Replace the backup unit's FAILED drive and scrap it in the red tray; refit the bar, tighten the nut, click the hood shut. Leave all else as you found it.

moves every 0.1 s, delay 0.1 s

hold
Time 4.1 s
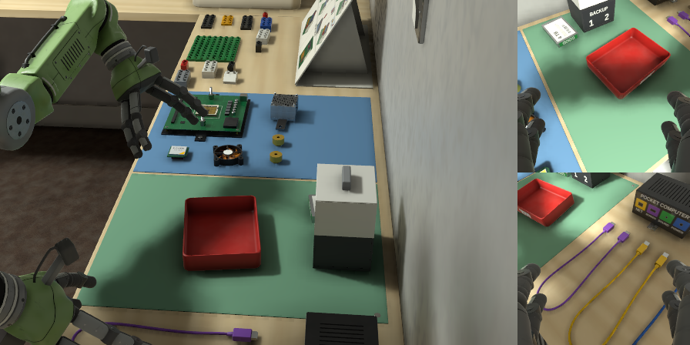C533 R449666418556569546561503421126t518426647i518574647m482574647r482426647e344636418 L457666543556571458439501421126t518574647i518426647m482426647r482574647e396634498

R499494500 L500493500
R499484500 L499484500
R500484500 L499484500
R500492499
hold
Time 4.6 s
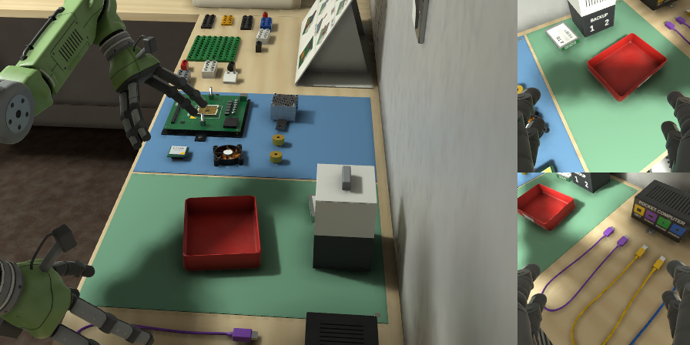C533 R449661418556569546561503421126t518426647i518574647m482574647r482426647e345635418 L457661543556571458439502421126t518574647i518426647m482426647r482574647e396631498

hold
hold
B500504504
R499500500 B501513514
B502525527
B503537540
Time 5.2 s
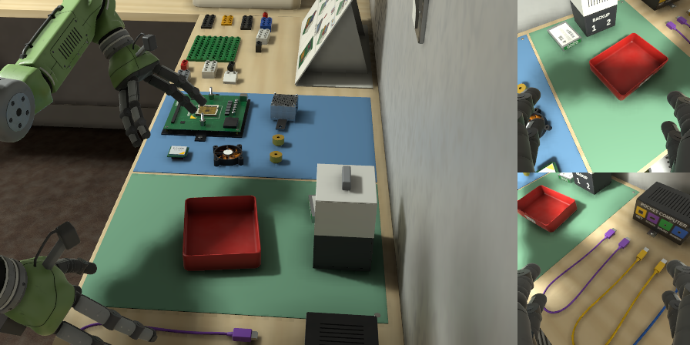C533 R451661420555569547563504422126t518426647i518574647m482574647r482426647e347635419 L456661545557571459440502420126t518574647i518426647m482426647r482574647e397631501

B503547550
B503554557
B502557560
R498499500 B502556560
B502552555
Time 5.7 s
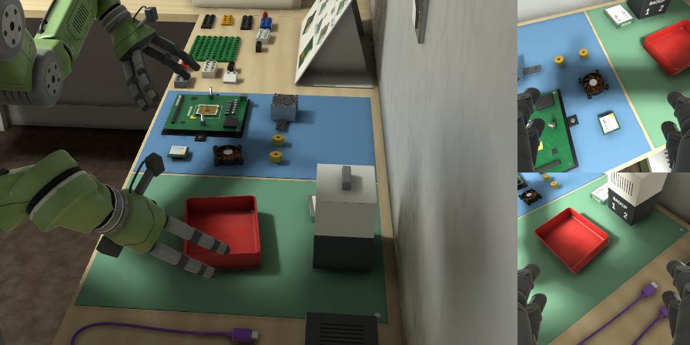C533 R470662462545569556576504435126t518426647i518574647m482574647r482426647e368635441 L452662586563572470456501410126t518574647i518426647m482426647r482574647e401631530

B502545549
B502536539
B502525527
B501512513
hold
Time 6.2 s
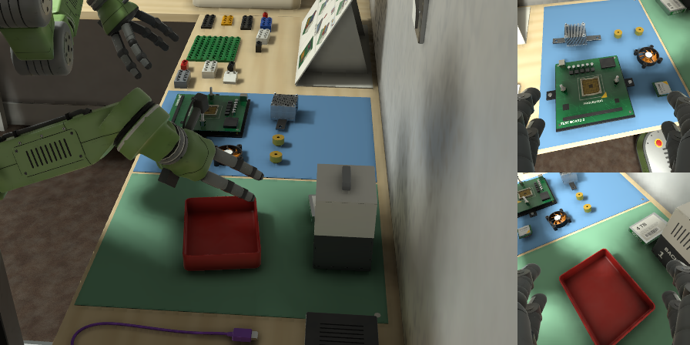C533 R479661502535570563586503449126t518426647i518574647m482574647r482426647e382635463 L441662621567571481471501404126t518574647i518426647m482426647r482574647e400631556

hold
hold
hold
hold
hold
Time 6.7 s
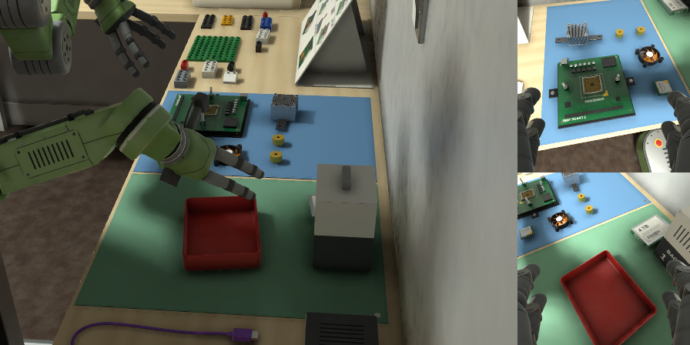C533 R479661501535569563586504449126t518426647i518574647m482574647r482426647e383635463 L440661620568571482472502404126t518574647i518426647m482426647r482574647e400631557

hold
hold
hold
R500503498499502501500 L511501498497500504500
R502507498498505503500 L525505498494501509500
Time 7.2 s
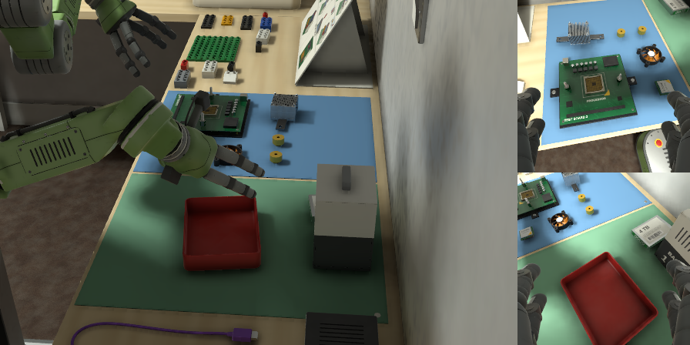C533 R479661502535569563586503449126t518426647i518574647m482574647r482426647e383635463 L440661621568571481472501404126t518574647i518426647m482426647r482574647e400631557

R503511496497509505500 L540506497493501514500
R504514495496512506500 L550507494494500516500
R504515494495514506500 L554505488496499516500
R504514492494515505500 L554502484498499515500e513500518
R503512491494515504500 L553499480501498512500e516500515
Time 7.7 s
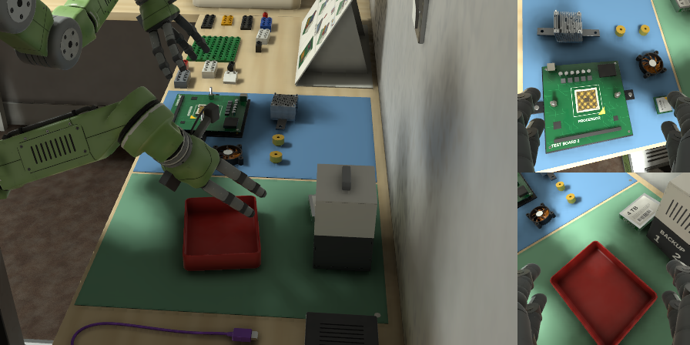C533 R481668500538576552575507434126t518426647i518574647m482574647r482426647e382635463 L461665617548584473473484405126t518574647i518426647m482426647r482574647e402631565

R502510491495516504500 L551497477503498510500e517500511
R502508491495516503500e498499498 L549496473504497508500e518499507
R502507491494516501500e495496496 L547495470504497506500e519498504
R502505491494517499500e494497495 L545493466505497504500e519497501
R502503492495517498500e495499495 L542491464505497503500e519497498
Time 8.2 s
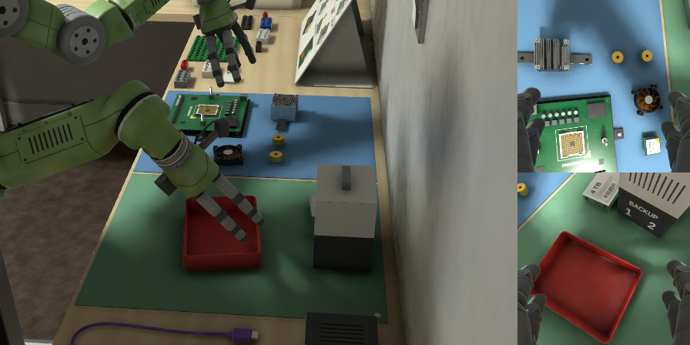C533 R483674494545583532552504415126t518426647i518574647m482574647r482426647e380635461 L488665604531593479480485403126t518574647i518426647m482426647r482574647e412630571

R503501492496516497500e498499497 L539491461505498501500e519498496
R504499492496515495500e499498498 L537490459505498500500e518498494
R505497493496515493500 L534489457505498499500
R506496495497515492500 L531488455504498497500
R508495497498514490500 L528487454504498496500
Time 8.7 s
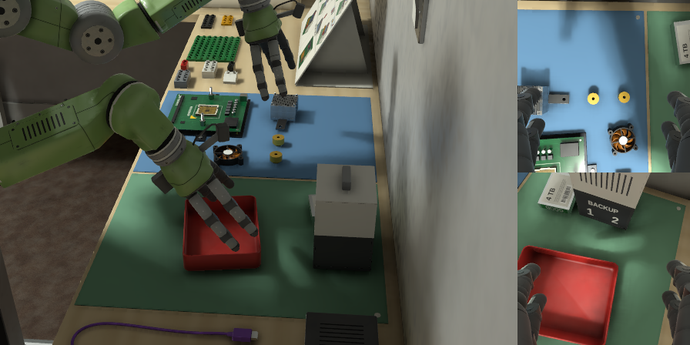C533 R486674489557581509524494403126t518426647i518574647m482574647r482426647e378634458 L509660583529595490485494401126t518574647i518426647m482426647r482574647e423628568

R510494498499513489500 L525487453503498496500
R512493501499511488500 L522486451503498496500
R514494503500510487500 L520485450502499495500
R514494505501508487500 L517484450502499494500
R514495506501505488500 L514484449501499493500
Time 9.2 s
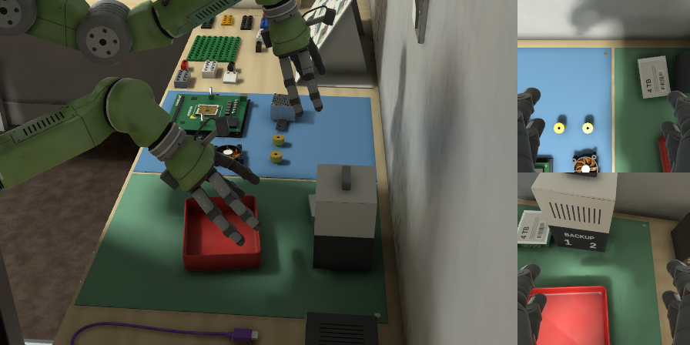C533 R493671489573568492500489401126t518426647i518574647m482574647r482426647e380637457 L523653557536593497488501401126t518574647i518426647m482426647r482574647e430626561

R514496508501504488500e503503501 L510484448500499493500e508500482
R514497509502503489500e503499501 L507483448500499493500e508500481
R514498510502502490500 L505483448500500493500
R513498511503501490500 L503483448499500493500
R512499511503500490500 L500482448498500493500
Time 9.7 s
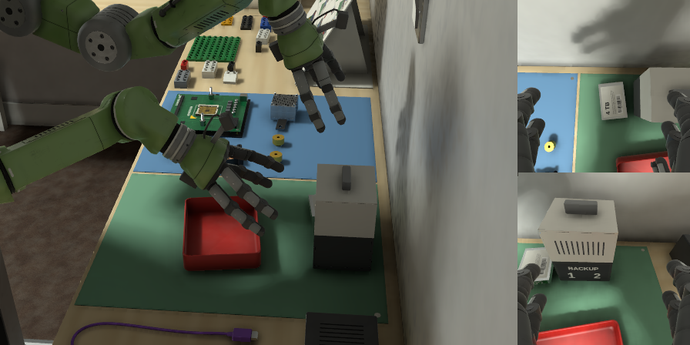C533 R502668493585552488490493401126t518426647i518574647m482574647r482426647e384638458 L528644529547588499491504401126t518574647i518426647m482426647r482574647e434624550

R512500511502499491500 L497481448497500493500
R512500512503499491500 L494481449497501493500
R510500512503499492500 L492483453497501494500
R505500508502499495500 L494489471498501496500
R501499503 L497495490
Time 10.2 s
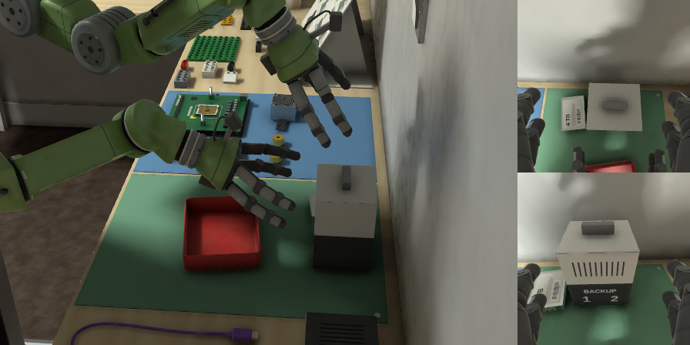C533 R509668499592537491490500400126t518426647i518574647m482574647r482426647e388642461 L527635501557582496491501400126t518574647i518426647m482426647r482574647e434621540

L499499499
hold
hold
hold
L499499501
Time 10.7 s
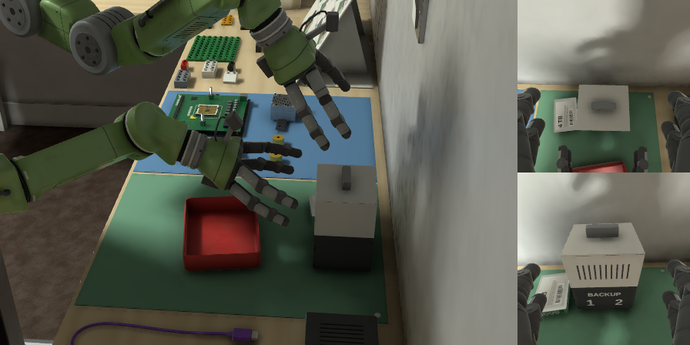C533 R509668500593536492491501400126t518426647i518574647m482574647r482426647e388642461 L526634498558581495490500400126t518574647i518426647m482426647r482574647e434621539

R499499500
hold
R499499500 L498499501
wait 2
R499501500 L499501500
R499508500e500509500 L500508500e500509500
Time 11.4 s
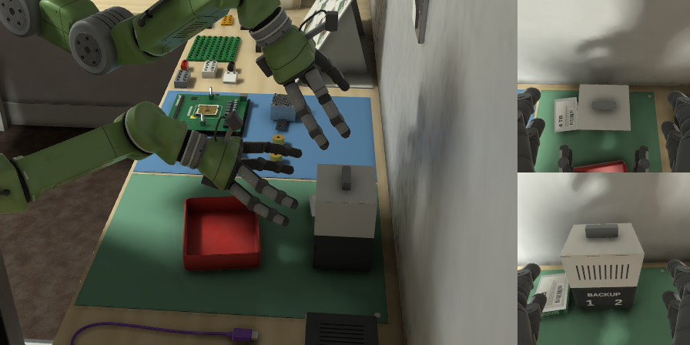C533 R509668499593536492491501400126t518426647i518574647m482574647r482426647e388642461 L526634499558581495490500400126t518574647i518426647m482426647r482574647e434621539

R499517500e501518500 L499517501e500518500
R499523500e501523500 L499523501e500523500
R499524501e501523500 L499524500e499523500
R499523501e501522500 L499523500e500523500
R499518500e501521500 L499518501e501521499
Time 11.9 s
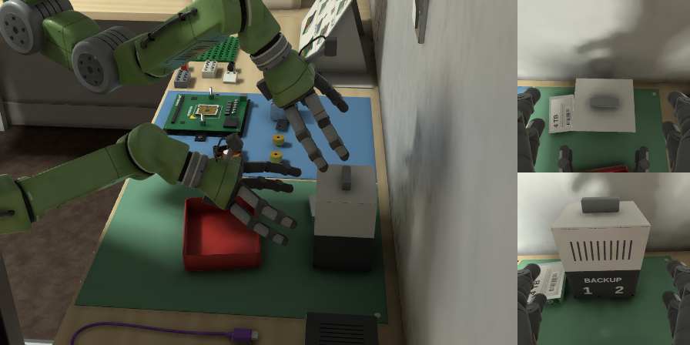C533 R509679499593536491491500400126t518426647i518574647m482574647r482426647e388651461 L526645499558581495490500400126t518574647i518426647m482426647r482574647e433630539

R499510500e500515500 L499510501e502514499
hold
hold
hold
hold
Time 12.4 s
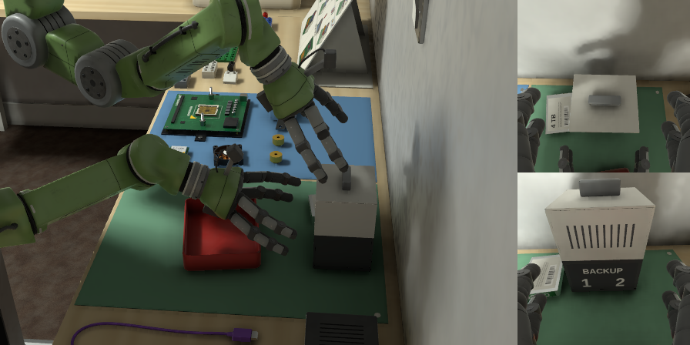C533 R509683499593536492491501400126t518426647i518574647m482574647r482426647e388657461 L526648499558581495490500400126t518574647i518426647m482426647r482574647e434636539

hold
R514507499 L507514499
R527514498499501499500 L513528498499499499500
R527514498 L511532499
R521510499 L504528500
R516508499 L499524500
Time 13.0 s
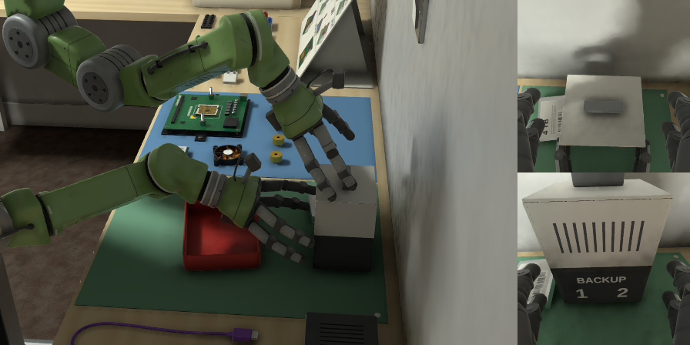C533 R518687498593535490490500401126t518426647i518574647m482574647r482426647e394659465 L530658498559581495491500400126t518574647i518426647m482426647r482574647e434639539

R514507499 L498521500
R508504499 L498516500
L499511501
L499505500
hold
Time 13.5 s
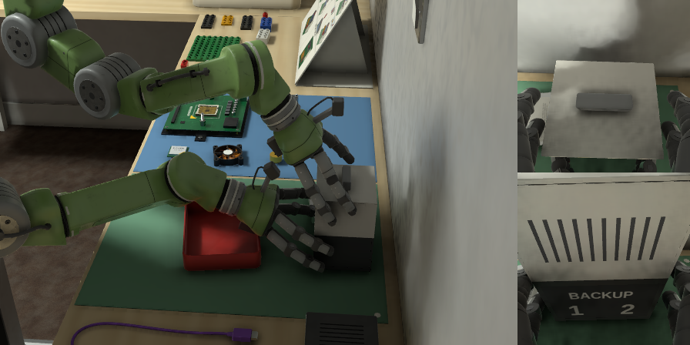C533 R524690498593535490490500401126t518426647i518574647m482574647r482426647e399659467 L530668498559581494491500400126t518574647i518426647m482426647r482574647e432643541

hold
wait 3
R500500501
hold
hold
hold
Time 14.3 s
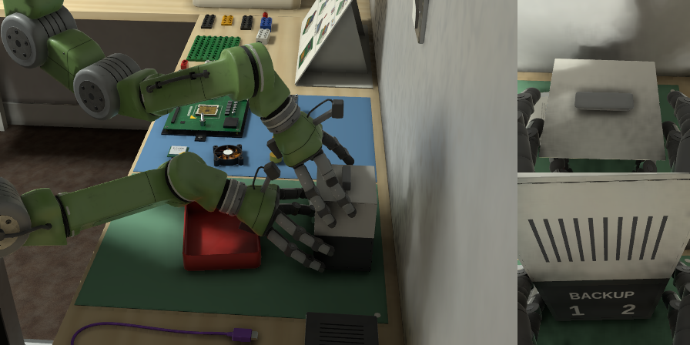C533 R524690498593535490490500401126t518426647i518574647m482574647r482426647e399659467 L530669498559581494491500400126t518574647i518426647m482426647r482574647e432643541

Rt500505500i500495500m500495500r500505500 Lt500494500i500506500m500506500r500494500
Rt500511500i500489500m500489500r500511500 Lt500489500i500511500m500511500r500489500
Rt500511500i500489500m500489500r500511500 Lt500489500i500511500m500511500r500489500
Rt500509499i500489499m500489499r500511499 Lt500491500i500511500m500511500r500489500
Rt500505500i500496500m500496500r500499500 Lt500494500i500504500m500504500r500496500
Rt500496500i500500501m500500501r500501500 Lt500497502i500509502m500509502r500491502
R498499500t500512503i500476502m500476502r500526502 Lt500482503i500535500m500535500r500465500
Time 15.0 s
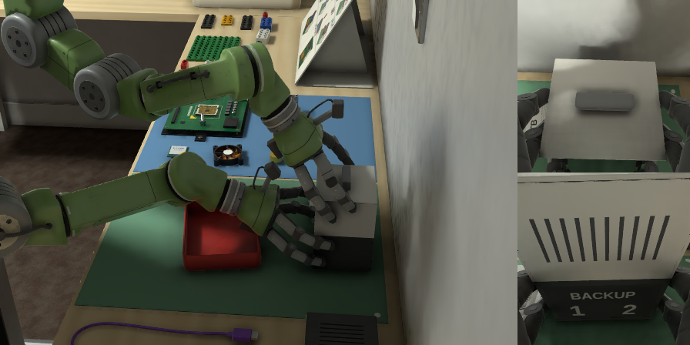C533 R525690498593535490490500401107t518438646i518561646m482561646r482437646e399659467 L530669498559581494491500400107t518561647i518439647m482438646r482562647e432643541

Rt500531502i500451496m500451496r500551497 Lt500464500i500558492m500558492r500442492
Rt500545498i500435486m500435486r500566488 Lt500458498i500565487m500565487r500434487
Rr500566487
Rt500542498r500565487 L499497500
L499494500i500563487
Rm500435485 L500490500t500458497
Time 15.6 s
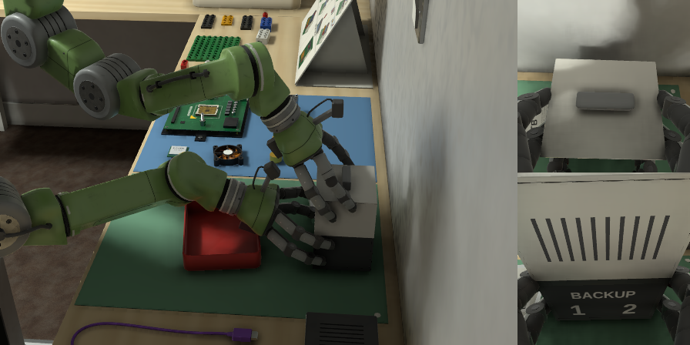C533 R524690498593535490490500401103t518440647i518559647m482559647r482440647e399659467 L530669498559581494491499400103t518560648i518441647m482441647r482560647e432643541

L499486500
L499479500
L498482500
L499474501
L499465502
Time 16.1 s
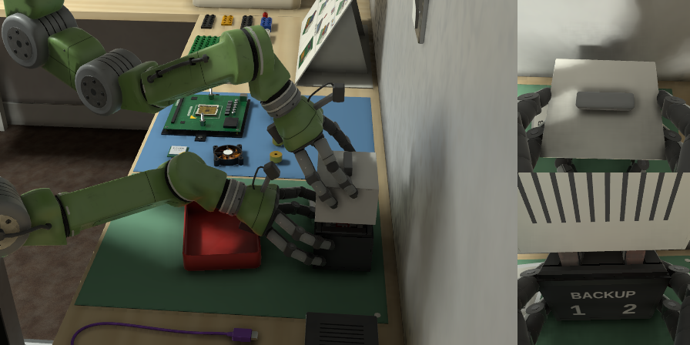C533 R524690498593535490490500401103t518440647i518559647m482559647r482440647e399659467 L530661498559581494491500400103t518560648i518441647m482441647r482560647e433640540

L500464510
L500470523
L501480536
L501492544
L502504547
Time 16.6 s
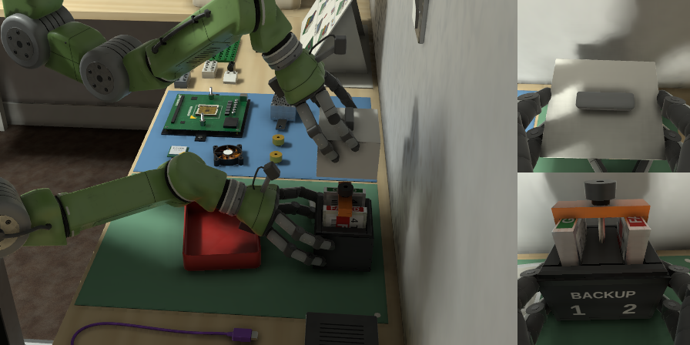C533 R524690498593535490490500401103t518440647i518559647m482559647r482440647e399659467 L531646509559581494491499400103t518560648i518441647m482441647r482560647e435635542

L502516546
Re501499500 L502524544e491517519
L501527544501500500500e490517517
Re501500500 L501527543e490516516
L501527543
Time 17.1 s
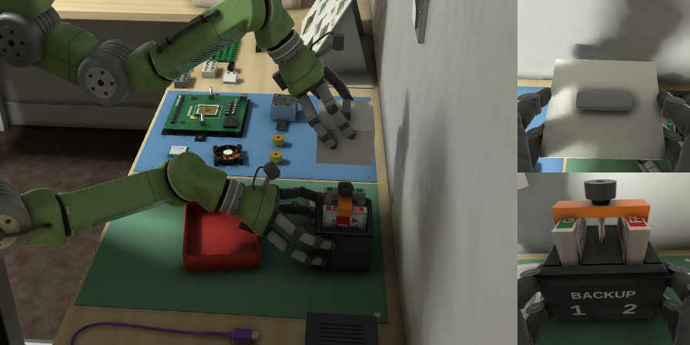C533 R524690498593535490490500401103t518440647i518559647m482559647r482440647e399659467 L533657534559581494490500400103t518560648i518441647m482441647r482560647e431642553

L501527544
L501528544
L501528541
L501528537
L501530528
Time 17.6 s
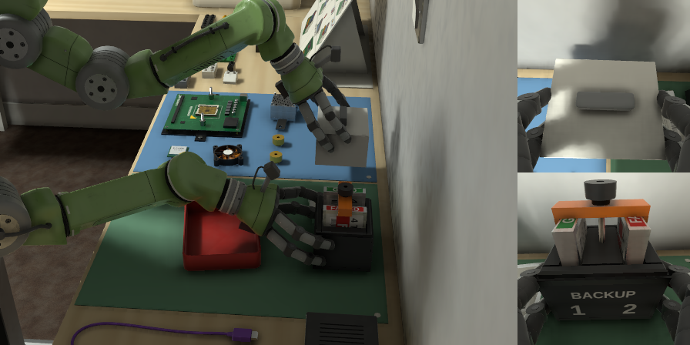C533 R524690498593535490490500401103t518440647i518559647m482559647r482440647e399659467 L535672557559581494490500400103t518560648i518441647m482441647r482560647e426648561

L500532515
L499528505
L499519500
L499509499
L499502499
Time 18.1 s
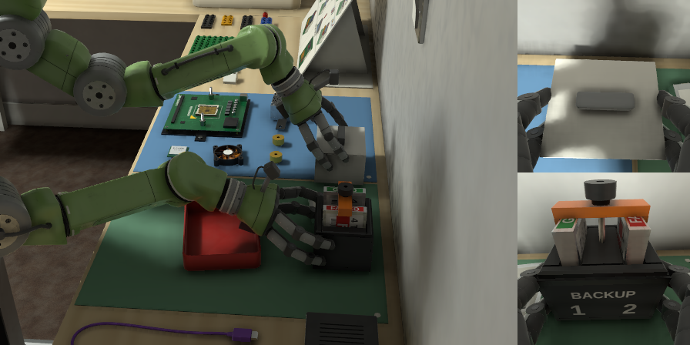C533 R524690498593535490490500401103t518440647i518559647m482559647r482440647e399659467 L535687563559581494491500400103t518560648i518441647m482441647r482560647e423652563

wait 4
R499499499
hold
hold
Lt500479502i500534500m500534500r500465500
Lt500499500i500500501m500500501r500500501
Lt500501500i500499500m500499500r500501500
Lt500501500i500499500m500499500r500501500
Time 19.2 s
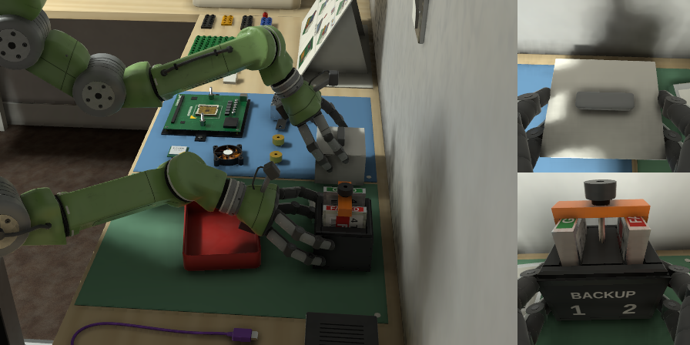C533 R524690498593535490490500401103t518440647i518559647m482559647r482440647e399659467 L535687563559581494491500400106t518562648i518439647m482439647r482561647e423653563

Lt500501500i500499500m500499500r500501500
Lt500502500i500499500m500499500r500502500
Lt500509499i500491500m500492500r500509500
Lt500511499i500489500m500489500r500510500
Lt500507500m500492500
Lt500502500
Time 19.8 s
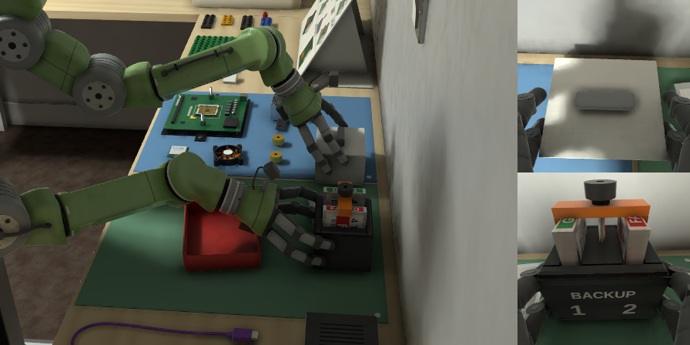C533 R524690498593535490490500401103t518440647i518559647m482559647r482440647e399659467 L535687563559581494491500400126t518571647i518430647m482430647r482571647e423653563

hold
hold
L499488499
L499467498
L499457489500500501500
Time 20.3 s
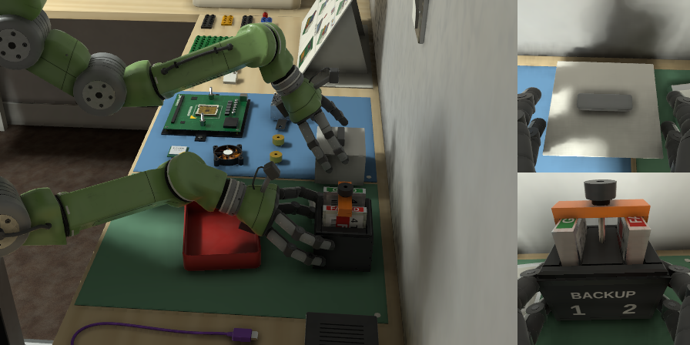C533 R524690498593535490490500401103t518440647i518559647m482559647r482440647e399659467 L535684563559581494491500400126t518573647i518426647m482427647r482574647e423652563

L498462474
L497470461500500502500
L497476454500500503500
L497479451
L497481450500500502500e512490483
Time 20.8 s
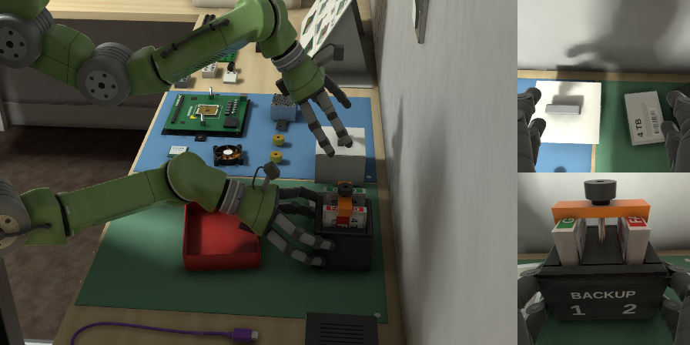C533 R524690498593535490490500401103t518440647i518559647m482559647r482440647e399659467 L534666545556582495491500400126t518574647i518426647m482427647r482574647e428645559

L497483448500501503500e514490482
L497486448500501503500e514488480
L497488448500500502500e513488479
L497491447500500502500e513488477
L497493447500500503500e514488476
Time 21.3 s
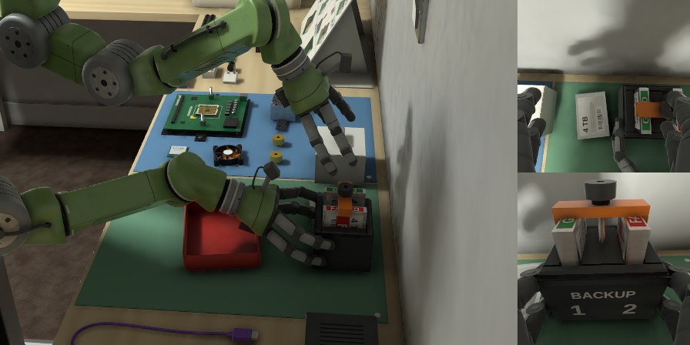C533 R524690498593535490490500401103t518440647i518559647m482559647r482440647e399659467 L532659517553585496491501400126t518574647i518426647m482427647r482574647e434639548

L496493447
L497494459499501502500
L497497480499501501500
hold
hold
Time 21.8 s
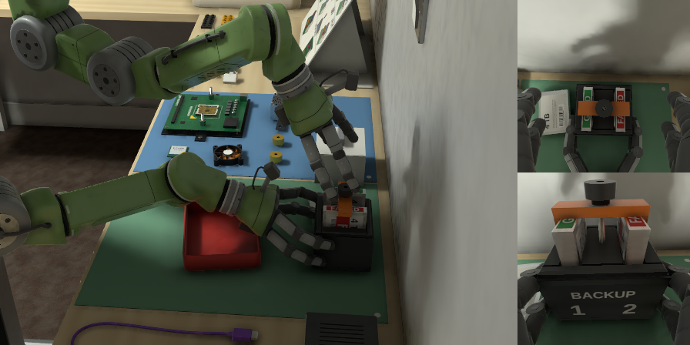C533 R524690498593535490490500401103t518440647i518559647m482559647r482440647e399659467 L531657498550587496491500400126t518574647i518426647m482427647r482574647e439634537

hold
L500498504511521503500t500495500i500505500m500505500r500495500
L501498507523542506500t500489500i500511500m500510500r500489500
L503498509526551507500t500489499i500510499m500511499r500489499
L504498508525553507500t500491499i500509499m500510499r500490499
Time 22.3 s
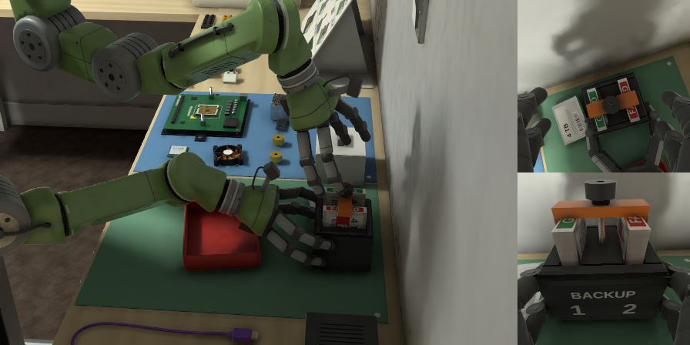C533 R524690498593535490490500401103t518440647i518559647m482559647r482440647e399659467 L531656500543590496452519414114t518565647i518435648m482435647r482565647e442632537

L504498506522554507500t500494500i500510500m500510500r500489500
L505498504521554507500t500495500i500511500m500512500r500488500
L506499502519554508500t500495500i500511500m500512500r500488500e521488495
Re500501500 L507500501517555508500t500493500i500511500m500511500r500488500e524489495
L507502499515556508500t500492500i500511500m500512500r500488500
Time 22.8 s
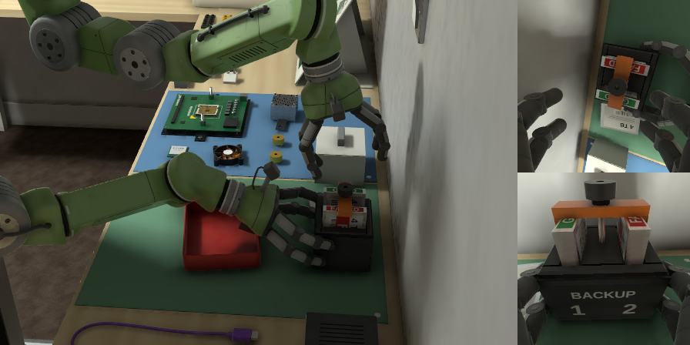C533 R524690498593535490490500401103t518440647i518559647m482559647r482440647e399659467 L534656502527596497404527505088t518555646i518451647m482452647r482548647e452625535

L507502497513557508500t500492500i500511500m500512500r500488500
L506503495511557508500t500491500i500512500m500512500r500488500
L505504494508557508500t500491500i500512500m500512500r500488500
L503505493506557508500t500491500i500511500m500505500r500495500
L501506492505557507500t500489500i500506500m500505500r500495500
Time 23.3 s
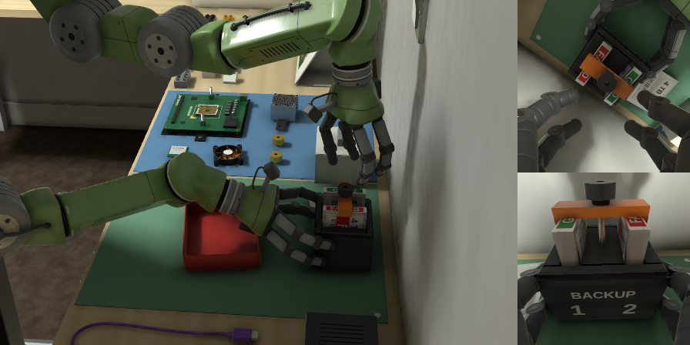C533 R524690498593535490490500401103t518440647i518559647m482559647r482440647e399659467 L537659499509600499458505591056t518541647i518468647m482470647r482530647e463618532

L499506491503558506500t500488500i500504500m500504500
L497505492502558504500t500497500i500507499m500507499r500493499
L495505493501558502500t500486496i500525492m500525492r500475492
L494505493500558500500t500496500i500500499m500501500r500499500
L493505494500558500500t500489498i500508497m500509497r500491497
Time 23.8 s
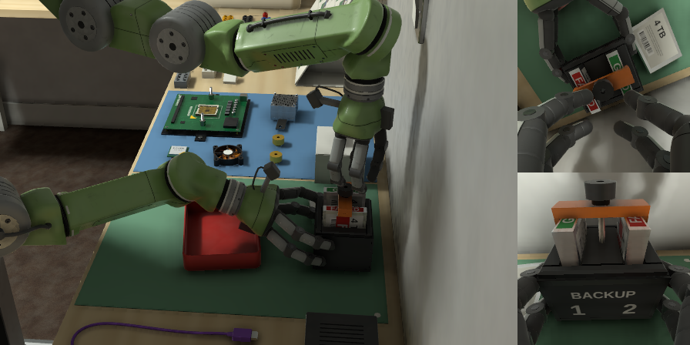C533 R524690498593535490490500401103t518440647i518559647m482559647r482440647e399659467 L536662495500600500560500580022t518524645i518486643m482486643r482514643e468615528

L491505495500558500500t500503502i500488503m500488503r500512503
L490504497500557500500
L490504500500557499500
L490504501500558499500i500496501
L490504503500558500500
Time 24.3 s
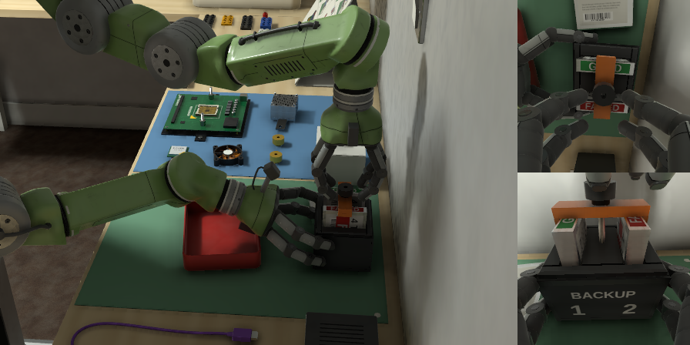C533 R524690498593535490490500401103t518440647i518559647m482559647r482440647e399659467 L532665493500600500599500484034t518526647i518475646m482475646r482525646e466621527

L491504505500558500500
L492503506500558500500
L494502507500558500500
L496501508500553500500
L497501506500533500500
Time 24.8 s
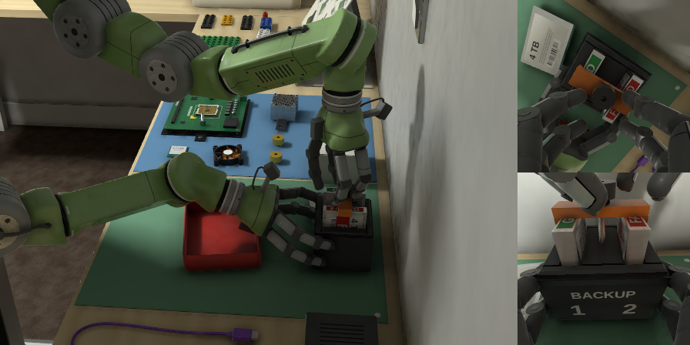C533 R524690498593535490490500401103t518440647i518559647m482559647r482440647e399659467 L529667496500600500533500406035t518526647i518474646m482474646r482525646e463628529

L498500503500512500500
hold
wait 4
L498499500
hold
hold
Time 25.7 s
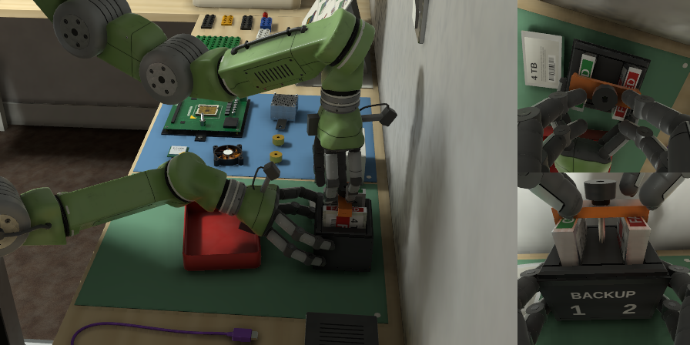C533 R524690498593535490490500401103t518440647i518559647m482559647r482440647e399659467 L528668497500600500514500401035t518526647i518474646m482474646r482525646e463630530

hold
Lt500495500i500505500m500504500r500496500
hold
Lt500495500i500505500m500504500r500496500
Lt500495500i500505500m500504500r500496500
Lt500495500i500505500m500504500r500496500
Lt500500499i500505500m500504500r500496500
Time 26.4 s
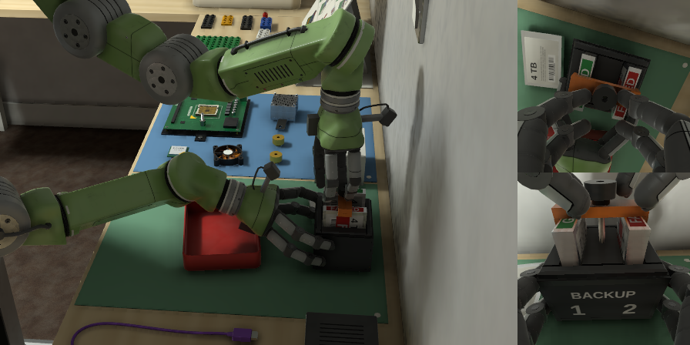C533 R524690498593535490490500401103t518440647i518559647m482559647r482440647e399659467 L528668497500600500514500401024t518520647i518480646m482479646r482521646e463630530

Lt500500499i500499500m500504500r500496500
Li500500499m500504500r500496500
Lm500504500r500496500
Lm500504500r500496500
Rt500540498i500435485m500434485 Lm500504500r500496500
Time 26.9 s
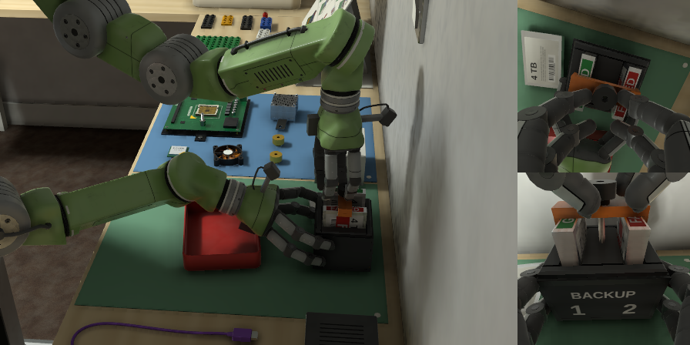C533 R524690498593535490490500401103t518440647i518559647m482559647r482440647e399659467 L528668497500600500514500401024t518520647i518481646m482485646r482515646e463630530

Li500499500m500504500r500496500
Lm500504500r500496500
Lm500504500r500496500
Lm500504500r500496500
Lt500499500m500505500r500496500
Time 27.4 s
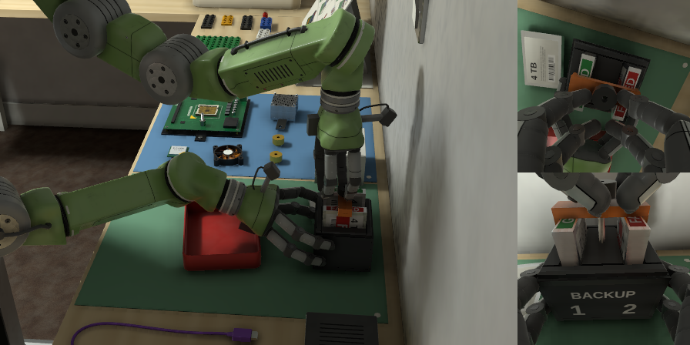C533 R524690498593535490490500401103t518440647i518559647m482559647r482440647e399659467 L528668497500600500514500401024t518520647i518480646m482491646r482509646e463630530

Lt500493498i500510497m500510496r500490496
Lt500475489i500534483m500531479r500469479
Lt500462477i500549465m500545458r500454458
Lt500459472i500552457m500548451r500452451
L498498500500496500500t500459471i500552456m500548451r500452451
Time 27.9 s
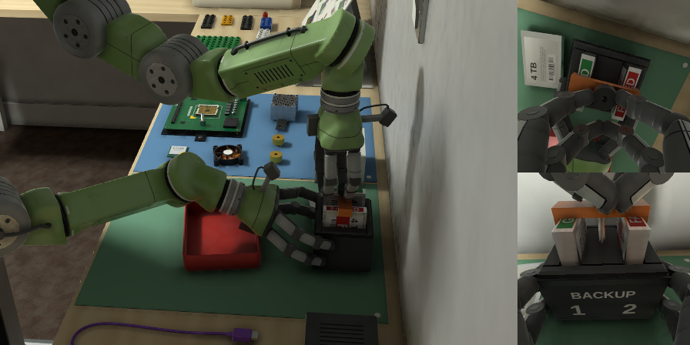C533 R524690498593535490490500401103t518440647i518559647m482559647r482440647e399659467 L528668497500600500514500401018t518517646i518483645m482496645r482505645e463630530

L499497499500489500500t500460472i500552457m500548452r500452452
L499497498500479500500
L500497496500470500500
L502497495501459500500
L503497495500448499500
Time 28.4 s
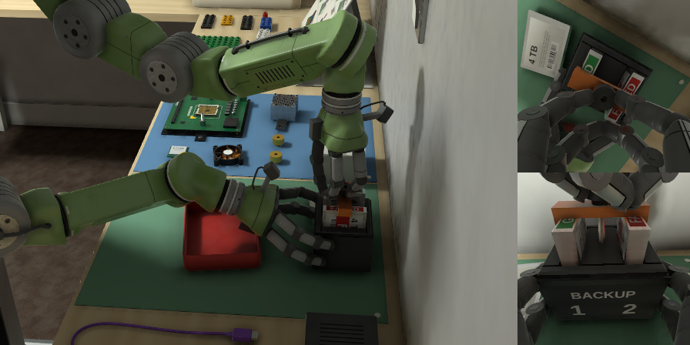C533 R524690498593535491490500400103t518440647i518559647m482559647r482440647e399659467 L529668496499600500541500409017t519516645i518483645m482496644r482504644e463628529

L505497495500443499500
L506497496500441499500
L507497498500440499500
L508497500500440500500
L507497502500440500500e506487500
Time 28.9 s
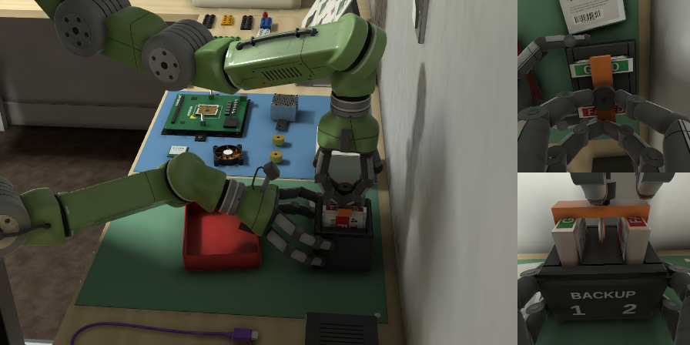C533 R524690498593535491490500400103t518440647i518559647m482559647r482440647e398659467 L532668493500600500599500489017t519516645i518483645m482496644r482504644e465622528

L507497504500441499500e506491501
L506497506500441499500e506492502
L504497507500440500500
L503497508500440500500
L501497509500441500500
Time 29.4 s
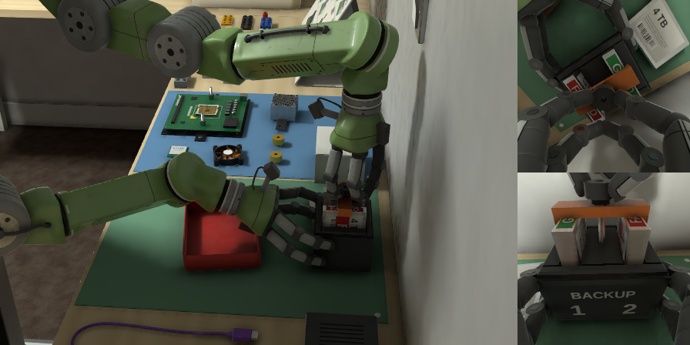C533 R524690498593535490490500401103t518440647i518559647m482559647r482440647e399658467 L536668495500600500554500584017t518516645i518483645m482496644r482504644e467616529

L499497509500441500500
L497497509500440500500
L495497509500441500500
L494497508500441500500
Re501501501 L492497506500441501500e496495504
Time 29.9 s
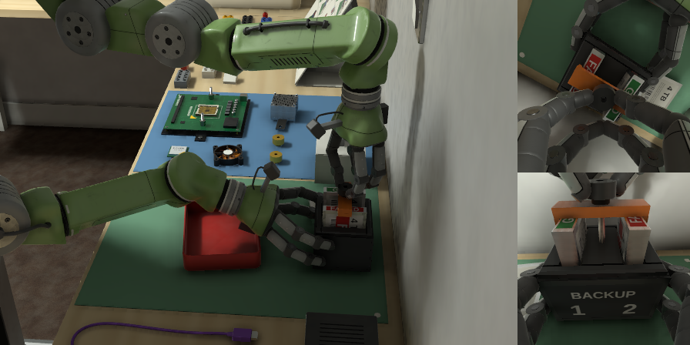C533 R524690498593535490490500401103t518440647i518559647m482559647r482440647e399658467 L536668500500600500449501586017t519516645i518483645m482496644r482504644e466613532

L491497505500441501500
L490497503500440500500e495499502
R499499500e501501501 L489497501500440500500e493500502
L490497499500441500500e496502501
L490497497500441500500e497502499
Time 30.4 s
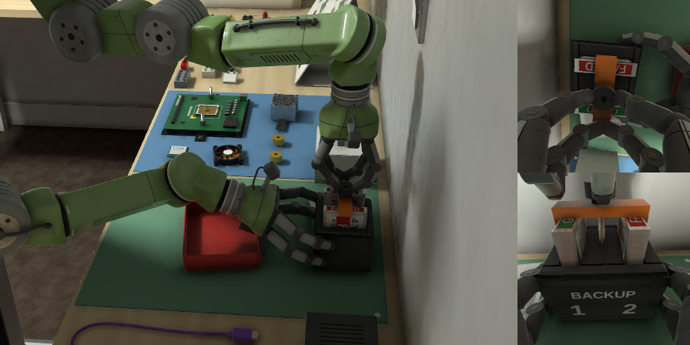C533 R524690498593535490490500401103t518440647i518559647m482559647r482440647e399659467 L532667502500600500400500492017t519516645i518483645m482496644r482504644e462613533

L491497496499441500500e496500499
Re501499501 L492498494499440500500t500461473i500553456e497498498
Re501502501 L494498493500440500500e499496497
L496497492500441500500e501497496
L497497494500454500500e501499497
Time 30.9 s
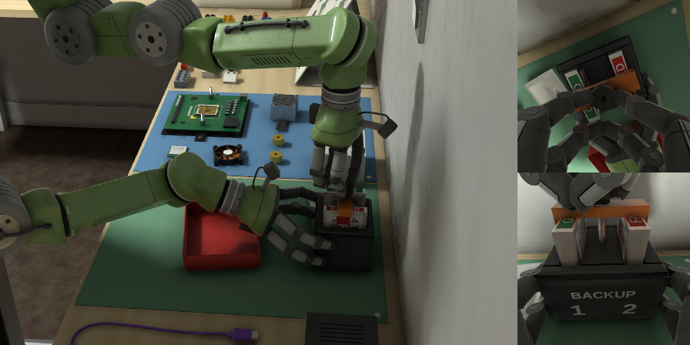C533 R524690498593535490490500401103t518440647i518559647m482559647r482440647e399659467 L529667499500600500462500408017t519516645i518483645m482496644r482504644e459613532

L498497497500477500500
L498498500
hold
L498497501499500499500
hold
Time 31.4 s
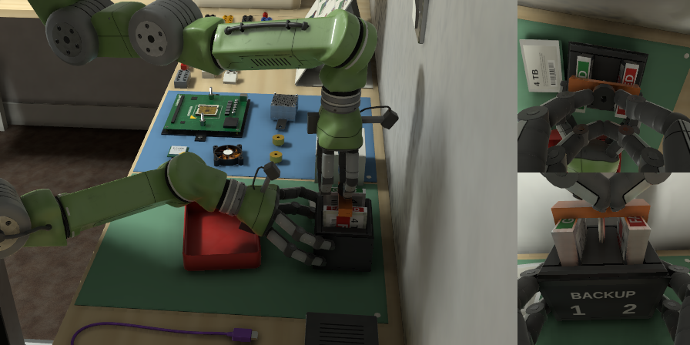C533 R524690498593535490490500401103t518440647i518559647m482559647r482440647e398660467 L528667497499600500503500400017t519516645i518483645m482496644r482504644e460613531

hold
L498498501500501500500t500478489i500533483m500530480r500470480
Lt500499500i500501500m500501500r500499500
L498498501500502499500t500501500i500499500m500499500r500501500
L498498501500504499500t500501500i500499500
L498498502500508500500t500501499i500499499m500499499r500501499
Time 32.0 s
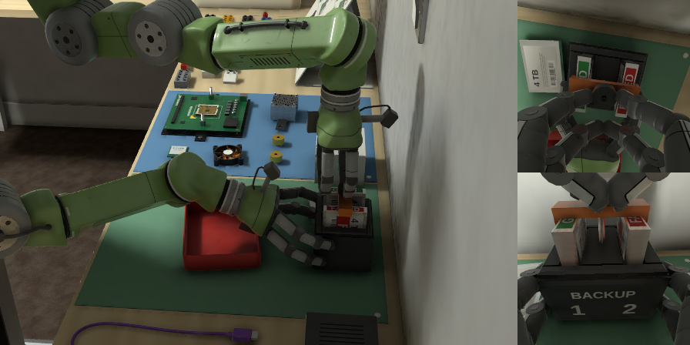C533 R524690498593535490490500401103t518440647i518559647m482559647r482440647e399660467 L528667497500600500502500400022t519519646i518481646m482494646r482507646e459613532

L499498503500515500500t500501499i500499499m500499499r500501499
L500499506500533500500t500508500i500492500m500488501r500512501
L501500508500549500500t500509501m500484502r500516502
L503500508500556500500t500506501i500495501m500486501r500514501
Re501499500 L504499507500557500500t500500501i500499501e507511501
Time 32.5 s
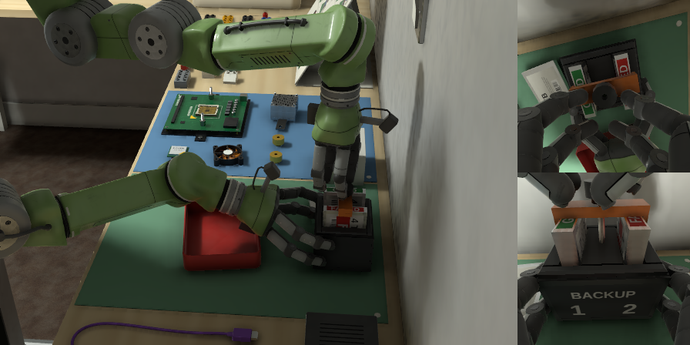C533 R524690498593535490490500401103t518440647i518559647m482559647r482440647e399660467 L529667499500600500456500410036t519526646i518475646m482484646r482516646e460615533

L506499506500558500500t500497500i500502500m500496500r500504500
L507499504500558500500i500502500
L507498502500558500500
L507499500500558500500
L507499498500557499500
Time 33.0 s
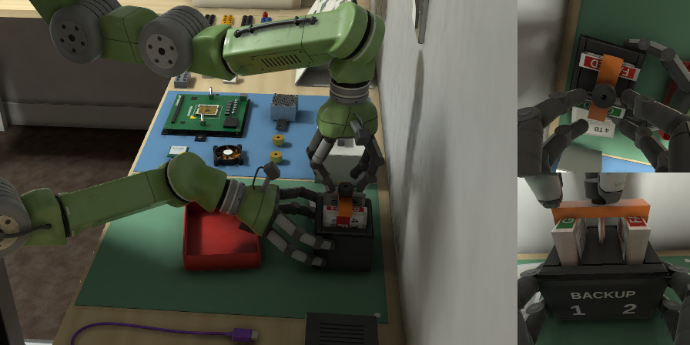C533 R524690498593535490490500401103t518440647i518559647m482559647r482440647e399659467 L532667502500600500400500496035t519525646i518475646m482476646r482524646e463619533

L507499497500557499500
L506499495500558500500
L504499494500558500500
L502499493500558500500
L501499492500558500500
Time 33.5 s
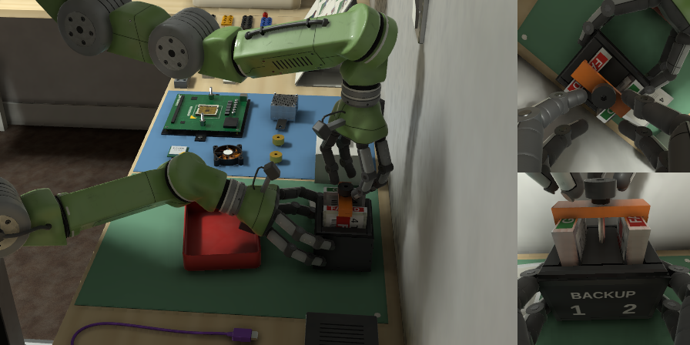C533 R524690498593535490490500401103t518440647i518559647m482559647r482440647e399659467 L537667500500600500449500586034t519525646i518475646m482476646r482525646e467619531

L500499491500558500500
L498499492500557500500
L495499492499558500500
L493499493499558500500
L492499494500558499500
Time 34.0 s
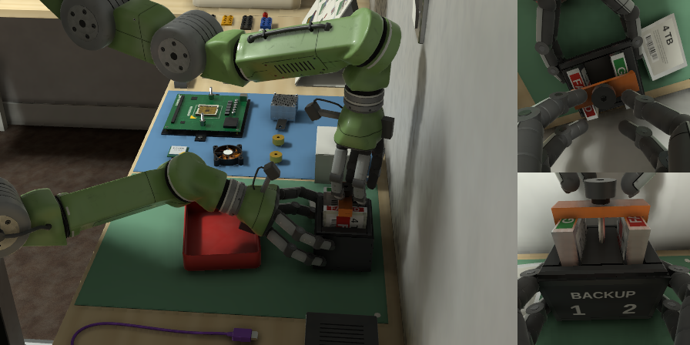C533 R524690498593535490490500401103t518440647i518559647m482559647r482440647e399659467 L536667495499600500552500585034t519525646i518475646m482476646r482525646e468619528

L491499495500558499500
L491499498500557500500
L490499500500557500500
L490499501500558500500
L490500503500558500500
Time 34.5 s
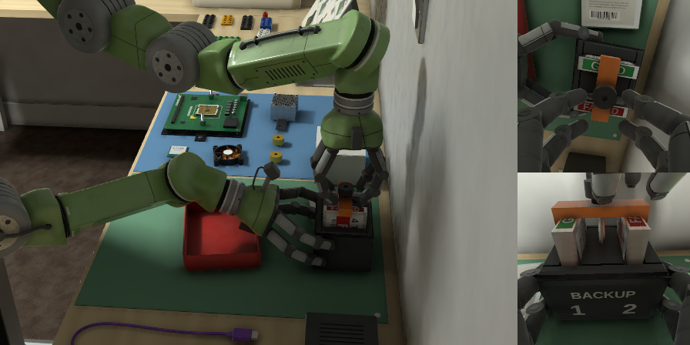C533 R524690498593535490490500401103t518440647i518559647m482559647r482440647e399659467 L532667493500600500600500495034t519525646i518475646m482476646r482525646e466624527

L491499505500557500500
L492500506500557500500
L494500507500558500500
L495501508501554500500
L497500506500533500500
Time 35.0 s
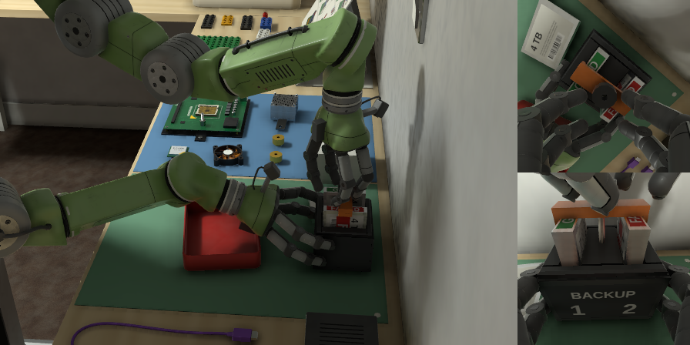C533 R524690498593535490490500401103t518440647i518559647m482559647r482440647e399659467 L529667495500600500542500409034t519525646i518475646m482476646r482525646e463629529

L498499502500512500500
hold
hold
L499499501500499500500t500498500i500502500m500502500r500498500
L499499501500498500500t500492500i500508500m500508500r500492500
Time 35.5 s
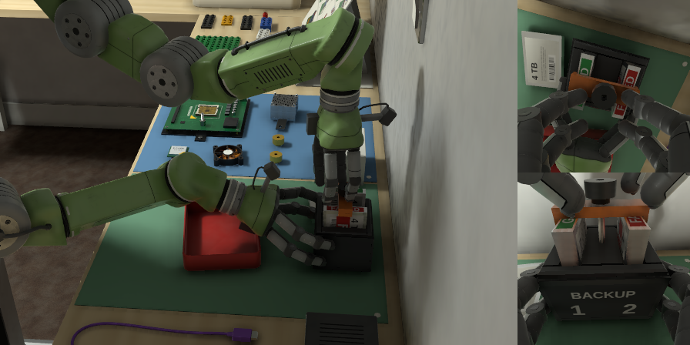C533 R524690498593535490490500401103t518440647i518559647m482559647r482440647e399659467 L528667497500600500513500401034t519525646i518475646m482476646r482525646e463630529

L499499500500494500500t500489500i500511500m500511500r500489500
L499499498500487500500t500494500i500505500m500505500r500495500
L500499496500470500500t500495498i500508497m500507497r500493497
L502499494500452500500t500487494i500520491m500517492r500483492
L504499494500443500500t500479489i500530484m500526485r500474485
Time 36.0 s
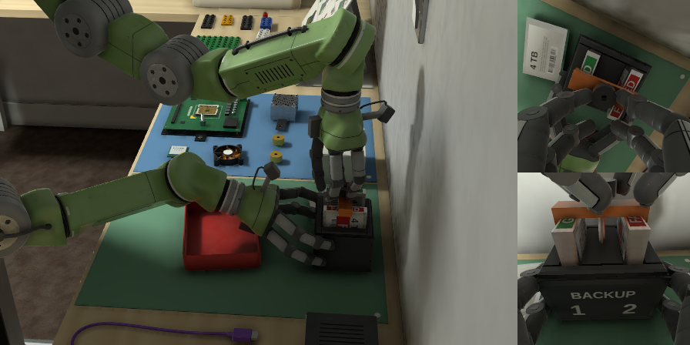C533 R524690498593535490490500401103t518440647i518559647m482559647r482440647e399659467 L529667496500600500536500407022t519519647i518481647m482485646r482515646e463629529

L505499495500442500500m500520489r500480489
L506498497500442500500t500477490i500531485m500518491r500482491
L507498498500442499500
L507498500500442499500
L507498502500442500500e506489500
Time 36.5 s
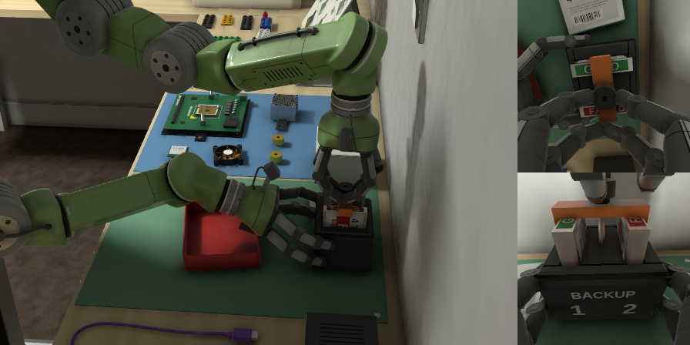C533 R524690498593535490490500401103t518440647i518559647m482559647r482440647e399659467 L532667493500600500599500487019t519518646i518483646m482495641r482505641e465623527

L507498504500442500500e507490501
L506498506500441500500e506492502
Re501500501 L504498508500441500500e503492503
L503498508500442500500
L501499509500442500500
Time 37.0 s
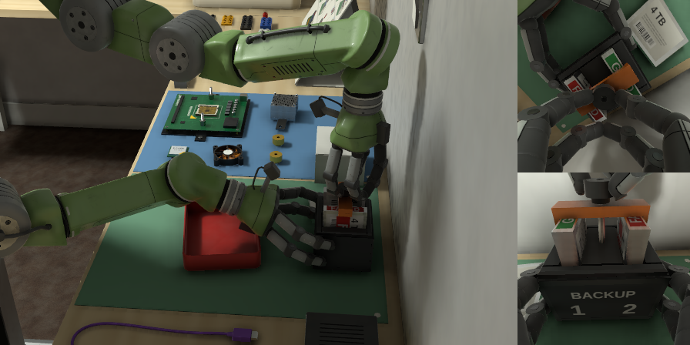C533 R524690498593535490490500401103t518440647i518559647m482559647r482440647e399659467 L536667495500600500557500582019t519517646i518482646m482495642r482505642e468618528

L499499510501441500500
L497499509501442500500
L495498509500442500500
L493498508500442500500
L492499507500442500500e495500504
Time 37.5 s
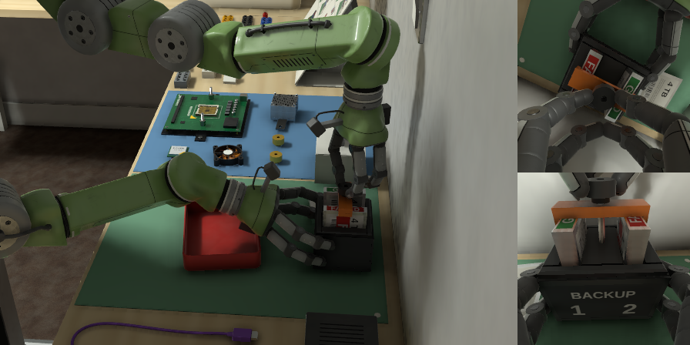C533 R524690498593535490490500401103t518440647i518559647m482559647r482440647e399660467 L537667500500600500454500589019t519517646i518482646m482495642r482505642e467615531

L491499505500442500500i500532483
L490498503500442500500
L490499502500441500500
L490499500500442500500
L490498498500442500500e494499500
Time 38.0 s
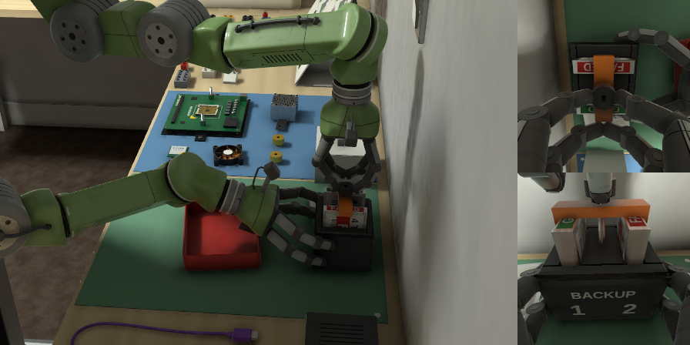C533 R524690498593535490490500401103t518440647i518559647m482559647r482440647e399659467 L533667502500600500400500500019t519517646i518482646m482495642r482505642e462614533

L491498496500442500500e497503498
L492499494500441500500e498502497
L493499493500441500500e499500497
L495498493500441500500e501497496
L497499493500446500500
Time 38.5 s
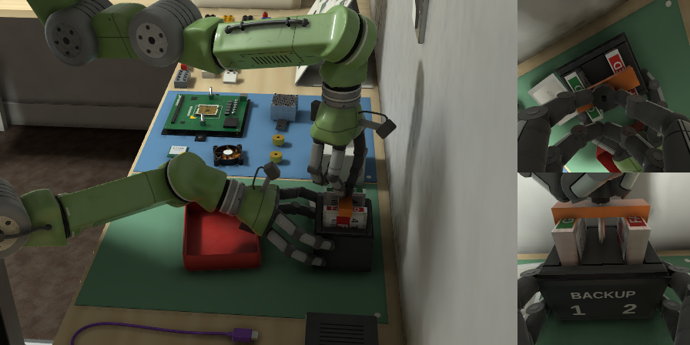C533 R524690498593535490490500401103t518440647i518559647m482559647r482440647e399660467 L529667499500600500453500412019t519517646i518482646m482495642r482505642e459614533

L498499495500466500500
L498499499500487500500
hold
hold
L498499501500502500500t500483493i500525489m500514493r500486493
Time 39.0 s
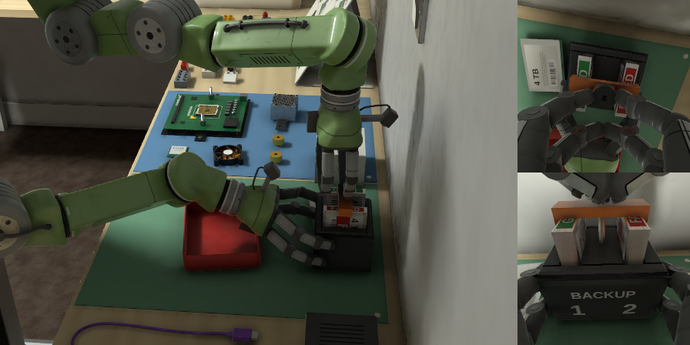C533 R524690498593535490490500401103t518440647i518559647m482559647r482440647e399659467 L528667497500600500504500400019t519517646i518483646m482495642r482505642e459611532

L498499502500507499500t500494498i500509497m500505498r500495498
L499498505500526499500t500501500i500499500m500499500r500501500
L500498508500547500500t500501500i500499500m500499500r500501500
Re500500501 L502499509500557500500t500501500i500499500m500499500r500501500e505512503
Re501499500 L504499508500559500500t500502500i500498500m500498500r500502500e506513502
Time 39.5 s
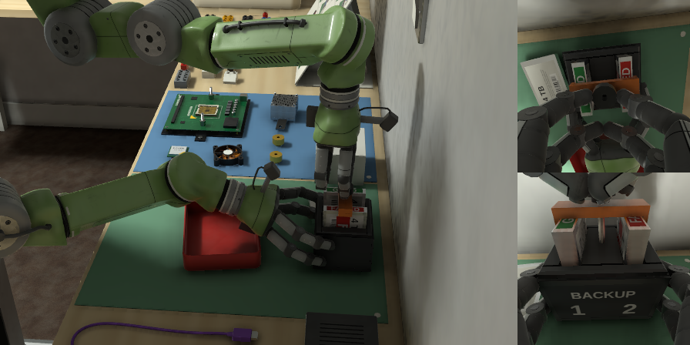C533 R524690498593535490490500401103t518440647i518559647m482559647r482440647e399659467 L528667499500600500467500406023t519520647i518481646m482493643r482507642e459613533

Re501498500 L505499506500559500500t500505500i500495500m500492501r500508501e508510501
Re501497501 L506499505500559500500t499505500i500494500m500487503r500513503e509506500
Re501497501 L507500503500559500500t499503500i500497500m500487503r500513503e510505499
L508499501500559500500i500499500m500490503r500510503
L508499499500559500500
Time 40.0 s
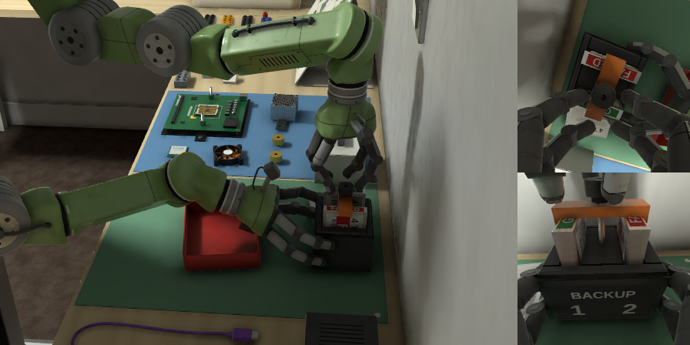C533 R524690498593535490490500401103t518440647i518559647m482559647r482440647e399658467 L532667502500600500401500486034t518525647i518475647m482481645r482519645e463618533

L507499498500559500500m500497501r500503501
L506499496500559499500
L505498494500559499500m500499500r500501500
L503499492500559500500m500499500
L502499492500559500500
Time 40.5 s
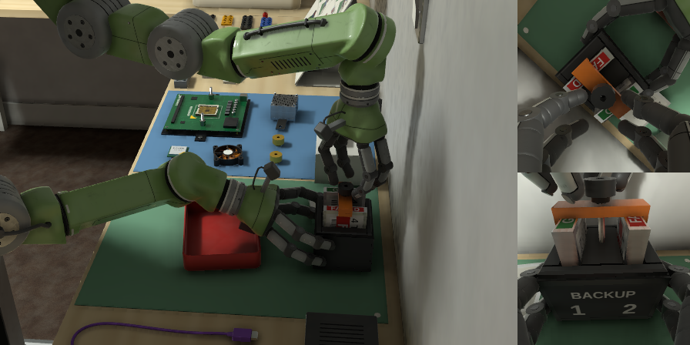C533 R524690498593535490490500401103t518440647i518559647m482559647r482440647e399658467 L536667500500600500443500582034t518525647i518475647m482476647r482524647e467619531

L500499492500559500500
L498499491500559500500
L496499492500559500500
Re500504500 L494499493500559500500e500500498
L492499494500559500500
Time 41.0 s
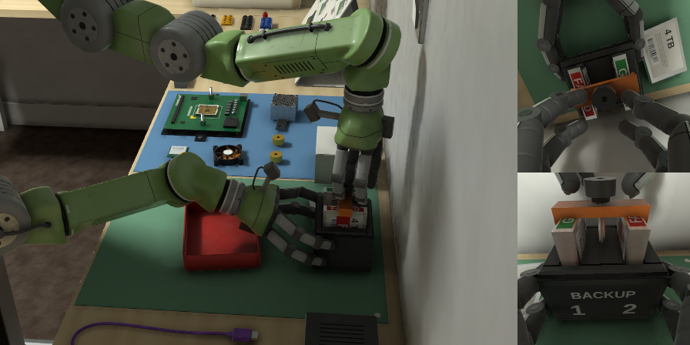C533 R524690498593535490490500401103t518440647i518559647m482559647r482440647e399658467 L537667495500600500548500588034t518525647i518475647m482475647r482525647e468619528

L491499495500559500500
L491499497499559500500
L490499499500558500500
L490500501500558500500
L490499503500559500500
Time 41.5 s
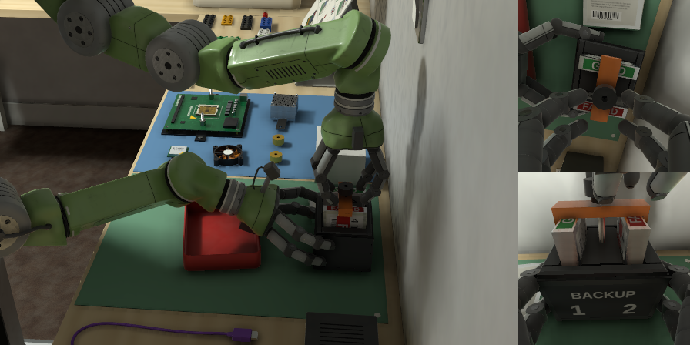C533 R524690498593535490490500401103t518440647i518559647m482559647r482440647e399659467 L533667493500600500600500498034t518525647i518475647m482475647r482525647e466623527

L491499505500559500500
L492499506500559500500
L493500507500558500500
L495500508500554500500
L497500506500535500500
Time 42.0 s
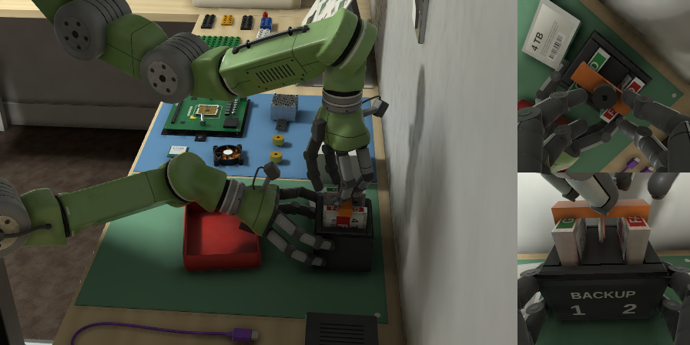C533 R524690498593535490490500401103t518440647i518559647m482559647r482440647e399659467 L529667495500600500543500410034t518525647i518475647m482475647r482525647e463629529

hold
hold
hold
Lt500494500i500506500m500506500r500494500
L498499500500499500500t500488500i500511500m500511500r500489500
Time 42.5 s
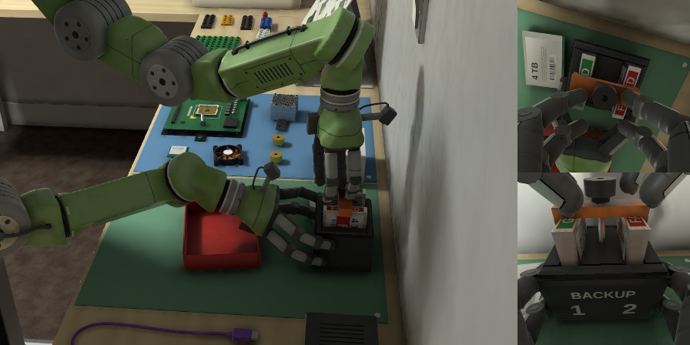C533 R524690498593535490490500401103t518440647i518559647m482559647r482440647e399659467 L528667497500600500514500401033t518525647i518475647m482475647r482524647e463630530

L498499499500495500500t500491500i500509500m500509500r500491500
Rt500539498i500434485m500433485r500565487 L499499498500488500500t500495498i500508497m500508497r500492497
L500499496500469500500t500487493i500519491m500516492r500484492
L502499494500451500500t500479489i500530484m500525486r500475486
L504498494500444500500m500521488
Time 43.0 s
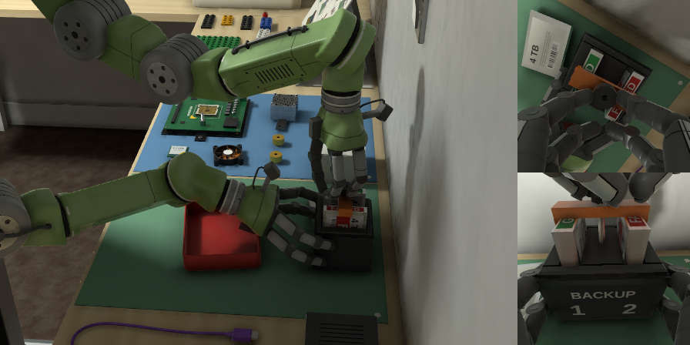C533 R524690498593535490490500401103t518440647i518559647m482559647r482440647e399659467 L529667495500600500546500411020t518518646i518482646m482493642r482507642e463629529

L505498495500443500500t500477490i500531485m500518491r500482491
L506498497500442500500
L507498498500441499500
L507498500500441499500
L507498502500442500500e506488500
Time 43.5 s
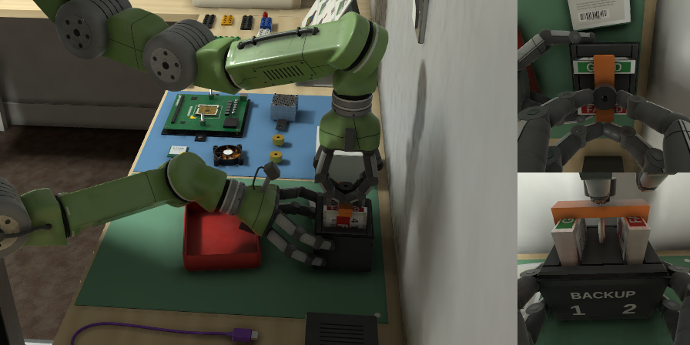C533 R524690498593535490490500401103t518439647i518559647m482559647r482440647e399659467 L533667493500600500600500498019t518518646i518483646m482495642r482505642e465622528

L507498505500442500500e507490501
L506498506500442500500e506491502
L504498508500442500500
L502498509500441500500
L501498509501441500500
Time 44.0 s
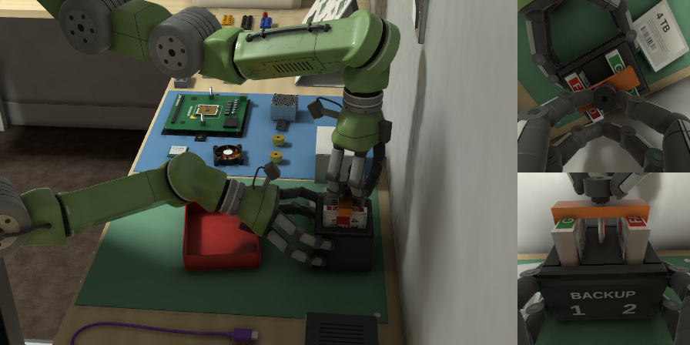C533 R524690498593535490490500401103t518439647i518559647m482559647r482440647e399659467 L537667495500600500548500588019t518517646i518483646m482495642r482505642e468617528

L499498510500442500500
L497498510500442500500
L495498509500442500500
L493498508500442500500
Re502501501 L492498507500442500500e494497504
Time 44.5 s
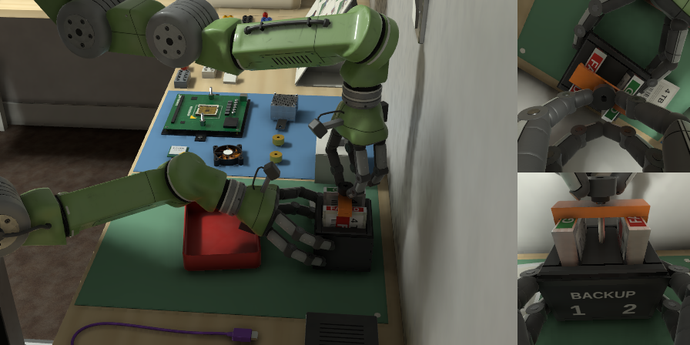C533 R524690498593535490490500401103t518440647i518559647m482559647r482440647e399659467 L536667500500600500445500583019t518517646i518482646m482495642r482505642e467613531

Re502502501 L491498505500442500500e494497503
Re501502501 L490498503500442500500t501478490i499532483m500518490e494499503
Re501502501 L490498501500441500500e494500502
L490498500500441500500e496503501
Re501502501 L490498498500442500500e495501500
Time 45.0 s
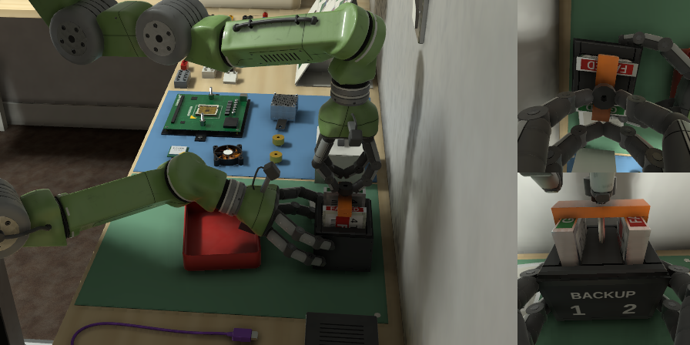C533 R524690498593535490490500401103t518440647i518559647m482559647r482440647e398660467 L532667502500600500401500489019t518517646i518482646m482495642r482505642e462613533

L491498496500442500500e497501499
L492498494500441500500e497499498
L494498493500441500500e498497497
Re501499501 L495497493500442500500e500495497
L497495493500446500500e501496496
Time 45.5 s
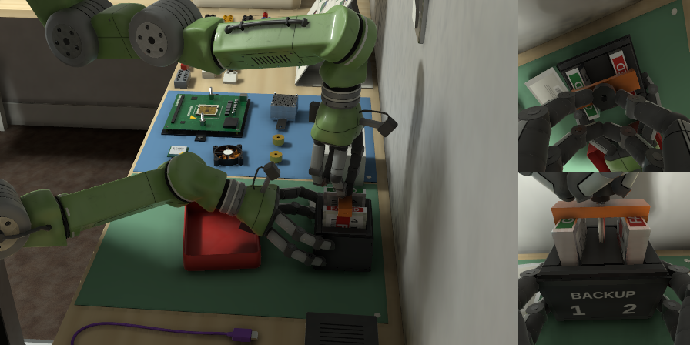C533 R524690498593535490490500401103t518440647i518559647m482559647r482440647e399660467 L528667499500600501463500407019t518517646i518483646m482495642r482505642e460614533

Re501502500 L498495495500466499500e501496497
L499495499500487499500
hold
hold
L499498501500501499500t500483493i499525489m500514493r500486493
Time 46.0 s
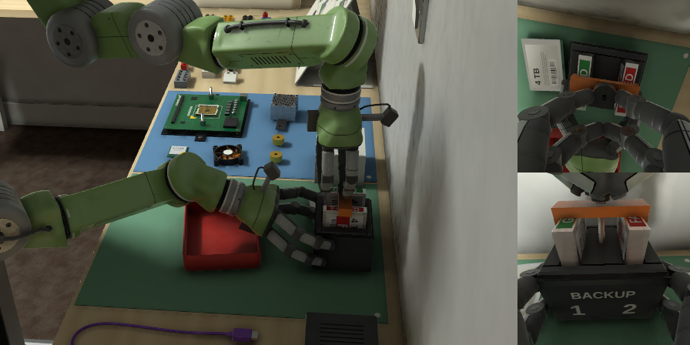C533 R524690498593535490490500401103t518439647i518559647m482559647r482440647e398660467 L528666497499600501504501400019t519518646i518483646m482495642r482505642e460612531

L499499502500506499500t500494498i500509497m500505498r500495498
L499499505500526500500t500501500i500499500m500499500r500501500
L500499508500547500500t500501500i500499500m500499500r500501500
Re502500500 L502500508499557500500t500501500i500498500m500499500r500501500e503514503
Re501496500 L503500508500559500500t500501500i500498500m500498500r500502500e505515503
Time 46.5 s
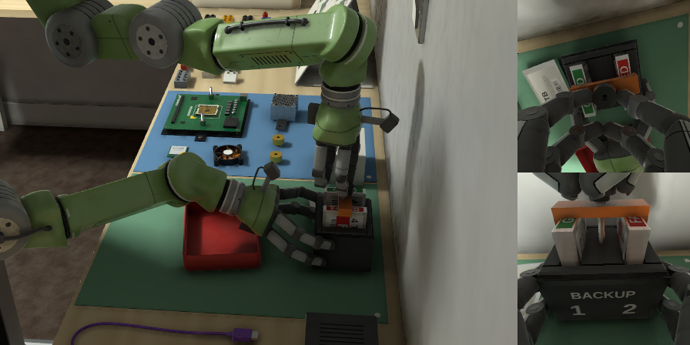C533 R524690498593535490490500401103t518439647i518559647m482559647r482440647e399660467 L529666499500600500457500410024t519520647i518480647m482493643r482507643e460614532

L505500507500559500500t500505500i500495500m500492501r500508501
L506499505500559500500t500506499i500495499m500487502r500513502
L507500503500559500500t500503500i500497500m500487503r500513503
L508500501500559500500m500491503r500510503
Re501499500 L507499499500559500500m500494502e510505497
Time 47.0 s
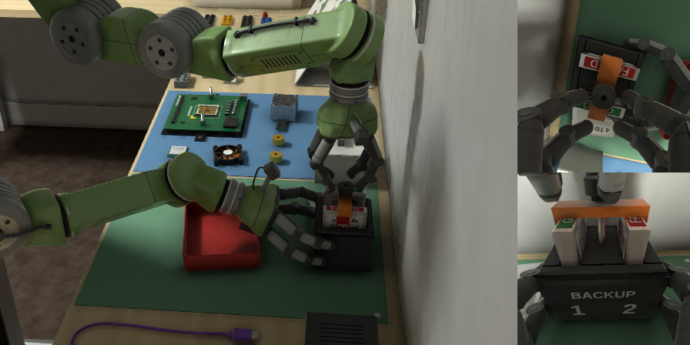C533 R524690498593535490490500401103t518440647i518559647m482559647r482440647e399659467 L533667502500600500400500497034t519525647i518475647m482480645r482520645e463619533

Re501498500 L507499498500559500500r500503501e510505497
L506499496500559500500
L505499494500559500500r500501500
L503499492500559500500r500501500
L502499492500559500500
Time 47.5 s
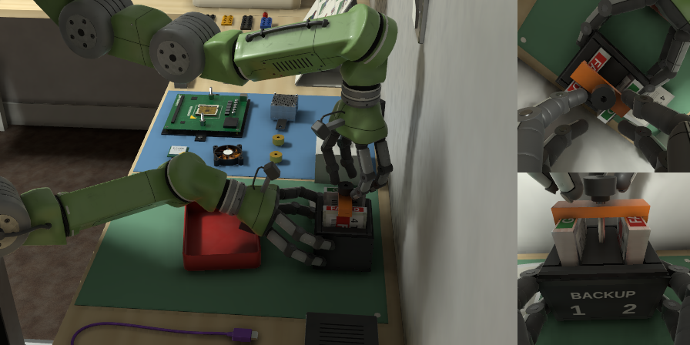C533 R524690498593535490490500401103t518440647i518559647m482559647r482440647e399659467 L537667500500600500452499588034t519525647i518475647m482476647r482524647e468620531

L500499492499559500500
L498499492499559500500
L496499492500559500500
L494499493500559500500
L492499494500559500500
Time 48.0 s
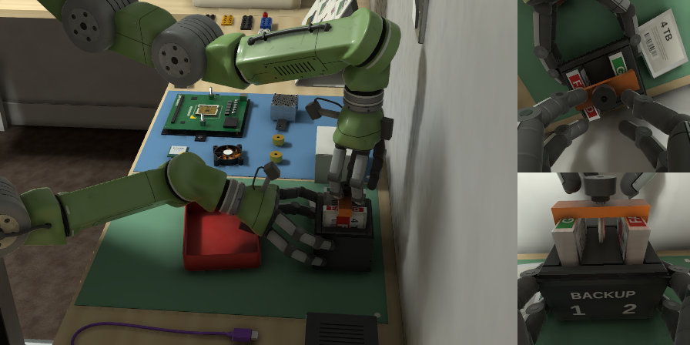C533 R524690498593535490490500401103t518439647i518559647m482559647r482440647e399659467 L536667495499600500557500582034t519525647i518475647m482476647r482525647e469620528

L491499495500559500500
L490499497500559500500
L490499499500558500500
L490499501500558500500
L490500503500559500500
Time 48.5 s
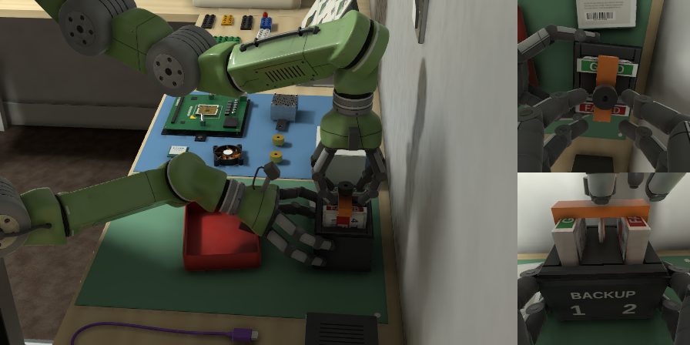C533 R524690498593535490490500401103t518440647i518559647m482559647r482440647e399659467 L532666493500600501599500487034t519525647i518475647m482476647r482525647e466625527

L491499505499559500500
L492499506500559501500
L494499507500558500500
L495500508500555500500
L496499506500534500500
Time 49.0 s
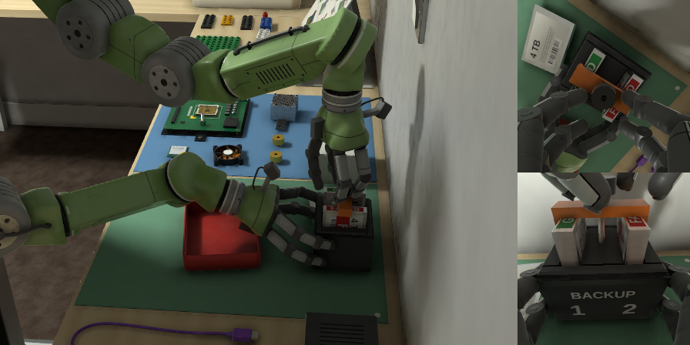C533 R524690498593535490490500401103t518439647i518559647m482559647r482440647e399659467 L529667496500600500534500406034t519525647i518475647m482476647r482525647e464630528

L498498503500512500500
hold
hold
Lt500496500i500503500m500503500r500497500
L498499500500498500500t500490500i500509500m500508500r500492500
L499499499500495500500t500488500i500512500m500512500r500488500
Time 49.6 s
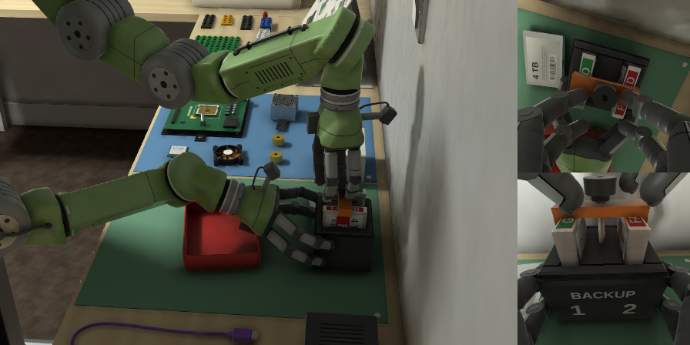C533 R524690498593535490490500401103t518440647i518559647m482559647r482440647e399659467 L528667497500600500514500401032t519524647i518476647m482476647r482524647e464631529

L499499498500488500500t500496499i500505499m500504499r500496499
L500499497500470500500t500491495i500514494m500511495r500489495
L502499495500452500500t500483491i500526487m500520489r500480489
L504499494500443500500t500478489i500530484m500524487r500476487
L505498495500441499500m500516491r500484491
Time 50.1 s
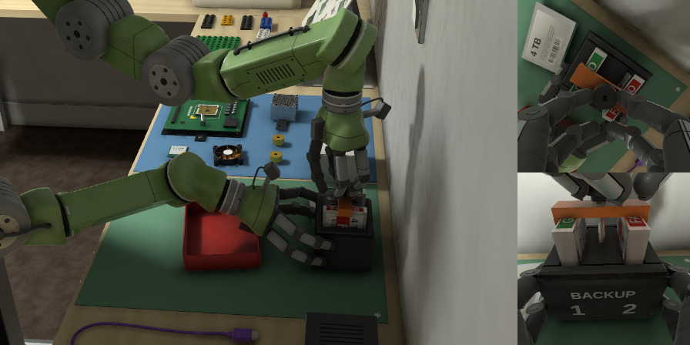C533 R524690498593535490490500401103t518439647i518559647m482559647r482440647e399659467 L529667495499600500554500416020t518519646i518482646m482493642r482507642e464629528

L506498497500442499500t500476489i500531485m500517492r500483492
L507498498500442500500
L507498500500442500500
L507498502500442500500
L507498504500442499500
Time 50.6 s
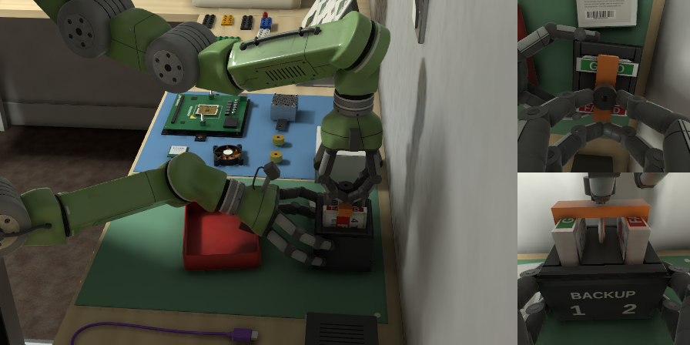C533 R524690498593535490490500401103t518439647i518559647m482559647r482440647e399659467 L533667493499600500600501509019t518518646i518483646m482495642r482505642e466622527

L506498506500441499500
L504498508500441500500
L503498508500442500500
L501498509500442500500
L499498509500442500500
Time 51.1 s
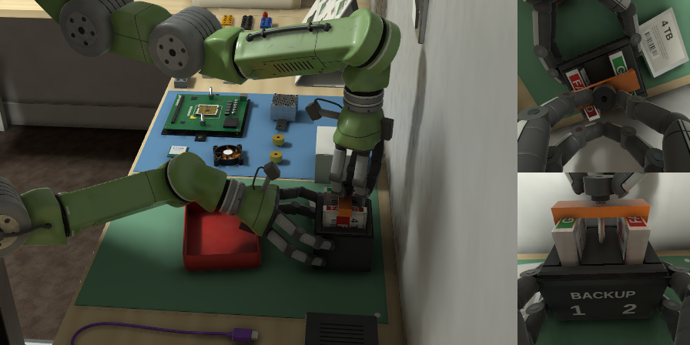C533 R524690498593535490490500401103t518439647i518559647m482559647r482440647e399659467 L537667496500600500538500593019t518517646i518482646m482495642r482505642e468617529

L497498509500442500500
L495498509500442500500
L493498508500442500500i499532484
L492498507500442500500
L491498505500442500500
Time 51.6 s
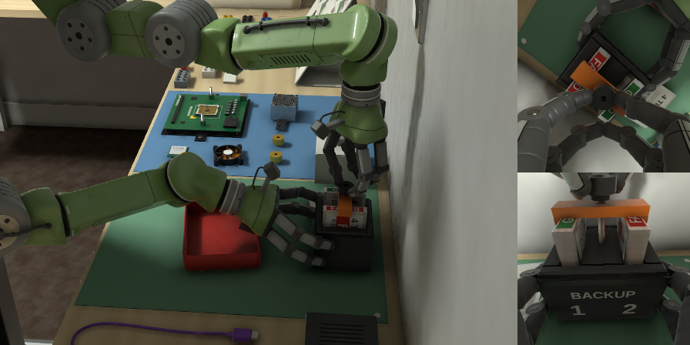C533 R524690498593535490490500401103t518440647i518559647m482559647r482440647e399659467 L536667500500600500436500577019t518517646i518482646m482495642r482505642e466613532

L490498503500441500500
L489498501500441500500i499532483m500517490
L489498499500442501500i499532483
L490498498500442501500t501478490i499532483
L491498496500442500500i499532483
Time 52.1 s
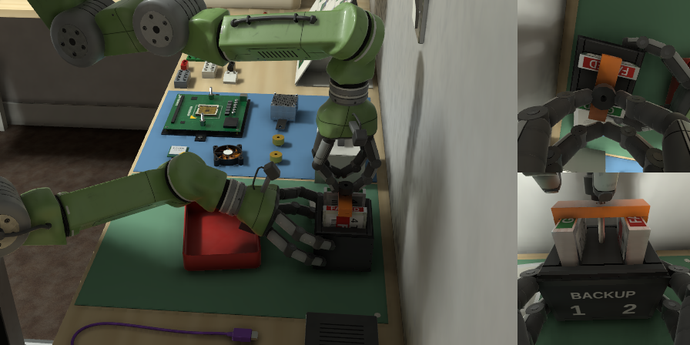C533 R524690498593535490490500401103t518440647i518559647m482559647r482440647e399659467 L532667502500600500402500479019t518517646i518482646m482495642r482505642e461609534

L492498494500442499500i499532483
L493498493500441500500i498532483
L495496492500441500500i498532483
L497495492500446500500i498532483
L498495496500466499500i498532483
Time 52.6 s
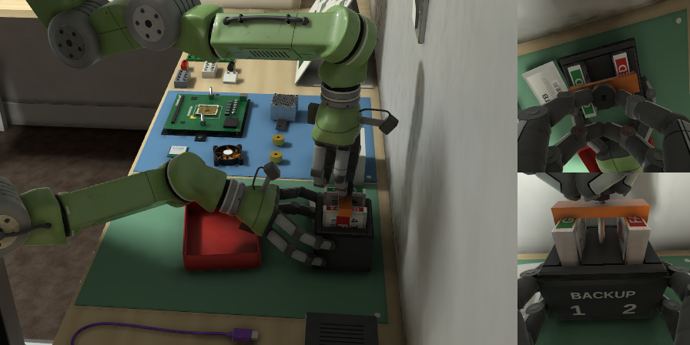C533 R524690498593535490490500401103t518440647i518559647m482559647r482440647e399659467 L528667499499600501474500403019t519517646i518482646m482495642r482505642e459607532

L499495499i498532483
Lt500477489i498532483
Li498532483
Lt500482492i499525488m500513493r500487493
L499497501t500494498i500509497m500505498r500495498e501504500
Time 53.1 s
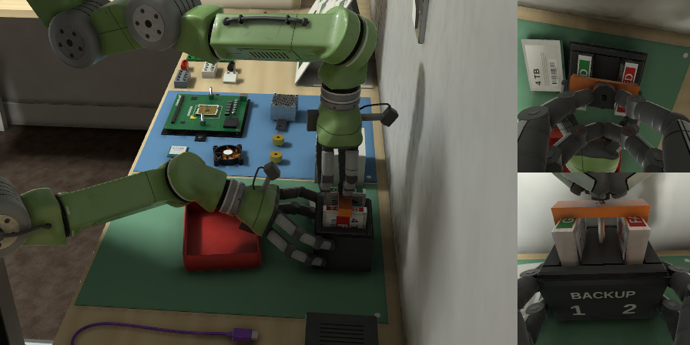C533 R524690498593535490490500401103t518439647i518559647m482559647r482440647e399659467 L528666497499600501503501400019t519517646i518482646m482495642r482505642e459606532

L499499501500505499500t500501500i500499500m500499500r500501500
L499499504499523500500t500501500i500499500m500499500r500501500
L499500507499543500500t500501500i500499500m500499500r500501500
L501501509500552500500t500502500i500499500m500498500r500502500
L502501508501553500500t500505500i500495500m500492501r500508501
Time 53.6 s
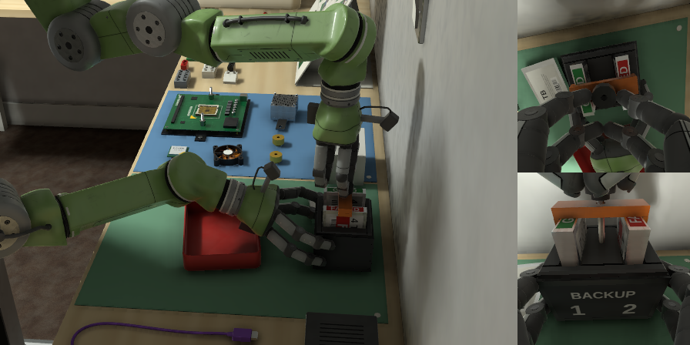C533 R524690498593535490490500401103t518440647i518559647m482559647r482440647e399660467 L529666499500600500461500408024t519520647i518480647m482493642r482508642e459609533

L504500506500553500500t500506500i500495500m500487503r500513503
L505500505500553500500t500503499m500487503r500513503
L506499504500553500500t500501500m500490503r500509503
L506499503500554500500r500506502
L507499501500554500500m500497501
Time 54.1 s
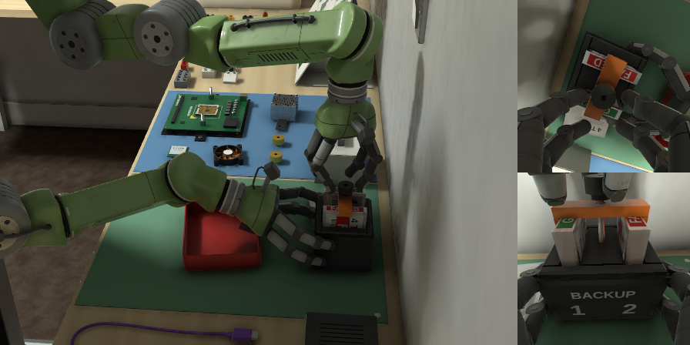C533 R524690498593535490490500401103t518440647i518559647m482559647r482440647e399660467 L532666502500600500402500483034t519525647i518475647m482478646r482522646e462613533

L507500499500553500500
L506499497500553500500m500499500
L505499496500553500500m500499500
L505499495500554500500
L504499494500554500500
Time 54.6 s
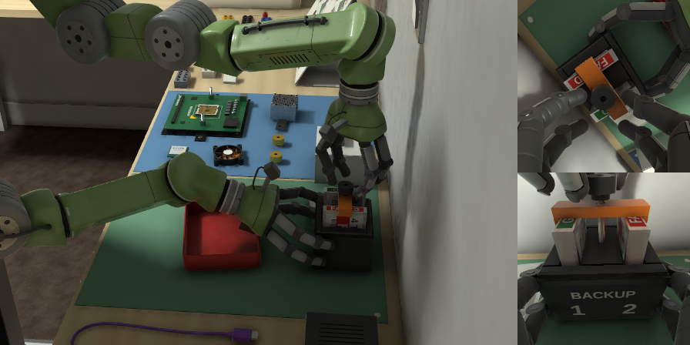C533 R524690498593535490490500401103t518440647i518559647m482559647r482440647e399660467 L536666500500600500432499573035t519525647i518475647m482476646r482524647e466615532

L502499493500553500500
L500499493499550500500
L499499495499531500500
L499499498500511499500
hold
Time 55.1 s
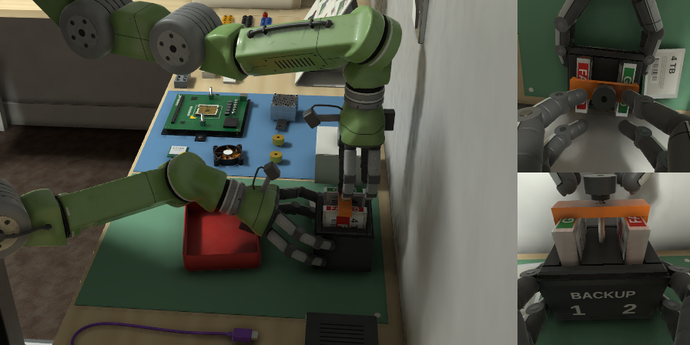C533 R524690498593535490490500401103t518440647i518559647m482559647r482440647e399660467 L537666497499600500503500600035t519525647i518475647m482475647r482524647e468616530

L499499501500500500500
hold
hold
Lt500497500i500504500m500503500r500497500
L498500501500499500500t500491500i500509500m500508500r500491500
L498500501500495500500t500487500i500513500m500512500r500488500
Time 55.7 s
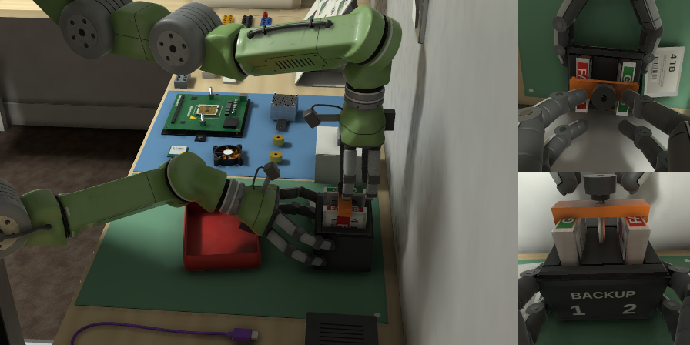C533 R524690498593535490490500401103t518439647i518559647m482559647r482440647e399660467 L537666497500600500503500600033t519525647i518475647m482476646r482524647e468616529

L499499502500488499500t500496499i500506498m500505499r500495499
L498499505500472499500t500491495i500516493m500513494r500487494
L497499507500456500500t500482491i500527487m500521489r500478489
L495499508500449500500t500478489i500531483m500525486r500475486
L494498507500448500500t500479490i500531484m500517491r500483490
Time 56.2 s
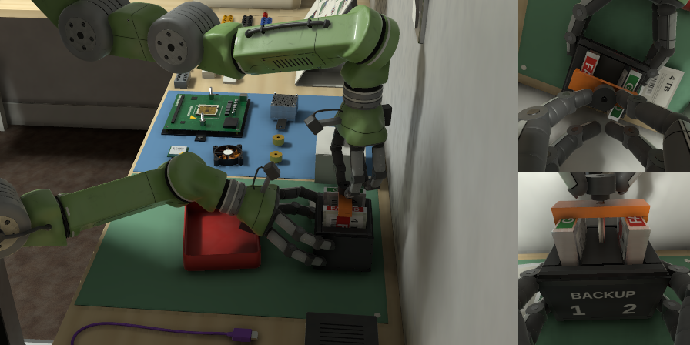C533 R524690498593535490490500401103t518439647i518559647m482559647r482440647e399660467 L537667499500600500464500593019t518518646i518482646m482493642r482506642e467615531

L493498506500448500500t500477490i500533483m500518491r500482490e496498504
Re501501501 L492498505500448500500e494498504
L491498503500448500500
L491498502500448500500e494498502
L491498500500447500500e495501501
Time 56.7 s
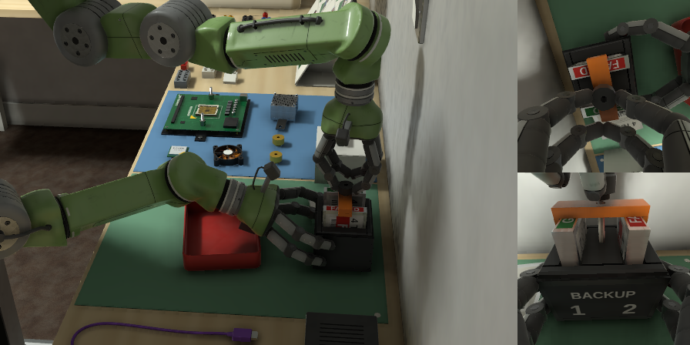C533 R524690498593535490490500401103t518439647i518559647m482559647r482440647e399660467 L534667502500600500403500523019t518517646i518482646m482495642r482505642e464613533

L490500499500448500500e496504501
L491499497500448500500e495502500
Re501500501 L492500496500448500500e496501499
L493500495500447500500e499502498
Re501503500 L495499494500447500500e499499497
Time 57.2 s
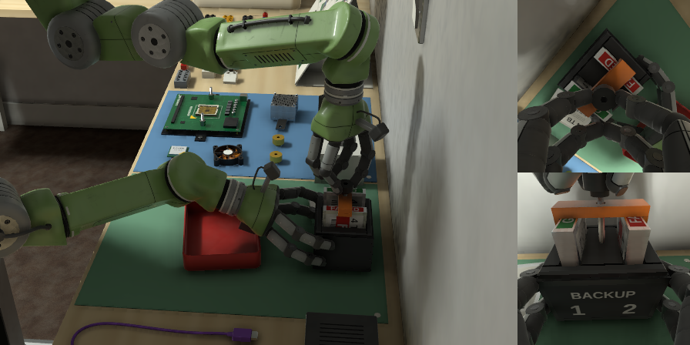C533 R524690498593535490490500401103t518439647i518559647m482559647r482440647e399659467 L530666501500600500426500432019t518517646i518482646m482495642r482505642e460614533

L496497493500448500500e500494497
L497495493500452500500e501496496
L498496495500470500500e502499497
L499498499500489500500e502500499
L499499500
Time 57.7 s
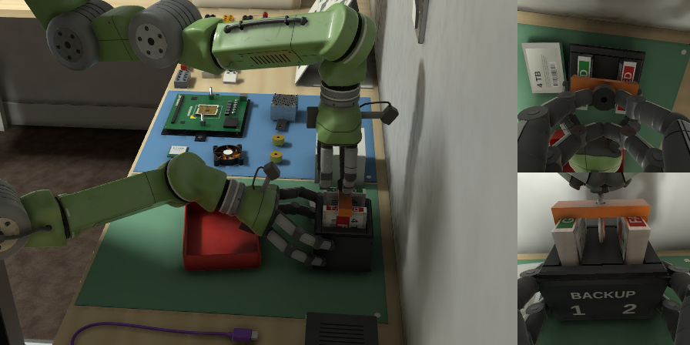C533 R524690498593535490490500401103t518440647i518559647m482559647r482440647e399660467 L528665497500600500502500400019t518517646i518482646m482495642r482505642e460614531

hold
hold
hold
L498487502
L498476506
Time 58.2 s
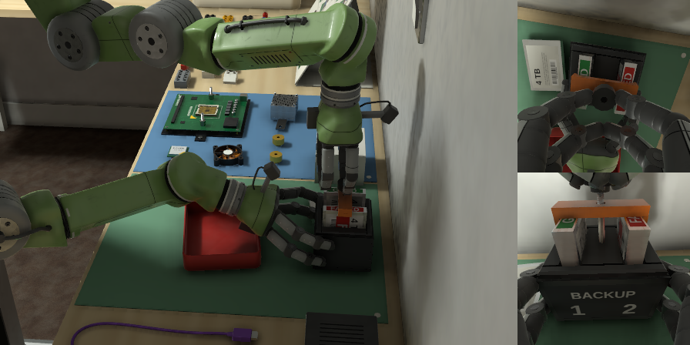C533 R524690498593535490490500401103t518440647i518559647m482559647r482440647e399660467 L528665497500600500503500400019t518517646i518482646m482495642r482505642e460614531

L496477523500502499500
L492485540500504500500
R499499499 L486497546500505500500
R499499497 L480508544500505500500
R499499496 L474520539500505501500
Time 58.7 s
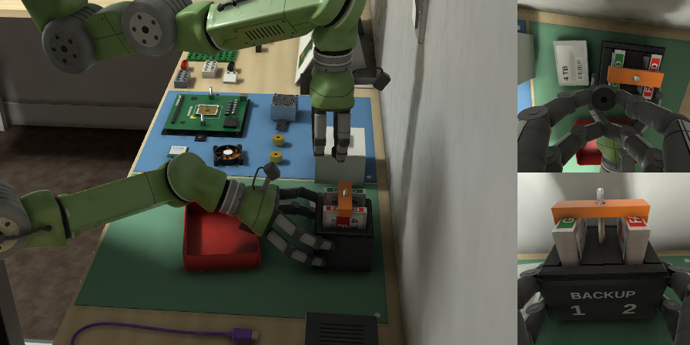C533 R524690498593535490490500401103t518439647i518559647m482559647r482440647e398660467 L525657511501600500499500400019t518517646i518482646m482495642r482505642e455612539

R499499495 L470528534500505501500
R499499494 L468532532501505501500
R498499493 L467533532501505501500
R498499493e499499499 L467533531501505501500e466531517
R499499493e499496499 L468533531501505500500e467532515
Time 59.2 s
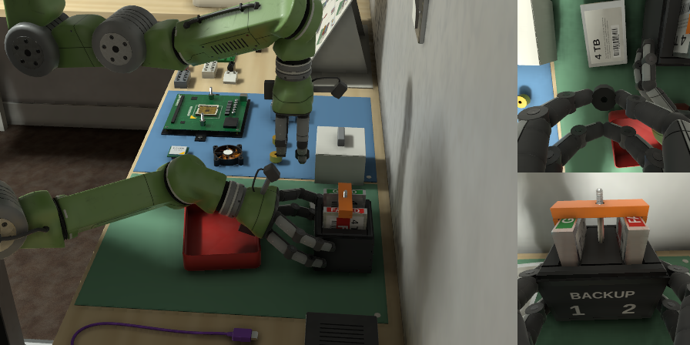C533 R524690497593535491491500400103t518439647i518558648m482558648r482439647e398660466 L511671531501600499489499401019t518517646i518482646m482495642r482505642e438626551

R499499493e499497499 L469533530500505500500
R499499493e499499499 L471533528500505501500e482514507
R499499494 L479533519501504501500
L488531510
L494524503
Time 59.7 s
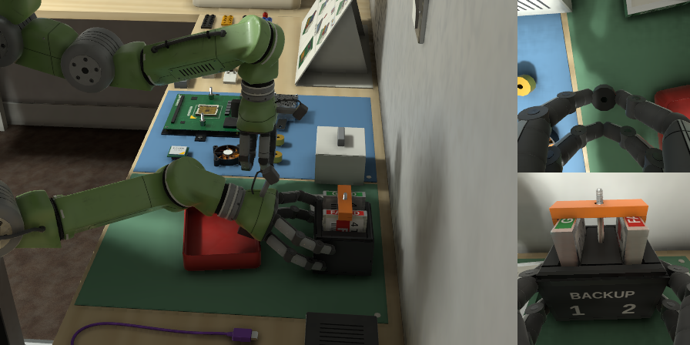C533 R524690495593535491491499400103t518439647i518558648m482558648r482439647e397659466 L496689546500600499481499402019t518517646i518482646m482495642r482505642e421639558

L498514500
L499506499
hold
hold
hold
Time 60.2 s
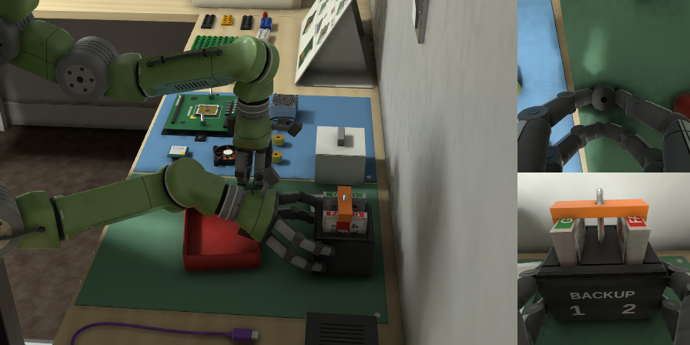C533 R524690494593535491490499400103t518439647i518558648m482558648r482439647e397659466 L495697547500600500480500402019t518517646i518482646m482495642r482505642e419642559

hold
hold
L500500499
hold
hold
hold
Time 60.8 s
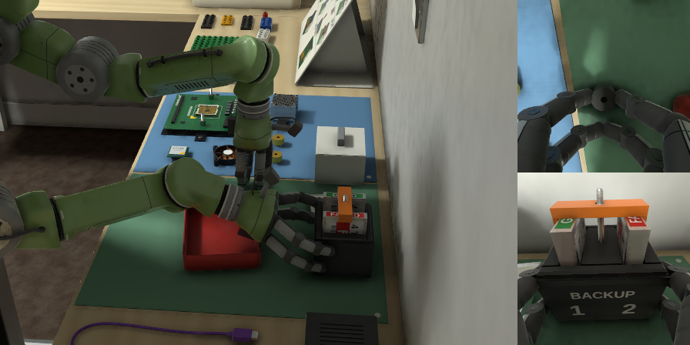C533 R524690494593535490490499401103t518439647i518558648m482558648r482440647e397659466 L495697547500600500480500402019t518517646i518482646m482495642r482505642e419642558

Lt500488496i500517494m500509496r500490496
Lt500501500i500501500m500501500r500499500
Li500499500m500499500r500501500
Lt500501500i500499500m500499500
Lt500501499i500499499m500498499r500501499
Lt500502500i500498500m500498500r500502500
Lt500509500i500492500m500487502r500514502
Lt500514501i500487500m500479504r500522504
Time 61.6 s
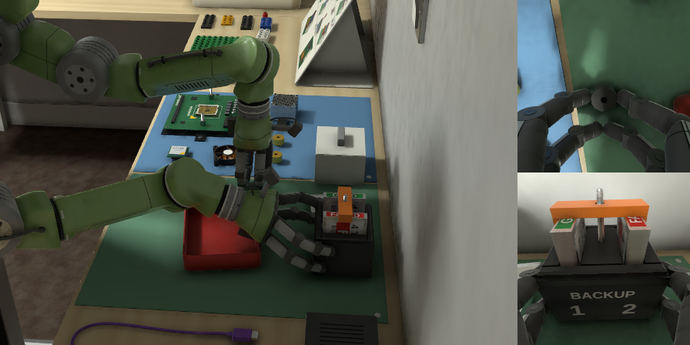C533 R524690494593535490490500401103t518439647i518558648m482558648r482440647e397659466 L495697547500600500480500402025t518520646i518479646m482492642r482508642e419642559

Lt500517500i500483500m500475503r500525503
Lt500517500i500482500m500476502r500524502
Lt500517500i500482500m500478501r500522501
Lt500516500i500483500m500480501r500520501
Lt500510500r500513500
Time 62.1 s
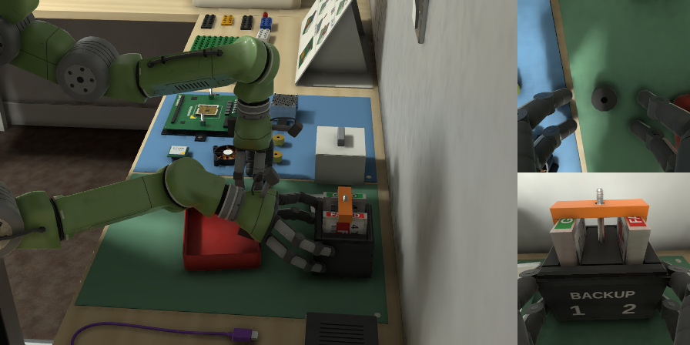C533 R524690494593535490490500401103t518439647i518558648m482558648r482440647e397659466 L495697547500600500480500402072t518545647i518456647m482459647r482541647e419642559

hold
hold
hold
Lm500499500r500501500
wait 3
L499498500
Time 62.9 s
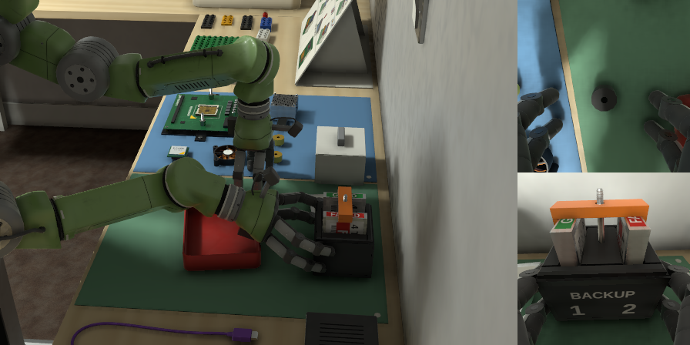C533 R524690494593535490490500401103t518439647i518558648m482558648r482440647e397659466 L495697547500600500480500402093t518555647i518445647m482446647r482554647e419642559

hold
L501489498500500499500
L503472495500500498500
L510462489499499495500
L520465480499498492500
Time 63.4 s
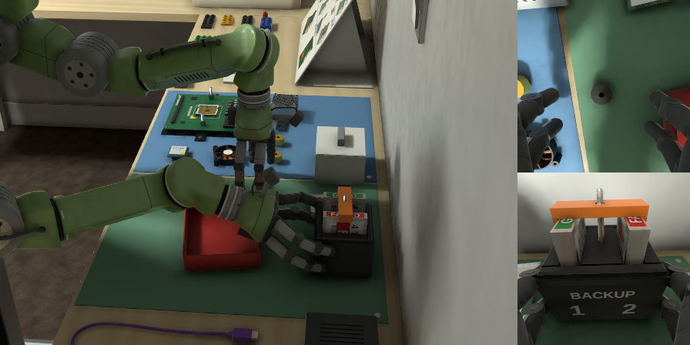C533 R524690494593535490490500401103t518439647i518558648m482558648r482440647e397659466 L497689545503600500480500402093t518555647i518445647m482446647r482554647e420640558

L526469473499498489500
L528471471499498488500
L528471471499498488500
L528471471498499487500
L528472471498499487500
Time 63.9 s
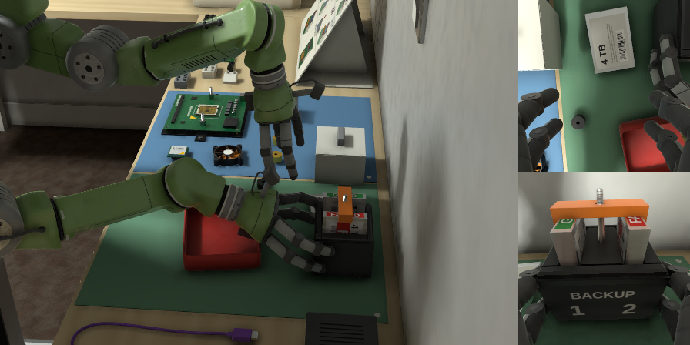C533 R524690494593535490490499401103t518439647i518558648m482558648r482440647e397659466 L512673531522597498484502401093t518555647i518445647m482446647r482554647e426635554

L528472471498498487500
Rt500539498i500436485r500567486 L528472470498498487500
L527474470498498487500
L525479467498498487500
L520488463498499487500
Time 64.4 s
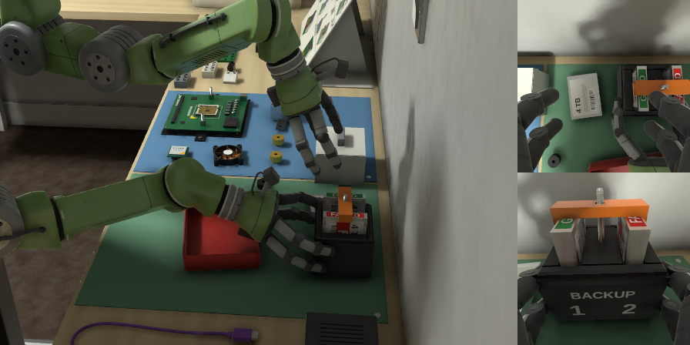C533 R524690494593535490490499401103t518439647i518558647m482558648r482440647e397659466 L527658514544590496488501401093t518555647i518445647m482446647r482554647e434632547

L516497459498499487500
L512505455498498487500
L507507463498499490500
L502505482499500495500
hold
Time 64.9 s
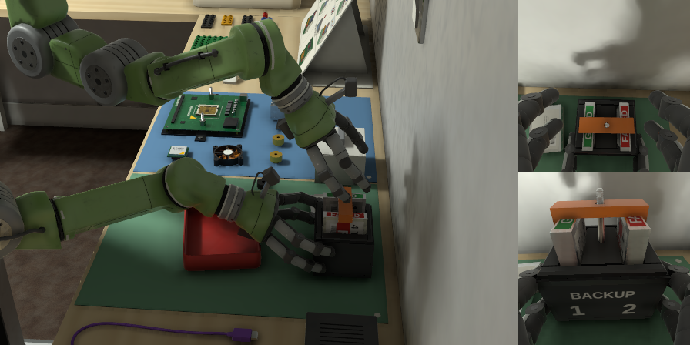C533 R524690494593535490490500401103t518439647i518558647m482558648r482440647e397659466 L535658494561579494491500400093t518555647i518445647m482446647r482554647e436634538

Le503516499
Le503515499
hold
hold
hold
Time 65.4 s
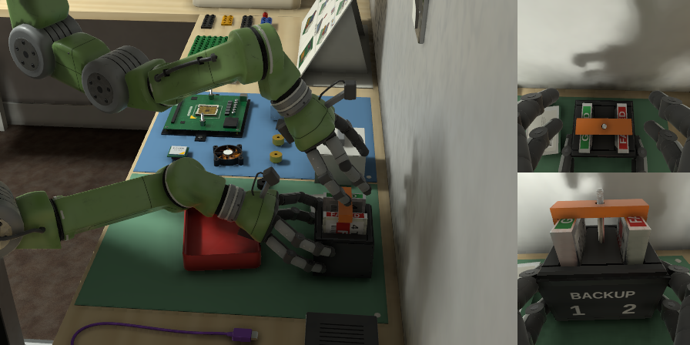C533 R524690494593535490490500401103t518439647i518558647m482558648r482440647e397659466 L535659494561579494491500400093t518555647i518445647m482446647r482554647e437638537

hold
hold
L499499501
hold
L499499501
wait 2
Rt500530501i500449494m500448494r500552495 L499513499500499499500
Rt500510501i500482501m500482501r500518502 L499526499
Rt500499500i500501500m500501500r500499500 L498526499
Rt500499500i500501500m500501500r500499500 L499516500
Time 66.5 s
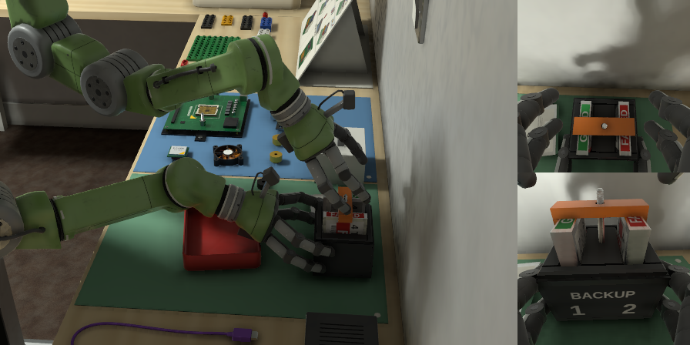C533 R524690494593535490490500401104t518439647i518559647m482559648r482439647e397659466 L535664493562579495492500400093t518555647i518445647m482446647r482554647e436640537

Rt500499500i500501500m500501500r500499500 L499508500
Rt500498500i500501500m500501500r500499500
Rt500494500i500505500m500505500r500495500
Rt500490500i500511500m500511500r500490500
Rt500494500i500508500m500508500r500493500
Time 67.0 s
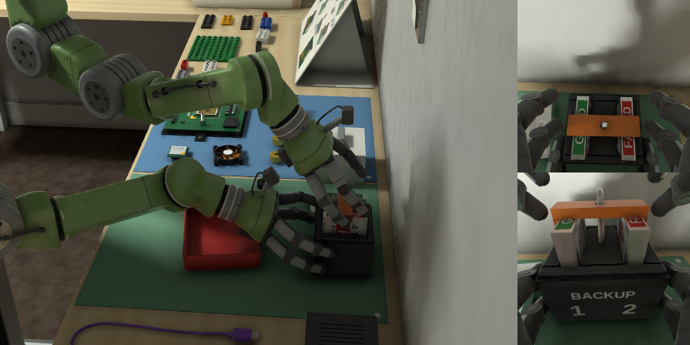C533 R524690494593535490490500401113t518434647i518563647m482563647r482435647e397659466 L535669493562578495492500400093t518555647i518445647m482446647r482554647e435642538

Rt500499500r500498500
Lm500503500r500497500
Lm500523500r500477500
hold
Lm500518499r500482499
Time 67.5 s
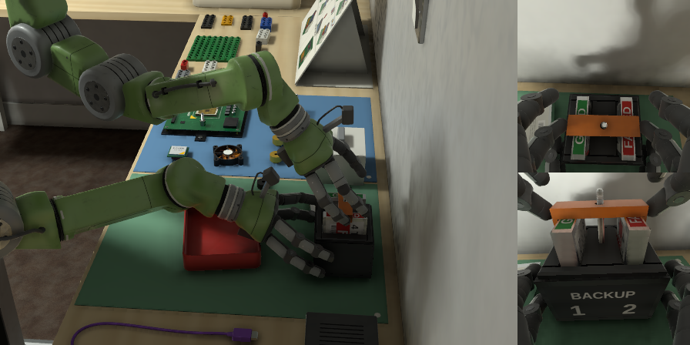C533 R524690494593535490490500401126t518429647i518571647m482571647r482429647e397659466 L535669493562578495492500400093t518555647i518445647m482454648r482546647e435642538

Lm500524497r500476497
Rm500500499
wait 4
R486493501500499500500 L499486501
R473486501 L498473502
R467484499500500501500 L494470510e501494502
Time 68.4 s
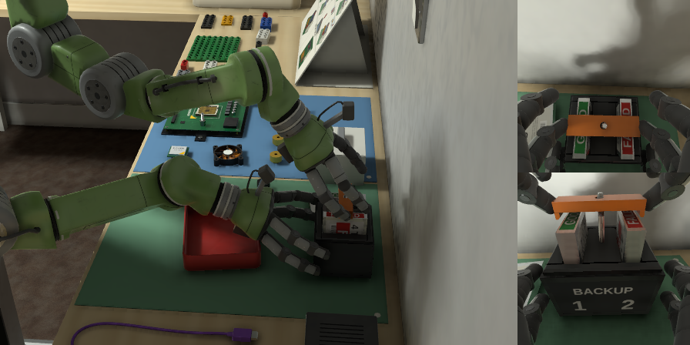C533 R520689494593536491491500400126t518429647i518571647m482571646r482429647e395659465 L535665493562578495491500400093t518555647i518445647m482455647r482545647e435641538

R470482497501501502500 L489476521e497502508
R474481492501502504500e490495493 L483484534e487506517
R478480487501503505500e484491490 L480489544e490504512
R480478483502504506500e491493495 L478493547e477508524
R483477480502505508500 L478496546
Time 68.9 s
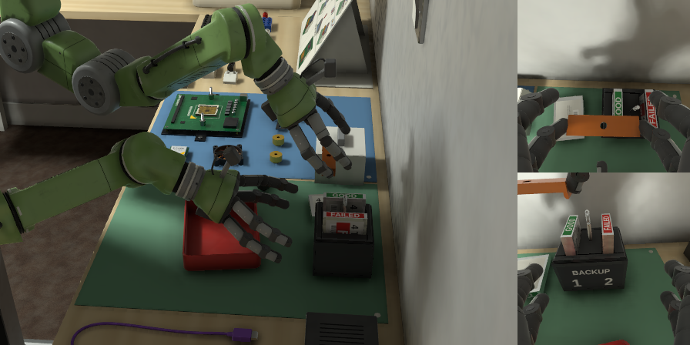C533 R506679490590542489488501401126t518429647i518571647m482571646r482429647e384655458 L528655509562578495492500400093t518555647i518445647m482455647r482545647e431642544

R486479477502505508500 L479503542
R489480475502506508500e495496501 L482510537
R493483473502506508500e500498504 L485521532
R498485472501506508500e504501507 L487530528500500500500e487508508
R502485470501506508500 L489538522500501500500e473514512
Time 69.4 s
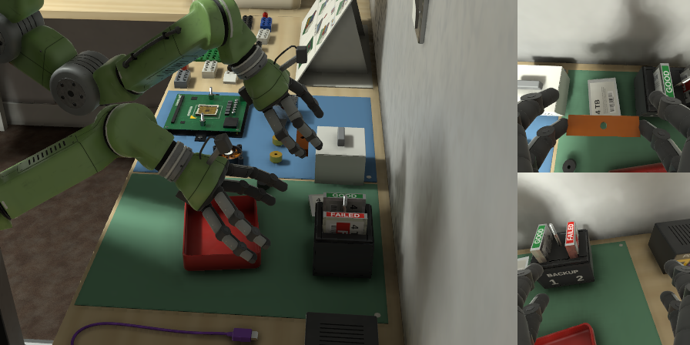C533 R500669477582555483478503403126t518429647i518571647m482571646r482429647e379652458 L519661530562578494491500400093t518555647i518445647m482455647r482545647e417648555

R505487468502507508500 L490545519
R506489467502507507500e516497509 L491547517e485508505
R507490467501506507500 L493546515
R507490467501506508500 L494543510
R507489467501507508500 L496535505
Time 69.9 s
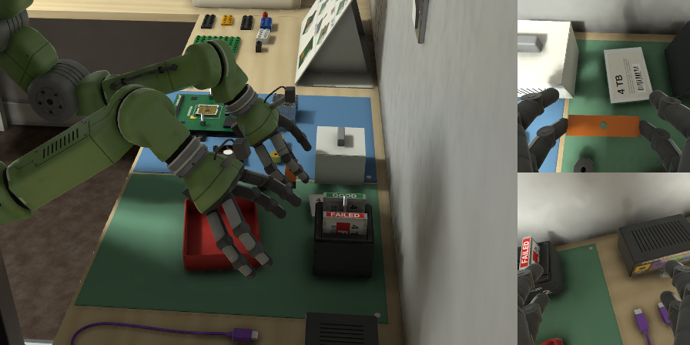C533 R502663459571567477467502406126t518429647i518571647m482571646r482429647e386651462 L515685539561579494490500400093t518555647i518445647m482455647r482545647e405655560

R507489467501507507500 L498524501
R506490470501506507500 L499514500
R503493481
L499501500
R499499499
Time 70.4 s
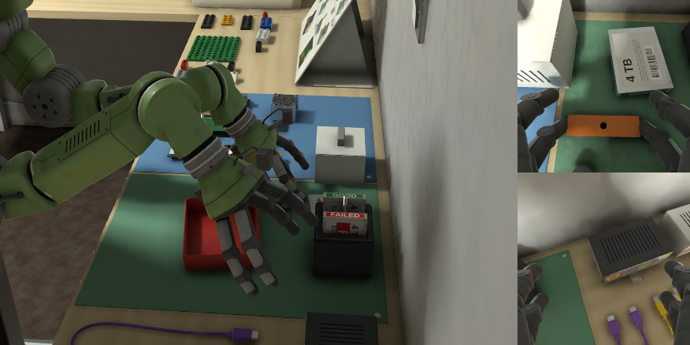C533 R505659445561575472458500409126t518429647i518571647m482571646r482429647e398646463 L514694540562578494490500400093t518555647i518445647m482455647r482545647e401657561

hold
Lm500518499r500482499
Lm500506500r500494500
Lt500501500m500499500r500501500
Lt500502500i500498500m500499500r500501500
Lt500503500i500497500m500498500r500501500
Lt500503500i500496500m500497500r500501500
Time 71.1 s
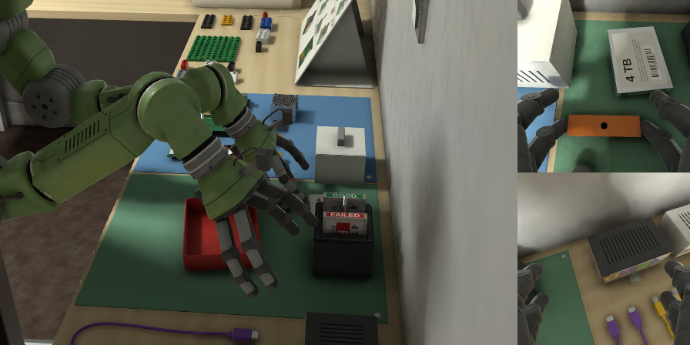C533 R505659445561574472458500409126t518429647i518571647m482571646r482429647e398646463 L514694540562578494490500400096t518556647i518444647m482454647r482548647e401657561

Lt500505500i500494500m500491500r500507500
Li500493500m500483500r500513500
Lt500502500i500497500m500481499r500511500
Li500500499m500482498r500505500
Lt500499500i500503500m500493498r500502499
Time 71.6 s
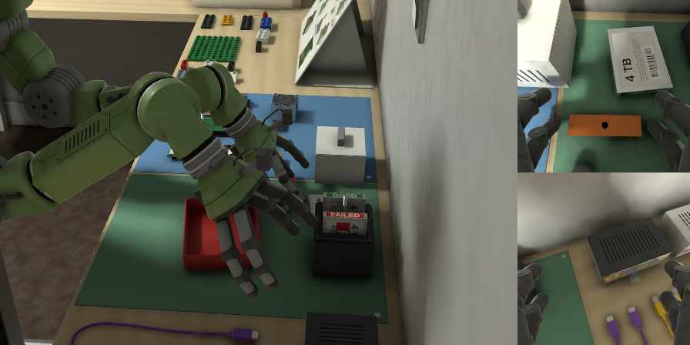C533 R505659445561574472458500409126t518429647i518571647m482571646r482429647e398646463 L514695540562578494490500400107t518561647i518438647m482443648r482560647e401657561

Li500502500m500493498r500500499
L500497501m500493498
L500478499502503501500m500492498
R499499501 L502457494504508503500m500495499e516491496
L505449485508517507500m500502500e533486492
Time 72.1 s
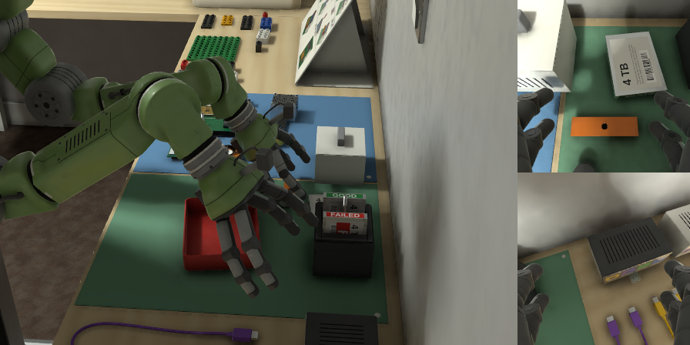C533 R505659445561574472458500409126t518429647i518571647m482571646r482429647e398646463 L514689539561579493487502401104t518560647i518440647m482436646r482560647e402656561

Re502502500 L508451477512525510500m500504501
L510456471513529511500
L511461468512531511500
L512469464510532511500m500501500
L513478460508532510500
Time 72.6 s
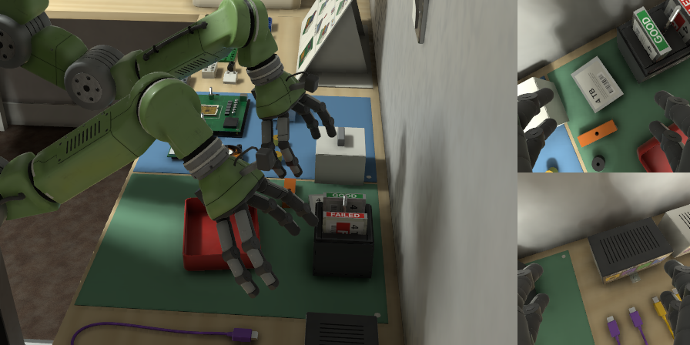C533 R505659445561574472458500409126t518429647i518571647m482571646r482429647e398647463 L519666525541590487441515421104t518560647i518440647m482439647r482560647e424645554

L515488455506533509500
L517496452505533509500
L518500450503533508500
L517501449501533507500e543473473
Re502501500 L516501451499533507500e542473473
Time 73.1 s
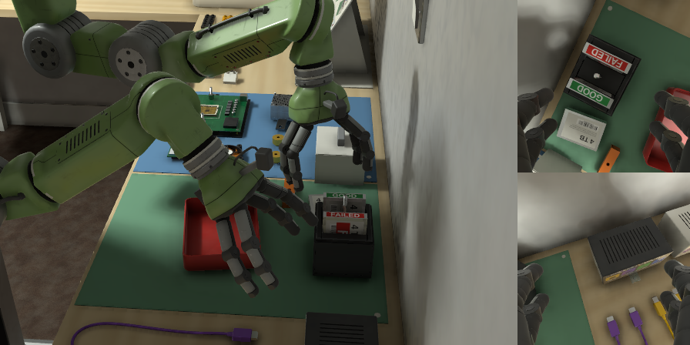C533 R505659445561574472458500409126t518429647i518571647m482571646r482429647e398647463 L527662499514597480404508472104t518560647i518440647m482440647r482560647e448628542

L515500454498531506500
L510499470498520503500
L503500489498507500500
hold
L499499502
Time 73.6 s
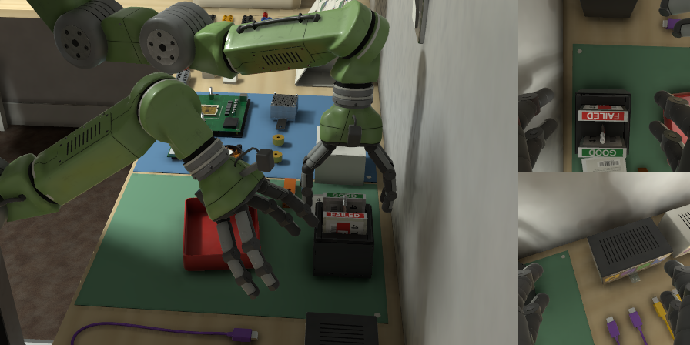C533 R505659445561574472458500409126t518429647i518571647m482571646r482429647e398647463 L531663482498597476400500509104t518560647i518440647m482440647r482560647e464616531

L500500502t500499500i500501500m500502500r500498500
L500510501t500493500i500507500m500507500r500493500
L500520500500500500500t500492500i500503500m500502500r500497500
L500524501t500488501i500518501m500518501r500482501
L499523501t500501500i500503500m500504500r500496500
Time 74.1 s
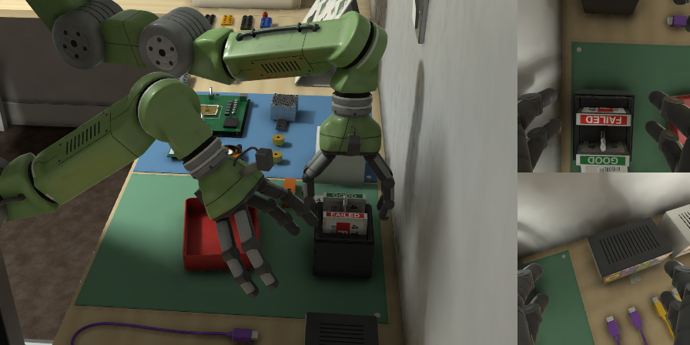C533 R505659445561574472458500409126t518429647i518571647m482571646r482429647e398647463 L532668483498597476400500509093t518553647i518444647m482444647r482555647e464618531

L499518501t500502500i500503500m500503500r500497500
L499512501t500502499
L499506501t500497499i500500499
Lt500492500i500512500m500512500r500488500
Lt500498500i500500499m500500499r500501500
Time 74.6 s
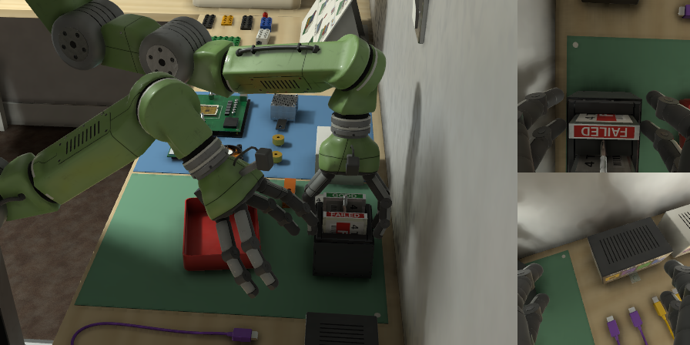C533 R505659445561574472458500409126t518429647i518571647m482571646r482429647e398647463 L532676483498597476400500509084t518551647i518451647m482451647r482549647e463622531

Li500498500
Lm500504500r500496500
Lm500516500r500483500
Li500499500
Lm500515500r500483499
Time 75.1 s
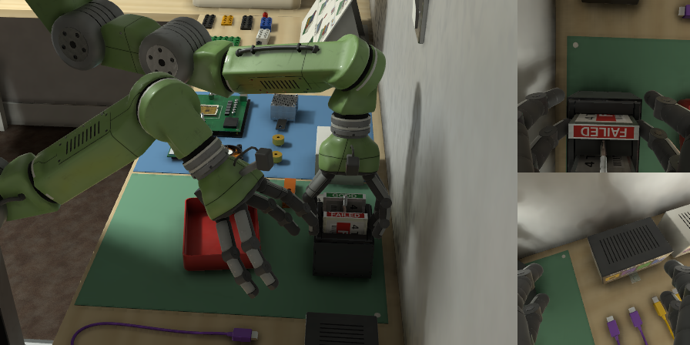C533 R505659445561574472458500409126t518429647i518571647m482571646r482429647e398647463 L532676483498597476400500509082t518550647i518451647m482459647r482541647e463623531

Lm500516499r500481498
hold
Lm500516498
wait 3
L499491501
L499481501
L500463500
L499449500
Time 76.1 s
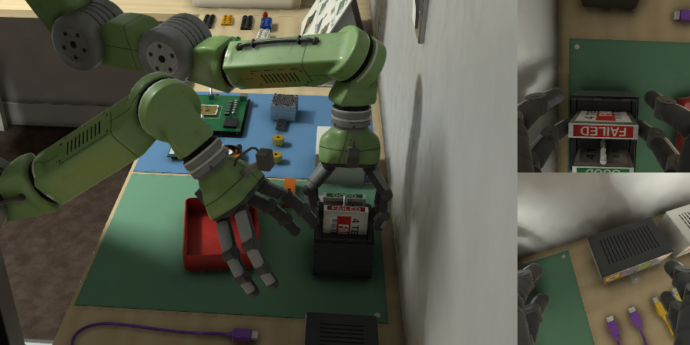C533 R505659445561574472458500409126t518429647i518571647m482571646r482429647e398647463 L532671483498597476400500509082t518550647i518451647m482460648r482540648e463621531

L497443500e504469498
L493446500499500500500e502473499
L481459498496499500500
L467475496493498500500
L456492500491497500500
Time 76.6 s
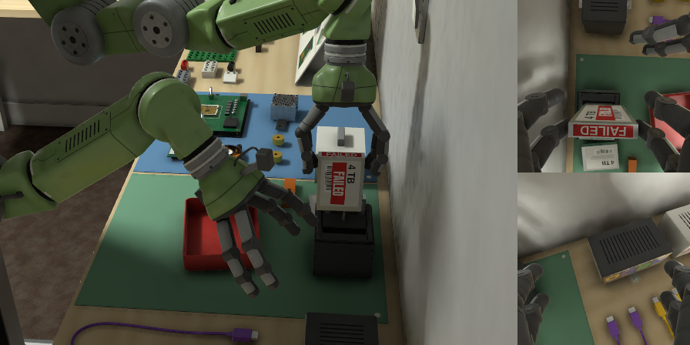C533 R505659445561574472458500409126t518429647i518571647m482571646r482429647e397646463 L526646482499596472400501507082t518550647i518451647m482459648r482540648e462609531

L451502506489497500500
L450512514489497501500
Re501499500 L453517521489496501500e455539528
Re504502501 L455520525488496501500e456544529
L454521526488497502500
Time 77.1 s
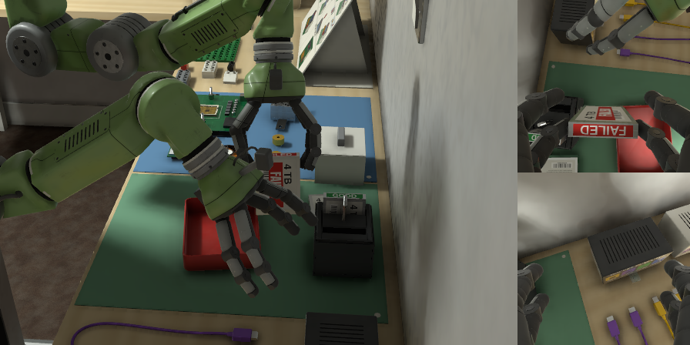C533 R505659445561574472458500409126t518429647i518571647m482571646r482429647e397646463 L502650488503588453400503500082t518550647i518451647m482459648r482540648e439625544

L453521525488497502500
L455522524489497502500
L467526517492499501500
L481531509496500501500
L492522503498500501500
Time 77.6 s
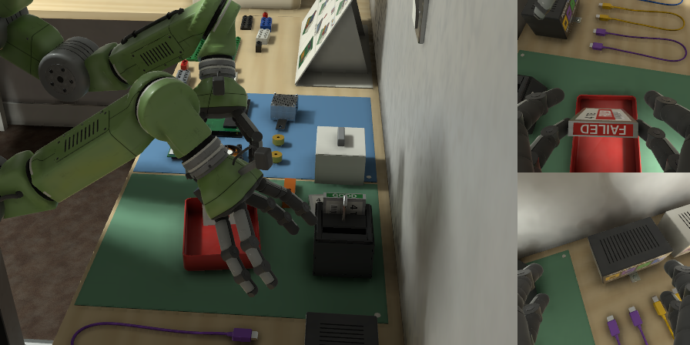C533 R505659445561574472458500409126t518429647i518571647m482571646r482429647e398646463 L482662499504578438400501495082t518550647i518451647m482459648r482540648e412642558

L498508501
L499501501
hold
hold
hold
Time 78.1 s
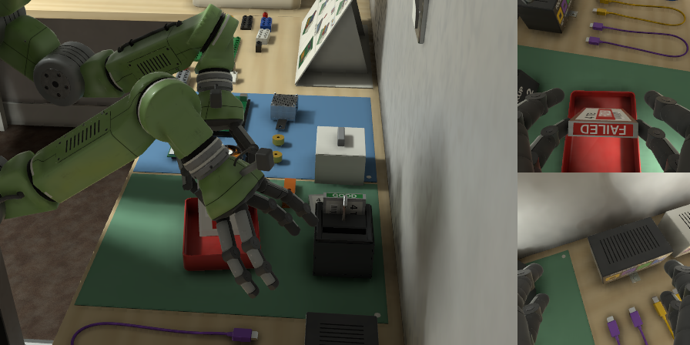C533 R505659445561574472458500409126t518429647i518571647m482571646r482429647e398646463 L481666500504578437400500494082t518550647i518451647m482459648r482540648e409645559

L500511499
L501523499
L501525500
L500519502
L499513507502500500500
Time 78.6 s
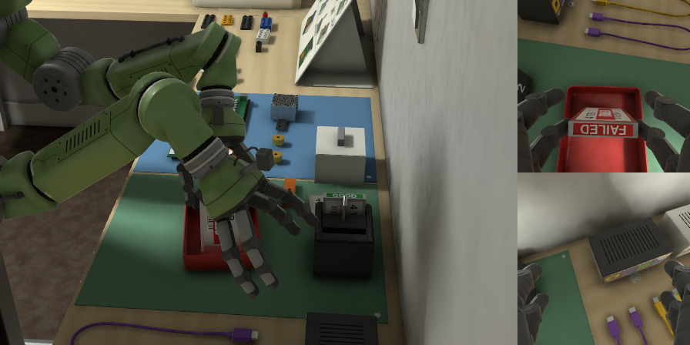C533 R505659445561574472458500409126t518429647i518571647m482571646r482429647e398646463 L481675499503578437400500495082t518550647i518451647m482459648r482540648e408648559

L498510512503500500500
L498513513503500500500
L498514512503500501500
L498514511503500501500
L498515509503500500500
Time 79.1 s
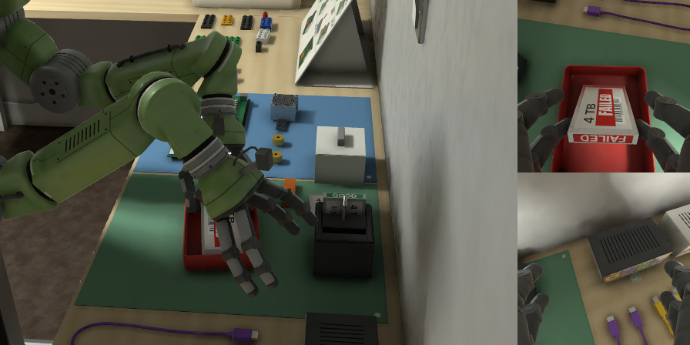C533 R505659445561574472458500409126t518429647i518571647m482571646r482429647e398646463 L481682506503580441400500495082t518550647i518451647m482459648r482540648e406649560

L498516508503500500500
L498515506503500500500
L499516504504500500500
L499515503504500500500
L499509502503500500500
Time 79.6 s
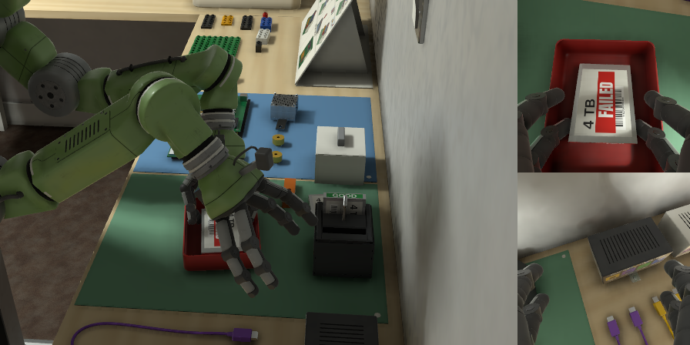C533 R505659445561574472458500409126t518429647i518571647m482571646r482429647e398646463 L481691509503584446400500495082t518550647i518451647m482459648r482540648e405651560

hold
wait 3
Lm500508499r500491499
Lm500501500r500500501
L499492500t500498500i500502500m500501500r500499500
Re500499500 L499479500t500497500i500503500r500499500e504501499
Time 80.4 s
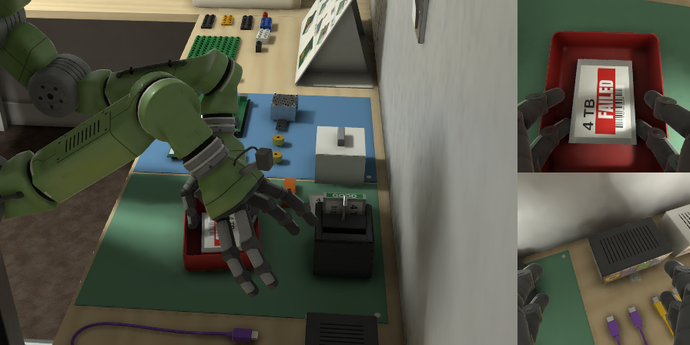C533 R505659445561574472458500409126t518429647i518571647m482571646r482429647e398646463 L481693509503585447400500495082t518550647i518451647m482459648r482541648e405652560

L504471503501494500500t500498500i500504500
L513472510504485501500t500498500m500496500r500504499
L524480517506473501500i500501500m500495499r500505499
L534492523506462501500
L539499526505455499500r500502499
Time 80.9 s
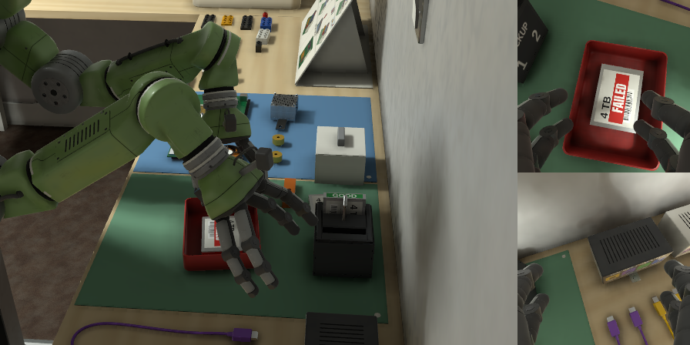C533 R505659445561574472458500409126t518429647i518571647m482571646r482429647e398646463 L487681513513587453404500473076t518546647i518455647m482457647r482543648e407649560

L541502528503453496500
L542502526500453493500
L542502521498454491500
L544502512496454488500
L547502501493456485500
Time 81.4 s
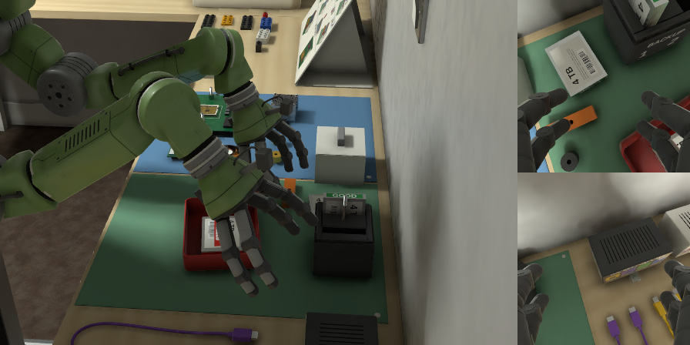C533 R505659445561574472458500409126t518429647i518571647m482571646r482429647e397646463 L511681527547586482457505410075t518546647i518455647m482455647r482545647e410651559

L538501495494466487500
L518500496497484492500
hold
L498500500
L498500500500500500500
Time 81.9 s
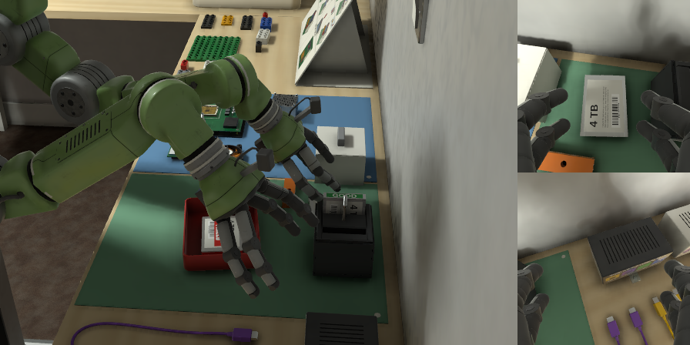C533 R505659445561574472458500409126t518429647i518571647m482571646r482429647e397646463 L526682527564576502503500400075t518546647i518455647m482455647r482545647e417652555

hold
hold
L500511500t500503500i500496500m500496500r500504500
L499521500
L498524499t500503500
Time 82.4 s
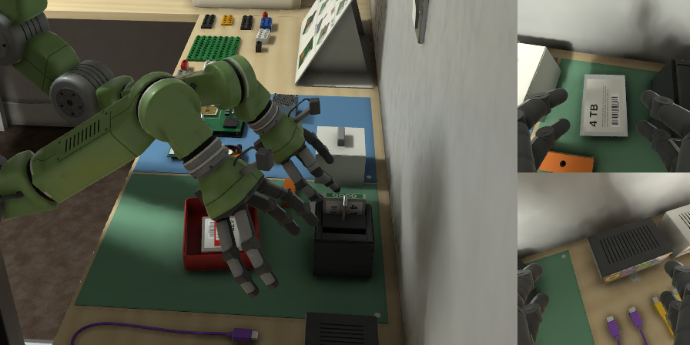C533 R505659445561574472458500409126t518429647i518571647m482571646r482429647e397646463 L526684527564577502503500400077t518547647i518454647m482454647r482546647e417653555

L499521499
L499516500
L499511501
L499505500
L499501500
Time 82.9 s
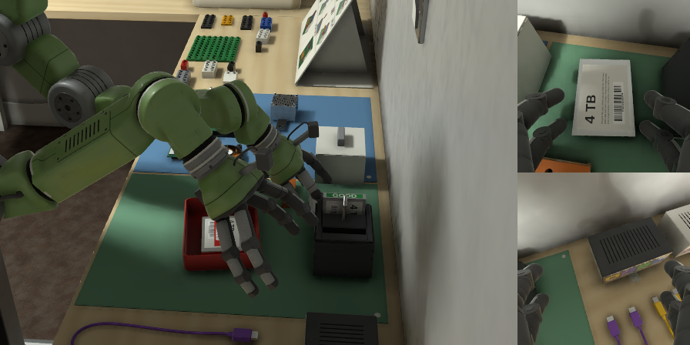C533 R505659445561574472458500409126t518429647i518571647m482571646r482429647e397646463 L526694527564577502503500400082t518549647i518451647m482451647r482549647e415655555

hold
hold
Lm500510500r500490500
hold
Lm500510500r500490500
Lm500508500r500492500
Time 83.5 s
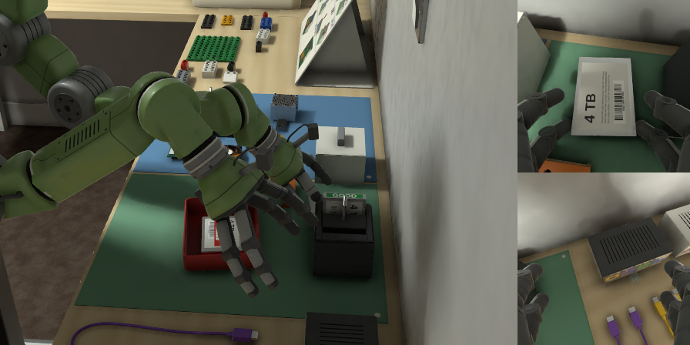C533 R505659445561574472458500409126t518429647i518571647m482571646r482429647e397646463 L526694527564577502503500400082t518549647i518451647m482459647r482542647e415655555

Lm500509499r500491499
Lm500509499r500491499
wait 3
L500487500500500503500
L501475500500500506500
L504470500499499508500
L507473500499499509500
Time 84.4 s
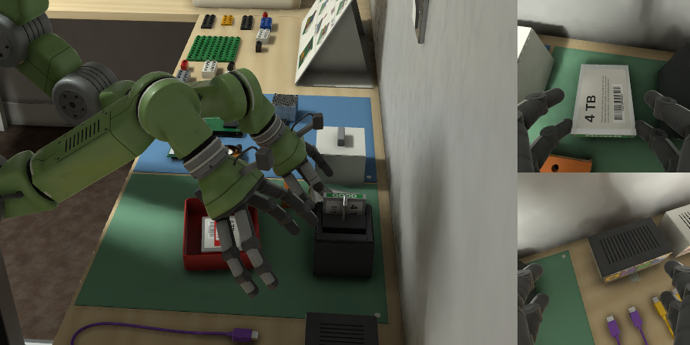C533 R505659445561574472458500409126t518429647i518571647m482571646r482429647e397646463 L526688526560580502503500400083t518550647i518451647m482460647r482541647e418653554

L513474501500500509500
L517477502500500509500
L522482502499500510500
L524486502499500510500
L522485501500500508500
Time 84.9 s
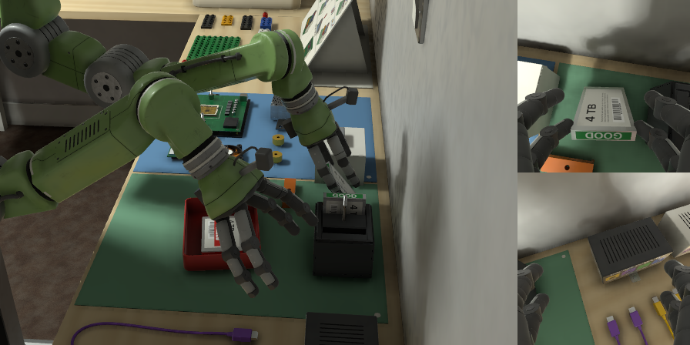C533 R505659445561574472458500409126t518429647i518571647m482571646r482429647e397646463 L535677527545589502504500400083t518550647i518451647m482460647r482541647e434643550

L518480501500501506500
L510465498500504504500
L501452494501509503500
L495448484504521505500
L493452475506532507500
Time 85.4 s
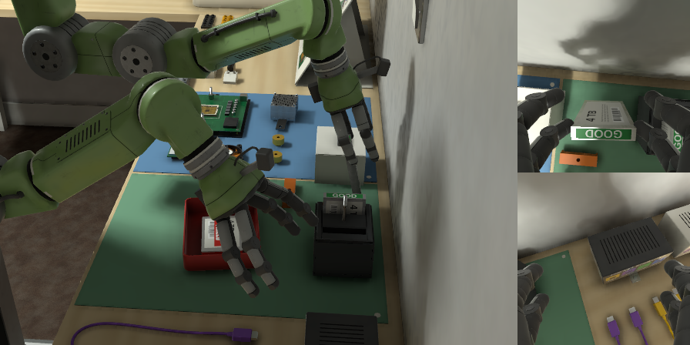C533 R505659445561574472458500409126t518429647i518571647m482571646r482429647e397646463 L541661525536593499493502400083t518550647i518451647m482460647r482541647e448629547

L494453469506540508500
L494456467505543508500
L493463466503544507500
L492471464501544506500
L492484462499542504500
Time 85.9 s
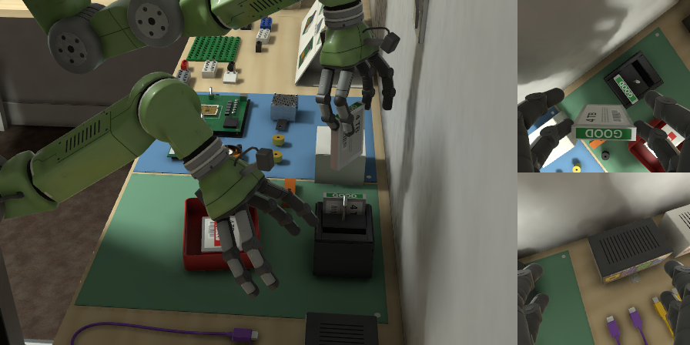C533 R505659445561574472458500409126t518429647i518571647m482571646r482429647e397646463 L537639507518598488425505434083t518550647i518451647m482460647r482541647e458608540

L491497461498540503500
L492506464498535502500
L493508468497530501500
L494508475497523500500
L495506481497517500500
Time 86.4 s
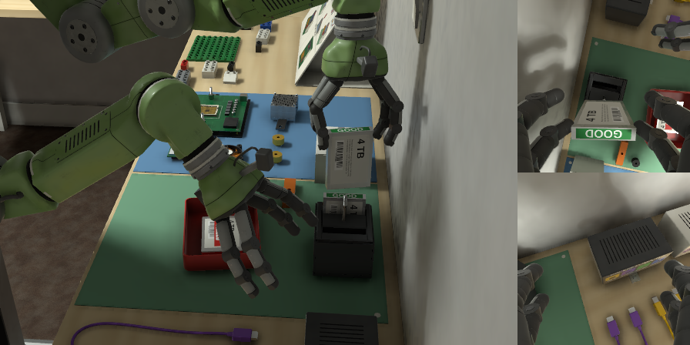C533 R505659445561574472458500409126t518429647i518571647m482571646r482429647e397646463 L533639488501598479400500494083t518550647i518451647m482460647r482541647e464601532

L496504489498511500500
L498501494498506500500
L498500498499503500500
hold
hold
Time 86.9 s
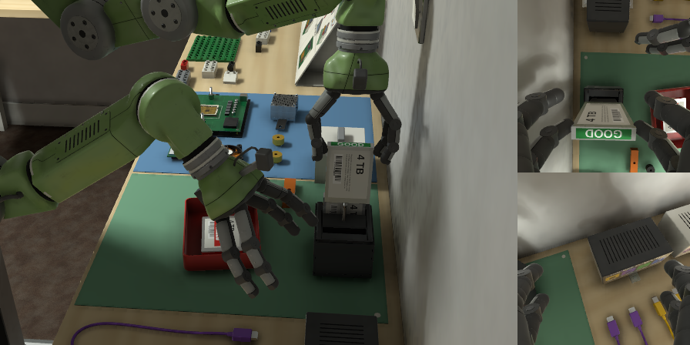C533 R505659445561574472458500409126t518429647i518571647m482571646r482429647e397646463 L532641482498597476400500509083t518550647i518451647m482460647r482541647e466601530

hold
L499501501
L499504501
L499510501
L499515501
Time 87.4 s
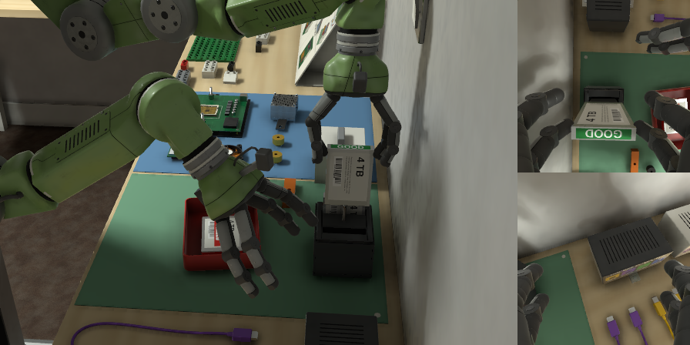C533 R505659445561574472458500409126t518429647i518571647m482571646r482429647e397646463 L532643482498597476400500509083t518550647i518451647m482460647r482541647e466602530

L499517501
L500515501500499500500
L499513501
L498510501
L498505501
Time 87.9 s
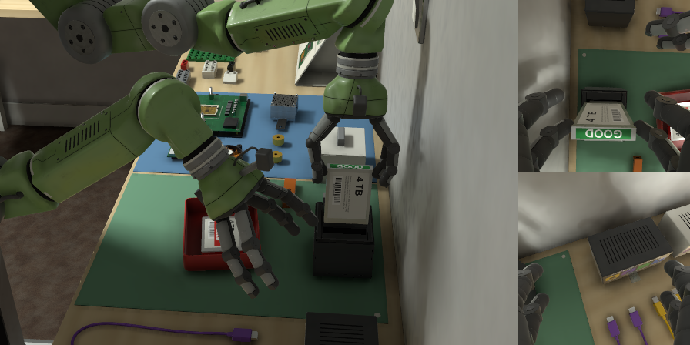C533 R505659445561574472458500409126t518429647i518571647m482571646r482429647e397646463 L532652482497597476400499508083t518550647i518451647m482460647r482541647e466608530

L499502501
L499500501
hold
hold
L498500501
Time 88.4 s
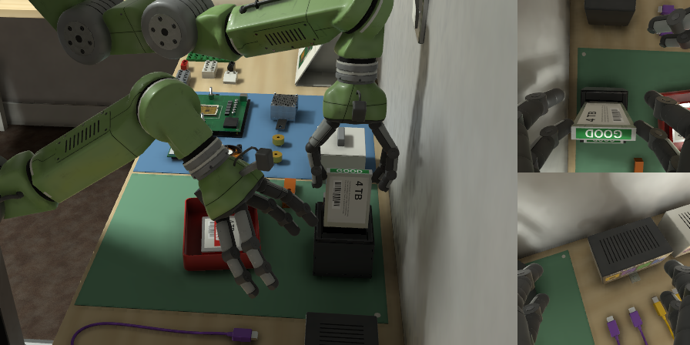C533 R505659445561574472458500409126t518429647i518571647m482571646r482429647e397646463 L532653482498597476400499508083t518550647i518451647m482460647r482541647e465609530

L498501501
L498502501
L499503501
L499505500
L499506500
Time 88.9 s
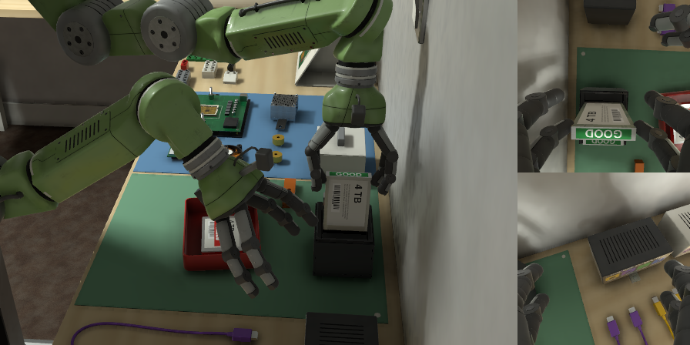C533 R505659445561574472458500409126t518429647i518571647m482571646r482429647e397646463 L532655482498597476400499508083t518550647i518451647m482460647r482541647e465610530

L498508499
L498511498
L499519498
L499525499
L498527501
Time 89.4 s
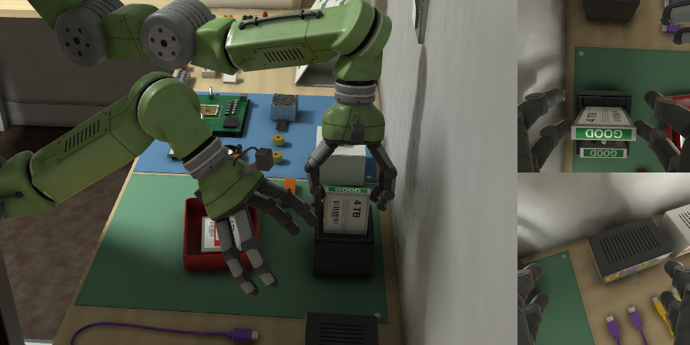C533 R505659445561574472458500409126t518429647i518571647m482571646r482429647e397646463 L532663481497597476400499508083t518550647i518451647m482460647r482541647e465614530

L499524501
L499518501
L499510501
L499504501
hold
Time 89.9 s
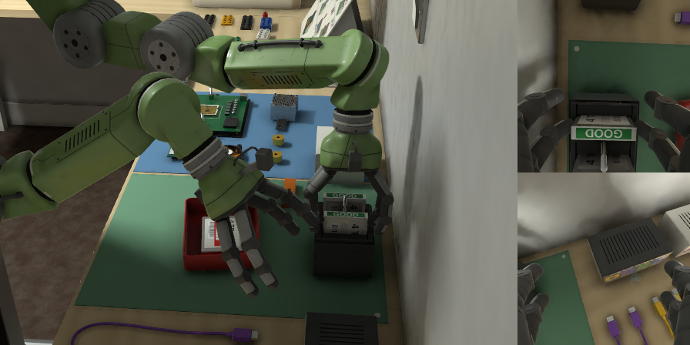C533 R505659445561574472458500409126t518429647i518571647m482571646r482429647e397646463 L532673481497597476400499508083t518550647i518451647m482460647r482542647e464620530

hold
L499500500m500504500r500495500
Lm500500501r500500501
L499500501t500501500i500499500m500499500r500501500
Lt500502500i500498500m500498500r500501500
Lt500503500i500497500m500498500r500502500
Lt500504500i500496500m500497500r500503500
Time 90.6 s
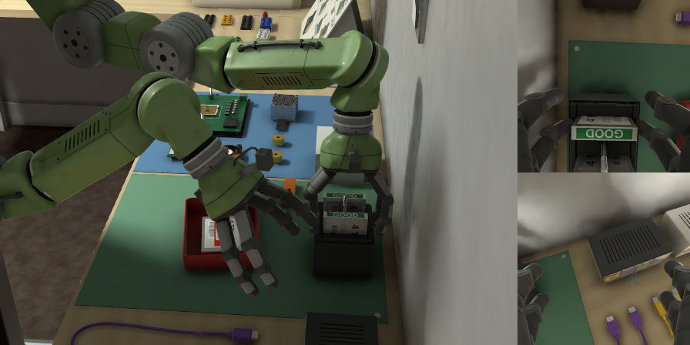C533 R505659445561574472458500409126t518429647i518571647m482571646r482429647e397646463 L532674481498597476400499508084t518551647i518450647m482458647r482544647e464620530

Lt500507500i500492500m500488500r500511500
Lt500504500i500494500m500487500
Lt500501500i500498500
Li500501500
Lt500499500
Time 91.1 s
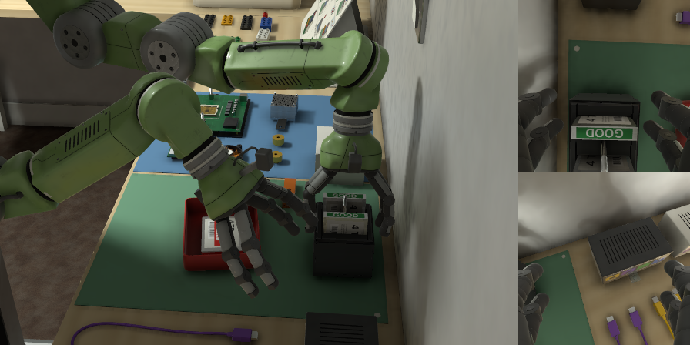C533 R505659445561574472458500409126t518429647i518571647m482571646r482429647e397646463 L532674481498597476400500508098t518557647i518443647m482446647r482554647e464620530

hold
L498489502e500498500
L497471504500498499500e501493501
L495469513501490498500
L489484528501479495500
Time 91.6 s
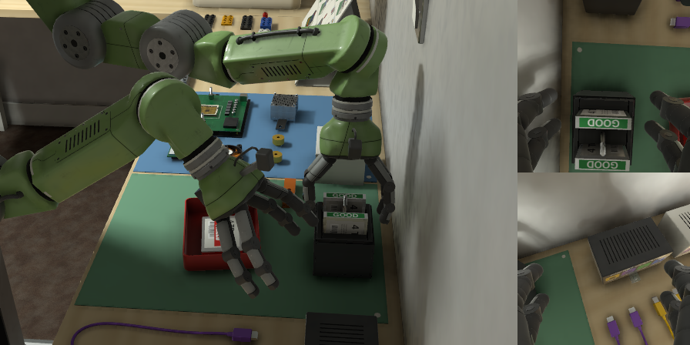C533 R505659445561574472458500409126t518429647i518571647m482571646r482429647e397646463 L532666482500597476400501505096t518556647i518444647m482444647r482555647e464619531

L484500540501471493500
L482506547499467492500
L482510548497465492500
L483513547496464491500
L483516545494465490500
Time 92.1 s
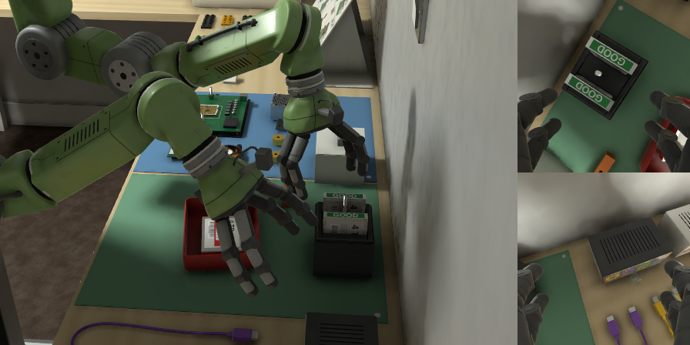C533 R505659445561574472458500409126t518429647i518571647m482571646r482429647e397645463 L525667505526595480414513450096t518556647i518444647m482444647r482555647e445634543

Re501499500 L483519544492466490500e452535523
L484521544490467490500
L484522544489467489500
L484523543487468488500
L484524543485469487500
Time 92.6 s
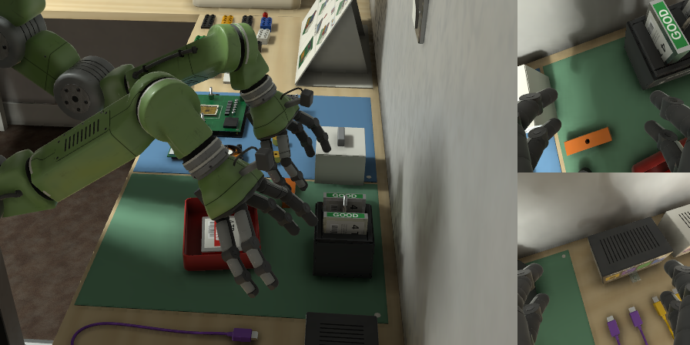C533 R505659445561574472458500409126t518429647i518571647m482571646r482429647e397645463 L518677529553584489464511407096t518556647i518444647m482444647r482555647e418651556

L487518533488477489500
L493509516495489494500
hold
L500500499
hold
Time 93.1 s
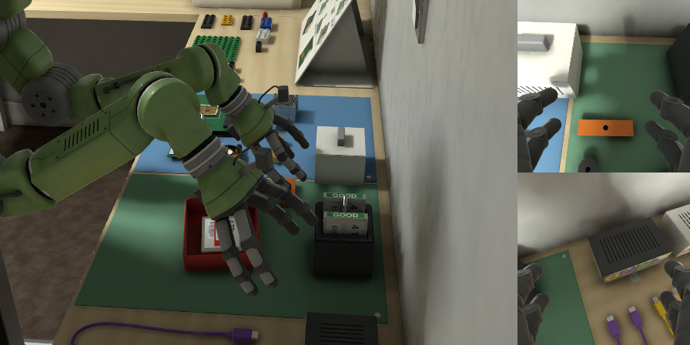C533 R505659445561574472458500409126t518429647i518571647m482571646r482429647e397645463 L514683540565575493490500400096t518556647i518444647m482444647r482555647e401657561

hold
L498509499
L498519498
L499522498
L500518499500499500500
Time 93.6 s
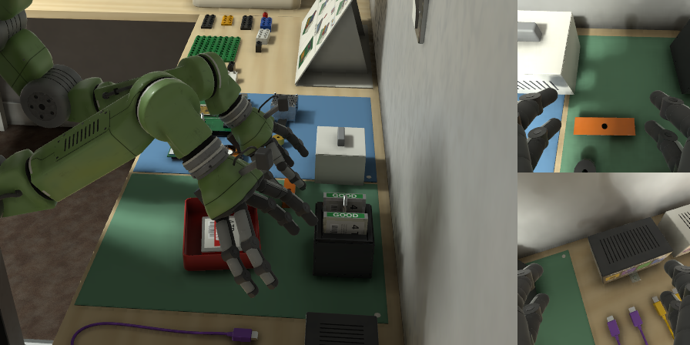C533 R505659445561574472458500409126t518429647i518571647m482571646r482429647e397645463 L514689539565576494490500400096t518556647i518444647m482444647r482555647e400658561

L499514500
L499510500
L499505500
hold
L499499500
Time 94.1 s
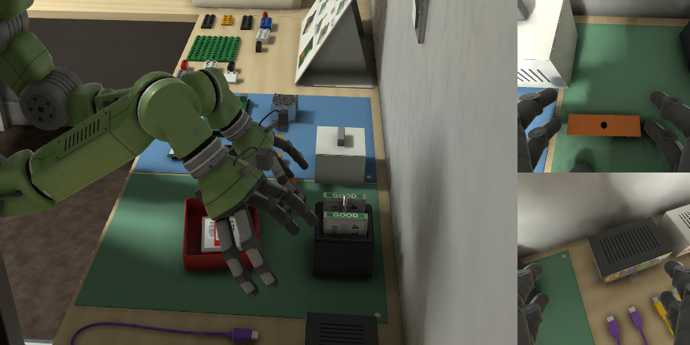C533 R505659445561574472458500409126t518429647i518571647m482571646r482429647e397645463 L514694539565576494491500400096t518556647i518444647m482444647r482555647e399659562

hold
Lm500510500r500491500
Lm500524500r500477500
Lr500478500
Lm500519499r500476498
Lm500524497r500476497
Lm500525497
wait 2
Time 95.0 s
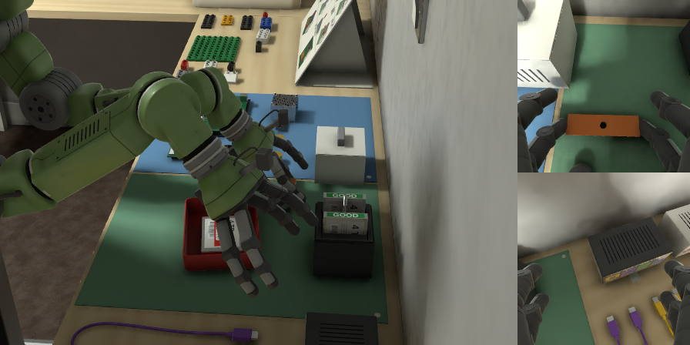C533 R505659445561574472458500409126t518429647i518571647m482571646r482429647e397645463 L514694539565576494491500400096t518556647i518444647m482455647r482545647e399659562

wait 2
R501505509499501498500 L500477499
R501511519498501495500 L501454497
R497512532496499490500 L503445492
R491510542495497487500 L505447487
R489509547495494486500 L507448483
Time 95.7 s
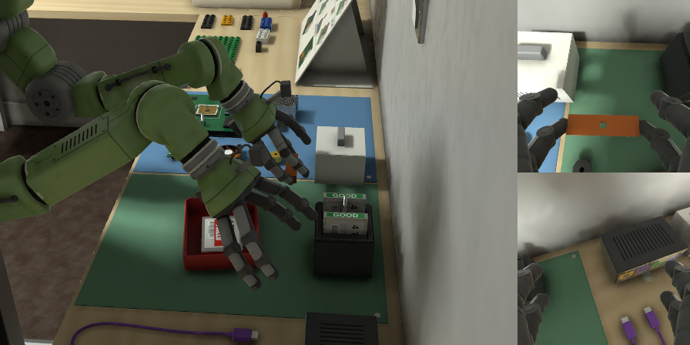C533 R505663455568567469459500409126t518429647i518571647m482571646r482429647e393648463 L515677537565576494491500400096t518556647i518444647m482455647r482545647e403656561

R491509548496491486500 L509451481
R496514545496490487500 L510459477
R501520543497489489500 L512467473
R506525540498488490500 L515479468
R510529537498488491500 L517488464
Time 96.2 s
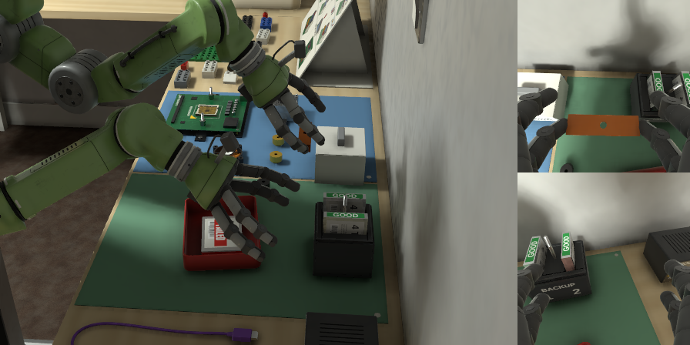C533 R504670480586547478474501403126t518429647i518571647m482571646r482429647e384655459 L521655524565576495491500400096t518556647i518444647m482455647r482545647e417647555

R512531535498488492500 L519498459
R511530531499489493500 L520506455
R506520519500493496500 L521510453
L520512455
L515515467
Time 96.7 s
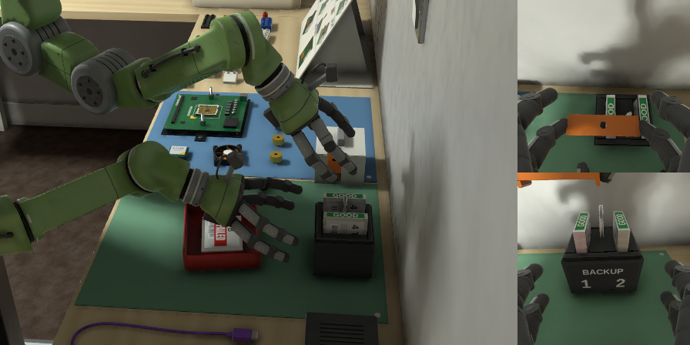C533 R510683495593536491491500400126t518429647i518571647m482571646r482429647e386661460 L532656501565576495492501400096t518556647i518444647m482455647r482545647e430641543

L508516481
L503511493
L500504499
hold
hold
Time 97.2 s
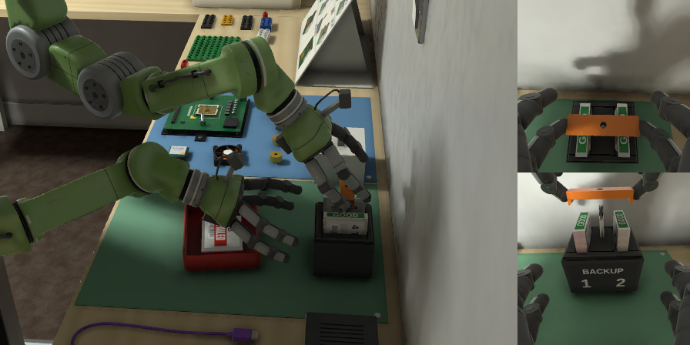C533 R510683495593536492491500400126t518429647i518571647m482571646r482429647e386661460 L535662493565576495491500400096t518556647i518444647m482455647r482545647e435641538

R513506499 L499502500
R525512498 L498505500
R525512498500499500500 L498508501499499500500
R519509499 L499508501
R516507500 L499508500500500500500
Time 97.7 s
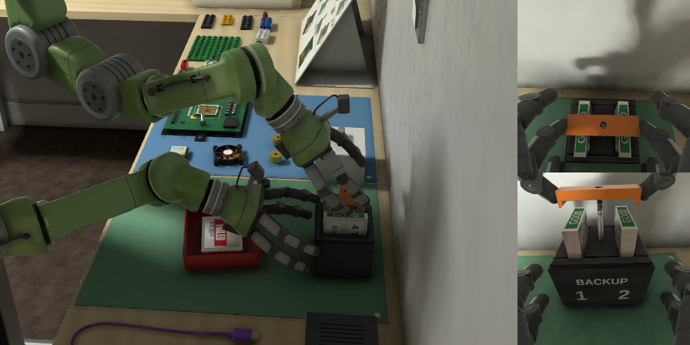C533 R519688494593536492492500400126t518429647i518571647m482571646r482429647e391662463 L535665493565576494492499400096t518556647i518444647m482455647r482545647e434642538

R515506500 L498508500
R509504499 L498508500
L499508500
hold
L499501501
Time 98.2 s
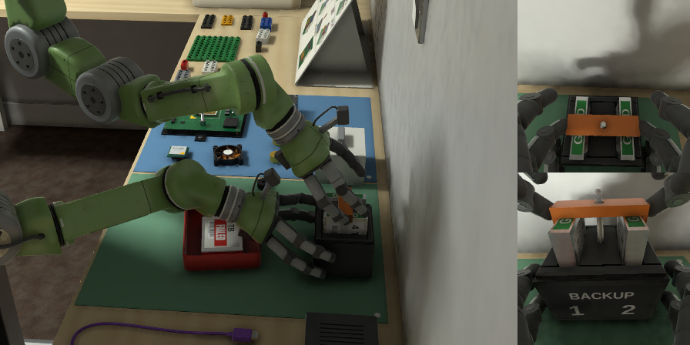C533 R524690493593536492492500400126t518429647i518571647m482571646r482429647e396663465 L535669493565576494492500400096t518556647i518444647m482455647r482545647e433643539

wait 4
R499500501
hold
hold
hold
Rt500506500i500496499m500493500r500505500 Lm500513499r500488499
Rt500511500i500490499m500488500r500511500 Lm500500501r500500501
Rt500511500i500489499m500487500r500511500 Lt500501500i500499500m500499500r500501500
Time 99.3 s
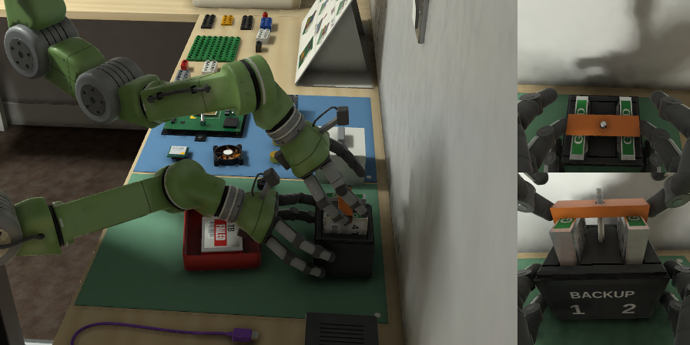C533 R524690494593536492492500400119t518433647i518568647m482567647r482433647e396663465 L535669493565576495492500400096t518556647i518444647m482455647r482546647e433644539

Rt500508500i500490500m500495500r500509500 Lt500502500i500498500m500498500r500501500
Rt500494500i500499500m500500501r500498500 Lt500503500i500497500m500498500r500501500
R499499500t500511503i500476502m500474502r500524502 Lt500504500i500496500m500498500r500502500
Rt500530502i500452497m500450496r500549497 Lt500506500i500491500m500488500r500512500
Rt500545497i500435486m500434484r500567486 Lt500503499i500494499m500488499r500512499
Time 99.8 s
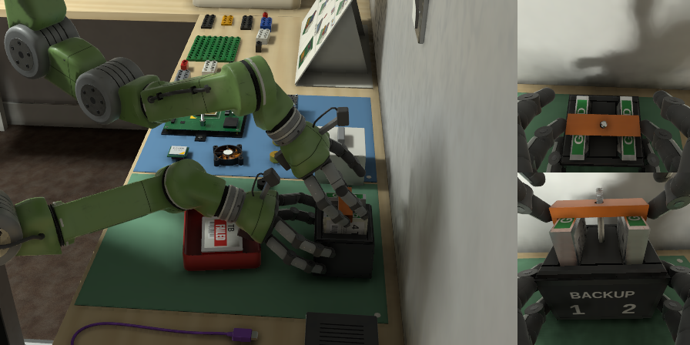C533 R524690494593536492492500400105t518438647i518559647m482559647r482438647e396663465 L535669493565576495492500400104t518560647i518440647m482451648r482549648e433644539

Rt500543497r500567486 Lt500501500i500498500r500509499
Ri500435485 Lt500499500i500502500m500496499r500504499
Rm500434484 Li500503500
Li500503500
L499489500r500501500
L499471500
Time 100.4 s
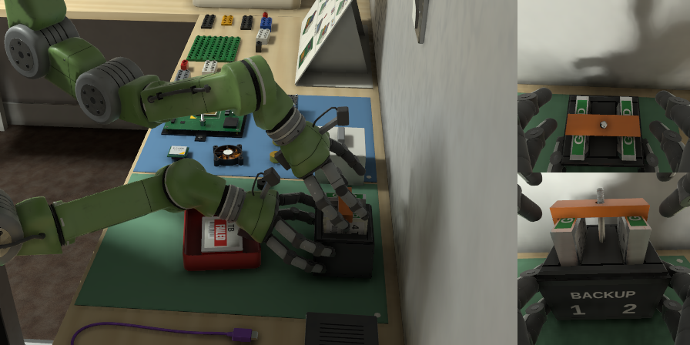C533 R524690494593536492491500400103t518440647i518559647m482559647r482440647e396663466 L535669493565576494492500400107t518561647i518438647m482440647r482560647e433644539

L499467500
L499481500
hold
hold
hold
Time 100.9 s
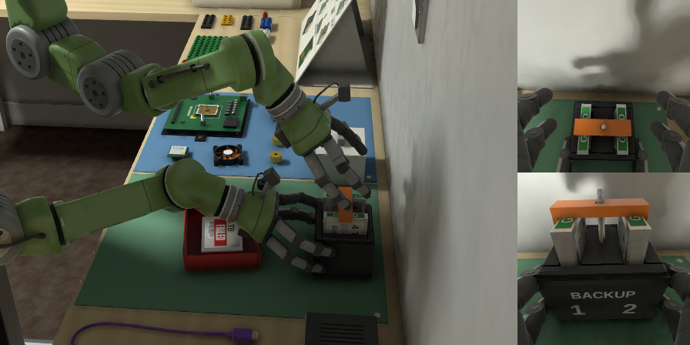C533 R524690494593536492491500400103t518440647i518559647m482559647r482440647e396663465 L535659493565576494492500400106t518561647i518439647m482440647r482561647e435640537

hold
L494494520501501505500t500497500i500502500m500502500r500498500
L489490540502501511500t500491500i500508500m500508500r500492500
L485492547502502513500t500488500i500511500m500511500r500488500
L482500544502502514500t500491500i500511500m500511500r500488500
L477510539502502514500t500494500i500512500m500511500r500488500
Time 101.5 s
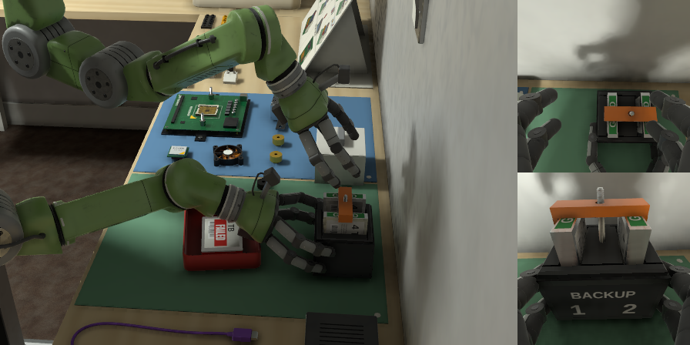C533 R524690494593536492491500400103t518440647i518559647m482559647r482440647e396663465 L531657506555583495490501401091t518553647i518446647m482447647r482554647e435637543

L472519535502502514500t500496500i500512500m500512500r500488500
L469524533503502515500t500495500i500512500m500512500r500488500
L469526532502502515500t500493500i500512500m500512500r500488500
L469527531502502514500t500492500i500512500m500512500r500489500
L468527531502502514500t500491500i500505500m500505500r500495500
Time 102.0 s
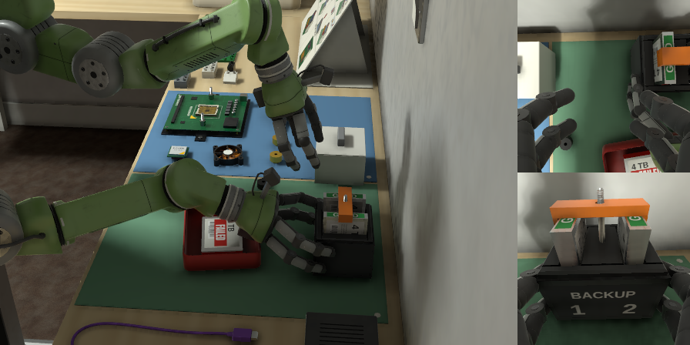C533 R524690494593536492491500400103t518440647i518559647m482559647r482440647e396663465 L517667525533595497485501401064t518544647i518464647m482464647r482536647e429637551

L468527531502502514500t500488500i500505500m500505500r500496500
L468527531502502515500t500496500i500507499m500507499r500493499
L469527530501502514500t500485496i500526492m500525492r500474492
L471525528501502513500t500496500i500501500m500499500r500499500
L481515518501501509500i500493502m500493502r500507502
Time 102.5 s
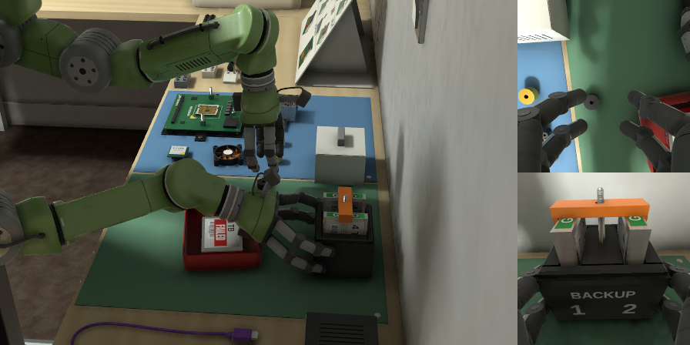C533 R524690494593536492491500400103t518440647i518559647m482559647r482440647e396663465 L500682542508600499481500402034t518529646i518479645m482479645r482521645e421638557

L493504506m500488503
L499500500
Li500498500
hold
hold
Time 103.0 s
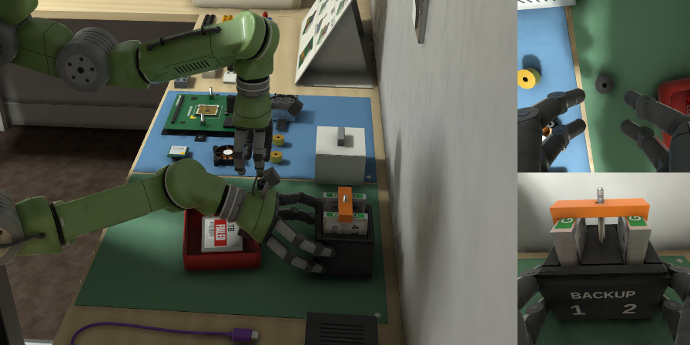C533 R524690494593536492491500400103t518440647i518559647m482559647r482440647e396663465 L495686547500600500480499402039t518528647i518472647m482472646r482527647e420638559

L499499499
hold
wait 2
L499514500t500499500i500501500m500501500r500499500
L499526500
L500525500
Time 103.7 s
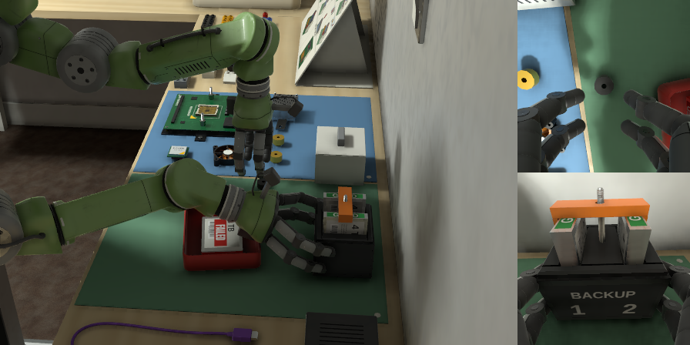C533 R524690494593536492491500400103t518440647i518559647m482559647r482440647e396663466 L495689547500600499480499402039t518528647i518472647m482472646r482527647e420639559

L500517500
L499508499
L499502500
Le500513499
hold
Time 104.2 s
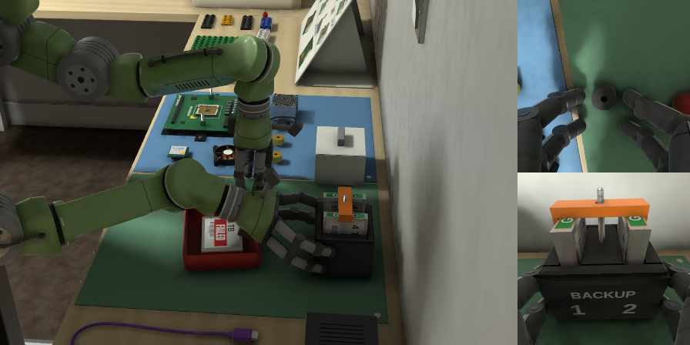C533 R524690494593536492491500400103t518440647i518559647m482559647r482440647e396663465 L495697547500600500480500402038t518527647i518473647m482473646r482527647e419643559

hold
Lt500497500i500503500m500503500r500497500
Lt500491500i500509500m500508500r500491500
Lt500488500i500512500m500512500r500488500
Lt500497499i500504499m500504499r500495499
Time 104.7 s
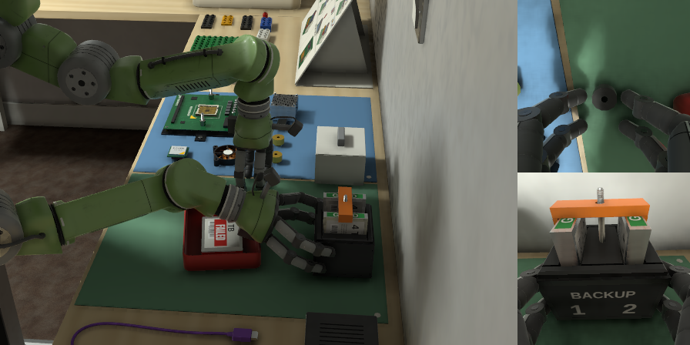C533 R524690494593536492491500400103t518440647i518559647m482559647r482440647e396663465 L495697547500600500480500402031t518523647i518476647m482476647r482523647e420644559

Lt500492497i500513495m500513496r500487495
Lt500484493i500524490m500521491r500479490
L499496499t500480491i500528487m500525488r500475488
L500479497m500516491r500484491e504495499
L503462492501499500500t500479491i500528487m500515492r500485493e509486497
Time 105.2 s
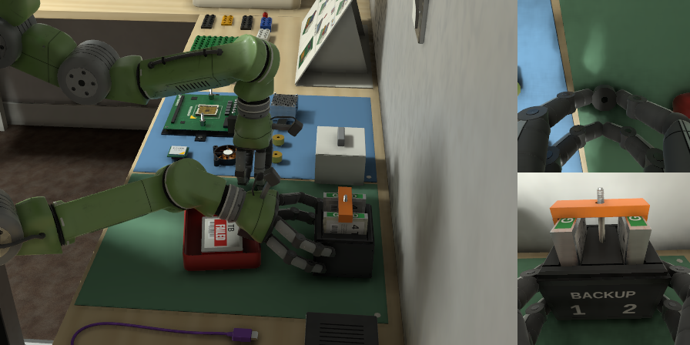C533 R524690494593536492491500400103t518440647i518559647m482559647r482440647e396663465 L495696547500600500480500402019t518518646i518483646m482494642r482505641e420644559

L511459481501498500500
L518465471500496500500
L522470465500495500500
L523470463500495500500
L523470463499496500500
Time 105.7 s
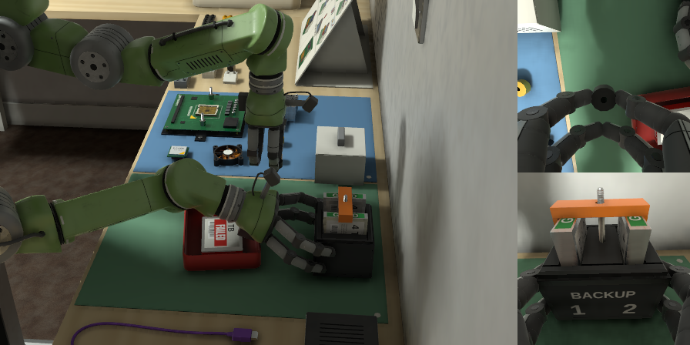C533 R524690494593536492491500400103t518440647i518559647m482559647r482440647e396662466 L502678535500600501485501401019t518517646i518482646m482494642r482504642e430633554

L522471463499495499500
L522471463500495499500
L522471463500495499500
L523475463499495499500
L523481462499495499500
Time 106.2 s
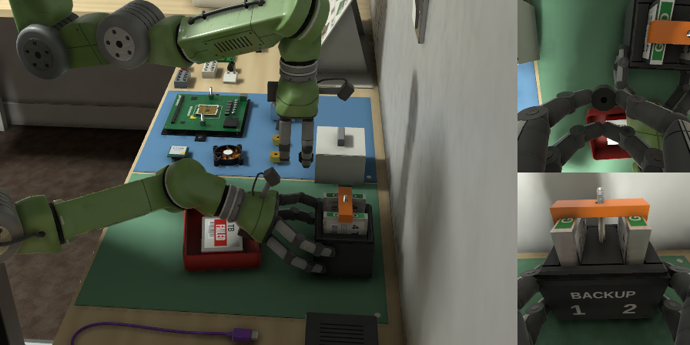C533 R524690494593536492491500400103t518440647i518559647m482559647r482440647e396662465 L514663515499600501494501400019t518517646i518482646m482494642r482504642e445618543

L524492461500496499500
L524503461500496499500e527492475
L519512470499496499500
L512516481
L505510492
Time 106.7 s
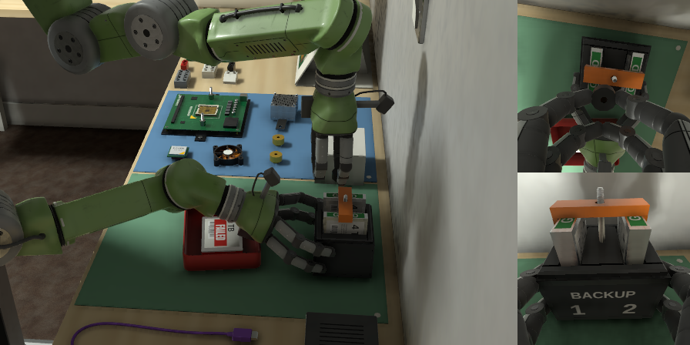C533 R524690494593536492491500400103t518440647i518559647m482559647r482440647e396663465 L526661495499600501503501400019t518517646i518482646m482494642r482504642e459610530

hold
L499500501
hold
hold
hold
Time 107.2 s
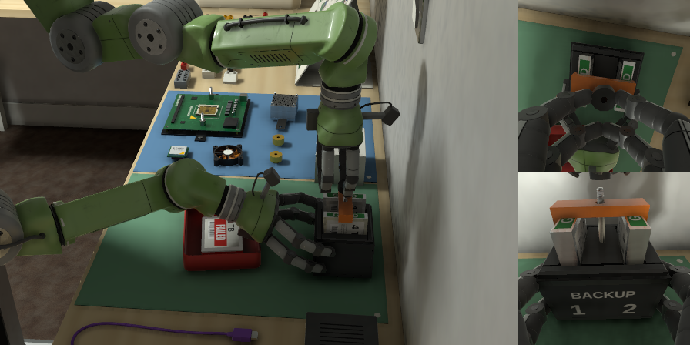C533 R524690494593536492491500400103t518440647i518559647m482559647r482440647e396663465 L528664493500600500503500400019t518517646i518482646m482494642r482504642e460611529

L499501500
L499503500
L499504500
L499504500
L499504501
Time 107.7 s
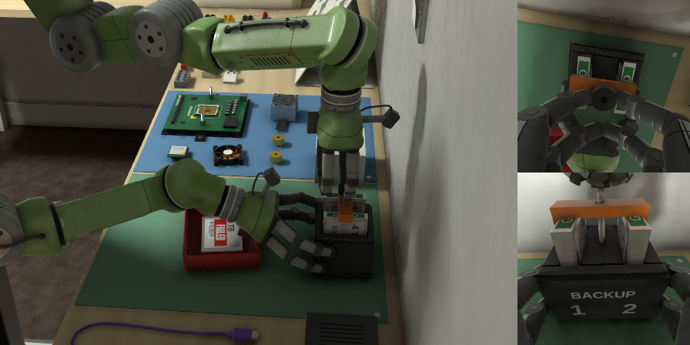C533 R524690494593536492491500400103t518440647i518559647m482559647r482440647e396663465 L528665493500600500503500400019t518517646i518482646m482494642r482504642e460612529

L499504501
L499504500
L498503500
hold
L499501500
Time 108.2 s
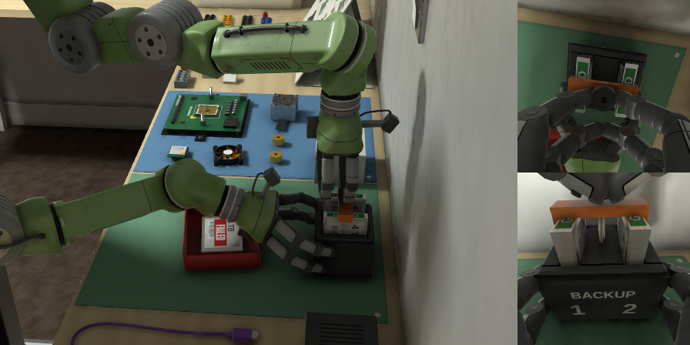C533 R524690494593536492491500400103t518440647i518559647m482559647r482440647e396663465 L528667493500600500503500400019t518517646i518482646m482494642r482504642e460613529

hold
hold
L499501504500524500500t500479490i500531485m500517491r500484491
L500501507500548500500t500478490m500518490r500483490
L502500508500559500500i500532484
L503500508501560500500
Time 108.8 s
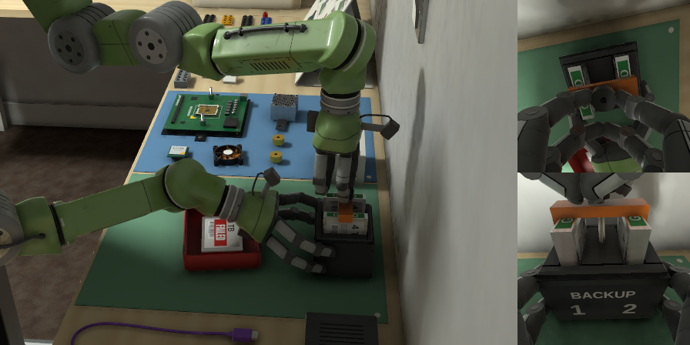C533 R524690494593536492491500400103t518440647i518559647m482559647r482440647e396663465 L528667495501600500460500409019t518517646i518482646m482494642r482504642e460615530

L505501506501560500500
L506500505500560500500
L507500503500560501500
L507500501501559500500
L507500499500559500500
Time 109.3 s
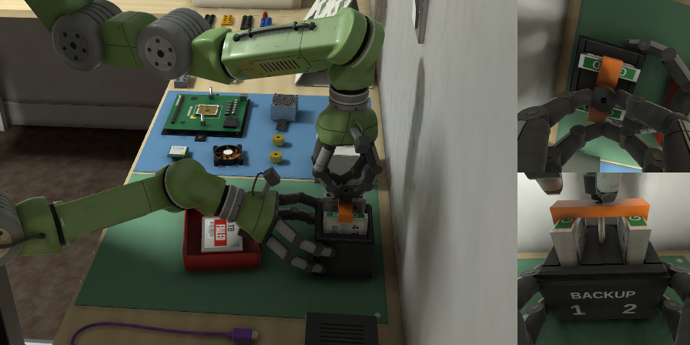C533 R524690494593536492491500400103t518440647i518559647m482559647r482440647e396663465 L532667497500600500400500496018t518517646i518482646m482494642r482504641e463619531

L507500497500560500500
L506500495500560500500
L505500494500559500500
L503500493500559499500
L501500492500559499500
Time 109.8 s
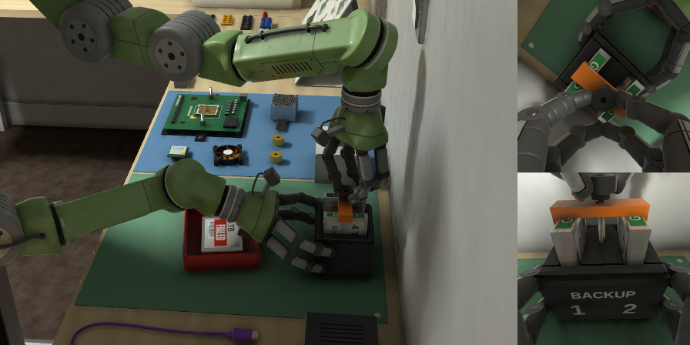C533 R524690494593536492491500400103t518440647i518559647m482559647r482440647e396663465 L536667495500600500451500587018t518517646i518482646m482494642r482504641e468619529

L499500491501559500500
L498500491501559500500
L496500492500560500500
L494500493500559500500
L492500494500559500500
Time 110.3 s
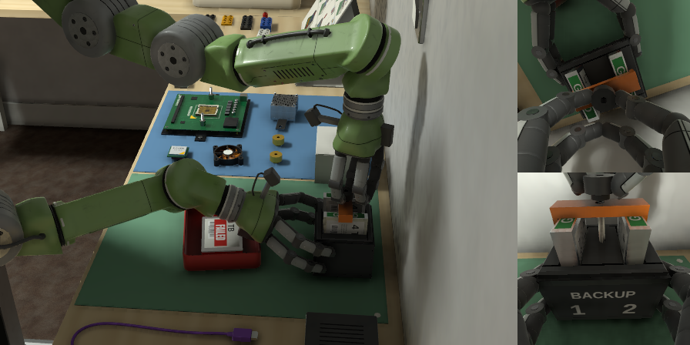C533 R524690494593536492491500400103t518440647i518559647m482559647r482440647e396663465 L536667491500600500556500583019t518517646i518482646m482494642r482504641e469619526

L491500495500559500500
L490500497500559500500
L490500499500559500500
L490500501500559500500
L490500503500559500500
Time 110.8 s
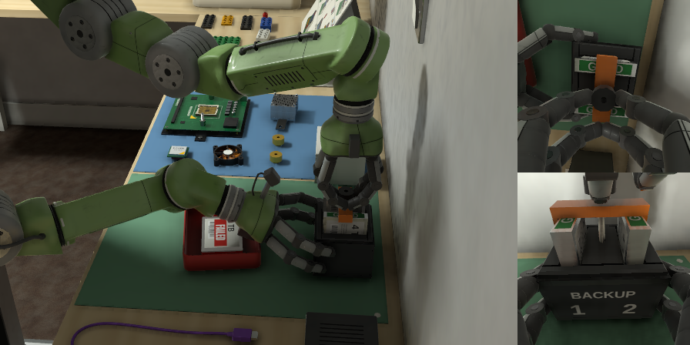C533 R524690494593536492491500400103t518440647i518559647m482559647r482440647e396663465 L532667489500600500599500487018t518517646i518482646m482494642r482504641e467624525

L491500505500559500500
L492500506500560500500
L493500507501559500500
L495500508501554500500
L497500505500535501500
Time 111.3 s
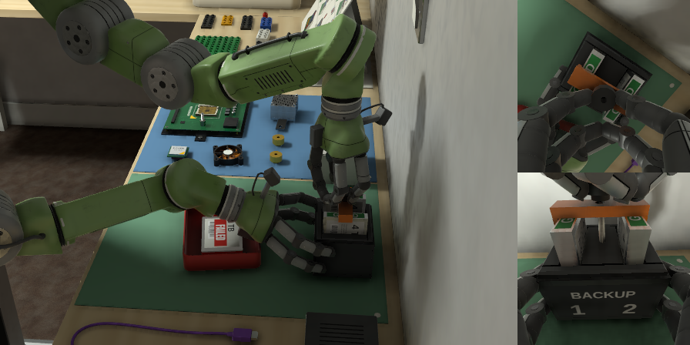C533 R524690494593536492491500400103t518440647i518559647m482559647r482440647e396663465 L528667492501600500534500406019t518517646i518482646m482494642r482504641e464630526

hold
hold
hold
L498498500t500488496i500517494m500510496r500491496
L498497500500494500500t500501500i500501500m500501500r500499500
L500498497500474500500i500499500m500499500r500501500
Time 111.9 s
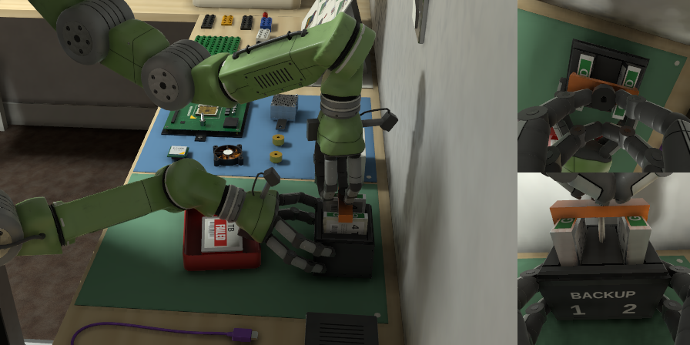C533 R524690494593536492491500400103t518440647i518559647m482559647r482440647e396663465 L528667492500600500515500401020t518518646i518482646m482493642r482505642e464631527

L501499494500453500500t500501500i500499500m500499500r500501500
L503498493500443500500t500501499i500498499m500499499r500502499
L505498494500441499500t500502500i500498500m500498500r500502500
L507498496500441499500t500506500i500495500m500490502r500512502
L507499497500441499500i500496500m500487503r500514503
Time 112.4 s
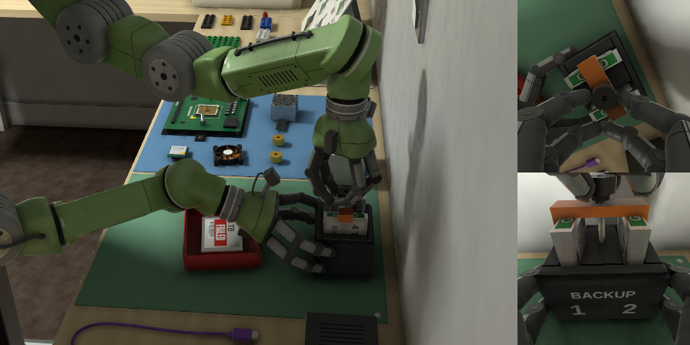C533 R524690494593536492491500400103t518440647i518559647m482559647r482440647e396663465 L530667489500600501587500451026t518521646i518479646m482490642r482508642e465626525

L507499499499441500500t500503500m500488503r500513503
L507499501499441500500i500499500m500492502r500509502
L508498504500441499500r500505502
L506499505500442499500
L505499506500442500500m500498501
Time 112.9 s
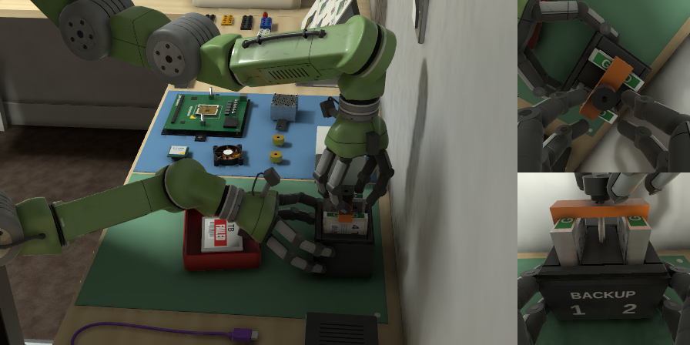C533 R524690494593536492491500400103t518440647i518559647m482559647r482440647e396663465 L535667490500600500583500556034t518525646i518475646m482476646r482524646e467618525

L503499508500441500500r500501500
L502499509500441499500
L500500509499441499500
L498499509499441500500
L496499509500442500500
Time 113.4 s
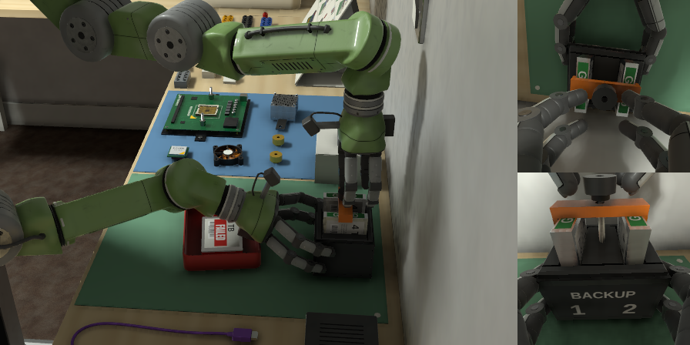C533 R524690494593536492491500400103t518440647i518559647m482559647r482440647e396663465 L537667494501600500488500599034t518525646i518475646m482475647r482525646e468613527

L494499508500441500500
L492499507500441500500
L491499505500441500500
L491499504500441500500
L490499502500441500500
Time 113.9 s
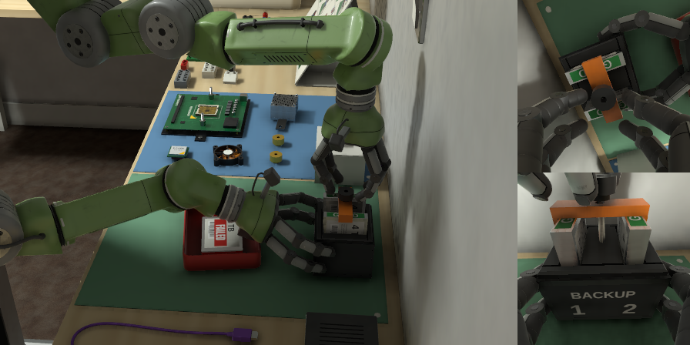C533 R524690494593536492491500400103t518440647i518559647m482559647r482440647e396663465 L534667497500600500406500534034t518525646i518475646m482475647r482525646e464609530

Rt500542498i500436486 L490500500500441500500
L490499498500441500500
L491499496499442500500
L492499494500442499500
L493500493500441500500
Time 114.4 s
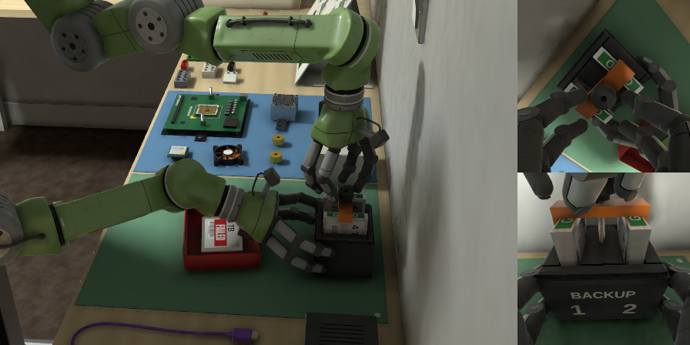C533 R524690494593536492491500400103t518440647i518559647m482559647r482440647e396663465 L529667496500600500426500432034t518525646i518475646m482475647r482525646e460607531

L495499492500441500500
L497499492500445500500
L498499495500465500500
Le502525499
L499499500500498500500
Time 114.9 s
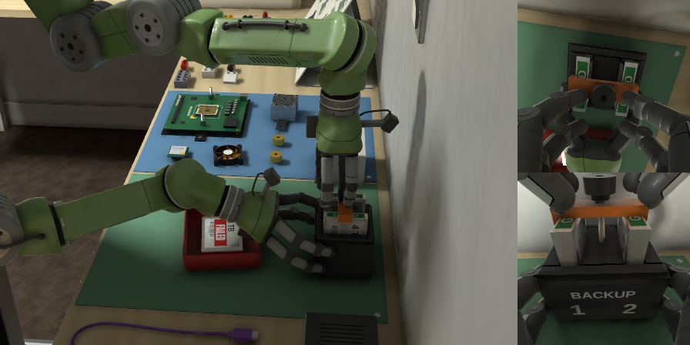C533 R524690494593536492491500400103t518440647i518559647m482559647r482440647e396663465 L528667493500600500503500400034t518525646i518475646m482475647r482525646e460607529

Le502526499
Le502525500
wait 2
L499500501t500498500i500502500m500504499r500498500
L498499502500502500500t500492500i500507500m500509499r500492500
L498499502500505500500t500489500i500511500m500512500r500488500
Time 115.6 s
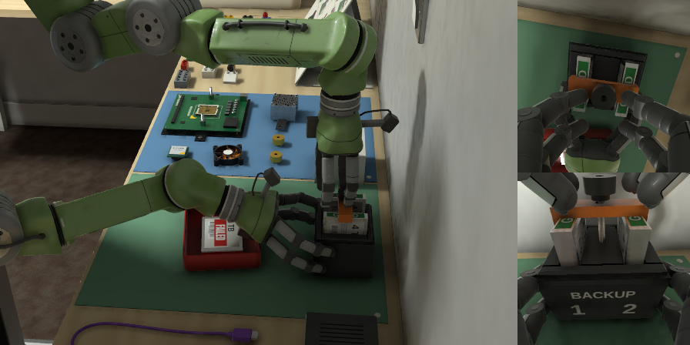C533 R524690494593536492491500400103t518440647i518559647m482559647r482440647e396663465 L528667493500600500503500400032t518524646i518476646m482477647r482524646e460607529

L499499502500512499500t500494500i500505500m500504500r500495500
L500500505500530500500t500495498i500507497m500507497r500493497
L501500508500548500500t500487494i500520491m500517492r500484492
L503500508500557500500t500480489i500530484m500526485r500474485
L504499507500558500500t500480490i500528486m500520489r500480489
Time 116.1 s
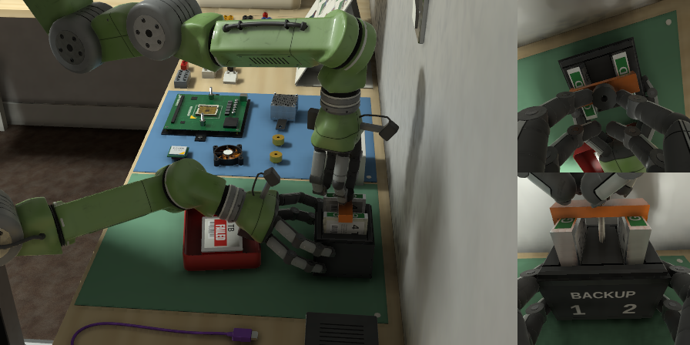C533 R524690494593536492491500400103t518440647i518559647m482559647r482440647e396663465 L528667495500600500451500413020t518518646i518482646m482494642r482507642e460610530

L505498506500558500500t500478490i500531485m500518491r500482491
L507498505500558500500
L507498503500559500500
L507498501500558500500
L507499498500558499500
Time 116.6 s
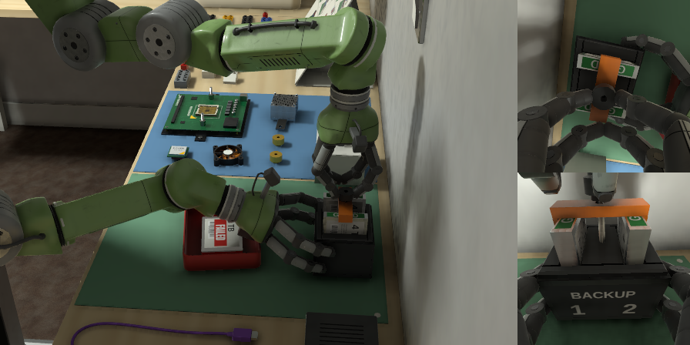C533 R524690494593536492491500400103t518440647i518559647m482559647r482440647e396663465 L532667498500600500400500502019t518517645i518482646m482495642r482506642e463614531

L507499497500559499500
L506498495500559500500
L505498494500558500500
L503499492500558500500
L501498492500559500500
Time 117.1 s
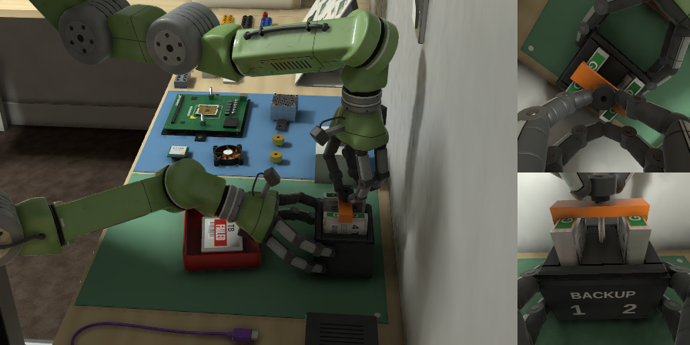C533 R524690494593536492491500400103t518440647i518559647m482559647r482440647e396663465 L537667495500600500455500590019t518517646i518482646m482495642r482506642e467615529

L499498491500559500500
L497499491500558500500
L495499492500558500500
L493498493500558499500
L492499494500558499500
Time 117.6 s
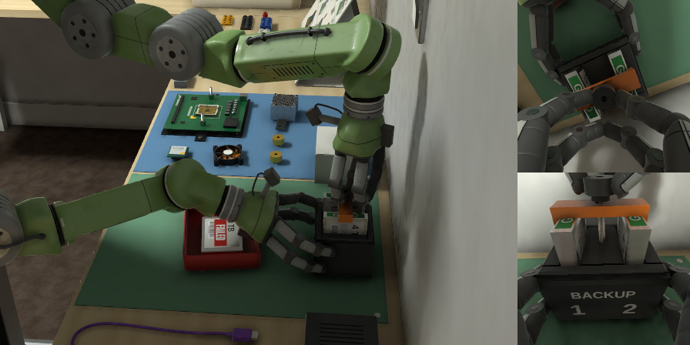C533 R524690494593536492491500400103t518440647i518559647m482559647r482440647e396663465 L536667491500600500559500581019t518517646i518482646m482495642r482506642e468617526

L491499496501559500500
L490499498501559500500
L489499499500558500500
L489499502500558500500
L490499503500558500500
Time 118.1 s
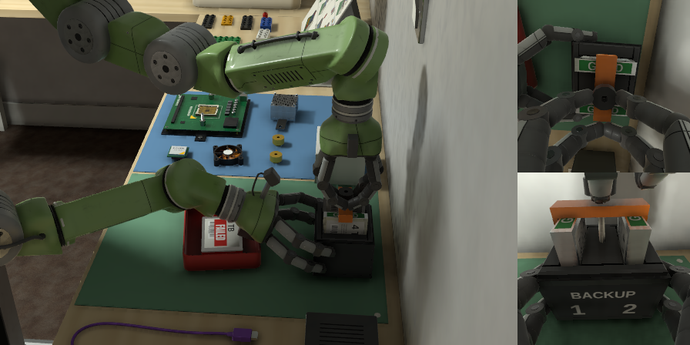C533 R524690494593536492491500400103t518440647i518559647m482559647r482440647e396663465 L532667489501600500599499485019t518518646i518483646m482495642r482506642e466623525

L491499505501558500500
L492499507501558500500
L494499508501558500500
L495499508500554500500
L497498506500534500500
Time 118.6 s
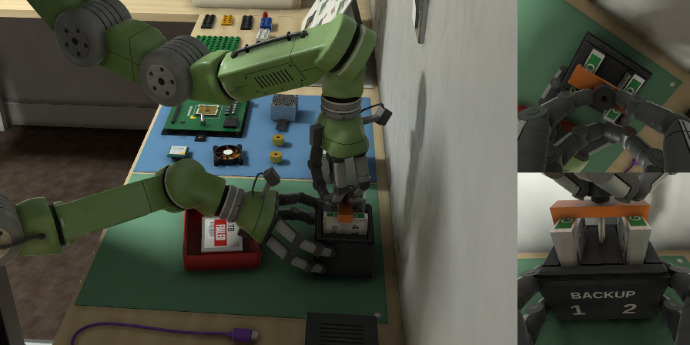C533 R524690494593536492491500400103t518440647i518559647m482559647r482440647e396663465 L528667492501600500533500406019t518517646i518483646m482495642r482506642e464629526

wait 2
L498498500500500500500t500484494i501523490m500510495r500489495
Lt500490497i501514495m500502500r500498500
Li501515495
L499499500i501515495m500503499
hold
L499499500500499500500t500495498i500508497m500502499r500498499
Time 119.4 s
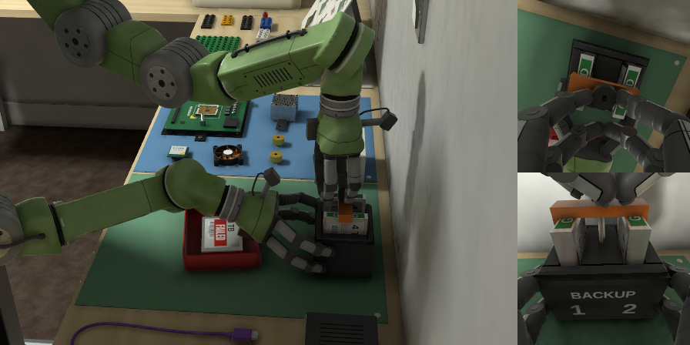C533 R524690494593536492491500400103t518440647i518559647m482559647r482440647e396663465 L528667493500600500514500401020t519518646i518482646m482494643r482507643e463630527

Lt500501500i500501500m500501500r500499500
L499499499500486500500t500501500i500499500m500499500r500501500
L501499495500462500500t500502500i500499500m500498500r500502500
L503499493500446500500t500502500i500498500m500497500r500502500
L504498493500442500500t500502500i500498500m500497500r500503500
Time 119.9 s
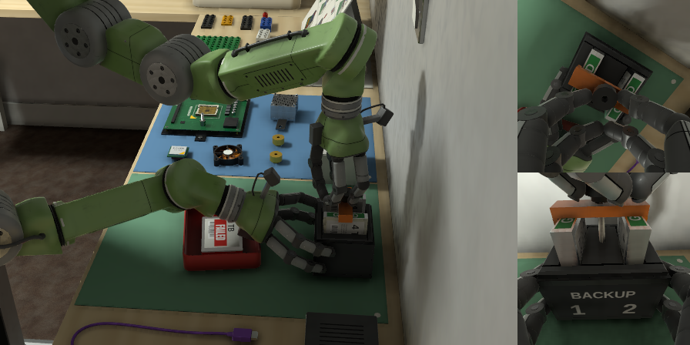C533 R524690494593536492491500400103t518440647i518559647m482559647r482440647e396663465 L529667491500600500549500413025t518521647i518480647m482493643r482509643e464628527

L505499495500441500500t500505500i500494500m500488502r500511502
L507499497500441500500t500503500i500496500m500486503r500513503
L507499499500441499500r500511503
L507499500500441499500m500493502r500507502e505489500
L507499502500441500500e506490500
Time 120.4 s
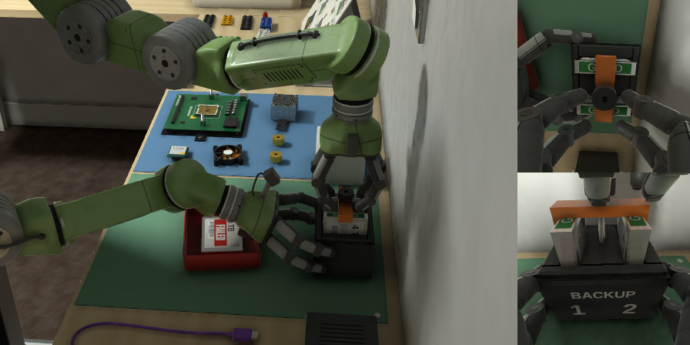C533 R524690494593536492491500400103t518440647i518559647m482559647r482440647e396663465 L532667489500600500600500504033t518525647i518475647m482478646r482522646e466620525

L507499504500442500500m500498500r500502500
L506499506500442499500m500498500
L505498507500441499500r500501500
L502499508500441500500
L501499509499441500500
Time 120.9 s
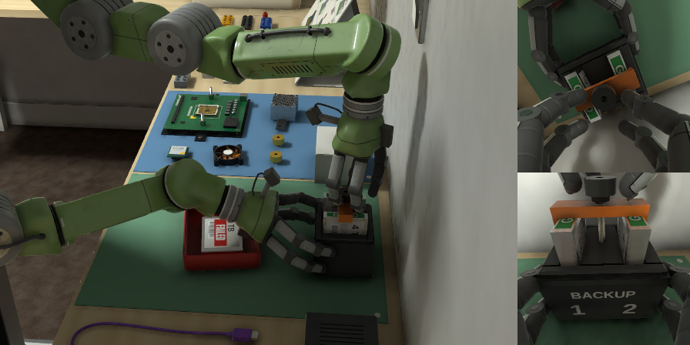C533 R524690494593536492491500400103t518440647i518559647m482559647r482440647e396663465 L536667491500600500542500591033t518525647i518475647m482475647r482524647e468615526

L499499510500441499500
L497499509500441500500
L495499508500441500500e496498505
L493499508500442500500e495505505
L492499506500442500500e496508504
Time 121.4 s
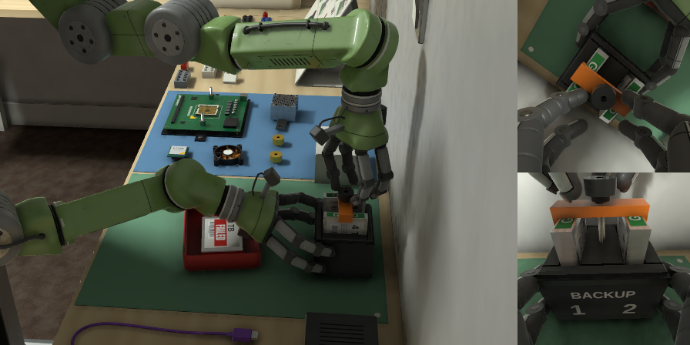C533 R524690494593536492491500400103t518440647i518559647m482559647r482440647e396663465 L536667496500600500438500578033t518525647i518475647m482475647r482525647e467611529

L491500505500441500500e494505504
L490500503500441500500e495505503
Re501500500 L490499501500441500500e493502502
L490500498500441500500e495503500
Re500502500 L491499497500441500500e495501499
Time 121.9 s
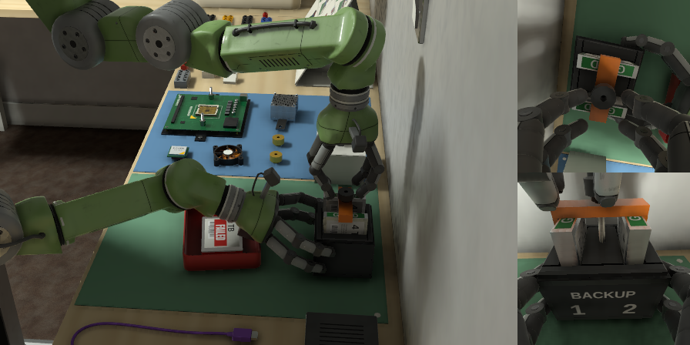C533 R524690494593536492491500400103t518440647i518559647m482559647r482440647e396662465 L531667498500600500402500481033t518525647i518475647m482475647r482525647e463615531

L491499495500441500500e497501498
L492498493500441500500e498502497
L494500493500441500500e498497497
L496500492500441500500e501496496
Re500500500 L498499493500454500500e501497497
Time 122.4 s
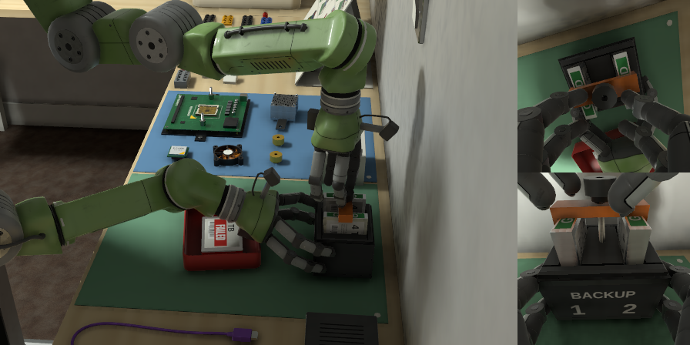C533 R524690494593536492491500400103t518440647i518559647m482559647r482440647e396663465 L528667495500600500473500404033t518525647i518475647m482475647r482525647e460615530

L498500497500477500500
hold
hold
hold
Lt500494500i500506500m500506500r500494500
L499499500500502499500t500488500i500511500m500511500r500489500
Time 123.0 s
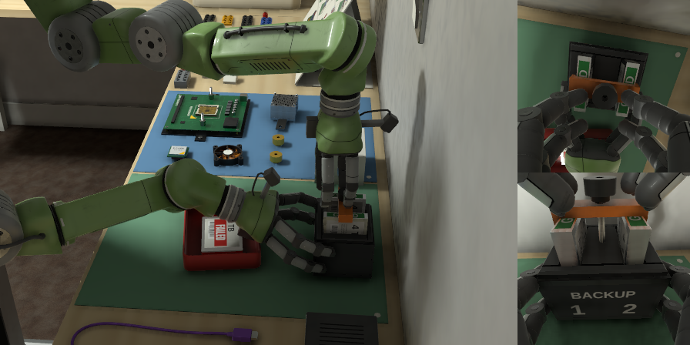C533 R524690494593536492491500400103t518440647i518559647m482559647r482440647e396663465 L528667493500600500504500400033t518525647i518476647m482475647r482525647e460614529

L499499501500506499500t500489500i500512500m500512500r500488500
L499499502500512500500t500495497i500507497m500507497r500493497
L500499506500530500500t500488493i500519491m500515492r500485492
Rr500567486 L501499508500548500500t500480489i500530484m500523486r500477486
L503499508500556500500t500478490i500530485m500521489r500479489e505511502
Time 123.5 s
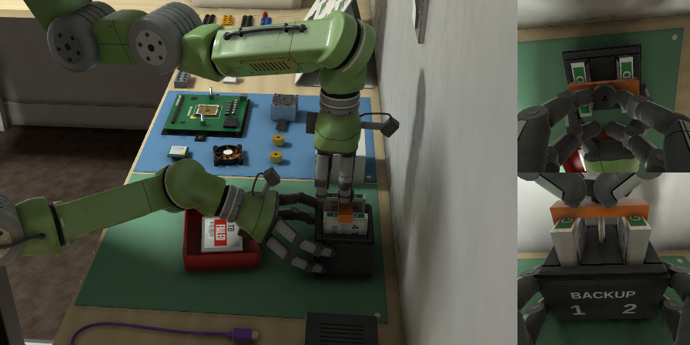C533 R524690494593536492491500400103t518440647i518559647m482559647r482440647e396663465 L528667495500600500471500404020t519518646i518482646m482493642r482507642e460616530

Re501500500 L504498507500558500500t500477490i500531484m500518491r500482491e507511502
L505498506500559500500
L507498504500559500500m500517491
L507498503500558499500
L507498501500558499500
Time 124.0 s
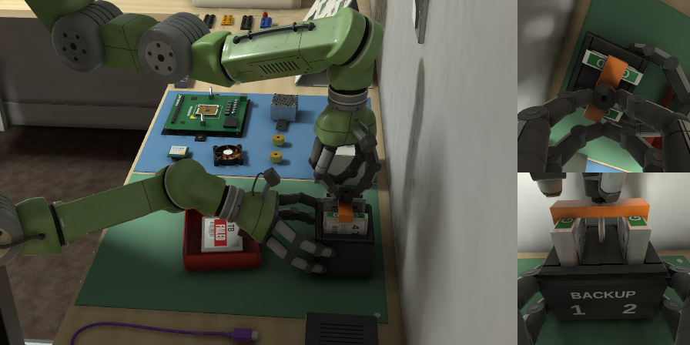C533 R524690494593536492492500400103t518440647i518559647m482559647r482440647e396663465 L532667498500600500402500481019t519517646i518482646m482495642r482505642e463620531

L507498499500558500500
L507498497500558500500
L506498495500559500500
L504498494500559500500
L503498493500558500500
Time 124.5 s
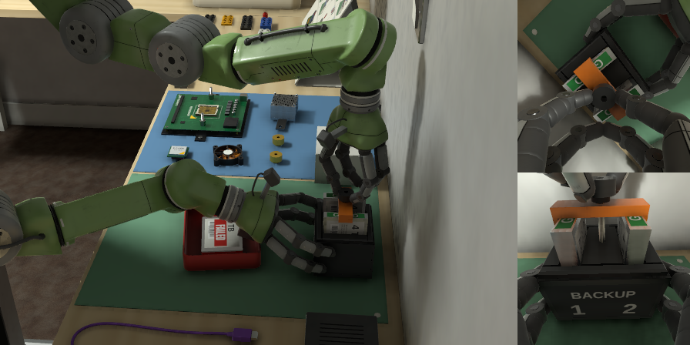C533 R524690494593536492492500400103t518440647i518559647m482559647r482440647e396663465 L536667496500600500437500578019t519517646i518482646m482495642r482505642e467621529

L501498492500559500500
L499498491500559500500
L497499492500558500500
L495498492499558500500
L493498493500558500500
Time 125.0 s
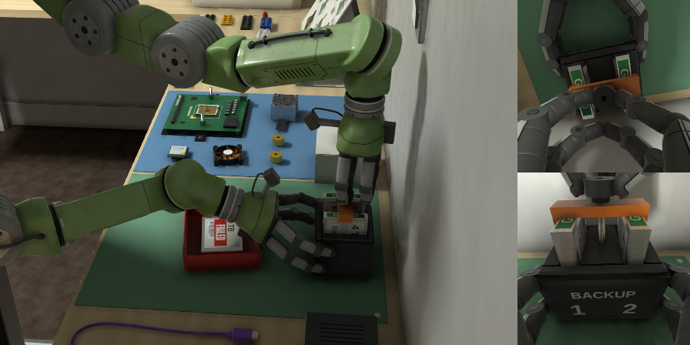C533 R524690494593536492492500400103t518440647i518559647m482559647r482440647e396663465 L537667491500600500540500592019t519517646i518482646m482495642r482505642e469620526

L492498495500559500500
L491498496500559500500
L490498498500558500500
L489499500500559500500
L489499502500559500500
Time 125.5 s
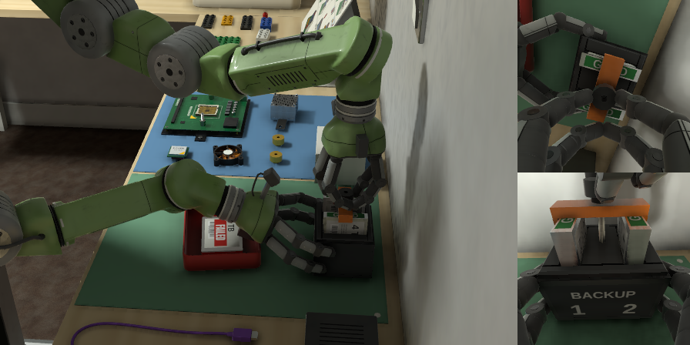C533 R524690494593536492492500400103t518440647i518559647m482559647r482440647e396663465 L533667489500600500600500507019t519517646i518482646m482495642r482505642e467624525

L490498504500558500500
L491498505501558500500
L492499507501558500500
L493498508500558500500
L495498509500554500500
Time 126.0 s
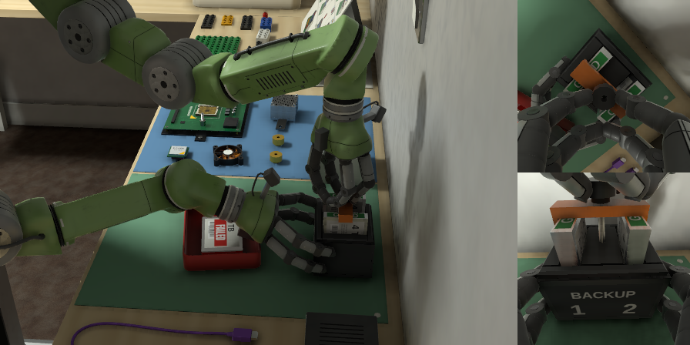C533 R524690494593536492492500400103t518440647i518559647m482559647r482440647e396663465 L529667491500600500552500415019t519517646i518482646m482495642r482505642e465630526

L497498506500534500500
hold
hold
L499498501500500500500
hold
hold
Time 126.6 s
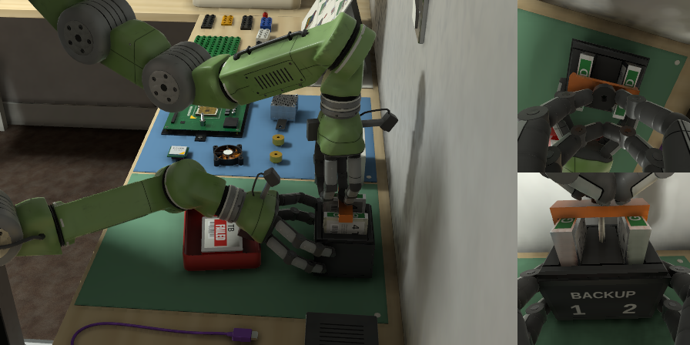C533 R524690494593536492492500400103t518440647i518559647m482559647r482440647e396663465 L528667493500600500513500401019t519517646i518482646m482495642r482505642e464632527

L498498501500499499500t500483493i501525489m500513493r500487493
L499498500500494499500t500494498i500509497m500505498r500495498
L500498497500474500500t500501500i500499500m500499500r500501500
L501497494500453500500t500501500i500499500m500499500r500501500
L503497493500444500500t500501500i500498500m500499500r500501500
L505499494500442500500t500501500i500498500m500498500r500502500
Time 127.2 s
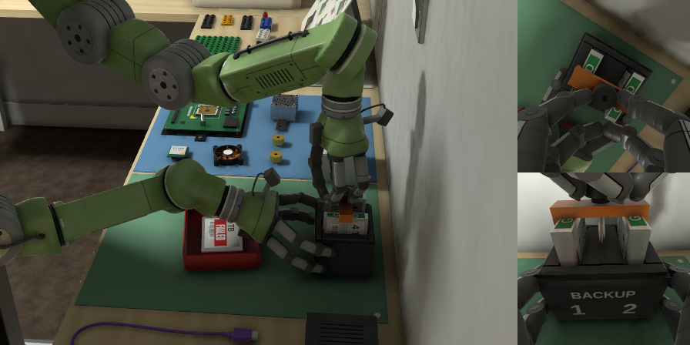C533 R524690494593536492492500400103t518440647i518559647m482559647r482440647e396663465 L529667491500600500549500413023t519520647i518481647m482493642r482507642e464630526

L506500496500441500500t500505500i500495500m500492501r500508501
L507499498500441500500t500506500m500488503r500513503
L507498500500441499500t500504500i500497500m500487503r500513503
L507499502500441499500t500501500m500491503r500510503
L507499503499441500500t500499500m500494502
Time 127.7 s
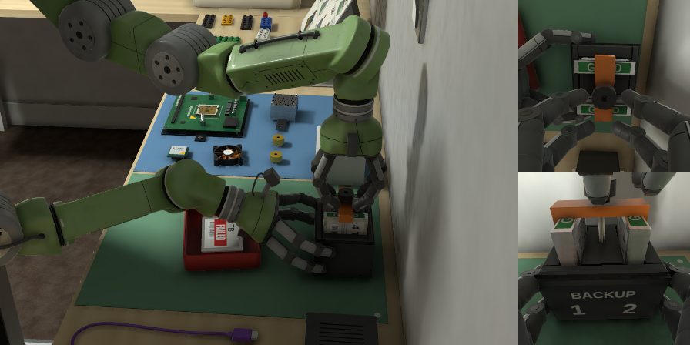C533 R524690494593536492492500400103t518440647i518559647m482559647r482440647e396663465 L533667489500600500600500503034t519526647i518476647m482482645r482518645e467622525

L507499505499441500500r500503501
L505499507500441500500r500502500
L503499508500442500500m500499500
L502499509500442499500m500499500r500501500
L500499509500441500500
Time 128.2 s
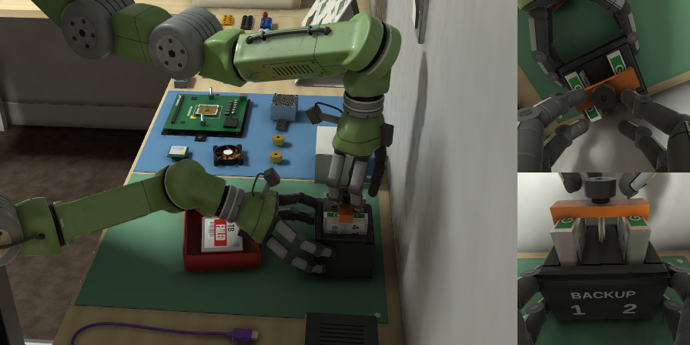C533 R524690494593536492492500400103t518440647i518559647m482559647r482440647e396663465 L536667491500600500542500591033t519525647i518475647m482476647r482524646e468616526

L498499509500441500500
L496499509500441500500
L494499509500441500500
L493499507500441500500
L491500505500441500500
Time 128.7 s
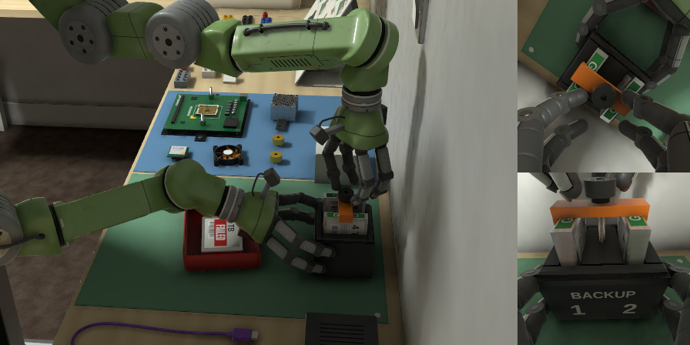C533 R524690494593536492492500400103t518440647i518559647m482559647r482440647e396663465 L536667496500600500438500579033t519525647i518475647m482475647r482525646e466613529

L490499504500441500500
L490499502500441500500
L490499500500441500500
L490499498500441500500
L491499496500441500500
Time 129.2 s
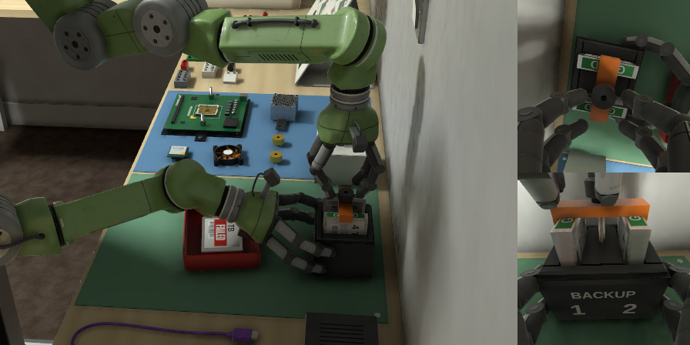C533 R524690494593536492492500400103t518440647i518559647m482559647r482440647e396663465 L531667498500600500402500480033t519525647i518475647m482475647r482525646e462608531

L492500495500441500500
L493499494500441500500
L495499493500441500500
L497501492500446500500
L498501495500466499500
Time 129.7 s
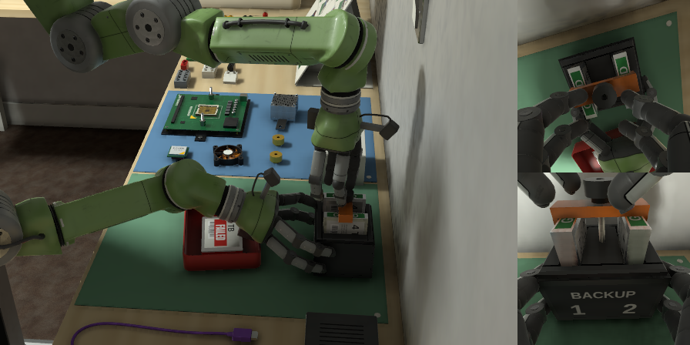C533 R524690494593536492492500400103t518440647i518559647m482559647r482440647e396663465 L528667495500600500473500404033t519525647i518475647m482475647r482525646e460608530

L499499499500487499500
hold
hold
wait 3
L498499501
hold
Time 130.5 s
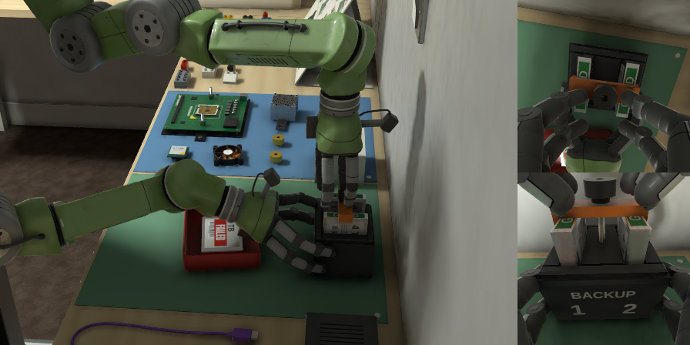C533 R524690494593536492492500400103t518440647i518559647m482559647r482440647e396663465 L528667493501600500504500400033t519525647i518475647m482475647r482525646e459608530

hold
hold
Lt500494500i500506500m500506500r500495500
L499500500500501501500t500488500i500511500m500511500r500489500
L499500501500505501500t500489500i500511500m500512500r500489500
L499499503500512500500t500498499i500503499m500503499r500498499
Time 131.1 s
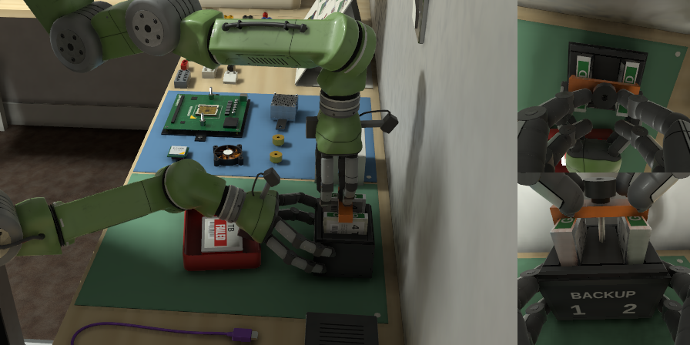C533 R524690494593536492492500400103t518440647i518559647m482559647r482440647e396663465 L528667493500600500502500400022t519519648i518481647m482482647r482518647e460608530

L500500506500530500500t500490495i500515493m500511494r500490495
L501500508500548500500t500482490i500526486m500521488r500479488
L503500508499557500500t500478489i500529484m500523487r500476487
L504499508499558500500t500477489i500531484m500518491r500482491
L505498506500559499500t500476490
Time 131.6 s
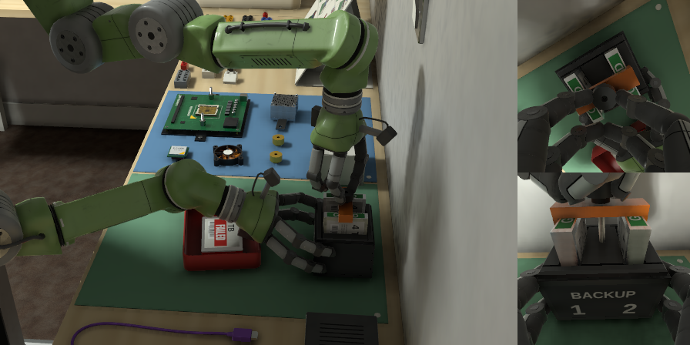C533 R524690494593536492492500400103t518440647i518559647m482559647r482440647e396663465 L529667496500600500434499425019t519518646i518483646m482495641r482506641e460611531

L507498505500558499500
L507498503500558500500
L507499501500558500500
L508499499500559500500
L507499497500559499500
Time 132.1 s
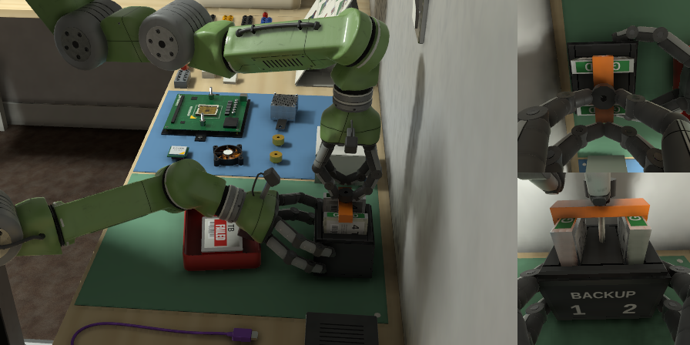C533 R524690494593536492492500400103t518440647i518559647m482559647r482440647e396663465 L533667498500600500403500524018t519517646i518482646m482496641r482506642e464615531

L506499495500559499500
L504499494500558500500
L503499493500558500500
L501499492500559500500
L499499491500559500500
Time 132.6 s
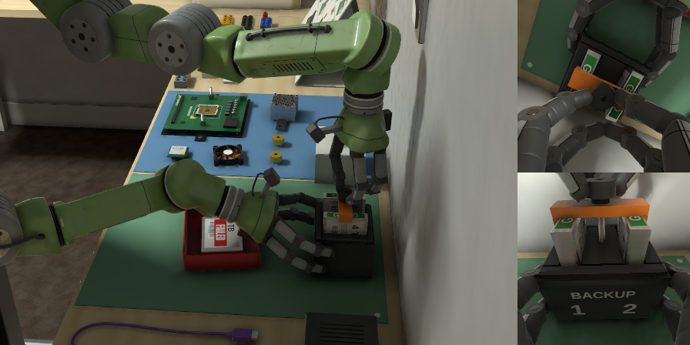C533 R524690494593536492492500400103t518440647i518559647m482559647r482440647e396663465 L537667494500600500476500597018t519517646i518482646m482496641r482506642e468616528

L497499492499559500500
L495499492499558500500
L493499493500558500500
L492499495500558500500
L490499496500558500500
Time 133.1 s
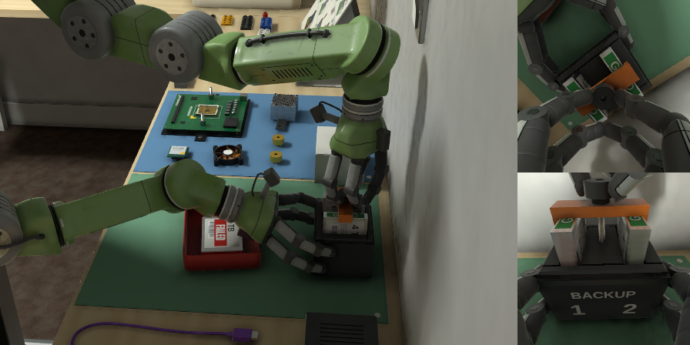C533 R524690494593536492492500400103t518440647i518559647m482559647r482440647e396663465 L535667490500600500575500566019t519517647i518482646m482496641r482506642e468618526

L489499498500559500500i501533483
L489499500500559500500
L489499502500558500500
L490499504500558500500t499477489i501532484
L491499506500558500500
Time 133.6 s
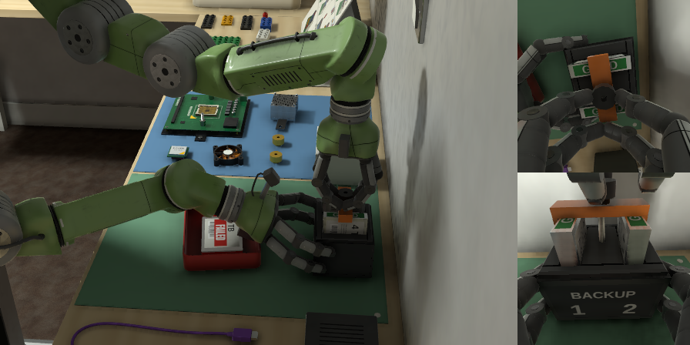C533 R524690494593536492492500400103t518440647i518559647m482559647r482440647e396663465 L531667489500600500593500464019t519517647i518482646m482496641r482506642e466624525

L492499507500558500500
L493499509500558500500
L495499509500554500500
L497499506500534500500
L498499503501512500500
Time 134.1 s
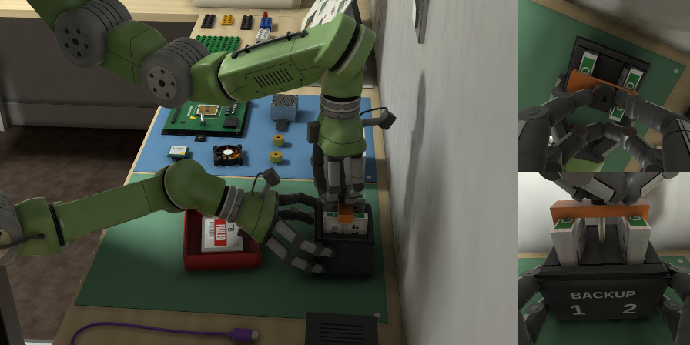C533 R524690494593536492492500400103t518440647i518559647m482559647r482440647e396663465 L528668492500600499518499402018t518517647i518482646m482496641r482506642e464630527

hold
L499499501500500500500
hold
hold
L498499501500499500500t500482492i501525489m500513493r500486493
L499499500500495500500t500494498i500509497m500505498r500495498
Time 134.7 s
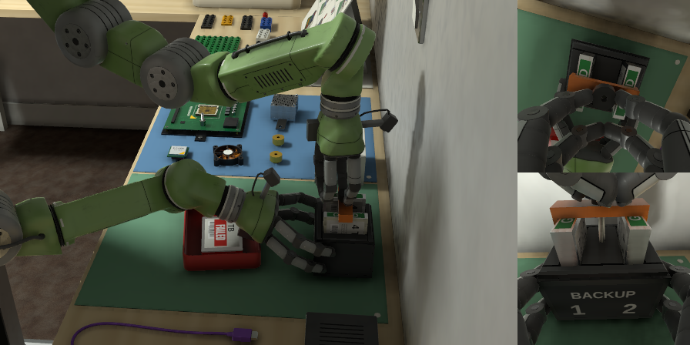C533 R524690494593536492492500400103t518440647i518559647m482559647r482440647e396663465 L528668493500600500513500401018t518517647i518482646m482496641r482506642e464630527

L500498497500476500500t500501500i500499500m500499500r500501500
L501497494500456500500t500501500i500499500m500499500r500501500
L503497494500447500500t500501500i500499500m500499500r500501500
L504498495500445500500t500501500i500498500m500498500r500502500
L505499496500445500500t500504499i500495500m500492501r500507501
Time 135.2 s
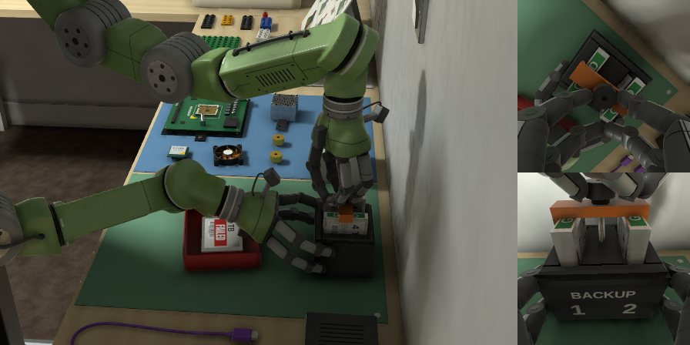C533 R524690494593536492492500400103t518440647i518559647m482559647r482440647e396663465 L529667491500600500562500422024t518520647i518480647m482493642r482508642e464627526

L506499497500446500500t500506499i500494500m500487503r500512503
L507498498500445500500i500497500m500486503r500512503
L507499500500445500500t501501500i500499500m500490503r500509503
L507499503500446499500m500494502r500506501
L506499504500446499500m500496501
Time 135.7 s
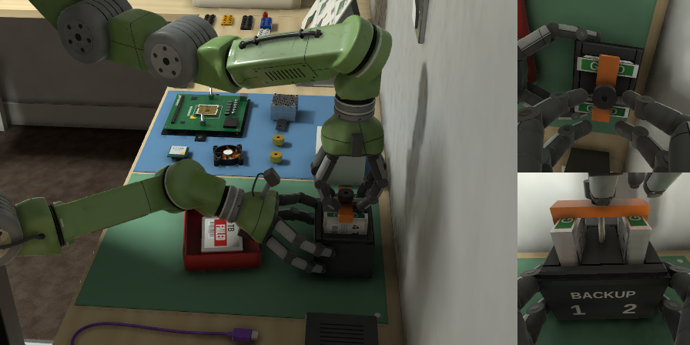C533 R524690494593536492492500400103t518440647i518559647m482559647r482440647e396663465 L533667489499600500599501513035t518526646i518475647m482479645r482521646e467619525

L505499505500445500500r500502500
L504498506500445500500
L503499507500445500500
L502499508500445500500
L500499509500446500500
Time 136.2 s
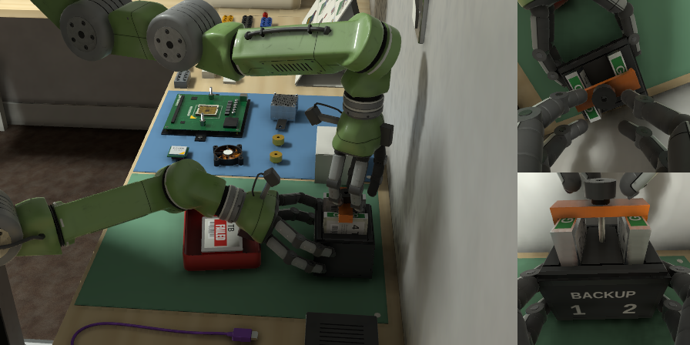C533 R524690494593536492492500400103t518440647i518559647m482559647r482440647e396663465 L536667491500600500540500592034t519525646i518475647m482475646r482524646e468612527

L498499510500446500500
L496499509500445500500
Rt500541498i500437486r500568485 L495499508500445500500
L494500507500446500500
L492499505500446500500
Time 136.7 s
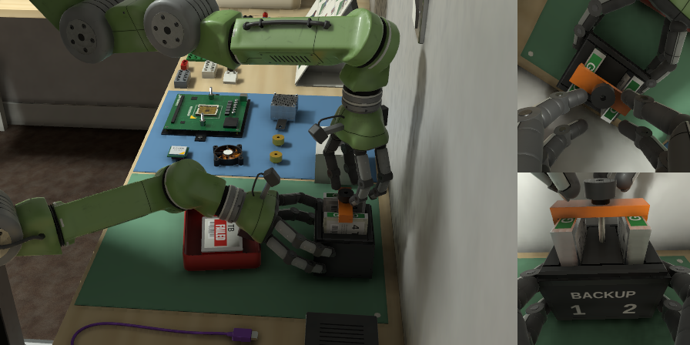C533 R524690494593536492492500400103t518440647i518559647m482559647r482440647e396663465 L536667496500600500443500582034t519525646i518475647m482475646r482524646e466608530

L491499504500445500500
L491499503500445500500
L490501502500445500500
L491501500500449500500
L494501499500468500500
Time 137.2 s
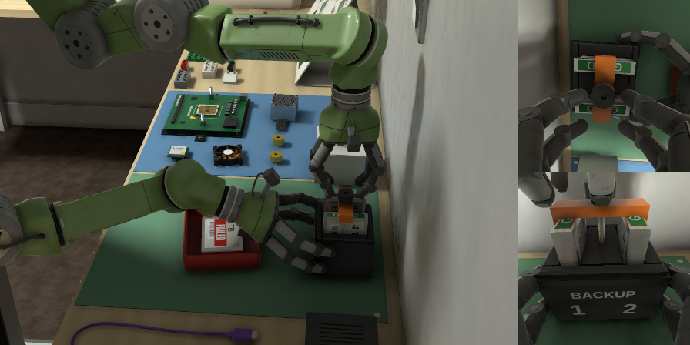C533 R524690494593536492492500400103t518440647i518559647m482559647r482440647e396663465 L532667498500600500400500494034t519525646i518475647m482475646r482524646e462607532

hold
hold
L499499501500500500500
hold
Lt500498500i500503500m500502500r500499501
Lt500495500i500505500m500505500r500496501
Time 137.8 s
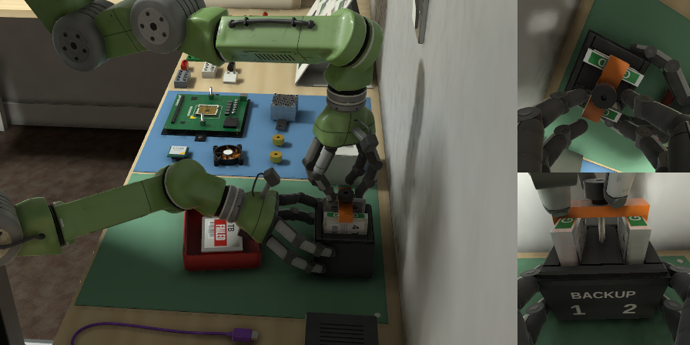C533 R524690494593536492492500400103t518440647i518559647m482559647r482440647e396663465 L531667498500600500406500466033t519525646i518475647m482475646r482524646e461607532

Li500505500
Lt500495500i500505500m500505500r500495500
Lt500496500i500505500m500505500r500494500
Lt500495500i500501500m500505500r500494500
Lt500501500m500505500r500494500
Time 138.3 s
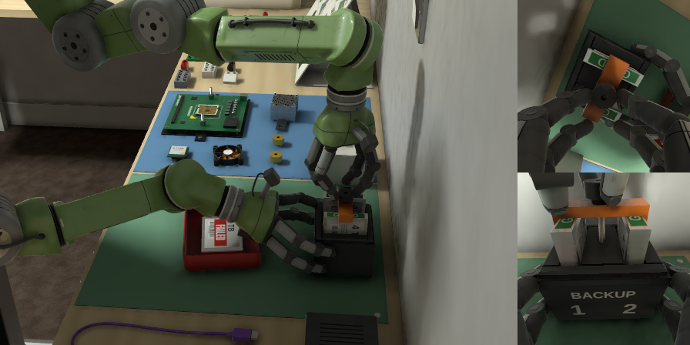C533 R524690494593536492492500400103t518440647i518559647m482559647r482440647e396663465 L531667498500600500406500466022t519519647i518481647m482482646r482518647e461607532

Li500500499m500505500r500494499
Lm500505500r500494499
Lm500505500r500495500
Lm500505500r500495500
Lm500505500r500496500
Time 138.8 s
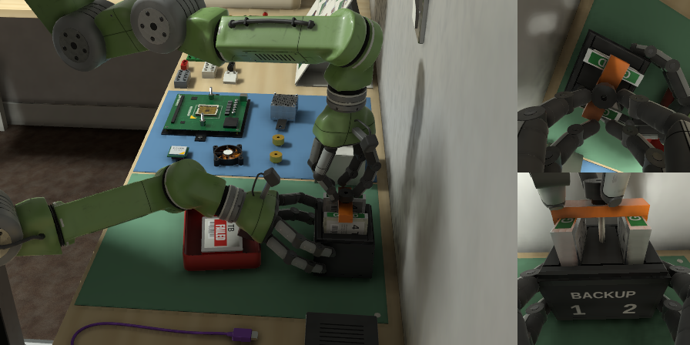C533 R524690494593536492492500400103t518440647i518559647m482559647r482440647e396663465 L531667498500600500406500466024t519520647i518480646m482489647r482510647e461607532

Lm500505500r500495500
Lt500498500i500501500m500501500r500499500
Lt500482493i500525490m500523487r500477487
Lt500467481i500545472m500541466r500459466
L499499500500501500500t500459471i500553455m500549449r500451449
L500499500500505500500m500548451
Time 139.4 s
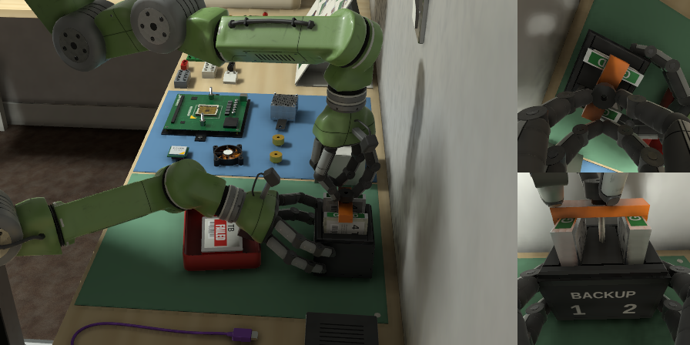C533 R524690494593536492492500400103t518440647i518559647m482559647r482440647e396663465 L531668498500600500406500466018t519517646i518482646m482495645r482504645e461608532

L500498501500510500500i500553456m500548452r500452451
L501498501500512500500t499461473
L501498501500512500500
L501498501500512500500
L501498501499514500500
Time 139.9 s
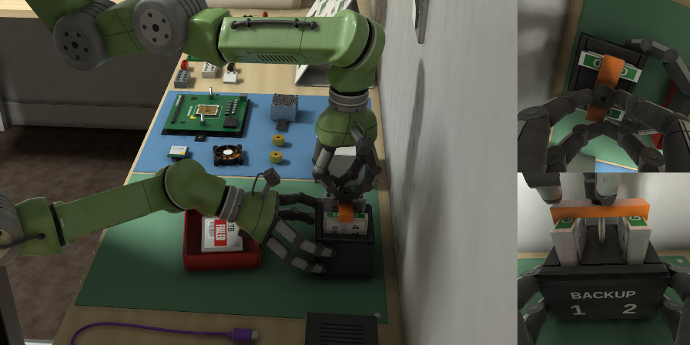C533 R524690494593536492492500400103t518440647i518559647m482559647r482440647e396663465 L531668498500600500402500482017t518516645i518482645m482495645r482504645e462608531

L502498501499523500500
L504498500500530499500
L503498500500526499500
L501498500500518500500
L501498500500513500500
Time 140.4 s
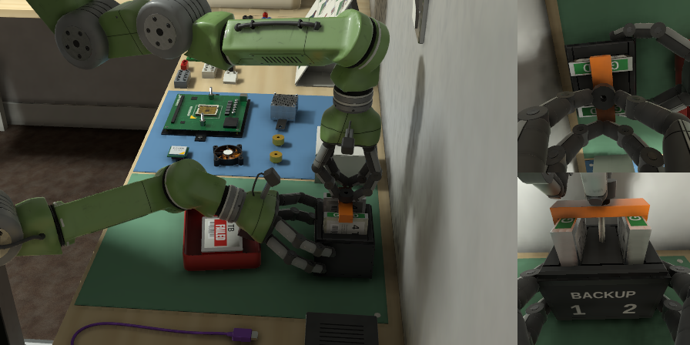C533 R524690494593536492492500400103t518440647i518559647m482559647r482440647e396663465 L533668498500600500403500523017t518516645i518482645m482495645r482504645e463610531

L500498500500512500500
L500498500499512500500
L501498499499514500500
L502498498500523500500
L502498497500532500500
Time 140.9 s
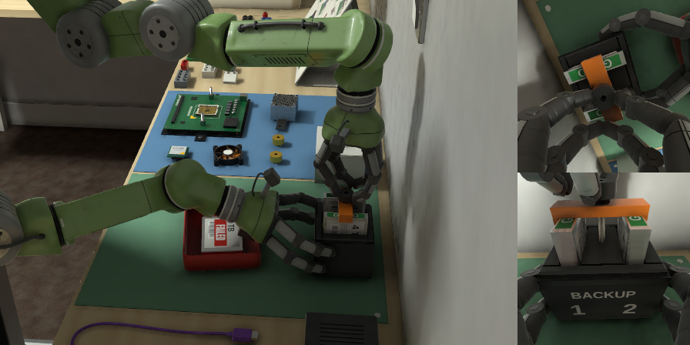C533 R524690494593536492492500400103t518440647i518559647m482559647r482440647e396663465 L535668497500600500412500547017t518516645i518482645m482495645r482504645e465610531

L502498497500536500500
L502498496500537500500
L501498495500537500500
L500498495500536500500
L500498496500527500500
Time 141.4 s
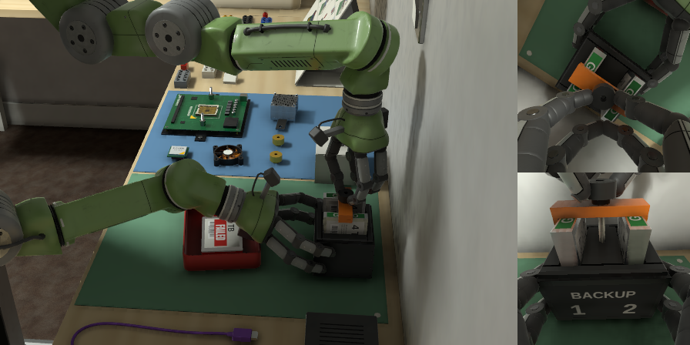C533 R524690494593536492492500400103t518440647i518559647m482559647r482440647e396663465 L537668495500600500458500591017t518516645i518482645m482495645r482504645e467611529

L499498498500518500500
L498498499499513500500
L498498499500512500500
L498498499500513500500
L498498498500514500500
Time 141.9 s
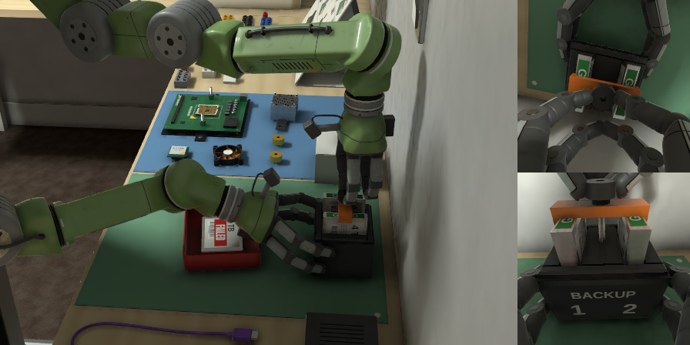C533 R524690494593536492491500400103t518440647i518559647m482559647r482440647e396663465 L537668494500600500492500600017t518516645i518482645m482495645r482504645e468612528

L498498497500523500500
L497498496500532500500
L497498495500536500500
L496498495500538500500
L495498496500538500500
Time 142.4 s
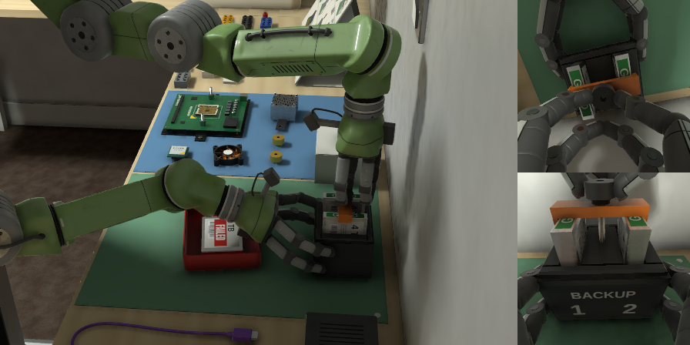C533 R524690494593536492491500400103t518440647i518559647m482559647r482440647e396663465 L537668492500600500538500592017t518516645i518482645m482495645r482504645e468614527

L494498496500538500500t500461474i499553455
L493498497501537500500
L493498498501536500500
L494498499500528500500
R499499500500500500500 L499499501500494500500
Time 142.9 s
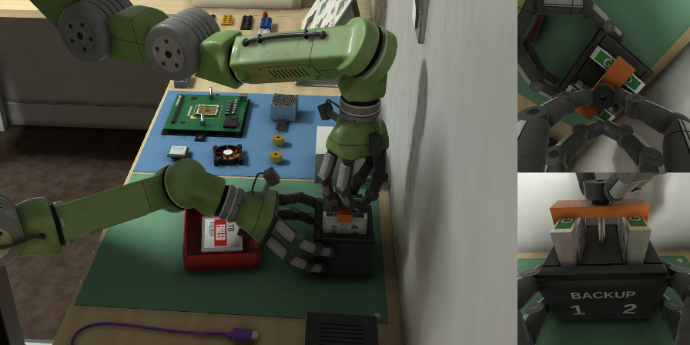C533 R524690494593536492491500400103t518440647i518559647m482559647r482440647e396663465 L535668489500600500588500547017t520516645i518483645m482495645r482504645e467617525

hold
hold
hold
hold
L497498501500508500500
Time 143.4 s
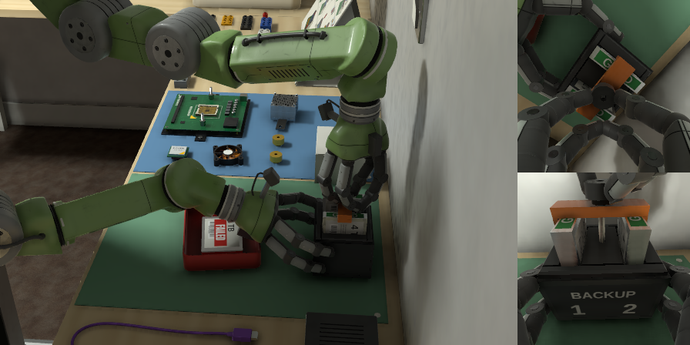C533 R524690494593536492491500400103t518440647i518559647m482559647r482440647e396663465 L535668489500600500586500552017t519516645i518482645m482495645r482504645e467616525

L495497501500516500500
L495497501501519500500
L495497501501519500500
L495497501500519500500
R499499501500500500500 L499499501500494500500
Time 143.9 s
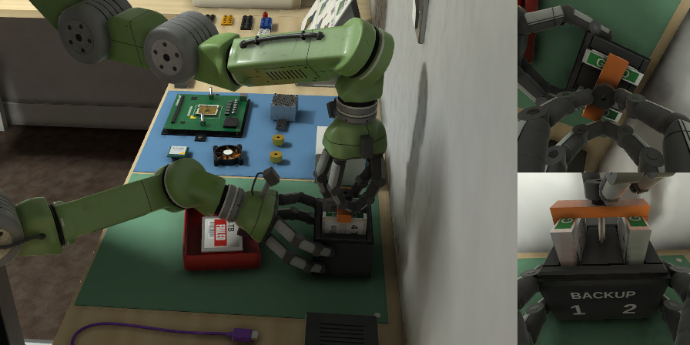C533 R524690494593536491491500400103t518440647i518559647m482559647r482440647e396663465 L534668489500600500596500526017t521516645i518483645m482495645r482504645e466618525

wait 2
R499499500
hold
Lt499476488i500536480m500532478r500468477
Lt500498499i500504499m500504499r500496499
L498498501t500501500i500499500m500499500r500501500
Lt500501500i500499500
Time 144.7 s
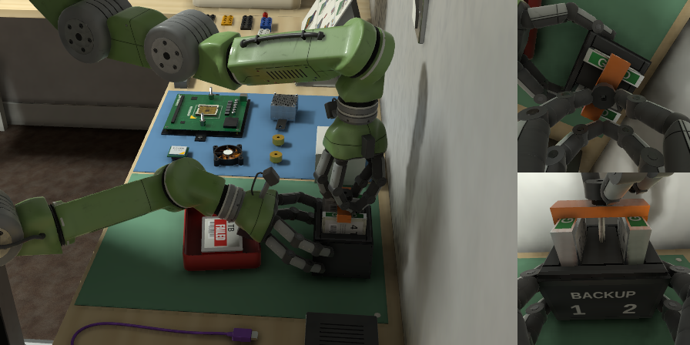C533 R524690494593536491491500400103t518440647i518559647m482559647r482440647e396663465 L534668489500600500594500534019t519517645i518482646m482494645r482505645e467617525

Lt500501500i500499500m500499499r500501499
L499499501t500501499i500499499m500499499r500501499
Lt500508500i500492500m500489500r500511500
Lt499515500i500486500m500479501r500522501
Lt499518501i500482501m500475502r500526502
Lt499518501i500482501m500476501r500525501
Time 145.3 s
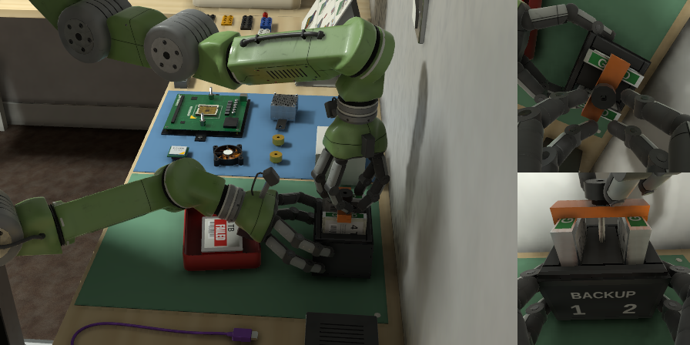C533 R524690494593536491491500400103t518440647i518559647m482559647r482440647e396663465 L534668489500600500594500534038t519528646i518473646m482483646r482516646e467617525

Lt500518500i500482500m500478500r500522500
Lt500518500i500482500m500480500r500520500
Lt500517500i500482500m500481500r500519500
Lt500517500i500482500m500482500r500519500
Lt500516500i500482499m500482499r500518499
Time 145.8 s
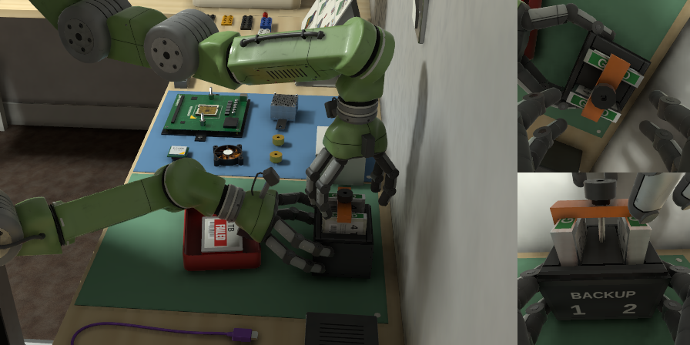C533 R524690494593536491491500400103t518440647i518559647m482559647r482440647e396663465 L534668489500600500594500534096t519557647i518445647m482448647r482552647e467617525

Lt500511500i500487499m500483499r500516499
hold
Li500498500m500495500r500505500
hold
hold
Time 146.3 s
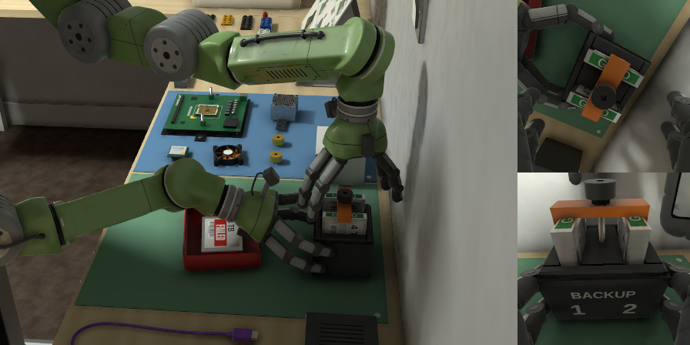C533 R524690494593536491491500400103t518440647i518559647m482559647r482440647e396663465 L534668489500600500594500534126t519574647i518426646m482426646r482574646e467617525

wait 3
L499498501
L498492501500493499500
L498482501499478497500
L498474500498466495500
L498470500498462494500
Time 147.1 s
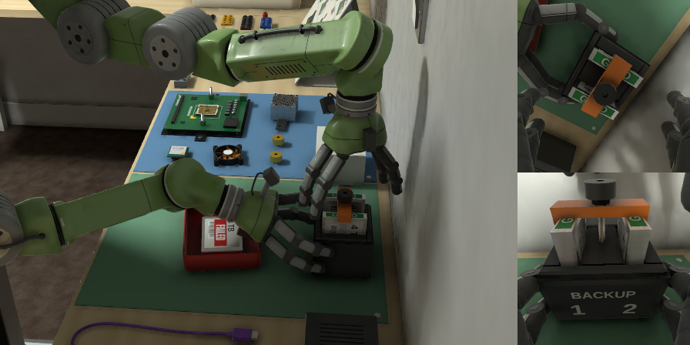C533 R524690494593536491491500400103t518440647i518559647m482559647r482440647e396663465 L534664489502600499588498548126t519574647i518426646m482426646r482574646e466616526

L497472502497462495500
L496478505496463495500
L495488511496463495500
L492500518495463496500
L489507524494462496500
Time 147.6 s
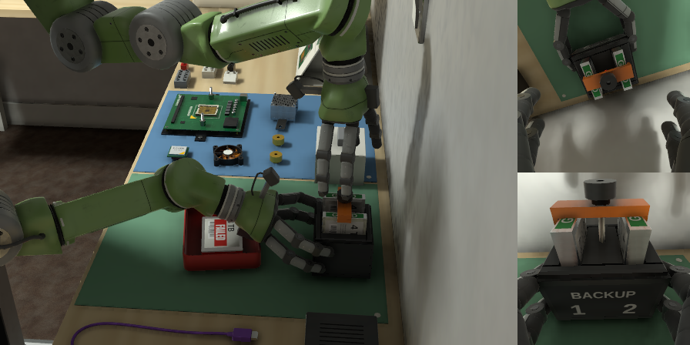C533 R524690494593536491491500400103t518440647i518559647m482559647r482440647e396663465 L533652491513599499536497593126t519574647i518426646m482426646r482574646e460613528

L488507528493463495500
L489506529492463495500
L492505529492463496500
L495505529491463496500
L497505530490464496500
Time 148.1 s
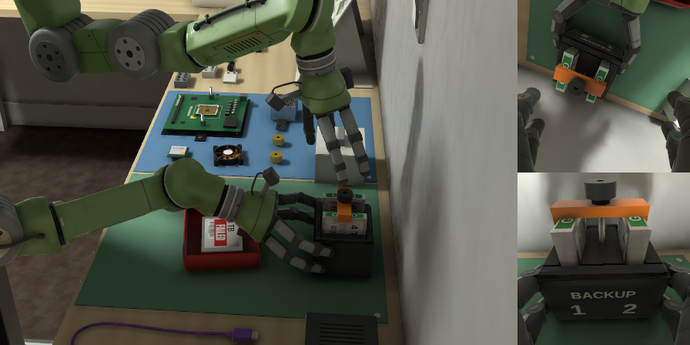C533 R524690494593536491491500400103t518440647i518559647m482559647r482440647e396663465 L529655505523597497467510594126t519574647i518426646m482426646r482574646e449622538

L498505530490464496500
L499505530489464496500
L500505529488464495500
L501505529487465495500
L502505530487465496500
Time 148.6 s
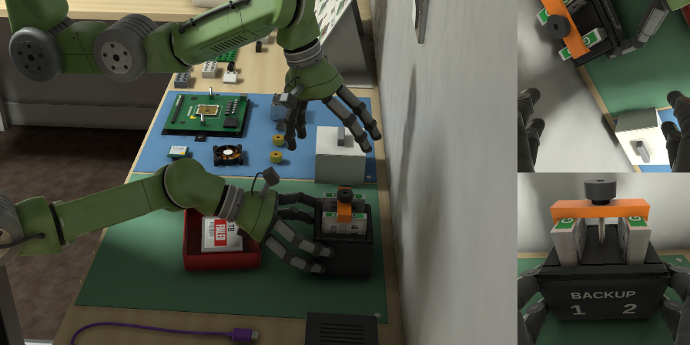C533 R524690494593536491491500400103t518440647i518559647m482559647r482440647e396663465 L529658521533594496418531548126t519574647i518426646m482426646r482574646e440628547

L502505530486465496500
L502504529485466496500
L502505529485466496500
L503505529484466496500
L503505529483466495500
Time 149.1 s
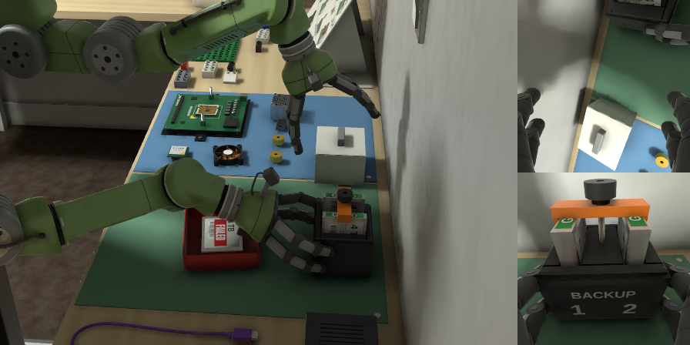C533 R524690494593536491491500400103t518440647i518559647m482559647r482440647e396663465 L531661537542591496411540479126t519574647i518426646m482426646r482574646e434631555

L502505529483467495500
L502506529482467496500
L502508528481468496500
L502511526480468496500
L501515524480468496500
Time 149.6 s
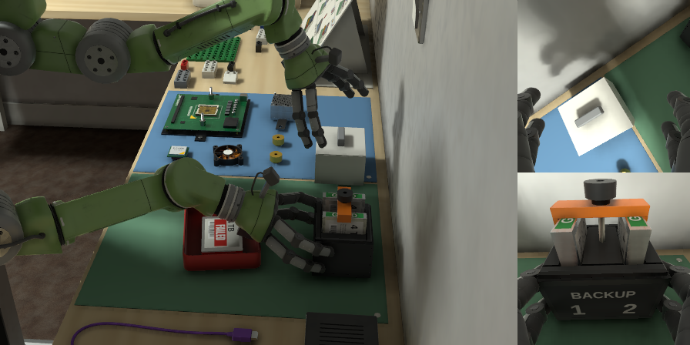C533 R524690494593536491491500400103t518440647i518559647m482559647r482440647e396663465 L534665553551586495446527420126t519574647i518426646m482426646r482574646e428634560

L501518523479469496500
L501515519483475496500
L500507509492487498500
hold
L499499499
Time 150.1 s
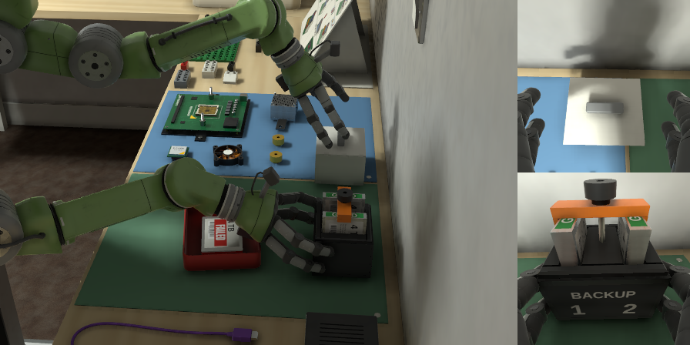C533 R524690494593536491491500400103t518440647i518559647m482559647r482440647e396663465 L535672563558581494490500400126t519574647i518426646m482426646r482574647e423638563

Le505523500
Le505523500
R499499500
L499499499
L499499498
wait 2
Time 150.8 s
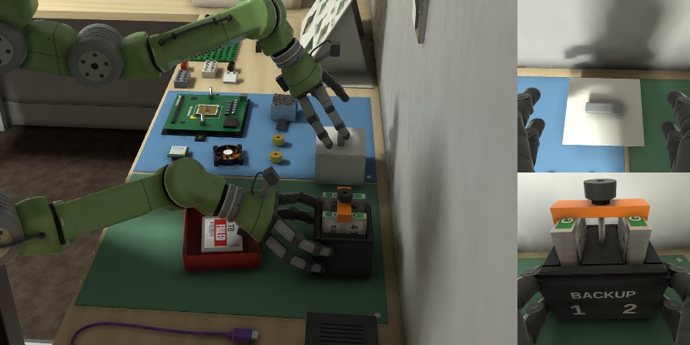C533 R524690494593536491491500400103t518440647i518559647m482559647r482440647e396663466 L535672563558581495490500400126t519574647i518426646m482426646r482574647e423638563

hold
L499512500
L500524500
L500528500
L499525500499500499500
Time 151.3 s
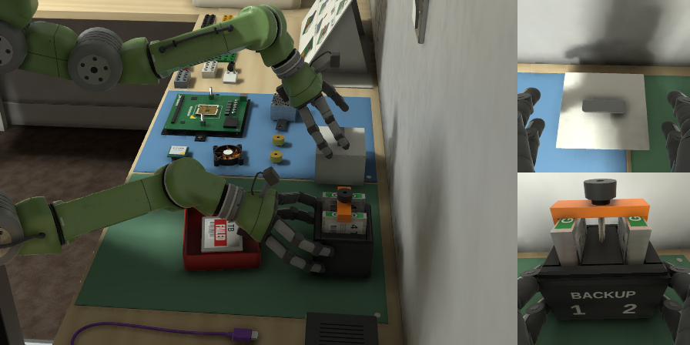C533 R524690494593536491491500400103t518440647i518559647m482559647r482440647e396663466 L535679563558581495490500400126t519574647i518426646m482426646r482574647e423640563

L499519500
L499513500
L499506500
hold
hold
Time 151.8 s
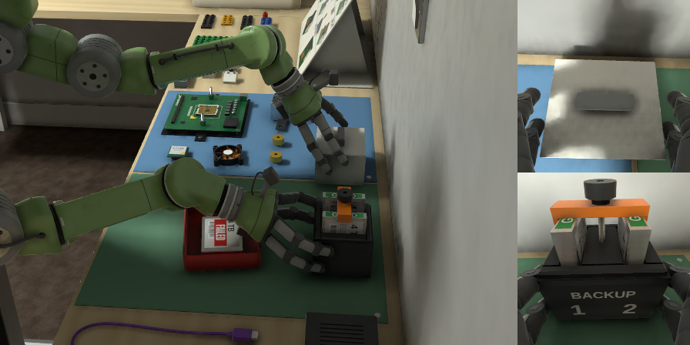C533 R524690494593536491491500400103t518440647i518559647m482559647r482440647e396663466 L535687563559581494490499400126t519574647i518426646m482426647r482574647e422643563

Lt500497500i500503500m500503500r500497500
Lt500492500i500509500m500509500r500491500
Lt500488500i500512500m500512500r500488500
Lt500490500i500512500m500511500r500489500
Lt500493500i500505500m500510500r500490500
Lt500500501i500501500m500501500r500499500
L499499499t500489503i500525502m500524502r500476502
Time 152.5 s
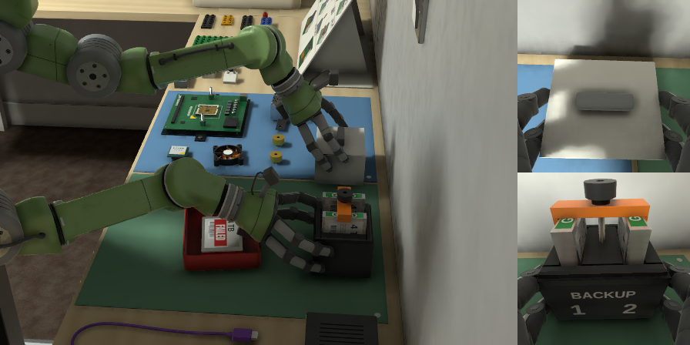C533 R524690494593536491491500400103t518440647i518559647m482559647r482440647e396663466 L535687563559581494490499400107t519562647i518438646m482438646r482561646e422643563

Lt500471502i500550496m500549497r500452497
L499496499t500457498i500565487m500565487r500434487
L499479497
L499460492m500563487
L498456479
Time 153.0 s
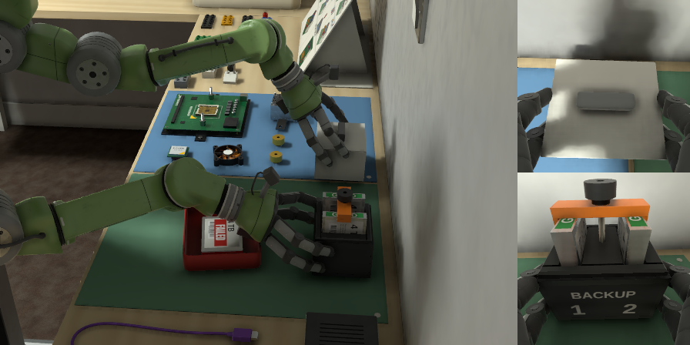C533 R524690494593536491491500400103t518440647i518559647m482559647r482440647e396663465 L535681562559581494490500400103t519561648i518442647m482441647r482560647e422642563

L497464466
L496469458
L496470455
L496471454
L497471454
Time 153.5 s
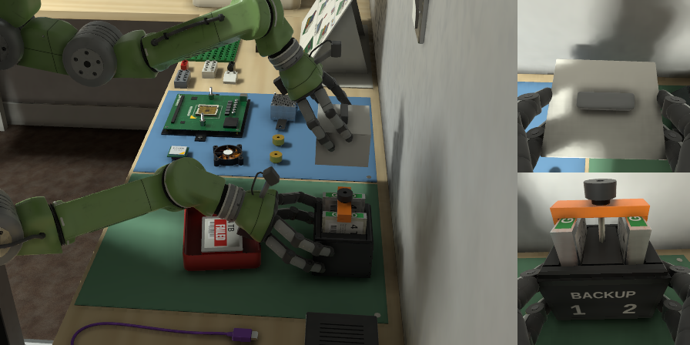C533 R524690494593536491491500400103t518440647i518559647m482559647r482440647e396663466 L533663542559581494491500400103t519561648i518442647m482441647r482560647e423635558

L497471454
L496471455
L496473454
L496476454
L496484453
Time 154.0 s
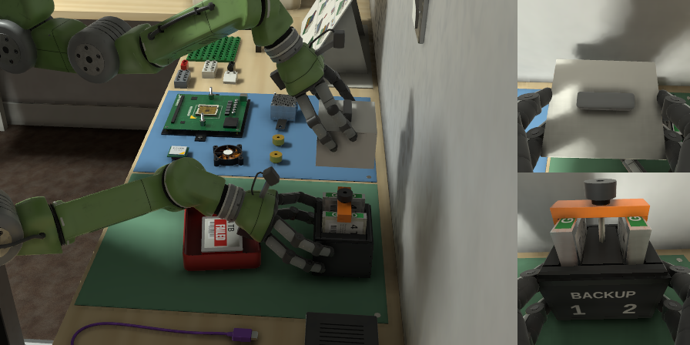C533 R524690494593536491491500400103t518440647i518559647m482559647r482440647e396663466 L532648518559581494491500400103t519561648i518442647m482441647r482560647e429629550

L496494452
L496506455
L497515462
L498525476499500499500
L498531490
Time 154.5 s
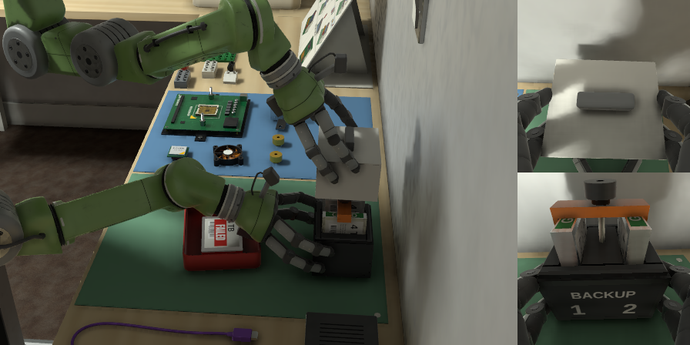C533 R524690494593536491491500400103t518440647i518559647m482559647r482440647e396663466 L530650494559581494491500400103t519561648i518442647m482441647r482560647e433626539

L498535499
L499533501
L499521501
Le506526496
hold
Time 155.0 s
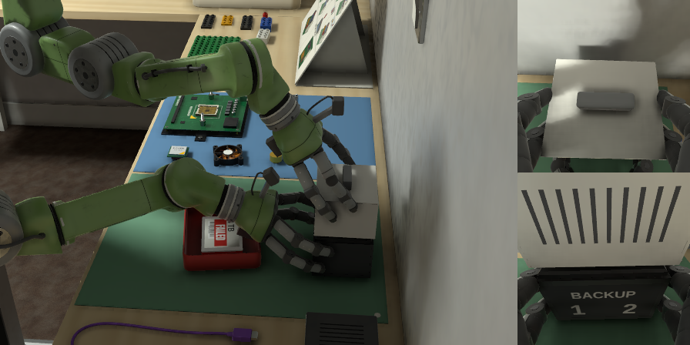C533 R524690494593536491491500400103t518440647i518559647m482559647r482440647e396663465 L530665493559580494491499400103t519561648i518442647m482441647r482560647e431633540

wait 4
L499499501
hold
hold
hold
L499502501500499500500
L498504501t500459498r500433487
L498505500
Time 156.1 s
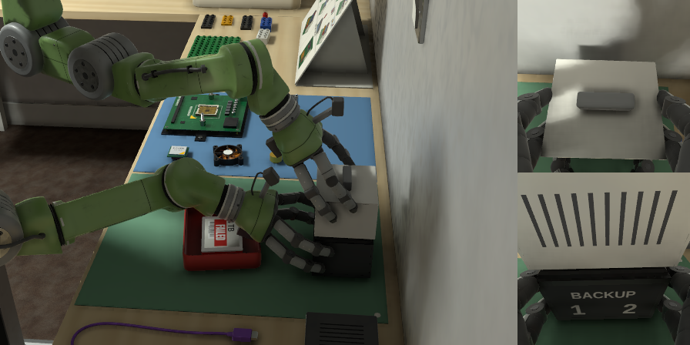C533 R524690494593536491491500400103t518440647i518559647m482559647r482440647e396663465 L530666494559581494491499400103t519561648i518442647m482441647r482560647e431633540

L499506500
L499508500
L499509501
L499512501
L499516501
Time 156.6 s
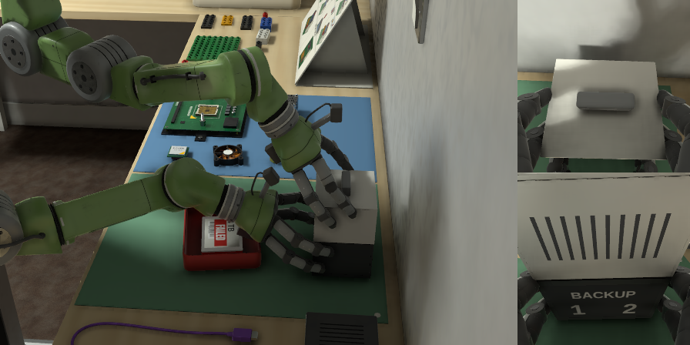C533 R524690494593536491491500400103t518440647i518559647m482559647r482440647e396663466 L530668494560580494492499400103t519561648i518442647m482441647r482560647e430634540

L499521501
L500523500t500458498i500564486m500564487r500435487
L500524501
L500523501
Ri499438486 L500516501
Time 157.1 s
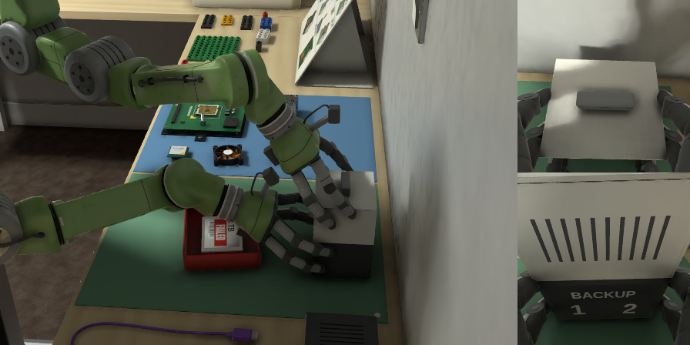C533 R524690494593536491491500400103t518440647i518559647m482559647r482440647e397663466 L529669494561579494491499400103t519560648i518442647m482441647r482560647e430635540

L500507501
L500500501
L500495501
L500494501
hold
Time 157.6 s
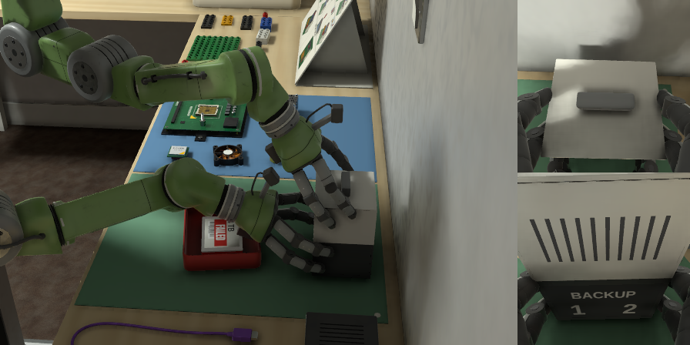C533 R524690494593536491491500400103t518440647i518559647m482559647r482440647e396663466 L530668494559581494491499400103t519560648i518442647m482441647r482560647e431634540

hold
L498498501
L498498500500500500500
hold
hold
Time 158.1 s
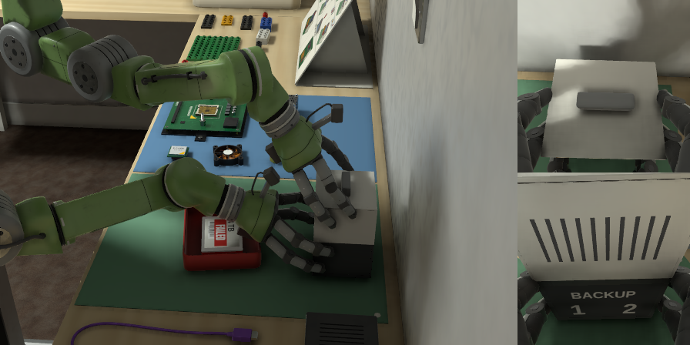C533 R524690494593536491491500400103t518440647i518559647m482559647r482440647e396663466 L530668494559581495492499400103t519560648i518442647m482441647r482560647e430634540

L499499500
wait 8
Rt500523502i500463499m500460498r500540499 Lt500476501i500538498m500537498r500462499
Rt500502501i500496501m500496501r500504501 Lt500498501i500504501m500504501r500496501
Rt500499500i500501500m500501500r500499500 Lt500501500i500499500m500499500r500501500
Rt500499500i500501500m500501500r500499500 Lt500501500i500499500m500499500r500501500
Rt500499500i500501500m500501500r500499500 Lt500501500i500499500m500499500r500501500
Rt500498500i500501500m500501500r500498500 Lt500502500i500498500m500498500r500502500
Rt500492499i500507500m500507500r500492500 Lt500508499i500492500m500492500r500508500
Rt500490499i500510500m500510500r500490500 Lt500509499i500490500m500490500r500509500
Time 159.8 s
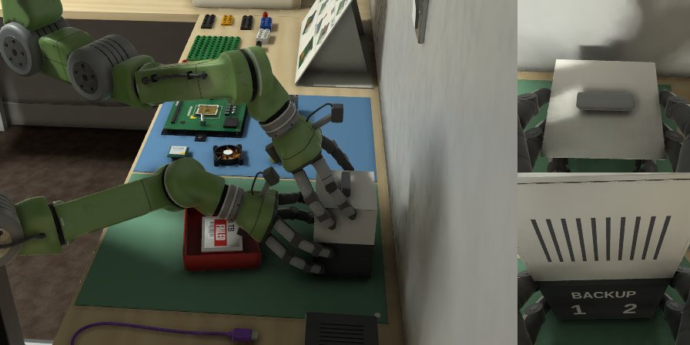C533 R524690494593536491491500400111t518436647i518563646m482563647r482437647e396663466 L530668494559581494492499400110t519564648i518438647m482438647r482563647e431634540

Rt500494500m500507500r500494500 Lt500506499m500493500r500506500
Ri500503500
hold
hold
R492496501 L499490501
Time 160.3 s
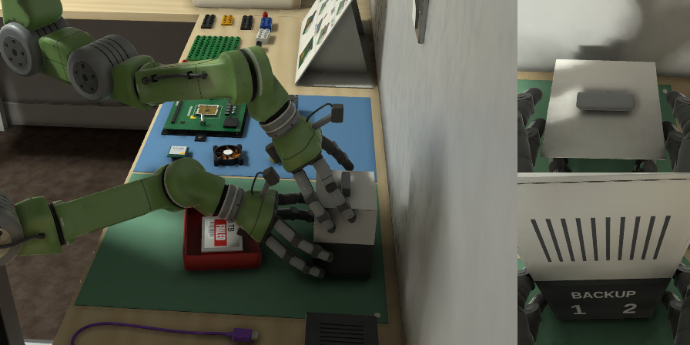C533 R524690494593536491491500400126t518428647i518572646m482572647r482428647e396663465 L530668494559581495492499400126t519573647i518428647m482428647r482572646e431634540

R476488501 L499471501t500499500e505493497
R465482499 L496458503e505492497
R463479494500500502500e484496491 L490459508e502495500
R468479486500500506500e475490485 L484466514e498502503
R474478476501500510500e486490492 L479471520e494509506
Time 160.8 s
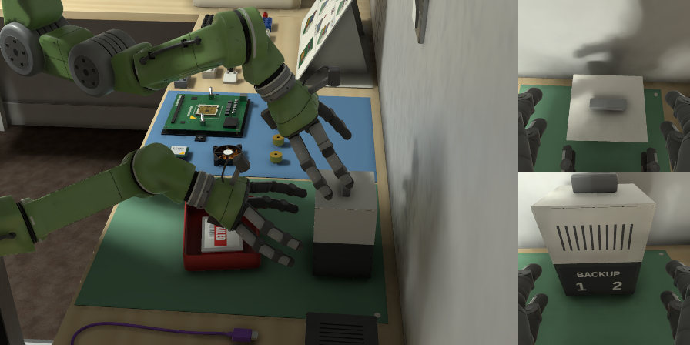C533 R510683493592539491491500400126t518428647i518572646m482572647r482428647e387661460 L527652496559580494491499400126t519572647i518428647m482428647r482572646e432631540

R478477470501500512500e480481494 L476474524e492511508
R479477468501500513500e483485498 L474476526e493512508
R483480474501500511500e490493502 L478479521
R491491487500500506500 L488491511
hold
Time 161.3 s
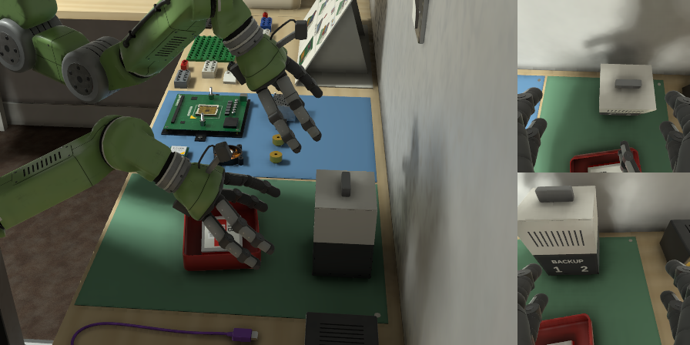C533 R499673479582556493492501400126t518428647i518572646m482572647r482428647e377655458 L516640507559580494491499400126t519572647i518428647m482428647r482572647e427636544

hold
hold
R499499500500500500500
hold
L498499501
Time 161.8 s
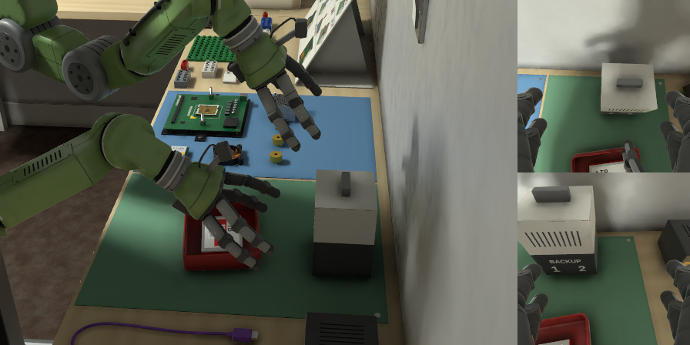C533 R499673478582557493491500400126t518428647i518572646m482572647r482428647e377655458 L516640507559581495492499400126t519572647i518428647m482428647r482572647e427636544

Le501505499
hold
hold
hold
hold
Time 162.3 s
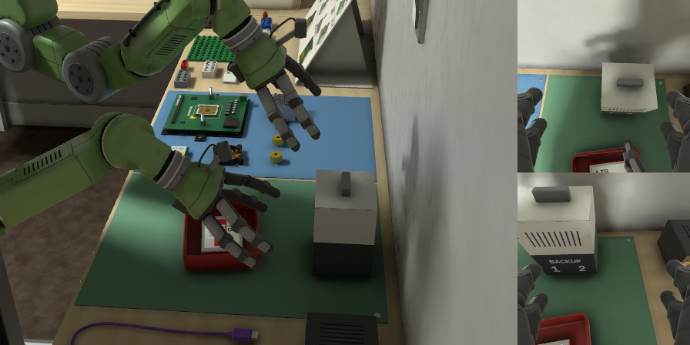C533 R499673478582557493491500400126t518428647i518572646m482572647r482428647e377655458 L516640508559581495492499400126t519572647i518428647m482428647r482572647e428636544

hold
hold
hold
hold
hold
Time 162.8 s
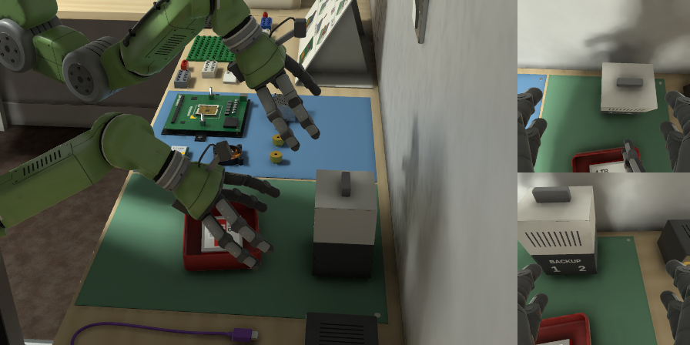C533 R499673478582557493491500400126t518428647i518572646m482572647r482428647e377655458 L516640508559581495492499400126t519572647i518428647m482428647r482572647e427636544

done
